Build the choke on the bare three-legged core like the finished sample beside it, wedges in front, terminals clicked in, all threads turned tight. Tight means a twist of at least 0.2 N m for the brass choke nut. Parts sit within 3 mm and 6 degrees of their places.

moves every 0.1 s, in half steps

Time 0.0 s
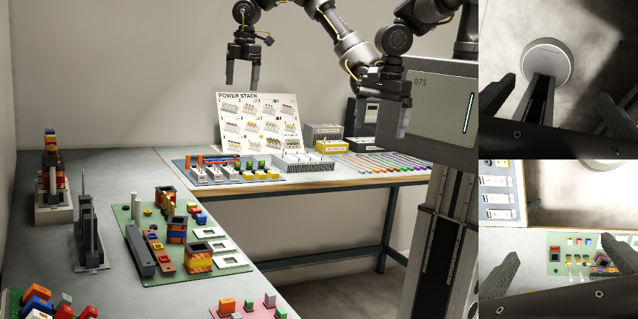C516 R502545600500600500562500421110e549464642 L587556521500600500438500578110e621464470

hold
R500494500 L500494500
R500480500e500482500 L500480500e500482500
R500462500e500464500 L500462500e500464500
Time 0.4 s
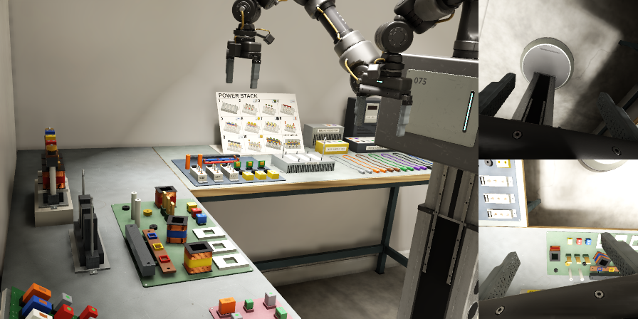C516 R502542600500600500562500421110e549463642 L587553521500600500438500578110e621463470

R502450500e500450500 L502450500e500452500
R502450500e500452500 L502452500e500452500
R502458500e498456502 L502460500e498456500
R500474498e498472502 L500476500e496470500
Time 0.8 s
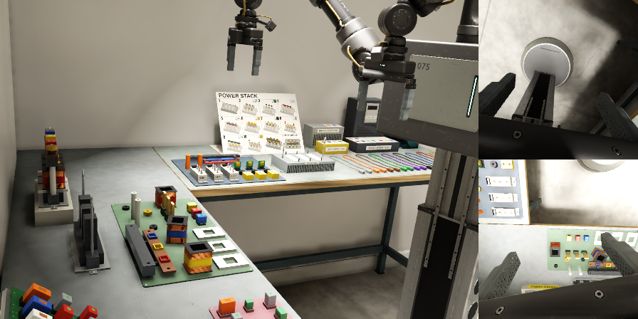C516 R503533600500600500562500421110e549454642 L587544521500600500438500578110e621454470

hold
hold
hold
hold
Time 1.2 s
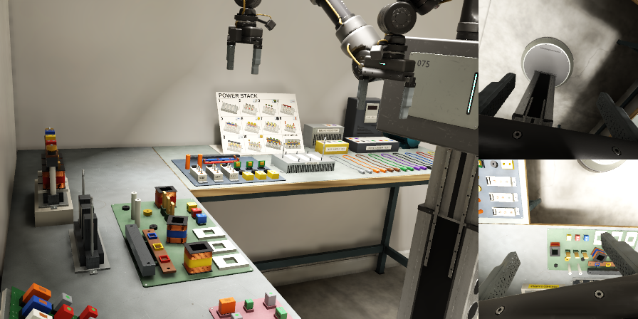C516 R502533600500600500562500421110e549453642 L587544521500600500438500578110e621452470

hold
B501500500
R500500500 B507500498
B518500494
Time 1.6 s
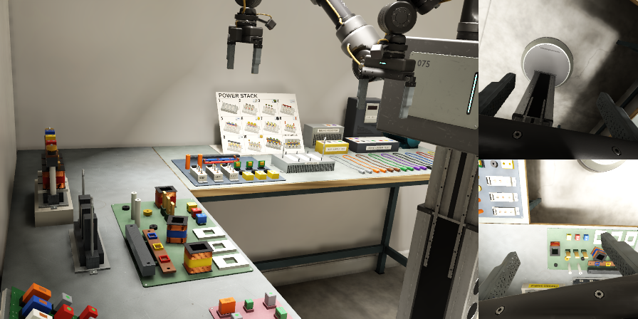C516 R502532600500600500562500421110e548453642 L586544520500600500438500578110e620452470

R496502498 B530500489
B541499485
B550499482
B559499480
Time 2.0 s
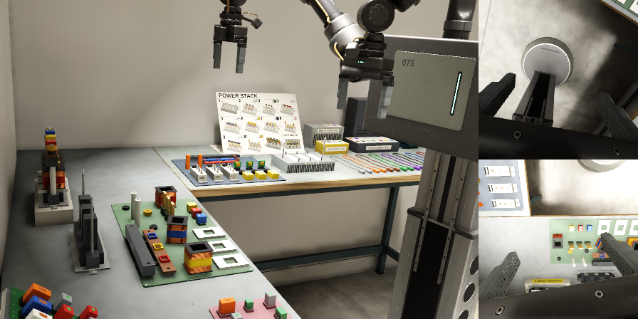C516 R489533595500600500558500419110e539453637 L569544512500600500442500581110e604452462

B564499479
B567499476
R500500500 B567498476
B566498477
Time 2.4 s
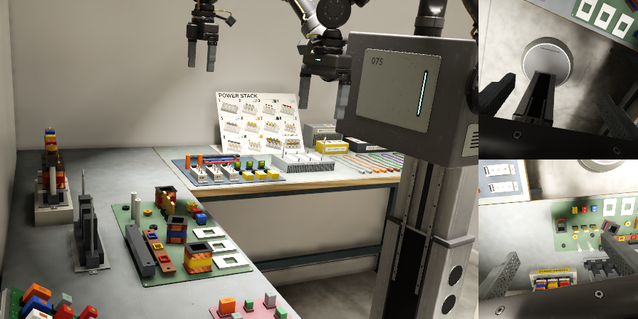C516 R469533590500600500552500415110e522453628 L543544501500600501448500585110e575452449

B562499480
B557499483
L504498500 B548499483
R504498500 B537499486
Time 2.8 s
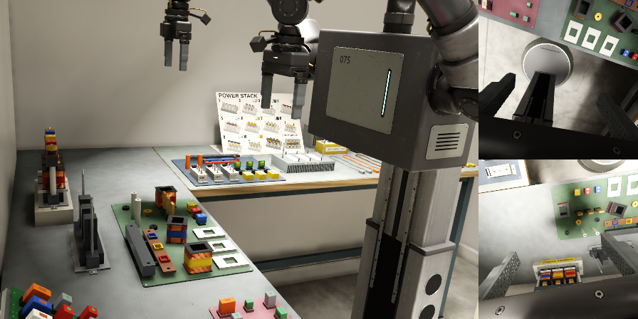C516 R452533586500600500548500412110e507453621 L522544494500600501452500588110e550452440

B527500491
B515500496
hold
hold
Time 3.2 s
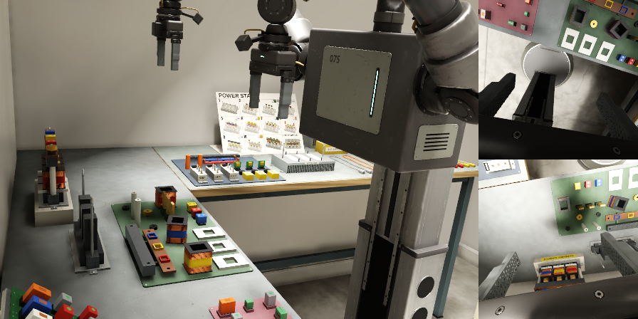C516 R448533585500600500547500412110e502453619 L517544492500600501453500588110e542452437

hold
hold
hold
hold
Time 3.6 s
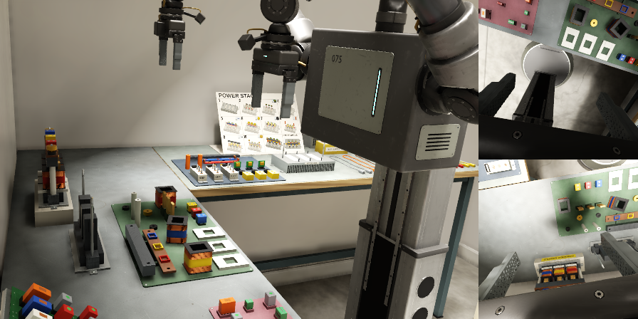C516 R449533586500600500547500412110e502453619 L518544493500600500453500588110e542452437

L510500481
L524498459
L537498434
L544500419
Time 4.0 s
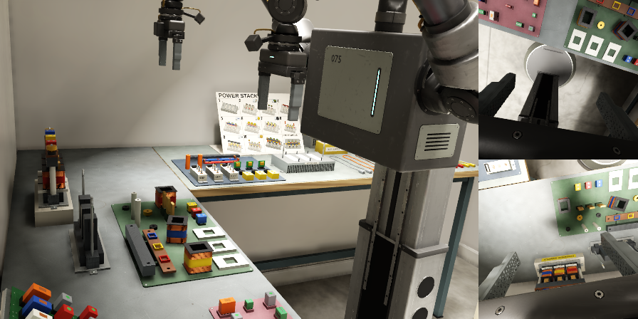C516 R449533586500600500547500412110e502453619 L522544484500600500453499588110e545452430

L547500411
L547500411
L542500421e551498426
L537500434
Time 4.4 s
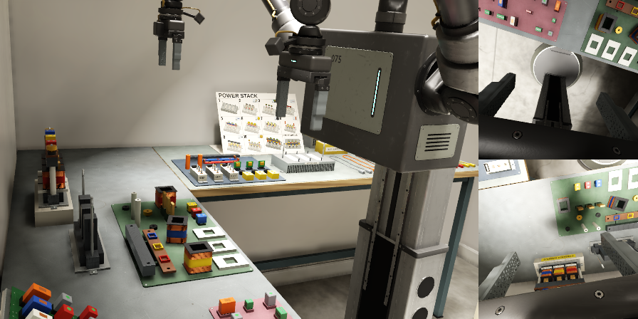C516 R449533586500600500547500412110e502453619 L531544467500600501453499588110e554452413

L527498453
L519498468
L508500483
hold
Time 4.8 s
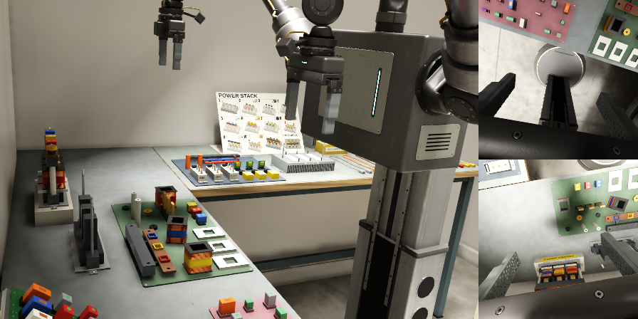C516 R449533586500600500547500412110e502453619 L534544462500600501453499588110e559452406

hold
hold
hold
hold
R502500504
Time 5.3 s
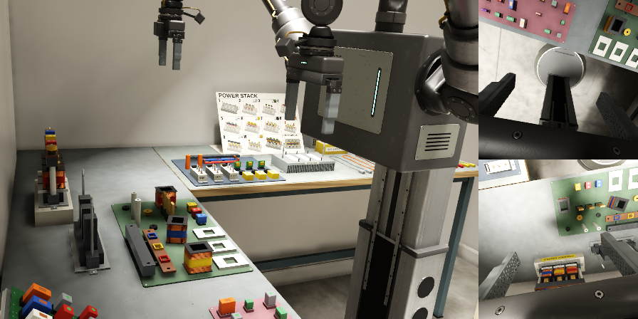C516 R449533586500600500547500412110e502453619 L534544462500600500453500588110e559452407

R503502510498502500500
R504506518496502500500
R505510526494504501500
R508514533492504501500
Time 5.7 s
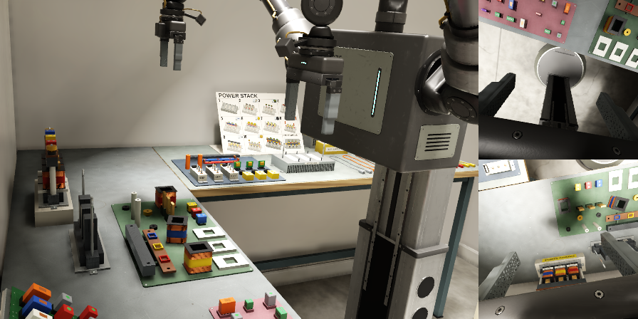C516 R450534589500600498545498411110e504455623 L534544461500600500453500588110e559452407

R510518535490504501500e522522540
R512522539490504501500
R516530539488506499500
R518538538486504499500
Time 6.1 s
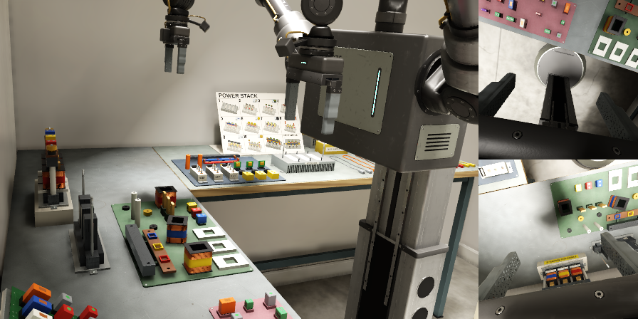C516 R452538596499600490542492410110e508461632 L534544462500600501453500588110e559452407

R520546536484504498500
R521554530484500498500e522560556
R522562518482498498500
R523570506480496498500
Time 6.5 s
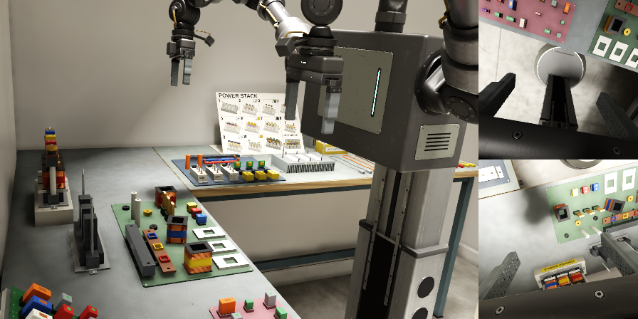C516 R456549602500598479542481411110e512473644 L534544462500600500453500588110e559452406

R523574492477494496500e505588548
R522578478477490496500e496596541
R520580462477484496500e485600532
R518580446477480496500e474602521
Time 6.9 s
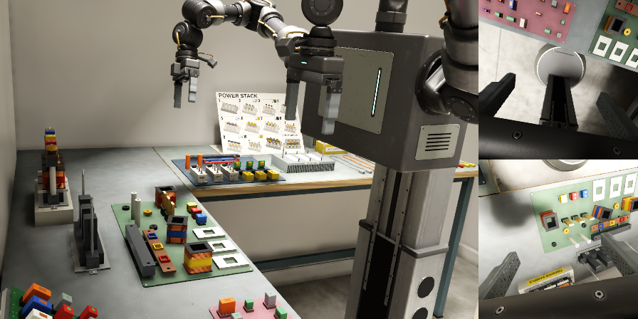C516 R460564598504593464547466418110e512491652 L534544462500600500453500588110e559452406

R517574430477476496500e465602512
R517568416480472498500e456598501
R518562404482468500500e444594488
R517552398484464504500e437578476
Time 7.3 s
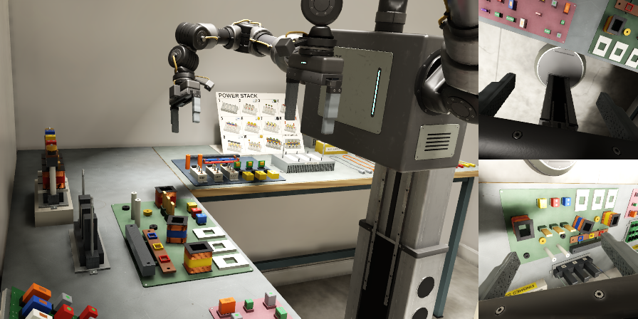C516 R464578583513587453560455434110e504511653 L534544462500600500453500588110e559452407

R519542393485460506500
R519534391487458507500e427556455 Le500500498
R519526393491456509500e422544446
R518516400493454513500e419526438
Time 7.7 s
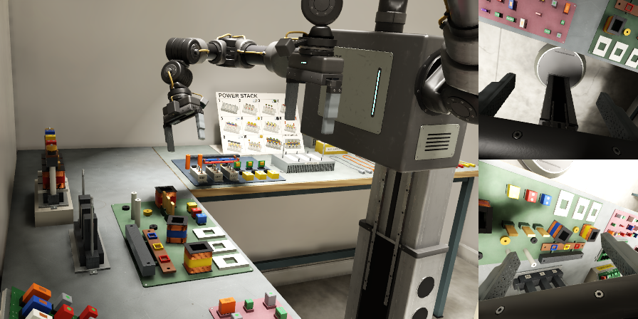C516 R467585565522584450575453454110e490522644 L534544462500600500453500588110e559452406

R518510408497452514500e424508431
R518504418500454516500e424492430
R515498430504456518500e430478427
R512496442506456519500e436466428
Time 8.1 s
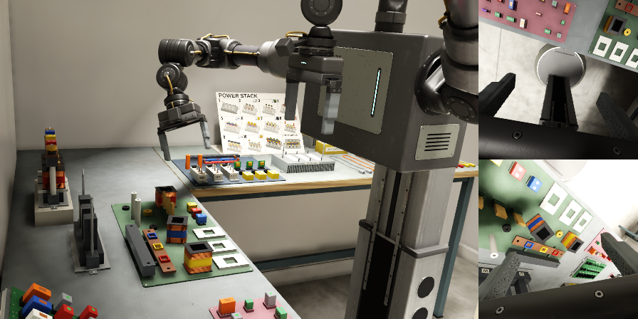C516 R470587547529586457590461482110e475522630 L534544462500600500453500588110e559452407

R507494455508458521500e446456429 L502500500
R502492466510460523500e454446428
R498488476513464525500e463440432
R492486485515466525500e469434437
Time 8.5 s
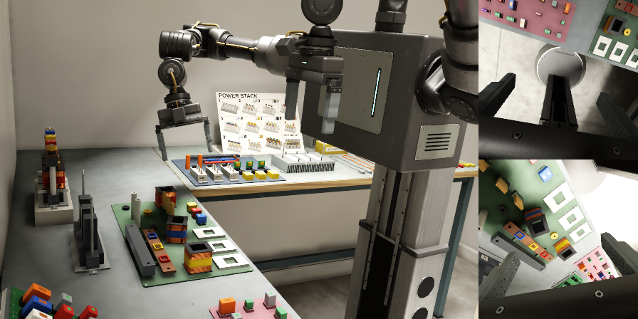C516 R471585538525593473597477509110e465512617 L534544462500600500453500588110e559452407

R487486493516470522500e477430438
R486484499516472520500e484432445
R482482504514476521500e493436450
R481482508514480521500e498440460
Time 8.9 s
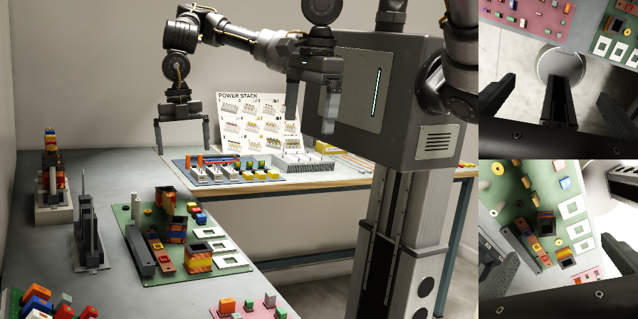C516 R468582537515598487596489526110e462499606 L534544461500600500453500588110e559452407

R481482510514484519500e500444464
R481482512514486515500e503450470
R483484512511488513500e505454473
R485486510509490511500e506464477
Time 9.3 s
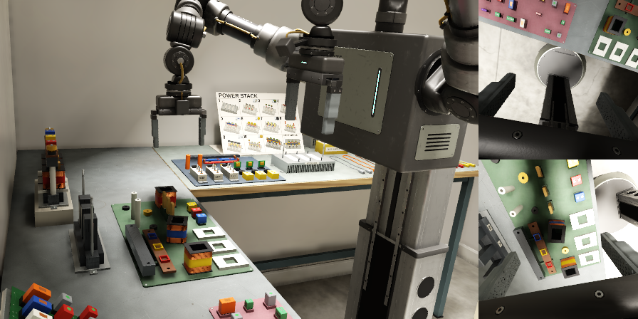C516 R464579539505600496593497535110e462489599 L534544462500600500453500588110e559452406

R489488507507492509500e505474485
R493492507505496506500e503484492
R496496504
hold
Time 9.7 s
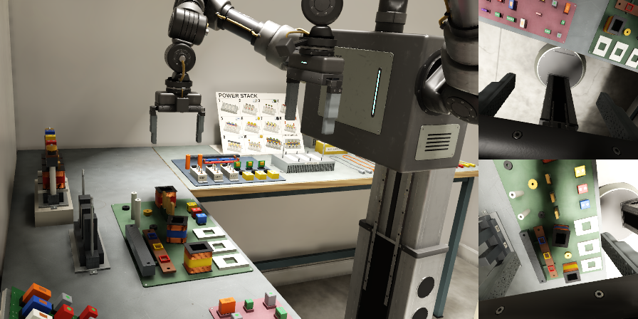C516 R462577541500600500592500539110e463485597 L534544462500600500453500588110e559452406

hold
R517516494500500500473
R535534486
R554558480
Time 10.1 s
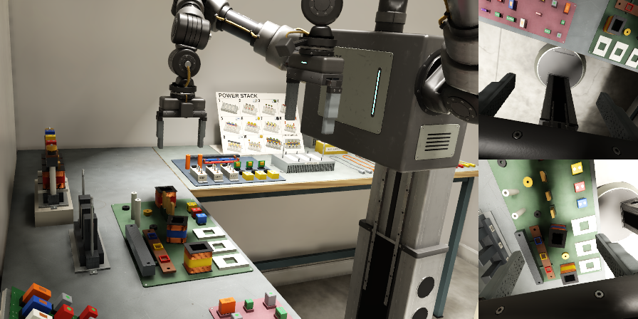C516 R466581539500600500592500539090e462486595 L534544462500600500453500588110e559452406

R564570475
R568582475
R566588477500500500500e470554421
R558592480
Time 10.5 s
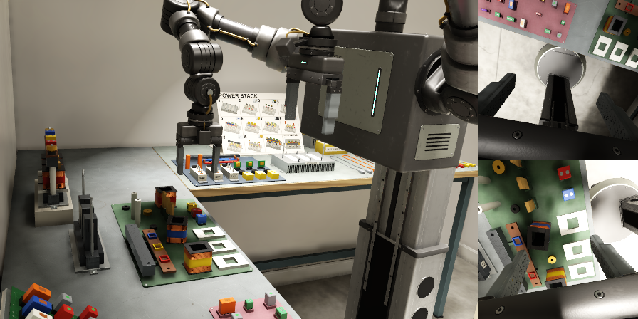C516 R479598535500600500592500539083e456495583 L534544462500600500453500588110e559452407

R550594483
R539590486
R525580491
R512560497e494566485
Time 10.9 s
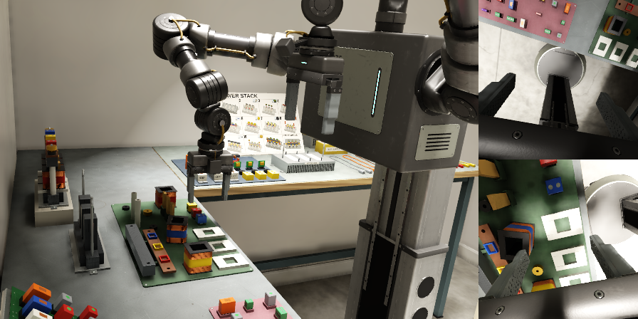C516 R486615532500600500592500539083e452511571 L534544461500600500453500588110e559452407

R504542500e496556502
R502520500e497536508
hold
R500500500500500502500
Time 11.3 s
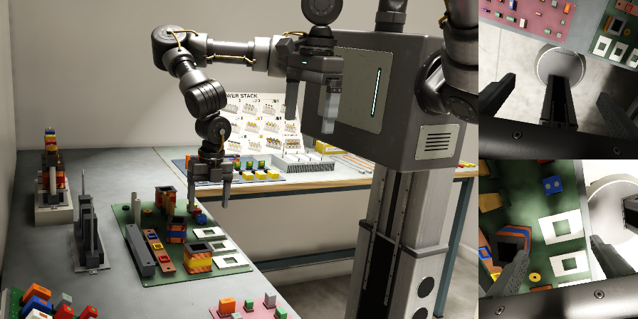C516 R486618532500600500592500539083e452518571 L534544462500600500453500588110e559452406

hold
hold
hold
R508516501
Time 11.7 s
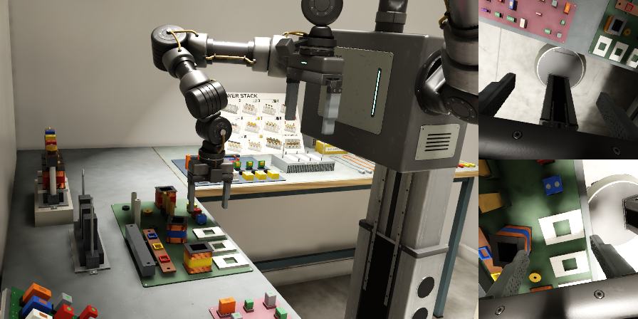C516 R486619532499600500592500539083e452518571 L534544461500600500453500588110e559452406

R514536501500498500500
R514554501
R506562499
R502564500
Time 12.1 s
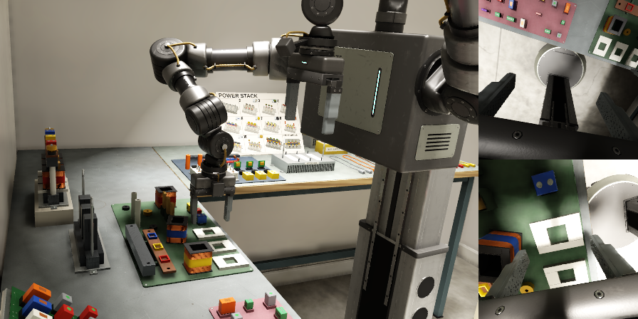C516 R488629532500600501592500539083e452527569 L534544461500600500453500588110e559452406

R500560502
R500546502
R500530500
R502514500
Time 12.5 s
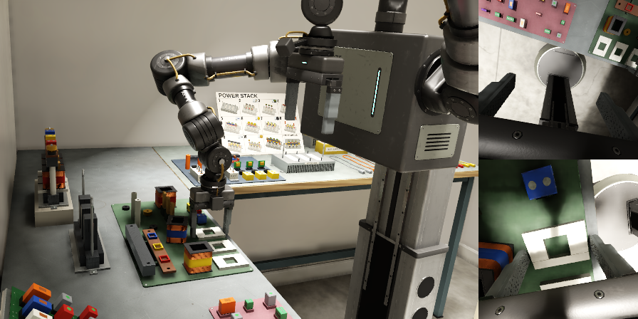C516 R488638532500600501592500539083e453535570 L534544462500600500453500588110e559452406

hold
hold
R500500500500500500460
R500500500500500500460
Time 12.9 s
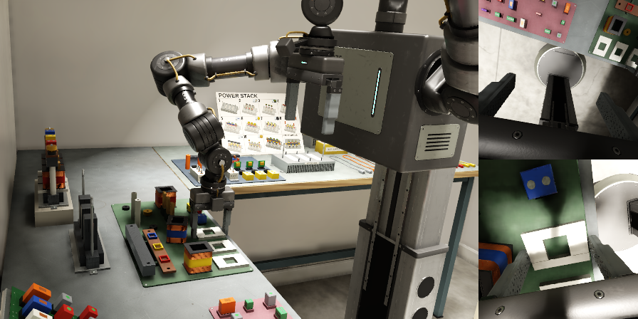C516 R489638532499600501592500540079e453536570 L534544461500600500453500588110e559452406

R500500500500500500460
R500500500500500500490
R500496500500500500490
R500474500500500500490
R498446498e492454499
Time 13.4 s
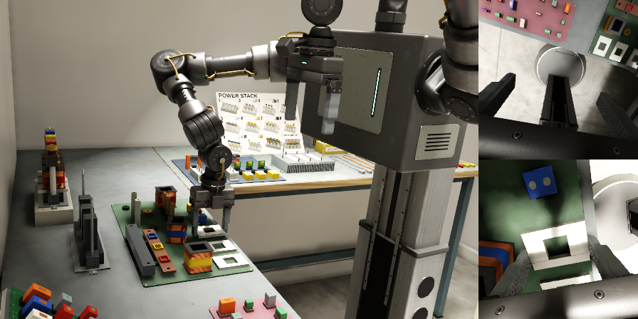C516 R488635532499600500592500540075e453535570 L534544462500600500453500588110e559452406

R492422497e490428499
R481410496e491414507
R455414491e497416524 Le498498500
R426428486e502428534
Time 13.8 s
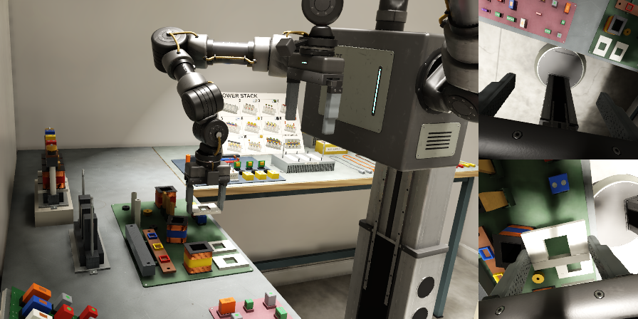C516 R483619531499600500592500540075e452520572 L534544461500600500453500588110e558452407

R403448480e502444540
R391462479e503458532
R387474476e502470518
R385484476500500500500e502482502
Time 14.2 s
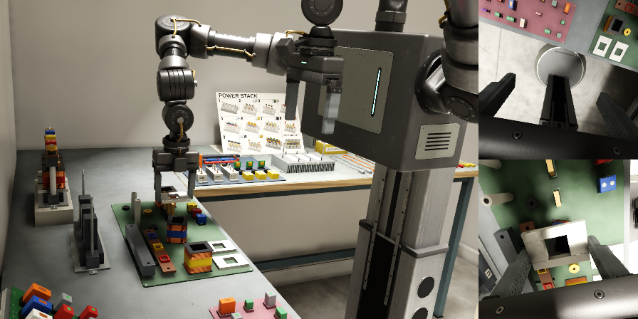C516 R461612527500600500592500540075e452511577 L534544462500600500453500588110e559452407

R387484476e501486490
R387486476e498490484
R385486476e499490468
R385488476
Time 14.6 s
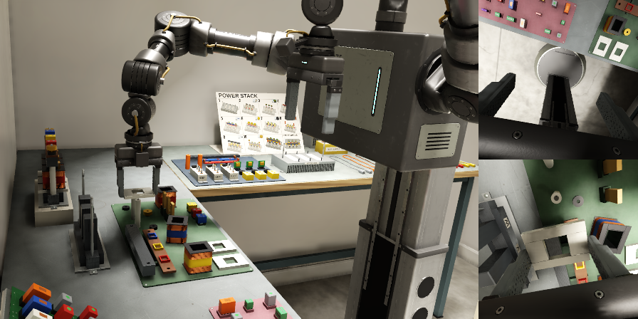C516 R439609522501600500592499540075e452509574 L534544462500600500453500588110e559452407

R385488476
R387488476
R395492479
R407498480
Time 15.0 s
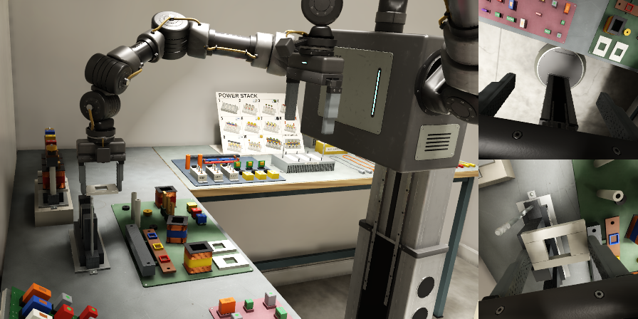C516 R417607518501600500592499540075e452510563 L534544462500600500453500588110e559452407

R434506487e501530450
R459510490
R482510498
R492504499
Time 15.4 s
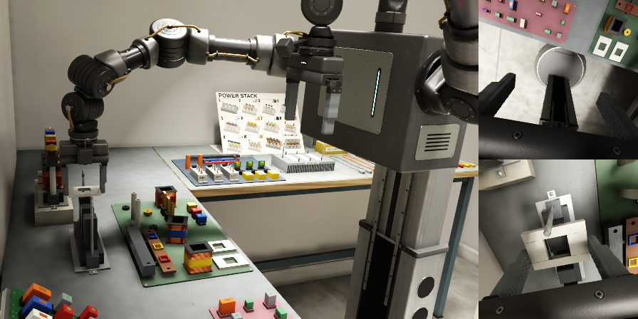C516 R410608516500600500592500540075e453515554 L534544461500600500453500588110e559452407

hold
hold
hold
R502508500
R504516500
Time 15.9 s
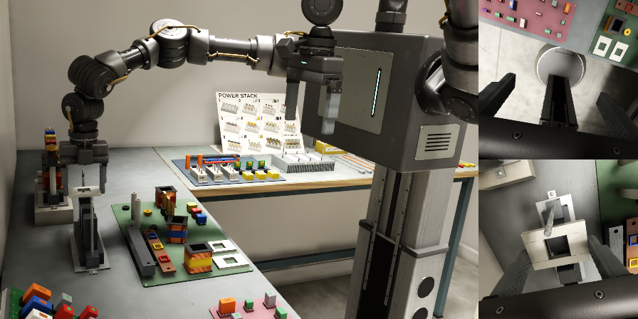C516 R410609516500600500592500540075e453515554 L534544461500600500453500588110e559452407

R504524500
R502530500
R500548500
R500564500
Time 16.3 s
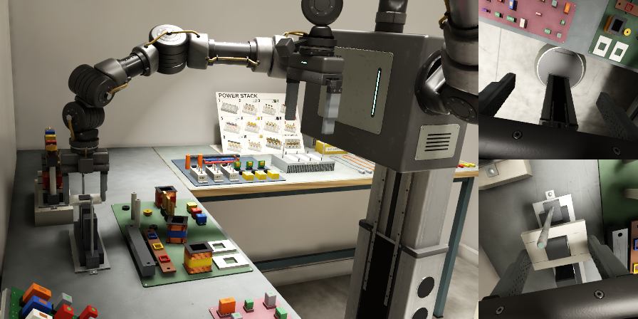C516 R410615516500600500592500539075e453519553 L534544462500600500453500588110e559452407

R500574500500498502500
R500568500
R500554500
R500534500
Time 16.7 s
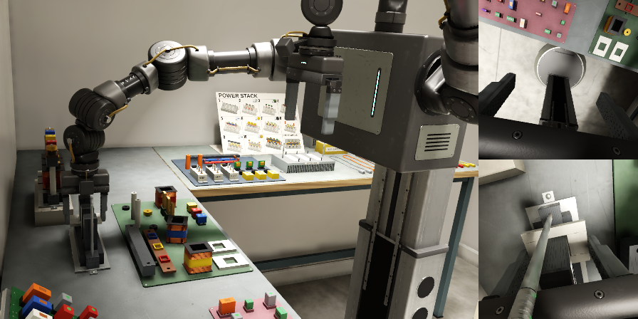C516 R410628516500600501592500540075e454529549 L534544462500600500453500588110e559452407

R502516500
hold
R500500498
hold
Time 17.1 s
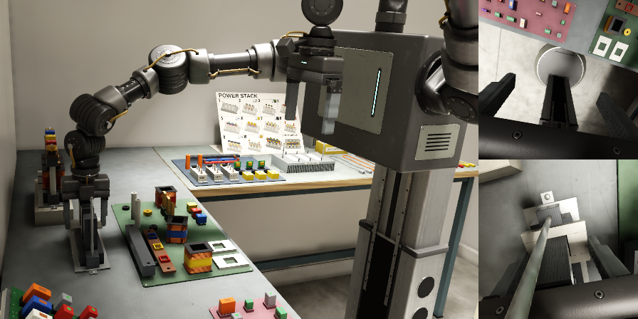C516 R410630516499600501592500540075e454531549 L534544462500600500453500588110e559452407

hold
hold
R500500500500500500510
R500500500500500500508
hold
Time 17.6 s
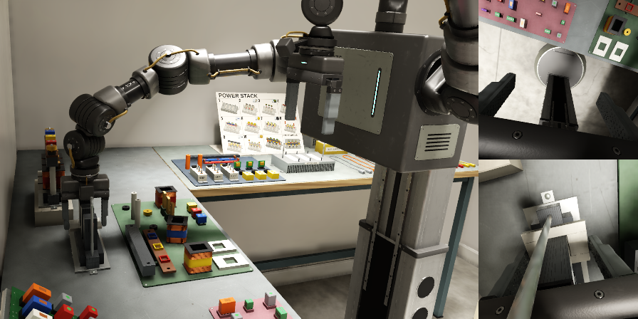C516 R410630516500600501592500540084e455531548 L534544462500600500453500588110e559452407

hold
R500484500
R500458500
R500426500
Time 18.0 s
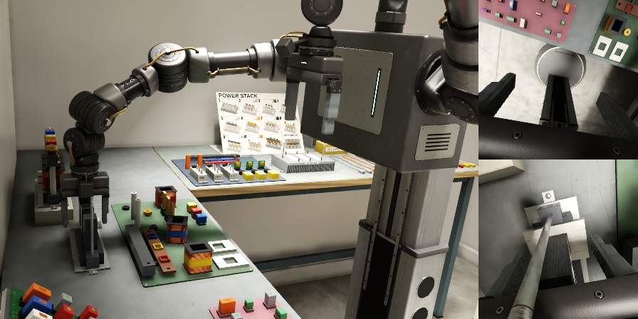C516 R410627516499600501592500540083e454529550 L534544461500600500453500588110e559452407

R504404502
R518404502e494422535
R540420500
R570450499
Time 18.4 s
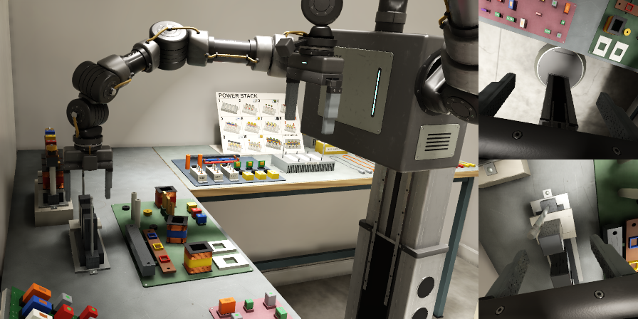C516 R413610516499600500591501540083e452515557 L534544462500600500453500588110e559452406

R596476498
R614498496
R620516497
R622524495e498510522
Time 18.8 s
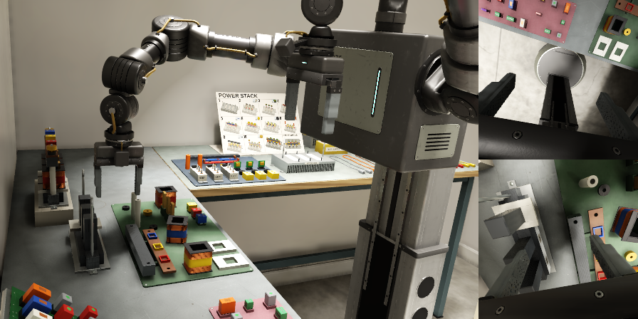C516 R434608515499600500591501540083e452512567 L534544462500600500453500588110e559452406

R622530497e499512508
R622530495
R622532495
R620530495
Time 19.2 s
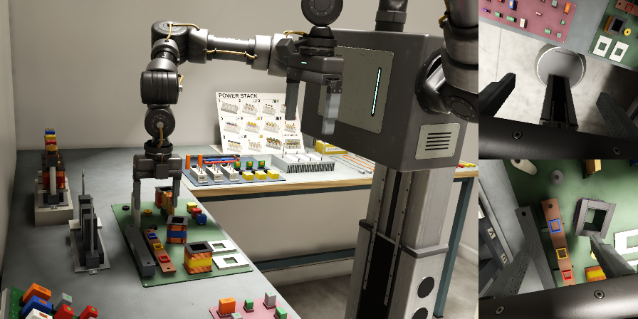C516 R455613514499600501592501540083e452516567 L534544462500600500453500588110e559452406

R618530498
R618532498500500498500
R616536498e506540443
R608542497e511544432
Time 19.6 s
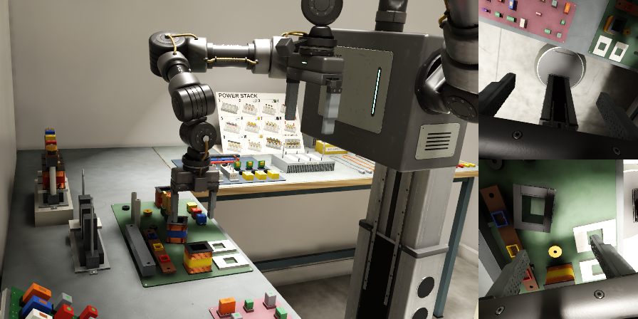C516 R478619514499600500592501540083e452523559 L534544462500600500453500588110e559452407

R594550496
R570550497
R542546500
R518530500
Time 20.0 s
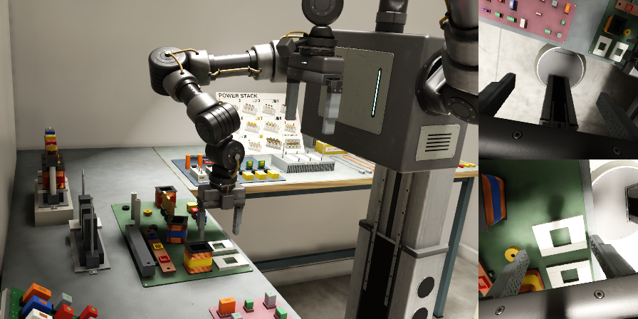C516 R495630513499600500592500540083e455533548 L534544461500600500453500588110e559452406

R504514502
hold
hold
hold
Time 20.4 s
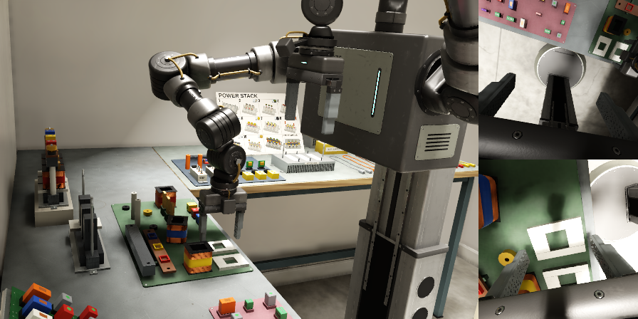C516 R496631513500600500592500540083e455535548 L534544462500600500453500588110e559452407

R500516498
R500532498
R500536500
R500528502
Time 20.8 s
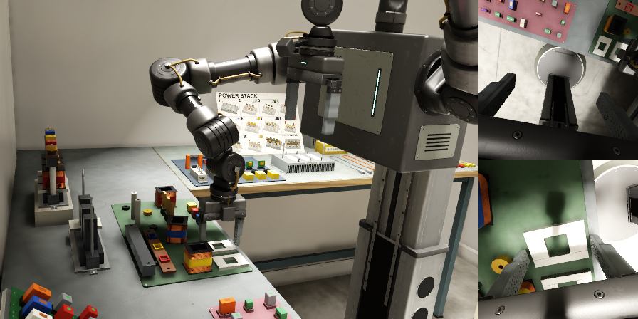C516 R496636513500600501592500540083e456539549 L534544462500600500453500588110e559452407

hold
hold
R500500500
R500500500500500500460
R500500500500500500460
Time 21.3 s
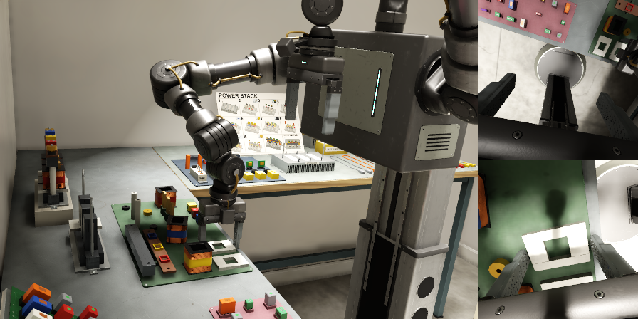C516 R496638513500600500592500540083e456540549 L534544462500600500453500588110e559452407

R500500500500500500460
R500500500500500500460
R500500500500500500490
R500500500500500500490
R498484500500500500490
R496458498
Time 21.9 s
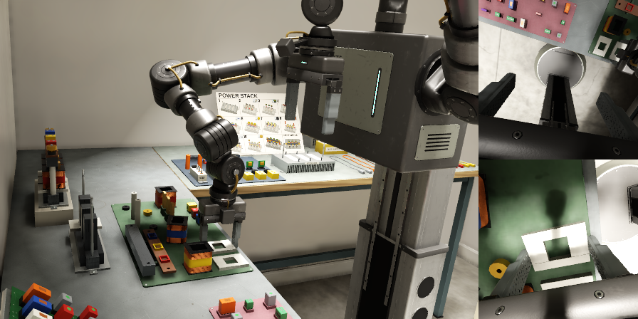C516 R496637513500600500592500540075e456540549 L534544462500600500453500588110e559452407

R479430496
R453414493e482412522
R425416490
R404430486
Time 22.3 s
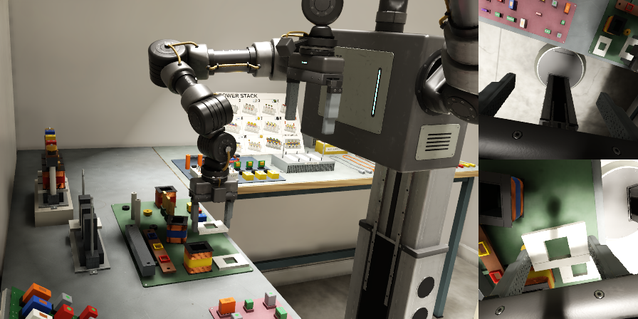C516 R488622512500600500591500540075e453525553 L534544461500600500453500588110e559452406

R390448483
R382460482
R380468482
R378472483e499472514
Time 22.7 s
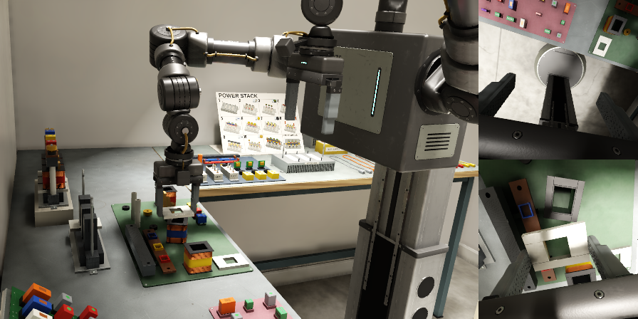C516 R465614509500600500591500540075e452517561 L534544462500600500453500588110e559452407

R378474483e502474498
R378476483e503476486
R380476482
R378478483
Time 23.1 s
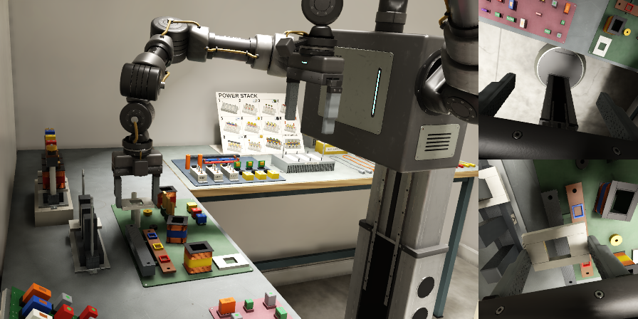C516 R442609506500600500592499540075e452512559 L534544462500600500453500588110e559452407

R382480482
R392488483
R414500487
R441510490
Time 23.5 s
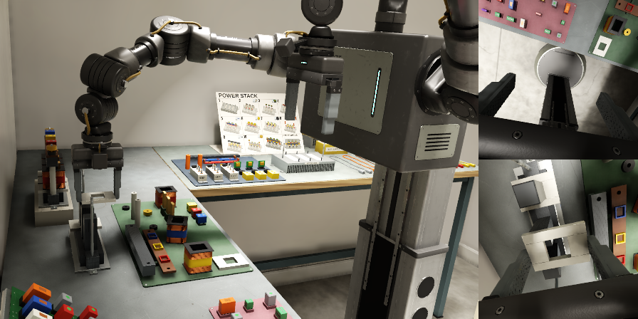C516 R422606503501600500592499540075e454513548 L534544462500600500453500588110e559452407

R467514495
R488510499
hold
hold
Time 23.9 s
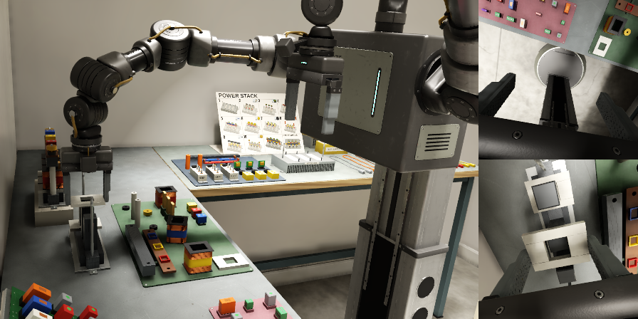C516 R416608502500600500592500540075e455515544 L534544462500600500453500588110e559452407

hold
R500508500
R500516500
R500526502
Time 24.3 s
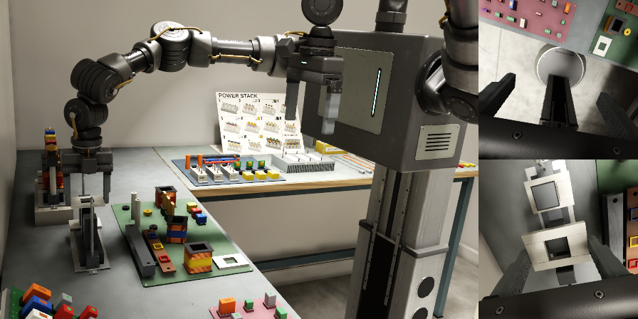C516 R416609502500600500592500540075e455517544 L534544461500600500453500588110e559452407

R500532502
R502550502
R500564500
R500574500
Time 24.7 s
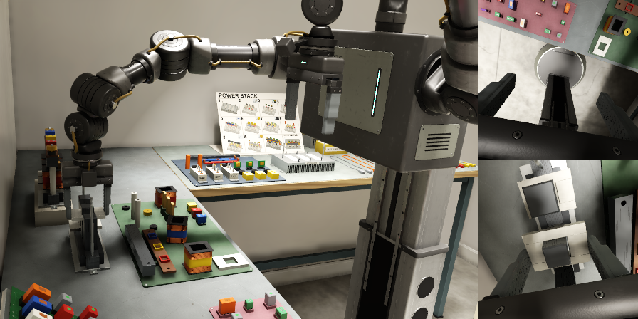C516 R416619502500600500592500540075e455523543 L534544462500600500453500588110e559452406

R500570498
R500552500
R500534500
R500516500
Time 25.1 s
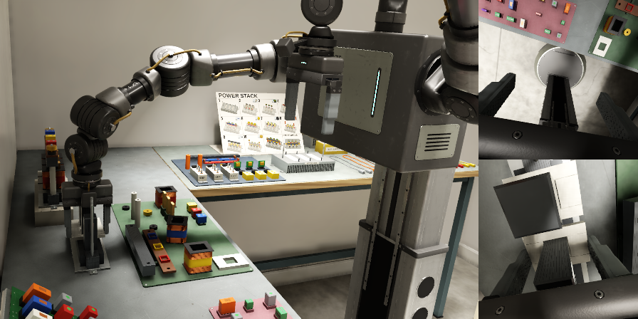C516 R416630502500600500592500540075e457531540 L534544461500600500453500588110e559452407

hold
hold
hold
R500500500500500500510
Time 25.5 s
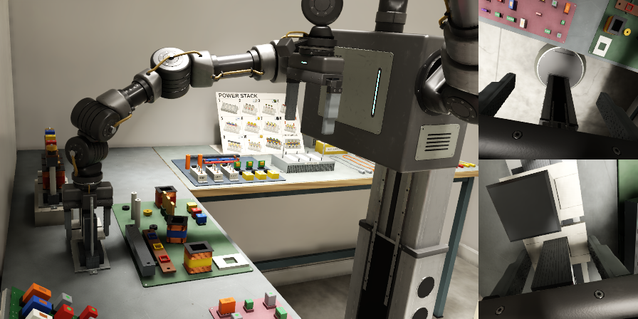C516 R416630502500600500592500540075e457532539 L534544462500600500453500588110e559452407

R500500500500500500508
hold
hold
R500494500
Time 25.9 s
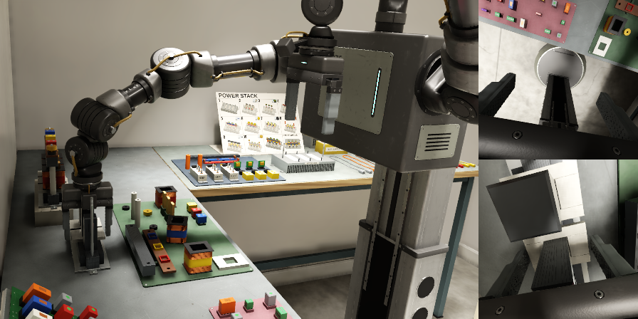C516 R416630502500600500592500540083e457532539 L534544462500600500453500588110e559452407

R500472500
R500446500e492452517
R502418500
R508404501500500500496
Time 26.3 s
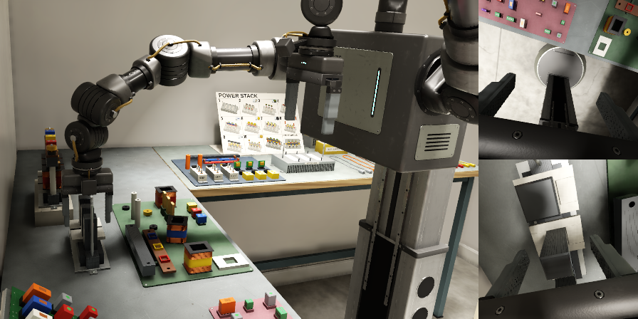C516 R416619502499600500592500540083e456525542 L534544462500600500453500588110e559452407

R524408499
R548428499
R578456498
R600478500e493470547
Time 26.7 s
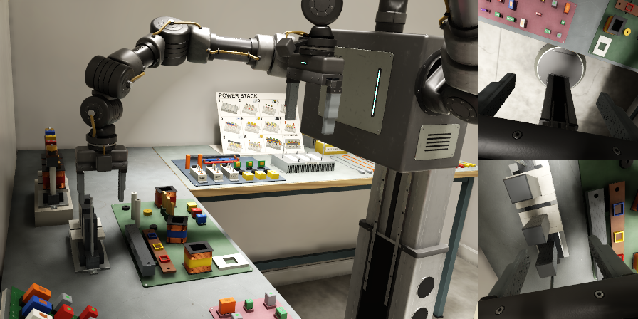C516 R427606502499600500592501540079e454513550 L534544462500600500453500588110e559452406

R614500498
R618510498
R620520495
R618522498
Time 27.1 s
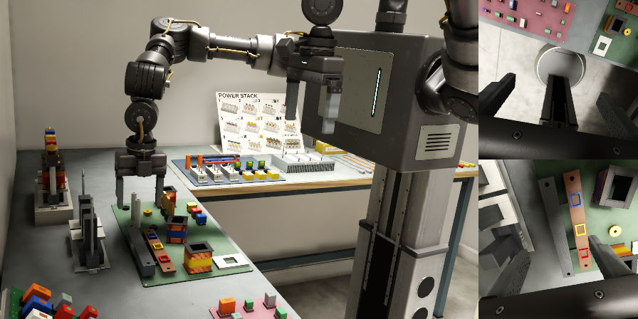C516 R450608501499600500592501540079e453513556 L534544462500600500453500588110e559452406

R618524496
R618524498e503520476
R616524496e504520465
R616524498e508524457
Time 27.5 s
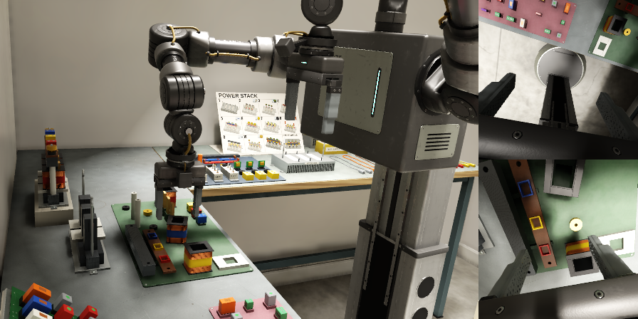C516 R473613500499600500592501540079e453517552 L534544462500600500453500588110e559452406

R616524498e511530449
R614524496500500498500e516528438
R606526497e521534433
R592528496
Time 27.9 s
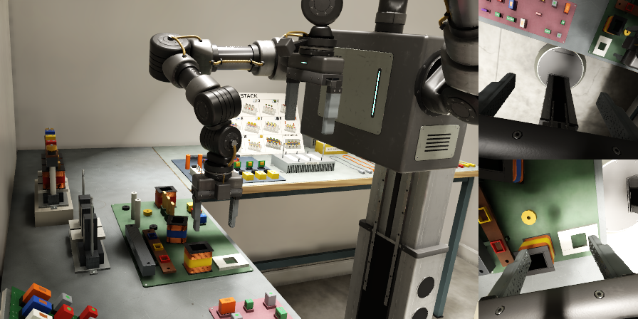C516 R494618500499600500592500540079e456523540 L534544462500600500453500588110e559452407

R564524497
R540522500
R518514502
R506506501
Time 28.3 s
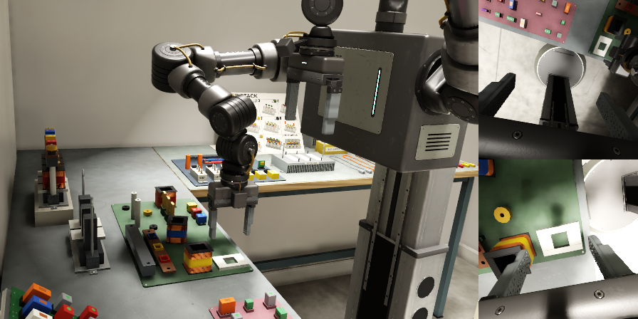C516 R502622500500600500592500540079e459528534 L534544461500600500453500588110e559452407

hold
hold
hold
R502522500498500502500
R502546502498500504500
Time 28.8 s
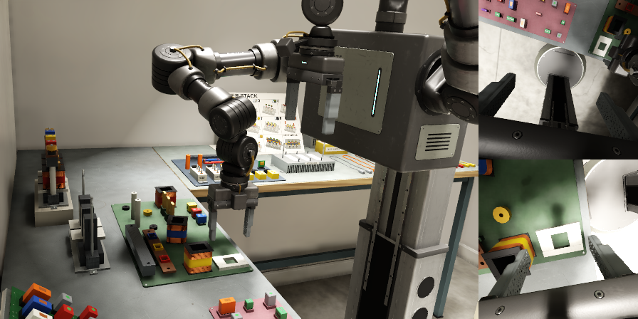C516 R502624500499600499592501540079e459529534 L534544461500600500453500588110e559452407

R502566502
R498566500
R498554500
R498538500
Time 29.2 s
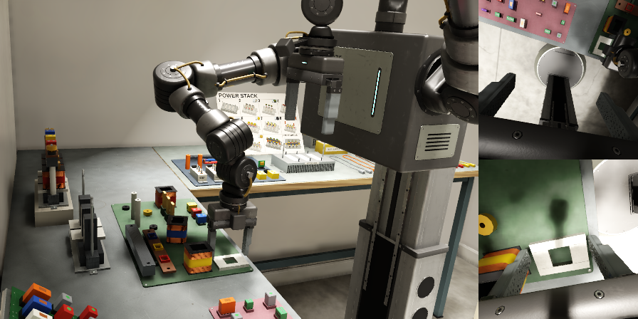C516 R502636500498600500592502540079e460539534 L534544461500600500453500588110e559452407

R500520500500500498500
R502510500502500496500
hold
hold
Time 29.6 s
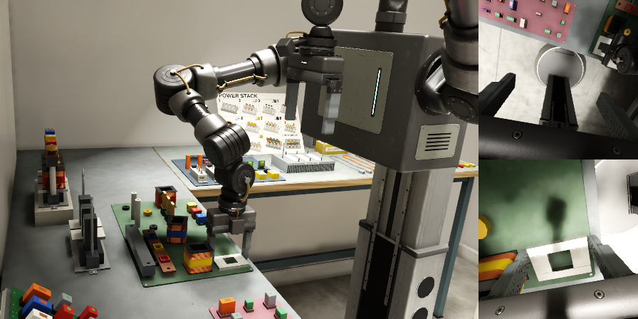C516 R502638500500600500592500540079e461542535 L534544462500600500453500588110e559452407

R500500500
R500500500500500500460
R500500500500500500460
R500500500500500500460
R500500500500500500460
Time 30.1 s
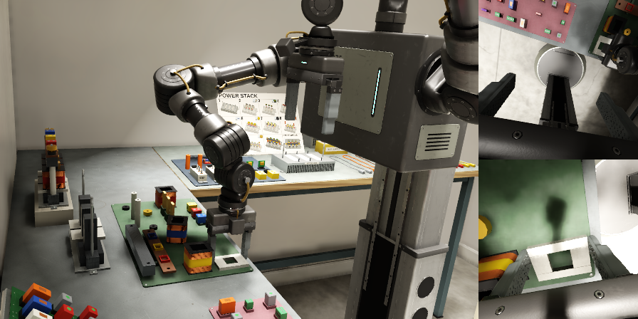C516 R502638500500600500592500540075e461542535 L534544462500600500453500588110e559452406

R500500500500500500490
R500500500500500500490
R500486500500500500490
R500460500e493462493
R498434500
R496418500
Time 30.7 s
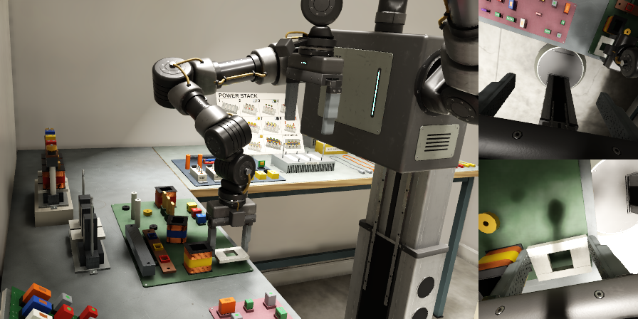C516 R502631500500600500592500540075e460536534 L534544462500600500453500588110e559452407

R478416498
R447422495
R419432492
R398440491
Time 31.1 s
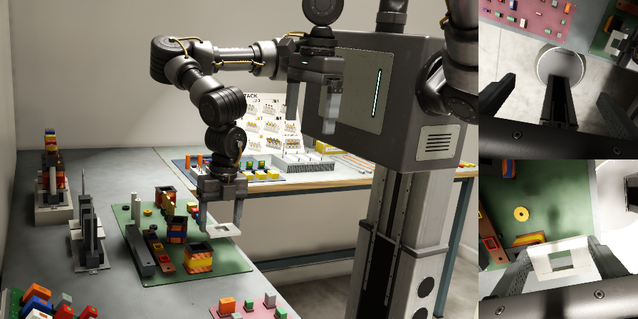C516 R493616499500600500592500540075e456522540 L534544461500600500453500588110e559452406

R392448491e484444556
R388452490e491452545
R390454489e494456537
R388454488e495462531
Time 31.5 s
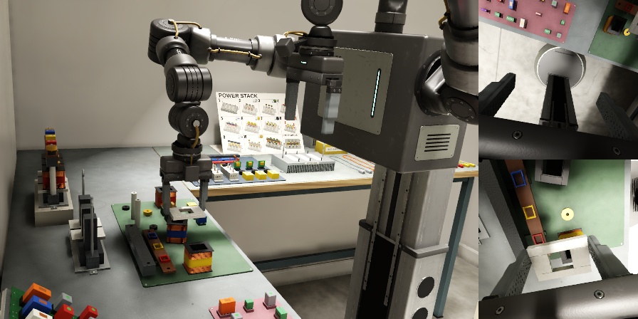C516 R472606497501600500592499540075e454512549 L534544462500600500453500588110e559452406

R390458489e500460518
R388458490e506450501
R388458490e509452491
R388456488e508466485
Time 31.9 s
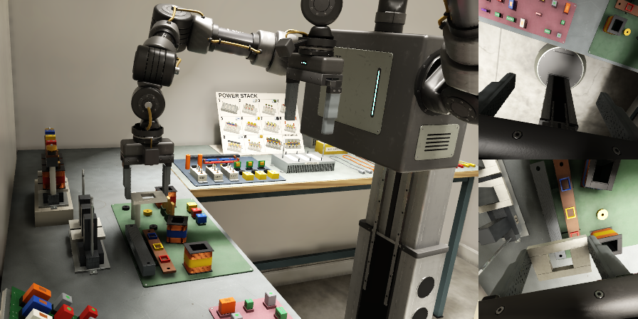C516 R450598495501600500592499540075e455504550 L534544462500600500453500588110e559452407

R388462488e509480475
R388474490e510494463
R396494491e509514455
R415518493
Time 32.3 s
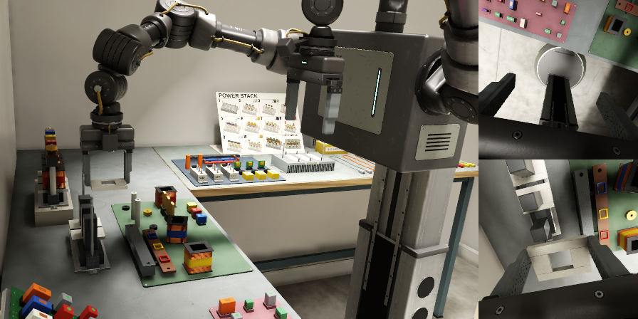C516 R428592493501600500592499540075e457502543 L534544462500600500453500588110e559452407

R445546496
R472570497
R490574499
R498560500
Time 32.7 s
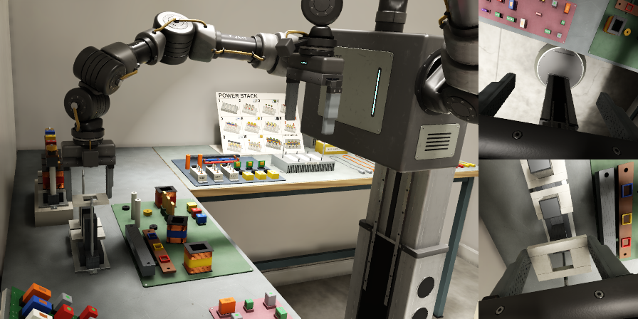C516 R420603492501600500592499540075e457512537 L534544461500600500453500588110e559452407

R500536500
R502516500
hold
hold
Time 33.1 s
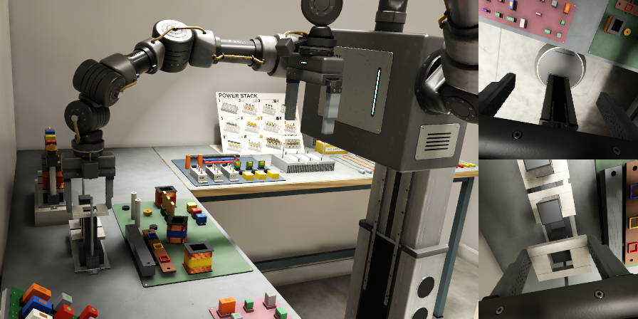C516 R420608492500600500592500540075e457515536 L534544462500600500453500588110e559452407

hold
R500506500
R500516500
R502526500
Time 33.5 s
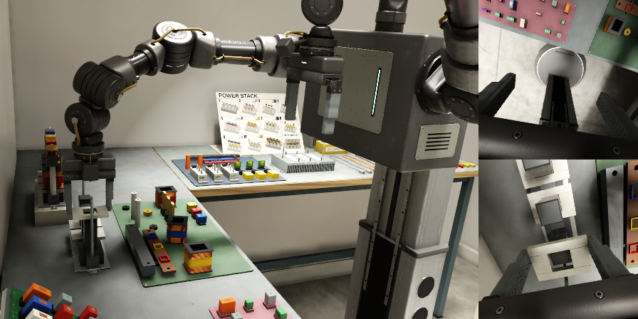C516 R420610492500600500592500540075e457516536 L534544462500600500453500588110e559452407

R502532500
R502550500
R500566500
R500574500
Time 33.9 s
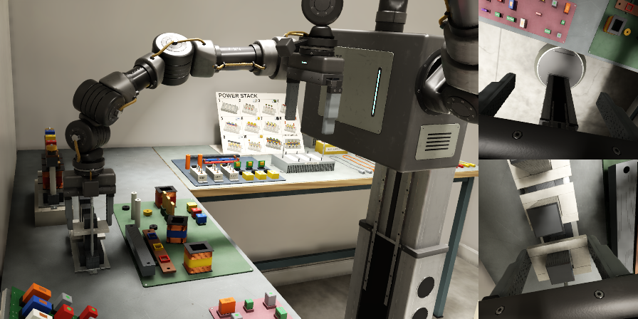C516 R421621492500600500592499540075e458523534 L534544462500600500453500588110e559452407

R500568500
R500552500
R500536500
R500516500
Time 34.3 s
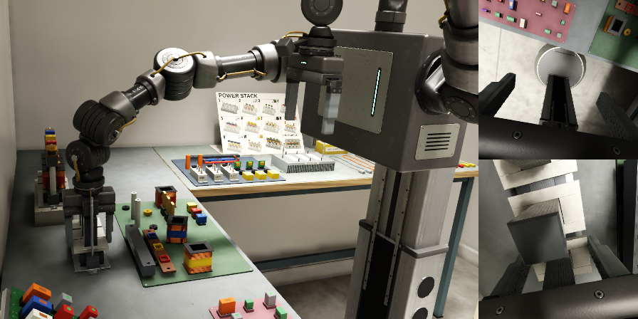C516 R420630492500600500592500540075e460532531 L534544461500600500453500588110e559452407

hold
hold
hold
R500500500500500500510
R500500500500500500508
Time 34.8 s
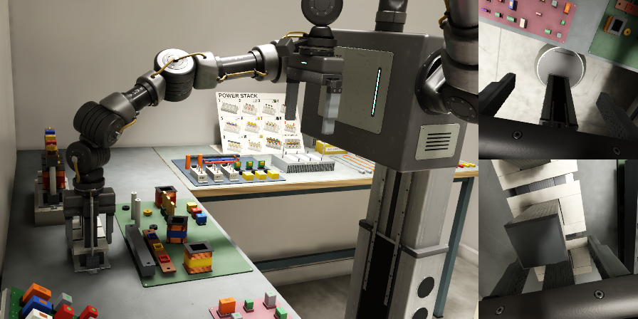C516 R420630492500600500592500540081e460532531 L534544462500600500453500588110e559452407

hold
hold
R500496500
R500474500
R500446500
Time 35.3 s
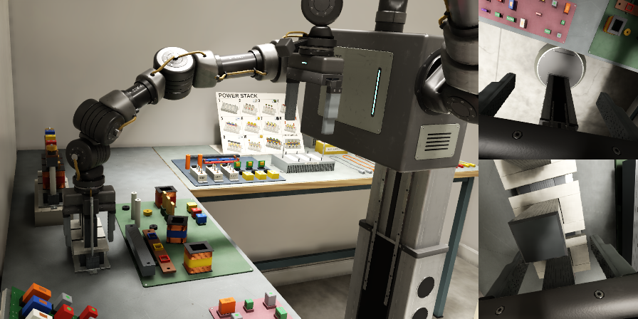C516 R420628492500600500592500540083e460531531 L534544461500600500453500588110e559452407

R500416500
R503404506500500500482e487420530
R506408523
R515426545
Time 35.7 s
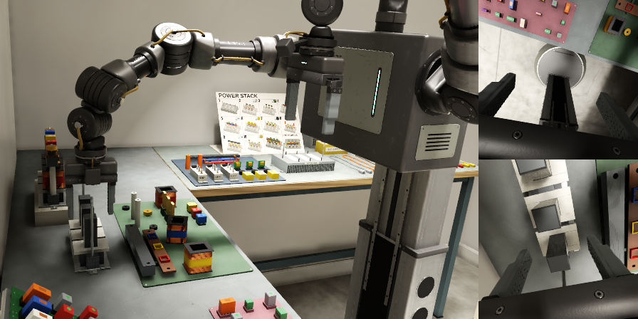C516 R421612494500600500592500540076e457517538 L534544461500600500453500588110e559452406

R524452572
R530474593
R534494609
R534504611500498498500
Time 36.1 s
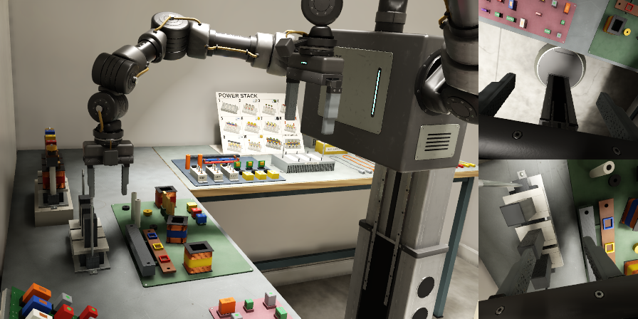C516 R427606513500600500592500540065e453510559 L534544462500600500453500588110e559452406

R536512613
R536516611
R536518611e511498607
R534518609
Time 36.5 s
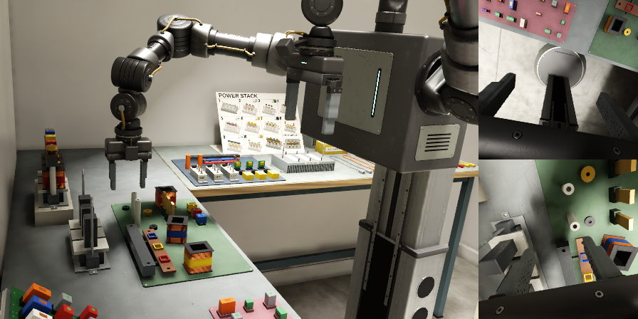C516 R434609534500600500591500541065e453510582 L534544462500600500453500588110e559452406

R534518611500498500500
R536518611
R536518611e536528611
R536518611
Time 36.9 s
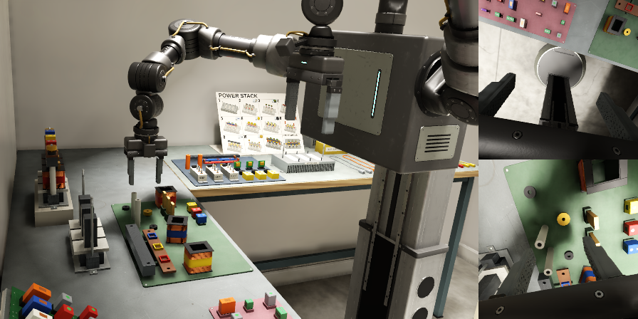C516 R441612556500600500591500542065e459512603 L534544462500600501453500588110e559453406

R534520611
R533520607
R530522597502498500500
R527522584
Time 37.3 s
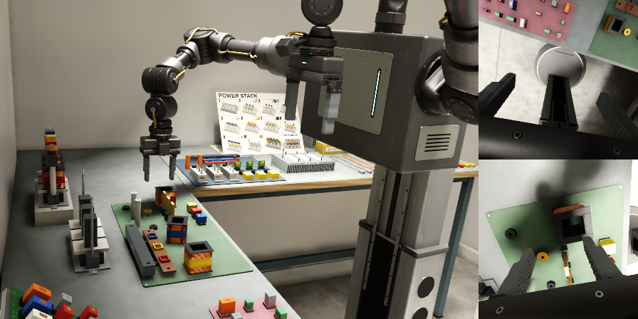C516 R447616577500600500590500543065e469517622 L534544462500600500453500588110e559452406

R520522560
R512520539e525520532 Le498500500
R504512518
R501506506
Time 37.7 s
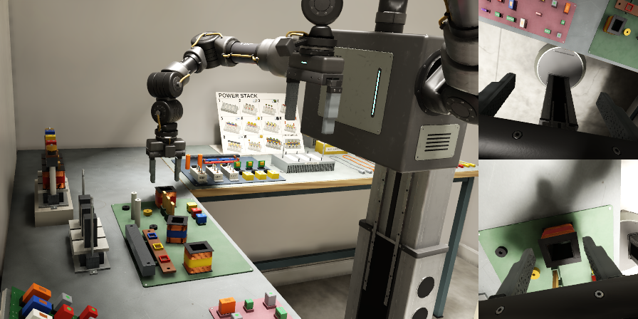C516 R449620584500600500590500543065e474520630 L534544462500600500453500588110e559452406

hold
hold
hold
hold
R500518500
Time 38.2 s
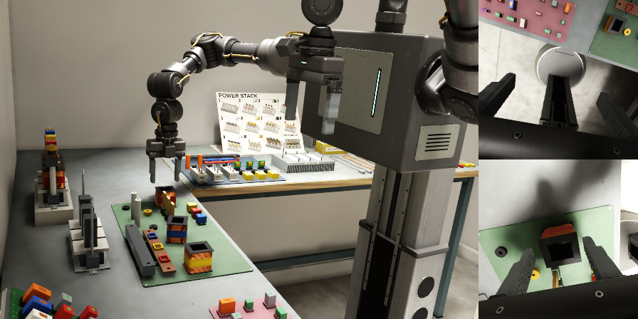C516 R449620584500600500590500543065e474520630 L534544462500600500453500588110e559452406

R502536500
R502544500
R500534500
R500518500
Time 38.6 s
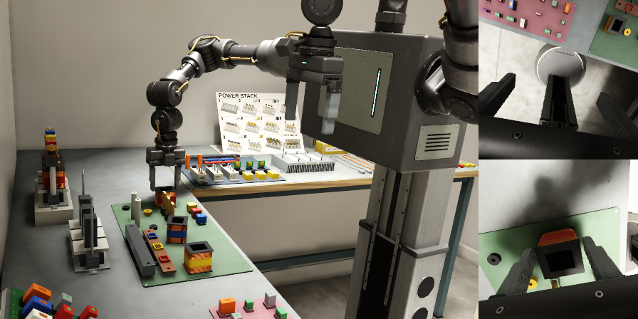C516 R449627584500600501590499543065e473523628 L534544462500600500453500588110e559452406

hold
hold
R500500500498500500460
R500500500498500500460
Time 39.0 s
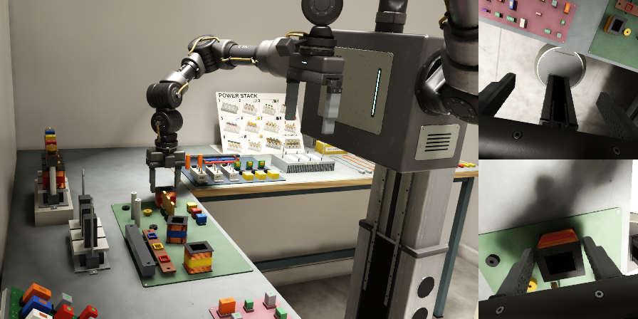C516 R450628583500600500590500543065e473523628 L534544462500600500453500588110e559452406

R500500500500500500460
R500500500500500500460
R500496500500500500490
R500472498500502500490
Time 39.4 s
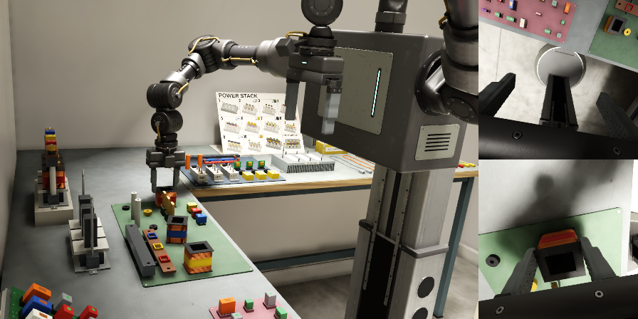C516 R449628584500600500590500543057e473523628 L534544462500600500453500588110e559452406

R499444494500500500490
R496412482500500500500
R490394467e495456494
R484396441e477454468
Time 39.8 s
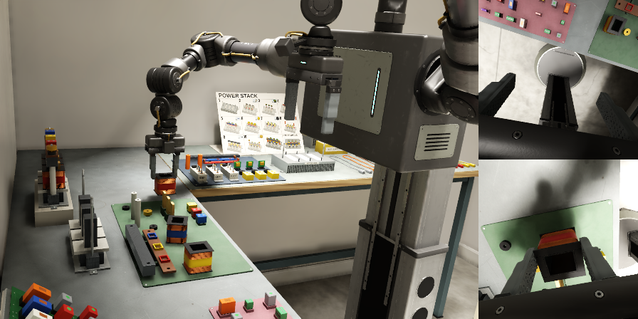C516 R449614581500600500591500542057e474518629 L534544462500600500453500588110e559452406

R476412420e460454442
R470440403
R466458391500502500500e446460407
R466476385e447462395
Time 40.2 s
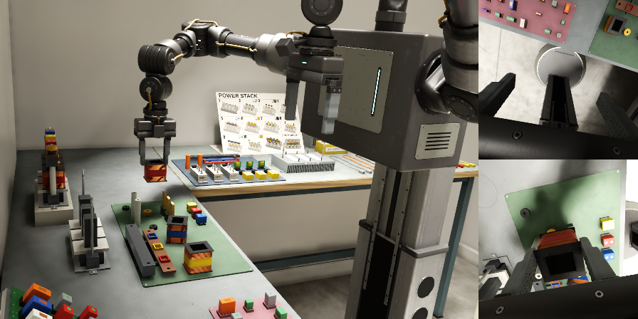C516 R443601563500600500591500542057e465510615 L534544462500600500453500588110e559452406

R466482387e452474388
R466486385e458484390
R466490385e466488389
R464490385498502500500
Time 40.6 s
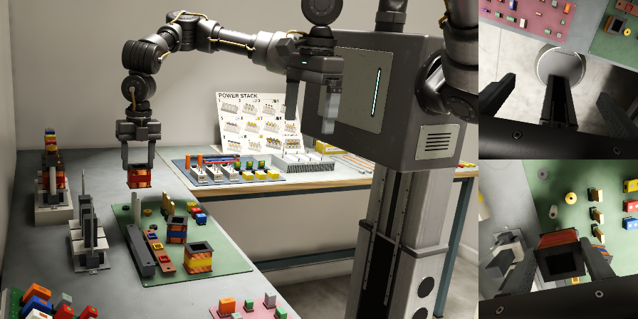C516 R436598541500600500591499542057e456506593 L534544462500600500453500588110e559452406

R464488385
R466488385
R466490385
R466490385
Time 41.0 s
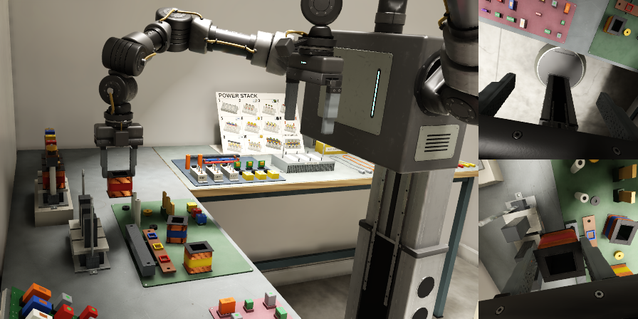C516 R429597519501600500591499541057e453506570 L534544462500600500453500588110e559452406

R466490385500502502500
R469496397
R472500408
R479504434
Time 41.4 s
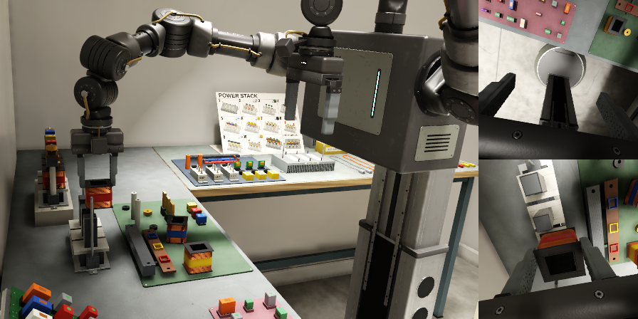C516 R423596500501600501592499540057e455508546 L534544461500600500453500588110e559453406

R488508459
R494506483
hold
hold
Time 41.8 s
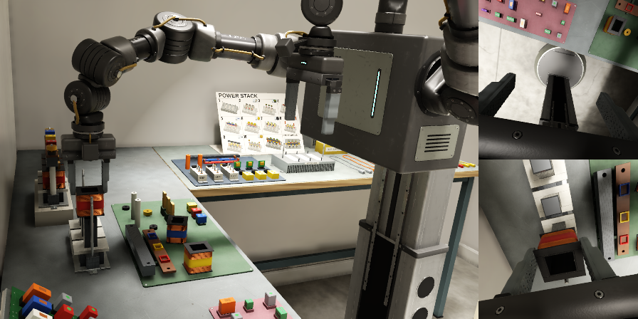C516 R420598492500600500592500540057e457510538 L534544461500600500453500588110e559453406

hold
hold
hold
hold
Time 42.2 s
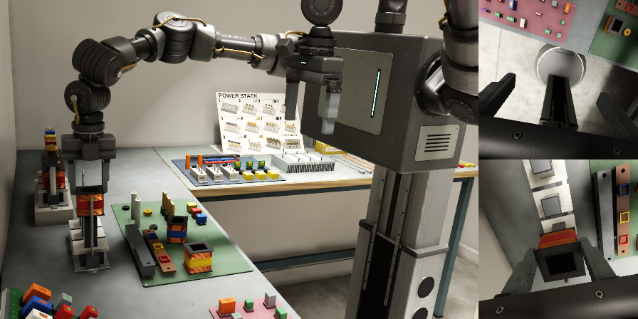C516 R420598492500600500592500540057e457510538 L534544461500600500453500588110e559453406

hold
hold
R502504502498500500500
R502512502496500500500
R502520502
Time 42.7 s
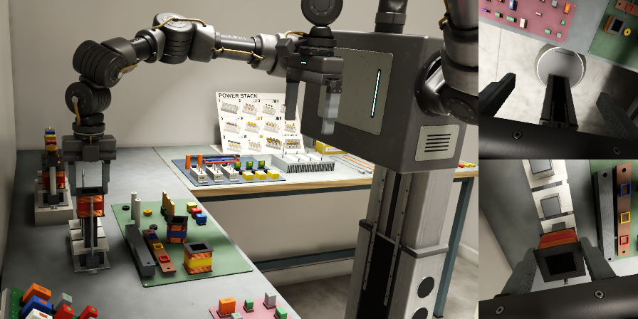C516 R421599492500600499592501540057e457511539 L534544461500600500453500588110e559453406

R502524502
R504540502
R506556501
R506566501e503540490
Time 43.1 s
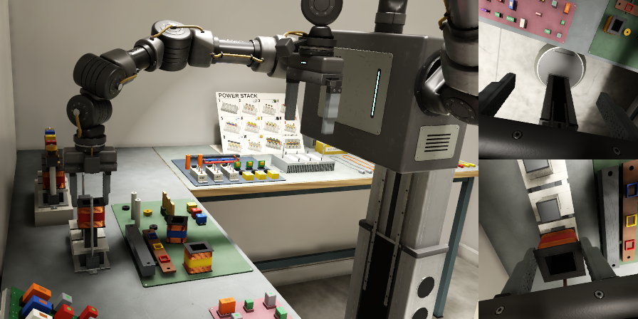C516 R421605493500600499592501540057e456517539 L534544462500600500453500588110e559453406

R504560500e505536487 Le500496502
R502546500e503528492
R502532502e500524496
R502508502e500508500
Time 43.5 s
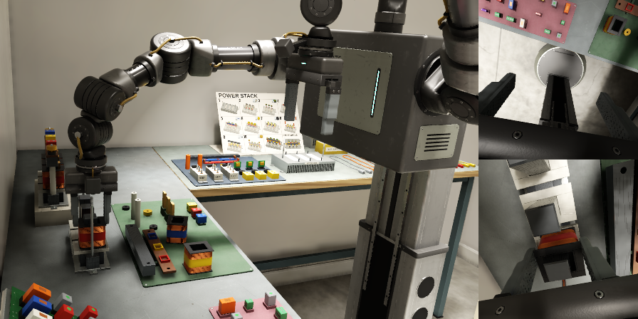C516 R421618493500600499592501540057e457523538 L534544461500600500453500588110e559452407

Re500502500 Le500500500
hold
hold
hold
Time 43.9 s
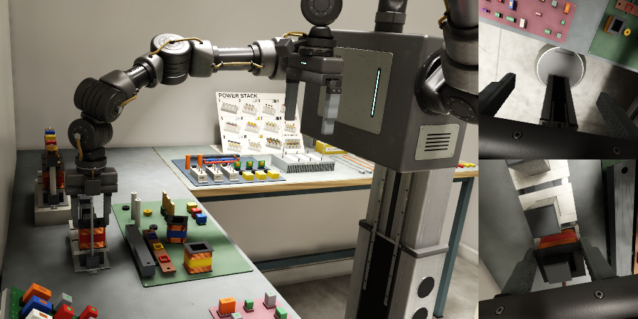C516 R421618493500600499592501540057e457523538 L534544461500600500453500588110e559452407

R502498500500500500510
R502498500500500500508
hold
hold
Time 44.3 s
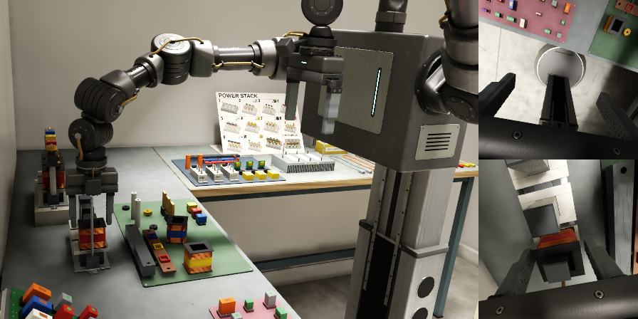C516 R421618493500600499592501540065e457523537 L534544462500600500453500588110e559452407

R502486500
R504462500
R518442498
R540438498
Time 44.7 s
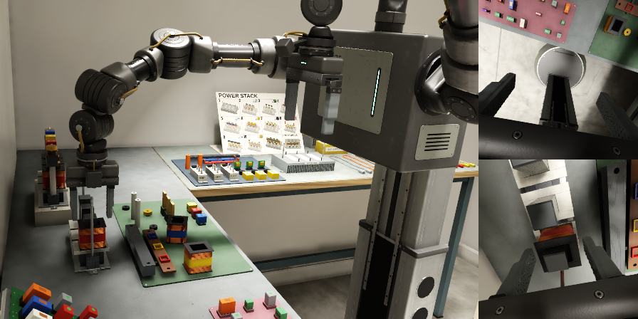C516 R422612492500600499592501540065e456519540 L534544461500600500453500588110e559452407

R570450495
R594472494e495472529
R610496491
R616512490502500498500
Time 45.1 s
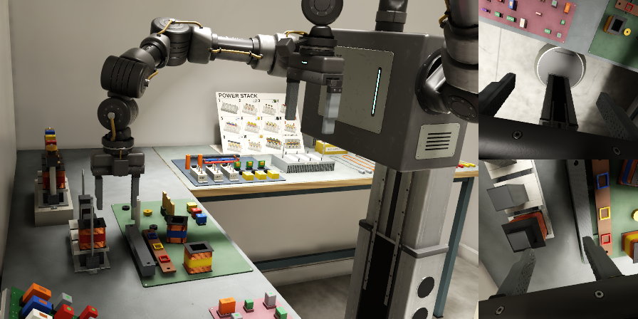C516 R439605491499600499592501540065e454513546 L534544462500600500453500588110e559452407

R618524490
R618530490
R616532490
R616532490e509524469
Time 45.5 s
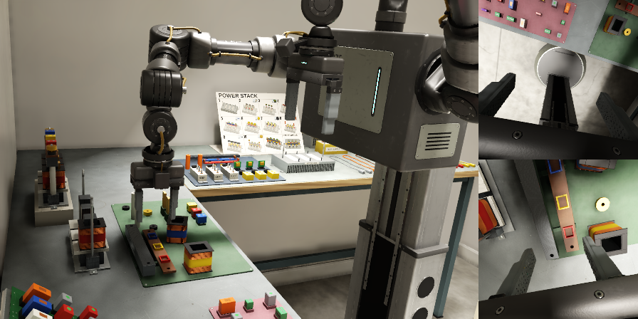C516 R462611489500600500592501540065e455518544 L534544462500600500453500588110e559452407

R608530491
R598532492
R578530492
R554528494
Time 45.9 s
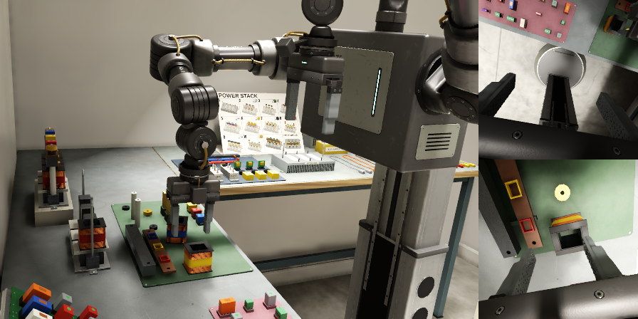C516 R481617487500600500592500540065e457523537 L534544461500600500453500588110e559452407

R526520499
R512512501
hold
hold
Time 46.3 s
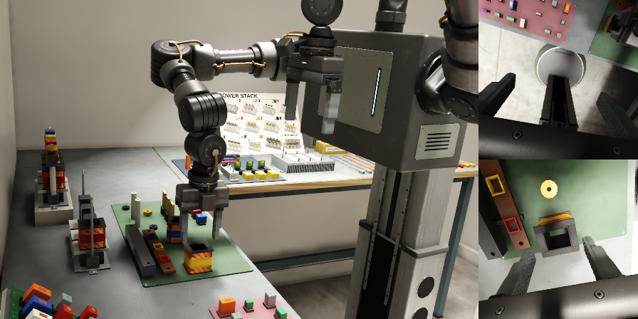C516 R485620487500600500592500540065e458526535 L534544462500600500453500588110e559452407

R500498500
R500502500
R500518500
R500538502502500500500
R500542502
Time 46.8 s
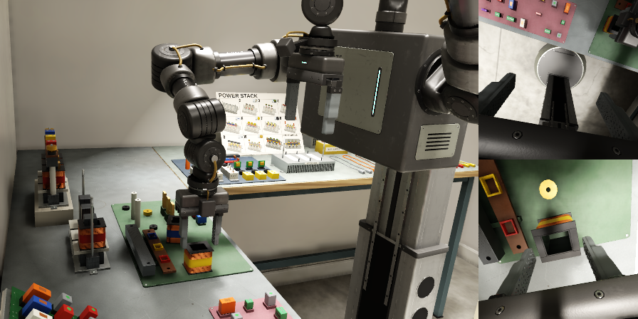C516 R485624487500600500592500540065e458528535 L534544462500600500453500588110e559452407

R500534500
R500518500
hold
hold
R500498500500500500460
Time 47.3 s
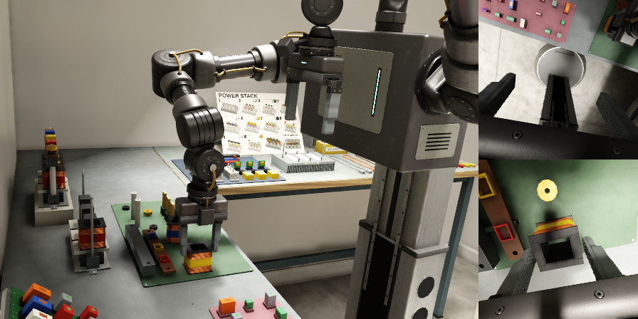C516 R485628487500600500592500540065e459532534 L534544462500600500453500588110e559452407

R500500500500500500460
R500500500500500500460
R500500500500500500460
R500500500500500500490
R500500500500500500490
R500496500500500500490
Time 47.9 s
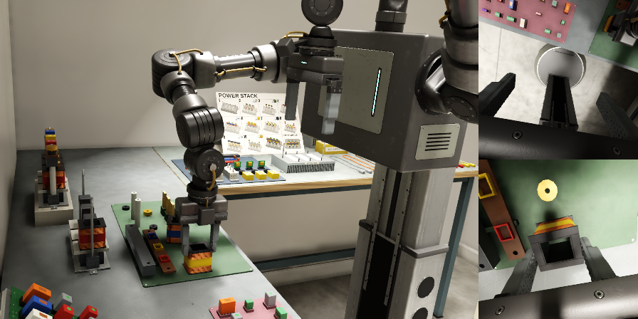C516 R485628487500600500592500540057e459532534 L534544462500600500453500588110e559452407

R494480501
R482458502
R457442509
R433436515e482444538
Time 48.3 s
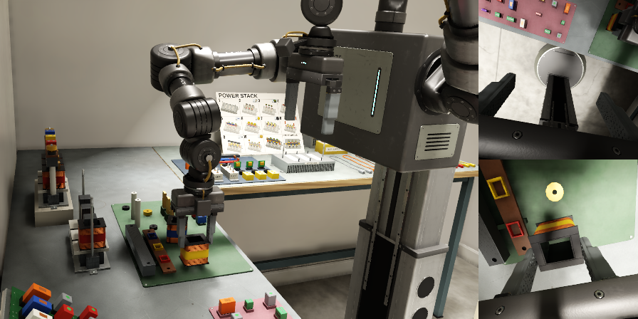C516 R481621488500600500592499540057e457527537 L534544461500600500453500588110e559452407

R412438521e481440548
R402440522
R400448523
R400450521e494450535
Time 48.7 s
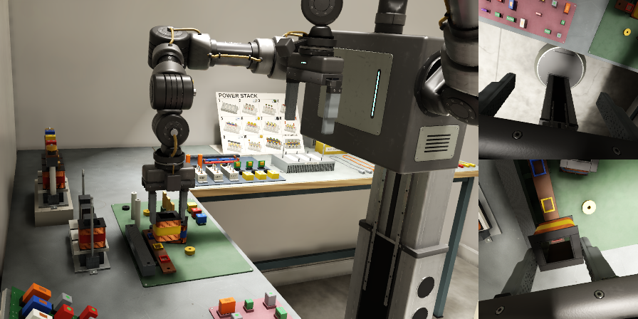C516 R463610492501600500592499540057e454517546 L534544462500600500453500588110e560452407

R400452521e497442528
R400452521e500446520
R400452523500500502500
R398452523
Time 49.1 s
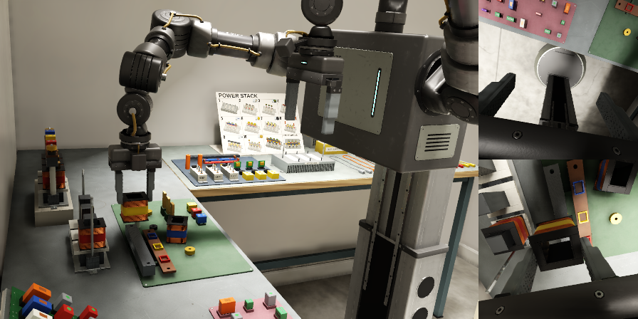C516 R443601496501600500592499540057e454508551 L534544461500600500453500588110e559452407

R398458523
R398464523
R410478520
R423492516
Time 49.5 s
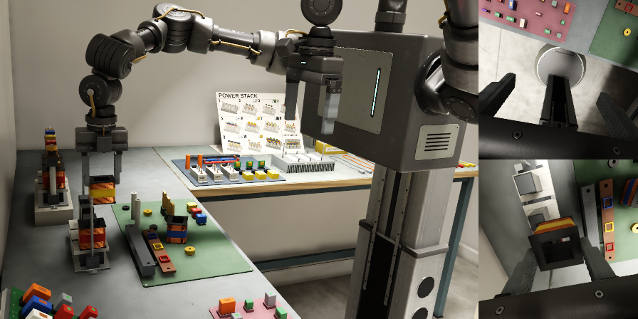C516 R423595501501600500592499540057e455505549 L534544462500600500453500588110e559452407

R449508509
R472518505
R492514503
hold
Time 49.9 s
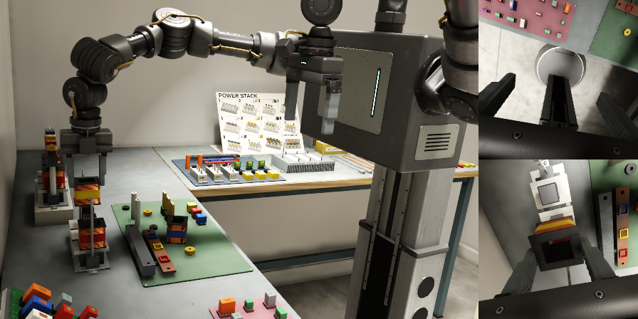C516 R416598502500600500592500540057e455508546 L534544461500600500453500588110e559452407

hold
R502496500
hold
R502502500
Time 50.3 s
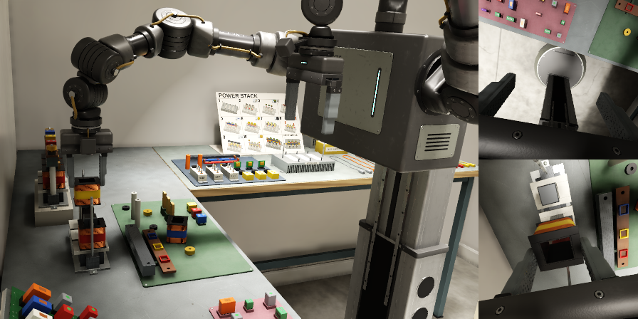C516 R416598502500600500592500540057e455508546 L534544462500600500453500588110e559452407

R502510500
R502516500
R502520500
R504532502
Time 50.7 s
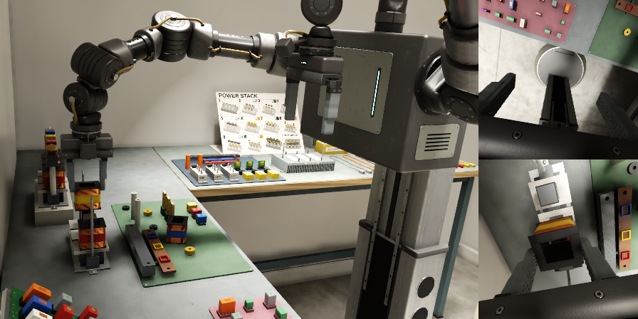C516 R416601502500600500592500540057e455510545 L534544462500600500453500588110e559452407

R506548503
R506562503
R504562502
R502552500
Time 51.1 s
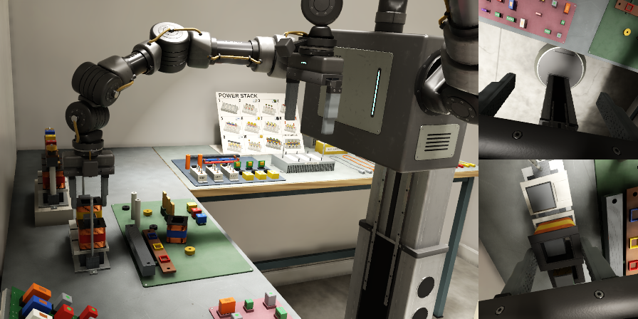C516 R417612502500600500592500540057e455518545 L534544462500600500453500588110e559452407

R502538500
R502520502
R502506502500500500500
hold
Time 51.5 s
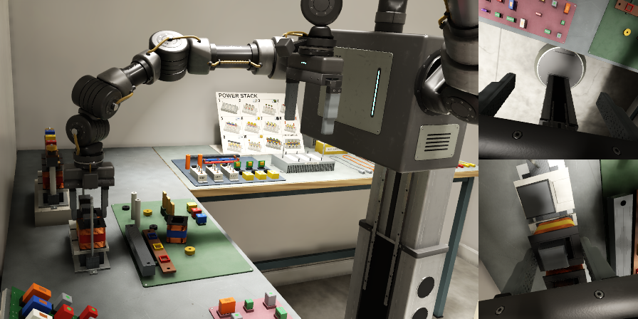C516 R417618502500600500592500540057e455522544 L534544461500600500453500588110e559452407

hold
R502500502500500500510
R502500502500500500508
hold
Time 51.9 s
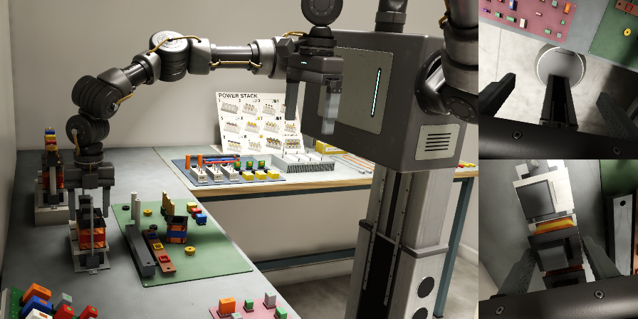C516 R417618503500600500592500540065e455522544 L534544461500600500453500588110e559452407

hold
R500494500
R502474500
R506450501500498500500
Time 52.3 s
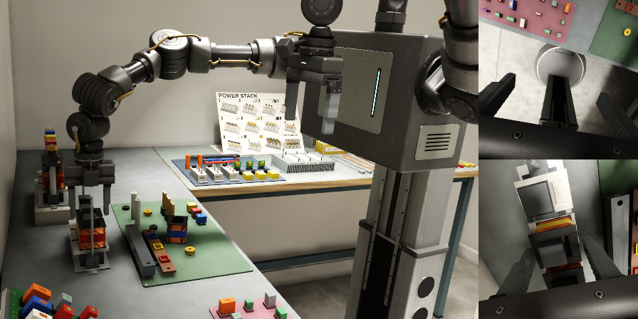C516 R417615503500600500592500540065e455521544 L534544462500600500453500588110e559452407

R523440508500490500500
R540444516500478500500
R553462523500468500500
R555478524500464498500
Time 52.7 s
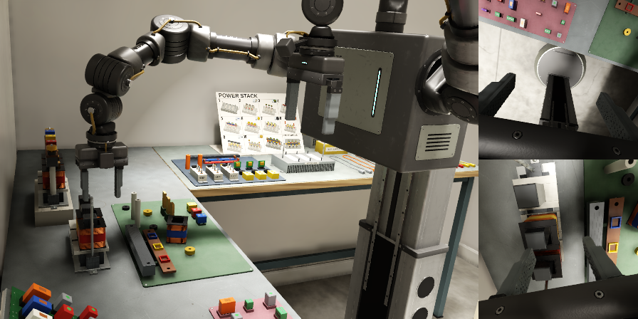C516 R424606505500600500586500551065e453512553 L534544461500600500453500588110e559452407

R557496524500462498500e496476543
R559504524500460500500
R561508524500458500500
R561512524500458500500
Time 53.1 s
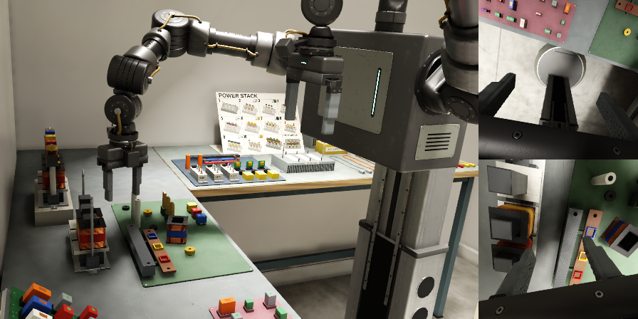C516 R435606510500600500569500572065e453508561 L534544461500600501453500588110e559452407

R561516526502460498500
R559518526502460498500
R559518524500460500500
R557518524500460500500
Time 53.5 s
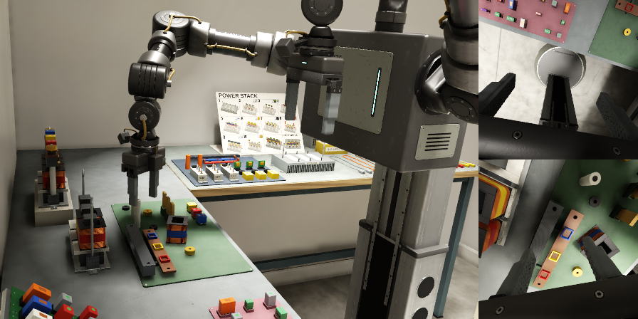C516 R447609515500600501547500588065e452509566 L534544462500600500453500588110e559452407

R559520524500460500500e500502516
R559520524500460500500e499504512
R559522524500460500500e499508510
R559522522500460498500e499512508
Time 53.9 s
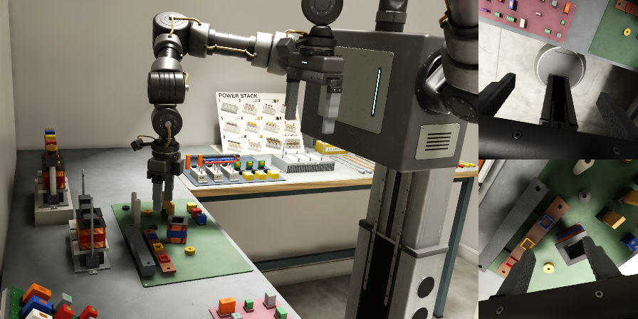C516 R460614520499600500517500599065e452510569 L534544462500600500453500588110e559452407

R555524522500464498500e499514506
R546522519500468500500
R536522514500476500500
R523520510500484500500e499526506
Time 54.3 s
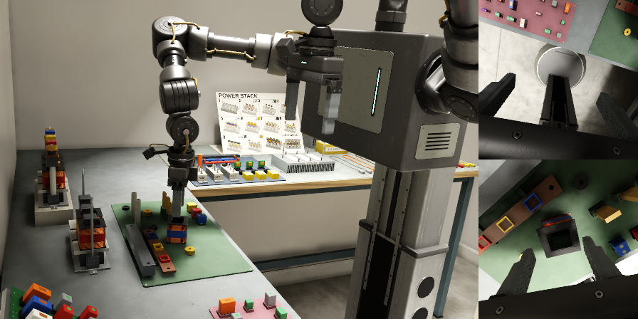C516 R468618523500600500497500600065e452513570 L534544462500600500453500588110e559452407

R513512505
hold
hold
hold
R500520500
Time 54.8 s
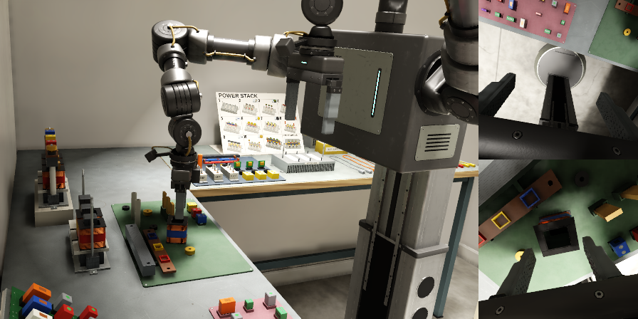C516 R469620524500600500496500600065e452515570 L534544462500600500453500588110e559452407

R500538500
R500544500
R500534500
R500518500
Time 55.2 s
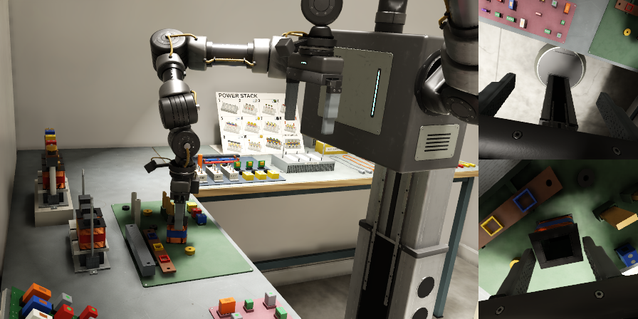C516 R469627524500600500496500600065e452521569 L534544462500600500453500588110e559452407

hold
hold
R500500500500500500460
R500500500500500500460
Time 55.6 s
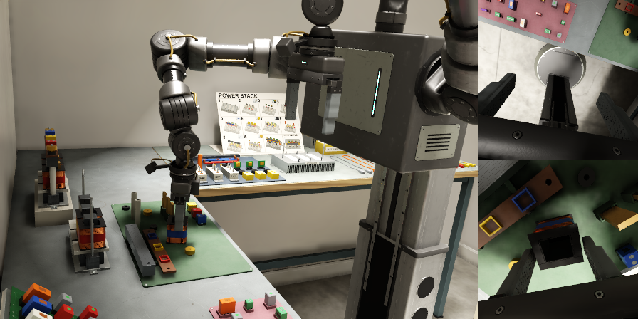C516 R469628524500600500496500600062e452522569 L534544462500600500453500588110e559452407

R500500500500500500460
R500500500500500500460
R500496500500500500490
R496474498500500500490
R490450497500502500490
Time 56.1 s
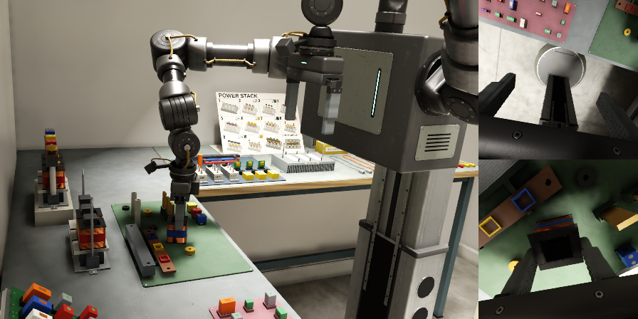C516 R469627524500600500496500600057e452521570 L534544462500600500453500588110e559452407

R469430495500512500500
R451424493500526500500
R437432491500536500500e504446516
R435444491500538500500
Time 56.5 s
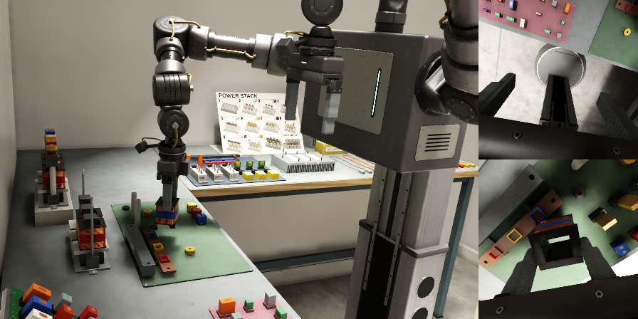C516 R462615523500600500507500600057e452511573 L534544462500600500453500588110e559452407

R433456491500540500500
R433462491500540502500
R435464491500540502500
R437466491500540502500
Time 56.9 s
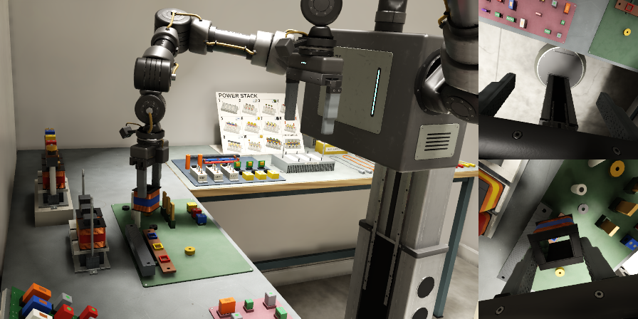C516 R447606521500600500536500593057e453507574 L534544462500600500453500588110e559452407

R437468491500540500500
R435468491500540500500
R433470491500540500500
R435470491500538502500
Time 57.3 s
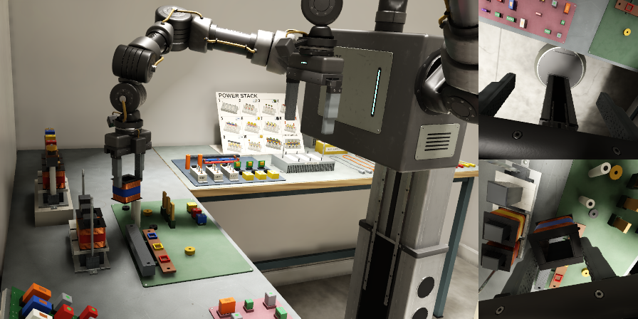C516 R435600519501600500560499580057e453505571 L534544462500600500453500588110e559452407

R435472491500540502500
R437474491500540502500
R435478491500540502500e502494464
R435482491500538502500
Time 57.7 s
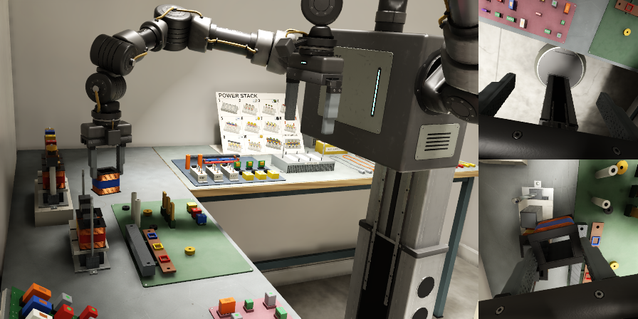C516 R423596518501600500578499563057e453505565 L534544462500600500453500588110e559452407

R441490490500536502500
R451500493500530500500
R463512496500522500500
R478518498500514500500
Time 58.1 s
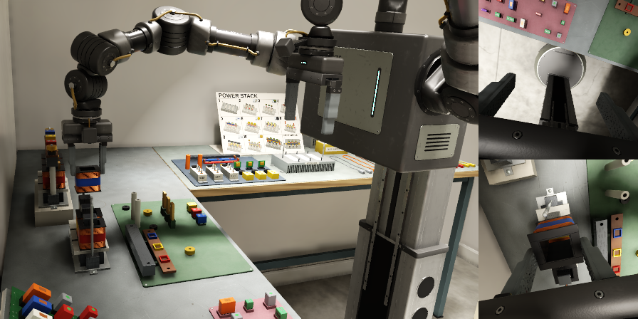C516 R411596516501600500591499542057e453507557 L534544461500600500453500588110e559452407

R492514499
hold
hold
hold
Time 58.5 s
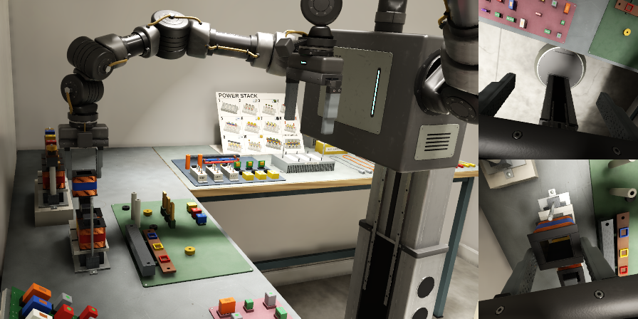C516 R410598516501600500592499540057e453509555 L534544462500600500453500588110e559452407

hold
R502504500
R502514500
R502520502
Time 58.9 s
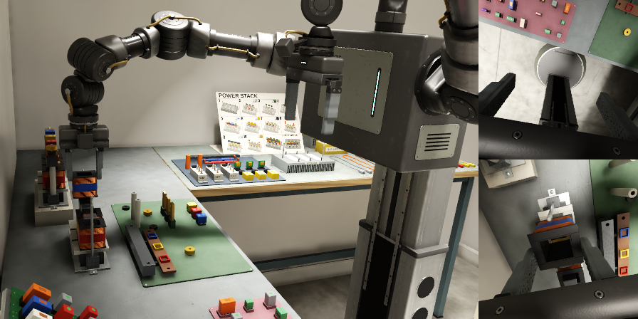C516 R410599516501600500592499540057e453510555 L534544462500600500453500588110e559452407

R502524502
R504540502
R506556501
R506564501
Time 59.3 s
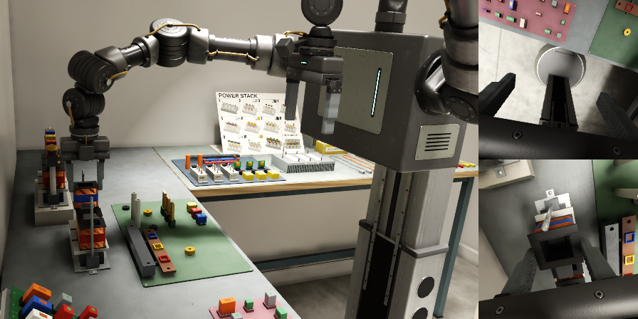C516 R411607516501600500592500540057e453515555 L534544462500600500453500588110e559452407

R504560502
R502546502
R502528500
R504510500
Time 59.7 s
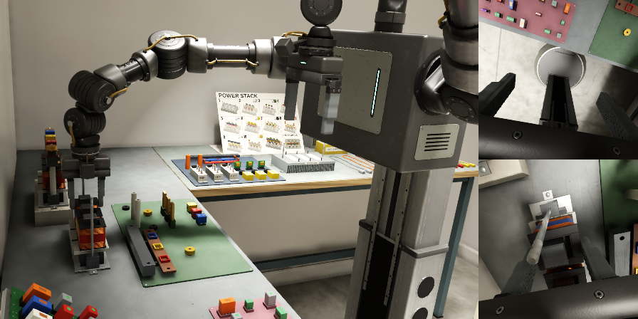C516 R411618516501600500592500540057e453522554 L534544462500600500453500588110e559452407

hold
hold
hold
R502500502500500500510
R502500500500500500508
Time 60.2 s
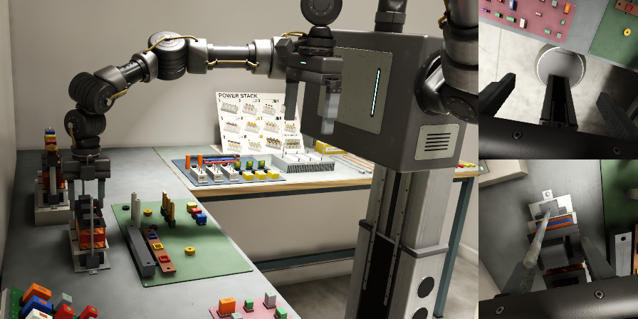C516 R411618516500600500592500540057e453522554 L534544461500600500453500588110e559452407

hold
hold
R502486502
R504460504
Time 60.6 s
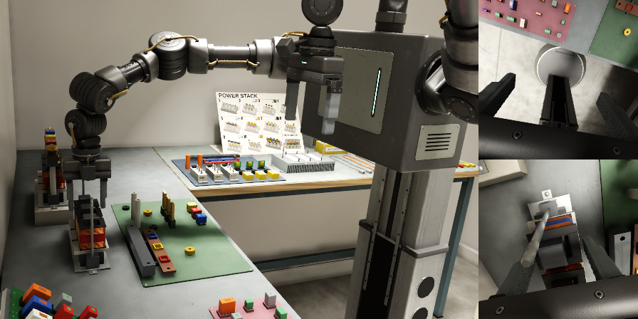C516 R411617516500600500592500540065e453522554 L534544462500600500453500588110e559452407

R513442509500494500463
R528444513500482500500e496446541
R540456520500470500500
R549468525500462500500
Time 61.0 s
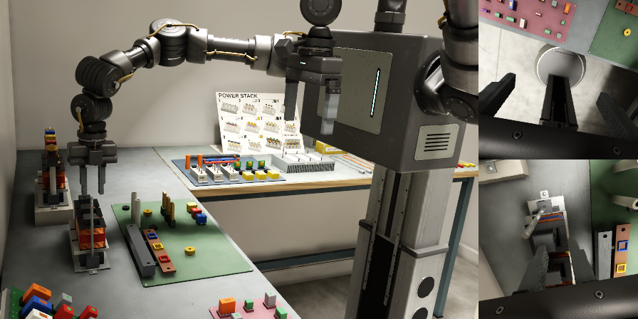C516 R416608518500600500587500549028e452513562 L534544461500600501453500588110e559452407

R549482527500460500500
R549492525500458498500
R547498523500458498500
R547500523500458498500
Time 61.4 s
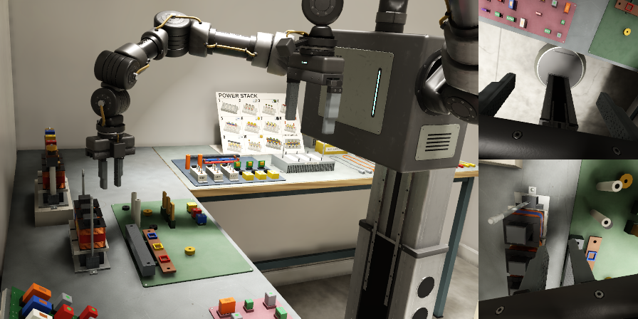C516 R425605523500600500570500572028e452509571 L534544462500600500453500588110e559452407

R547502523500458500500
R549504523500458500500
R549506525500458500500
R547506525500458500500
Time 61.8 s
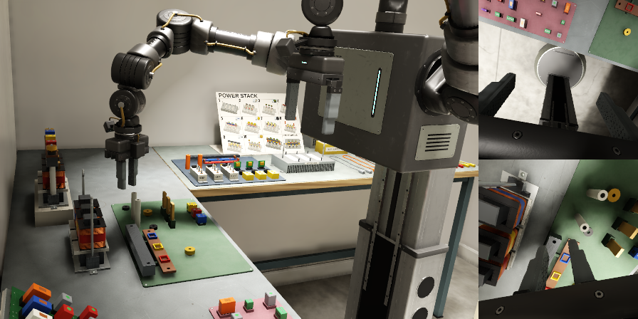C516 R435606528500600500546500589028e453507579 L534544462500600500453500588110e559452407

R547508525500458500500e505490526
R547510525500458500500
R549510523500458500500
R549508525500458500500
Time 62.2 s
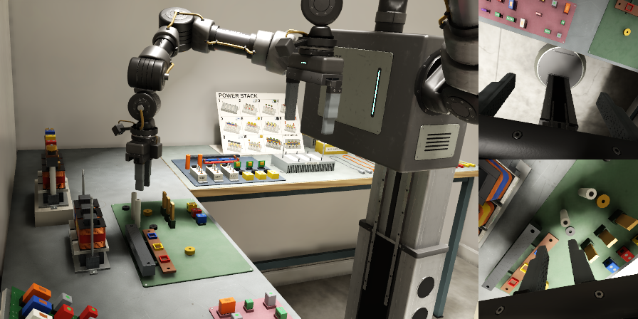C516 R444608533500600500519500598028e454506584 L534544462500600500453500588110e559452407

R549508525500458500500e505516528
R547510525502458498500e503522530
R547514525502458498500e503520526
R547514523500456500500e502508524
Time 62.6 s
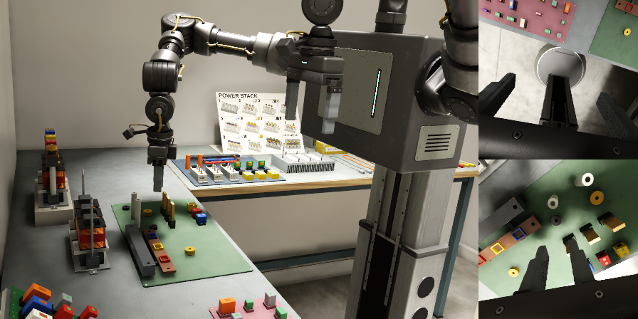C516 R453610538500600500490500600028e455509590 L534544462500600500453500588110e559452407

R547518523500458500500
R544518521500462500500
R536522518500470500500e502526520
R523520512500480500500e502532518 Le504502500
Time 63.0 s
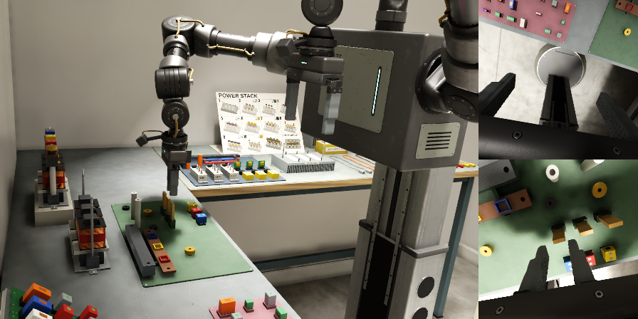C516 R462613542500600500465500594028e455512593 L534544461500600500453500588110e558452407

R513518507500488500500e501526512
R506510503
hold
hold
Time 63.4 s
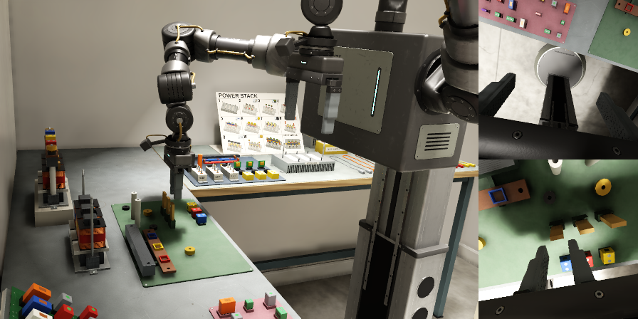C516 R463616543500600500460500592028e455515594 L534544462500600500453500588110e559452407

R500500500
hold
hold
hold
R498502500
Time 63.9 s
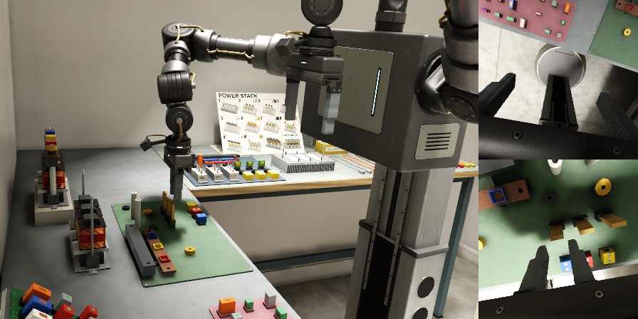C516 R463616543500600500460500592028e455515594 L534544462500600500453500588110e559452407

hold
hold
hold
R500520500
R502540500
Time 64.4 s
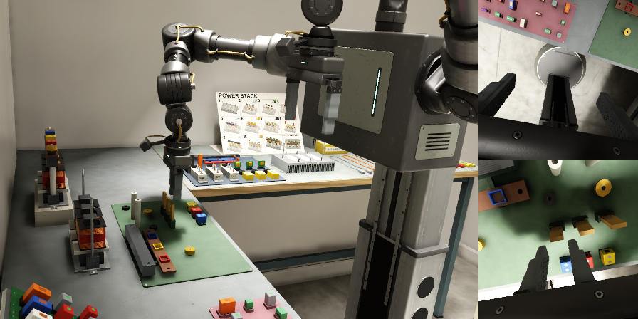C516 R463617543500600500460500592028e455516594 L534544462500600500453500588110e559452407

R502546500
R500536500
R500520500
hold
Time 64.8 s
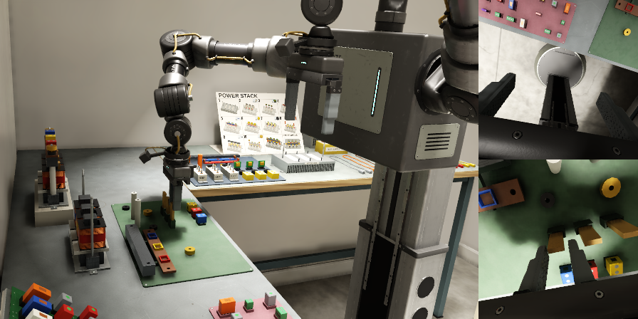C516 R463624543500600500460500592028e455521593 L534544462500600500453500588110e559452407

hold
R500498500500500500472
hold
hold
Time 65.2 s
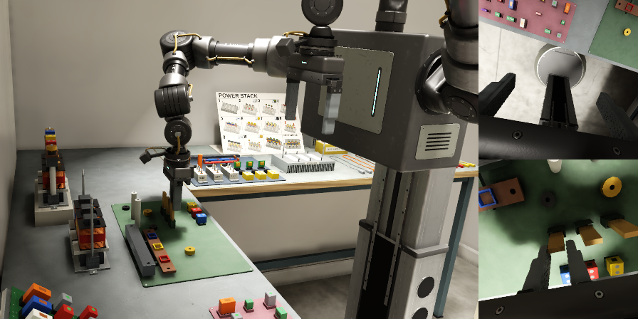C516 R463624543500600500460500592022e455521593 L534544462500600500453500588110e559452407

hold
R502496500
R502472500
R500448496
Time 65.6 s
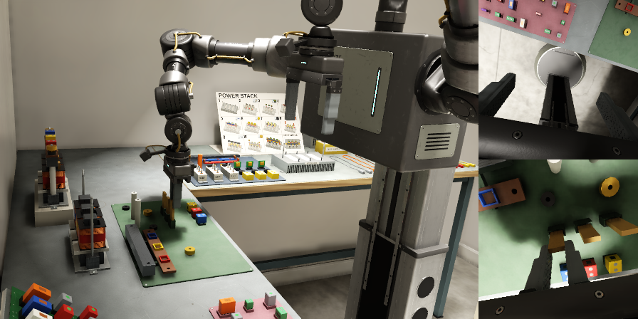C516 R463621543500600500460500592019e455520593 L534544462500600500453500588110e559452407

R493432487
R483434474
R465440449
R448448425e489458435
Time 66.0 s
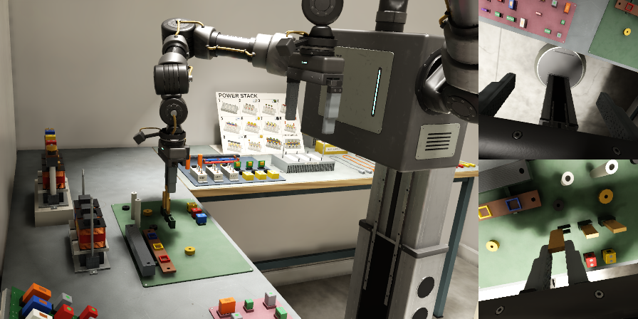C516 R458609536500600500460500592019e455512591 L534544462500600500453500588110e559452407

R436454406e489460413
R433460400
R433462400
R433464402
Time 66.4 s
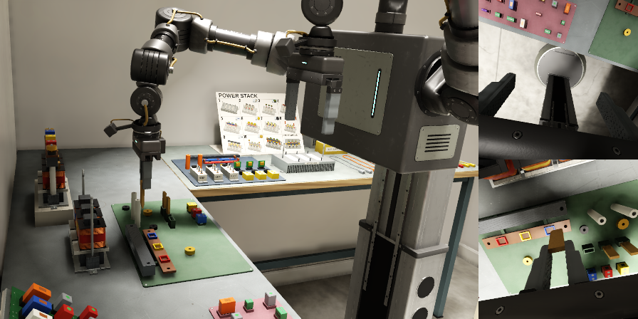C516 R445601517500600501460500592019e453506573 L534544461500600500453500588110e559452407

R433466402
R436470404
R438474408
R445480417
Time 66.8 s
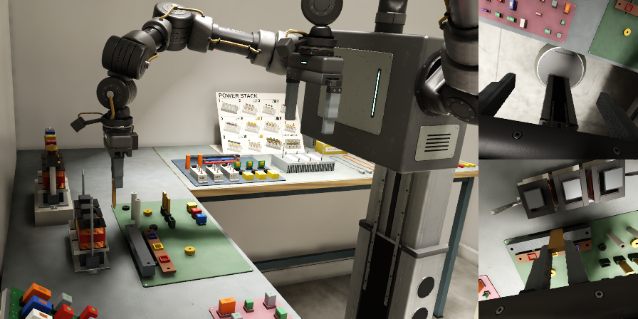C516 R433595499501600500460500592019e454504554 L534544462500600500453500588110e559452407

R457490438
R472500461
R486504483
hold
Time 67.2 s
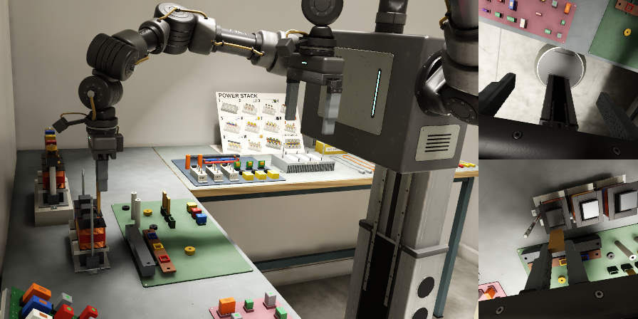C516 R428595491500600500460500592019e457505542 L534544461500600500453500588110e559452407

hold
hold
R500500500
R500504500
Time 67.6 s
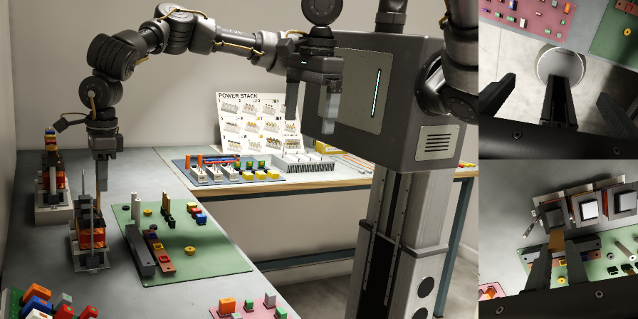C516 R428595491500600500460500592019e457505542 L534544462500600500453500588110e559452407

R498512500
R498520500
R498522502
R500530502
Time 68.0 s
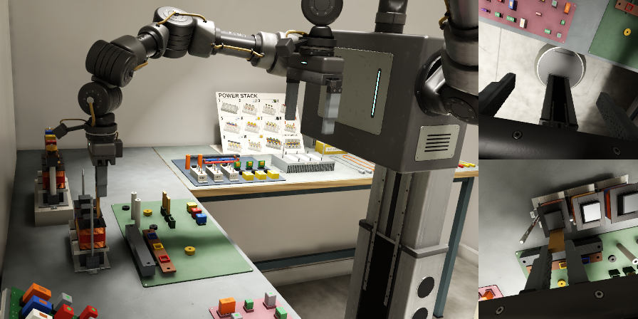C516 R427599492500600500460500592019e456507541 L534544462500600500453500588110e559452407

R500542500
R500558500
R500566500
R500562500
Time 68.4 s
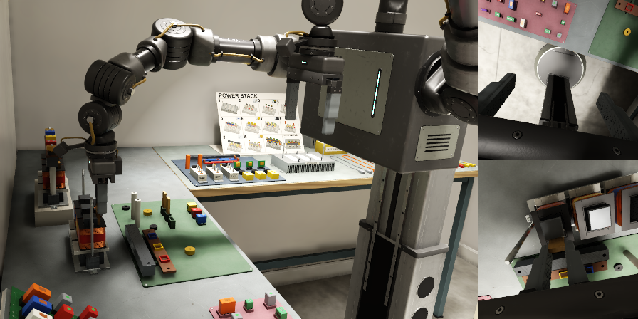C516 R427610492500600500460500592019e456514540 L534544461500600500453500588110e559452407

R500546498
R500524500
R500510500
hold
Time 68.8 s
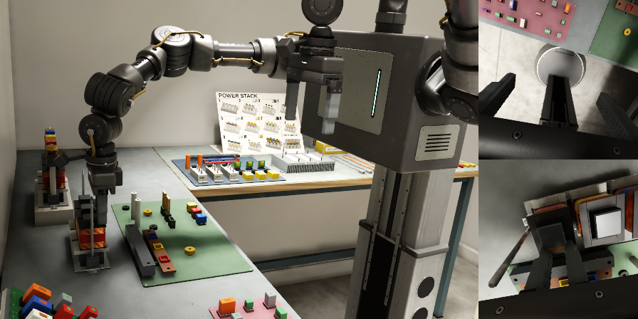C516 R427615492500600500460500592019e456519539 L534544462500600500453500588110e559452407

hold
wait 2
R500498498502500500500
hold
hold
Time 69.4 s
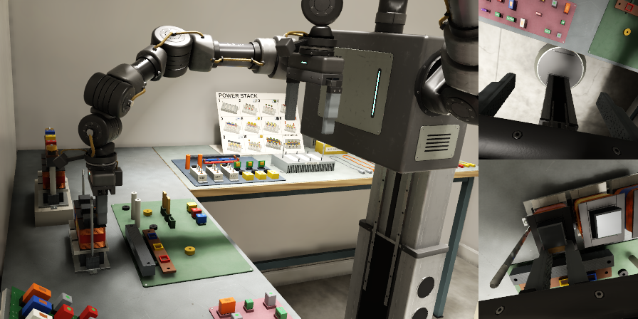C516 R427615492500600501460499592019e457519538 L534544462500600500453500588110e559452407

hold
hold
R500498500500500500510
R500498500500500500508
hold
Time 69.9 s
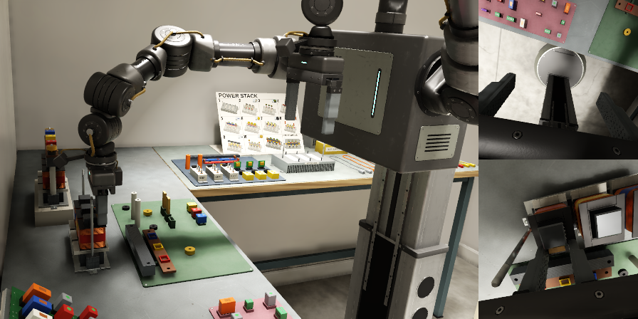C516 R427614491500600501460499592027e457519538 L534544462500600500453500588110e559452407

hold
R500498502
R503480506e497478508
R507460513
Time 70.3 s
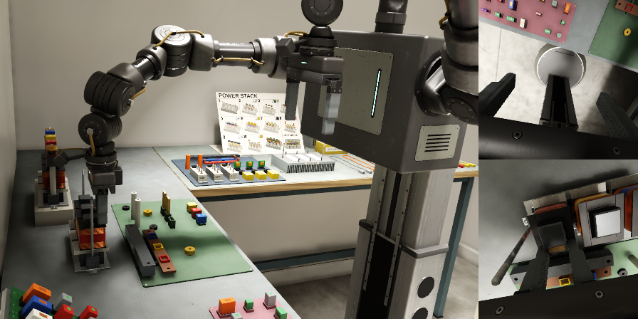C516 R428613492500600501460499592027e456517539 L534544461500600500453500588110e559452407

R520454538
R535464567
R546482594
R551496605
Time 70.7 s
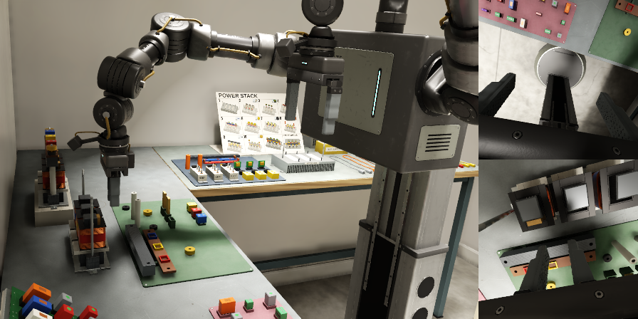C516 R433606503500600501460499592027e453510554 L534544461500600501453499588110e559452407

R554508609
R553512605498500498500
R555514605e504500612
R555516605e509502608
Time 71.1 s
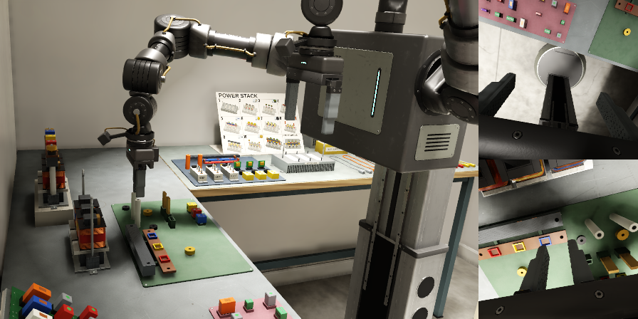C516 R444608524500600500460500592027e452510577 L534544462500600501453500588110e559452407

R555516605e515502603
R553520605
R548520596
R543520582
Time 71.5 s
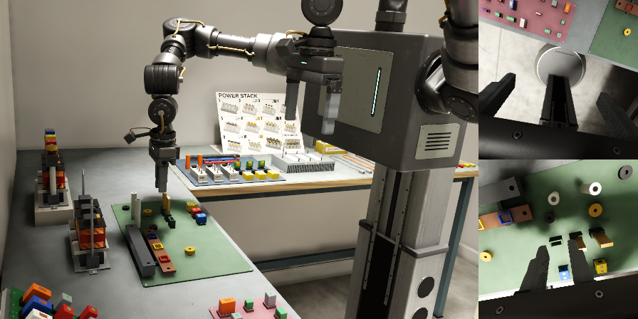C516 R454612544500600500460500592027e456512596 L534544462500600500453500588110e559452407

R533522561
R520520538
R508512517
hold
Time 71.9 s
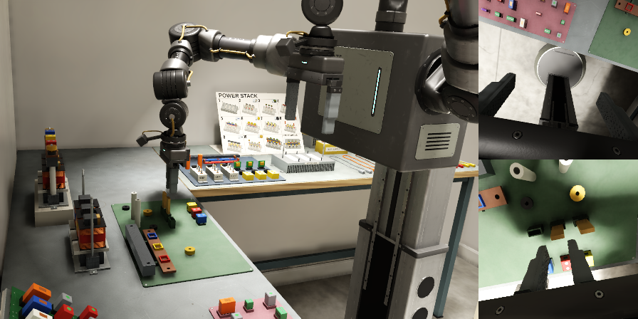C516 R459615553500600500460500592027e459515605 L534544462500600500453500588110e559452407

hold
hold
hold
R502522500
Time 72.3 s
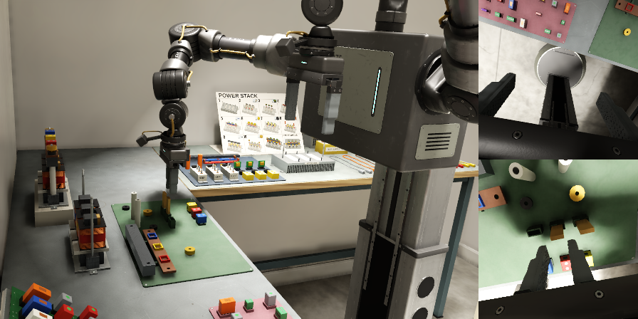C516 R459616553500600500460500592027e459515605 L534544462500600500453500588110e559452407

R502542500
R502548500
R498534498
R500520500
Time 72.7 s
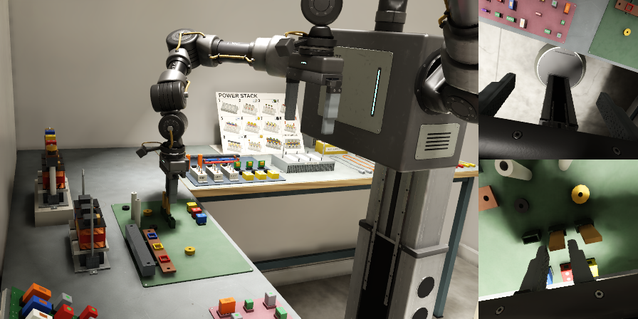C516 R459624553501600500460500592027e458520603 L534544462500600500453500588110e559452407

hold
hold
R500498500500500502473
hold
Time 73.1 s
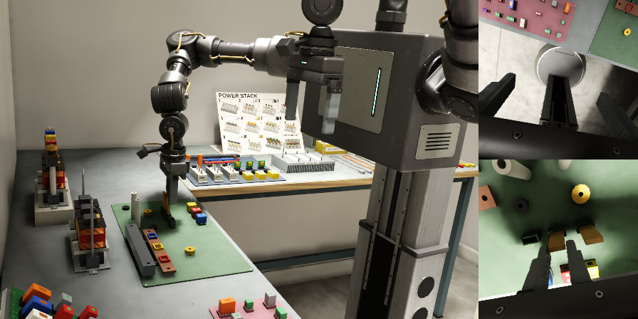C516 R459624553500600500460500592020e458521603 L534544462500600500453500588110e559452407

R500500500500500500500
hold
R500496500
R500472500
R500446498e503462508 Le502500500
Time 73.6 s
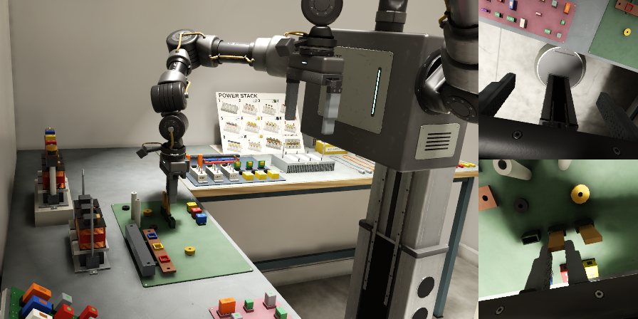C516 R459623553500600500460500592019e458520604 L534544462500600500453500588110e559452407

R493424489e502448504
R486418477e499446492
R465422453e491450469
R449434433e484456441
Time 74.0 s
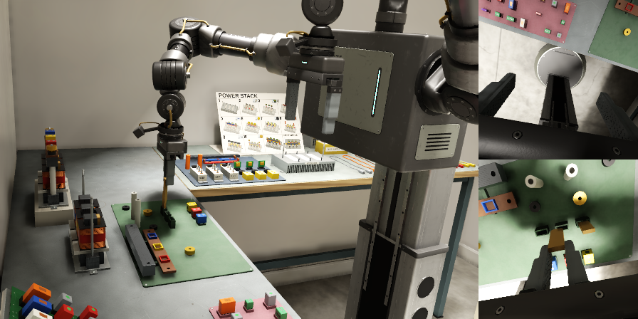C516 R456607549500600500460500592019e458510602 L534544462500600500453500588110e559452407

R433450417e480462420
R428462411
R426466405
R430472407
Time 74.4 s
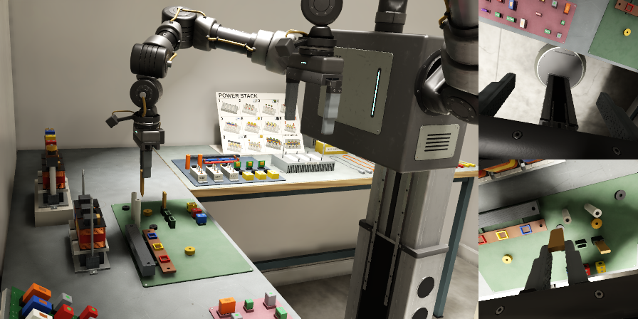C516 R442599532501600501460500592019e454504585 L534544461500600500453500588110e559452407

R430476407
R428480409
R433484415
R440488424
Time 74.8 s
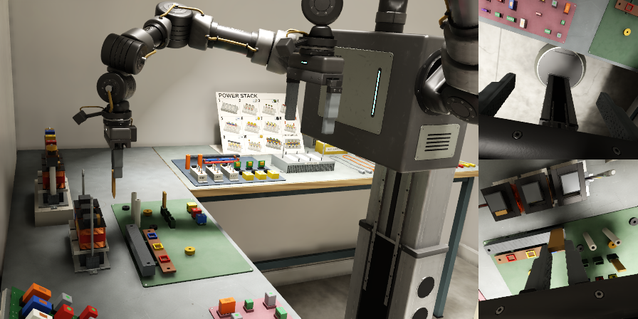C516 R428595514501600500460500592019e453503565 L534544462500600500453500588110e559452407

R456496444
R472504465
R486506485
hold
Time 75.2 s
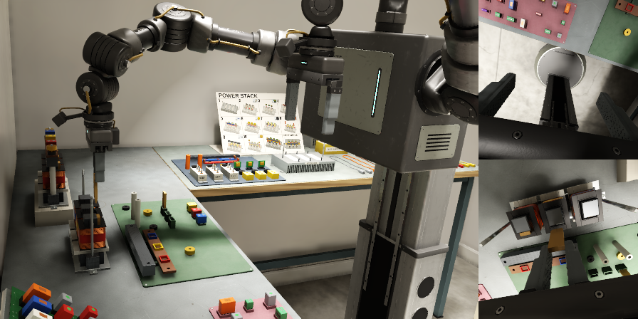C516 R422595505500600501460500592019e454505553 L534544461500600500453500588110e559452407

hold
R500500500
hold
R500504498
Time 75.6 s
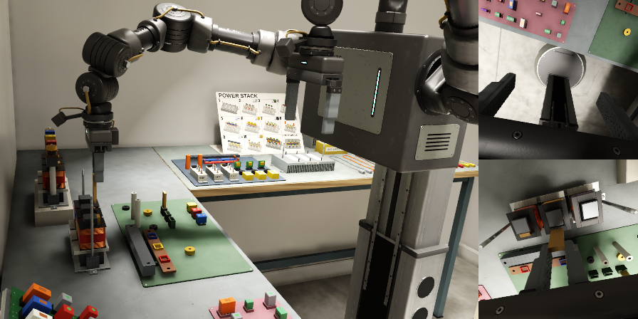C516 R422595506500600500460500592019e454505553 L534544462500600500453500588110e559452407

R500512500
R500518502
R500522502
R500530500
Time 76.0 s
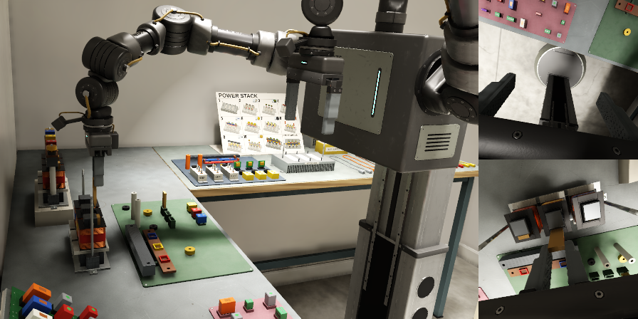C516 R421598506500600500460500592019e454507553 L534544462500600500453500588110e559452407

R502544500
R502556500498500500500
R500566500e497536494
R500560500
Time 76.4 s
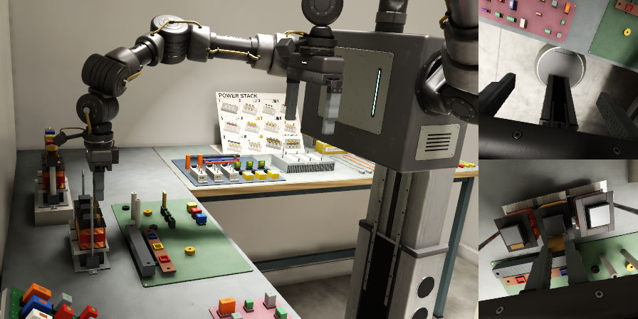C516 R422608506500600500460500592019e453513552 L534544461500600500453500588110e559452407

R500546500
R500528500
hold
hold
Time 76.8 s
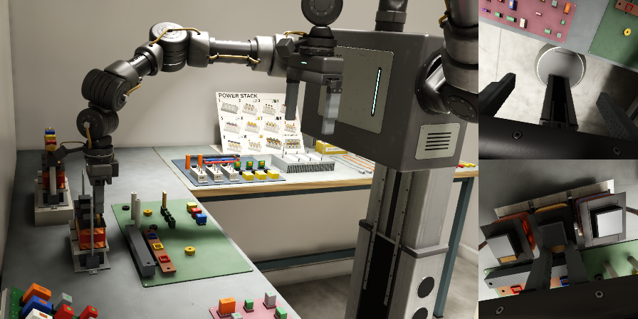C516 R422615506500600499460501592019e453517551 L534544462500600500453500588110e559452407

hold
R500500500500500500510
R500500500500500500508
hold
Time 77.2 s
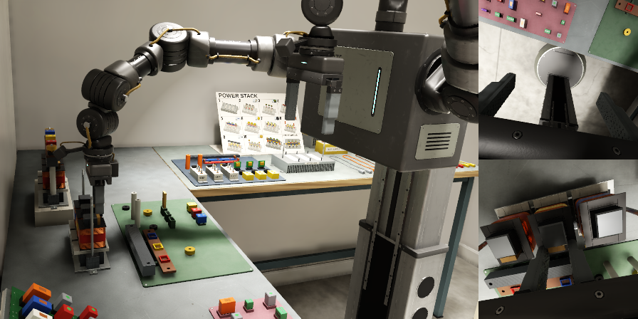C516 R421615506500600499460501592027e453517551 L534544462500600500453500588110e559452407

hold
R502490504
R505472508
R515460525
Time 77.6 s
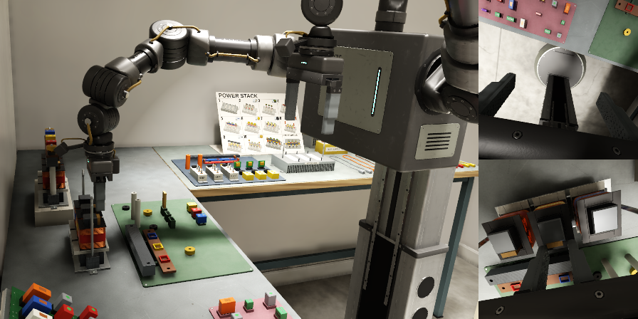C516 R422611506500600500460500592027e453515552 L534544461500600500453500588110e559452407

R529464549
R542478576
R550492591
R555502601
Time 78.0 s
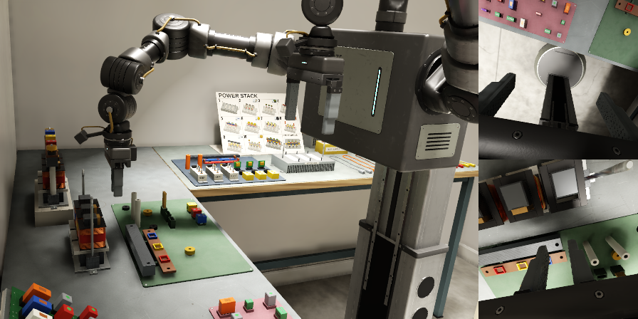C516 R431608521500600500460500592027e452511569 L534544462500600501453500588110e559452407

R557508601
R559510598
R558512596e519500601
R557512599e524498594
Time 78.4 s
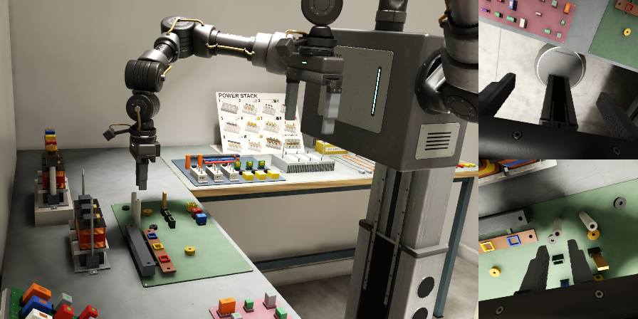C516 R442610541500600499460501592027e455511590 L534544462500600501453500588110e559452407

R557514599e530502595
R554518593e532512591
R549518583e533528585 Le502502500
R537518566502500500500e529530567
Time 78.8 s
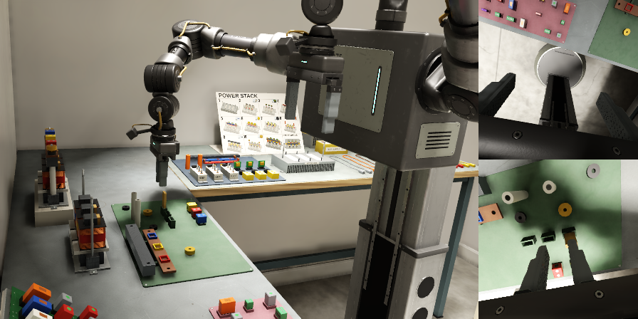C516 R451612556500600499460501592027e461513609 L534544462500600500453500588110e559451407

R525522546e521528546
R512514523 Le502500500
hold
R502502502
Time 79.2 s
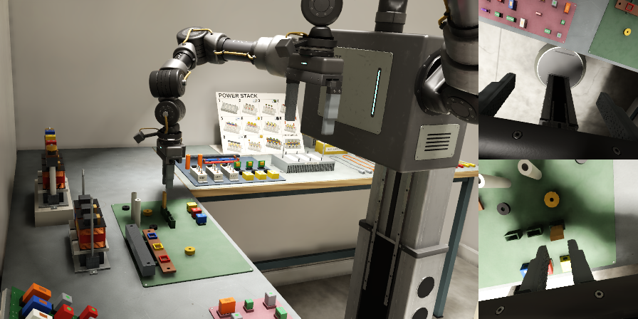C516 R455616563500600500460500592027e464517615 L534544462500600500453500588110e559452407

hold
hold
hold
hold
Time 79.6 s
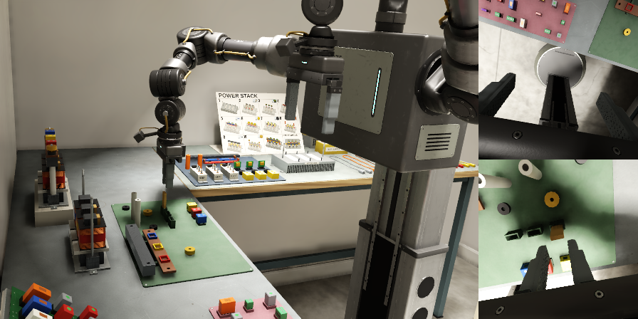C516 R455616563500600500460500592027e464517615 L534544462500600500453500588110e559452407

hold
R500502500
hold
R500500500
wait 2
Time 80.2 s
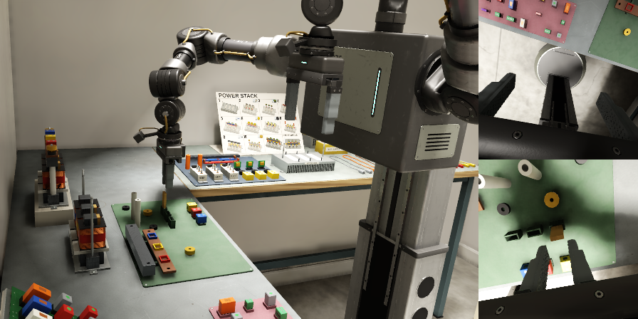C516 R454616563500600500460500592027e464517615 L534544462500600500453500588110e559452407

R500520500
R502540500
R502546502
R500536500
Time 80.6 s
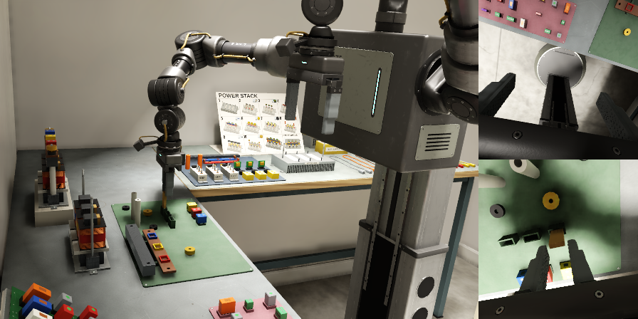C516 R455623563500600500460500592027e463520614 L534544462500600500453500588110e559452407

R500520500
hold
hold
R500498500500500500473
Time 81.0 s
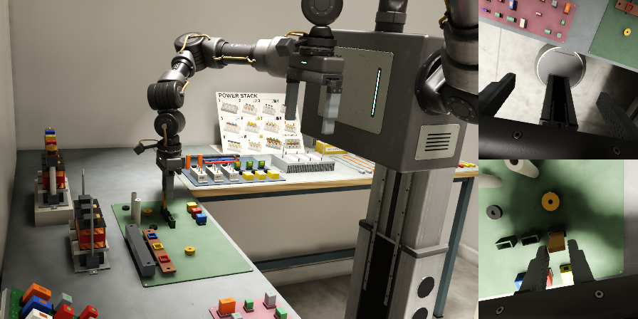C516 R455624563500600500460500592027e463522613 L534544462500600500453500588110e559452407

hold
R500500500
hold
R500496500
R500474500e500482502
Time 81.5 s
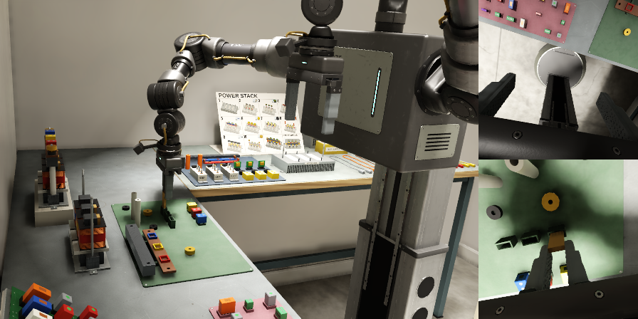C516 R455624563500600500460500592019e463522613 L534544462500600500453500588110e559452407

R500448498e505466508
R493432491
R484430480
R463434458
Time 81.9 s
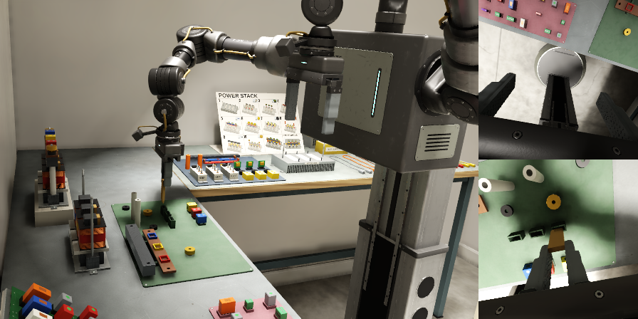C516 R453613561500600500460500592019e464515614 L534544462500600500453500588110e559452407

R443442436
R429452421
R427460417e469468415
R425462415
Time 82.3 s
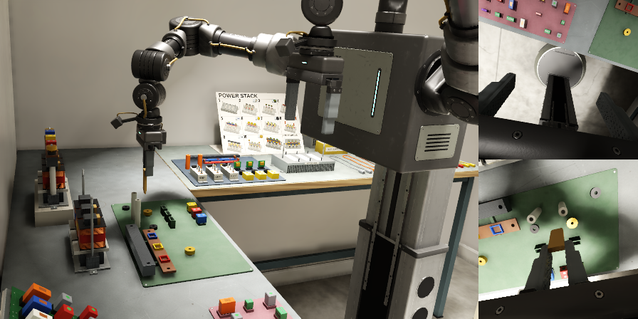C516 R443604550500600500460500592019e458509600 L534544462500600500453500588110e559452407

R425466415
R425468415
R425472415
R430478423
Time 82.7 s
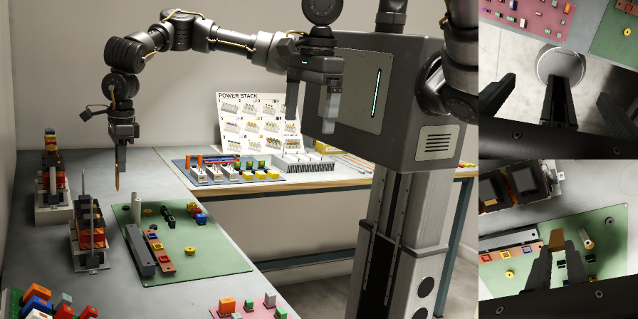C516 R426596531501600500460500592019e454506581 L534544462500600500453500588110e559452407

R438484430
R454494448
R470500467
R485504488
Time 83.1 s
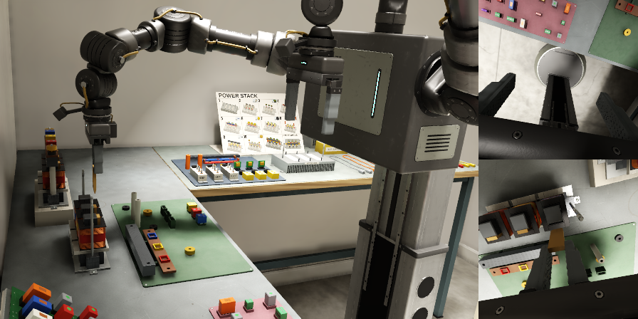C516 R416595520500600500460500592019e453506565 L534544461500600500453500588110e559452407

R494502497
hold
hold
hold
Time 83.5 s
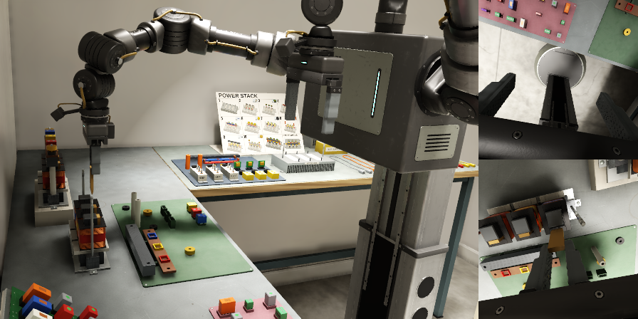C516 R415595520500600500460500592019e453506564 L534544462500600500453500588110e559452407

R502508500
R502516500
R502522500
R500524500
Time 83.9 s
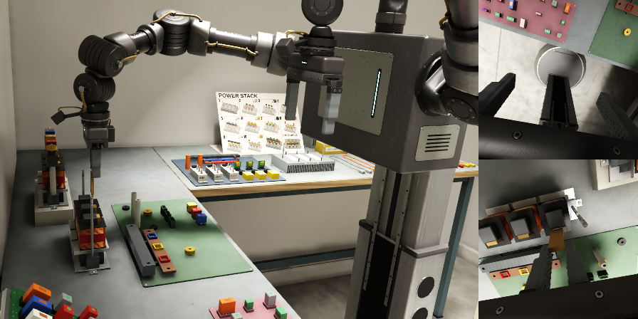C516 R416598520500600500460500592019e452508564 L534544462500600500453500588110e559452407

R500536500
R500550500
R500562500
R500564500
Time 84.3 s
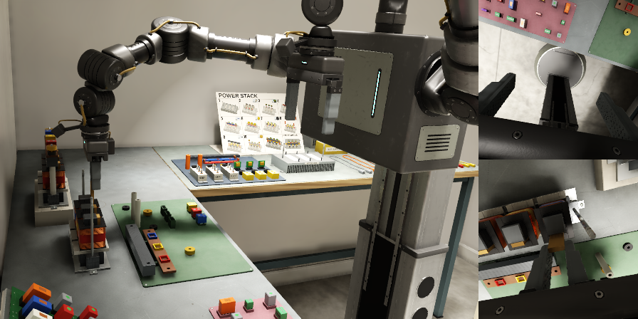C516 R415607520500600500460500592019e452514563 L534544462500600500453500588110e559452407

R500554500498500500500
R500536500
R500516502
R500506500
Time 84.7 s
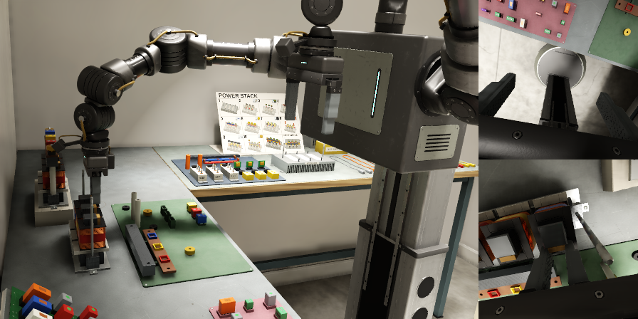C516 R415615520500600499460501592019e452519562 L534544462500600500453500588110e559452407

R500500500
hold
hold
R500500500500500500510
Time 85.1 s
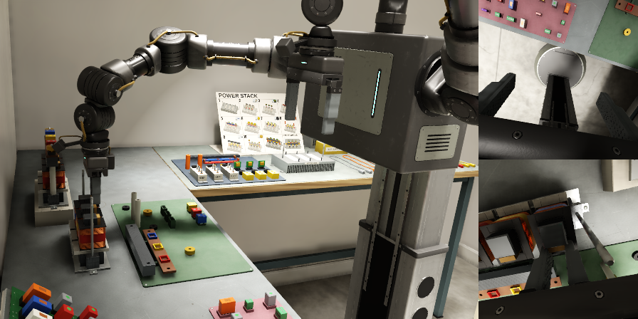C516 R415615520500600499460501592019e452519562 L534544461500600500453500588110e559452407

R500500500500500500508
hold
hold
R502488502e500482502
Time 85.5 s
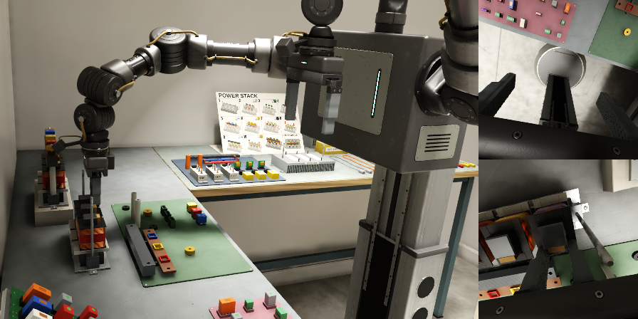C516 R415615520500600499460501592027e452519562 L534544462500600500453500588110e559452407

R507468505e499468512
R511458509500506500500e499468524
R517468512500518500500
R520482514500530500496
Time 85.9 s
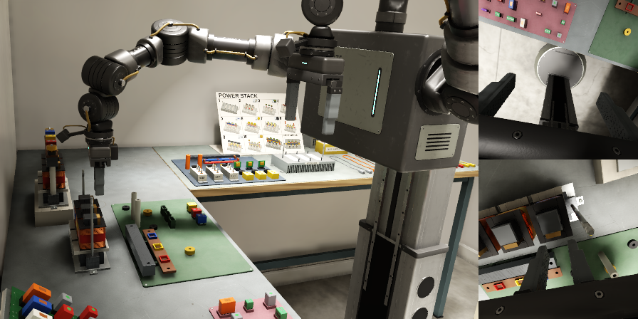C516 R418608522500600499467500594027e452514566 L534544462500600500453500588110e559452407

R518492514500538500500
R520496514500542498500
R520498516502542498500
R522498516500542500500
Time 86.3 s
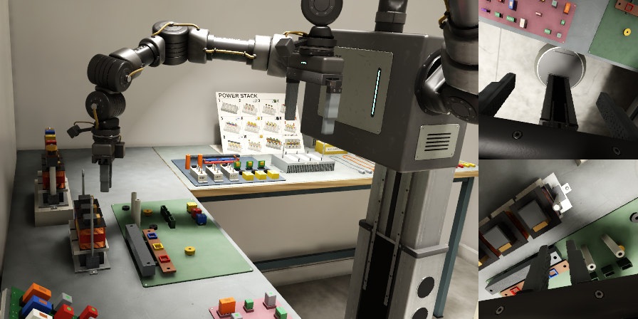C516 R421607525500600500494500600023e452515571 L534544462500600500453500588110e559452407

R522500516500542500500
R522502516500542500500
R520502516500542500500
R520504516500542500500e503500524
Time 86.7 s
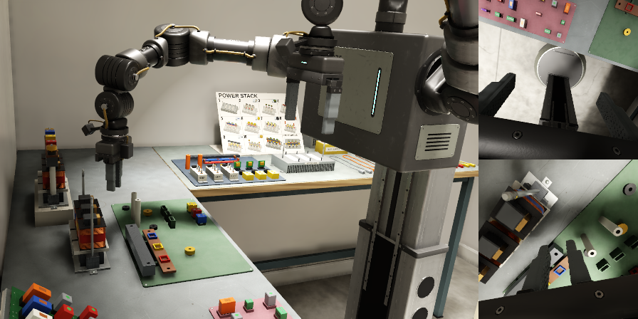C516 R425608528500600500523501597023e452516577 L534544462500600500453500588110e559452407

R520504516500542500500e502486520
R522504516500542498500
R522502516500542498500
R522506516500544498500
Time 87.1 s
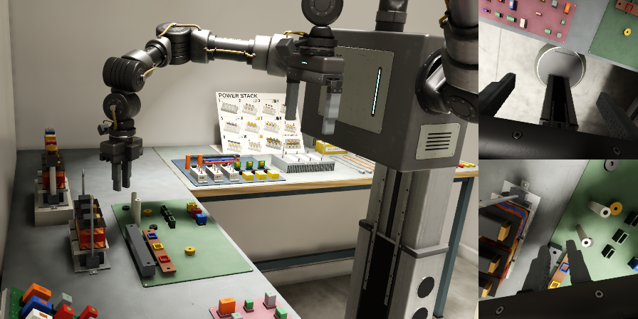C516 R430609531500600500550500587023e453515581 L534544461500600500453500588110e559452407

R520504514500542500500
R520506516500542500500
R522506516502542500500
R522508516502542500500
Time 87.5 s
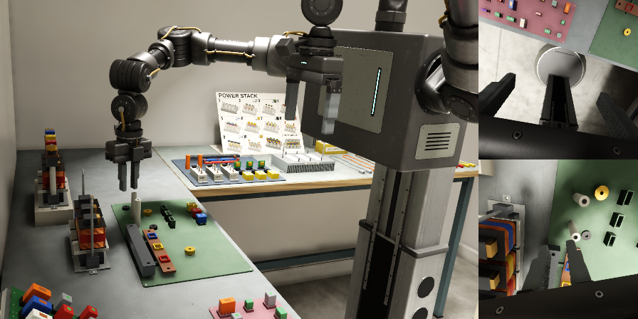C516 R434610534500600500573500569023e453518586 L534544462500600500453500588110e559452407

R522508516500542500500
R520510516500540500500
R518510514500538500500
R515512510500530500500
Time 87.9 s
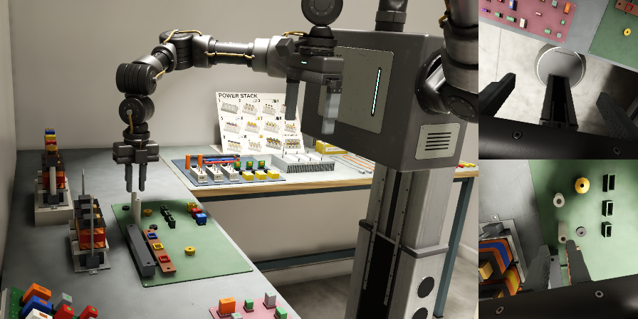C516 R437612537500600500588500547023e454520590 L534544462500600500453500588110e559452407

R511512507500522500500
R507510505500512500500
R502506502500506500500
hold
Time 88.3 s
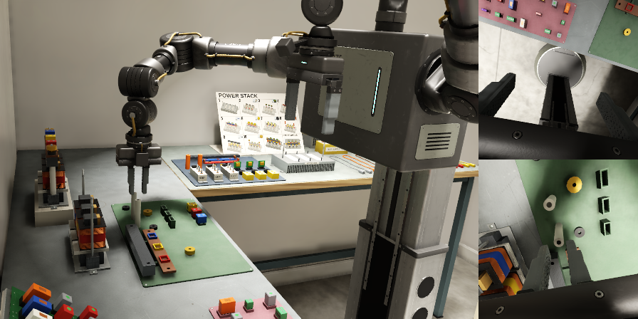C516 R438613537500600500592500540023e454522591 L534544462500600500453500588110e559452407

R500500500
hold
R500502500
R500512500
R502526500e500510496
R502536500e499516494
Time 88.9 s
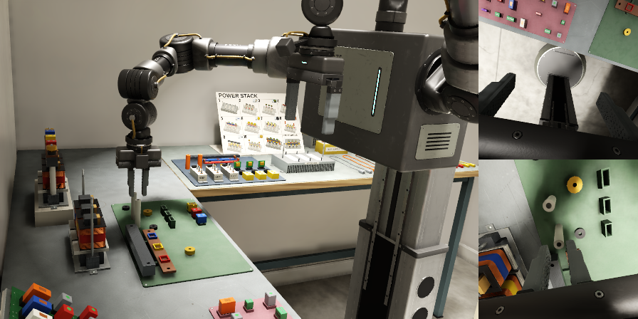C516 R438615537500600500592500540023e454523590 L534544462500600500453500588110e559452407

R500538500e499516492
R500530500
R500522500
hold
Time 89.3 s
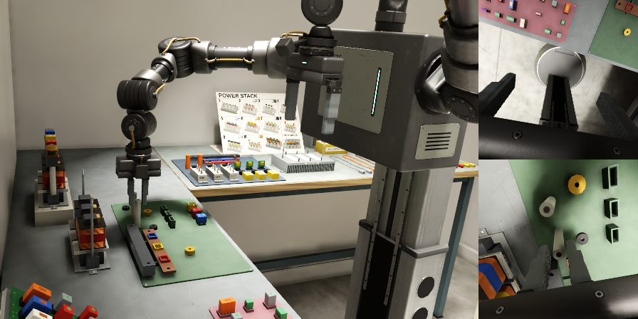C516 R438622537500600500592500540023e454526589 L534544462500600500453500588110e559452407

hold
R502500500
R502500500500500500477
hold
hold
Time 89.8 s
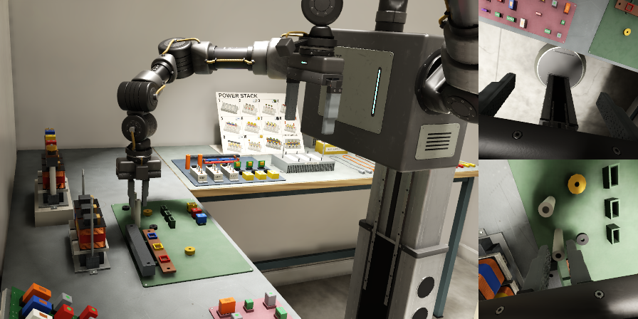C516 R439622537500600500592500540022e454526589 L534544462500600500453500588110e559452407

hold
hold
hold
R500486500
R500462500
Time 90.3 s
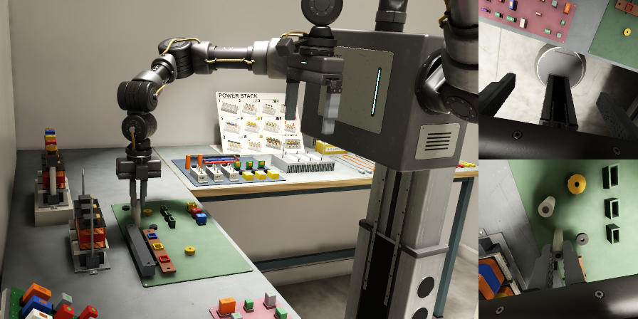C516 R439622537500600500592500540014e454526589 L534544462500600500453500588110e559452407

R499436494
R497420488e498442496 Le502500500
R495416468e495422472
R488414445e494414442
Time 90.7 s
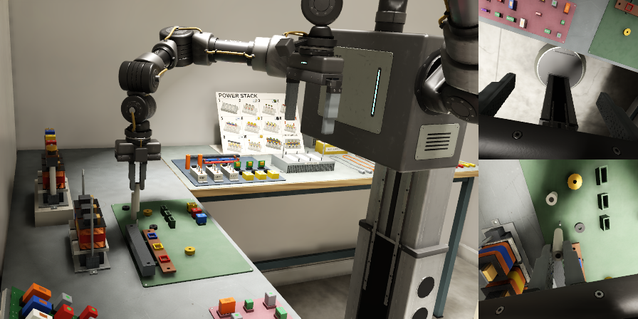C516 R438608535499600500592501540014e454515589 L534544462500600500453500588110e559452407

R486420423e494430424
R481426414e497438416
R480432408e502442407
R478434406
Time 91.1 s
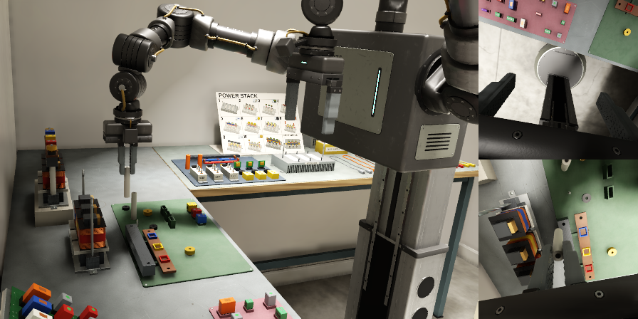C516 R434593519500600500592500540014e453502572 L534544461500600500453500588110e559452407

R480438406
R480436406e518456404
R480436404e525454397
R478438404e533458392
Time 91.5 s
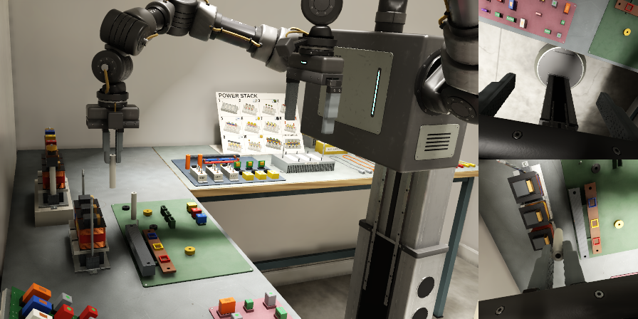C516 R431582503500600500592500540014e457493553 L534544462500600500453500588110e559452407

R480444408e535476394
R481450416
R485466433
R489482453
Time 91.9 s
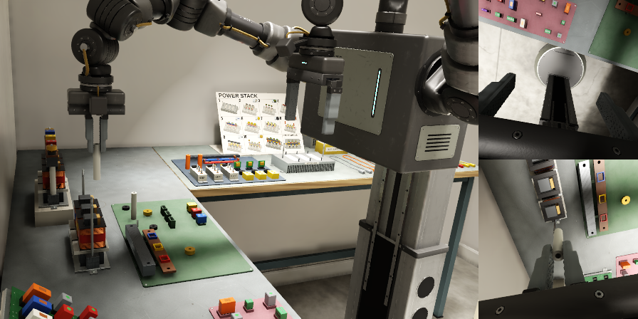C516 R427571484500600500592500540014e463490533 L534544461500600500453500588110e559452407

R493494471
hold
hold
hold
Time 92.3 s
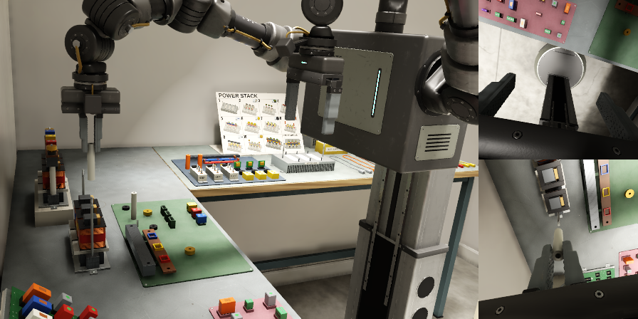C516 R426570480500600500592500540014e466491527 L534544461500600500453500588110e559452407

hold
R502520500
R502538500
R500544502
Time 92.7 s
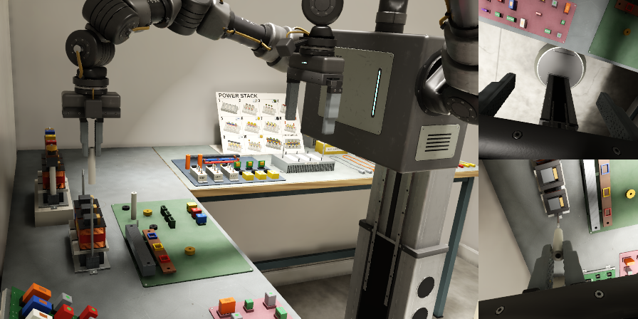C516 R426574480500600500592500540014e465493528 L534544461500600500453500588110e559452407

R498534502
R500528502
R502524500
R502524500
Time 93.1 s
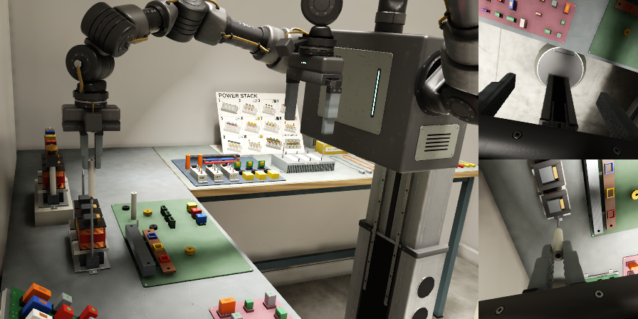C516 R426580480500600500592500540014e463497528 L534544462500600500453500588110e559452407

R500528500
R500532500
R500530500
R500520500
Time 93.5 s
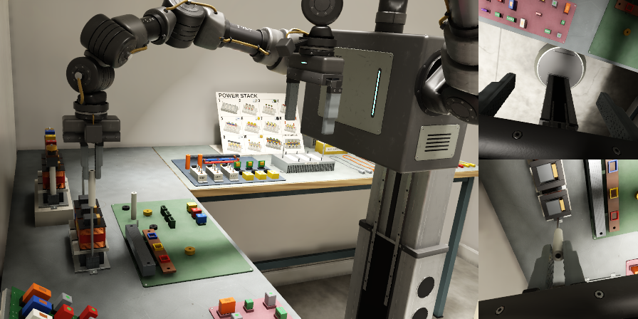C516 R426586480500600500592500540014e463501528 L534544461500600500453500588110e559452407

hold
hold
hold
hold
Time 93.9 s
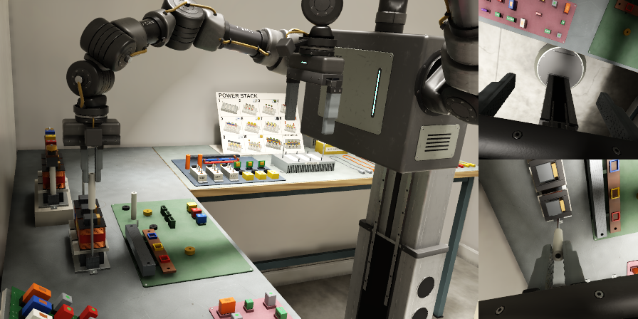C516 R426587480500600500592500540014e462501528 L534544462500600500453500588110e559452407

R500520500
R500544500
R500566502
R498572500
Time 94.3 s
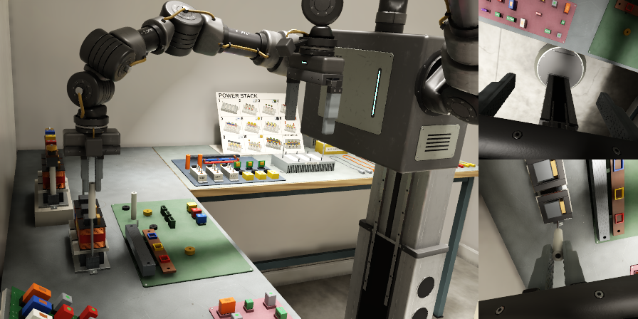C516 R426594480500600500592500540014e462506528 L534544462500600500453500588110e559452407

R500574500
R500572500498500500500
R500568500
R500562502
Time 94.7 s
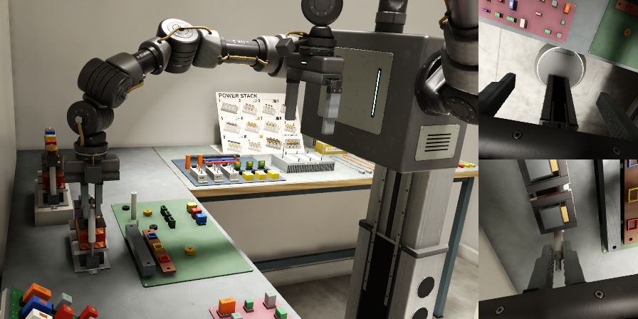C516 R426608480500600499592500540014e461516527 L534544461500600500453500588110e559452407

R500546500
R500530500
R500514500
hold
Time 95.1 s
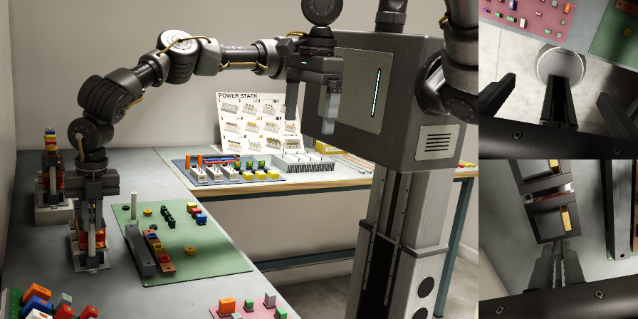C516 R426615480500600499592500540014e462521526 L534544461500600500453500588110e559452407

hold
R500500502500500500510
R500500500500500500508
hold
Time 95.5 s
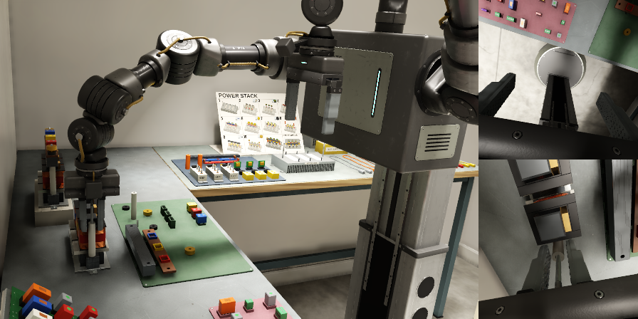C516 R425615480500600499592501540022e462521526 L534544462500600500453500588110e559452407

hold
R502494500
R502474502
R500446502e497454510
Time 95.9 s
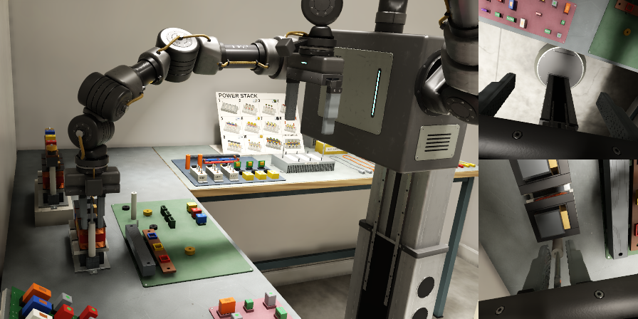C516 R426612480500600499592501540022e461520526 L534544461500600500453500588110e559452407

R498418502
R500404504
R504414520
R506436542
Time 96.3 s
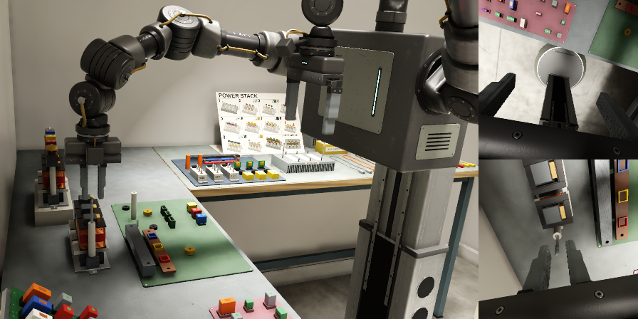C516 R426595482499600499592501540022e460507530 L534544461500600501453500588110e559452407

R506466574
R508490600
R510512612e474486613
R512524613
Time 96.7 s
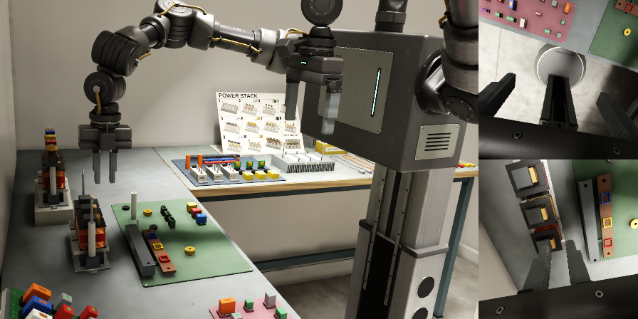C516 R428594501499600499592501540022e455502550 L534544462500600500453500588110e559452407

R512532611
R511536609
R511538609
R512538611
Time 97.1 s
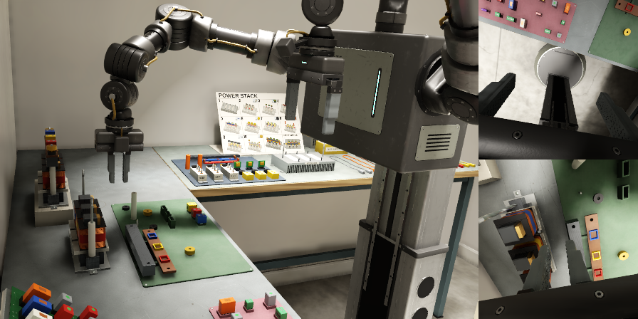C516 R430601523499600499592501540022e453504571 L534544461500600501453499588110e559452407

R512538611
R511540609502500500500e511514587
R512540599e512524577
R509536582e514532573
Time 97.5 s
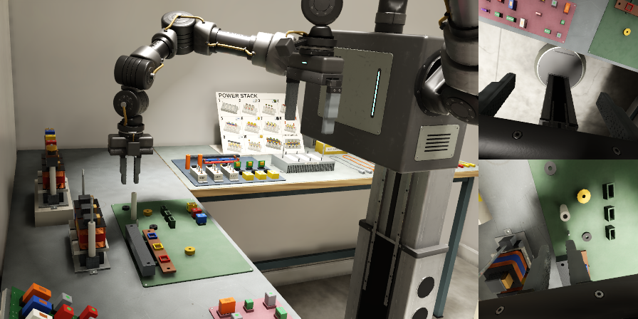C516 R432609543500600500592500540022e455508590 L534544462500600500453500588110e559452407

R506532558e510532553
R504528538e507524531 Le500500500
R502516516
hold
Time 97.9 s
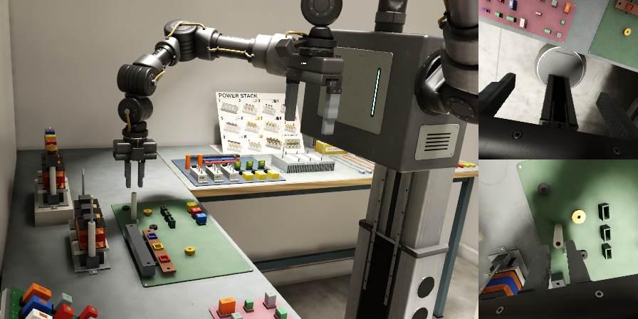C516 R433614550500600500592500540022e456513597 L534544462500600500453500588110e559452407

hold
hold
hold
R500514500
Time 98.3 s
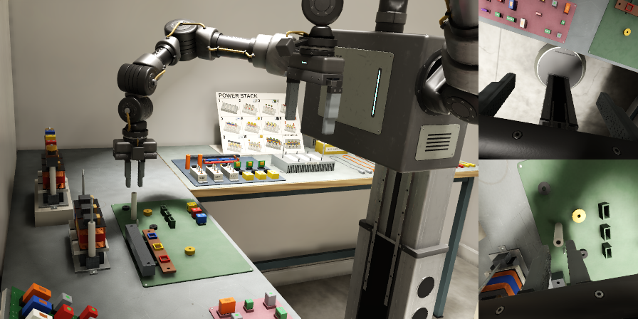C516 R433613550500600500592500540022e456513597 L534544461500600500453500588110e559452407

R502528498500500498500
R502536498
R500536498
R500530500
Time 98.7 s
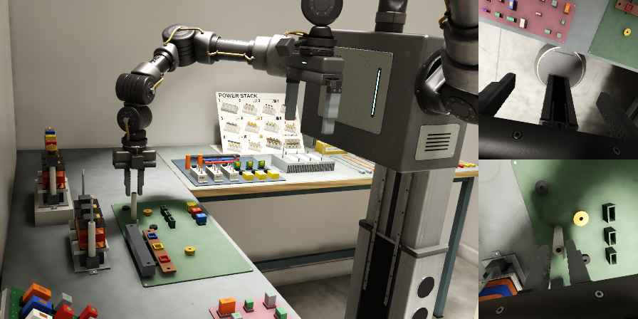C516 R433620550501600500592500540022e456517596 L534544462500600500453500588110e559452407

R500522500
R500510500
hold
hold
R502500500500500500478
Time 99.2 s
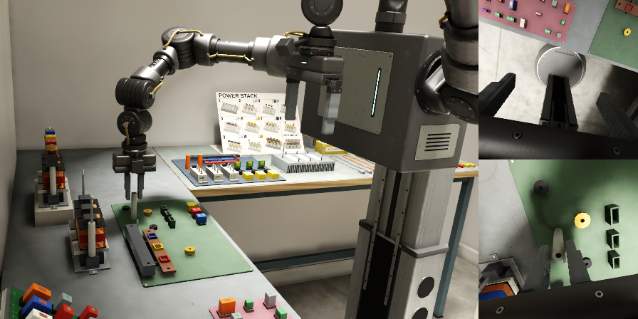C516 R433622550500600500592500540022e456519595 L534544462500600500453500588110e559452407

hold
hold
hold
R500484500
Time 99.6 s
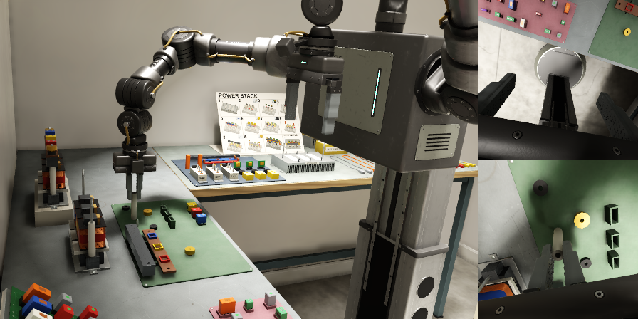C516 R433622550501600500592500540014e456519595 L534544462500600500453500588110e559452407

R500458500
R495428494
R489408489e504442504
R476398478
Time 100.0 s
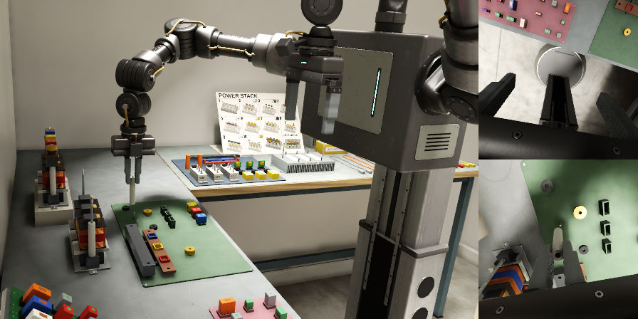C516 R432608549500600499592500540014e456512597 L534544462500600500453500588110e559452407

R460398466
R447404453
R440406446
R438408444
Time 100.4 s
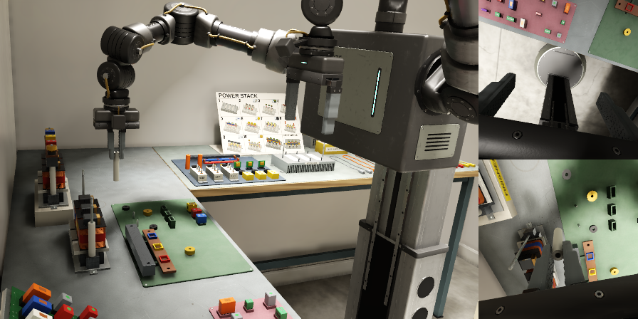C516 R423591541501600500592500540014e456501588 L534544462500600500453500588110e559452407

R436410444
R438416446
R442426450e508452403
R453444459e511460410
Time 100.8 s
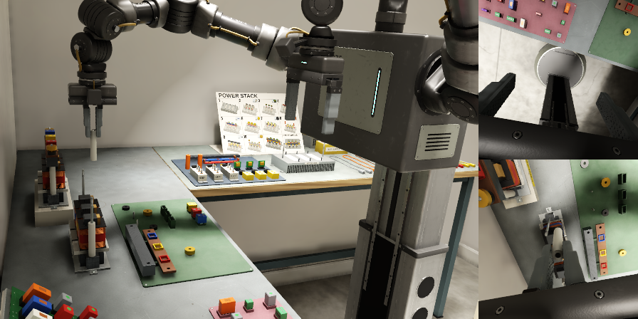C516 R410573530501600500592499540014e455493570 L534544462500600500453500588110e559452407

R465464470
R478484480
hold
R496500500500500502500
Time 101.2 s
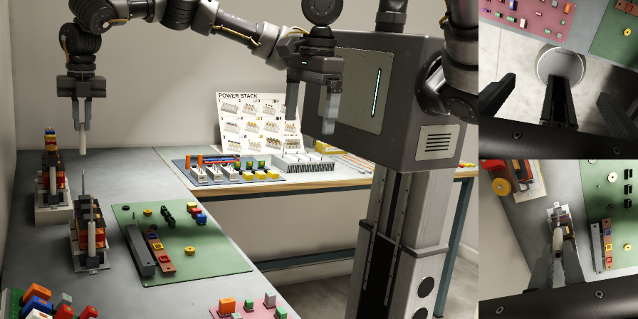C516 R406570526501600500592500540014e457490560 L534544461500600500453500588110e559452407

hold
hold
hold
hold
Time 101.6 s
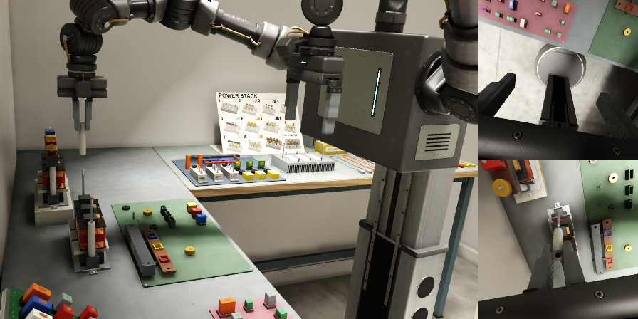C516 R406570526500600500592500540014e457490561 L534544462500600500453500588110e559452407

R502520500
R502538500
R502544500
R500534498
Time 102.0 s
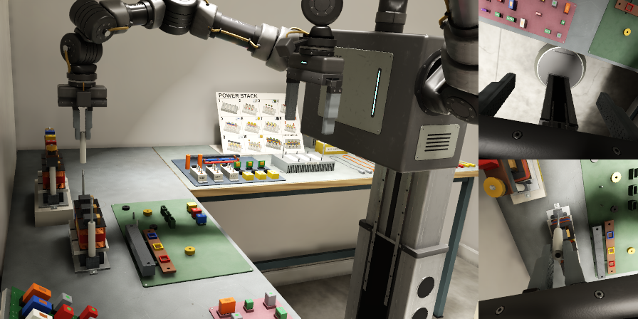C516 R406576526500600500592500540014e456493561 L534544462500600500453500588110e559452407

R502526498
R502524498
R502524500
R500528500
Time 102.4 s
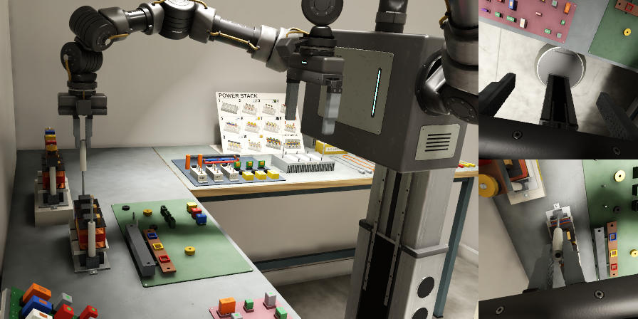C516 R406581526500600500592500540014e455496562 L534544461500600500453500588110e559452407

R500532500
R500530500
R500518500
hold
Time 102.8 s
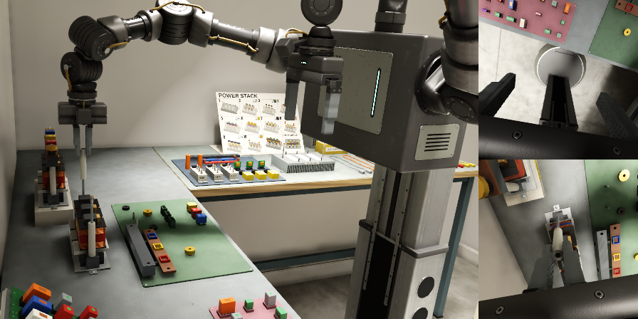C516 R406586526500600500592500540014e454500562 L534544462500600500453500588110e559452407

R502500500
hold
R500500500
R500512500
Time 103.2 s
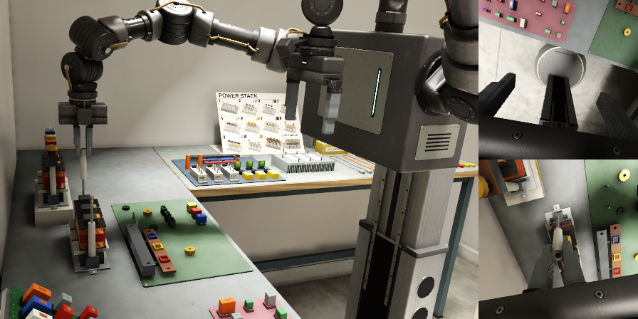C516 R406586526500600500592500540014e454500562 L534544462500600500453500588110e559452407

R500532500
R500554500
R500566500500500498500
R500574500
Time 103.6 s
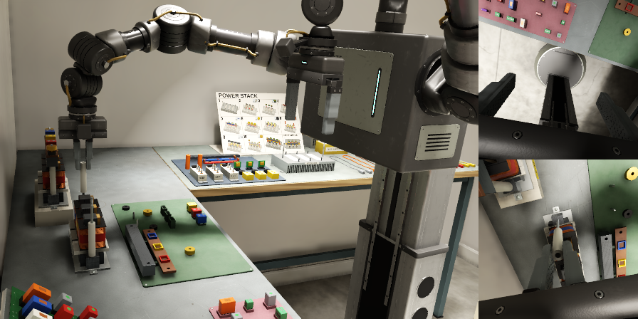C516 R406597526501600500592499540014e453506561 L534544462500600500453500588110e559452407

R500574500
R500570500498500500500
R500566502
R500554502
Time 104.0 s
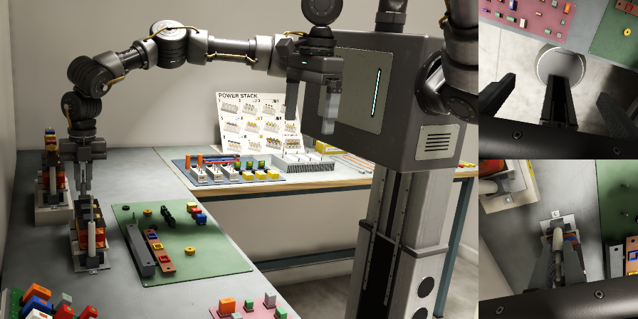C516 R406611526501600499592500540014e452515560 L534544462500600500453500588110e559452407

R500538500
R500520500
R500510500
hold
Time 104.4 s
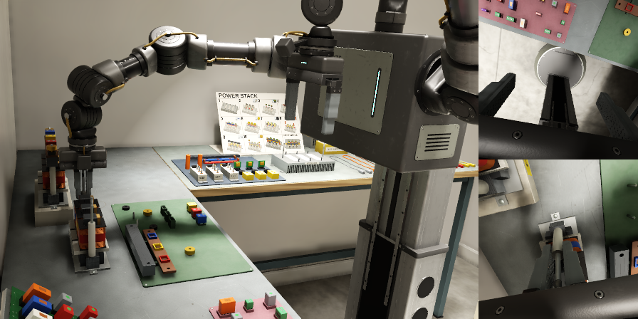C516 R406615526501600499592500540014e452519559 L534544462500600500453500588110e559452407

hold
hold
R500498500500500500510
R500498500500500500508
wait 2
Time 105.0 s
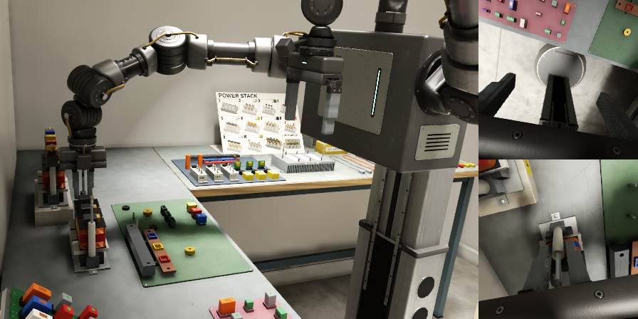C516 R406615526501600499592500540022e452519559 L534544462500600500453500588110e559452407

R502496500
R500474500
R500446500
R500416500
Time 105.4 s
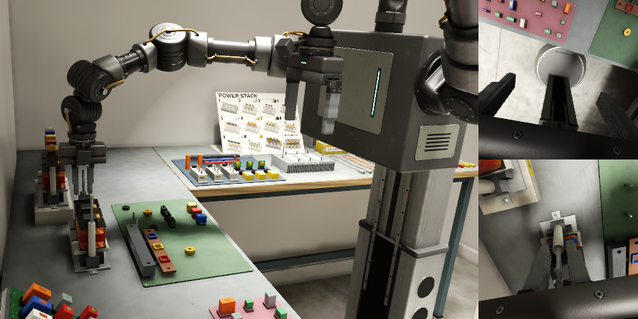C516 R406612526501600499592500540022e452516560 L534544462500600500453500588110e559452407

R506404497500500500514
R519416488
R538442476
R560480460
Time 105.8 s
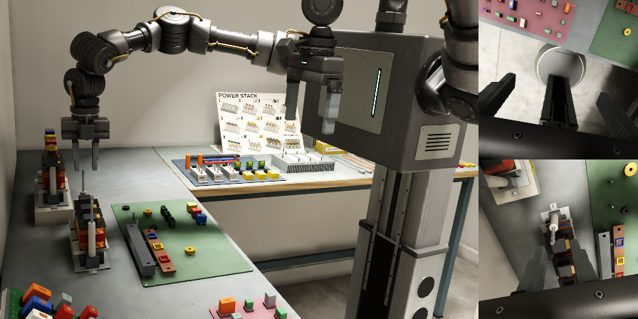C516 R409594524500600499592500540036e453506563 L534544462500600500453500588110e559452407

R577506448
R588530440
R592544438
R590554438
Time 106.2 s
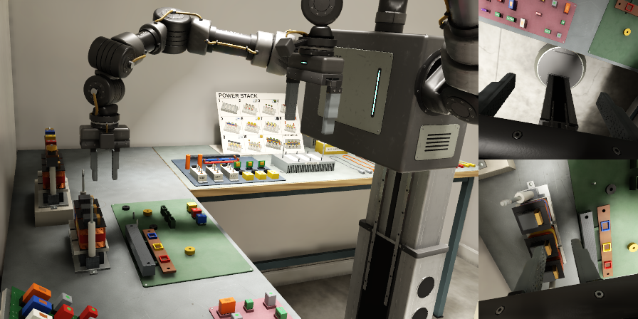C516 R425598513500600499592500540036e453507563 L534544462500600500453500588110e559452407

R588558440502500500500e500534460
R583564443e501536454
R577570448e503542451
R564576457
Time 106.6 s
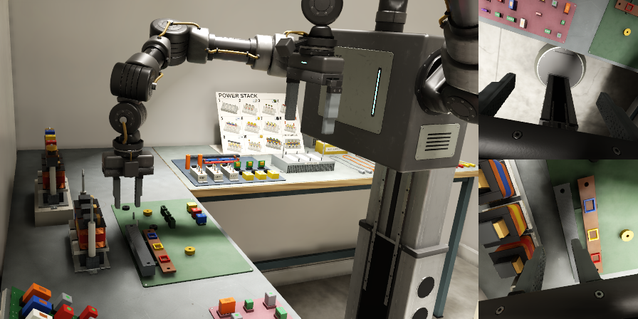C516 R440609503500600500592500540036e453515555 L534544462500600500453500588110e559452407

R547574469
R528562481
R513544493
R504524498
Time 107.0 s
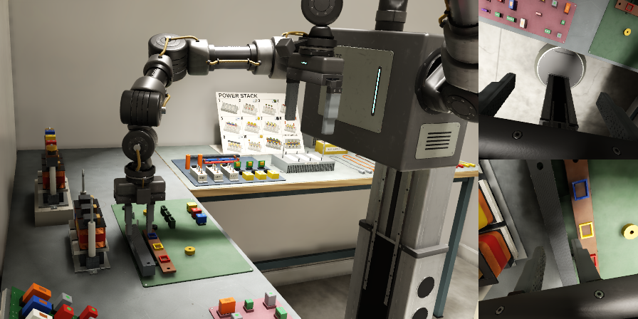C516 R448623497500600500592500540036e454524549 L534544461500600500453500588110e559452407

hold
hold
hold
hold
R500514500
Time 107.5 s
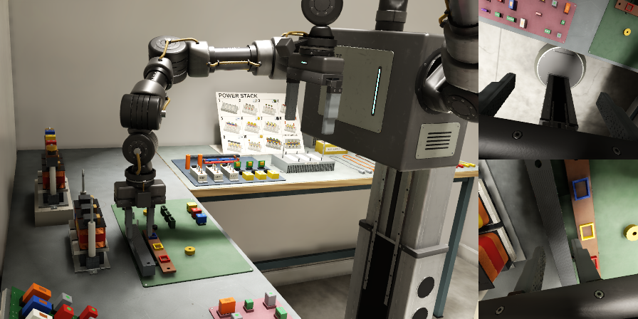C516 R448625497500600500592500540036e454525549 L534544462500600500453500588110e559452407

R500528500
R500540502
R500540500
R502534500
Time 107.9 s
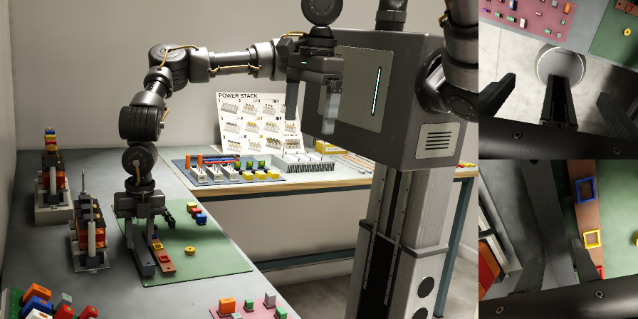C516 R448632497500600500592500540036e455529548 L534544462500600500453500588110e559452407

R500522500
R500510500
hold
hold
R500500500500500500464
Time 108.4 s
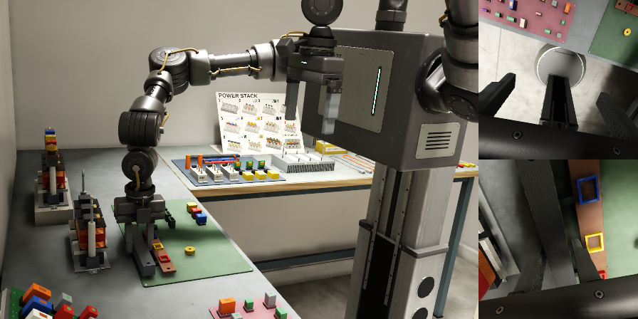C516 R448634497500600500592500540036e455532547 L534544462500600500453500588110e559452407

hold
hold
hold
R500494500
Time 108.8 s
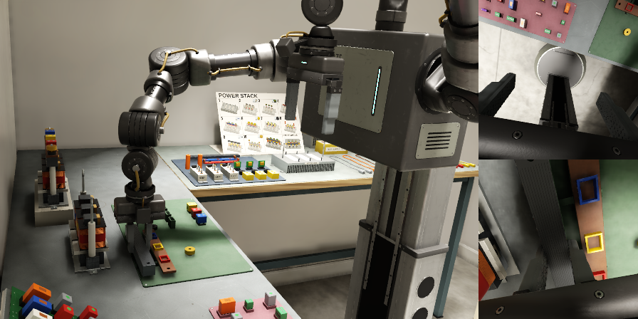C516 R448634497500600500592500540028e455532547 L534544462500600500453500588110e559452407

R498474500
R496444500
R486408499e492432515
R478380504
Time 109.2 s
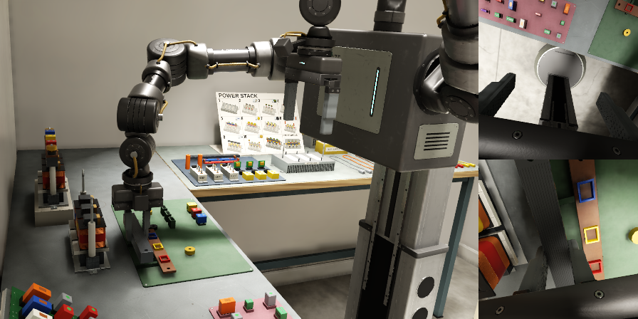C516 R446624497501600500592499540028e454526549 L533544462500600500453500588110e559452407

R461374508
R447380510
R433396513
R425404514
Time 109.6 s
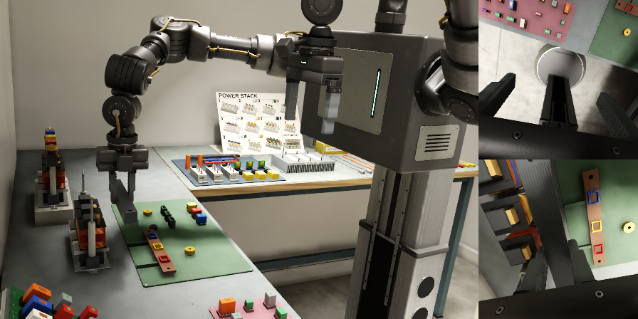C516 R436603499501600500592499540028e453512552 L534544462500600500453500588110e559452407

R419410516
R419418515
R429434513
R439456510
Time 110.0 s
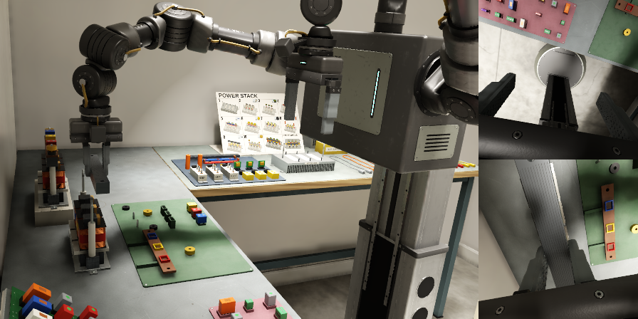C516 R422591502501600500592499540028e455504550 L534544462500600500453500588110e559452407

R458484506
R474506505500500502500
R492510503e500504496
Re500498500
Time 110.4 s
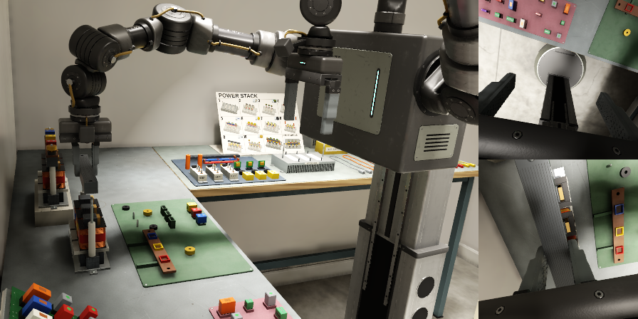C516 R415591503500600500592500540028e455505547 L533544461500600500453500588110e559452407

hold
hold
hold
hold
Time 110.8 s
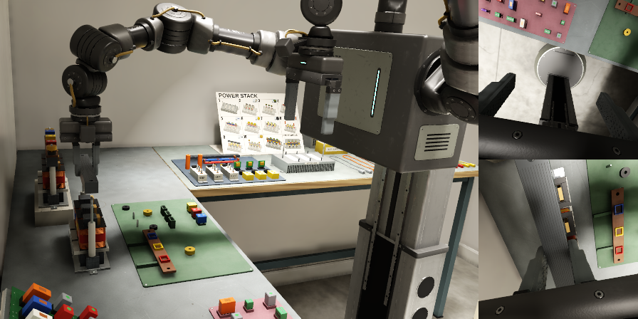C516 R415591503500600500592500540028e455505547 L534544461500600500453500588110e559452407

hold
R504490500
R506488499
hold
hold
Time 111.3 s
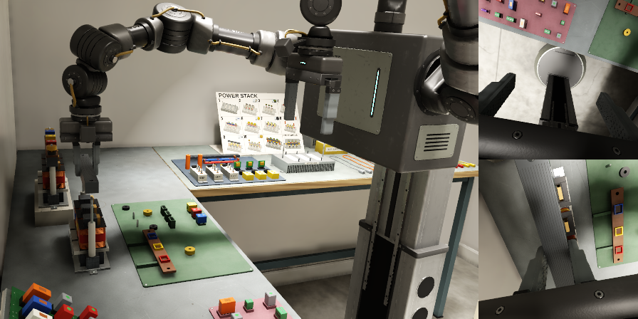C516 R416591503500600500592500540028e455505547 L534544462500600500453500588110e559452407

hold
R502498502
R504506502
R504510500500502500500
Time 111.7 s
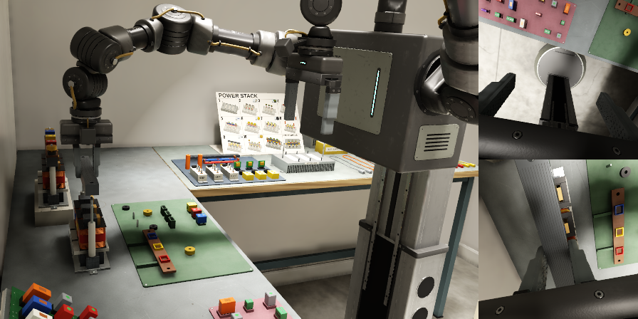C516 R416593503500600500592500540028e455505547 L534544461500600500453500588110e559452407

R504510500
R502514500
R504518500
R504520500
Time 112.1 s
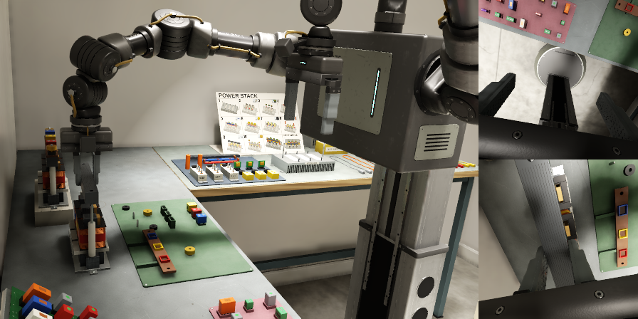C516 R416598503500600500592500539028e455509547 L534544461500600500453500588110e559452407

R504518500
hold
R502498500
hold
hold
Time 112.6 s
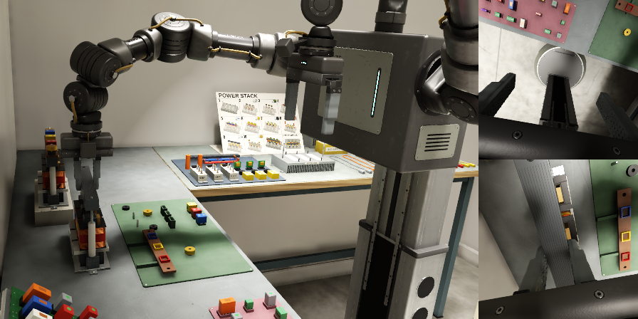C516 R416600503500600501592500539028e455511546 L534544461500600500453500588110e559452407

R502518500
R502538500
R502544500
R502526500500500500500
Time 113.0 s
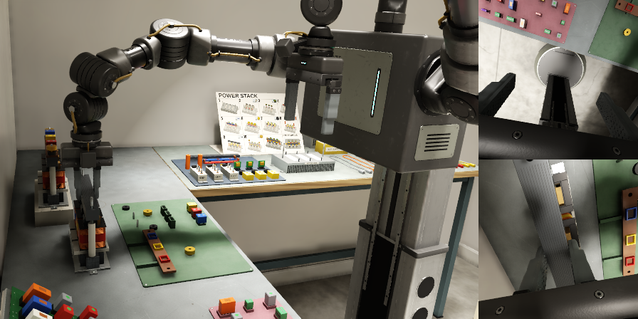C516 R416607503501600500592499539028e454515546 L534544462500600500453500588110e559452407

hold
hold
R504492502
hold
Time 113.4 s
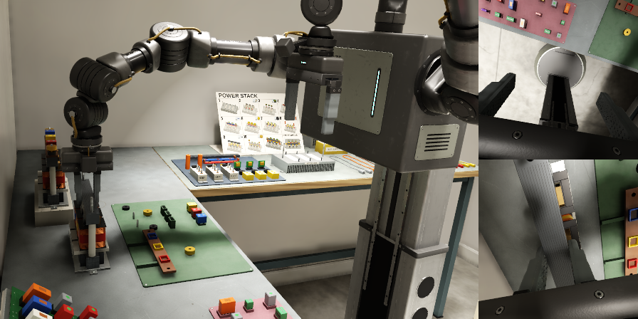C516 R416608503500600500592500540028e454516546 L534544462500600500453500588110e559452407

hold
R502500500500500500510
R502500500500500502507
R502500502502500502500
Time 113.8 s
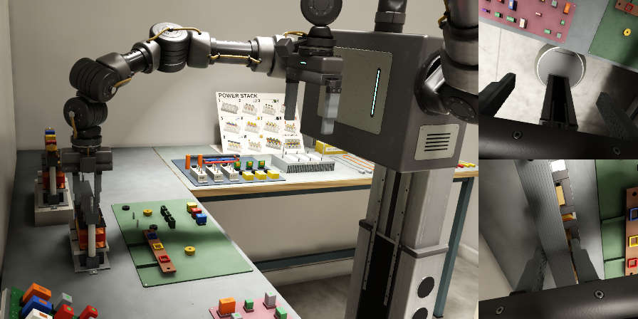C516 R416609503500600499592500540038e454517546 L534544462500600500453500588110e559452407

R502500502
R502488502
R504462500e499466508
R516444500500500500503
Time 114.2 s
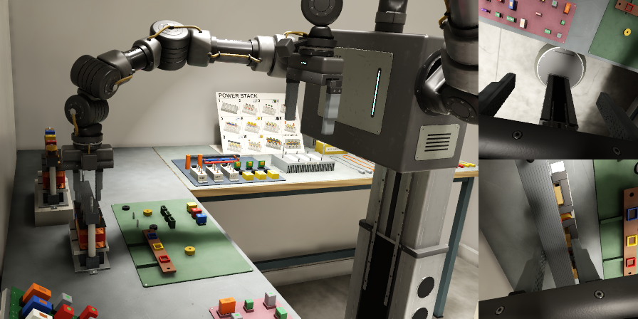C516 R416606503500600500592500540035e454514546 L534544461500600500453500588110e559452407

R538446500
R564472499
R588504497
R602534497
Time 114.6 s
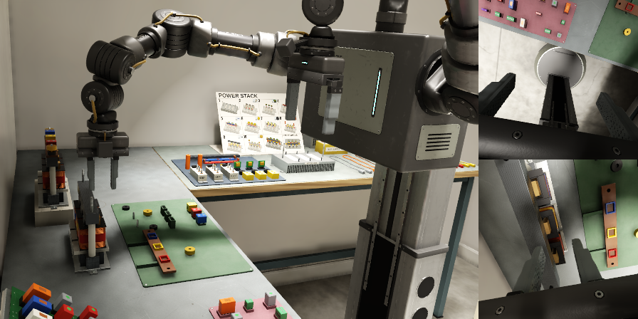C516 R428599502499600500592501540038e453509553 L534544462500600500453500588110e559452407

R606554497
R604566495e497534506
R600574496e496544498
R590578497e501552490
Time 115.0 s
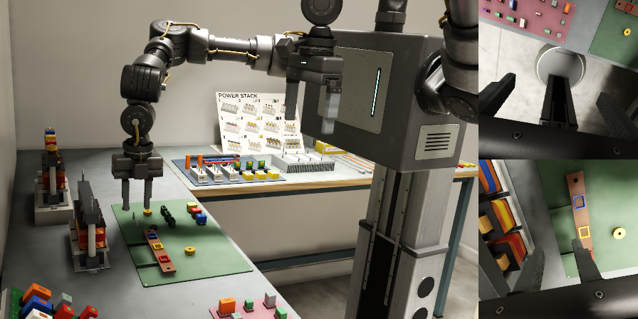C516 R448612502499600500592500540038e453515556 L534544462500600500453500588110e559452407

R574578498e503556490
R550570499 Le500500500
R528554499
R512540501
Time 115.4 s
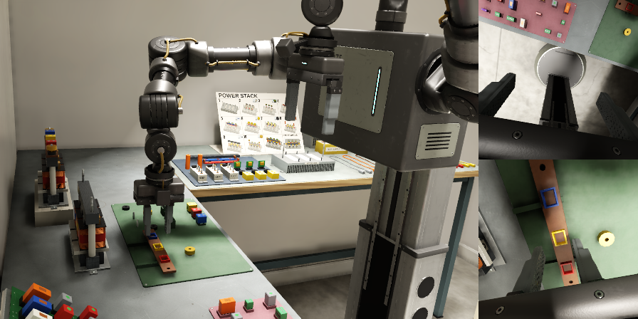C516 R459626501500600501592500540038e453526553 L534544462500600500453500588110e559452407

hold
hold
R500500500
hold
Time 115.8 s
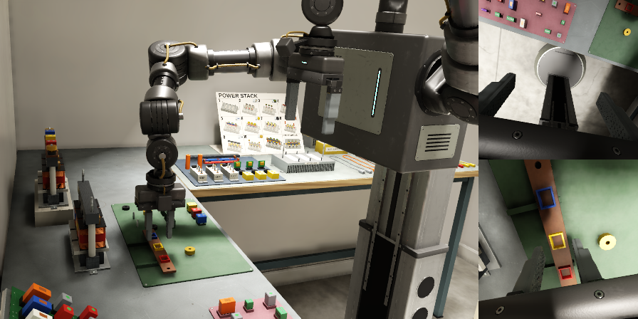C516 R459627501500600500592500540038e453528553 L534544462500600500453500588110e559452407

R500504502
R500518502
R500536500
R500540500
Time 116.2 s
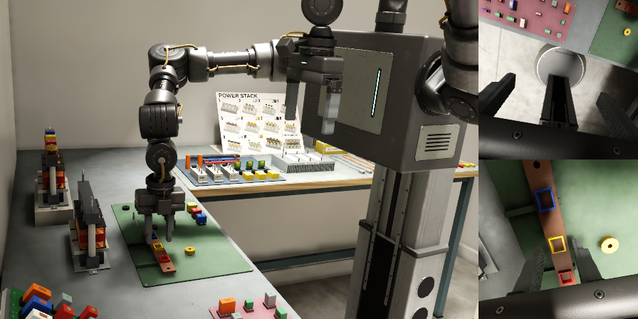C516 R459631501500600500592500540038e454530553 L534544462500600500453500588110e559452407

R500532500
R500520500
R500508500
hold
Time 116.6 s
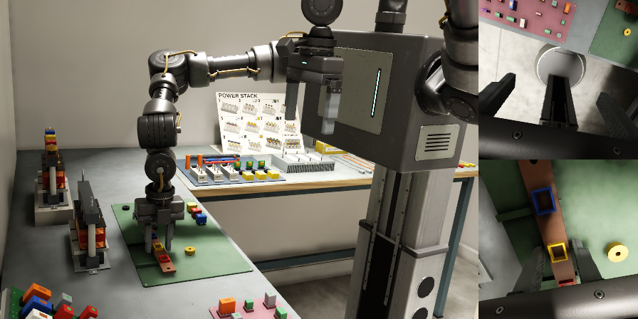C516 R459636501500600500592500540038e454533552 L534544462500600500453500588110e559452407

R502498502500498500462
hold
R500500500
hold
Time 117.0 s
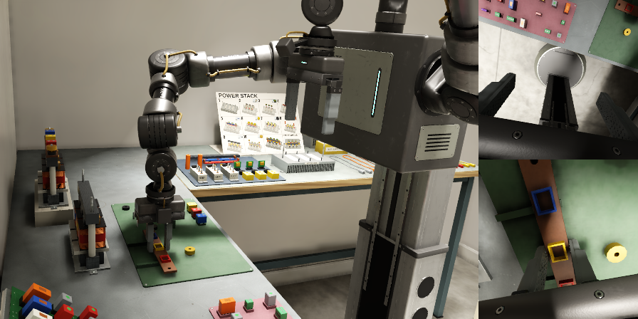C516 R459635501500600500591500541029e454533552 L534544462500600500453500588110e559452407

hold
R500500500
R500496500
R496472500e496474504
R490442499e493454511
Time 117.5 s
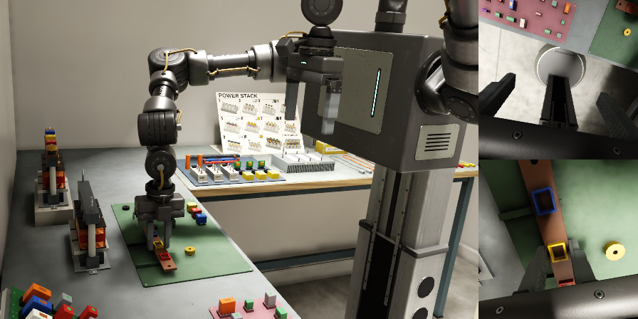C516 R459632501500600500591500541029e454532552 L534544461500600500453500588110e559452407

R472412501e492436517
R454400503e492428519 Le500500500
R432398501e494424517
R420404502e497432514
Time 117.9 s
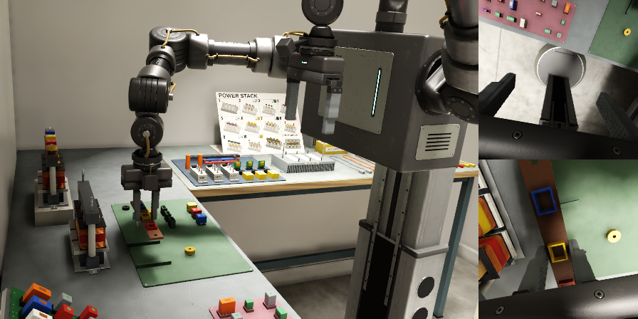C516 R449614502500600500591500541029e453519556 L534544462500600500453500588110e559452407

R412410503e501438510
R408416504e504446500
R406422502500500500500e507452487
R406426502e509456475
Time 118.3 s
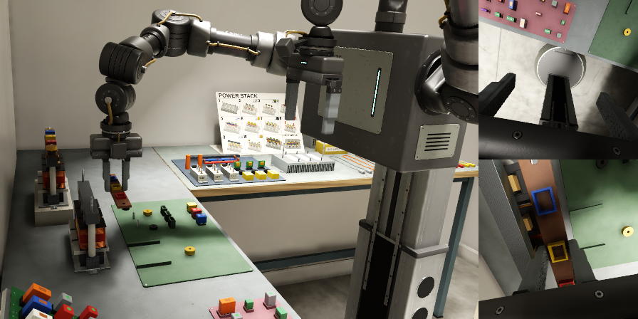C516 R431597502501600500591500541029e453508556 L534544462500600500453500588110e559452407

R412440503
R424462502
R446490502
R466510500
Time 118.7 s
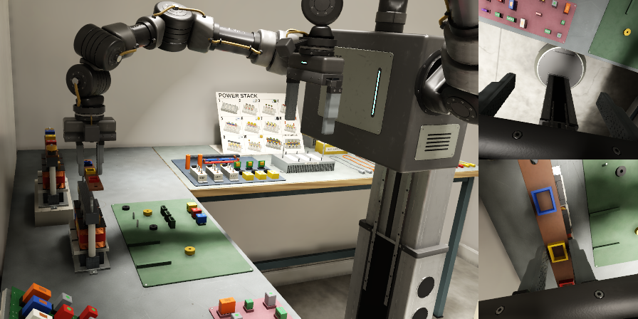C516 R417591503501600500591499540029e455504549 L534544461500600500453500588110e559452407

R486514501
R496506500
hold
hold
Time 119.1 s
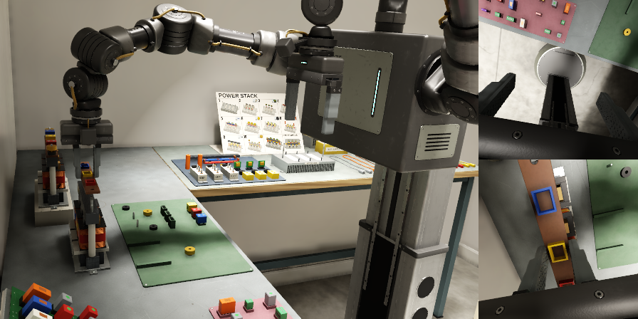C516 R416593503500600500591500541029e455506547 L534544462500600500453500588110e559452407

hold
R500500500
R498502500
hold
hold
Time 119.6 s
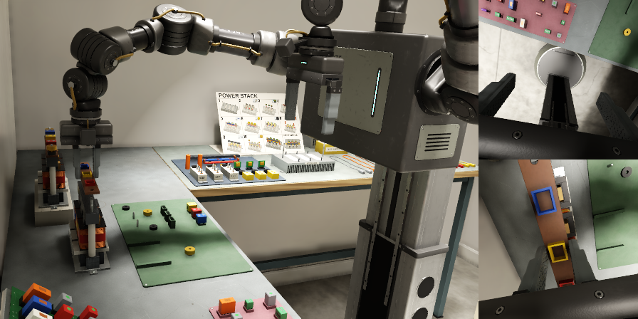C516 R416593503500600500591500540029e455506547 L534544462500600500453500588110e559452407

hold
R502508500500502500500
R502518500
R500526500500502500500
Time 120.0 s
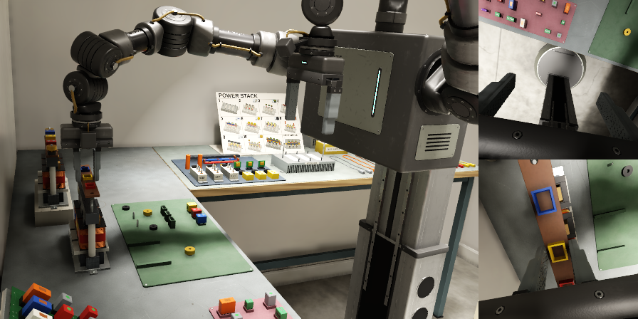C516 R416595503500600500592500540029e455507547 L534544462500600500453500588110e559452407

R500528500
R500532500
R502532500
R500520500
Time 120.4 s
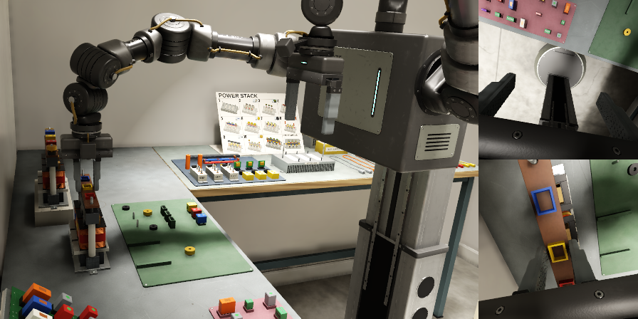C516 R416601503500600500592500539029e455511547 L534544462500600500453500588110e559452407

hold
R500500500
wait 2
R500506500
R500514500
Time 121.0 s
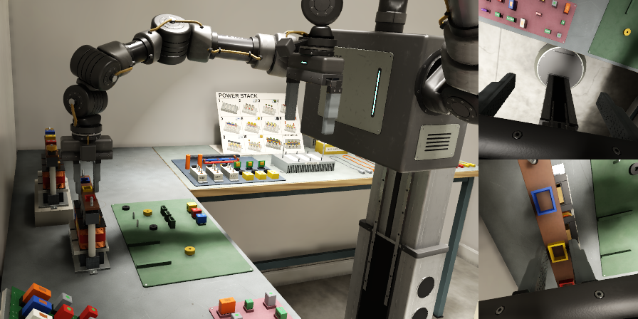C516 R416602503500600500592500539029e454512546 L534544462500600500453500588110e559452407

R500512500500498500500
hold
hold
R502500500500500500510
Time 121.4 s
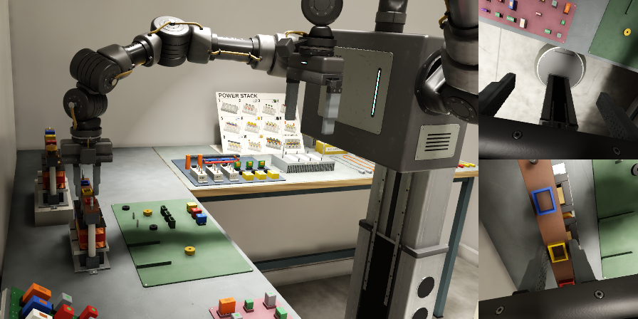C516 R416604503500600500592500540029e454513546 L534544462500600500453500588110e559452407

R502500500500500500508
hold
R500500500
R500496500
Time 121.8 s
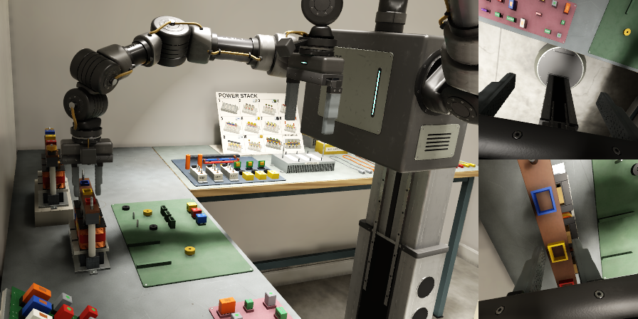C516 R416604503500600500592500540037e454513546 L534544462500600500453500588110e559452407

R502476502
R507456505500500500493
R518452518
R534466535
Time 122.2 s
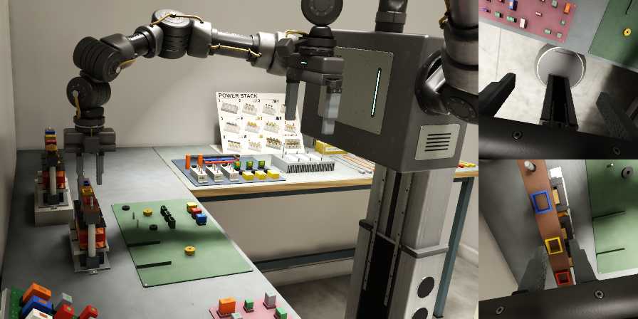C516 R418597505500600500592500540030e454509550 L534544461500600501453500588110e559452407

R552496553
R563524566e490502596
R570546573e494512593
R570556571
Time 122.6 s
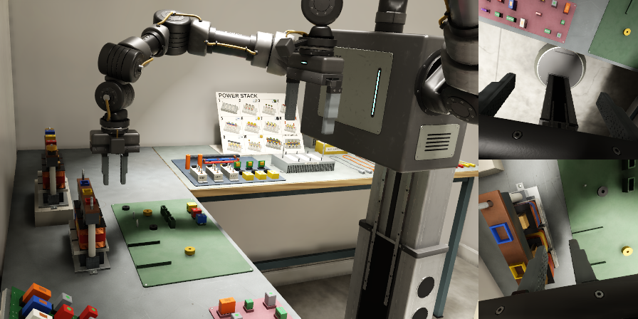C516 R430602518500600500592500540030e452508567 L534544462500600500453500588110e559452407

R571564567
R569570565
R565576562
R559580560
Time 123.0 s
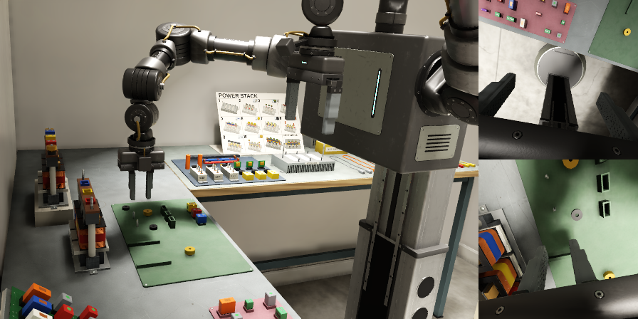C516 R443616530500600500592500540030e453516581 L534544462500600500453500588110e559452407

R547580547
R536576534
R520562520
R509544509e502524500
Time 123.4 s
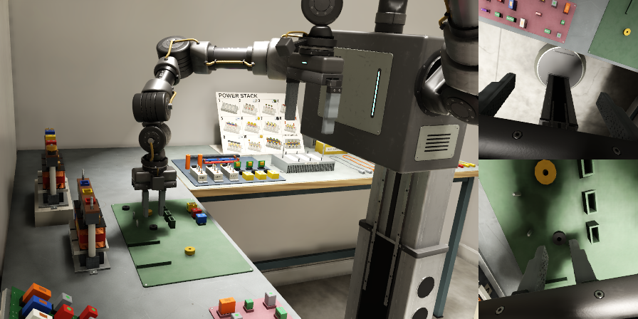C516 R449629537500600500592500540030e454525587 L534544462500600500453500588110e559452407

R502522502e499506494
Re500502496
hold
hold
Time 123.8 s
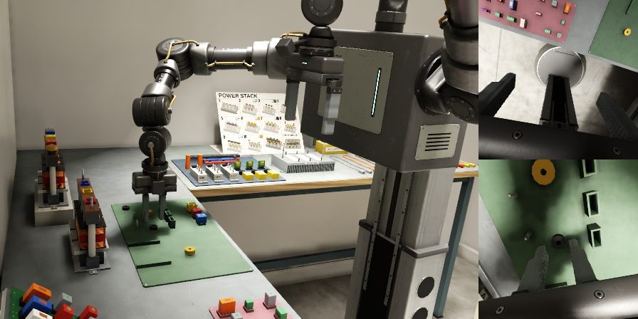C516 R450631537500600500592500540030e454527586 L534544462500600500453500588110e559452407

hold
R500518500
R502532500
R502538500
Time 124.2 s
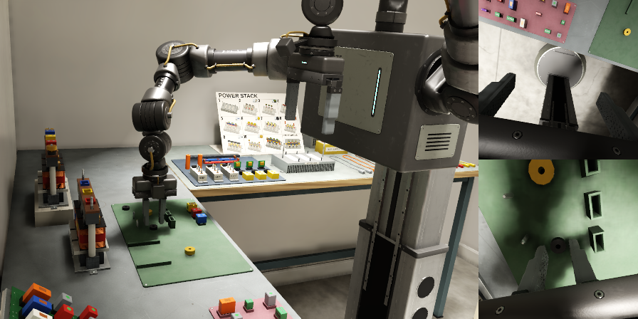C516 R450635536500600500592500540030e454529586 L534544462500600500453500588110e559452407

R500526500
R500516500
hold
hold
R500500500500500500470
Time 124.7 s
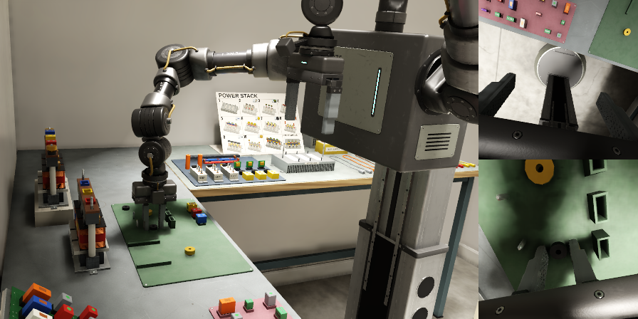C516 R450638536500600500592500540030e454531585 L534544462500600500453500588110e559452407

R500500500
hold
hold
R500494500
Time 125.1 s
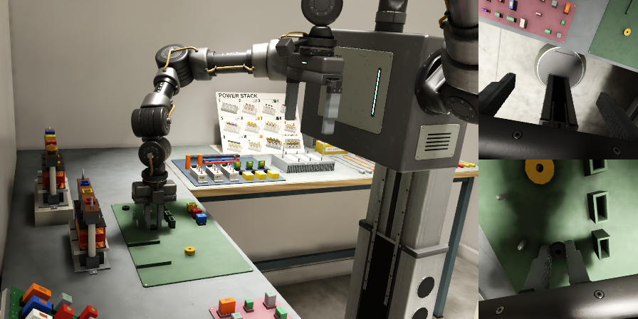C516 R450638536500600500592500540021e454531585 L534544462500600500453500588110e559452407

R497472494
R494446483
R484424459e491450473
R475414436e489442449
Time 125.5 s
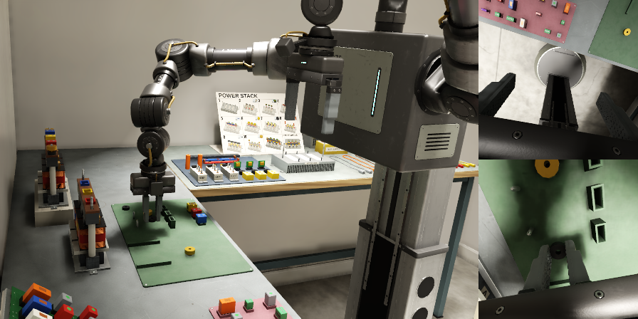C516 R448629533500600500592500540021e453526584 L534544462500600500453500588110e559452407

R467412419
R462416409
R460424408
R460426408
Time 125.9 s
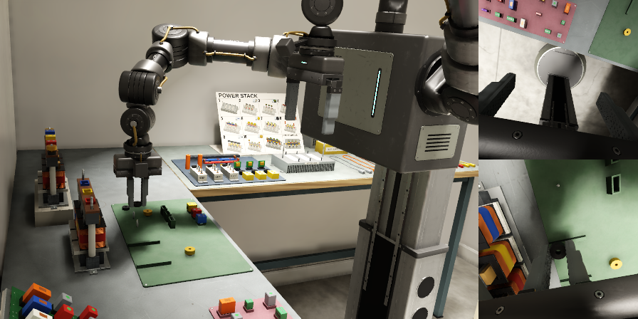C516 R441613516500600500592500540021e452516569 L534544461500600500453500588110e559452407

R462428409
R462426407
R462426405
R462428407
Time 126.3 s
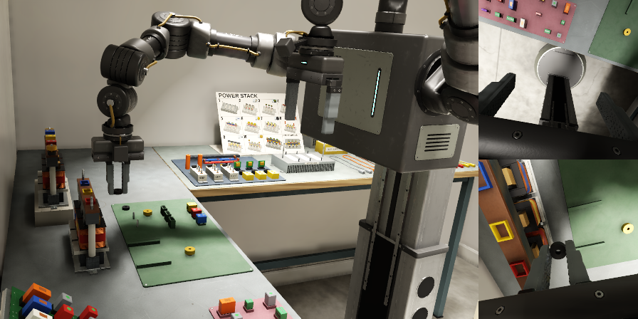C516 R433598499501600500592499540021e454508552 L534544462500600500453500588110e559452407

R463434411e533456396
R466446421e540460397
R473464438e536476418
R481482458
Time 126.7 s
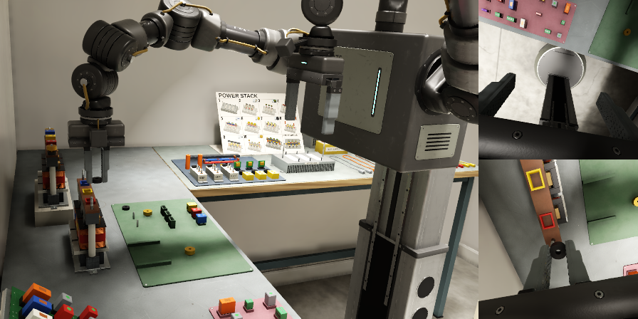C516 R427587483501600500592499540021e461502532 L534544461500600500453500588110e559452407

R490494481
hold
hold
hold
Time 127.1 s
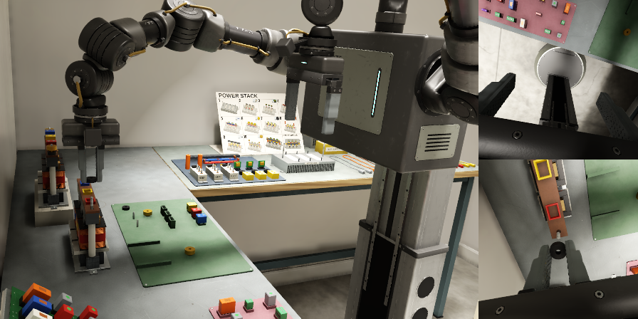C516 R426587480500600500592500540021e462502528 L534544462500600500453500588110e559452407

hold
R502520500
R500536500
R500542502
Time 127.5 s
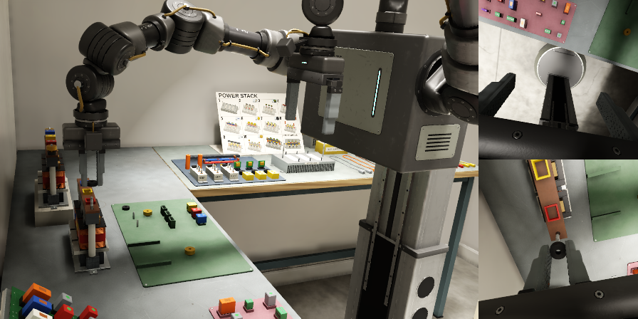C516 R426590480500600500592499540021e462504528 L534544461500600500453500588110e559452407

R498530502
R500524502
R500522500
R500526500
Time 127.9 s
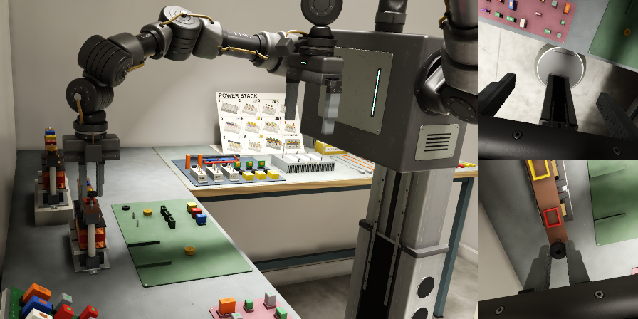C516 R426596480500600500592500540021e461508528 L534544462500600500453500588110e559452407

R500534500
R500536500
R498528500
R500516500
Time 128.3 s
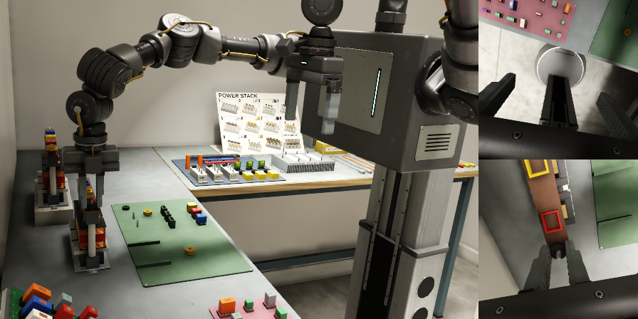C516 R426602480500600500592500540021e461512527 L534544461500600500453500588110e559452407

hold
hold
hold
hold
R500500502500500500510
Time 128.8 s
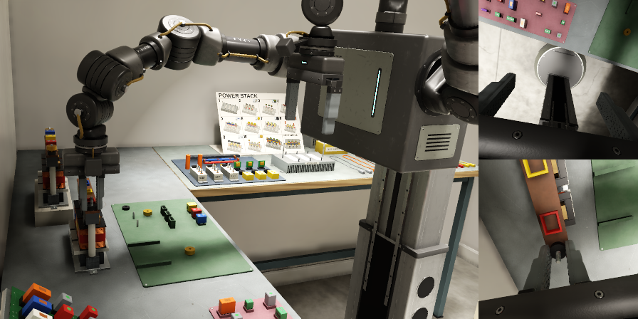C516 R426603480500600500592500540021e461513527 L534544462500600500453500588110e559452407

R500500502500500500507
hold
hold
R500486500
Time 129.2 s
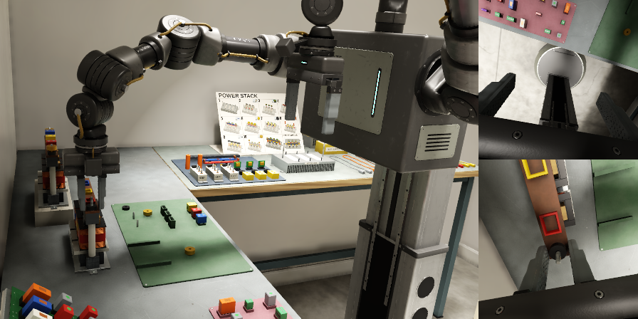C516 R426603481500600500592500540028e461513527 L534544462500600500453500588110e559452407

R500464504
R500448518500500500503
R500448540
R499466566
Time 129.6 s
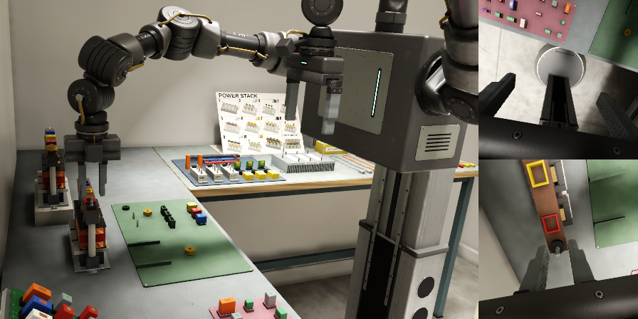C516 R426594484500600500592500540030e460507532 L534544461500600501453499588110e559452407

R496490593
R495514609e470490616
R496528613e476498613
R498536611
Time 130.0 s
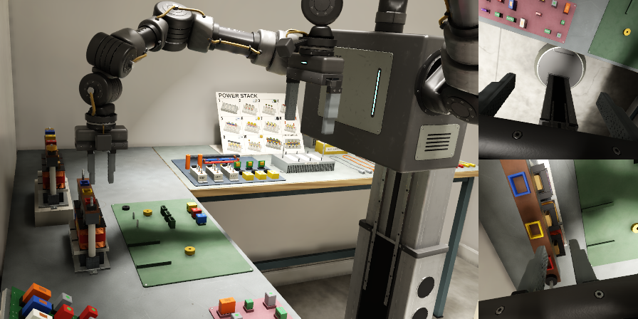C516 R425595503500600500592500540031e454504553 L534544462500600500453500588110e559452407

R499540609500500500500
R499540609
R497542609
R497542609
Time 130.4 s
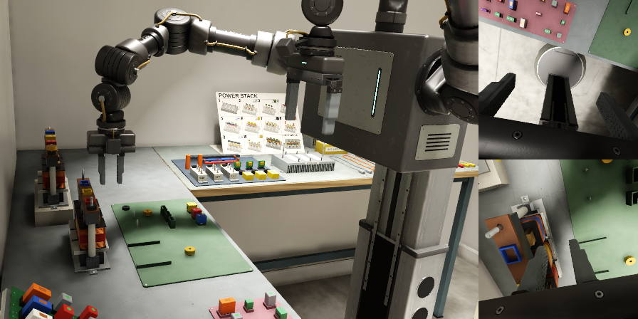C516 R424603525500600500592500540031e452508573 L534544461500600501453499588110e559452407

R497542609e507516586
R497542607e511516583
R497544607e514518579
R499550603e516536577
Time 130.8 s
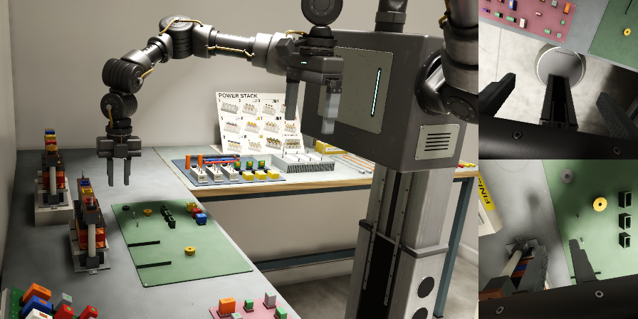C516 R424612546500600500592500540031e454511590 L534544462500600500453500588110e559452407

R496556599e518546573
R497562589
R498570573
R499564546
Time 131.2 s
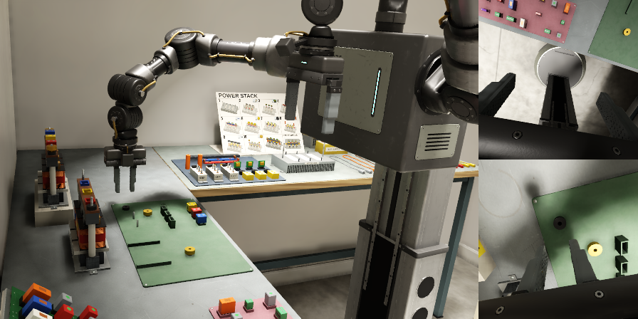C516 R424622562500600500592500540031e458520601 L534544462500600500453500588110e559452407

R500550522
R501530506
hold
R500502500
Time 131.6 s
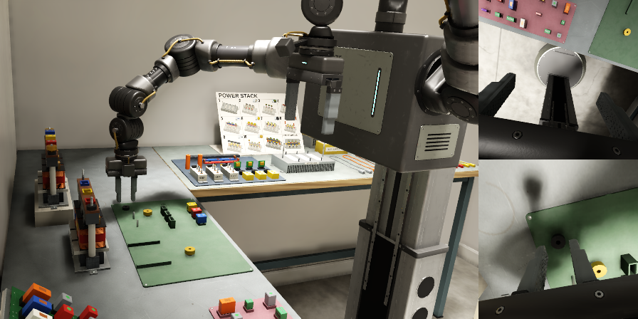C516 R424631567500600500592500540031e458524601 L534544461500600500453500588110e559452407

hold
hold
R500516500
R500532500
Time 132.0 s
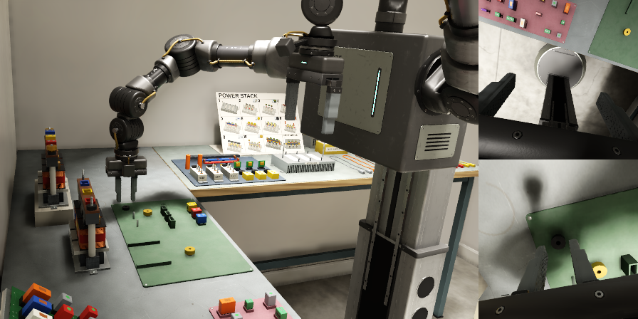C516 R423632567500600500592500540031e458525601 L534544462500600500453500588110e559452407

R502536500
R500528498
R500516500
hold
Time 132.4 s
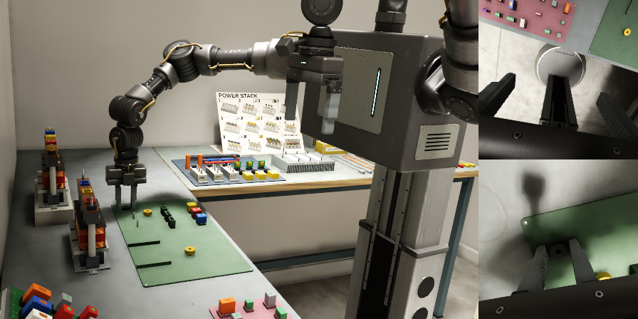C516 R424638567500600500592500540030e457529599 L534544462500600500453500588110e559452407

hold
R500500500500500500470
hold
hold
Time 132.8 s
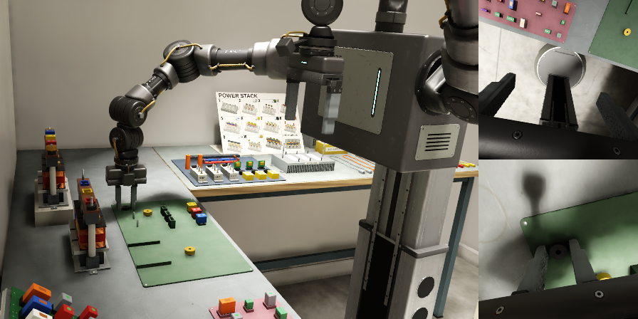C516 R424638567500600500592500540025e457529599 L534544462500600500453500588110e559452407

hold
hold
hold
R500484498
R497458492
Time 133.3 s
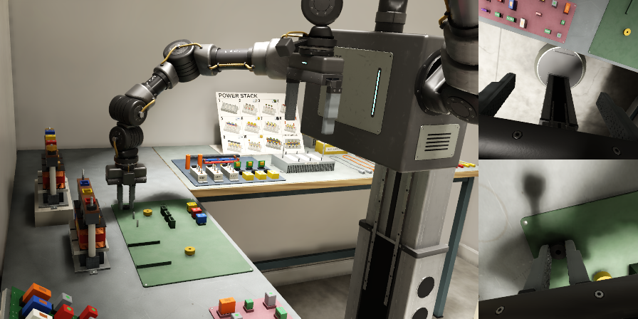C516 R423636566500600500592500540020e457528600 L534544462500600500453500588110e559452407

R492428479
R484408459e492444483
R476400440
R468400429
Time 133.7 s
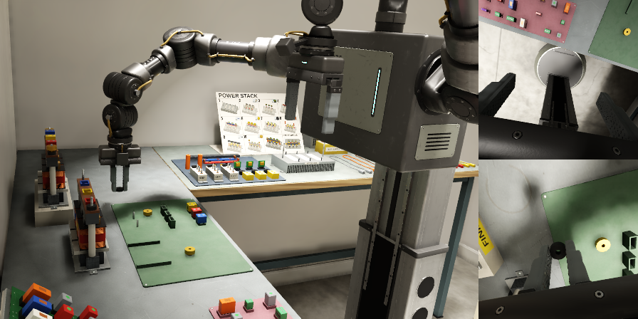C516 R420619558500600500592500540020e456519597 L534544462500600500453500588110e559452407

R468408423
R465410419
R465414419
R463412417
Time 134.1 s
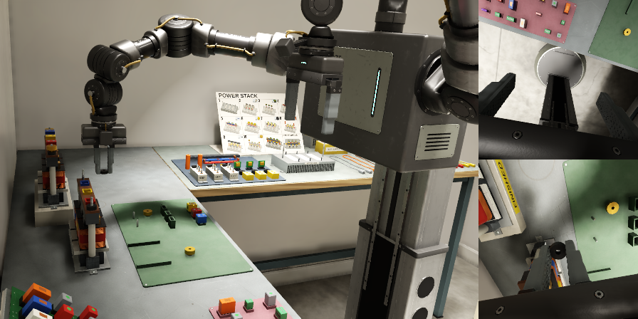C516 R413601543500600500592500540020e454510584 L534544462500600500453500588110e559452407

R465418419
R468426425
R473444436
R479466454
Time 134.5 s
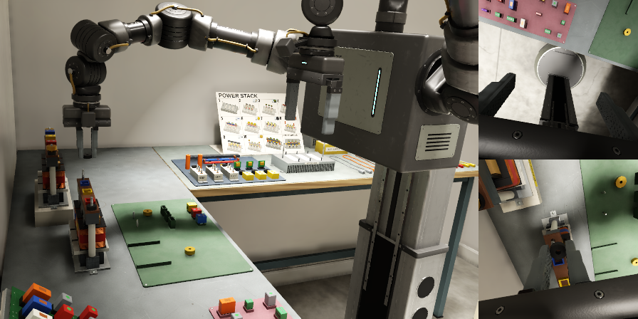C516 R407588529500600500592500540020e453503567 L534544461500600500453500588110e559452407

R487484471
hold
hold
hold
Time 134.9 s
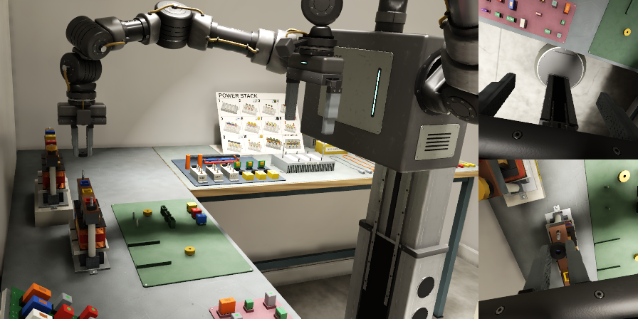C516 R406587526500600500592500540020e453503562 L534544462500600500453500588110e559452407

hold
R502518500e500502500
R502536500
R500540500
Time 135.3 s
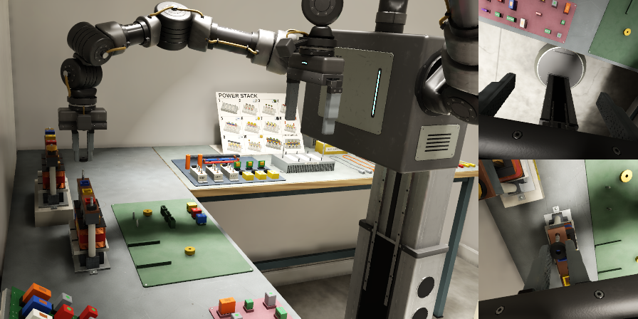C516 R406591526500600500592500540020e453504562 L534544461500600500453500588110e559452407

R498532500
R498524502
R500522500
R502526500
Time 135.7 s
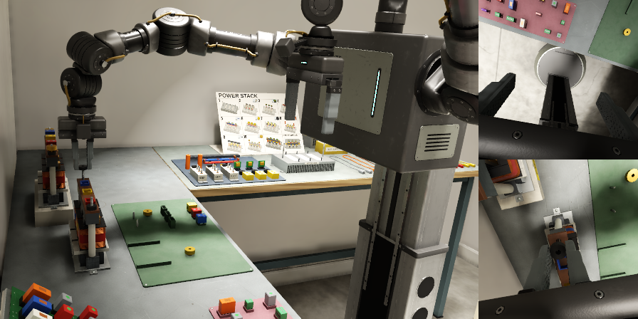C516 R405596526500600500592500540020e453507562 L534544462500600500453500588110e559452407

R502534500
R502544500
R500550500
R500526500
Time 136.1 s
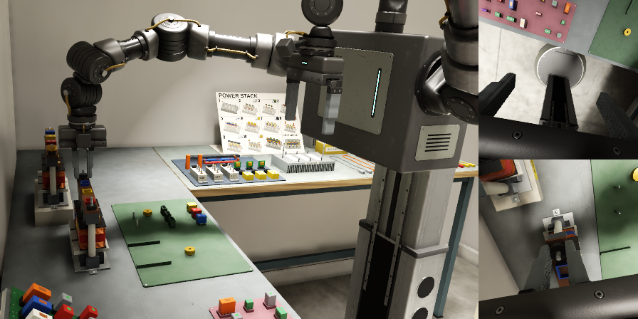C516 R405602526500600500592500540020e452511561 L534544461500600500453500588110e559452407

hold
hold
hold
hold
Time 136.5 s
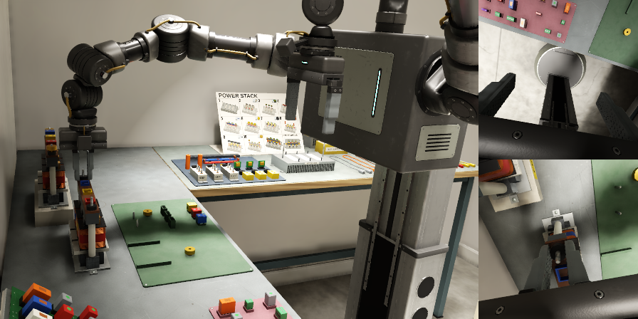C516 R406602526500600500592500540020e452512561 L534544462500600500453500588110e559452407

R500500500500500500510
R500500500500500500508
hold
hold
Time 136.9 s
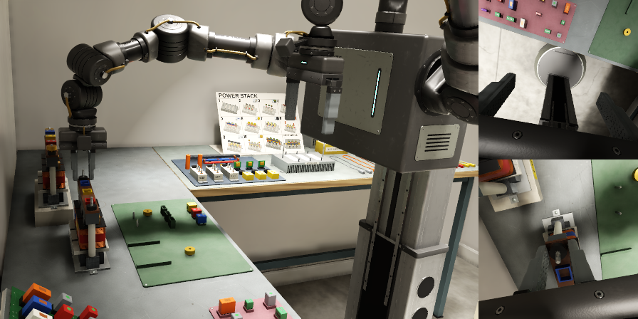C516 R406603526500600500592500540028e452512561 L534544462500600500453500588110e559452407

R500486502
R502462502
R507444507500496500506
R518444516500490500500
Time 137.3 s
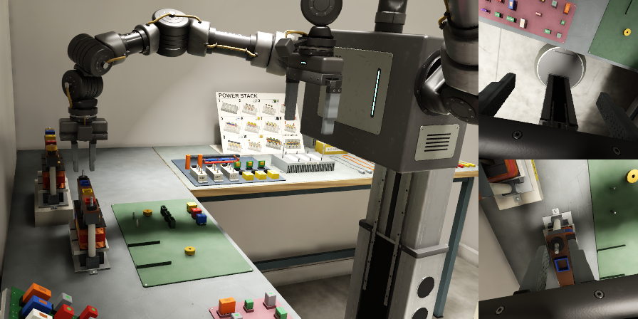C516 R407595527500600500591500541032e453508563 L534544461500600500453500588110e559452407

R529462527500480500500
R538484532500470500500
R542504536500462500500
R542518538500460500500
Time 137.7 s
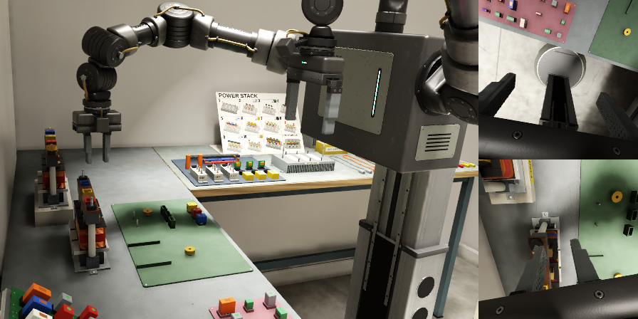C516 R413592533500600500582500557034e453503574 L534544462500600500453500588110e559452407

R542528538500460498500
R542536538500460498500e505504550
R544540538500460500500
R544542538500460500500
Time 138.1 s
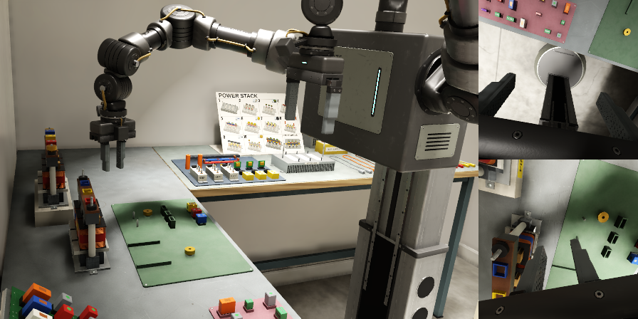C516 R422600541500600500561500579034e454504585 L534544461500600500453500588110e559452407

R544544538500460500500
R542544538500460500500e507534548
R542546538500460500500
R542548538500460500500
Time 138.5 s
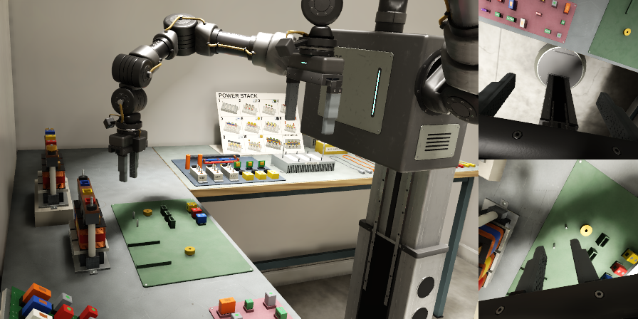C516 R431609548500600500537500593034e456509594 L534544462500600500453500588110e559452407

R542552538500460500500
R542558538500460500500e510536537
R540564534500464498500e510548535
R535568530500468498500
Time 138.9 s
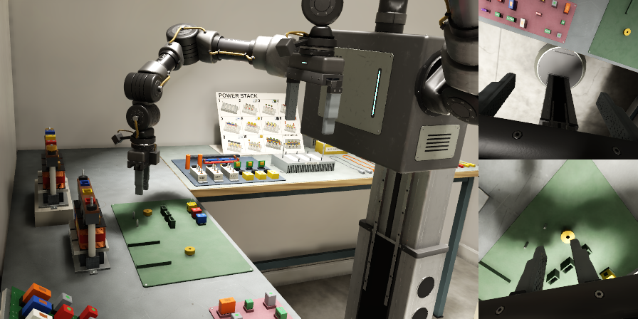C516 R439621555500600500512500599034e458516601 L534544462500600500453500588110e559452407

R527562523500476500500
R516550514500486500500e507538513
R507532505500494500500e505532510
R502514502500498500500
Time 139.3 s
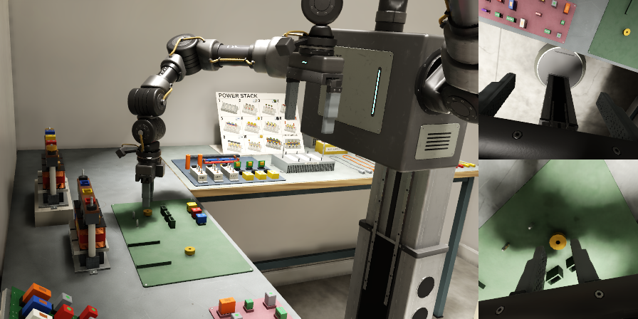C516 R441630558501600500503500600034e459524604 L534544462500600500453500588110e559452407

hold
hold
hold
R500506498500494500500
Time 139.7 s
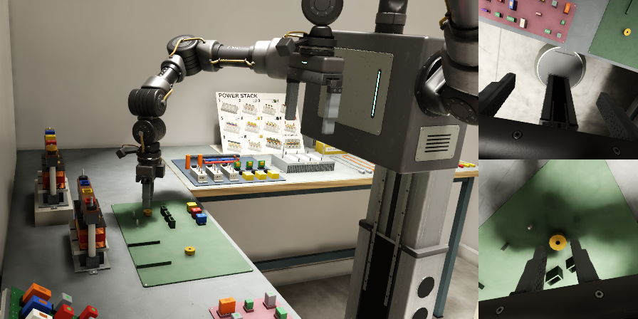C516 R441629558500600500502500600034e459524604 L534544462500600500453500588110e560452407

R502516498500490500500
R502528500500490500500
R502534500
R502534500
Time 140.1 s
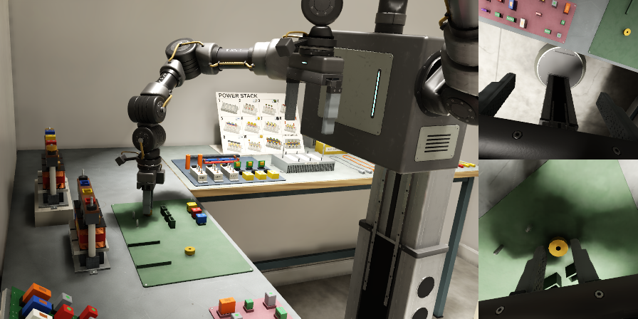C516 R442634558501600500497500600034e458527603 L534544462500600500453500588110e559452407

R500526500
R500514500
hold
R500500500
R500500500500500500467
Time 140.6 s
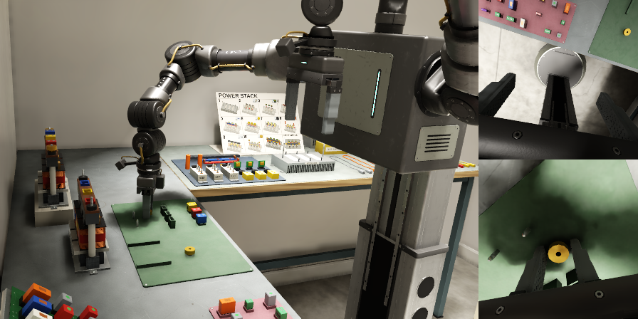C516 R442638558500600500497500600034e458529602 L534544462500600500453500588110e559452407

hold
hold
hold
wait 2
R500486498
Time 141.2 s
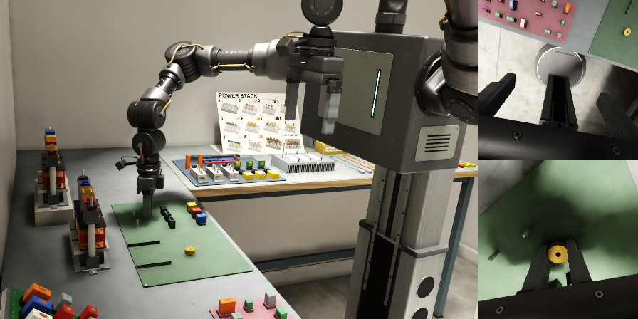C516 R442638558500600500497500600023e458529602 L534544462500600500453500588110e559452407

R495462494
R487442487500492500500
R478434480500478500500
R473438475500468500500
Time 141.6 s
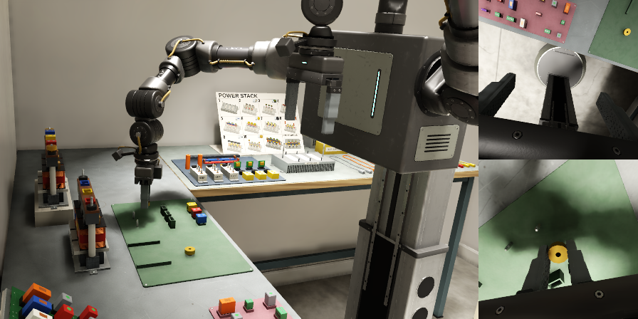C516 R439629556500600500491500600023e458524602 L534544462500600500453500588110e559452407

R469442471500462500500
R467450471500460500500e489460471
R467452471500460500500
R467454471500460500500
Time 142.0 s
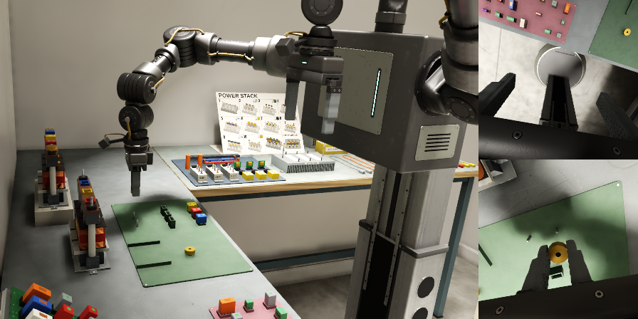C516 R433618550500600500465500594023e456517597 L534544462500600500453500588110e559452407

R469456471500460500500
R469456471500460502500
R469458471500460502500
R469458471500460500500
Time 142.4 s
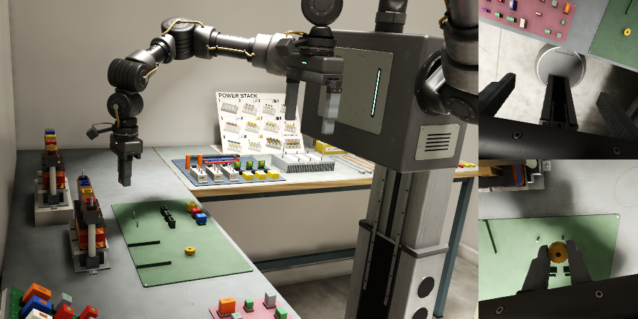C516 R427609544500600500441500581023e455511591 L534544462500600500453500588110e559452407

R467460471500462500500
R467458471500462500500
R469460471500460500500
R469458471500460500500
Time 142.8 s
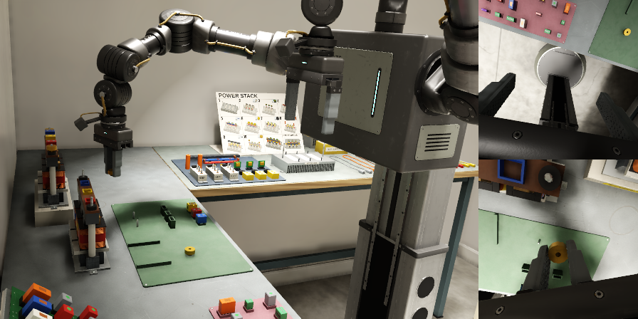C516 R421603540500600500424500565023e454506583 L534544462500600500453500588110e559452407

R469460471500460500500
R467460471500460502500
R469462471500460502500
R469460471500460500500
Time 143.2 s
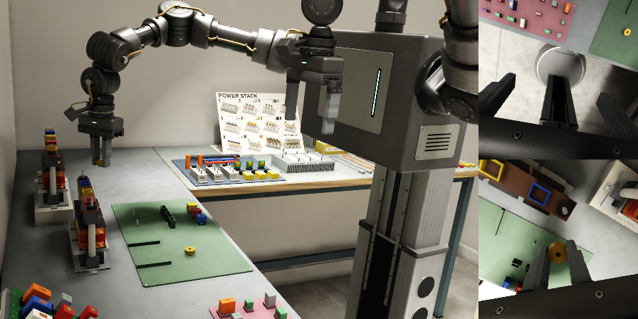C516 R414594533500600500408500539023e454501575 L534544462500600500453500588110e559452407

R467460471500460500500
R469466473500464500500e501492452
R473472475500466502500
R480482480500472500500
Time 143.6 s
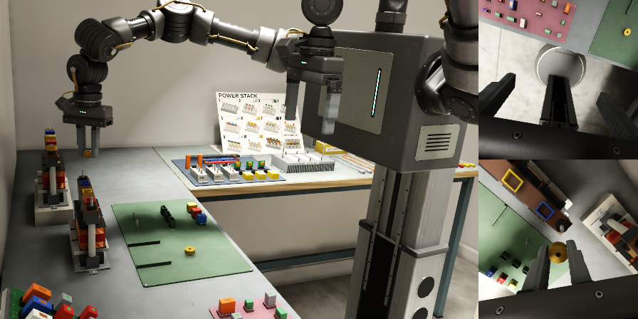C516 R408587528500600500401500514023e454499566 L534544461500600500453500588110e559452407

R485492488500480500500
R491498491500490500500
hold
hold
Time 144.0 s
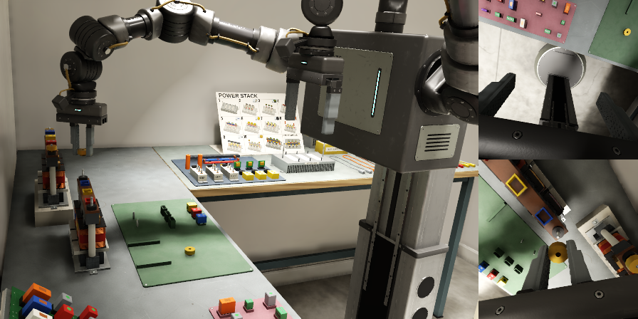C516 R406586526500600500400500505023e454499561 L534544461500600500453500588110e559452407

hold
R500520500
R500540500
R502546500
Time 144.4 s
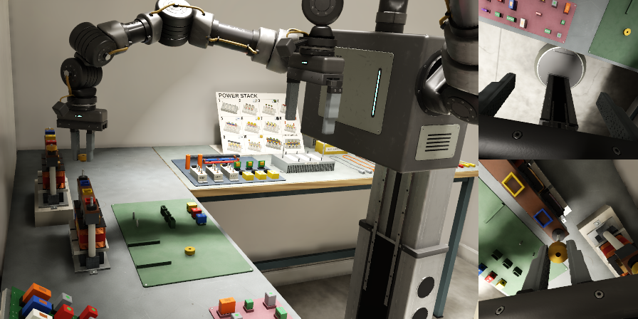C516 R406591526500600500400500505023e454501561 L534544462500600500453500588110e559452407

R500532500500498500500
R500524500e496524500
R500522500e496526500
R502524500
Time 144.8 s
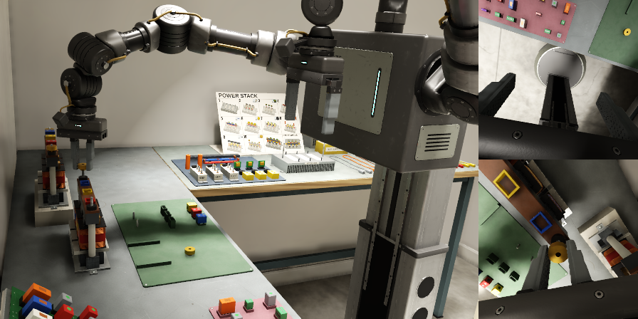C516 R406596526500600500400500504023e453506561 L534544462500600500453500588110e559452407

R500526500500508500500
R500518500500546500500
R500508500500586500500
R500500500500612500500
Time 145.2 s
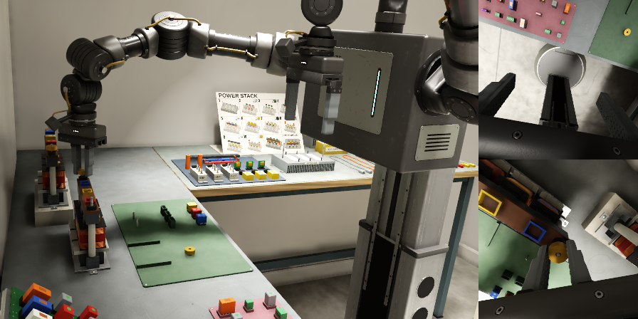C516 R406599526500600500408500540023e452510561 L534544461500600500453500588110e559452407

R500500500500618500500
R500500500500620500500e498510504
R500500500500620500500
R500500500500620500500e498500504
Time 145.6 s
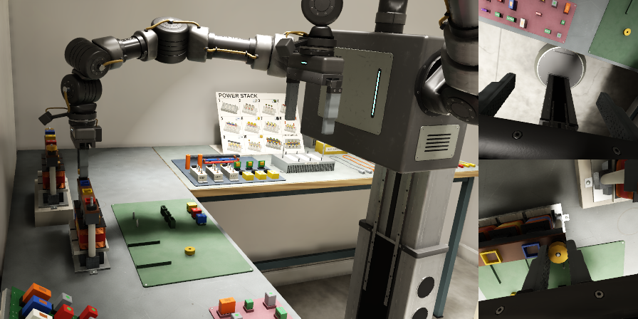C516 R406599526500600500466500594023e452513562 L534544462500600500453500588110e559452407

R500500500500620500500e498498504
R500500500500618500500e500492502
R500500500500618500500
R502500500500618500500e500500502
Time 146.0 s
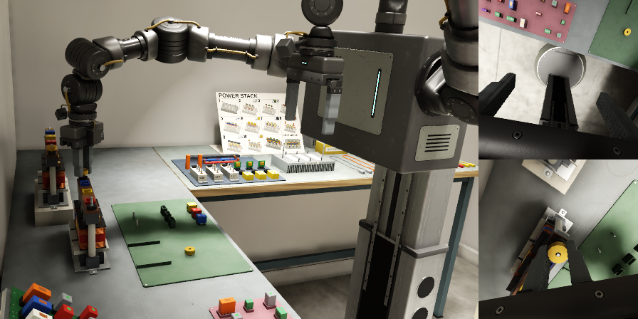C516 R406599526500600500544500590023e452513562 L534544462500600500453500588110e559452407

R500500500500618500500e500498500
R500500500500618500500e500494500
R500500500500618500500
R500500500500620500500e500502500
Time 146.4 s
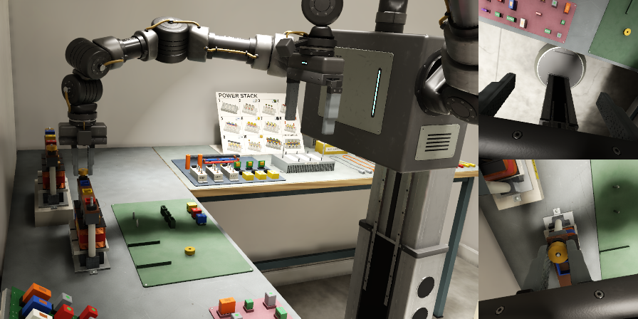C516 R406599526500600500595500531023e452513562 L534544462500600500453500588110e559452407

R500500500500620498500e498498502
R500500500500620500500e500494500
R500500500500618500500e500498500
R500500500500620498500e498500502
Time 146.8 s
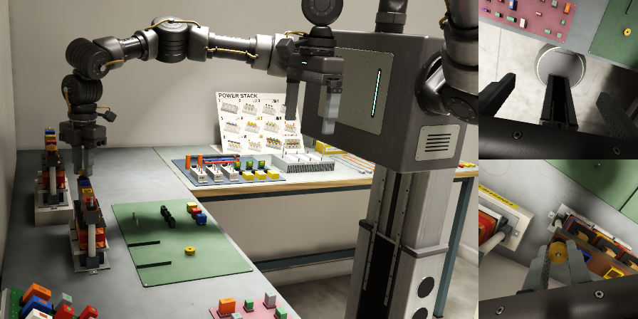C516 R406599526500600500588500453023e452512562 L534544462500600500453500588110e559452407

R500500500500620500500e498502502
R500500500500620500500e500498500
R500500500500620500500
R500500500500618500500
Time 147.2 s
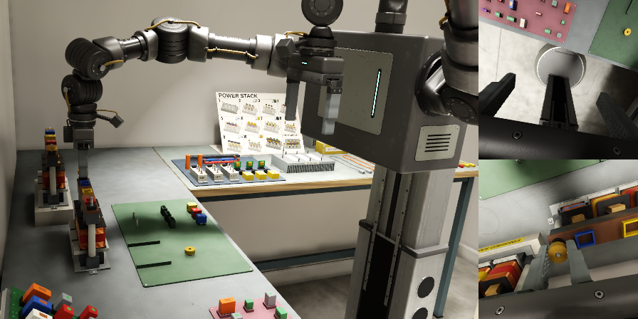C516 R406599526500600500526500403023e452513562 L534544462500600500453500588110e559452407

R500500500498610500500e500516504
R500500500498574500500
hold
hold
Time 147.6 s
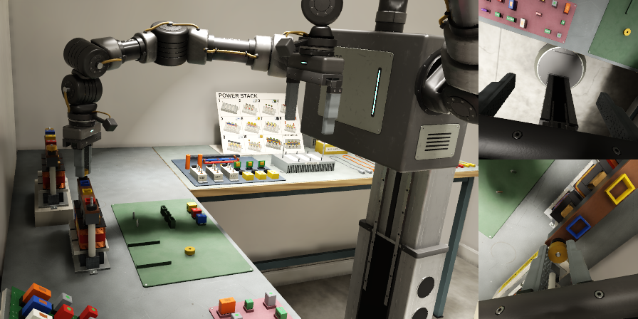C516 R406599526500600500484500401023e452515562 L534544461500600500453500588110e559452407

R500500500500500500500
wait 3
R500500500500500500510
R500500500500500500508
hold
hold
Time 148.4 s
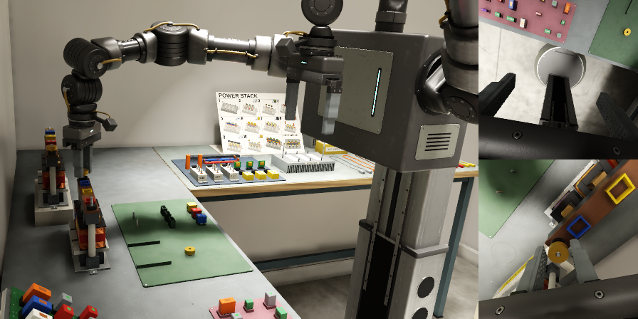C516 R406599526500600500484500401031e452515562 L534544462500600500453500588110e559452407

R500500500500476500500
R500500500500432500500
R502498500500396500500
R502498500500380500500e502476500
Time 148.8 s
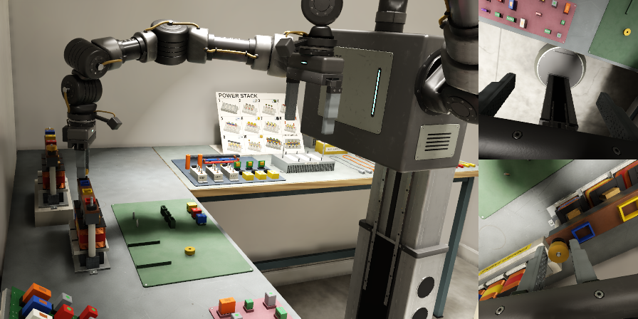C516 R406599526500600500522500402031e452514562 L534544462500600500453500588110e559452407

R502500500500380500500
R500500500500378500500
R500500500500380500500
R500500500500378500500
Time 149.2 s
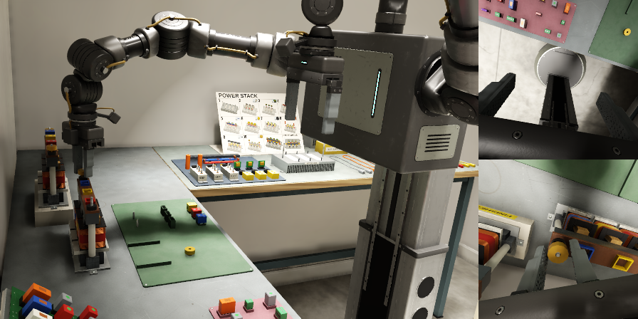C516 R406599526500600500586500449031e452509561 L534544462500600500453500588110e559452407

R500500502500378500500e500496500
R500498500500378500500
R500500500500380500500e500498500
R500500500500380500500e500500500
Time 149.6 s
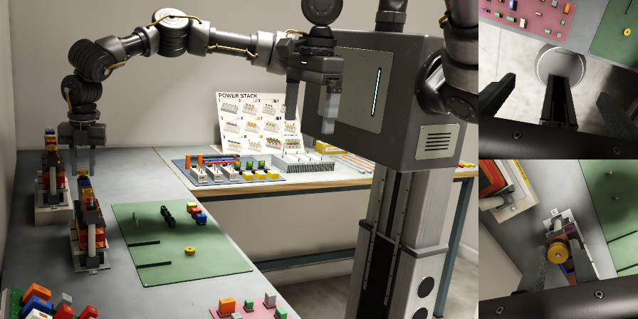C516 R406599526500600500596500529031e453508561 L534544462500600500453500588110e559452407

R500500500500378500500e500502500
R500500500500378500500e500500500
R500498500500378500500e500498500
R500498500500378500500e500500500
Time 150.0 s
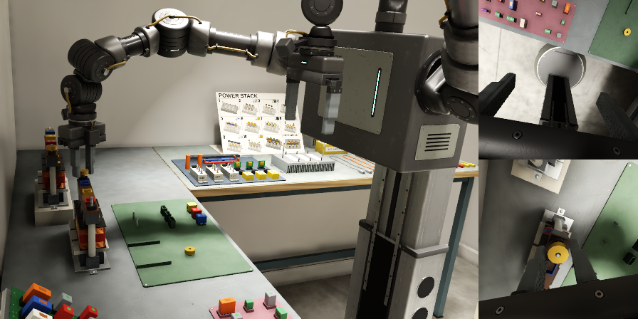C516 R406599526500600500544500590031e453508561 L534544462500600500453500588110e559452407

R500500500500380500500e500500500
R500500500500380500500e500500500
R500498500500378500500e500498502
R502500500500378500500e500498502
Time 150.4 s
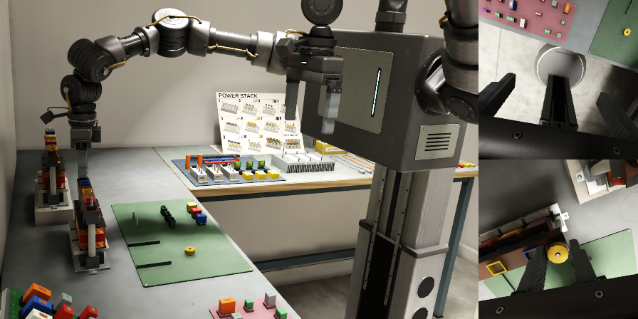C516 R406599526500600500464500593031e453508561 L534544462500600500453500588110e559452407

R502500500500378500500e500500502
R500500500500378500500e500500500
R500500500500380500500e500500500
R500500500500380500500e500500500
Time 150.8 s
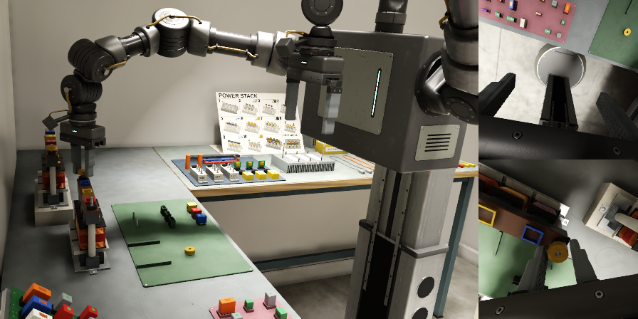C516 R406599526500600500411500546031e453508561 L534544462500600500453500588110e559452407

R500500500500378500500e499504506
R500500500500378500500
R500500500500380500500
R500500500500378500500
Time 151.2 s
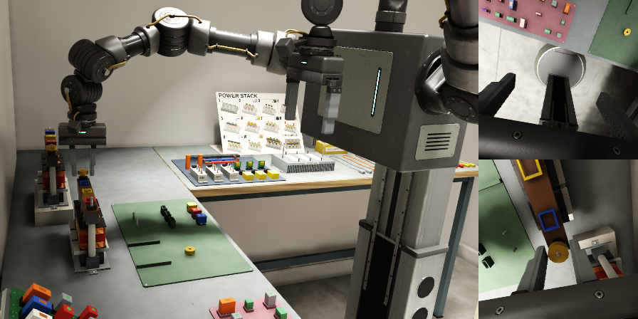C516 R406600526500600500409500458031e453507560 L534544462500600500453500588110e559452407

R502498500500402500500
R502498500500446500500
hold
hold
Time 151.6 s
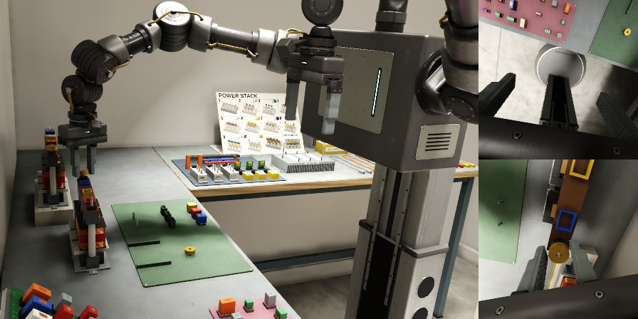C516 R406599526500600500437500423031e453504560 L534544461500600500453500588110e559452407

R498500500500502500482
hold
hold
hold
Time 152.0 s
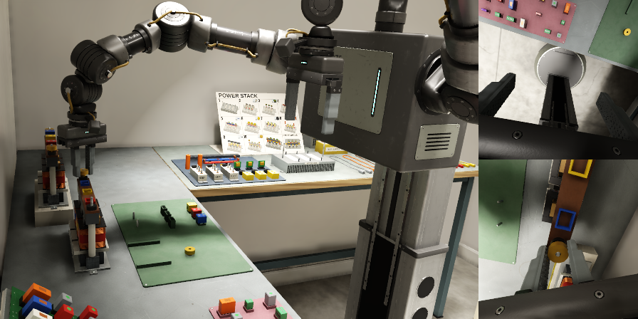C516 R406600526500600500436500423025e453504560 L534544462500600500453500588110e559452407

hold
hold
R502500500500524500500
R502500500500568500500
R502498500500604500500
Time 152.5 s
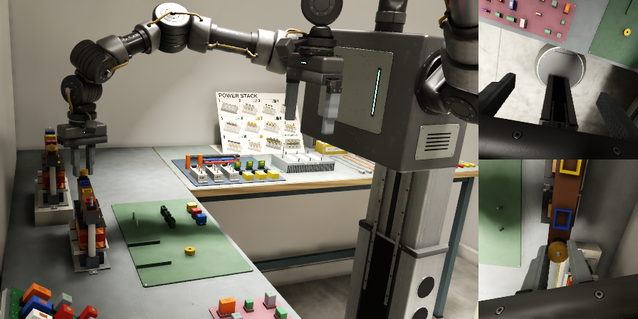C516 R406600526500600500423500436025e453505560 L534544462500600500453500588110e559452407

R502498500498618500500
R502498500498622500500
R502498500500622500500
R500498500500622500500
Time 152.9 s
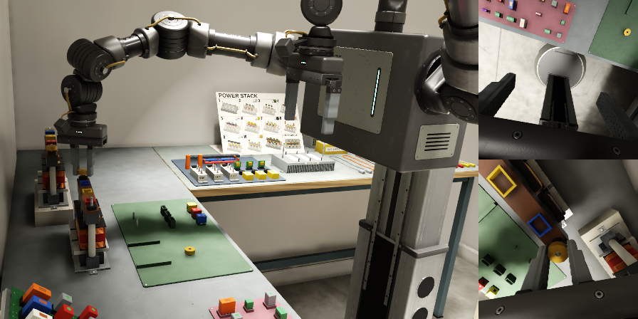C516 R406600526500600500401500512025e452510562 L534544462500600500453500588110e559452407

R500498500500622500500
R500498500500622500500e498512502
R500498500500620500500e500502500
R500498500500620500500e500496500
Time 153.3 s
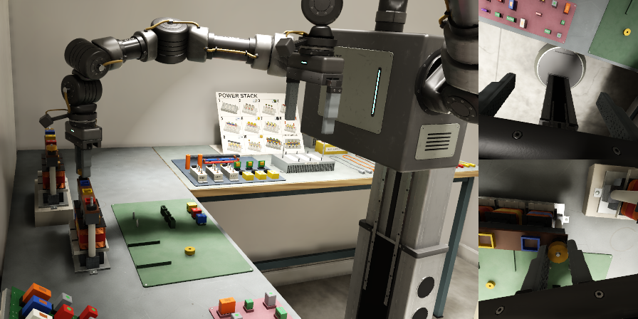C516 R406600526500600500442500581025e452513562 L534544462500600500453500588110e559452407

R500498500500620500500e500498500
R500498500500622500500e498498504
R500498500500622500500e500494502
R500498500500622500500
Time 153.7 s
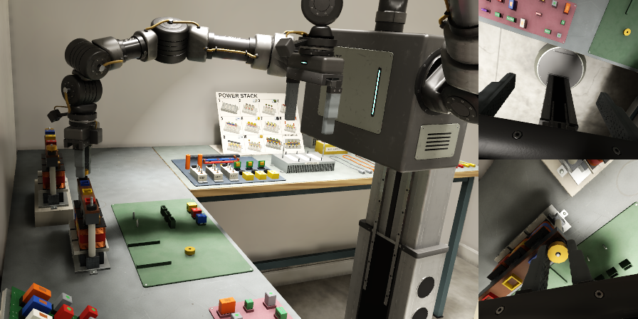C516 R406600526500600500519500598025e452513562 L534544462500600500453500588110e559452407

R500498500500622500500e500502500
R500498500500620500500e500494500
R500498502500622500500
R500498502500620500500e500498502
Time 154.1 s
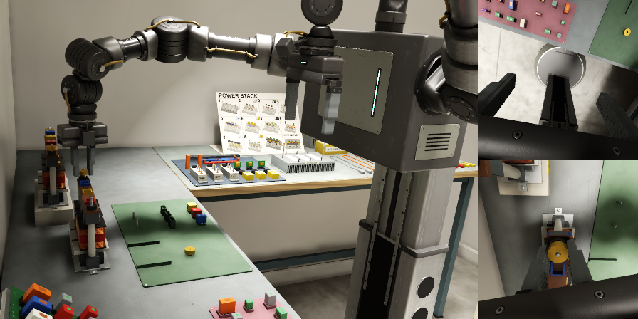C516 R406600526500600500585500553025e452513562 L534544462500600500453500588110e559452407

R500498502500622500500e500498502
R500498502500620500500e500494502
R500498502500624500500
R500498502500622500500e502500498
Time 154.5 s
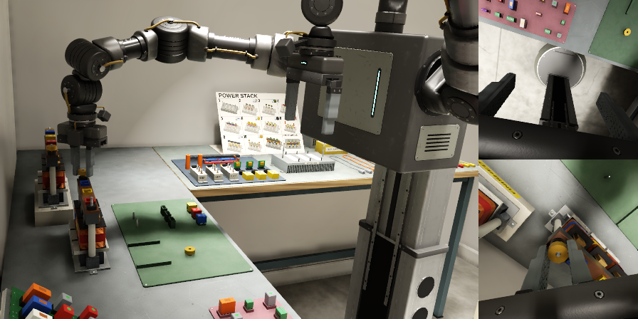C516 R406600526500600500596500474025e452513562 L534544461500600500453500588110e559452407

R500498502500622500500e500494502
R500498502500620500500
R502498502500622500500e500498502
R502498502500622500500
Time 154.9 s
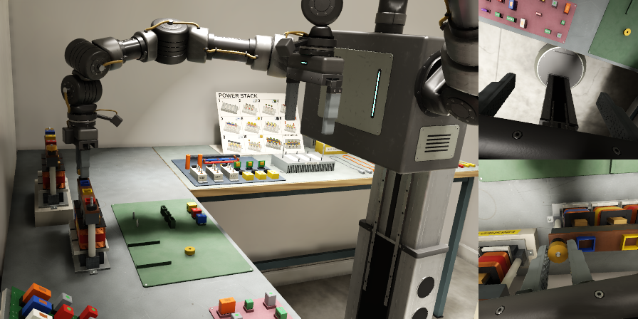C516 R406600526500600500546500411025e452513562 L534544461500600500453500588110e559452407

R502498502500622500500
R502498502500598500500
R502498500500554500500
hold
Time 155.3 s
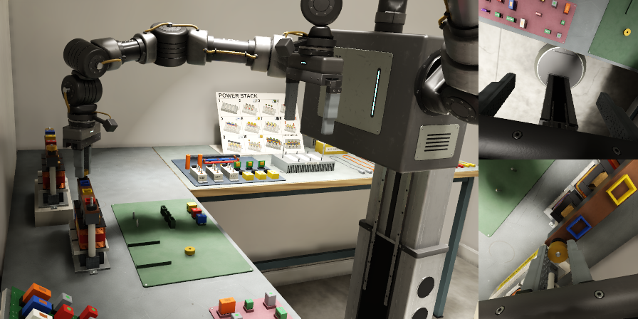C516 R406600526500600500484500401025e452516563 L534544461500600500453500588110e559452407

hold
hold
R502498500500500500510
R502498500500500500507
hold
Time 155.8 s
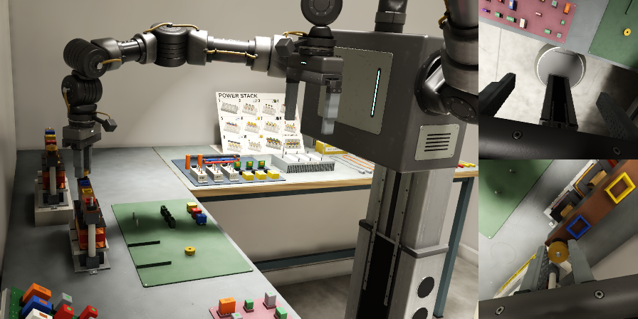C516 R406600526500600500483500401033e452516563 L534544462500600500453500588110e559452407

hold
R500498500500474500500
R500500500500432500500e502480498
R500500500500396500500
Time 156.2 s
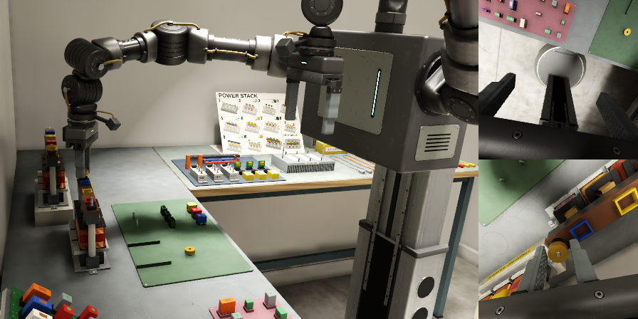C516 R406600526500600500511500401032e452514562 L534544462500600500453500588110e559452407

R502498500500380500500
R502498500500378500500
R500500500500378500500
R500500500500380500500
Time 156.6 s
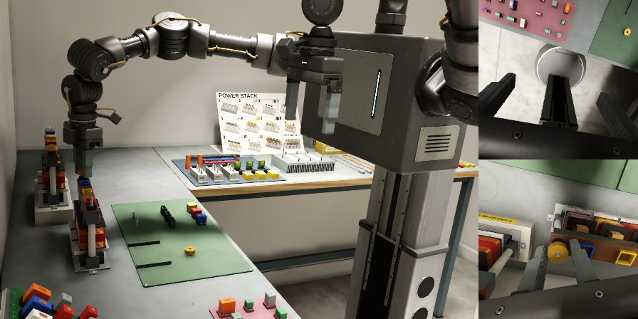C516 R406599526500600500581500441032e452510562 L534544462500600500453500588110e560452407

R500500500500380500500
R500498500500378500500e500494500
R500498500500378502500
R500500500500378500500e498504502
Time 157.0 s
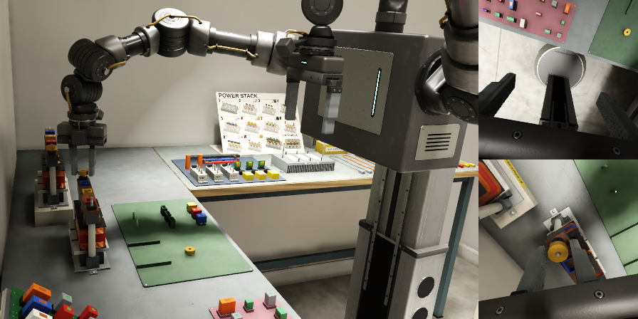C516 R406599526500600500598500519032e453508561 L534544462500600500453500588110e559452407

R500500502500378500500
R500500500500378500500e500504498
R500500500500380502500e500502502
R502500500500378502500e500502500
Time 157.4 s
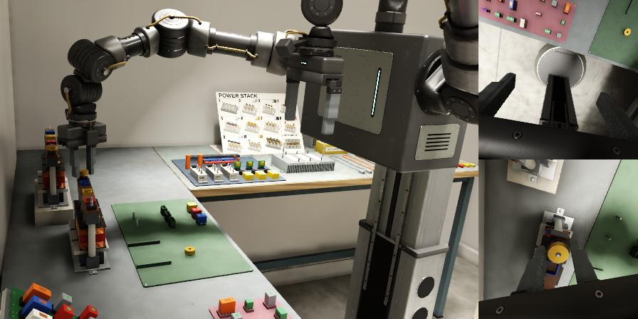C516 R406600526500600500553500585032e453508561 L534544462500600500453500588110e559452407

R500498500500378500500e500498500
R500498500500378500500e500500498
R500500500500380500500e500504498
R500500500500380500500e500502500
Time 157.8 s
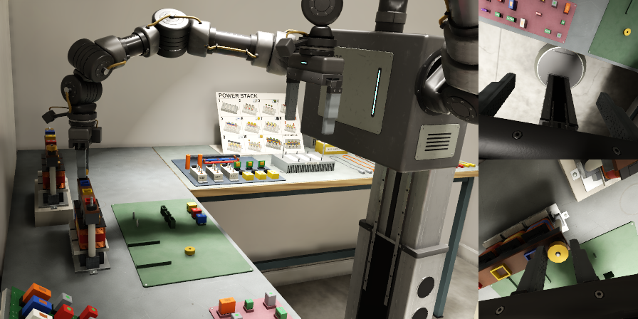C516 R406599526500600500474500597032e453508561 L534544462500600500453500588110e559452407

R500500500500378500500e500500500
R500500500500378500500e500498502
R502498500500378500500e500498500
R502500500500378500500e500500500
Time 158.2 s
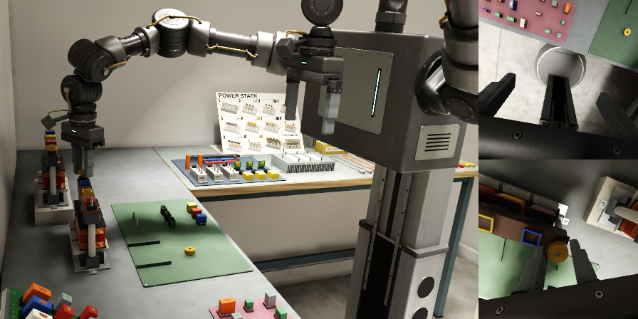C516 R406599526500600500412500547032e453508561 L534544462500600500453500588110e559452407

R500500500500378500500e500500500
R500500500500380500500e500500500
R500498500500378500500
R500500500500378500500
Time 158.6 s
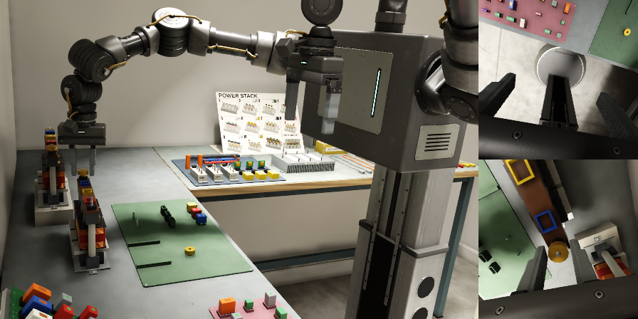C516 R406599526500600500406500467032e453508561 L534544462500600500453500588110e559452407

R500500500500378500500
R500498500500404500500
R500498500500446500500
hold
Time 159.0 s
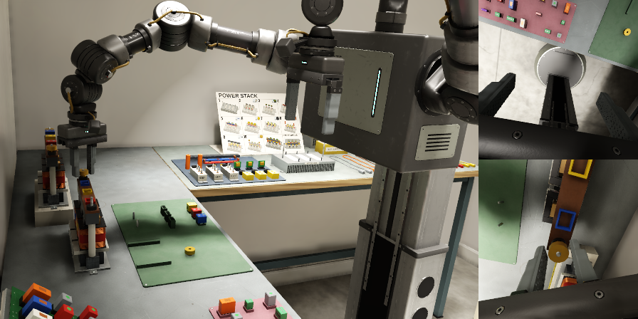C516 R406599526500600500436500423032e453504559 L534544461500600500453500588110e559452407

hold
R500500500500502500482
hold
hold
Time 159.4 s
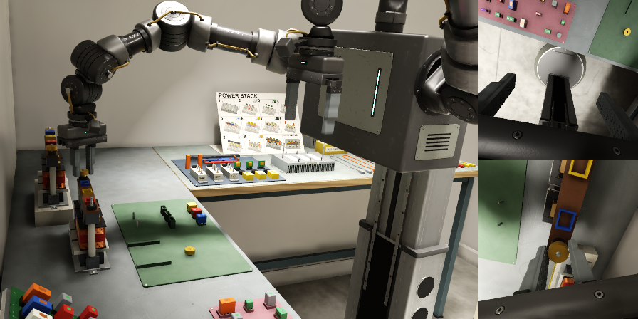C516 R406600526500600500436500423027e453504559 L534544462500600500453500588110e559452407

hold
hold
hold
R500500500500524500500
R500500500500568500500
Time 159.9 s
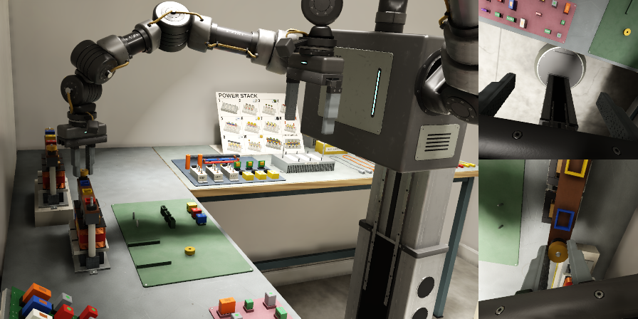C516 R406600526500600500429500430025e453504559 L534544462500600500453500588110e559452407

R500500500500604500500
R500500500500620500500
R500498500500622500500
R500498500500620500500
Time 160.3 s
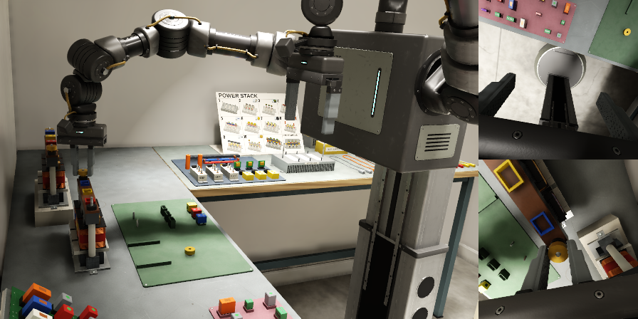C516 R406600526500600500400500502025e453509561 L534544462500600500453500588110e559452407

R500498500500622500500
R500498500500620500500
R500498500500620500500e497510508
R500498500500622500500e498500504
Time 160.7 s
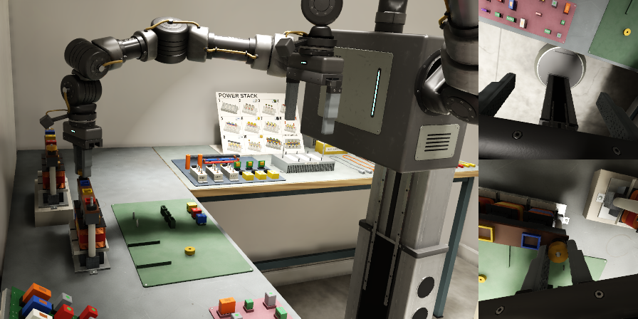C516 R406600526500600500433500574025e452513561 L534544462500600500453500588110e559452407

R500498500500622500500
R500498500500622500500e498502504
R500498500500622500500e499496506
R500498500500622500500e500492502
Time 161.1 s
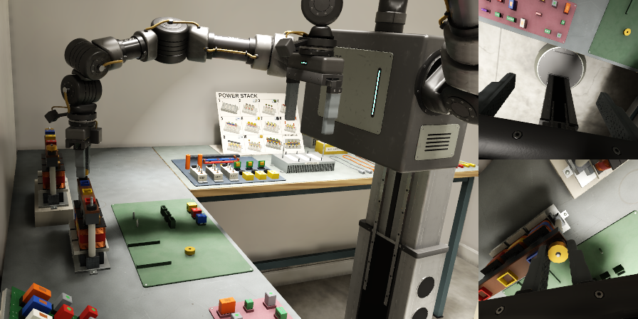C516 R406600526500600500509500600025e452513562 L534544462500600500453500588110e559452407

R500498500500622500500
R500498500500622500500e498500504
R500498500500622500500e500498500
R500498500500622500500e500494502
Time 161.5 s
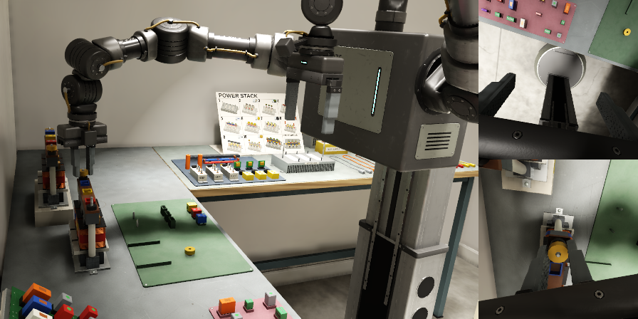C516 R406600526500600500572500569025e452513562 L534544462500600500453500588110e559452407

R500498500500622500500e500496502
R500498500500620500500
R500498500500622500500e500498500
R500498500500622500500e500494500
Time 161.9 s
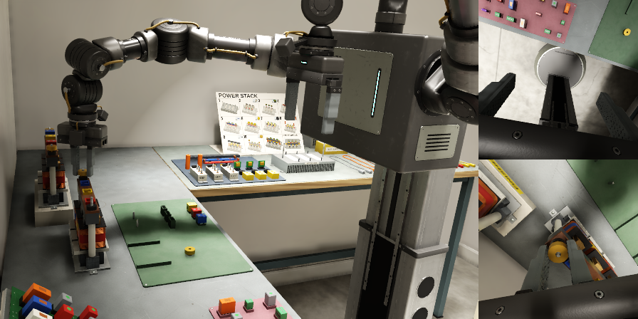C516 R406600526500600500599500484025e452513562 L534544462500600500453500588110e559452407

R500498500500622500500e500494498
R500498500500622500500
R500498500500622500500e500498500
R500498500500622500500e500494500
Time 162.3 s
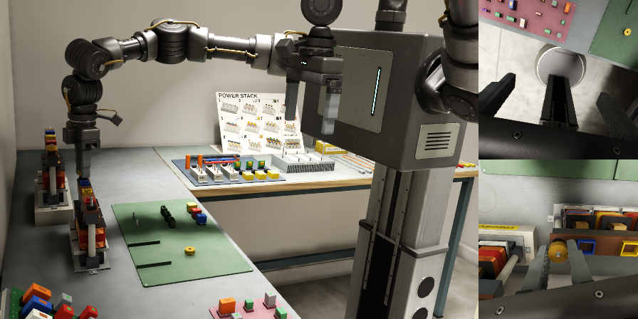C516 R406600526500600500555500417025e452513562 L534544462500600500453500588110e559452407

R500498500500620500500
R500498500500622500500
R500498500500598500500e498508502
R500498500500552500500
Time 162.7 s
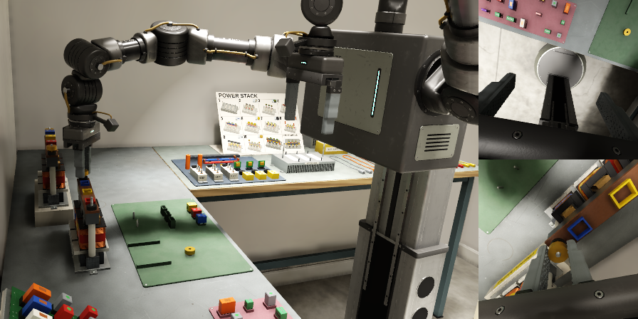C516 R406600526500600500486500401025e452515562 L534544462500600500453500588110e559452407

R500498500500516500500
hold
hold
R500498500500500500510
R500498500500500500507
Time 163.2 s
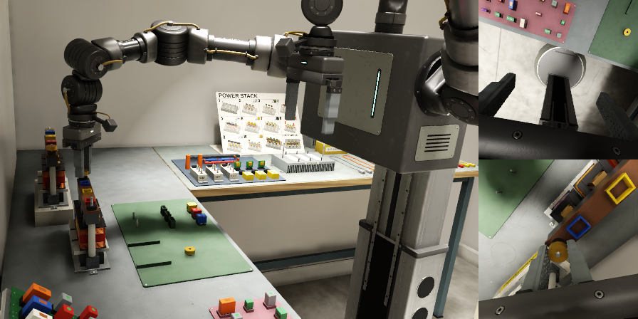C516 R406600526500600500483500401025e452514562 L534544462500600500453500588110e560452407

hold
hold
R502500500500492500500
R502500500500454500500
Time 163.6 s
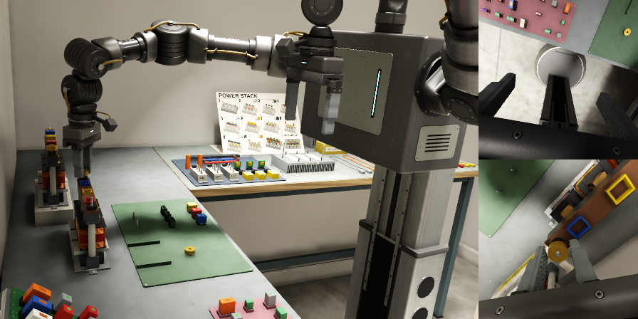C516 R406599526500600500487500401032e452514562 L534544462500600500453500588110e559452407

R502500502500412500500
R500500500500386500500
R500498500500380500500
R500498500500378500500e503472492
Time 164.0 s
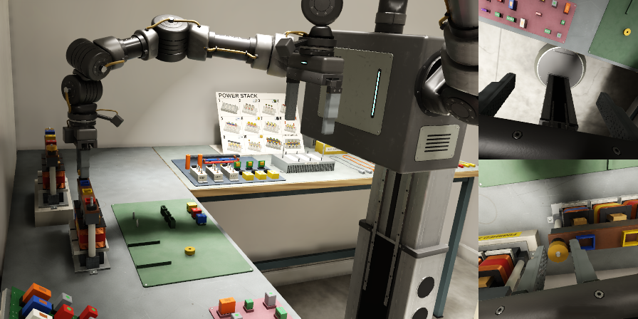C516 R406600526500600500558500419032e452512562 L534544462500600500453500588110e559452407

R500500500500378500500
R500498500500378500500e502486496
R502500500500378500500e500502498
R500500500500380500500
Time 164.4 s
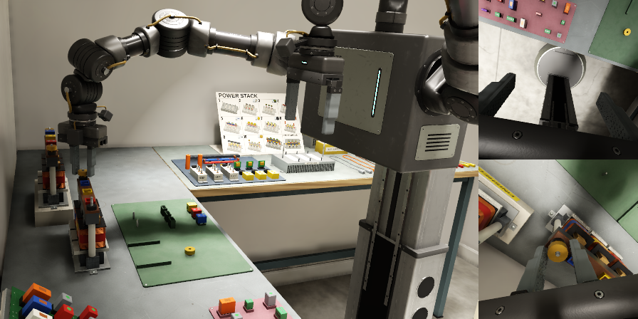C516 R406599526500600500599500488032e453508561 L534544462500600500453500588110e559452407

R500500502500378500500e500500500
R500498500500378500500
R502500500500378500500e500502500
R500498498500378502500
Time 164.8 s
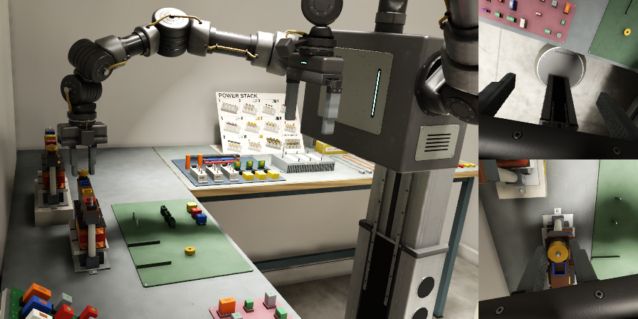C516 R406599526500600500576500565032e453508561 L534544462500600500453500588110e559452407

R500500500500378500500e500500500
R500498500500380500500e498504504
R500502502500378500500
R500502500500378500500e500500500
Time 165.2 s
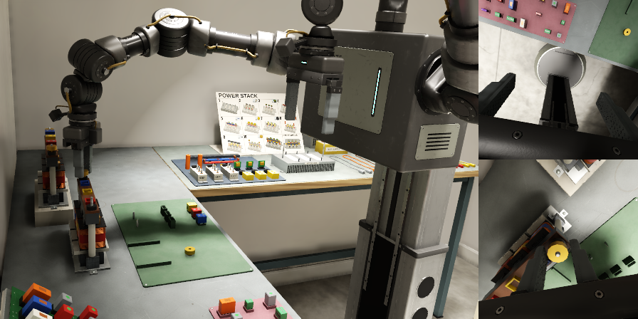C516 R406600526500600500504500600032e453508561 L534544462500600500453500588110e559452407

R500500500500378500500e500500500
R502498498500380500500e500502500
R500498500500378500500e500500500
R500500500500378500500e500498502
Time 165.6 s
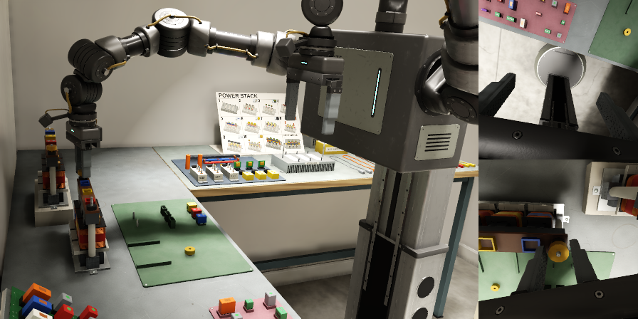C516 R406599526500600500430500571032e453508561 L534544462500600500453500588110e559452407

R500500500500378500500e500500500
R500500500500378500500e500500502
R500498500500380500500e500500500
R500498500500380500500e500496502
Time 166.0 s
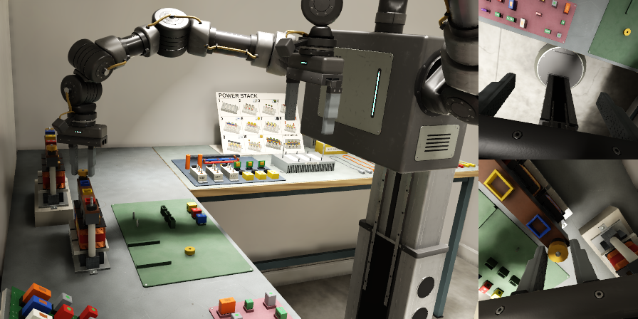C516 R406599526500600500400500497032e453508561 L534544462500600500453500588110e559452407

R502500500500380500500e500496500
R502500500500378500500
R500500500500384500500
R500498500500424500500
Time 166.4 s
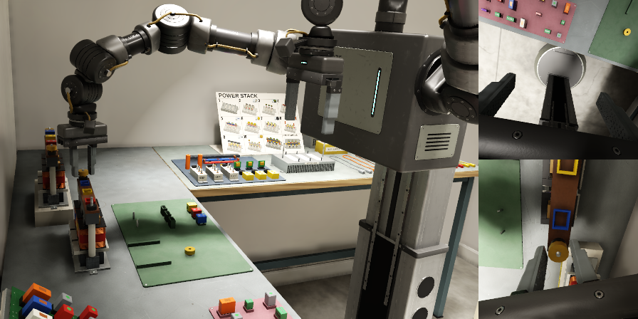C516 R406599526500600500431500427032e453506560 L534544462500600500453500588110e559452407

R500500500500468500500
hold
R500500502500500500482
hold
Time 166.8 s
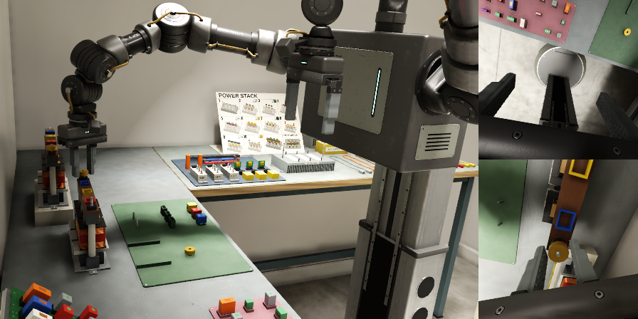C516 R406599526500600500436500423031e453505560 L534544462500600500453500588110e559452407

hold
hold
R502500500500508500500
R502500500500546500500
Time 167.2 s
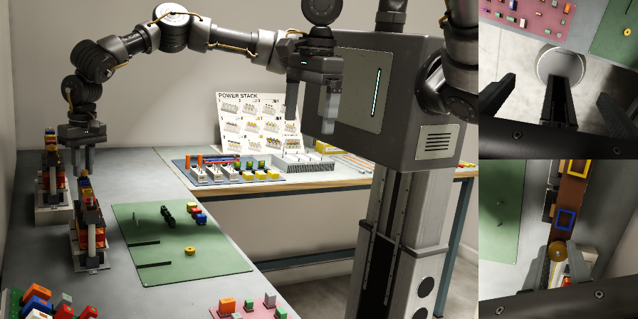C516 R406599526500600500433500425023e453505560 L534544461500600500453500588110e559452407

R502500500500588500500
R502500500500614500500
R500500500500620500500
R500500500500622500500
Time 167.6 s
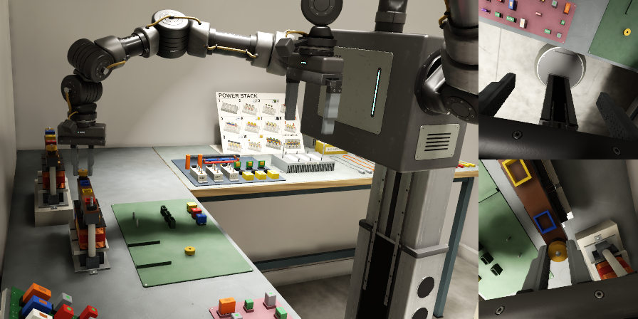C516 R406599526500600500400500491023e452509561 L534544462500600500453500588110e559452407

R500500500500624500500
R500500500500622500500
R500500500500622500500e498510502
R500500500498620500500
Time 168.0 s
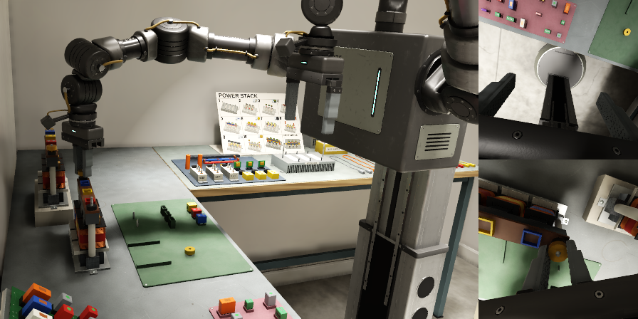C516 R406599526500600500426500567023e452513562 L534544462500600500453500588110e559452407

R500500500498622500500e500498504
R500500500500622500500e500494500
R500500500500622500500
R500500500500622500500e498500504
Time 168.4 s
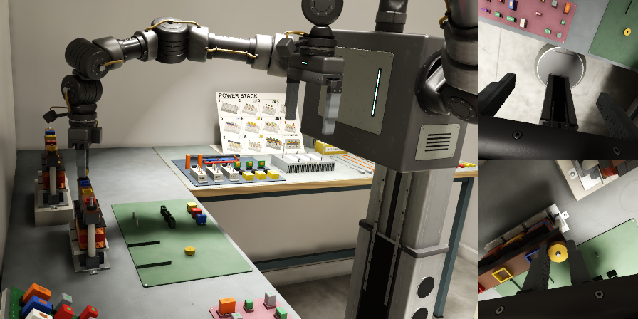C516 R406600526500600500499500600023e452513562 L534544462500600500453500588110e559452407

R500498500500622500500e500494502
R500498500500622500500
R500498500500622500500e500498500
R500498500500620500500
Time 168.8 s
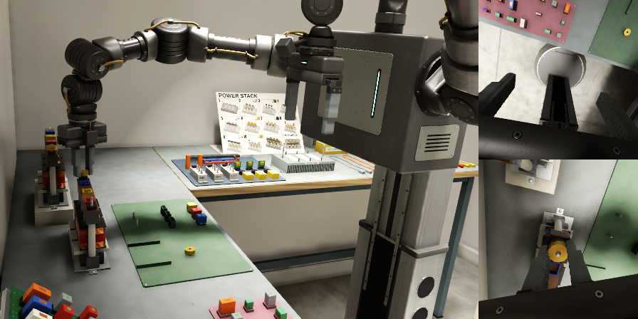C516 R406600526500600500572500569023e452513562 L534544462500600500453500588110e560452407

R500498500500622500500e500494500
R500498500500622500500
R500498500500622500500e498496504
R500498502500622500500e498498504
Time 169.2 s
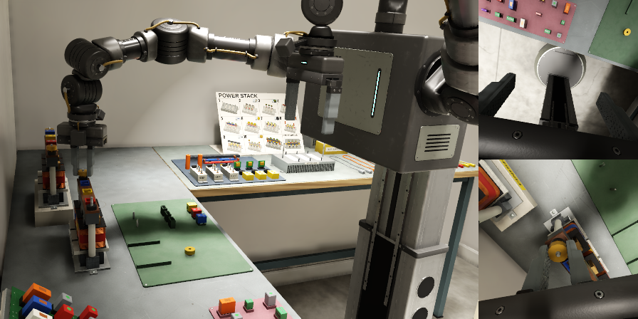C516 R406600526500600500600500494023e452513562 L534544462500600500453500588110e559452407

R500498502500622500500e498494504
R500498502500622500500e500494502
R500498500500620500500
R500498500500622500500e498504502
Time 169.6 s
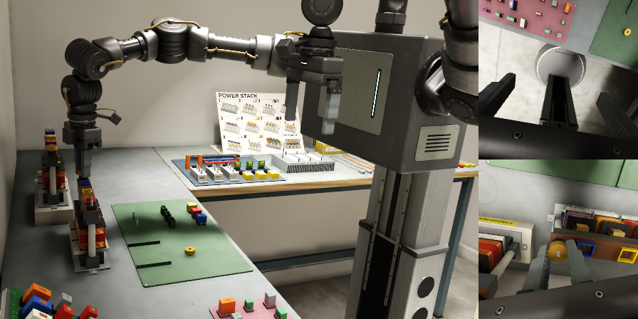C516 R406600526500600500564500423023e452513562 L534544461500600500453500588110e559452407

R500498500500622500500e498496504
R500498500500622500500
R500498500500614500500
R502498500500576500500
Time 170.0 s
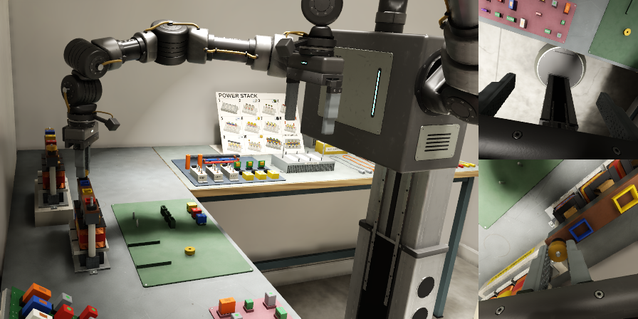C516 R406600526500600500490500400023e452514562 L534544462500600500453500588110e559452407

R502498500500534500500
hold
hold
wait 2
R502498500500500500510
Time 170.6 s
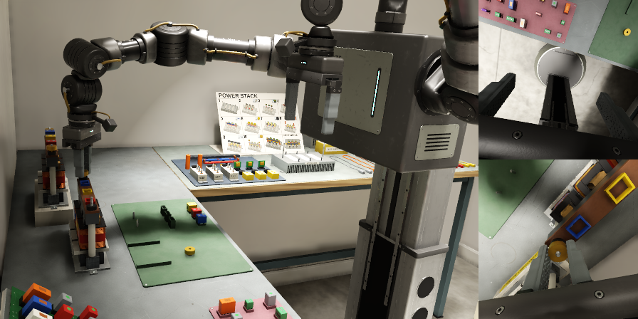C516 R406600526500600500483500401023e452515562 L534544462500600500453500588110e559452407

R502498500500500500509
hold
hold
R500500500500476500500
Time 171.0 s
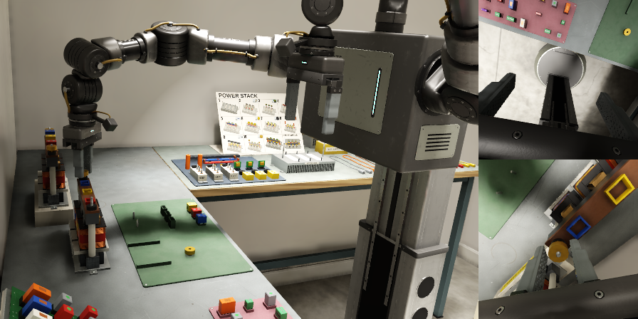C516 R406599526500600500484500401032e452515562 L534544462500600500453500588110e559452407

R498500500500432500500e500480500
R500500500500398500500
R502498500500382500500
R502500500500382500500
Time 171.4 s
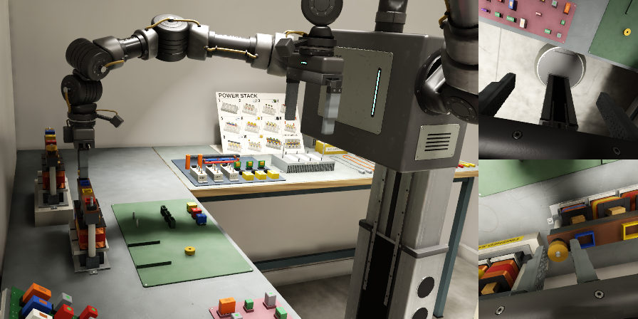C516 R406599526500600500549500413032e452511562 L534544462500600500453500588110e559452407

R500500502500380500500
R498500502500382500500
R500500500500380500500e502488496
R502488498500406500500
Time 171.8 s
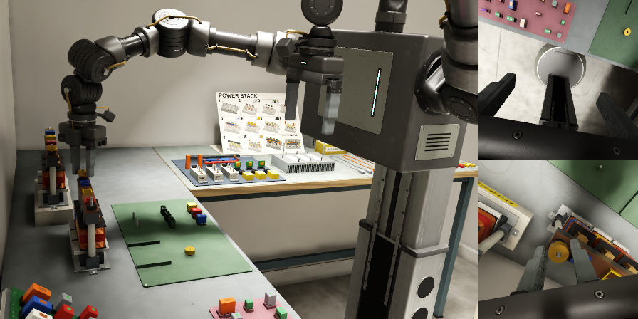C516 R406600526500600500597500474032e453508561 L534544462500600500453500588110e559452407

R506464497500448500500e503478510
R517452494500478500500e504468520
R535460490500482500500e503472526
R551478487500474500500e503474528
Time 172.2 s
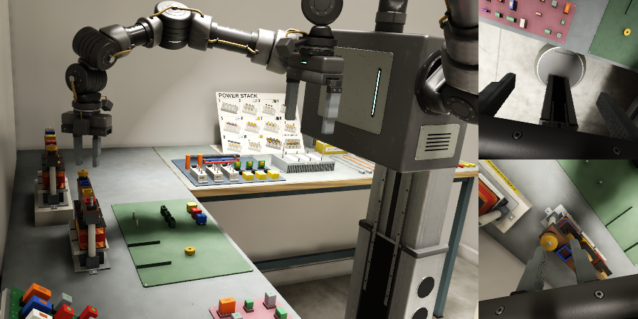C516 R410592525500600500600500494032e453503564 L534544462500600500453500588110e559452407

R560498482500466500500
R566514481500462500500
R568524479500460500500
R568528479500458500500
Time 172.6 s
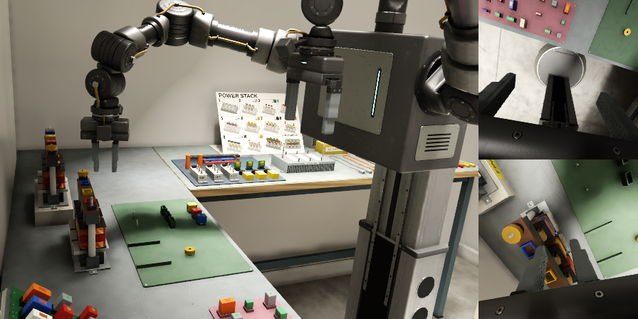C516 R423595521500600500598500520032e453501569 L534544462500600500453500588110e559452407

R568532479500458500500
R568536479500460498500
R568538479500460498500
R568538479500460498500
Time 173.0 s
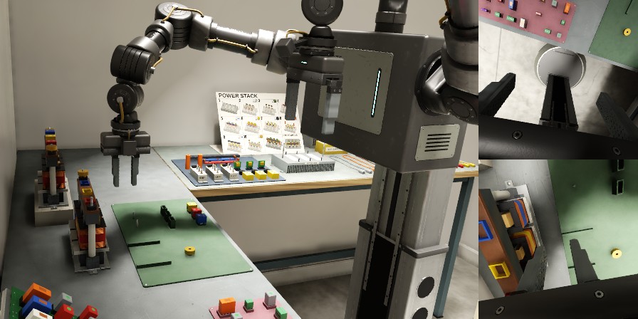C516 R436602516500600500588500547032e453503568 L534544462500600500453500588110e559452407

R566536479500460500500
R570536481500460500500e499510476
R568536479500460500500
R568536481500460500500
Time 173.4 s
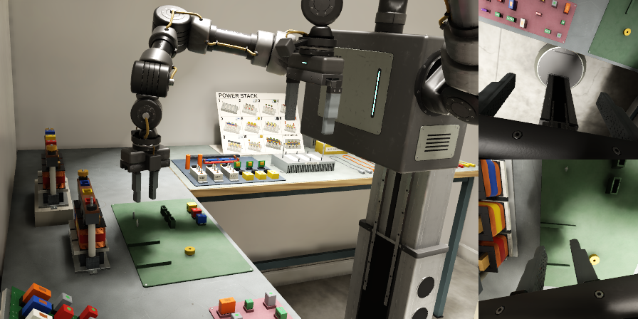C516 R450609512500600500572500569032e453506564 L534544462500600500453500588110e559452407

R568536479500460500500
R568538479500460500500
R568540479500458498500
R568540481500458498500
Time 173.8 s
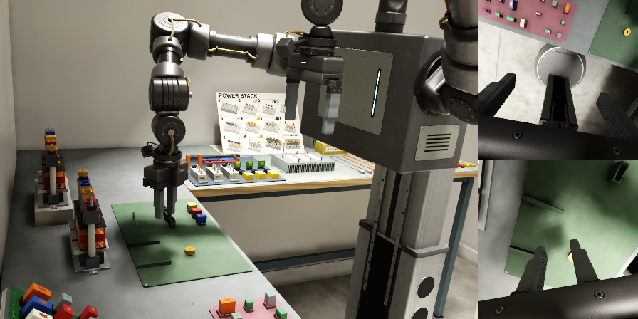C516 R463617508500600500550500586032e453511558 L534544462500600500453500588110e559452407

R566540481500460500500
R564542481500462500500
R558544482500466500500
R547542485500472500500
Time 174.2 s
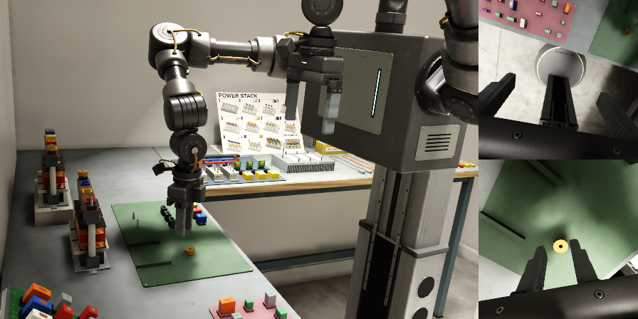C516 R475625505500600500527500596032e454517549 L534544461500600500453500588110e559452407

R531536491498482500500e504540483
R515526494498490500500e502538498
R506512499e500524504
hold
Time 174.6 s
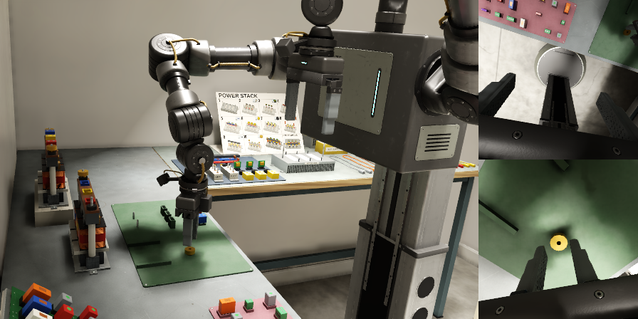C516 R478630504500600500521500598032e454524547 L534544462500600500453500588110e559452407

hold
hold
R502520500
R502540500
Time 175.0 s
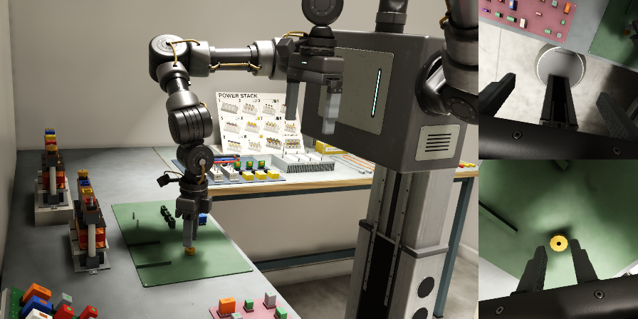C516 R478630503500600500521500598032e454525547 L534544461500600500453500588110e559452407

R502546502
R500534500
R500518500
R500508500
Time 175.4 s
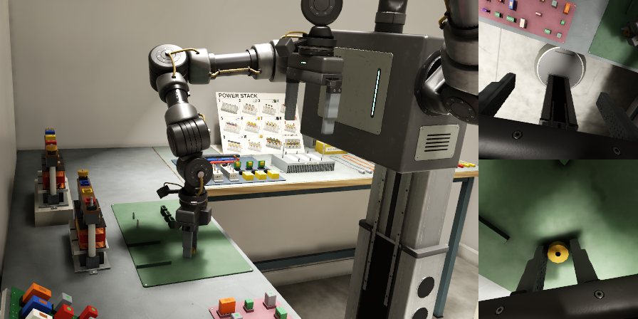C516 R478638504500600500521500598032e455530546 L534544462500600500453500588110e559452407

hold
R500500500500500500468
hold
hold
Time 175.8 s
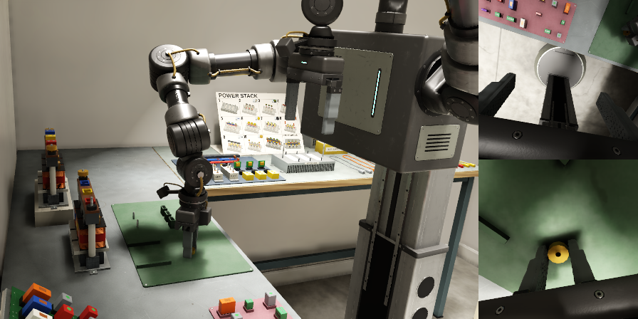C516 R478638504500600500521500598026e455531546 L534544462500600500453500588110e559452407

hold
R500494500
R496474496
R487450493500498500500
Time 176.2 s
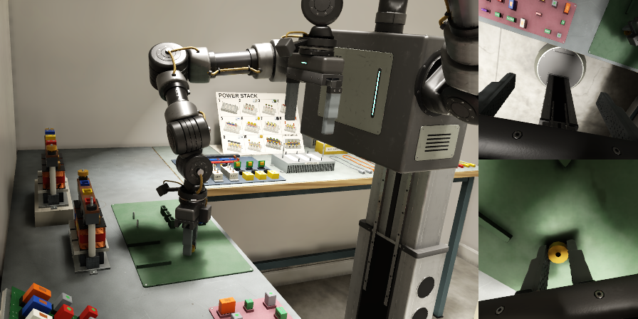C516 R478635503500600499521501598025e455529546 L534544462500600500453500588110e559452407

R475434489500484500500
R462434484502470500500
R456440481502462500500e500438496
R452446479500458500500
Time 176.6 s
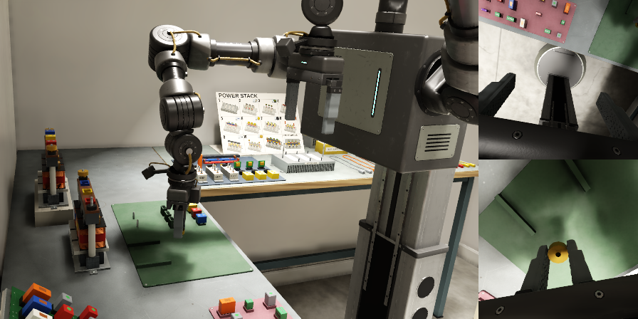C516 R470622500500600500501500600025e454518547 L534544462500600500453500588110e559452407

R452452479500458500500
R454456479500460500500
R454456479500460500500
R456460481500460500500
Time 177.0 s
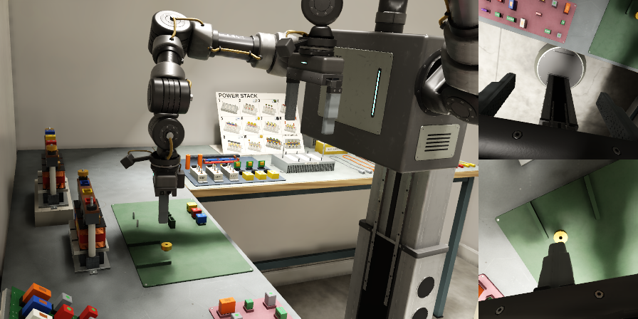C516 R461614496500600500473500596000e455510546 L534544462500600500453500588110e559452407

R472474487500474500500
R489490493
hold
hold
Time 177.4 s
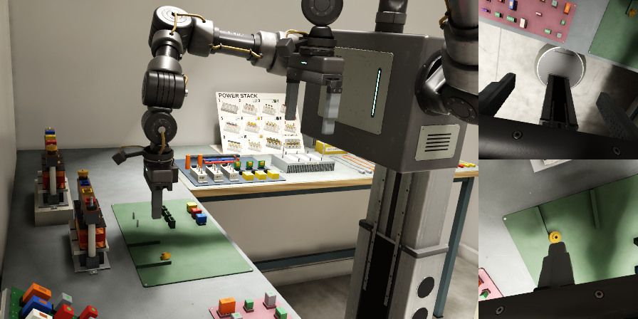C516 R458611495500600500466500594000e455507545 L534544461500600500453500588110e559452407

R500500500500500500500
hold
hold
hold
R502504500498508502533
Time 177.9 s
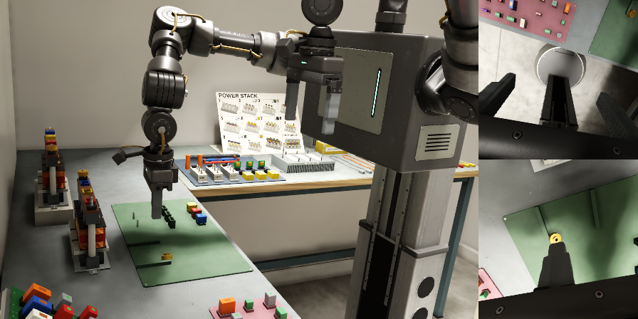C516 R458611494500600500466500594000e455507545 L534544461500600500453500588110e559452407

R504510498497518506500
R506514495497528508500
R508518495497534510500
R508520495497538512500
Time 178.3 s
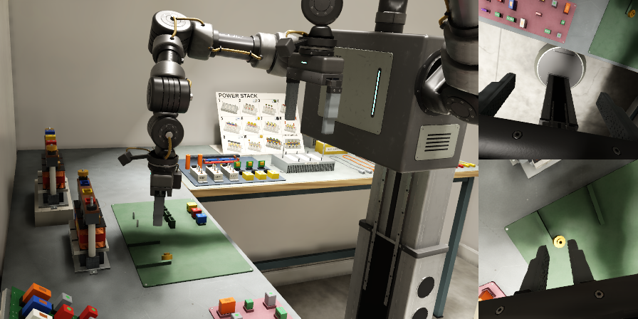C516 R459614494494600499485500599033e455510545 L534544462500600500453500588110e559452407

R508520495497538514500
R508518495497538514500
R508518495499538512500
R508518495499538512500
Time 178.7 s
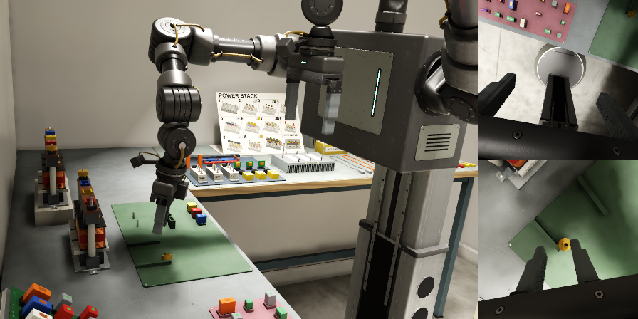C516 R461618493485599500511501599033e456514541 L534544462500600500453500588110e559452407

R508518497501538514500
R508520497501538514500
R506518497501538514500e517512454
R508518497503538512500e517516452
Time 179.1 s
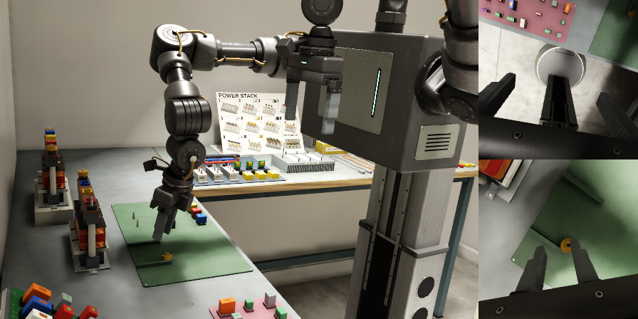C516 R462622492477597506536503593033e458518534 L534544462500600500453500588110e559452407

R510516497505538512500
R510516499505538512500
R508514499505538514500
R508516501507538513500e530514445
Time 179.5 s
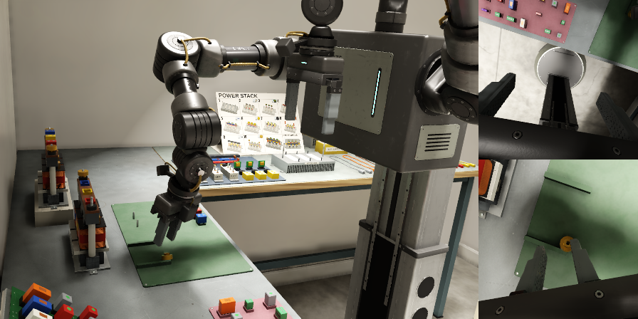C516 R464625492472595516558503581033e462522525 L534544462500600500453500588110e559452407

R510516501509538511500e534504442
R512514499509538509500e534510444
R512514499509538509500e533514452
R510512501509536509500e533512454
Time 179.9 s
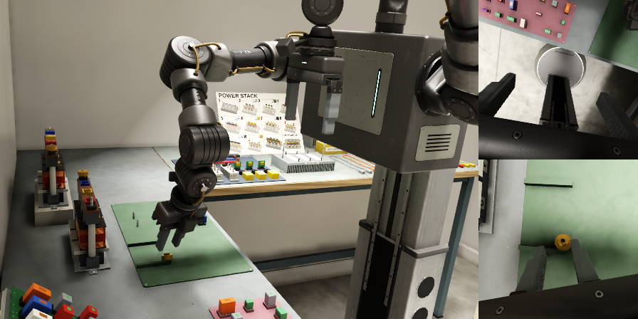C516 R466628492472591529577503564033e469524514 L534544461500600500453500588110e559452407

R508512501507530507500e528510463
R506508499505522506500
R506506499504516504500
hold
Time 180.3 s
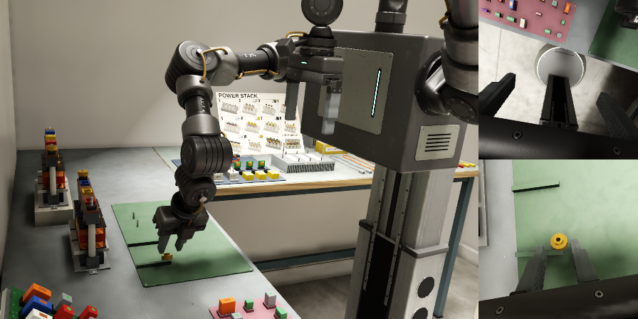C516 R467629492473589537586504552033e473526508 L534544461500600500453500588110e559452407

hold
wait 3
R498500502
hold
hold
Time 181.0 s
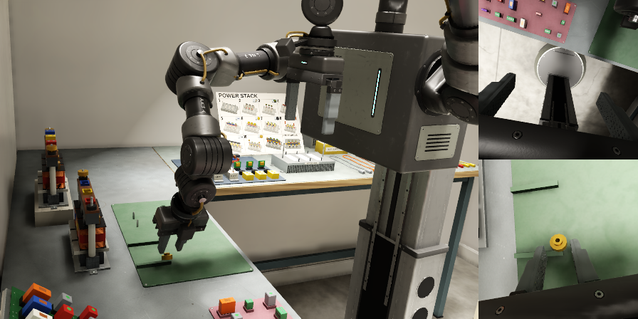C516 R467630492473589537586504552033e473527508 L534544461500600500453500588110e559452407

hold
R495516507
R489532513498500502500
R490538515
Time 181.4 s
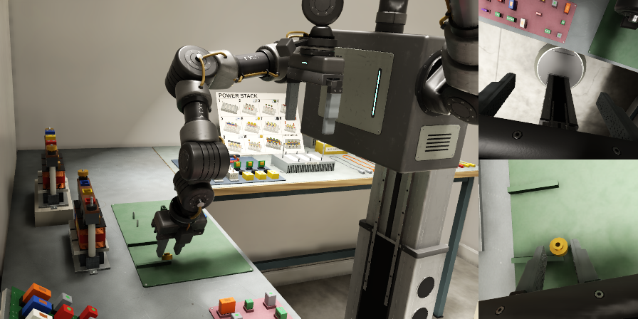C516 R466633494473589537586505552033e473529509 L534544461500600500453500588110e559452407

R491528511
R497516506
hold
hold
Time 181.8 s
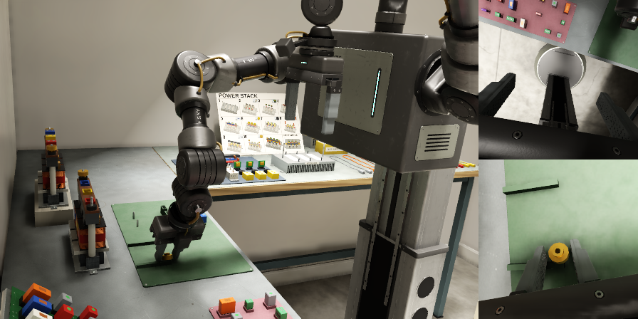C516 R465636495473589536585505552033e473532510 L534544462500600500453500588110e559452407

R500498500500500500467
hold
hold
R500500500
R500500500498502500500
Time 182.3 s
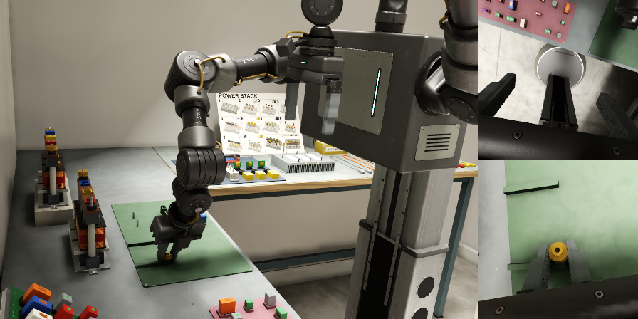C516 R465636495473589536585505552023e473532510 L534544462500600500453500588110e559452407

R500496502494502497500
R500490502485502492500
R498488504476502486500
R501492506470502483500
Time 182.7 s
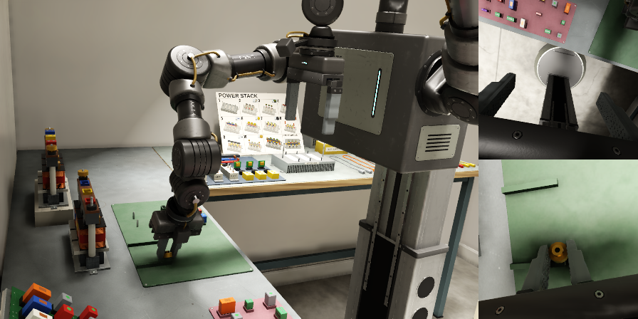C516 R465635495477593529586506550023e467529517 L534544461500600501453499588110e559452407

R503496508466502479500
R503496508464502480500e446502614
R501498506464504480500e452514622
R501500506464504480500
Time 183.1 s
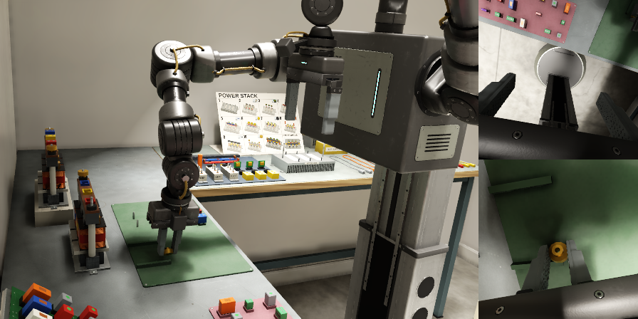C516 R465634496490599506588506547023e457528538 L534544462500600501453500588110e559452407

R501500506464502480500
R503500506464502480500
R503500506464502480500
R501500506466502479500
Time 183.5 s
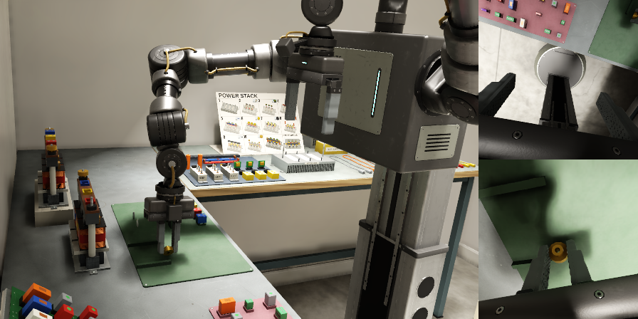C516 R465634497502599485589505544023e453532560 L534544462500600500453500588110e559452407

R501504506465502477500
R501502506463504478500
R501504506464504480500e511528587
R501502506464504482500
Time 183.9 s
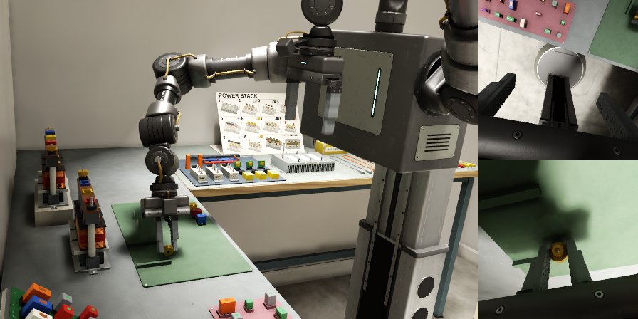C516 R465635498516590459591502541023e454537579 L534544462500600500453500588110e559452407

R503502506468502481500
R501502506470502483500
R500502504479502488500
R500502502485502494500
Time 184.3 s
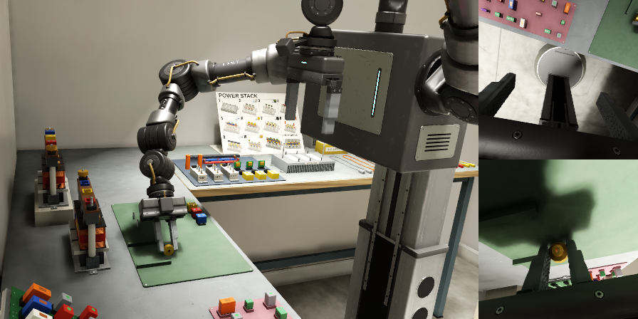C516 R466635499524579444592500540023e457543589 L534544462500600500453500588110e559452407

hold
R500500500496500498500
hold
hold
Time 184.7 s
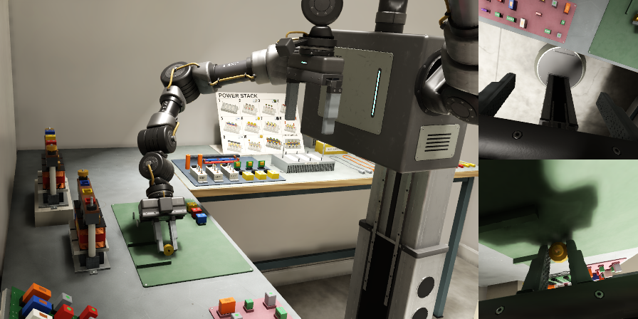C516 R466635499526575439592501539023e458544591 L534544462500600500453500588110e559452407

hold
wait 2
R504500498
hold
hold
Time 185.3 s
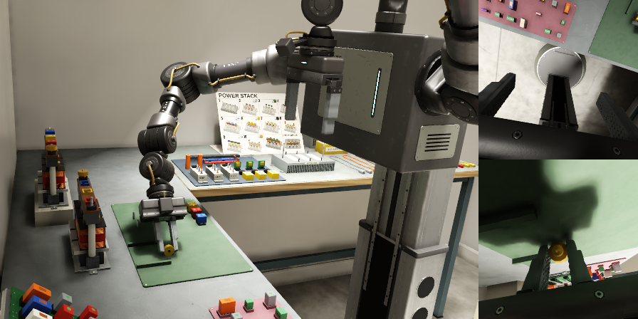C516 R466635499526575439592500539023e458544591 L534544462500600500453500588110e559452407

hold
R500502502
R500506500500500500510
R500506500500500500509
hold
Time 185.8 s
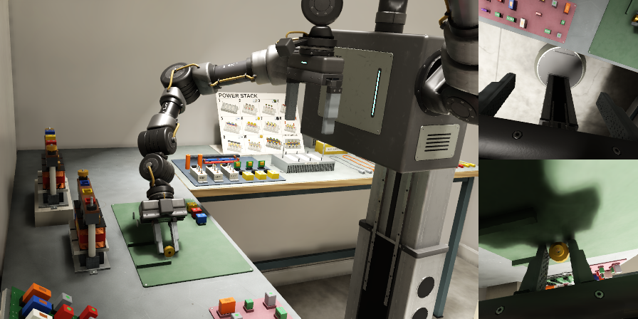C516 R466636499526575440592500540032e458545590 L534544462500600500453500588110e559452407

hold
R500498500502500500500
R500498502508500503500
R500496500519500508500
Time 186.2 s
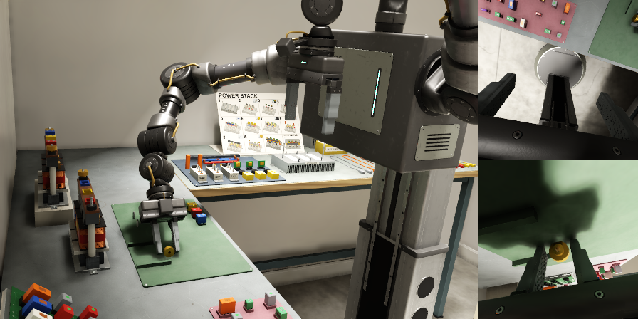C516 R466636499525577441592500540032e458544590 L534544462500600500453500588110e559452407

R500496500527500511500
R502494498534500515500
R500498500538500516500
R502496498538500516500
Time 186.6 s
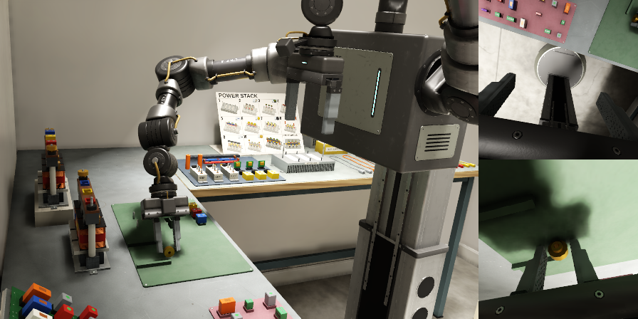C516 R466635499518589458592500539032e454539580 L534544462500600500453500588110e559452407

R500498500538500518500e486460409
R500498500538500518500
R500498500540500518500
R500498498540500516500
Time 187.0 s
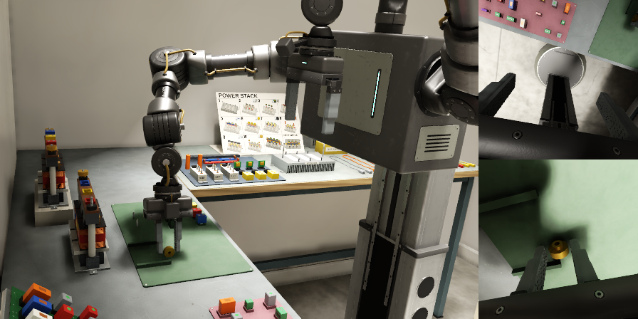C516 R466635500507598482592501539032e453532562 L534544462500600500453500588110e560452407

R500498500540500516500
R500500500538500516500
R500500500538500516500
R502500500538500516500
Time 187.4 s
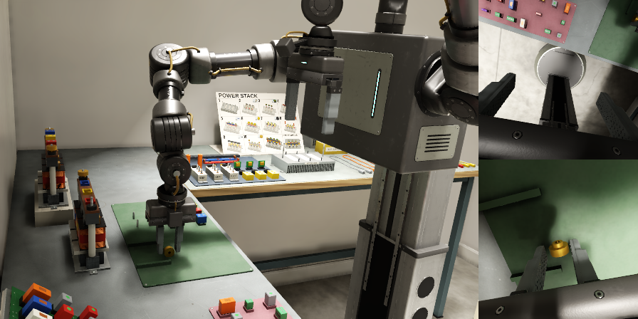C516 R466635499498600505592500539032e456530541 L534544461500600500453500588110e560452407

R502500500540500516500
R502500500540500518500
R502502500540500518500e563510389
R500502500538500516500e571508388
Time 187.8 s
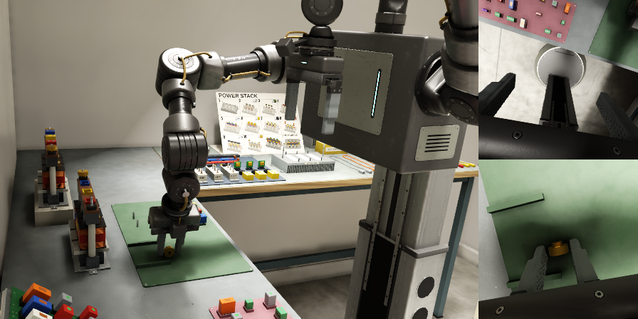C516 R466635500486593534592500539032e466531520 L534544461500600500453500588110e559452407

R500502500538500516500
R500502502536500516500
R502504502534498517500
R500502502530498515500
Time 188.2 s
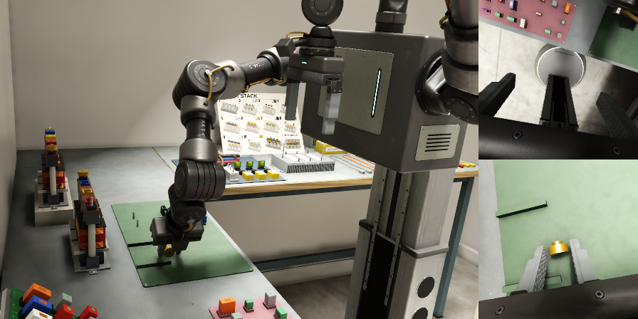C516 R466636500476580555592500539032e480537503 L534544461500600500453500588110e559452407

R502502502523498510500
R500500502513500507500
hold
R500502502502500502500
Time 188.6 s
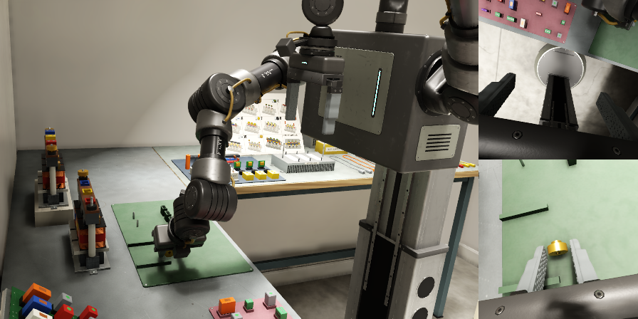C516 R466636500472572563592501540032e489541496 L534544461500600500453500588110e559452407

hold
hold
hold
hold
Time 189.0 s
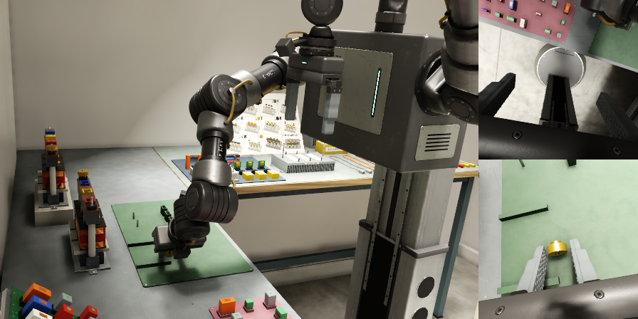C516 R466636500472572564592500540032e490542496 L534544461500600500453500588110e559452407

R500498500500500500468
hold
hold
hold
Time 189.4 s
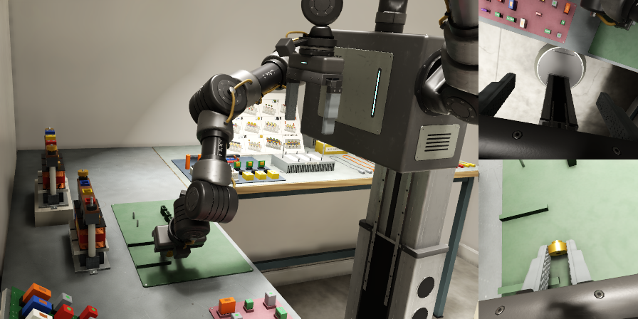C516 R466636500472572564592500540023e490542495 L534544462500600500453500588110e559452407

R500500500498500500500
R498496498494500497500
R498494498487500493500
R498492500479500490500
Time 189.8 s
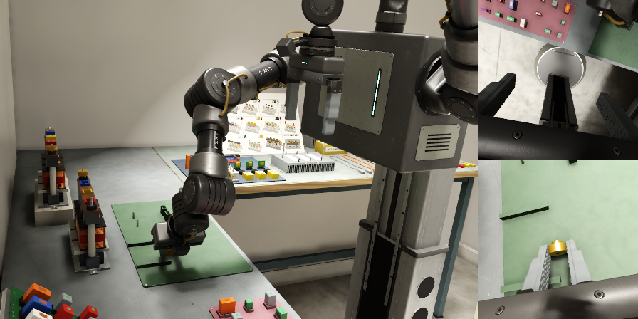C516 R466635500474576560592500540023e486539497 L534544461500600501453500588110e559452407

R500494502470500487500e427442556
R500494502464500484500
R502496502462502482500
R502496500462502482500
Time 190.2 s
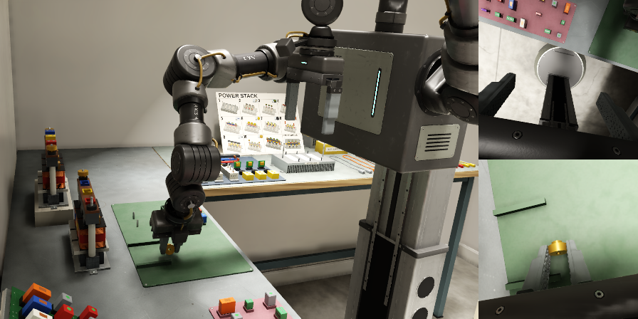C516 R466634500483590540592500539023e472529510 L534544462500600500453500588110e559452407

R500498500462500484500
R500498500462500484500
R502498502462500484500e443500613
R502498502464500484500
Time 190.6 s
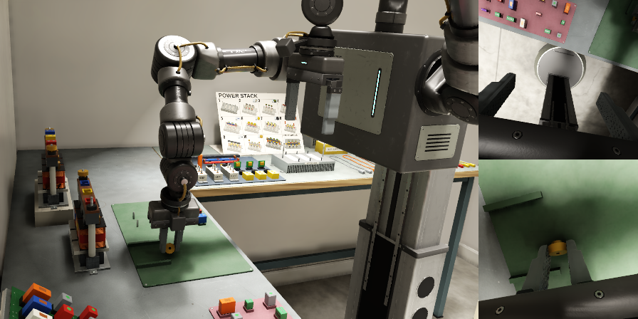C516 R466634500493598516592500540023e460525529 L534544461500600501453499588110e559452407

R500502504464500484500
R498500500462500484500
R500502500462500482500
R502500502462500484500
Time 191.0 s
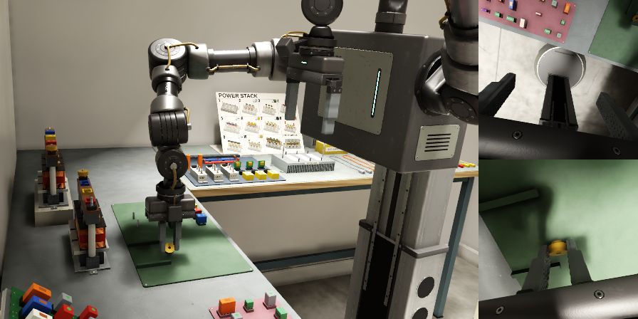C516 R466634500504600491592500540023e453527551 L534544462500600501453500588110e559452407

R502502502464500484500
R500500502462500484500
R502502502462500484500
R500502502462500484500e507528590
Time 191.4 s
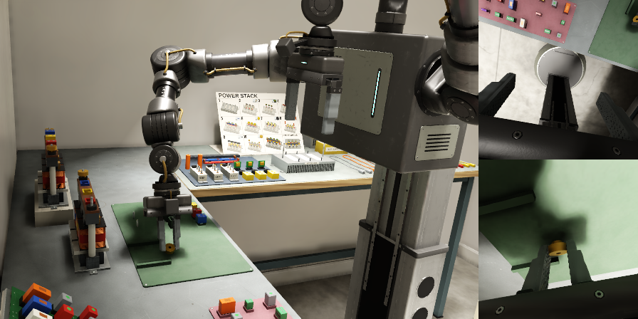C516 R467634500514593466592500539023e453532572 L534544462500600500453500588110e559452407

R500502502464500484500
R500502502464500484500
R500502500464500484500
R500502500466500485500
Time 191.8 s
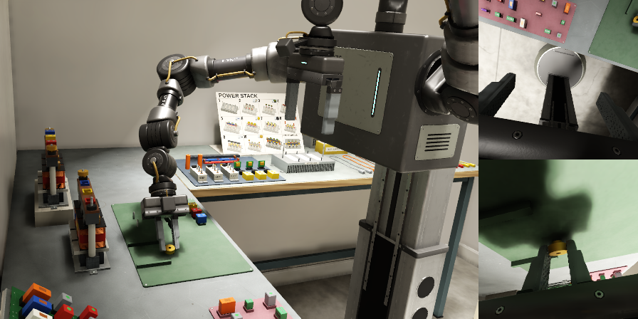C516 R466635500524580445592500540023e455539586 L534544462500600500453500588110e559452407

R500500502470500487500
R500500502477500490500
R500500502483502494500
hold
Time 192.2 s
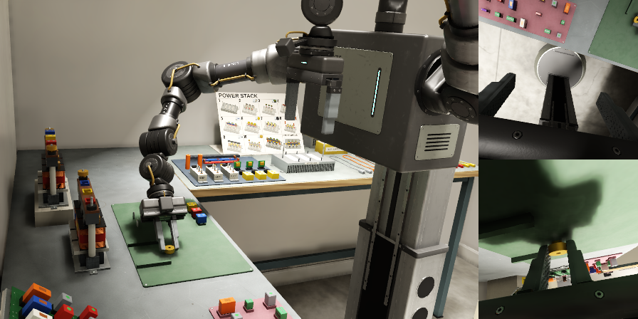C516 R466635501528571435592500539023e458544593 L534544462500600500453500588110e559452407

hold
hold
R502504500
R502506498500500500510
R500506500
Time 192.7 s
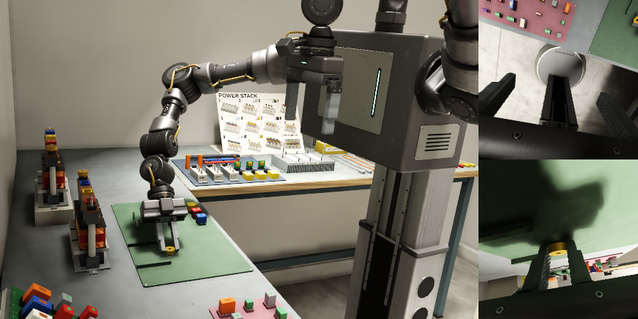C516 R467636501528570434592500539029e459545593 L534544462500600500453500588110e559452407

hold
R500500500
R500496500
R502478500
R500462500502498500500
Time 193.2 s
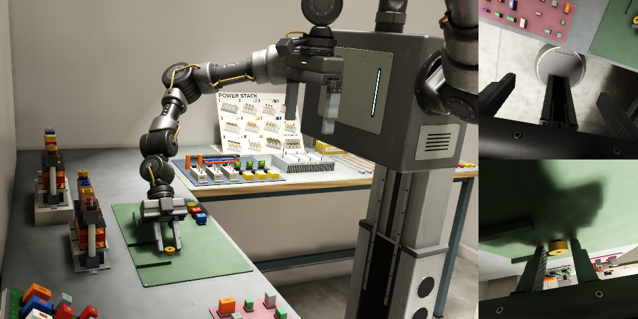C516 R466635501528570434592500539033e459544594 L534544462500600500453500588110e559452407

R502466500506488503500
R504484500513478507500
R506498501517470508500e478464444
R502502502519468512500
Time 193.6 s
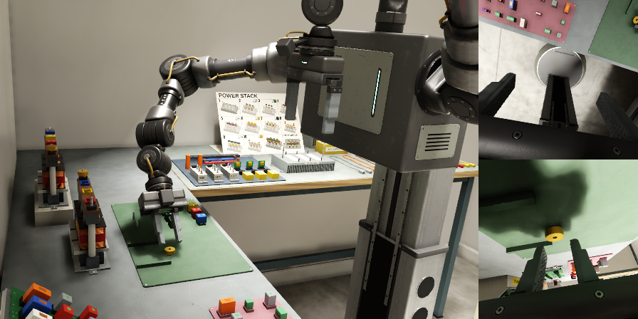C516 R467631501533575443587500550033e456538589 L534544462500600500453500588110e559452407

R502500502520466514500
R504500502520466514500
R504500504520464514500
R502500504518464516500
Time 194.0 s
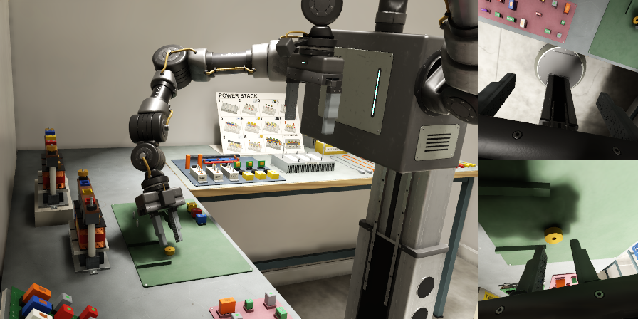C516 R468631502536585461573500568033e453531576 L534544462500600500453500588110e559452407

R500498502516466518500e494476440
R500500502516466518500
R500498502514466519500
R498498502512466521500
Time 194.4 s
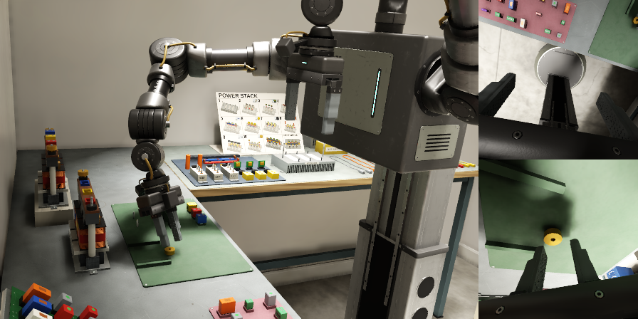C516 R468631502533592479555500584033e452526565 L534544462500600500453500588110e559452407

R498498502510466521500e501484452
R500498500510466521500e504494459
R500498498510466523500
R498500500508466523500
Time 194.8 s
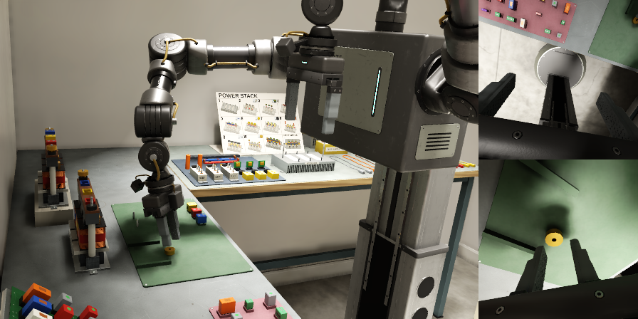C516 R467630502524597490537500593033e453524556 L534544462500600500453500588110e559452407

R496498498506466523500
R496496498504466522500
R498496498504468522500e505496473
R498496498502472520500e503508486
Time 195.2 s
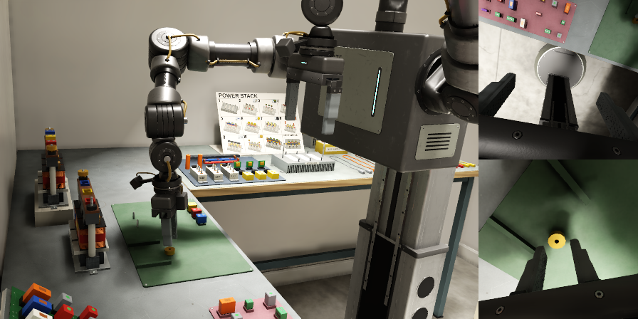C516 R466630502508600499512500599033e454520549 L534544461500600500453500588110e559452407

R500498498501478514500
R498498500501486510500
hold
R500500500500498502500
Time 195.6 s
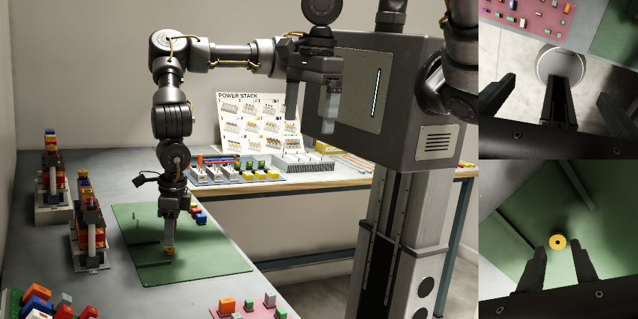C516 R466629502500600500500500600033e454521548 L534544462500600500453500588110e559452407

hold
hold
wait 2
R500520500e500526504
R502540498e501548508
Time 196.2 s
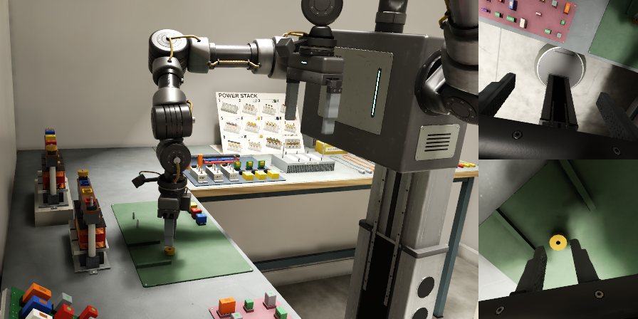C516 R466630501500600500500500600033e454522548 L534544462500600500453500588110e559452407

R502546500e503554506
R500534500e504536498
R500518500e502514498
hold
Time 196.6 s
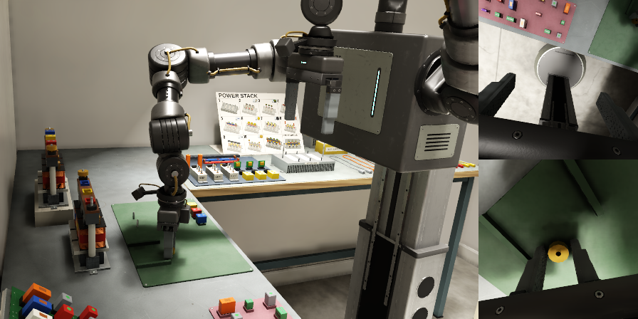C516 R466638501500600500500500600033e454530548 L534544462500600500453500588110e559452407

hold
R500498500500500500467
hold
hold
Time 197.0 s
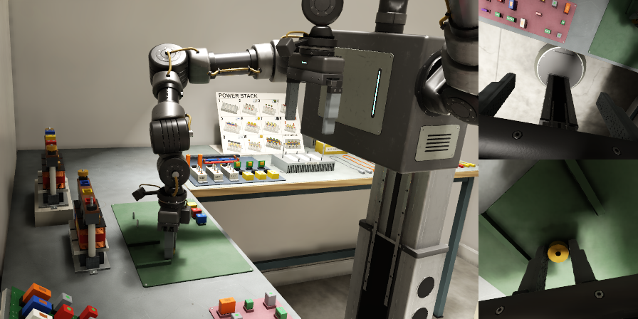C516 R466638501500600500500500600026e454530548 L534544462500600500453500588110e559452407

hold
R500496498
R496474496
R489450493500496500500
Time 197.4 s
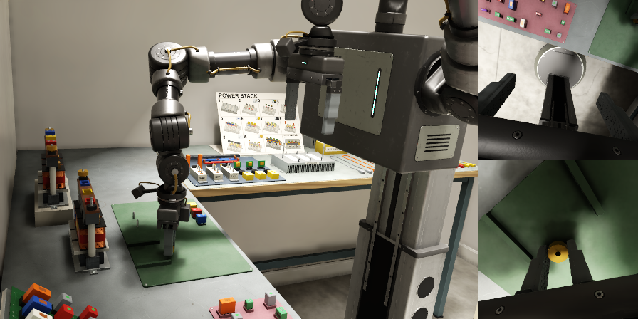C516 R466635501500600500500500600025e454529548 L534544461500600500453500588110e559452407

R481436490500486500500
R472436485500472500500
R468442481500464500500
R464446480500460500500
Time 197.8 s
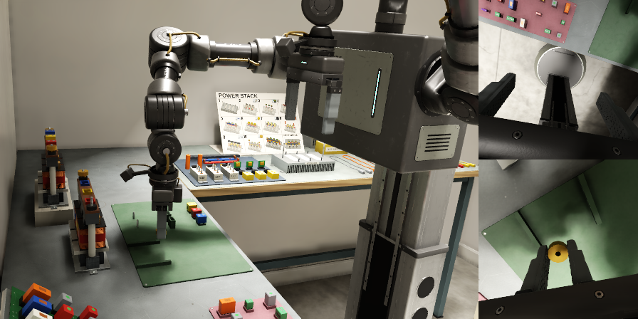C516 R460623498500600500481500598025e454520548 L534544462500600500453500588110e559452407

R464450480500460500500
R464452482500460500500
R464456482500460500500
R464458482500460500500e508456483
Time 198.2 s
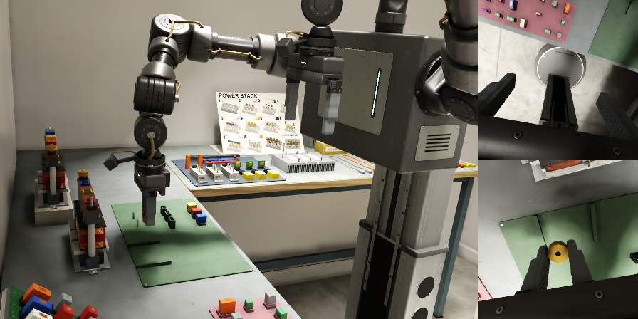C516 R453614494501600500456500590025e455512546 L534544462500600500453500588110e559452407

R464458480500460500500e510458479
R464456480500458502500
R464460482500460502500
R464460482500460500500
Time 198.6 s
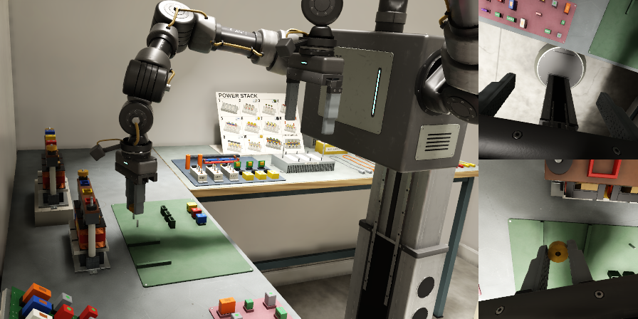C516 R446606491500600500433500574025e456504542 L534544461500600500453500588110e559452407

R464458480500460500500e508480485
R464458482500458500500e507486487
R466460479500458500500
R464460480500460500500
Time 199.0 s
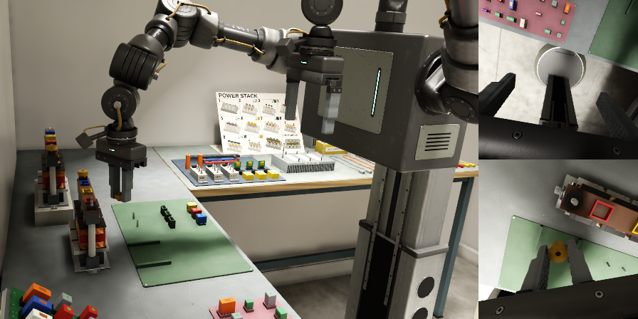C516 R439598487500600500415500552025e458500539 L534544462500600500453500588110e559452407

R464460480500460500500e512486477
R464462482500460500500e512490477
R466464481500460500500e513490474
R464464482500460502500e515492468
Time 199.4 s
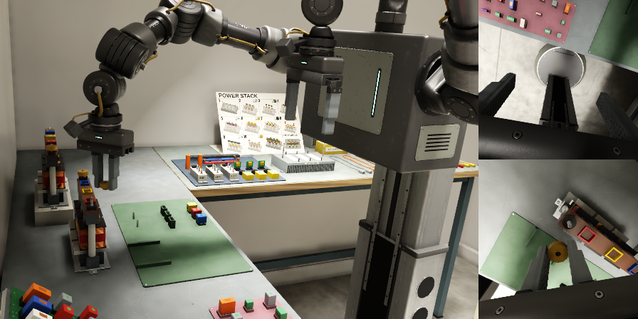C516 R432590483500600500404500527025e461498534 L534544462500600500453500588110e559452407

R468468483500462502500e513498470
R470476485500468500500
R479488490500476500500
R485494492500484500500
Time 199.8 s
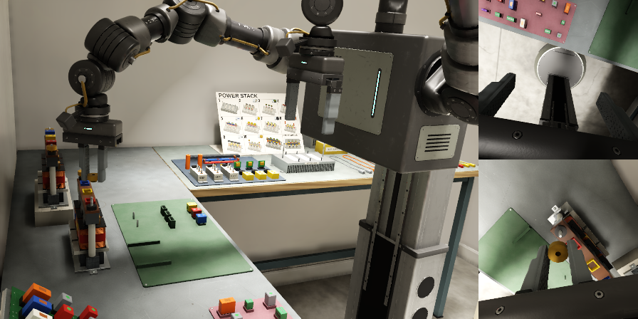C516 R426586480500600500400500507025e463498529 L534544461500600500453500588110e559452407

R494500497500490500500
R498500498
hold
hold
R500520502
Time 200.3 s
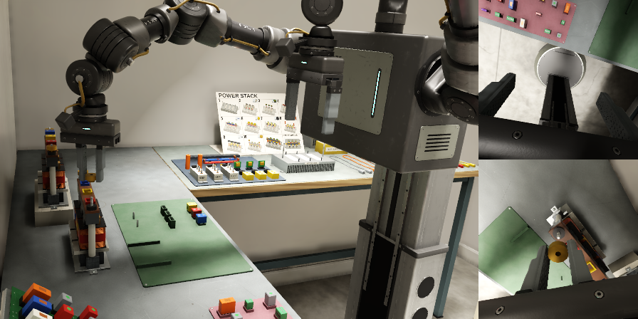C516 R426586480500600500400500504025e464498527 L534544462500600500453500588110e559452407

R500540502
R500544502
R498532500
R500526500e494524503
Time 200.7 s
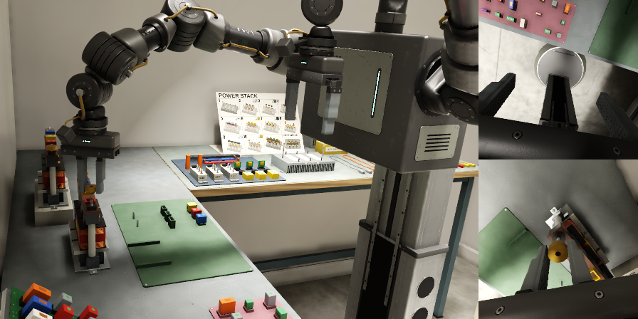C516 R426593480500600500400500504025e463502527 L534544461500600500453500588110e559452407

R502524500e494530501
R502524500e494532501
R500526498500508500500
R500518498500544500500
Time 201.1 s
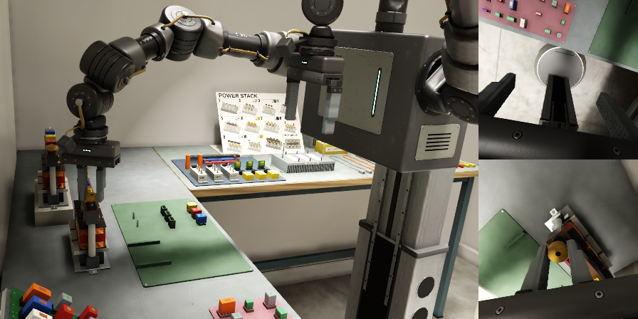C516 R426598480500600500400500506025e462508527 L534544462500600500453500588110e559452407

R500508500500584500500
R500500498498608500500
R500500498500614500500
R500500498500614500500e496510502
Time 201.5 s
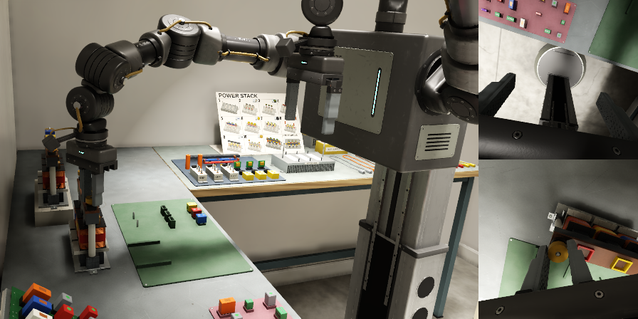C516 R426599480500600500423500564025e461513527 L534544462500600500453500588110e559452407

R500500498500616500500e496504502
R500500498500614500500e498496502
R500500498500616500500
R500500498500614500500e500502500
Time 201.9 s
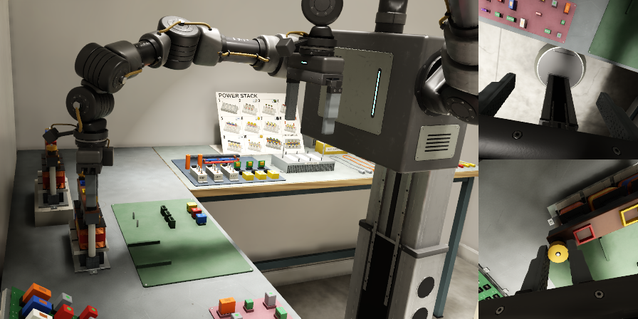C516 R426599480500600500490500599025e461513527 L534544462500600500453500588110e559452407

R500500500500616500500e498498502
R500500500500614500500e500492502
R500500500500614500500
R500500500500616500500e502502500
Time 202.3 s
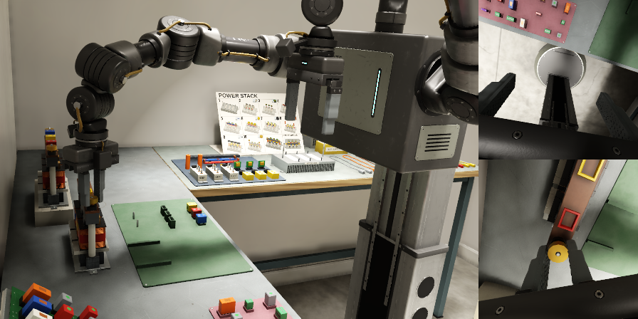C516 R426599480500600500563500578025e461513528 L534544462500600500453500588110e559452407

R500500500500614500500e500498500
R500500500500614500500e500494500
R500500500500614500500e500500500
R500500500500614500500e500502500
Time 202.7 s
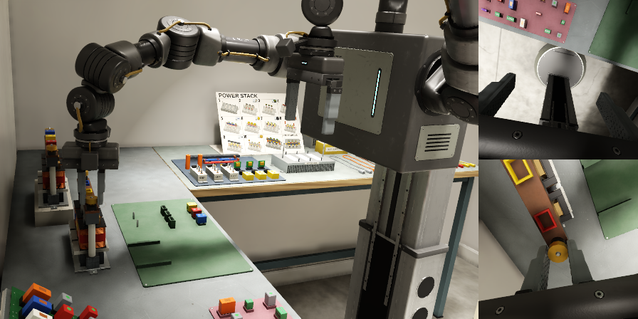C516 R426599480500600500599500511025e461513528 L534544462500600500453500588110e559452407

R500500500500614500500e502500498
R500500500500614500500e504498496
R500500500500616500500e502498498
R502500500500616500500e500502500
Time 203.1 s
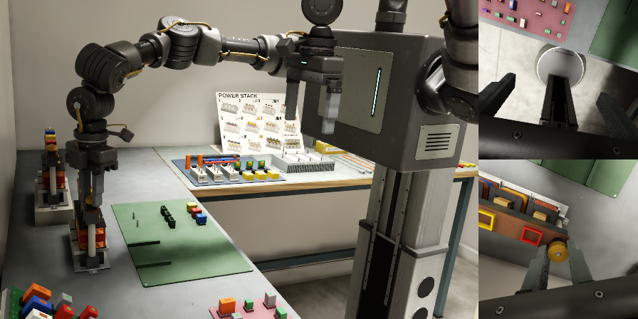C516 R426599480500600500585500447025e461513527 L534544462500600500453500588110e559452407

R502500500500616500500
R502500500500614498500
R502500500500608500500
R502500500500572500500
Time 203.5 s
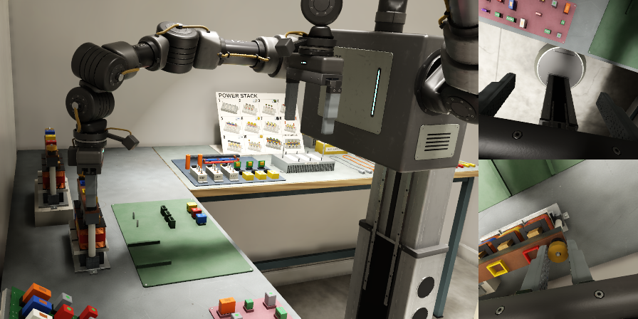C516 R426599480500600501514501401025e461516527 L534544462500600500453500588110e559452407

hold
hold
hold
R502500500500500500510
R502500500500500500506
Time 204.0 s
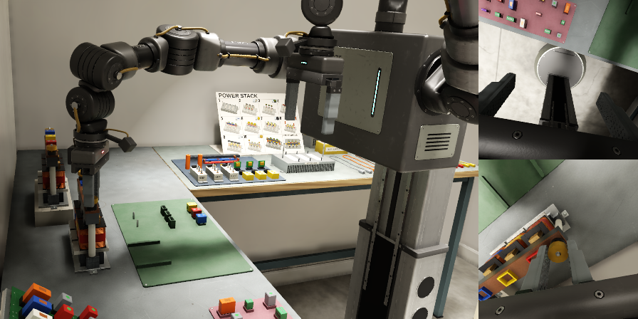C516 R426599480500600500501501400025e461517527 L534544462500600500453500588110e559452407

hold
hold
R500500500500476500500
R498500500500432500500e500484500
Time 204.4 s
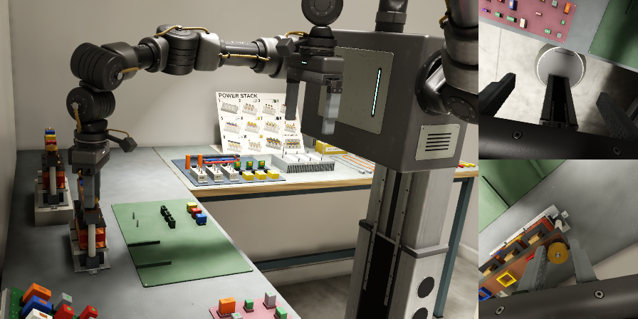C516 R426599480500600500505501400031e461517527 L534544461500600500453500588110e559452407

R500500500500396500500
R500498500500380500500
R502500500500378500500e502472502
R500498500500378500500
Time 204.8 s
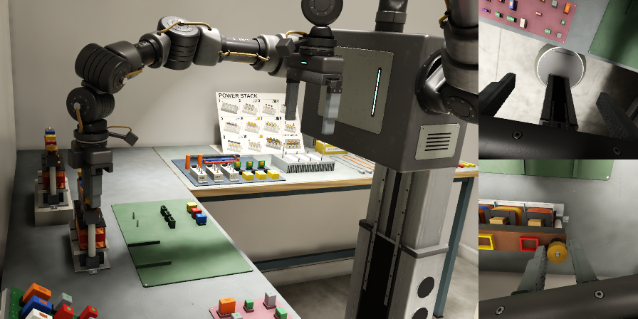C516 R426599480499600500572500431031e461512527 L534544462500600500453500588110e559452407

R500500502500380500500
R500498500500378500500
R500500500500378500500e500492500
R500500500500378500500
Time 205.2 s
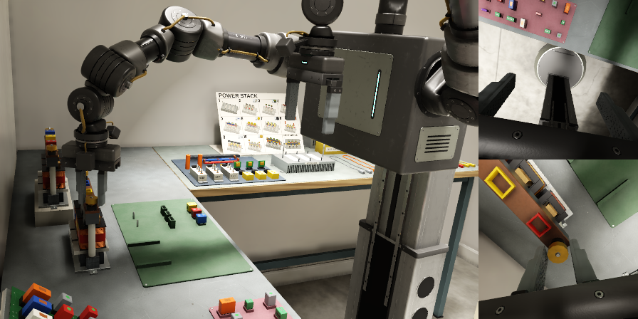C516 R426599480500600500600500506031e462508527 L534544462500600500453500588110e560452407

R500500500500380500500e500506498
R500500500500378500500
R502500500500380500500e500504500
R500500500500378500500e500500500
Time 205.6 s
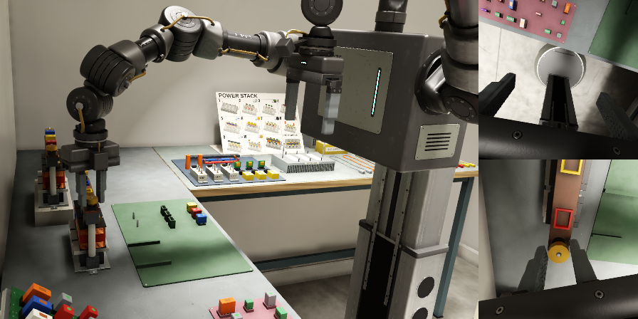C516 R426599480500600500564500577031e462508527 L534544462500600500453500588110e559452407

R502500500500380500500e498504502
R500498500500378500500e500498500
R500500500500378500500e500500500
R500500500500378500500e500500500
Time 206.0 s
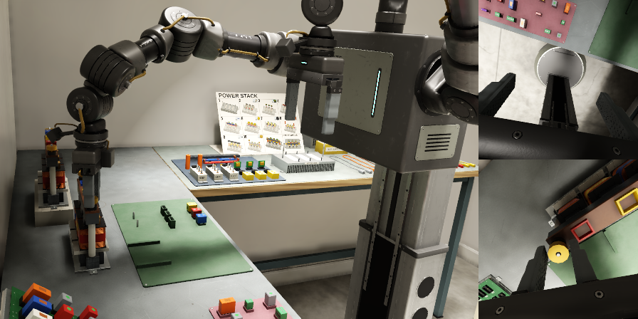C516 R426599480500600500487500599031e462508527 L534544462500600500453500588110e559452407

R500500500500380500500e500498500
R500500500500380500500e498500502
R500498500500380500500e500498500
R500500500500378500500e500498500
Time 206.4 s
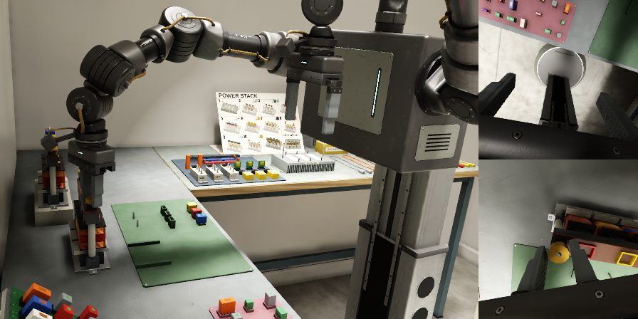C516 R426599480500600500419500559031e462508527 L534544462500600500453500588110e559452407

R500500500500378500500e498502502
R500500500500378500500e498502502
R500500500500378500500e498502502
R500500500500378500500
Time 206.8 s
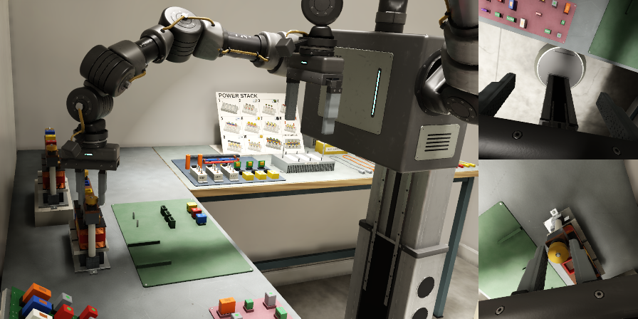C516 R426599480500600500402500480031e462508527 L534544462500600500453500588110e559452407

R500500500500378500500e502488500
R500498500500378500500
R502498500500402500500
R500498500500448500500
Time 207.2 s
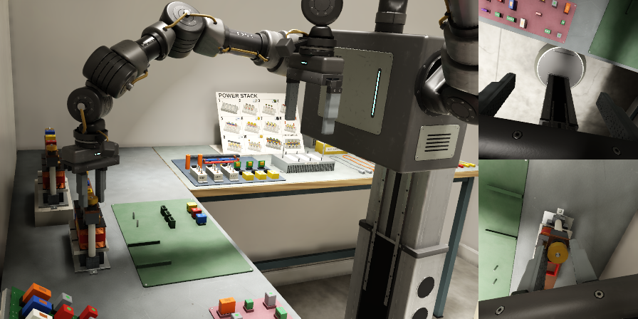C516 R426599480500600500444500417031e463505526 L534544462500600500453500588110e559452407

hold
R500500500500498500500
R500500500500500500482
hold
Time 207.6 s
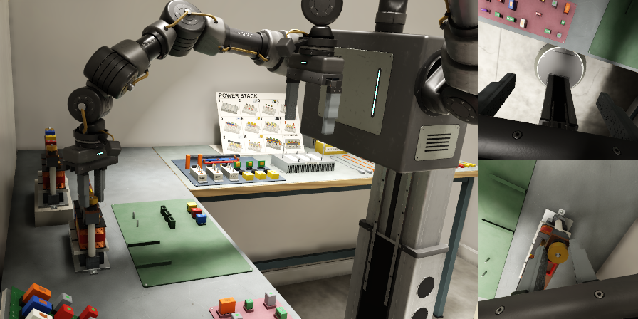C516 R426599480500600500451500413028e463505526 L534544462500600500453500588110e559452407

hold
R500500500
R500500500500526500500
R500500500500568500500
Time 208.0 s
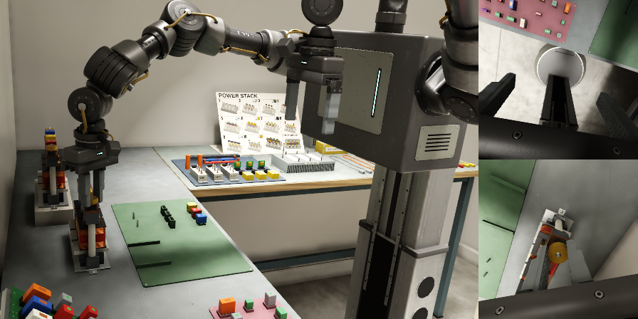C516 R426599480500600500446500416024e463505526 L534544462500600500453500588110e559452407

R500500500500604500500
R500500500500620500500
R500500500500622500500
R500500500500620500500
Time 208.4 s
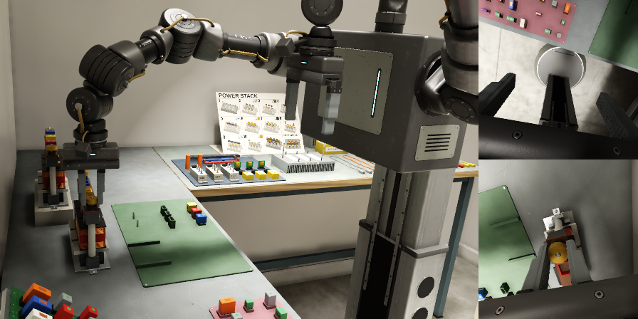C516 R426599480500600500403500474023e462510527 L534544462500600500453500588110e559452407

R500500500500622500500
R500500500500622500500
R500500500500622500500e496506502
R500500500500620500500e498496502
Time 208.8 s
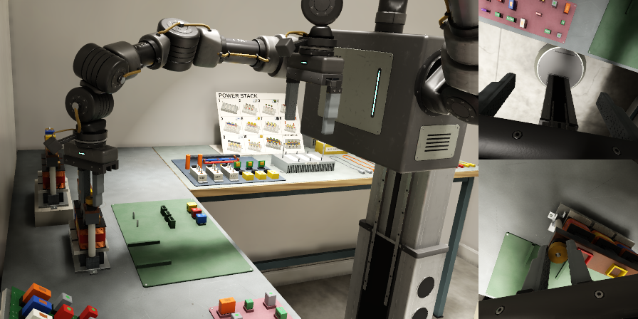C516 R426599480501600500416500554023e461514527 L534544462500600500453500588110e559452407

R502500500500620500500
R502500500500620500500e498498504
R502500500500622500500
R502500500500622500500e502496500
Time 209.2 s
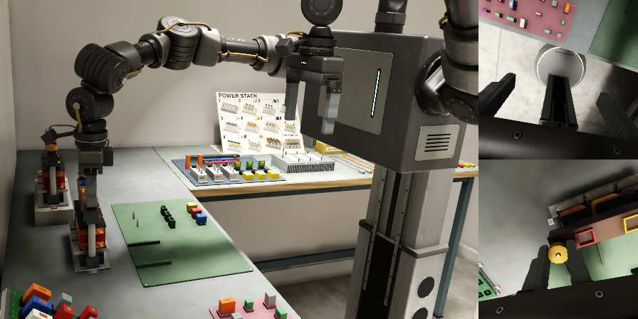C516 R426600480500600500481500598023e461513527 L534544462500600500453500588110e559452407

R502498500500622500500
R502498500500620500500e502494500
R502498500500620500500e498496502
R502498500500622500500e504494498
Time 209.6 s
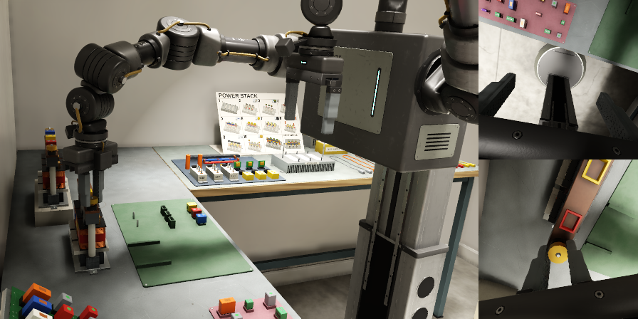C516 R426600480500600500559500581023e461513528 L534544462500600500453500588110e559452407

R502498498500622500500e504502496
R502498498500622500500e498502500
R502498498500622500500e498504500
R500498498500622500500e498496500
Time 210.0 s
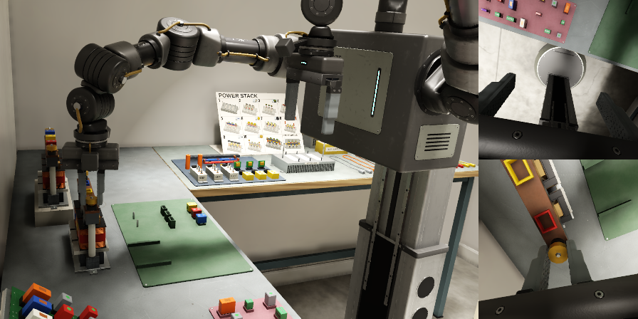C516 R426600480500600500599500511023e461514527 L534544462500600500453500588110e559452407

R500498498500622500500e500496498
R500498498500622500500e500498498
R500498498500622500500e500502498
R500498498500622500500e498498500
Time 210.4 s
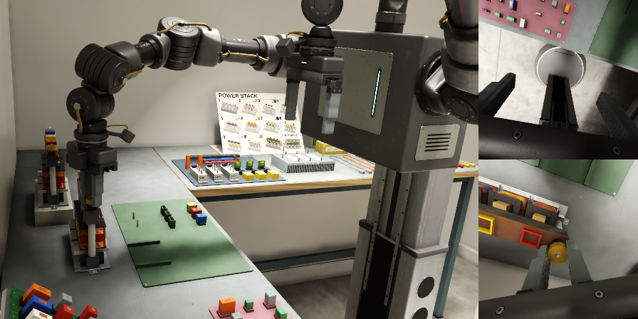C516 R426600480500600500576500435023e461513527 L534544462500600500453500588110e559452407

R500498498500622500500
R500498498500622500500
R500498498500598500500
R500498500500554500500
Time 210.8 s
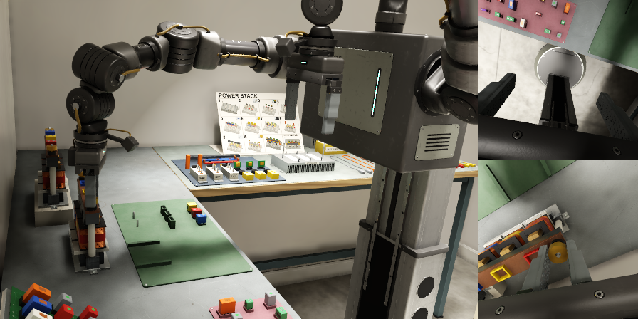C516 R426600480500600500508500400023e461516527 L534544462500600500453500588110e559452407

hold
hold
hold
R500498498500500500510
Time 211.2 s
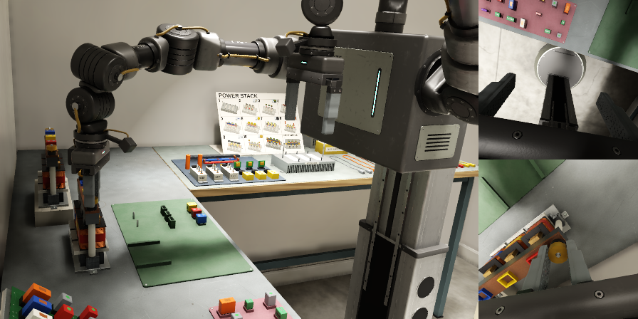C516 R426600480500600500500500400023e461517527 L534544462500600500453500588110e559452407

R500498498500500500508
hold
hold
R500500502500492500500
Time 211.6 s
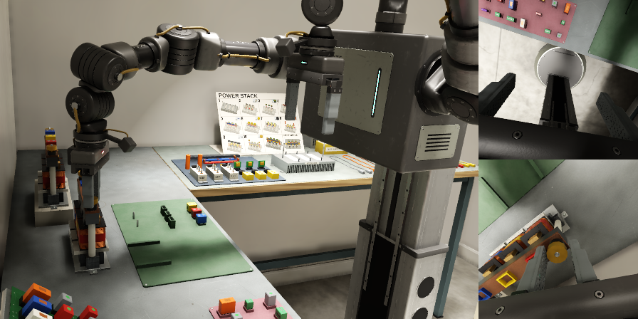C516 R426599480500600500500500400031e461516527 L534544461500600500453500588110e559452407

R500500502500454500500
R500500502500412500500e496480504
R500500500500384500500
R502500500500378500500
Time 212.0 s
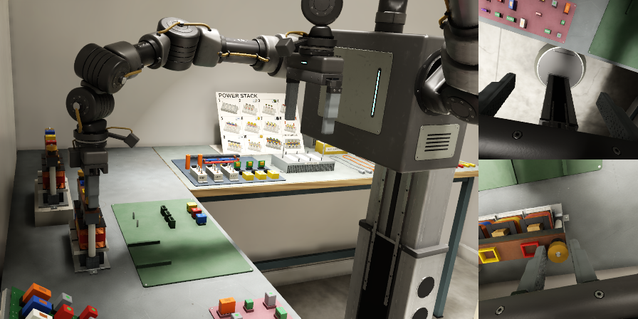C516 R426599480500600500556500417031e461514527 L534544462500600500453500588110e559452407

R500498498500378500500
R500498500500380500500e504472498
R500498500500380500500
R502500502500378500500e500490502
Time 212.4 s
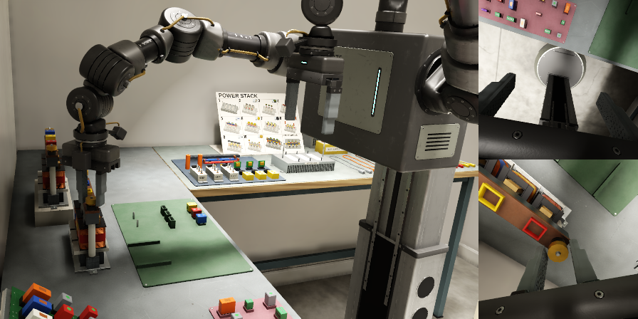C516 R426599480500600500599500485031e462509527 L534544462500600500453500588110e559452407

R500500500500378500500
R500502500500380500500e498504502
R500500500500380500500
R500500500500378500500e500500500
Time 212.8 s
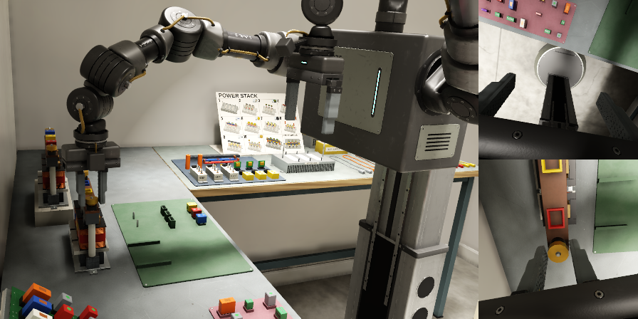C516 R426600480500600500579500562031e462508527 L534544461500600500453500588110e559452407

R500498500500380500500e498504502
R500498500500378500500
R500500500500378500500e498500502
R502500500500378500500
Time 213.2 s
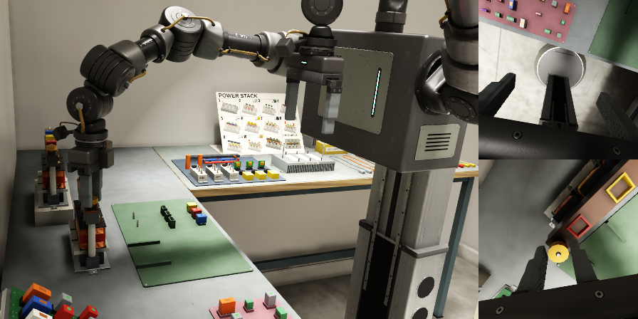C516 R426599480500600500518500598031e462508527 L534544462500600500453500588110e559452407

R500500500500380500500e498504502
R500500500500380500500
R500500500500378500500e498504502
R500498500500378500500e498502502
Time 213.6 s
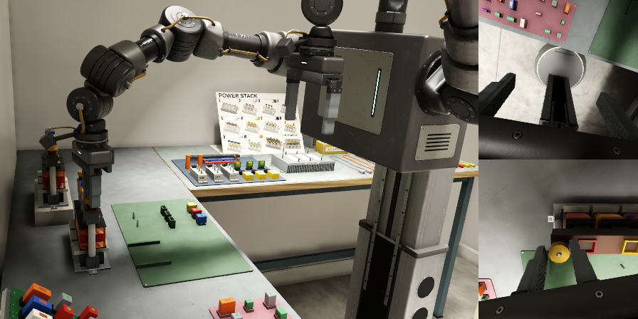C516 R426599480500600500432500574031e462508526 L534544462500600500453500588110e559452407

R500500502500380500500e498504502
R500500502500378500500e500502500
R500500500500378500500
R500500500500378500500e500500500
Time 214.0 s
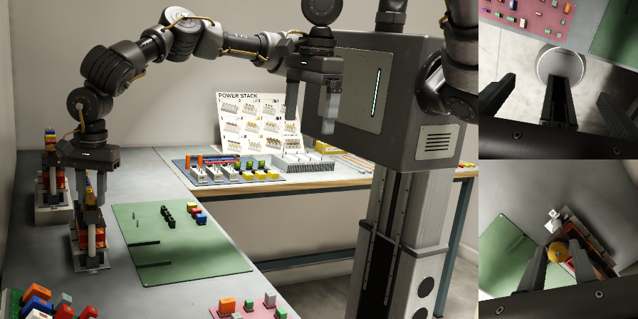C516 R426599480500600500400500501031e462508527 L534544462500600500453500588110e559452407

R502500500500378500500e500502500
R500500500500378500500e498504502
R500498500500378500500
R500500500500386500500
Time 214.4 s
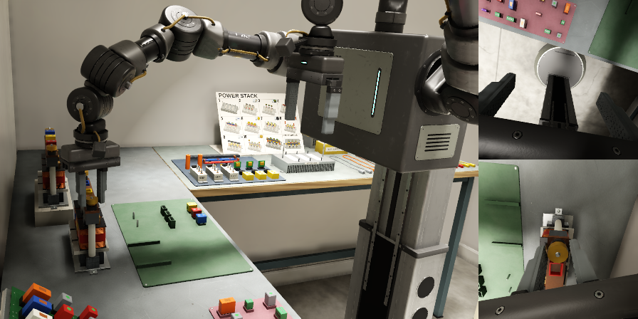C516 R426599480500600500432500427031e462508527 L534544462500600500453500588110e559452407

R502500500500424500500
hold
hold
R498498500500500500482
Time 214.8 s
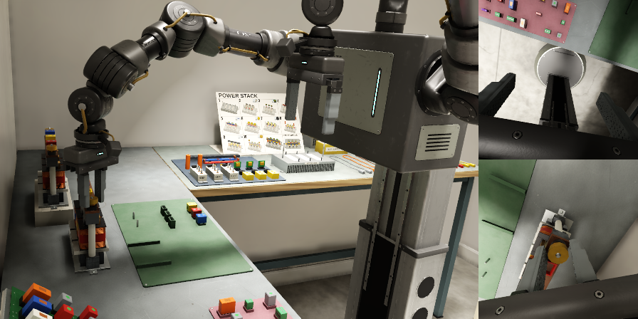C516 R426600480500600500451500413031e463505526 L534544461500600500453500588110e559452407

hold
R500500500
hold
R502500500500508500500
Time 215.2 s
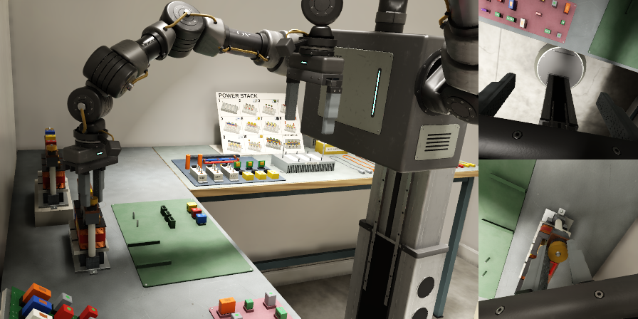C516 R426599480500600500451500413025e463505526 L534544462500600500453500588110e559452407

R500500500500546500500
R500500500500588500500
R500500500500616500500
R500500500500622500500
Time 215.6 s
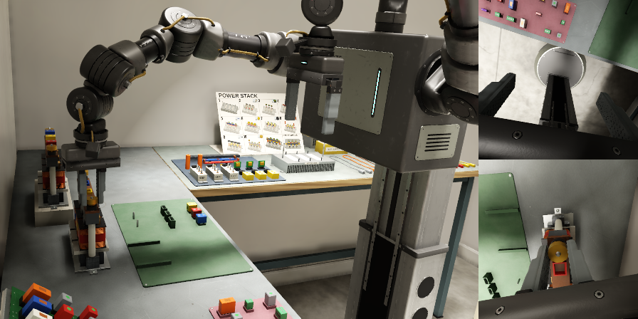C516 R426599480500600501411500455025e462508526 L534544462500600500453500588110e559452407

R500500498500622500500
R500500498500622500500
R500500498498622500500
R500500498498622500500e497506506
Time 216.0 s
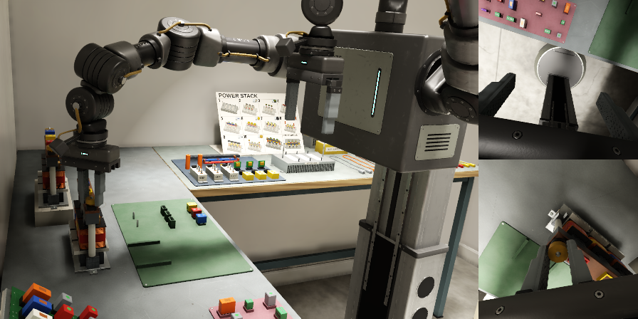C516 R426599480500600500406500535025e461513527 L534544462500600500453500588110e559452407

R500500500500620500500e498498502
R500500500500622500500e498498502
R500500500500622500500e498502502
R500500500500622500500e502496500
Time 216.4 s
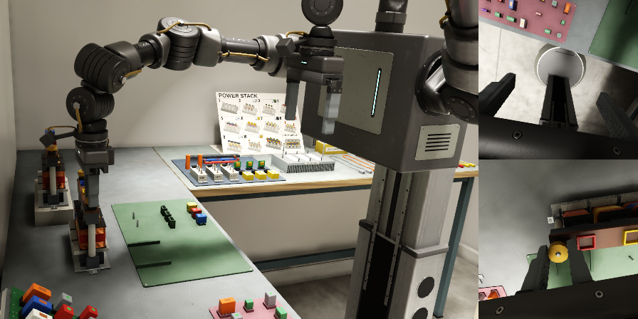C516 R426599480500600500462500592025e461513527 L534544461500600500453500588110e559452407

R500500500500622500500
R500500500500622500500e498500502
R500500500500622500500e498500502
R500500500500620500500e500500500
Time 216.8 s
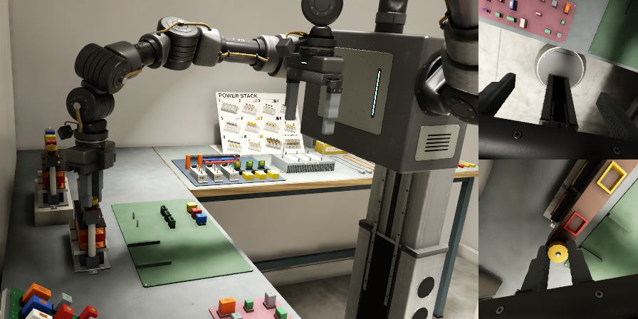C516 R426600480500600500542500591025e461513528 L534544461500600500453500588110e559452407

R500500500500622500500e500502500
R500500500500622500500e500498500
R500500500500622500500e500496500
R500498500500622500500e500496500
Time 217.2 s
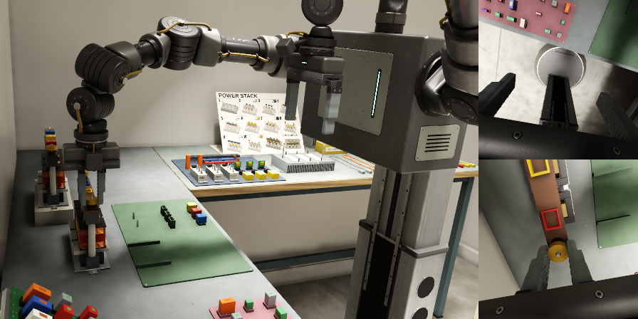C516 R426600480500600500595500531025e461513527 L534544461500600500453500588110e560452407

R500498500500622500500e502500498
R500498500500622500500e498500500
R500498500500622500500e498500500
R500498500500622500500e498500500
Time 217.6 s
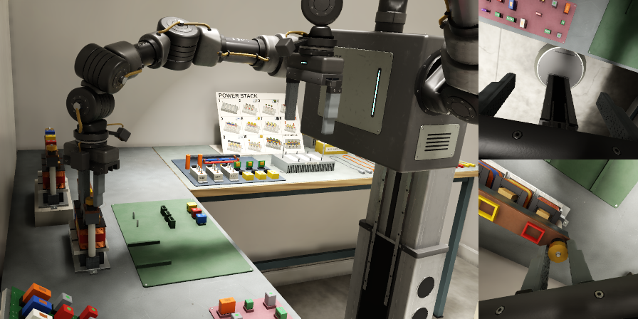C516 R426600480500600500592500461025e461513527 L534544462500600500453500588110e559452407

R500498500500622500500e498500500
R500498500500622500500e498498500
R500498500500622500500
R500498500500614500500
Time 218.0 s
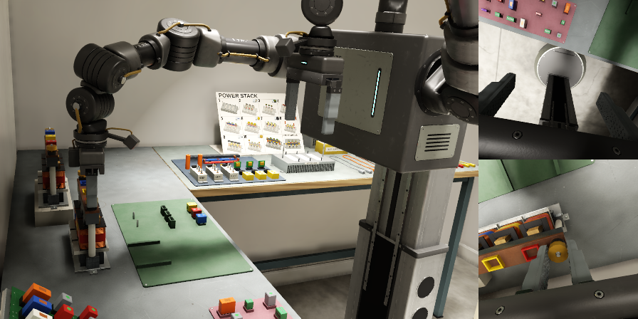C516 R426600480500600500524500403025e461514527 L534544462500600500453500588110e559452407

R500498500500576500500
R500498500500534500500
hold
hold
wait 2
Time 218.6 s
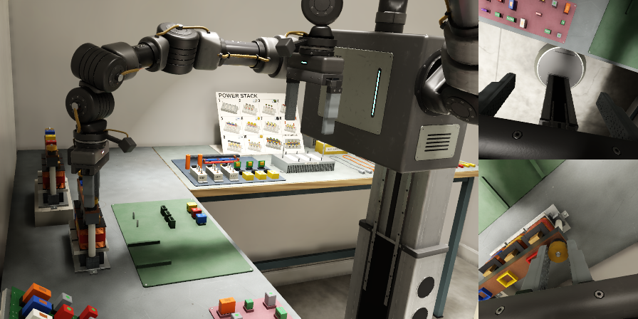C516 R426600480500600500500500400025e461516527 L534544462500600500453500588110e559452407

hold
R500496500
hold
hold
R500496500500500500510
R500496500500500500507
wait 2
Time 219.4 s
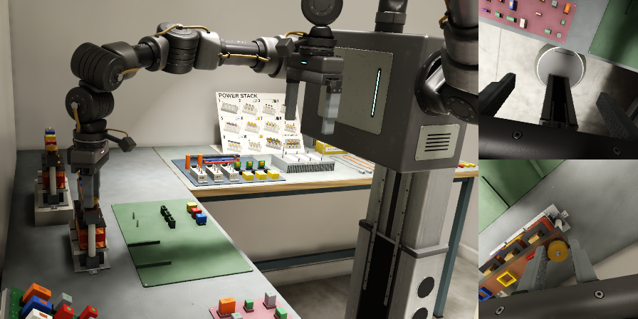C516 R425599480500600500501500400032e461516527 L534544462500600500453500588110e559452407

R502500500500476500500
R500500500500432500500e498484502
R500500500500396500500
R500500502500382500500
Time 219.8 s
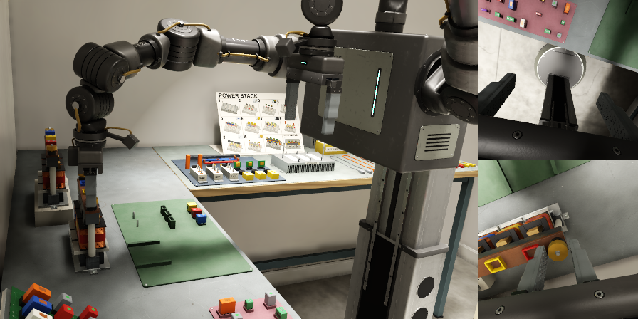C516 R425599480500600500538500408032e461513527 L534544462500600500453500588110e559452407

R502500500500380500500
R500500500500378500500e502468502
R500500500500378500500e504476498
R500500502500378500500e500490502
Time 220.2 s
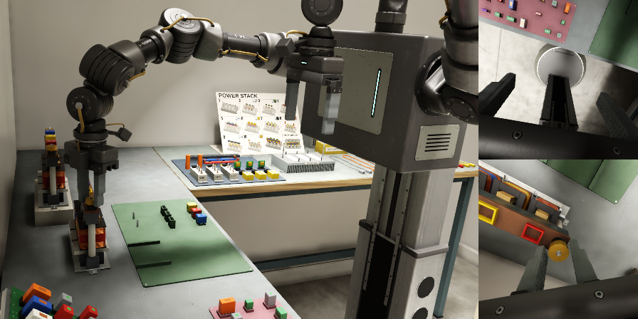C516 R425599480500600500593500465032e462508527 L534544462500600500453500588110e559452407

R502500500500378500500
R500500500500378500500e500498500
R500498500500378500500e500500500
R500498500500378500500e500502500
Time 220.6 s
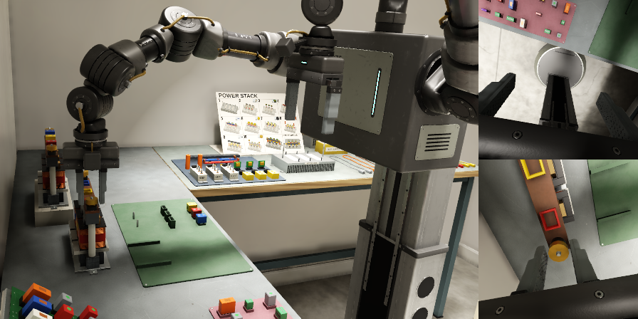C516 R426599480500600500589500545032e462508527 L534544462500600500453500588110e559452407

R500500500500378500500e500500500
R500500500500380500500e498502502
R500500500500380500500
R500500500500378500500e500500500
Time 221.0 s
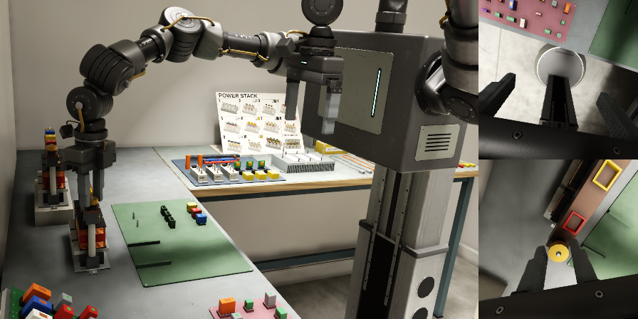C516 R425599480500600500529500596032e462508527 L534544462500600500453500588110e559452407

R502500500500376500500e500500500
R500500500500378500500e498504502
R500498500500380500500e500498500
R500498500500380500500e500500500
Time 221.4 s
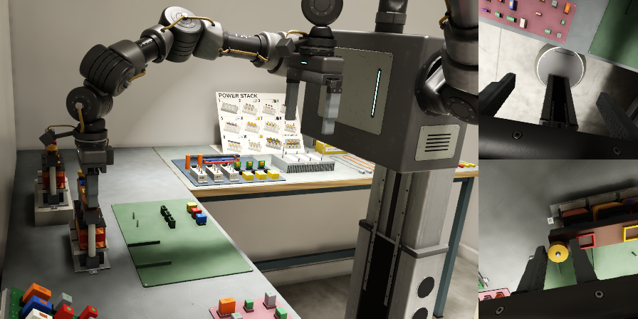C516 R426599480500600500449500586032e462508527 L534544462500600500453500588110e559452407

R500500500500378500500e498502502
R500500500500378500500e498502502
R500500500500378500500e500498500
R500500500500378500500e500498500
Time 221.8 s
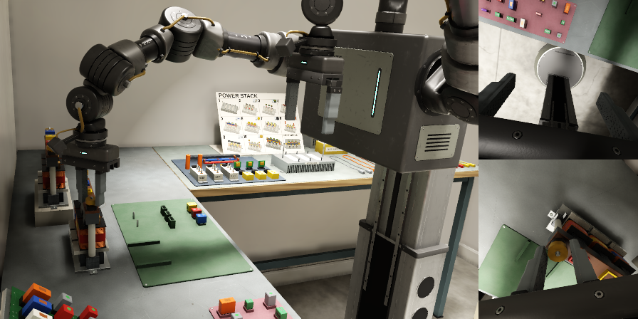C516 R425599480500600500402500521032e462508527 L534544462500600500453500588110e559452407

R502500500500378500500e500500500
R500500500500378500500e500500500
R500500500500378500500
R500498500500378500500
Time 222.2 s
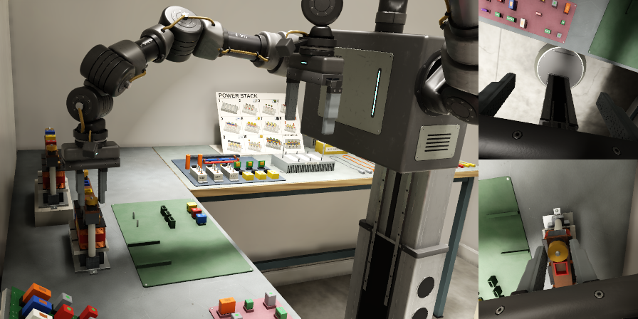C516 R425599480500600500418500442032e462507526 L534544462500600500453500588110e559452407

R502498500500404500500
R502500502500448500500
R500500500500484500500
hold
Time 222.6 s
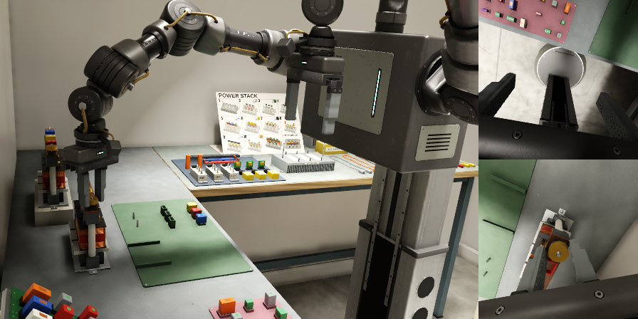C516 R426599480500600500450500413032e463504526 L534544461500600500453500588110e559452407

R498500500500500500482
hold
hold
hold
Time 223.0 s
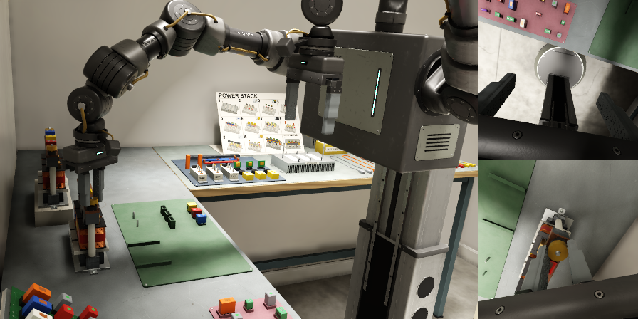C516 R425599480500600500451500413025e463505526 L534544462500600500453500588110e559452407

hold
hold
R502498500500526500500
R502498500500568500500
R502498498500604500500
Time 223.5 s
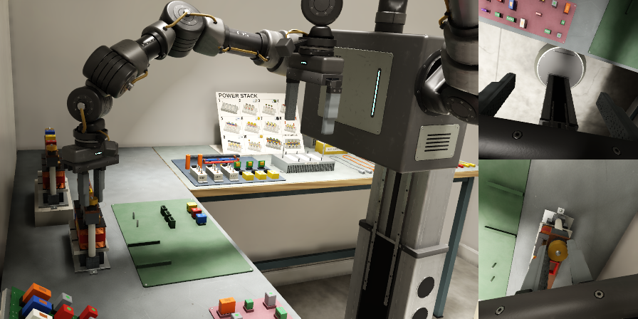C516 R425599480500600501442500419025e463506526 L534544462500600500453500588110e559452407

R500498498498620500500
R500498498498622500500
R500498498498622500500
R500498498500620500500
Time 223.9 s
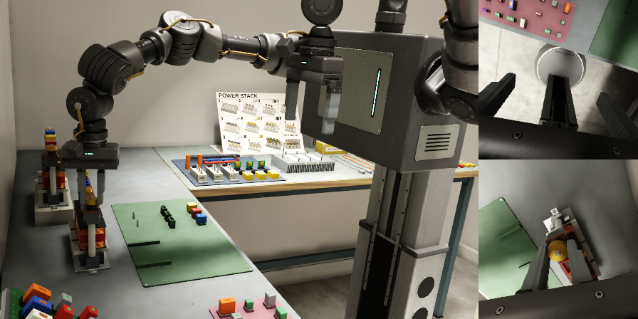C516 R426599480500600500400500495025e461511527 L534544462500600500453500588110e559452407

R500498498500622500500
R500498498500622500500e498508500
R500498498500622500500e500496500
R498498498500620500500
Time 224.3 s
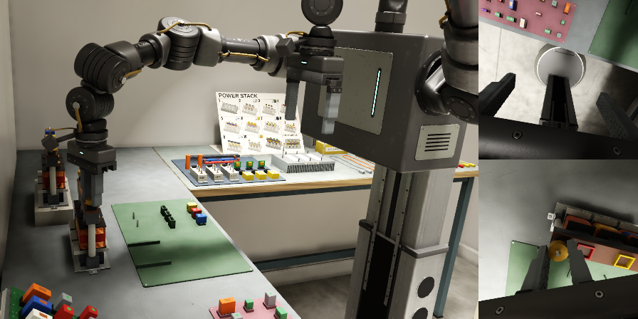C516 R426599480501600500428500570025e461513527 L534544462500600500453500588110e559452407

R498498498500622500500e496498502
R498498498500622500500
R498498500500620502500e498492504
R498498500500620502500e498492504
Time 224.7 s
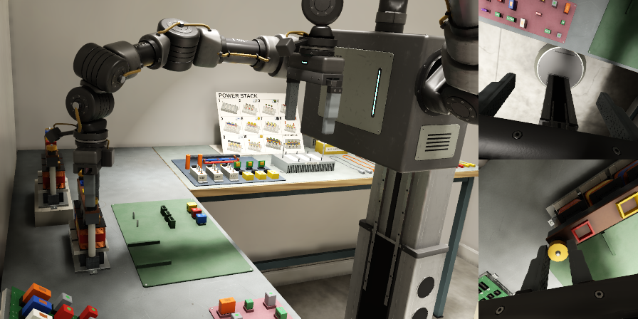C516 R426599480501600500492500600025e461514527 L534544462500600500453500588110e559452407

R498498500500620500500e500490502
R498498500500624500500
R498498500500622500500e500500500
R498498500500622500500e500498500
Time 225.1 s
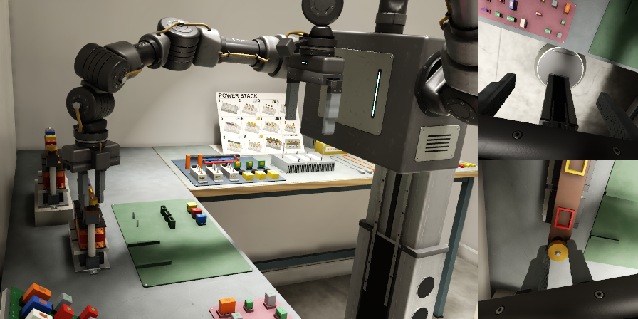C516 R426599480500600500575500567025e461514528 L534544461500600500453500588110e560452407

R498498500500622500500e502496498
R498498500500622500500e500498500
R498498500500624500500e500498500
R500498502500622500500e502496500
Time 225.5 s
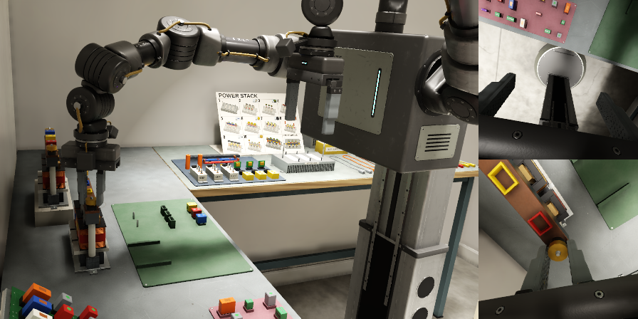C516 R426599480500600500600500490025e461513528 L534544462500600500453500588110e559452407

R500498502500622500500e502498500
R500498502500622500500e502500496
R500498502500620500500 Le498502500
R500498500500622498500e500512496
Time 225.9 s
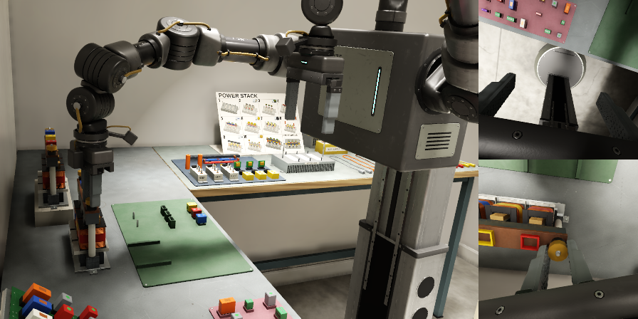C516 R426599480499600500561500421025e461514528 L534544461500600500453500588110e559451407

R500498500500622498500
R500498500500598500500
R500498500500554500500
hold
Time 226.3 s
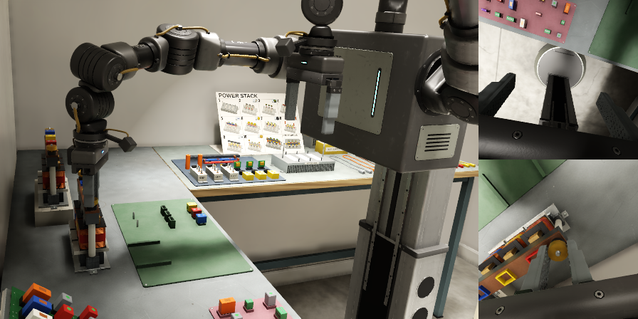C516 R425599480500600500501500400025e461517527 L534544462500600500453500588110e559452407

hold
hold
R500498500500498500510
R500498500500498500507
R500498500500500500500
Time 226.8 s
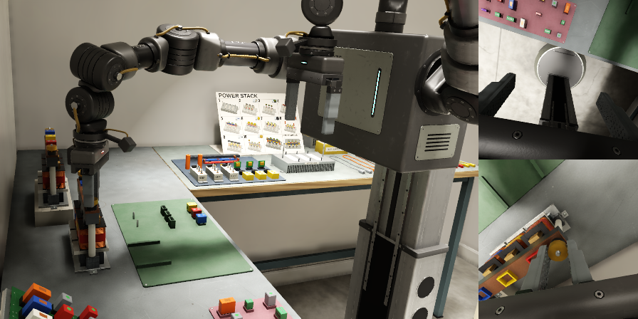C516 R425599480500600500501500400025e461517527 L534544462500600500453500588110e559452407

hold
hold
hold
R502498500
hold
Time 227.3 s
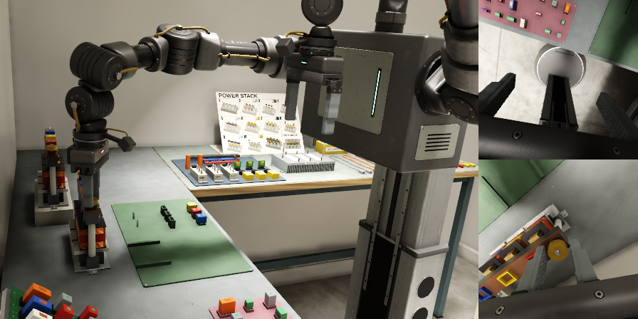C516 R425599480500600500500500400032e461517527 L534544462500600500453500588110e559452407

R502500500500476500500
R500500502500432500500
R500500502500396500500e498476504
R500500500500384500500
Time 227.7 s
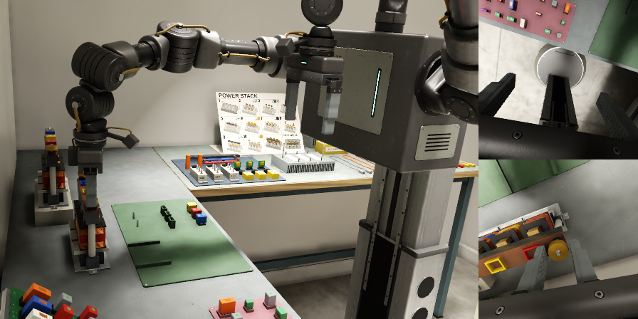C516 R425599480500600500538500407032e461514527 L534544461500600500453500588110e559452407

R502500500500382500500
R502500500500382500500
R500498500500382500500
R500500500500380500500
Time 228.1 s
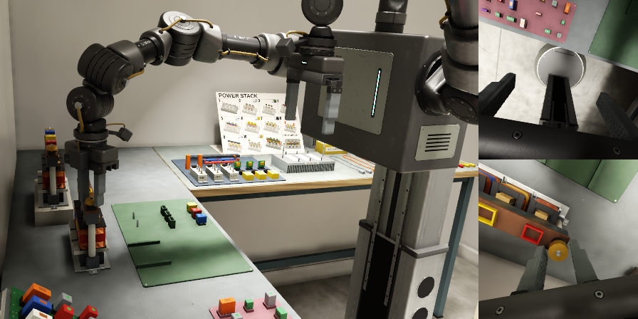C516 R426599480500600500593500463032e462510527 L534544461500600500453500588110e559452407

R500500500500382500500
R500500500500382500500e498494504
R500498500500382500500
R500498500500380500500e498504502
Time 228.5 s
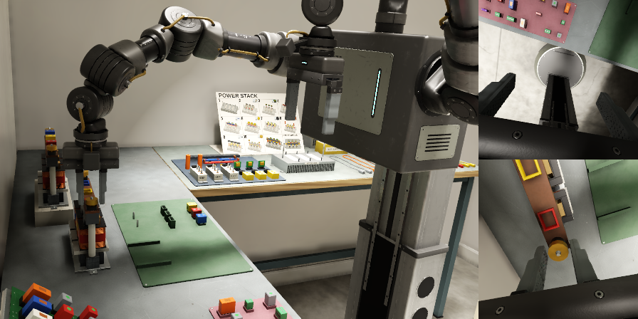C516 R426599480500600500595500531032e462508527 L534544461500600500453500588110e559452407

R500498500500380500500e498502502
R500500500500382500500e496506504
R500500500500380500500
R500500500500380500500e500500500
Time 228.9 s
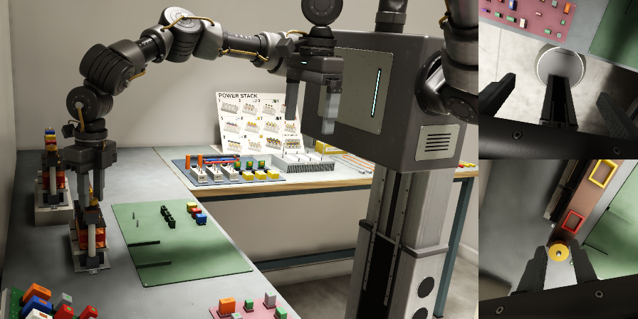C516 R425599480500600500534500594032e462508527 L534544462500600500453500588110e559452407

R500500500500380500500
R500500500500382500500e498504502
R500500500500382500500e498502502
R500500502500382500500e498504502
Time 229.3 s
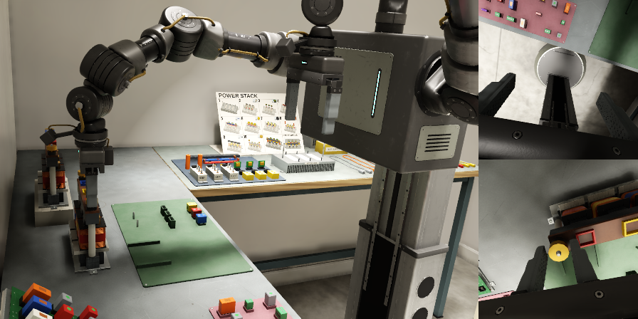C516 R426599480500600500456500590032e462508527 L534544461500600500453500588110e559452407

R500500500500380500500e498500502
R500500500500380500500e500498500
R502500500500380500500e500498500
R502500500500380500500e500500500
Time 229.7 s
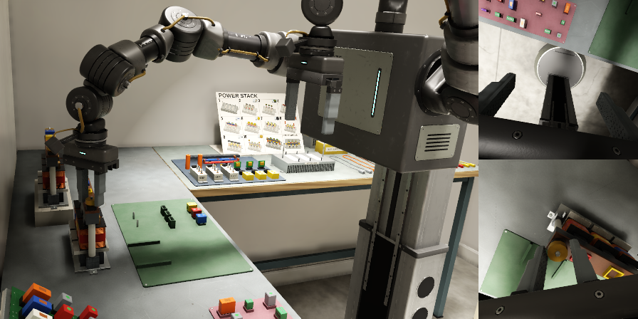C516 R426599480500600500405500530032e462508527 L534544462500600500453500588110e559452407

R500498500500382500500e498502502
R500500500500382500500e498504502
R500500500500406500500
R500502500500448500500
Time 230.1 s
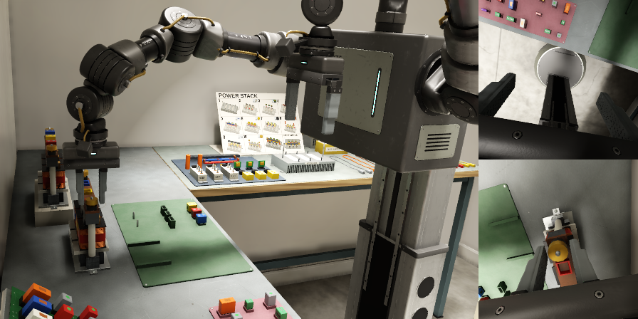C516 R426599480500600500410500456032e462508527 L534544462500600500453500588110e559452407

R500498500
hold
R500498500500500500481
hold
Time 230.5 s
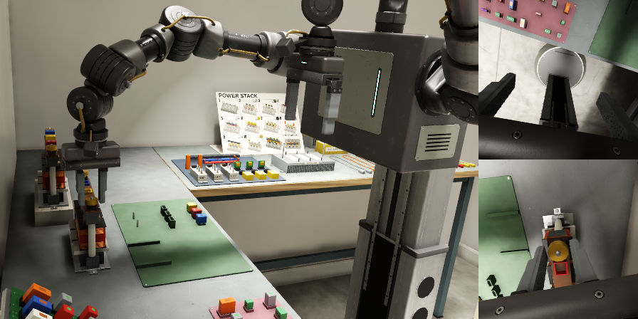C516 R426599480500600500414500449032e462508527 L534544461500600500453500588110e559452407

hold
hold
hold
R500500500
R500500500500524500500
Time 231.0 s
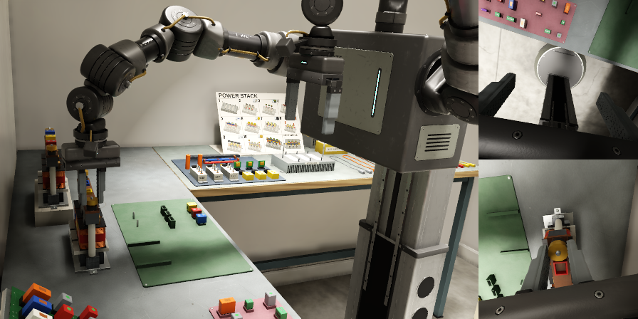C516 R426599480500600500414500449025e462508526 L534544462500600500453500588110e559452407

R500500500500566500500
R500500500500600500500
R500500500500612500500
R500500500500614500500
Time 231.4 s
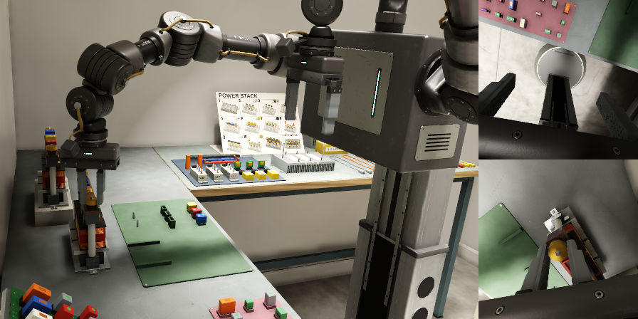C516 R426599480500600500400500503025e462511527 L534544462500600500453500588110e559452407

R500500500500616500500e496514502
R500500500500616500500e496504502
R500500500500616500500
R500500500500616500500e498500502
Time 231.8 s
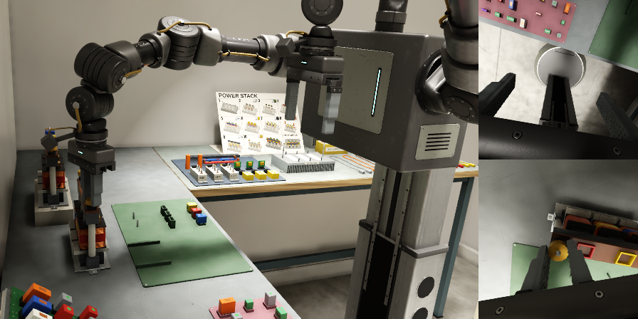C516 R426599480500600500432500573025e461513527 L534544462500600500453500588110e559452407

R500500500500616500500
R500500500500616500500e496496504
R500500500500616500500e496496504
R500500500500614500500e498498502
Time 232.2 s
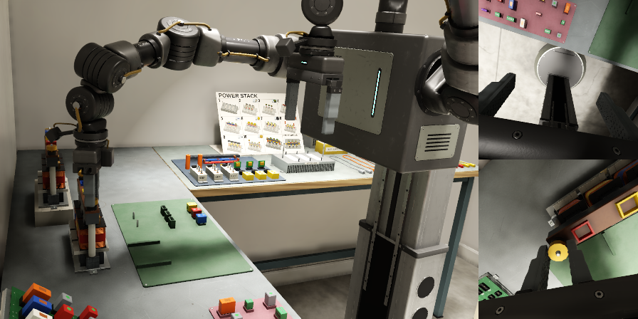C516 R426599480500600500493500600025e461513527 L534544462500600500453500588110e559452407

R500500500500614500500e498500502
R500500500500616500500e498498502
R500500500500616500500e498498502
R500500500500616500500e498500502
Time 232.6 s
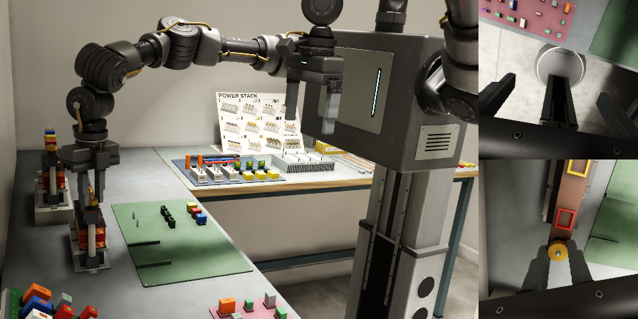C516 R426599480500600500573500569025e461513528 L534544462500600500453500588110e559452407

R500498500500616500500e500502500
R500498500500616500500e500498500
R500500500500616500500e500498500
R500500500500618500500e500500500
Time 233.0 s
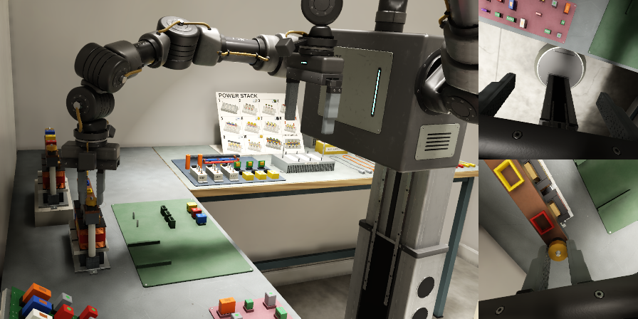C516 R426599480500600500600500499023e461513528 L534544462500600500453500588110e559452407

R500500500500620500500e500502500
R500500500500596500500
R500500500500554500500
R500500500500520500500
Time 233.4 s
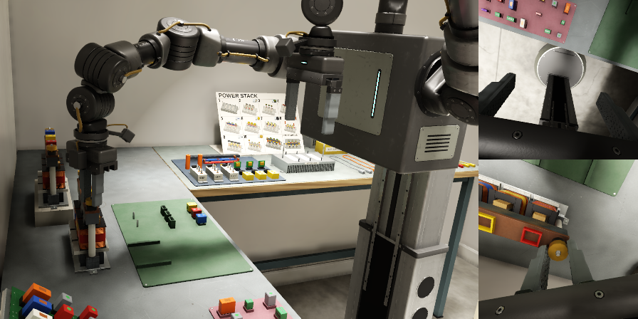C516 R426599480500600500582500442025e461514528 L534544461500600500453500588110e560452407

hold
hold
hold
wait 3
R500502500500530500500e502494498
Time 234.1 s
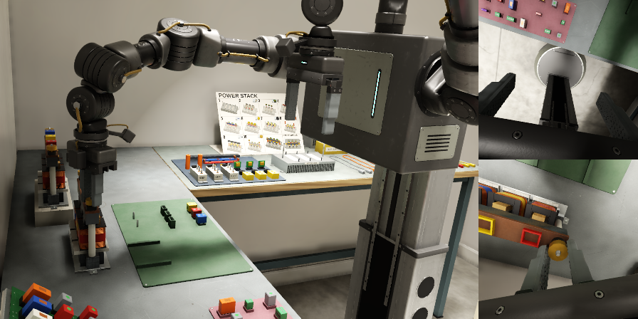C516 R426599480500600500580500440025e461514528 L534544462500600500453500588110e560452407

R500502500500556500500
R500500500500548500500
R500500500500522500500
hold
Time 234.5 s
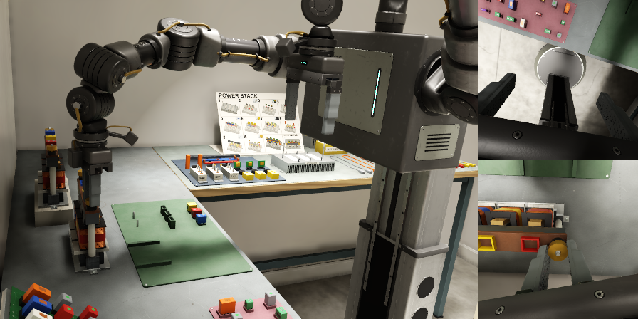C516 R426599480500600500562500422024e461514527 L534544462500600500453500588110e559452407

hold
R500500500500530500500e500494500
R500500500500554500500
R500500500500546500500
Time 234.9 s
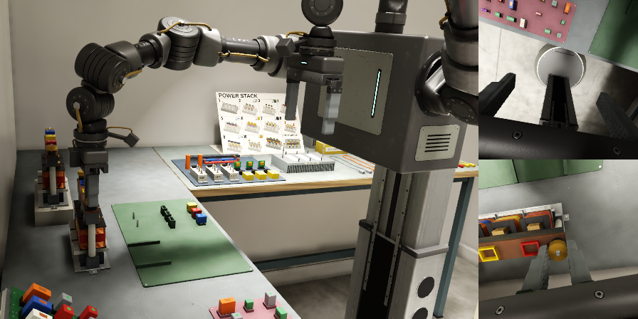C516 R426599480500600500545501410024e461513527 L534544462500600500453500588110e559452407

hold
hold
R500500500500506500500
hold
R500500500500504500510
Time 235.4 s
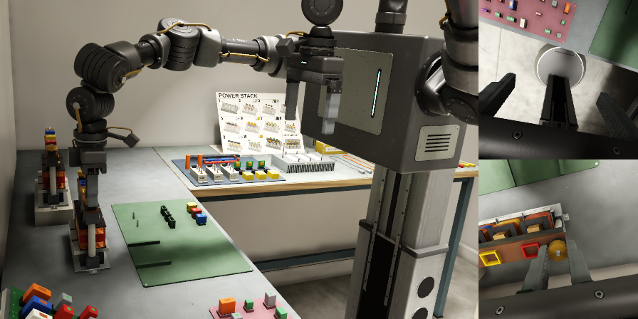C516 R426599480500600500541500409023e461514527 L534544462500600500453500588110e560452407

R500500500500504500509
hold
hold
R500500500500478500500
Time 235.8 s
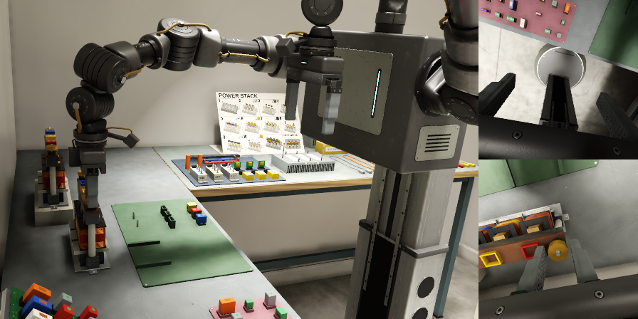C516 R426599480500600500541500409032e461514527 L534544462500600500453500588110e560452407

R500500500500438500500
R500500500500402500500
R502500500500388500500e504472498
R502498500500386500500
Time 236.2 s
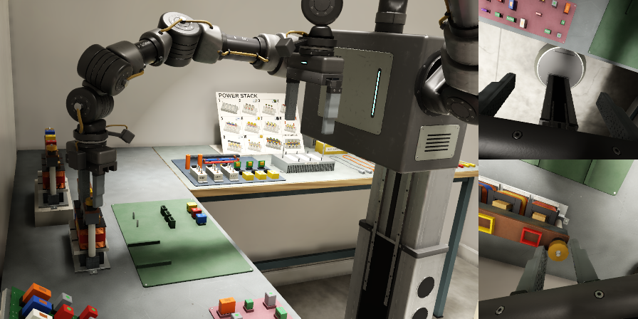C516 R426600480500600500587500451032e462511527 L534544462500600500453500588110e559452407

R500498500500386500500
R500500500500388500500e498496504
R500500500500386500500
R500500500500388500500e498506502
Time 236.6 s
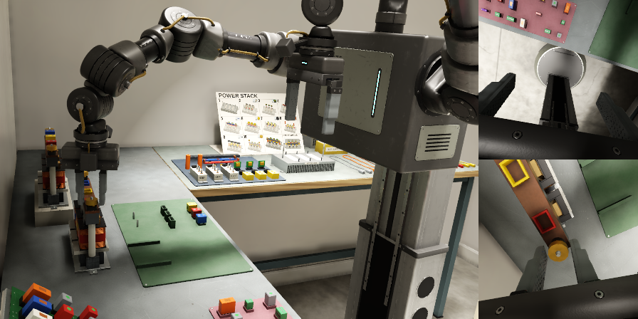C516 R426600480500600500599500516032e462508527 L534544461500600500453500588110e559452407

R500498500500386500500
R500500500500386500500e498504502
R500500502500386500500e500502500
R500500500500388500500e500500500
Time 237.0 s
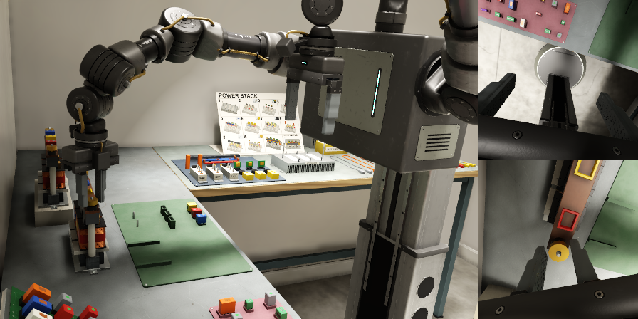C516 R426599480500600500551500586032e462509527 L534544462500600500453500588110e559452407

R500500500500386500500e500500500
R502500500500386500500e500500500
R502500500500386500500e500500500
R500488502500408500500
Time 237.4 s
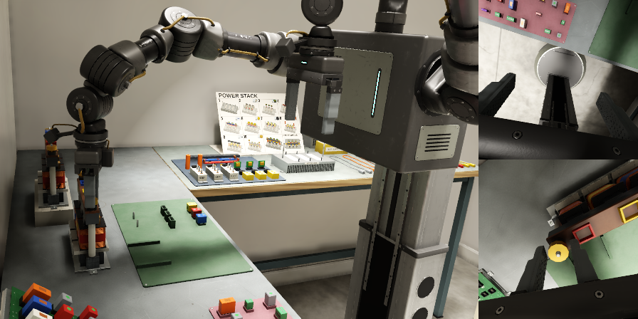C516 R426599480500600500478500598032e462508527 L534544462500600500453500588110e559452407

R498468504500450500500
R492458515500478500500
R487466533500482500500
R479478550500472500500e483484546
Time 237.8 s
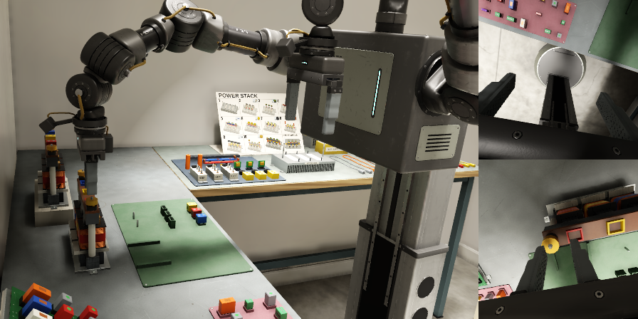C516 R424593484500600500458500591032e461503530 L534544461500600501453499588110e559452407

R474486559500464500500e480492554
R472490561500460500500e481496552
R472494561500460500500e483496552
R474494561500460500500e485494550
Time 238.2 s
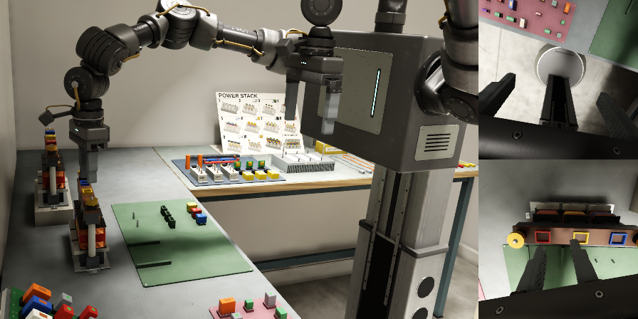C516 R419591496500600500436500576032e458501540 L534544462500600500453500588110e559452407

R474494561500458500500e487496548
R474496563500458500500e489496545
R472498563500458500500e490498541
R472498563500458500500e490502543
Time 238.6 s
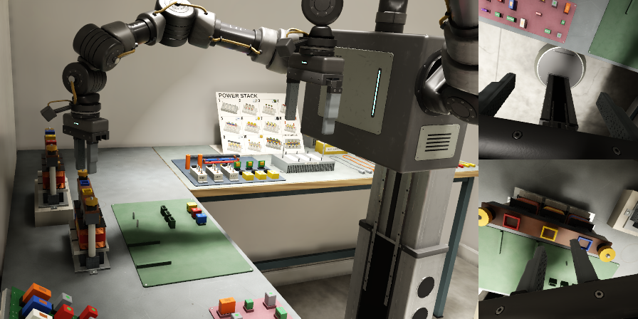C516 R413590508500600500416500555032e455500549 L534544462500600500453500588110e559452407

R472502561500458500500e492504541
R474504561500460500500e492508539
R474508559500460500500e494508537
R476516555500462500500e493514531
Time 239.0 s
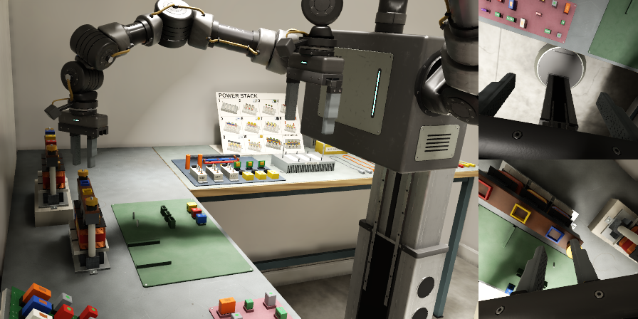C516 R408591520500600500405500530032e454502557 L534544462500600500453500588110e559452407

R479528548500466500500e493522527
R485536534500476500500e494528515
R494540517e495532509
R498532504e496528502
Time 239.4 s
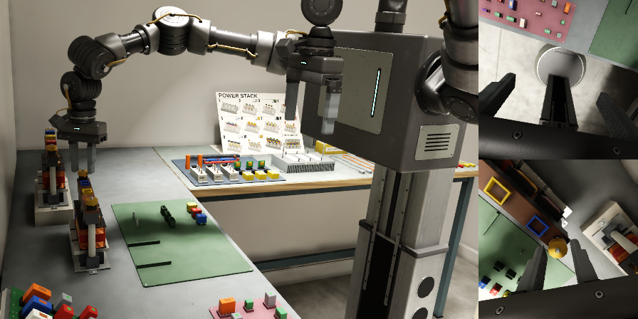C516 R406599526501600500401501516032e453507561 L534544462500600500453500588110e559452407

Re498512502
hold
hold
hold
R500500500500500500481
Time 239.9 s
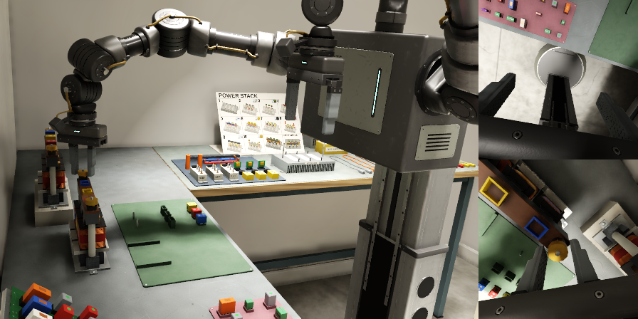C516 R406599526500600500401500517032e453508561 L534544462500600500453500588110e559452407

hold
hold
hold
R500500500500508502500
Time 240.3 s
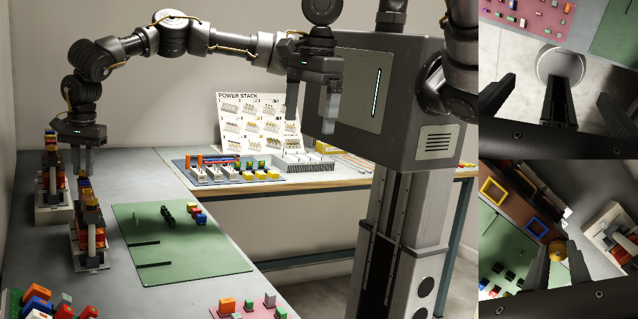C516 R406599526501600500401501517023e453508561 L534544462500600500453500588110e559452407

R500500498500542500500
R500500498500582500500
R500500498500608500500
R500500500500614500500
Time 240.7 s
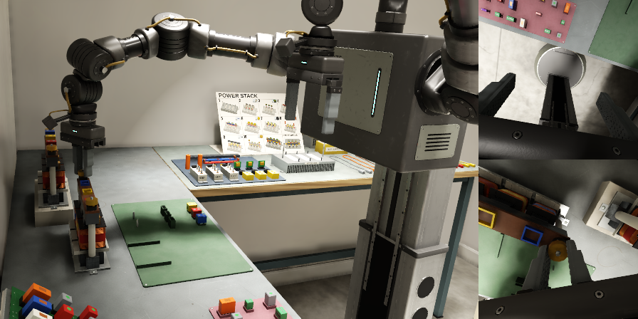C516 R406599526500600500418500558023e452511562 L534544462500600500453500588110e559452407

R500500500500616500500e500510500
R500500500500614500500
R498500500500614500500e500500500
R498500500500614500500
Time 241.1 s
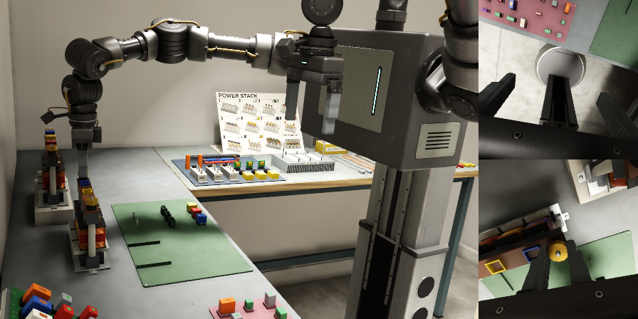C516 R406599526500600500481500598023e452513562 L534544462500600500453500588110e559452407

R498500500500614500500e500498500
R498500500500614500500
R498500500500616500500e500492500
R498500500500614500500
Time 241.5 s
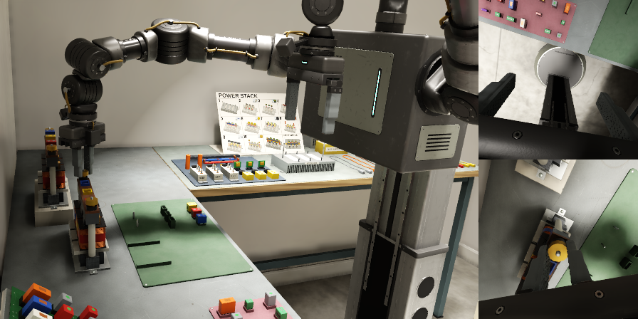C516 R406600526500600500555500584023e452513562 L534544462500600500453500588110e559452407

R498498500500614500500e500494500
R498498500500614500500
R498498500500616500500e498498502
R500498500500614500500e500494500
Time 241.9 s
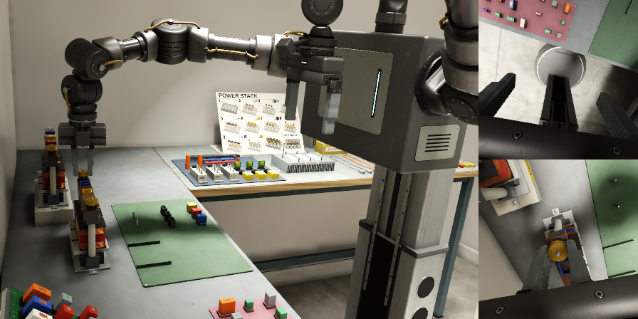C516 R406600526500600500598500522023e452513562 L534544461500600500453500588110e559452407

R500498500500614500500
R500498500500608500500e500498500
R500498500500576500500
hold
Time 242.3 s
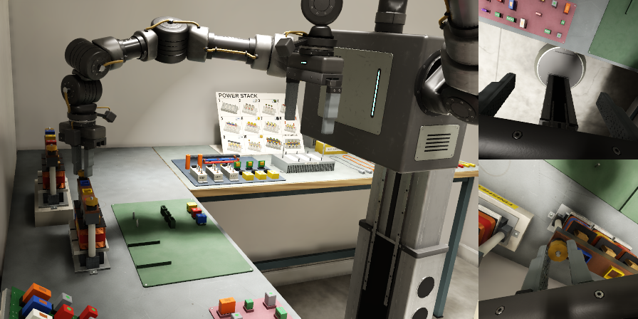C516 R406600526500600500591500458024e452513562 L534544462500600500453500588110e559452407

hold
R500498502500504500500
hold
hold
R500498502500504500510
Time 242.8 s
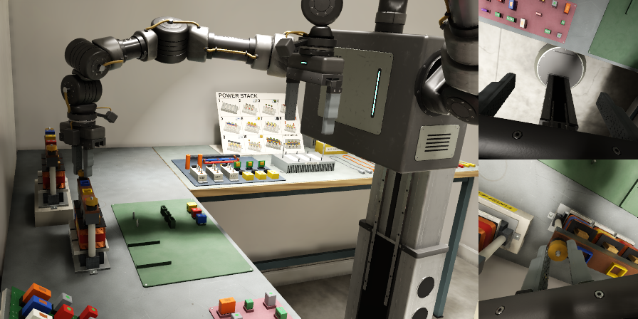C516 R406600526500600500589500455024e452513562 L534544461500600500453500588110e559452407

R500498502500504500508
hold
hold
R502498498500500500500
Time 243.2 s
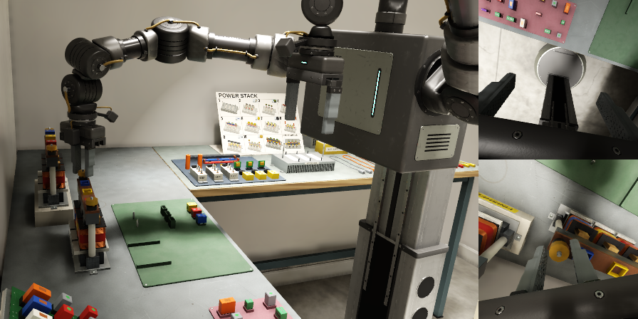C516 R406599526500600500588500453032e452513562 L534544462500600500453500588110e559452407

R504480500
R510462503500498500500e502468518
R530460515500492500500e503460544
R551474527500484500503e505458570
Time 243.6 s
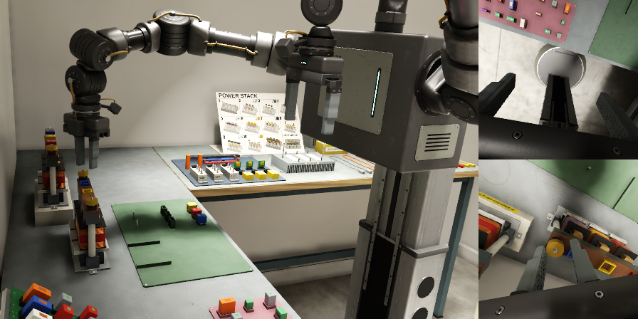C516 R409593528500600500590500456032e452508566 L534544461500600501453500588110e559452407

R574500538500474500500e507470588
R589520545500468500500e510484595
R598538548500466498500e509506588
R595544546500466498500e511514581
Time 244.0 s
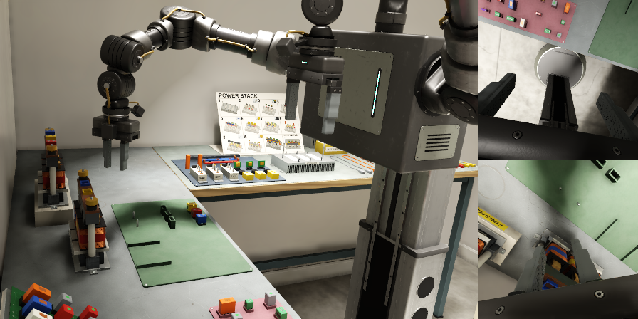C516 R426598536499600500597501476035e454504583 L534544462500600500453500588110e559452407

R597548546500464498500e512524573
R595548546500464498500e513530569
R593548547500466498500
R593548547500466500500
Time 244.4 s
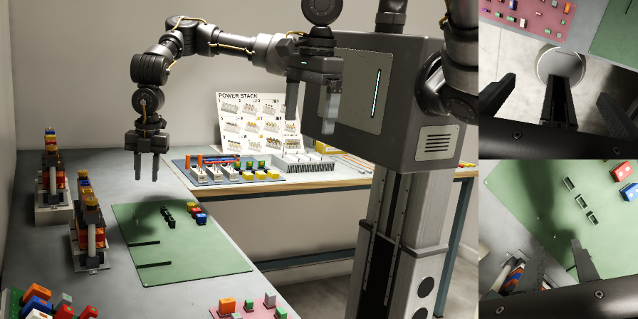C516 R445607545500600500600500500035e457510597 L534544462500600500453500588110e560452407

R593548547500466500500
R593548545500466500500
R593550545500466498500
R591550545500468498500e511532533
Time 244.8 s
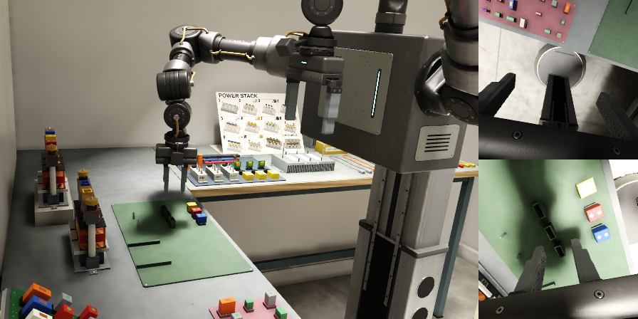C516 R463617554500600500597500523035e460517606 L534544462500600500453500588110e560452407

R581548542500472498500
R570544533500476500500
R549538523500482500500e510538515
R530528515500488500500
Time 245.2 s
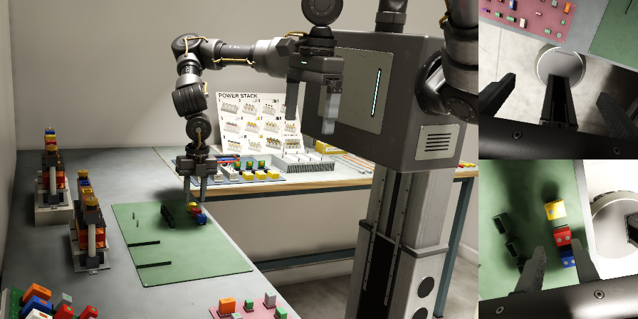C516 R475625560500600500593501538035e462523610 L534544462500600500453500588110e559452407

R513516507
hold
hold
hold
R500512500500498500500
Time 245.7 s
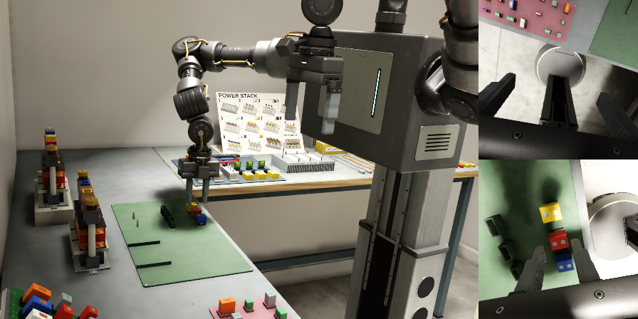C516 R477627561500600500592500539035e462525611 L534544462500600500453500588110e559452407

R502526500
R502538500
R500538500
R500530500
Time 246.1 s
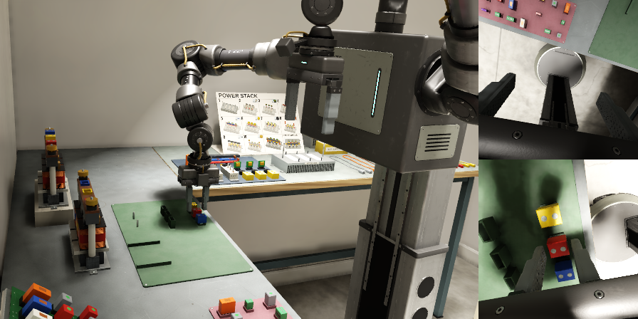C516 R477633561500600500592500540035e462529610 L534544462500600500453500588110e559452407

R500520500
R502510498
hold
R500500500
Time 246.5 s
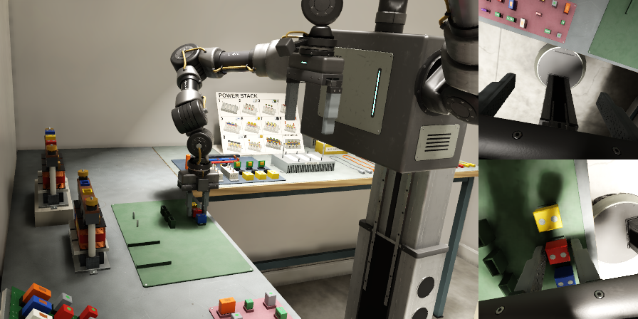C516 R477636560500600500592500540035e462531610 L534544462500600500453500588110e559452407

R498500500500500500465
hold
R500500500
hold
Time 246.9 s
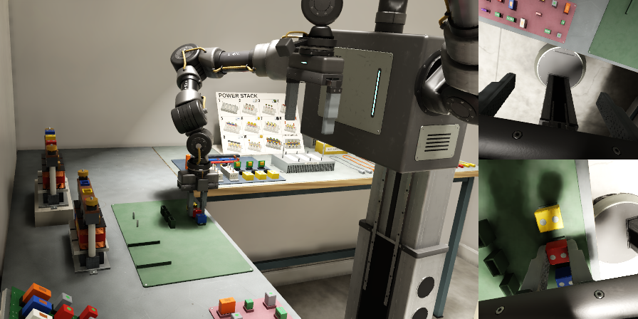C516 R477636561500600500592500540025e462531610 L534544462500600500453500588110e559452407

R502496500
R500476498
R493452493
R479438470
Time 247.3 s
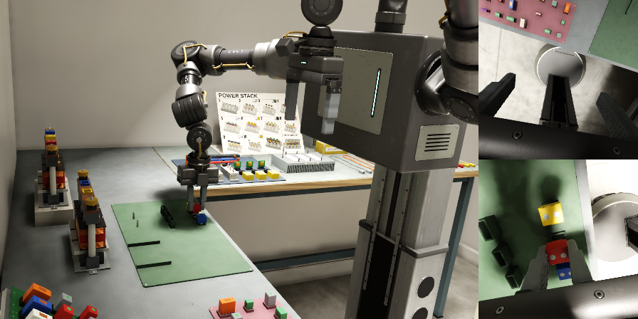C516 R476630560500600499592500540025e462529610 L534544462500600500453500588110e559452407

R460436446
R444440425e470452429
R435444412
R430450409
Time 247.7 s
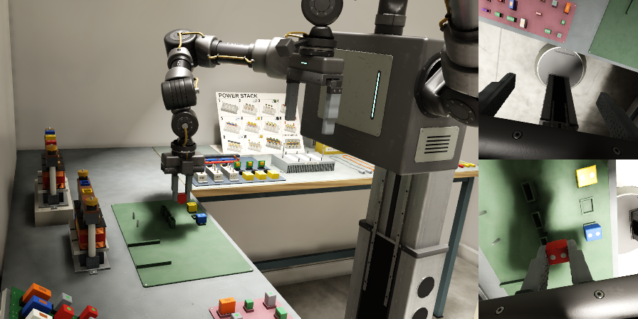C516 R465618545500600500592500540025e457520599 L534544461500600500453500588110e560452407

R430452407
R430456409
R430456409
R430456407e489466413
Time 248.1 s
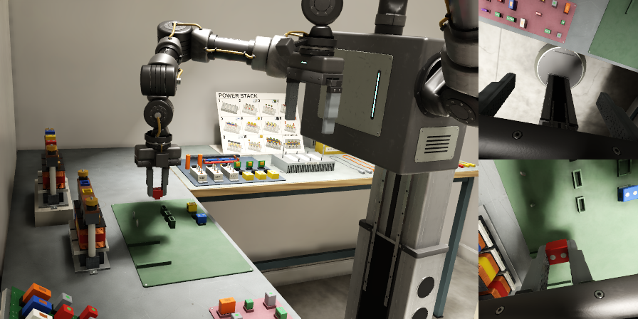C516 R451609527500600500592500540025e453514584 L534544462500600500453500588110e560452407

R430456405
R430456405
R432458407
R430456407
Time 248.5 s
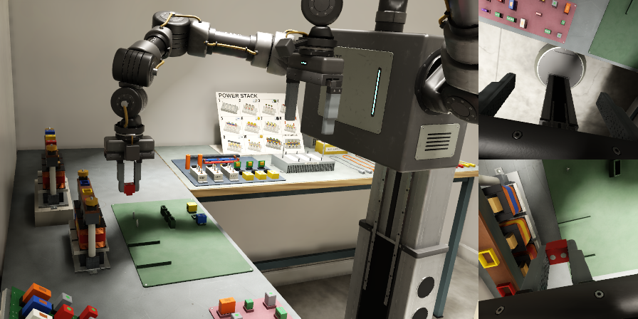C516 R439602511500600500592500540025e452509565 L534544461500600500453500588110e559452407

R430458409
R433466413500500502500
R442476422
R456492440
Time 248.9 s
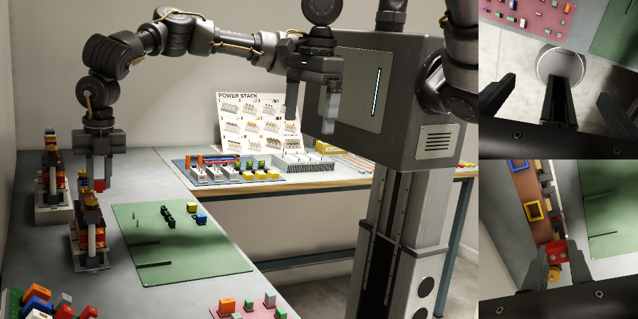C516 R425595492500600500592500540025e456507544 L534544461500600500453500588110e559452407

R470506463
R484510486
hold
hold
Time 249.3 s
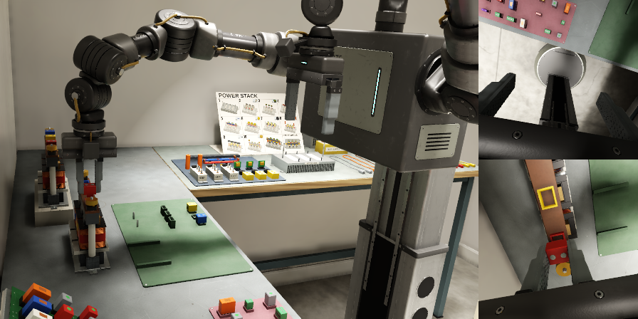C516 R422596489500600500592500540025e458509535 L534544462500600500453500588110e559452407

hold
hold
R500508500
R500516502
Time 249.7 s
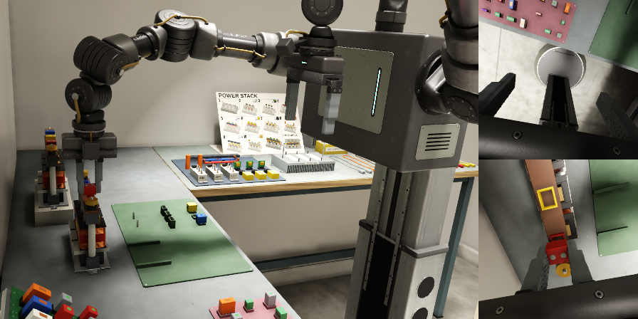C516 R422597489500600500592500540025e458509536 L534544461500600500453500588110e559452407

R500522504
R500522502
R500526502
R500530502
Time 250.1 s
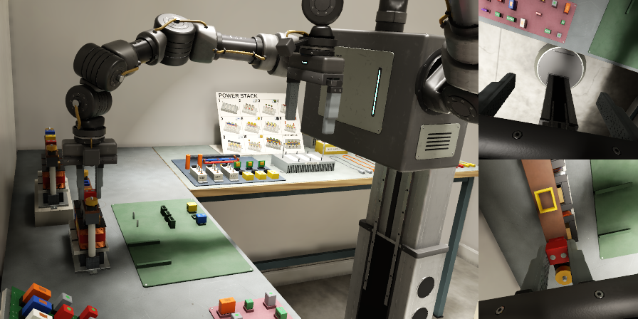C516 R422600489499600500592501540025e458512536 L534544462500600500453500588110e559452407

R500538502
R500542502
R500524502
R500500502e502488500
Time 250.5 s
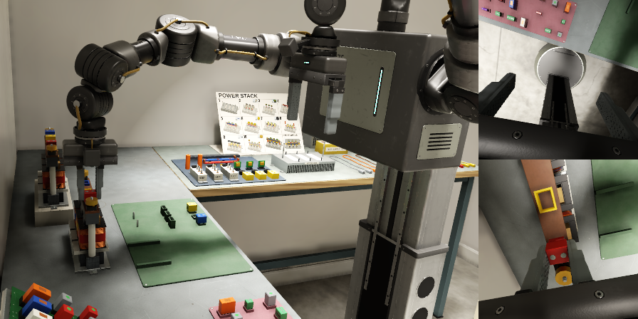C516 R422600489499600500592501539025e458512535 L535544462500600500453500588110e559452407

R500496502
hold
R500494502
hold
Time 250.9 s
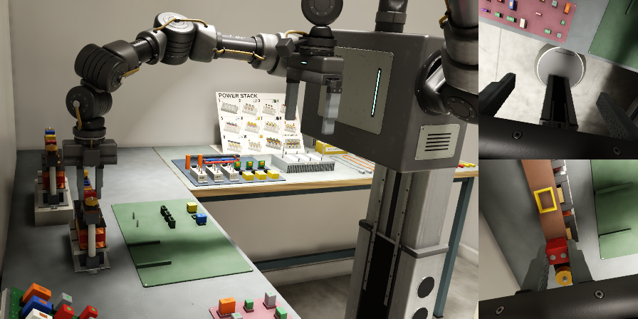C516 R422600489499600500592501539025e458511536 L534544461500600500453500588110e559452407

hold
R500494502500500498510
R500494502500500498508
hold
hold
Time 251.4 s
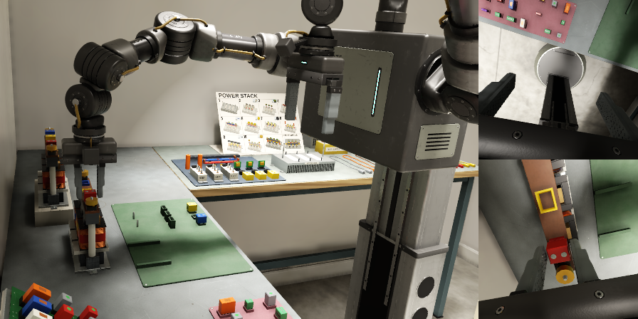C516 R422599489500600500592500539033e458510536 L534544462500600500453500588110e559452407

R502490502
R505470506
R512458519
R526462541
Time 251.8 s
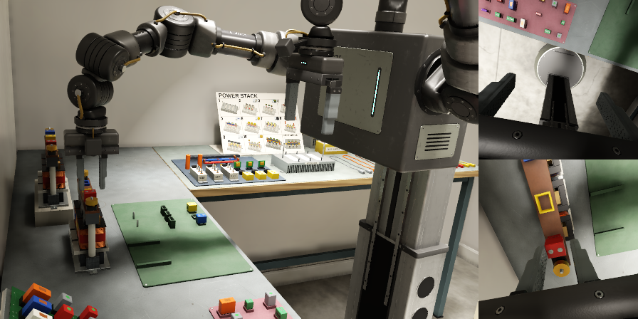C516 R423594491500600500592500539033e457507539 L534544461500600501453500588110e559452407

R543484568
R551506587
R556526597
R559536598e489508610
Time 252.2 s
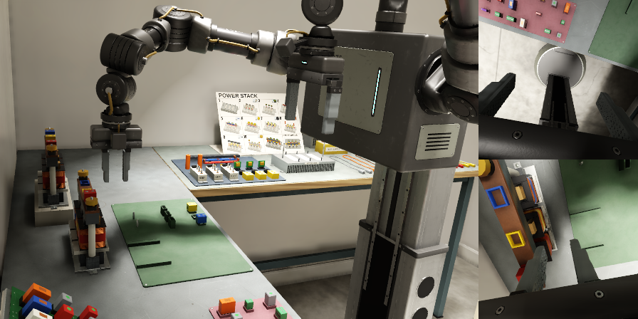C516 R432595506500600500592500539033e453505559 L534544462500600500453500588110e559452407

R560540596e495516605
R560542594e500518597
R560542594
R558542594
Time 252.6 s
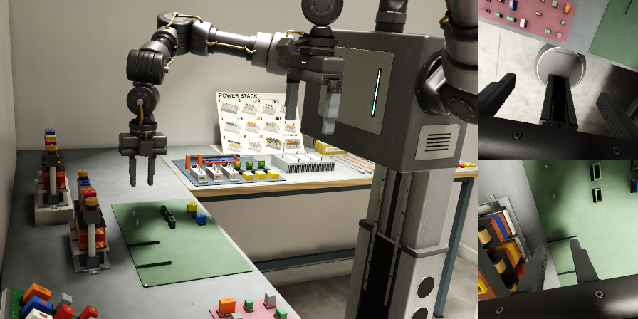C516 R445604527500600500592500539033e453508579 L534544461500600501453499588110e559452407

R558542596502498500500
R558542594
R560544594
R558542592
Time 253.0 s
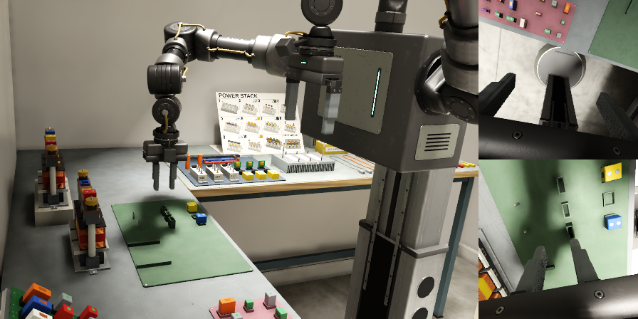C516 R456612545500600500592500540033e456514597 L534544462500600500453500588110e559452407

R558542594e531526585
R558544594e535526585
R554544589e539526580
R549544581
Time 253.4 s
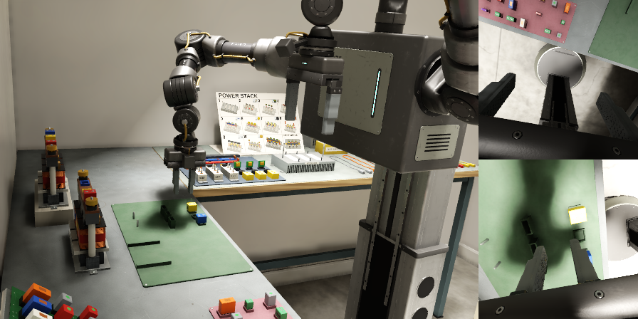C516 R467621563500600500592500540033e463520613 L534544462500600500453500588110e559452407

R539536562
R526532541
R514522521
hold
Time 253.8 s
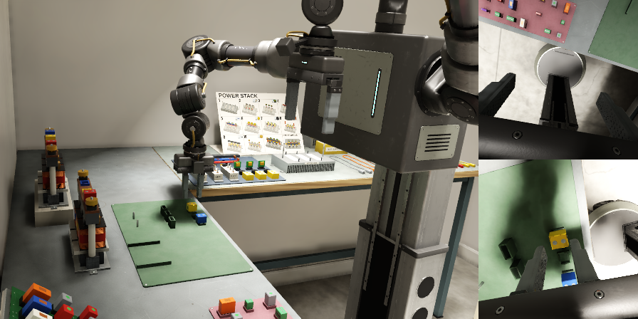C516 R472626571500600500591500540033e468524622 L534544462500600500453500588110e560452407

R500502502
hold
hold
R500514500
R500528498
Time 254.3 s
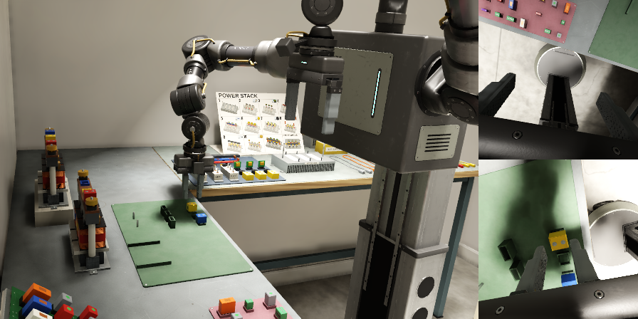C516 R472626571500600500592500540033e469525622 L534544462500600500453500588110e559452407

R500538498e500530498
R500536500
R502530502
R502522500
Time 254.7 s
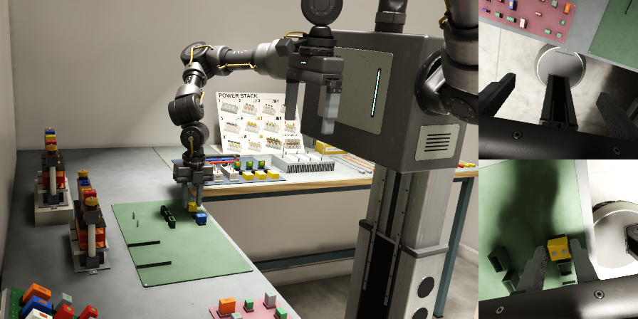C516 R472634571500600500592500540033e468530621 L534544462500600500453500588110e559452407

hold
hold
hold
R500500500498502500467
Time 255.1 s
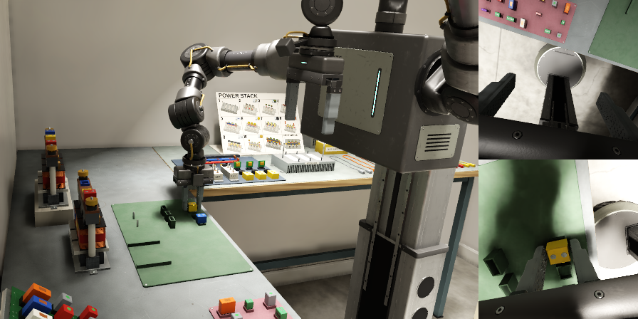C516 R472636571500600500592500540033e468531621 L534544462500600500453500588110e559452407

hold
R500500500500500500500
hold
hold
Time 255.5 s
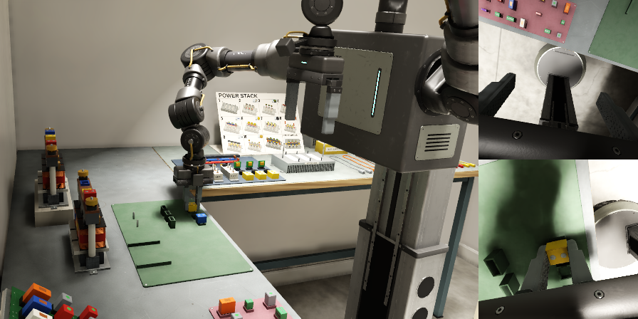C516 R472636571500600500592500540025e468531621 L534544462500600500453500588110e559452407

hold
R500486500
R498464498
R488446485
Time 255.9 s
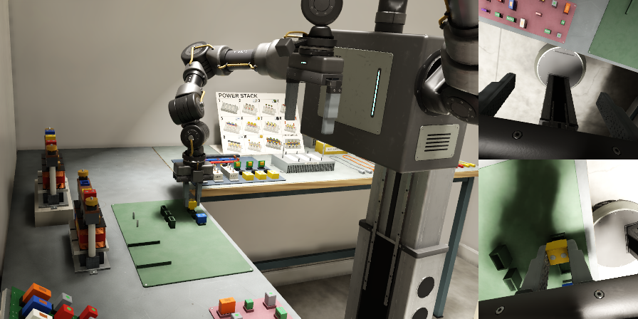C516 R472631570500600500592500540025e469529622 L534544462500600500453500588110e559452407

R470438463
R451438439
R436442422e456460430
R429448413
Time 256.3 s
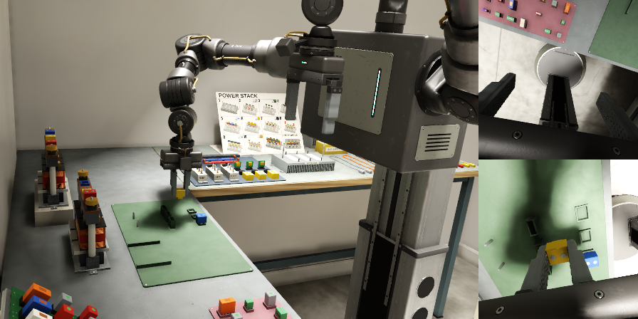C516 R464621561500600500592500540025e463523614 L534544462500600500453500588110e559452407

R426452411
R428454411
R429454413
R428454411
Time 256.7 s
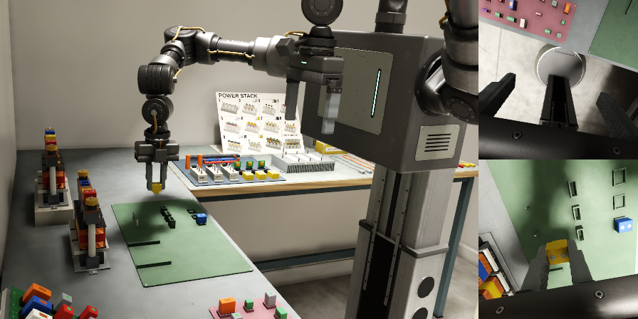C516 R448611541500600500592500540025e456517598 L534544462500600500453500588110e559452407

R426454411
R428456411e482472409
R426456411e488460401
R426456411e495452392
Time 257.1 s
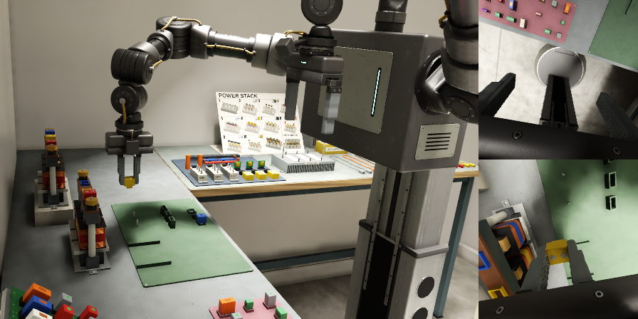C516 R433602524501600500592499540025e453511579 L534544462500600500453500588110e559452407

R426458411e500462387
R431462415
R435470418
R445486435
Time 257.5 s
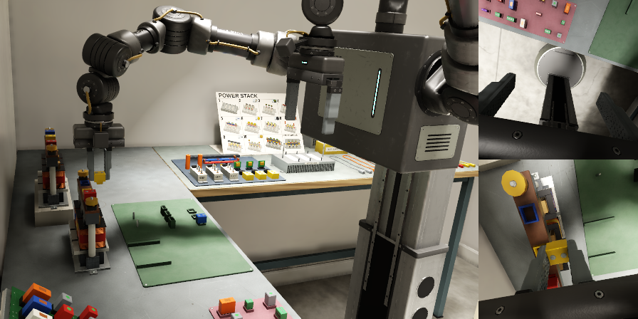C516 R420595507500600500592500540025e453506557 L534544461500600500453500588110e559452407

R461502456
R478508478
R491506493
hold
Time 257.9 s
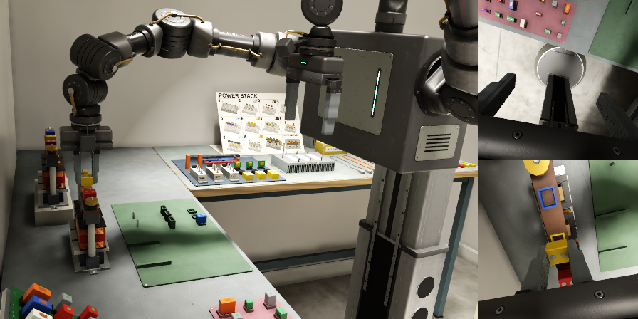C516 R416596503500600500592500540025e455508547 L534544461500600500453500588110e559452407

hold
hold
R500508502
R500516504
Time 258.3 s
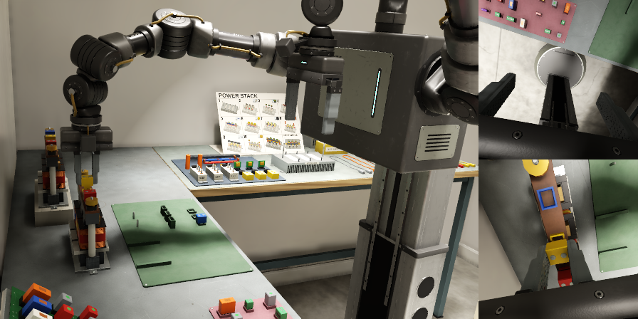C516 R416597503500600500592500540025e455508547 L534544461500600500453500588110e559452407

R500522504
R500522502
R500524500
R500530500
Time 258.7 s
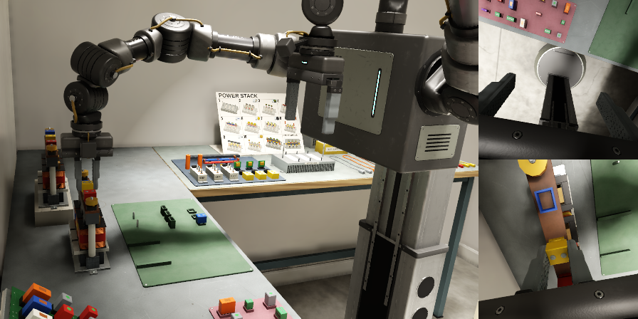C516 R416600503499600500592501540025e454511547 L534544462500600500453500588110e559452407

R500536502
R500542502
R500522502
R500502502
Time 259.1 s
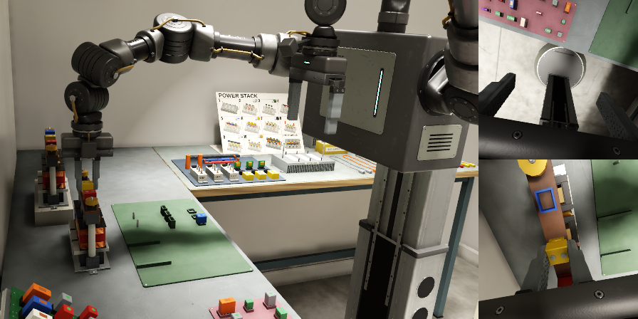C516 R416600503499600500592501540025e455512546 L535544462500600500453500588110e559452407

R500496502
hold
hold
hold
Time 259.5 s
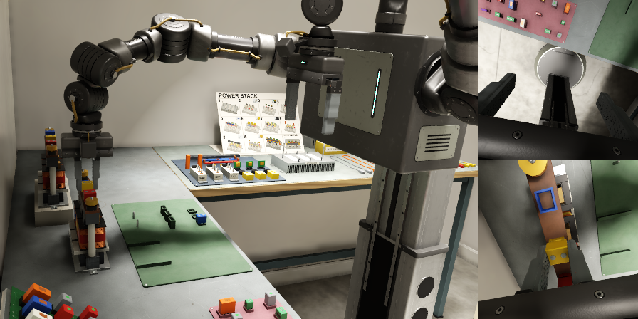C516 R416600503500600500592501540025e454511548 L534544461500600500453500588110e560452407

hold
R500496502500500500510
R500496502500500500508
hold
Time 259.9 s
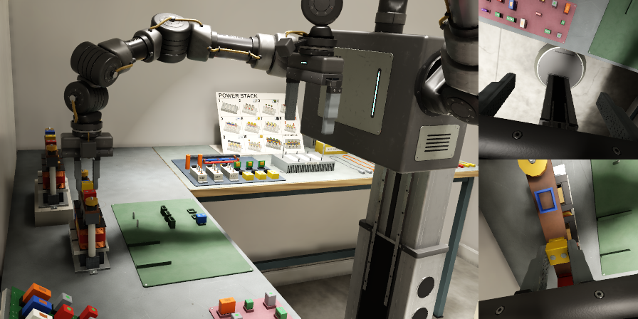C516 R416600503499600499592501540026e454511548 L534544461500600500453500588110e560452407

hold
hold
hold
R502488500
R506466501
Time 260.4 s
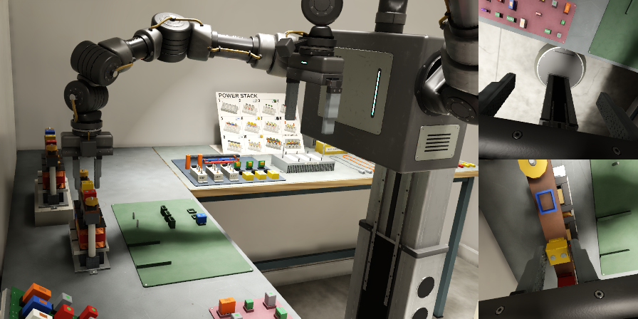C516 R416599504500600500592500540033e454510548 L534544462500600500453500588110e559452407

R517452510
R535458526e495462549
R557480544e492474577
R576506556e491492591
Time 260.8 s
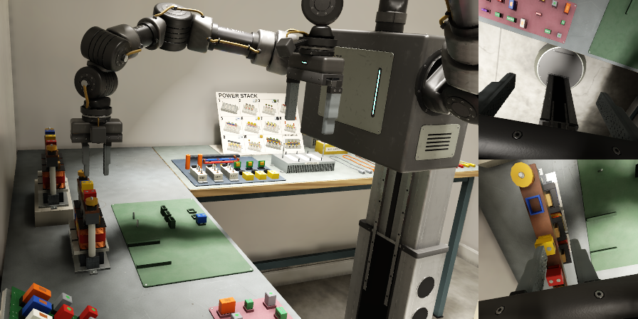C516 R422592508499600500592501540033e454504557 L534544461500600501453499588110e559452407

R585528563e494508595
R587540565
R587548563
R589550561
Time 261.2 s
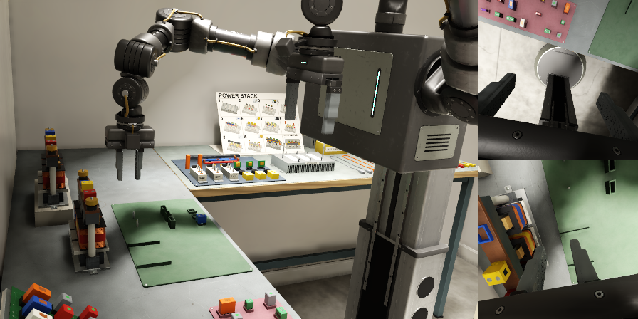C516 R439599520499600499592501540033e453507575 L534544462500600500453500588110e560452407

R589552563
R587550563502502498500
R585550563e506530554
R585550562e507532548
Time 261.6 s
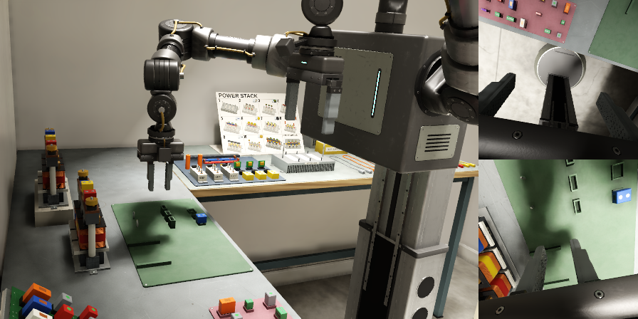C516 R456609532499600500592501539033e454514587 L534544462500600500453500588110e559452407

R587552561e509536543
R587554563e509542543
R581552560e510540537
R572548553
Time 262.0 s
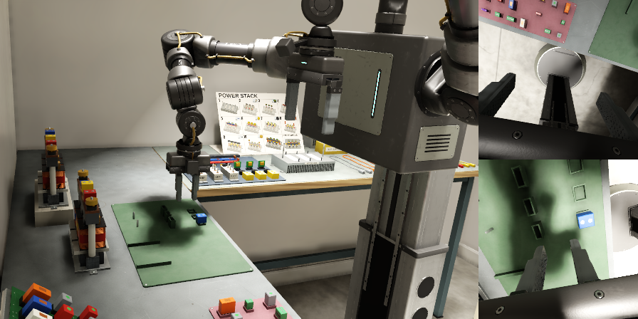C516 R471618543500600500592500539033e456521595 L534544461500600500453500588110e559452407

R557544540
R539538526
R520524514
hold
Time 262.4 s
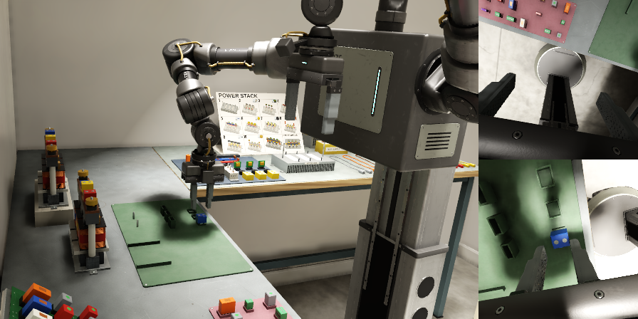C516 R481626550500600500592500539033e457528598 L534544462500600500453500588110e559452407

hold
hold
R500514500
R500528500498498500500
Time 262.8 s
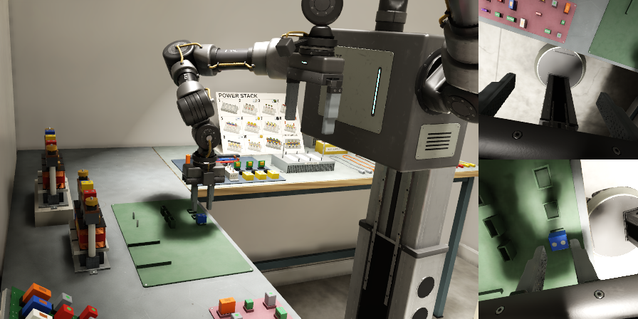C516 R481628551500600500592500539033e457529598 L534544462500600500453500588110e559452407

R502538500
R500536500
R500530500
R500520500
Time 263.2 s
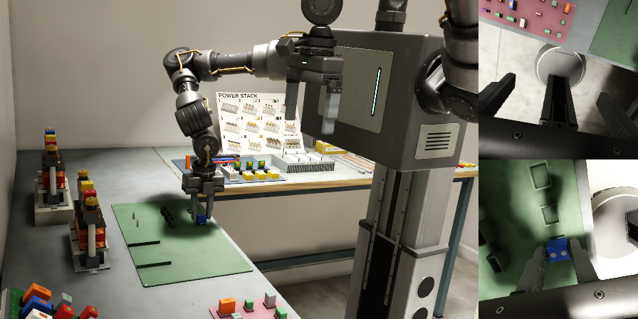C516 R481634551500600500592500540033e458534599 L534544462500600500453500588110e559452407

R500510498
R500504500
hold
R502500502500500500467
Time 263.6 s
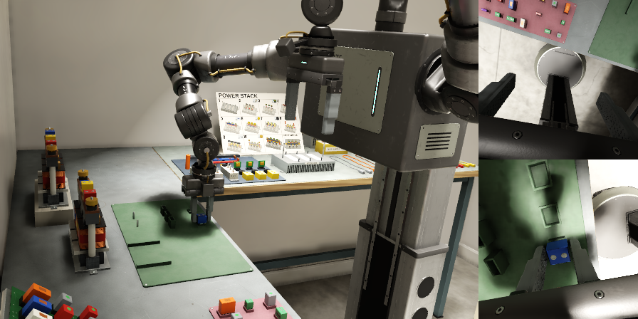C516 R481636551500600499592500540033e458535599 L534544462500600500453500588110e559452407

hold
hold
hold
R500496498
R498476498
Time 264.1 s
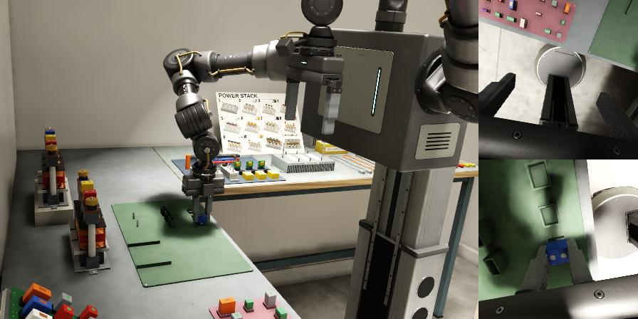C516 R481635551500600499592500540025e458535599 L534544462500600500453500588110e559452407

R494452497
R477432488e492444497
R458428478
R434430469502500500500
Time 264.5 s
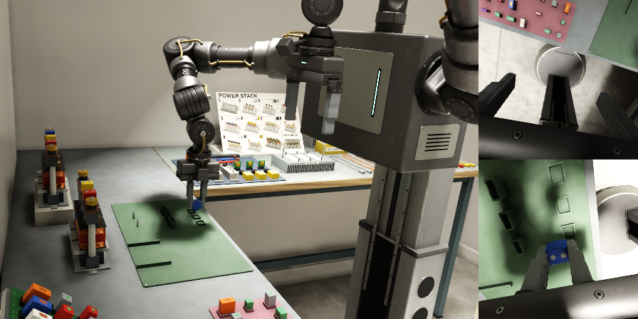C516 R475623548500600499592501540025e457526598 L534544462500600500453500588110e559452407

R420438462
R409446457
R405452456
R403456456e492464463
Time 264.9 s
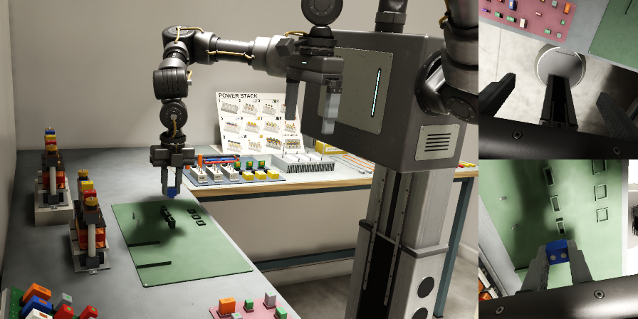C516 R458612540500600500592500540025e455517595 L534544462500600500453500588110e559452407

R403458454e491462457
R405458454
R405458454
R405458454
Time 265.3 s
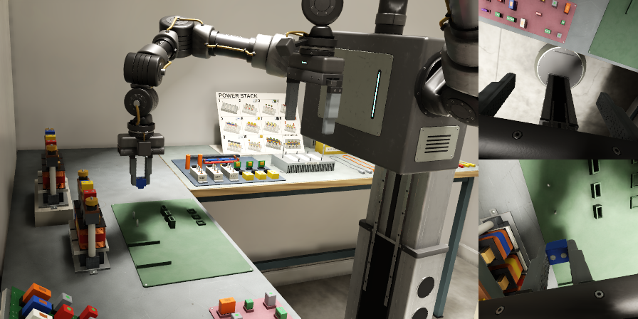C516 R441605532500600500592500540025e454511586 L534544461500600500453500588110e560452407

R405460456
R405460454
R405464456
R411472457
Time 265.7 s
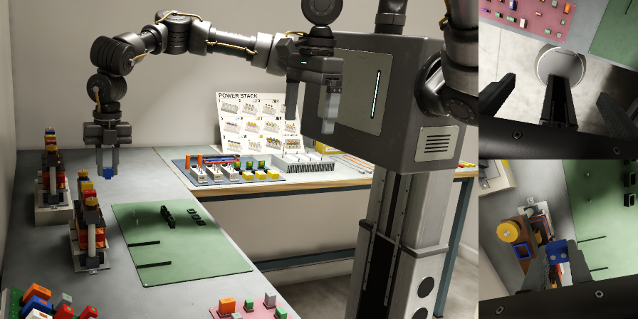C516 R420596522501600500592500540025e453507572 L534544462500600500453500588110e560452407

R424482464
R443496474
R464506486
R483510494
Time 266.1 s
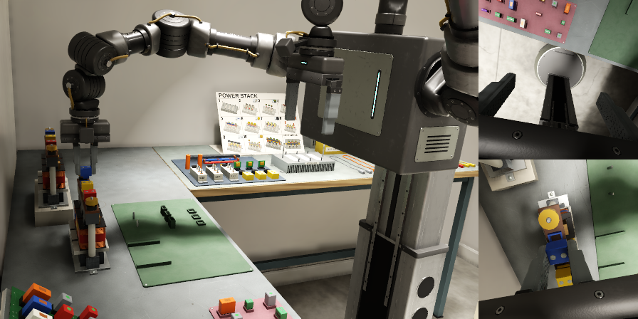C516 R410596517500600500592500540025e453509558 L534544461500600500453500588110e560452407

hold
hold
hold
hold
R500508502
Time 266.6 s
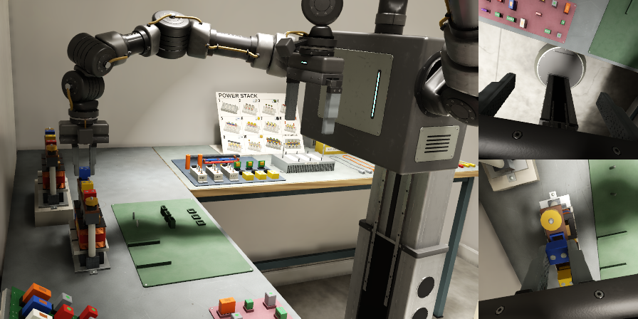C516 R410596517500600500592500540025e453509557 L534544462500600500453500588110e560452407

R500516504e498502504
R500522504
R500522502
R500526500
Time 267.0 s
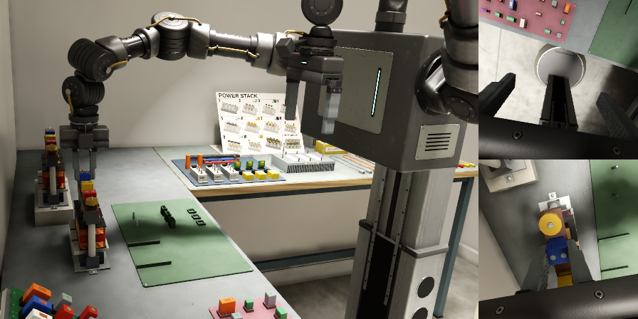C516 R410600518500600500592500540025e453510557 L534544462500600500453500588110e559452407

R500530500
R500538500
R500542502
R500524502
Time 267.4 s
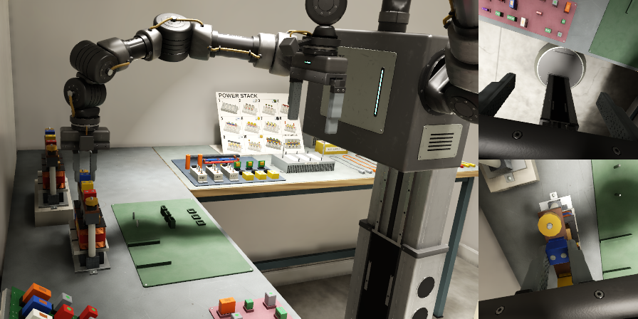C516 R410600517499600499592502539025e453512556 L536544462499600500453499588110e559452407

R500500502
R500496502
hold
hold
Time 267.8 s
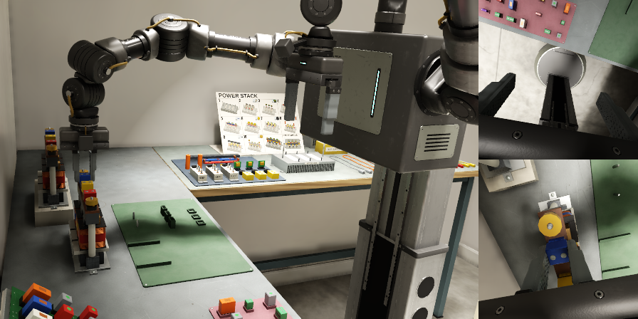C516 R410600517500600499592500540025e453511558 L534544461500600500453500588110e559452407

hold
hold
R500496502500500500510
R500496502500500500508
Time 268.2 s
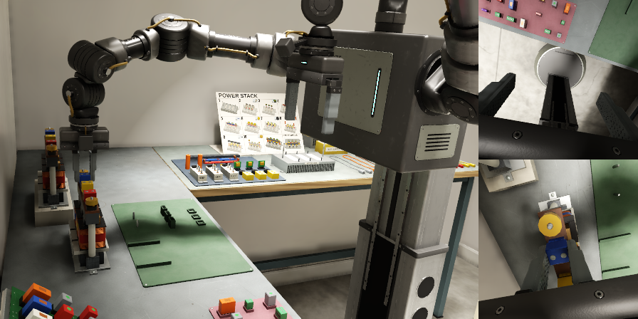C516 R410600517500600499592501539025e453511558 L534544461500600500453500588110e559452407

hold
R502498500
R502486498
R500462498
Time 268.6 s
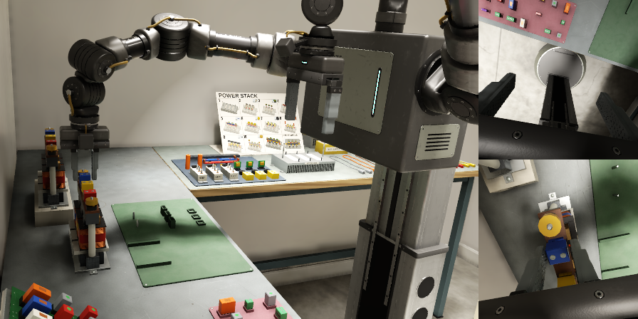C516 R410599518500600499592500539033e453510558 L534544462500600500453500588110e559452407

R506442501
R521438510
R544442521e505444552
R572450533e510438577
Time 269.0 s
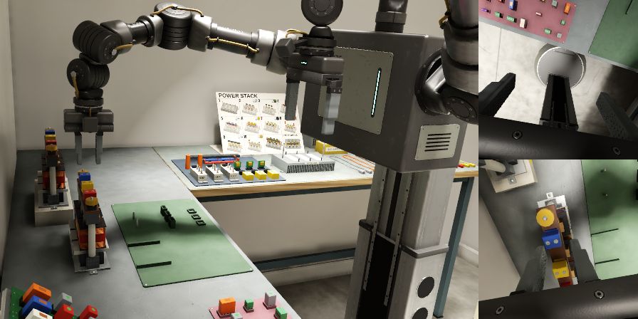C516 R413588519499600499592501540033e453502563 L534544461500600500453500588110e559452407

R593458543e511448589
R603466545e515456589
R601472544e518462579
R593480541
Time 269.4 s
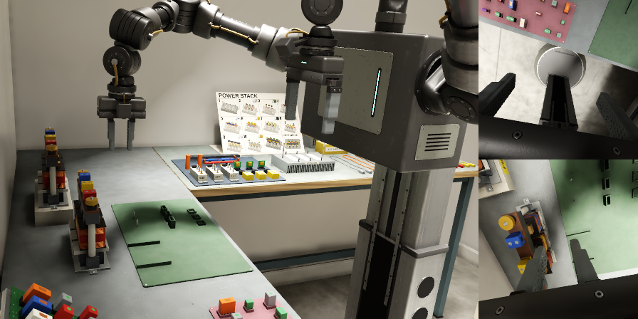C516 R432580527499600499592501540033e456492580 L534544462500600500453500588110e559452407

R576488532
R553496523
R532500513502500498500
R513502507
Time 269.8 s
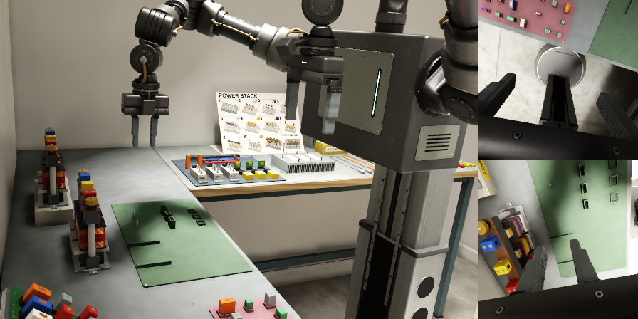C516 R443579532499600499592501540033e458491589 L534544462500600500453500588110e559452407

hold
hold
hold
hold
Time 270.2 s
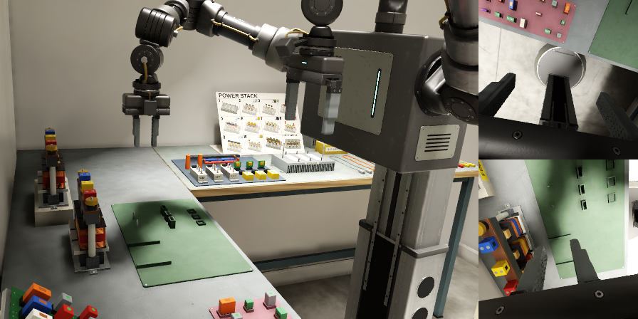C516 R444579532500600500592500540033e458491589 L534544461500600500453500588110e559452407

hold
hold
hold
hold
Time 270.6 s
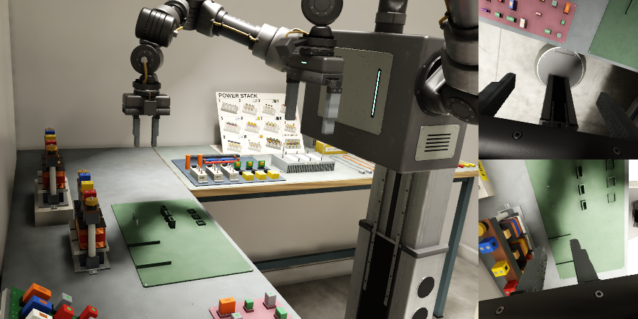C516 R444579533500600500592500540033e458491589 L534544462500600500453500588110e559452407

hold
hold
hold
hold
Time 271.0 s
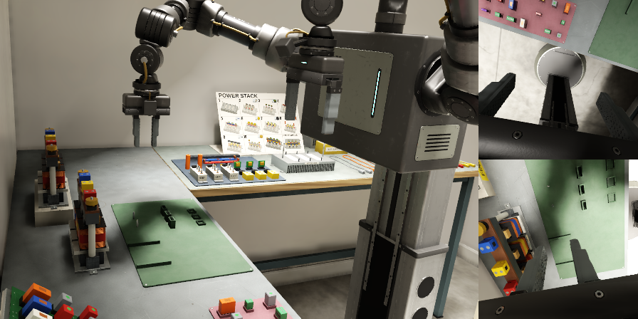C516 R444579532500600500592500540033e458491589 L534544462500600500453500588110e559452407

done
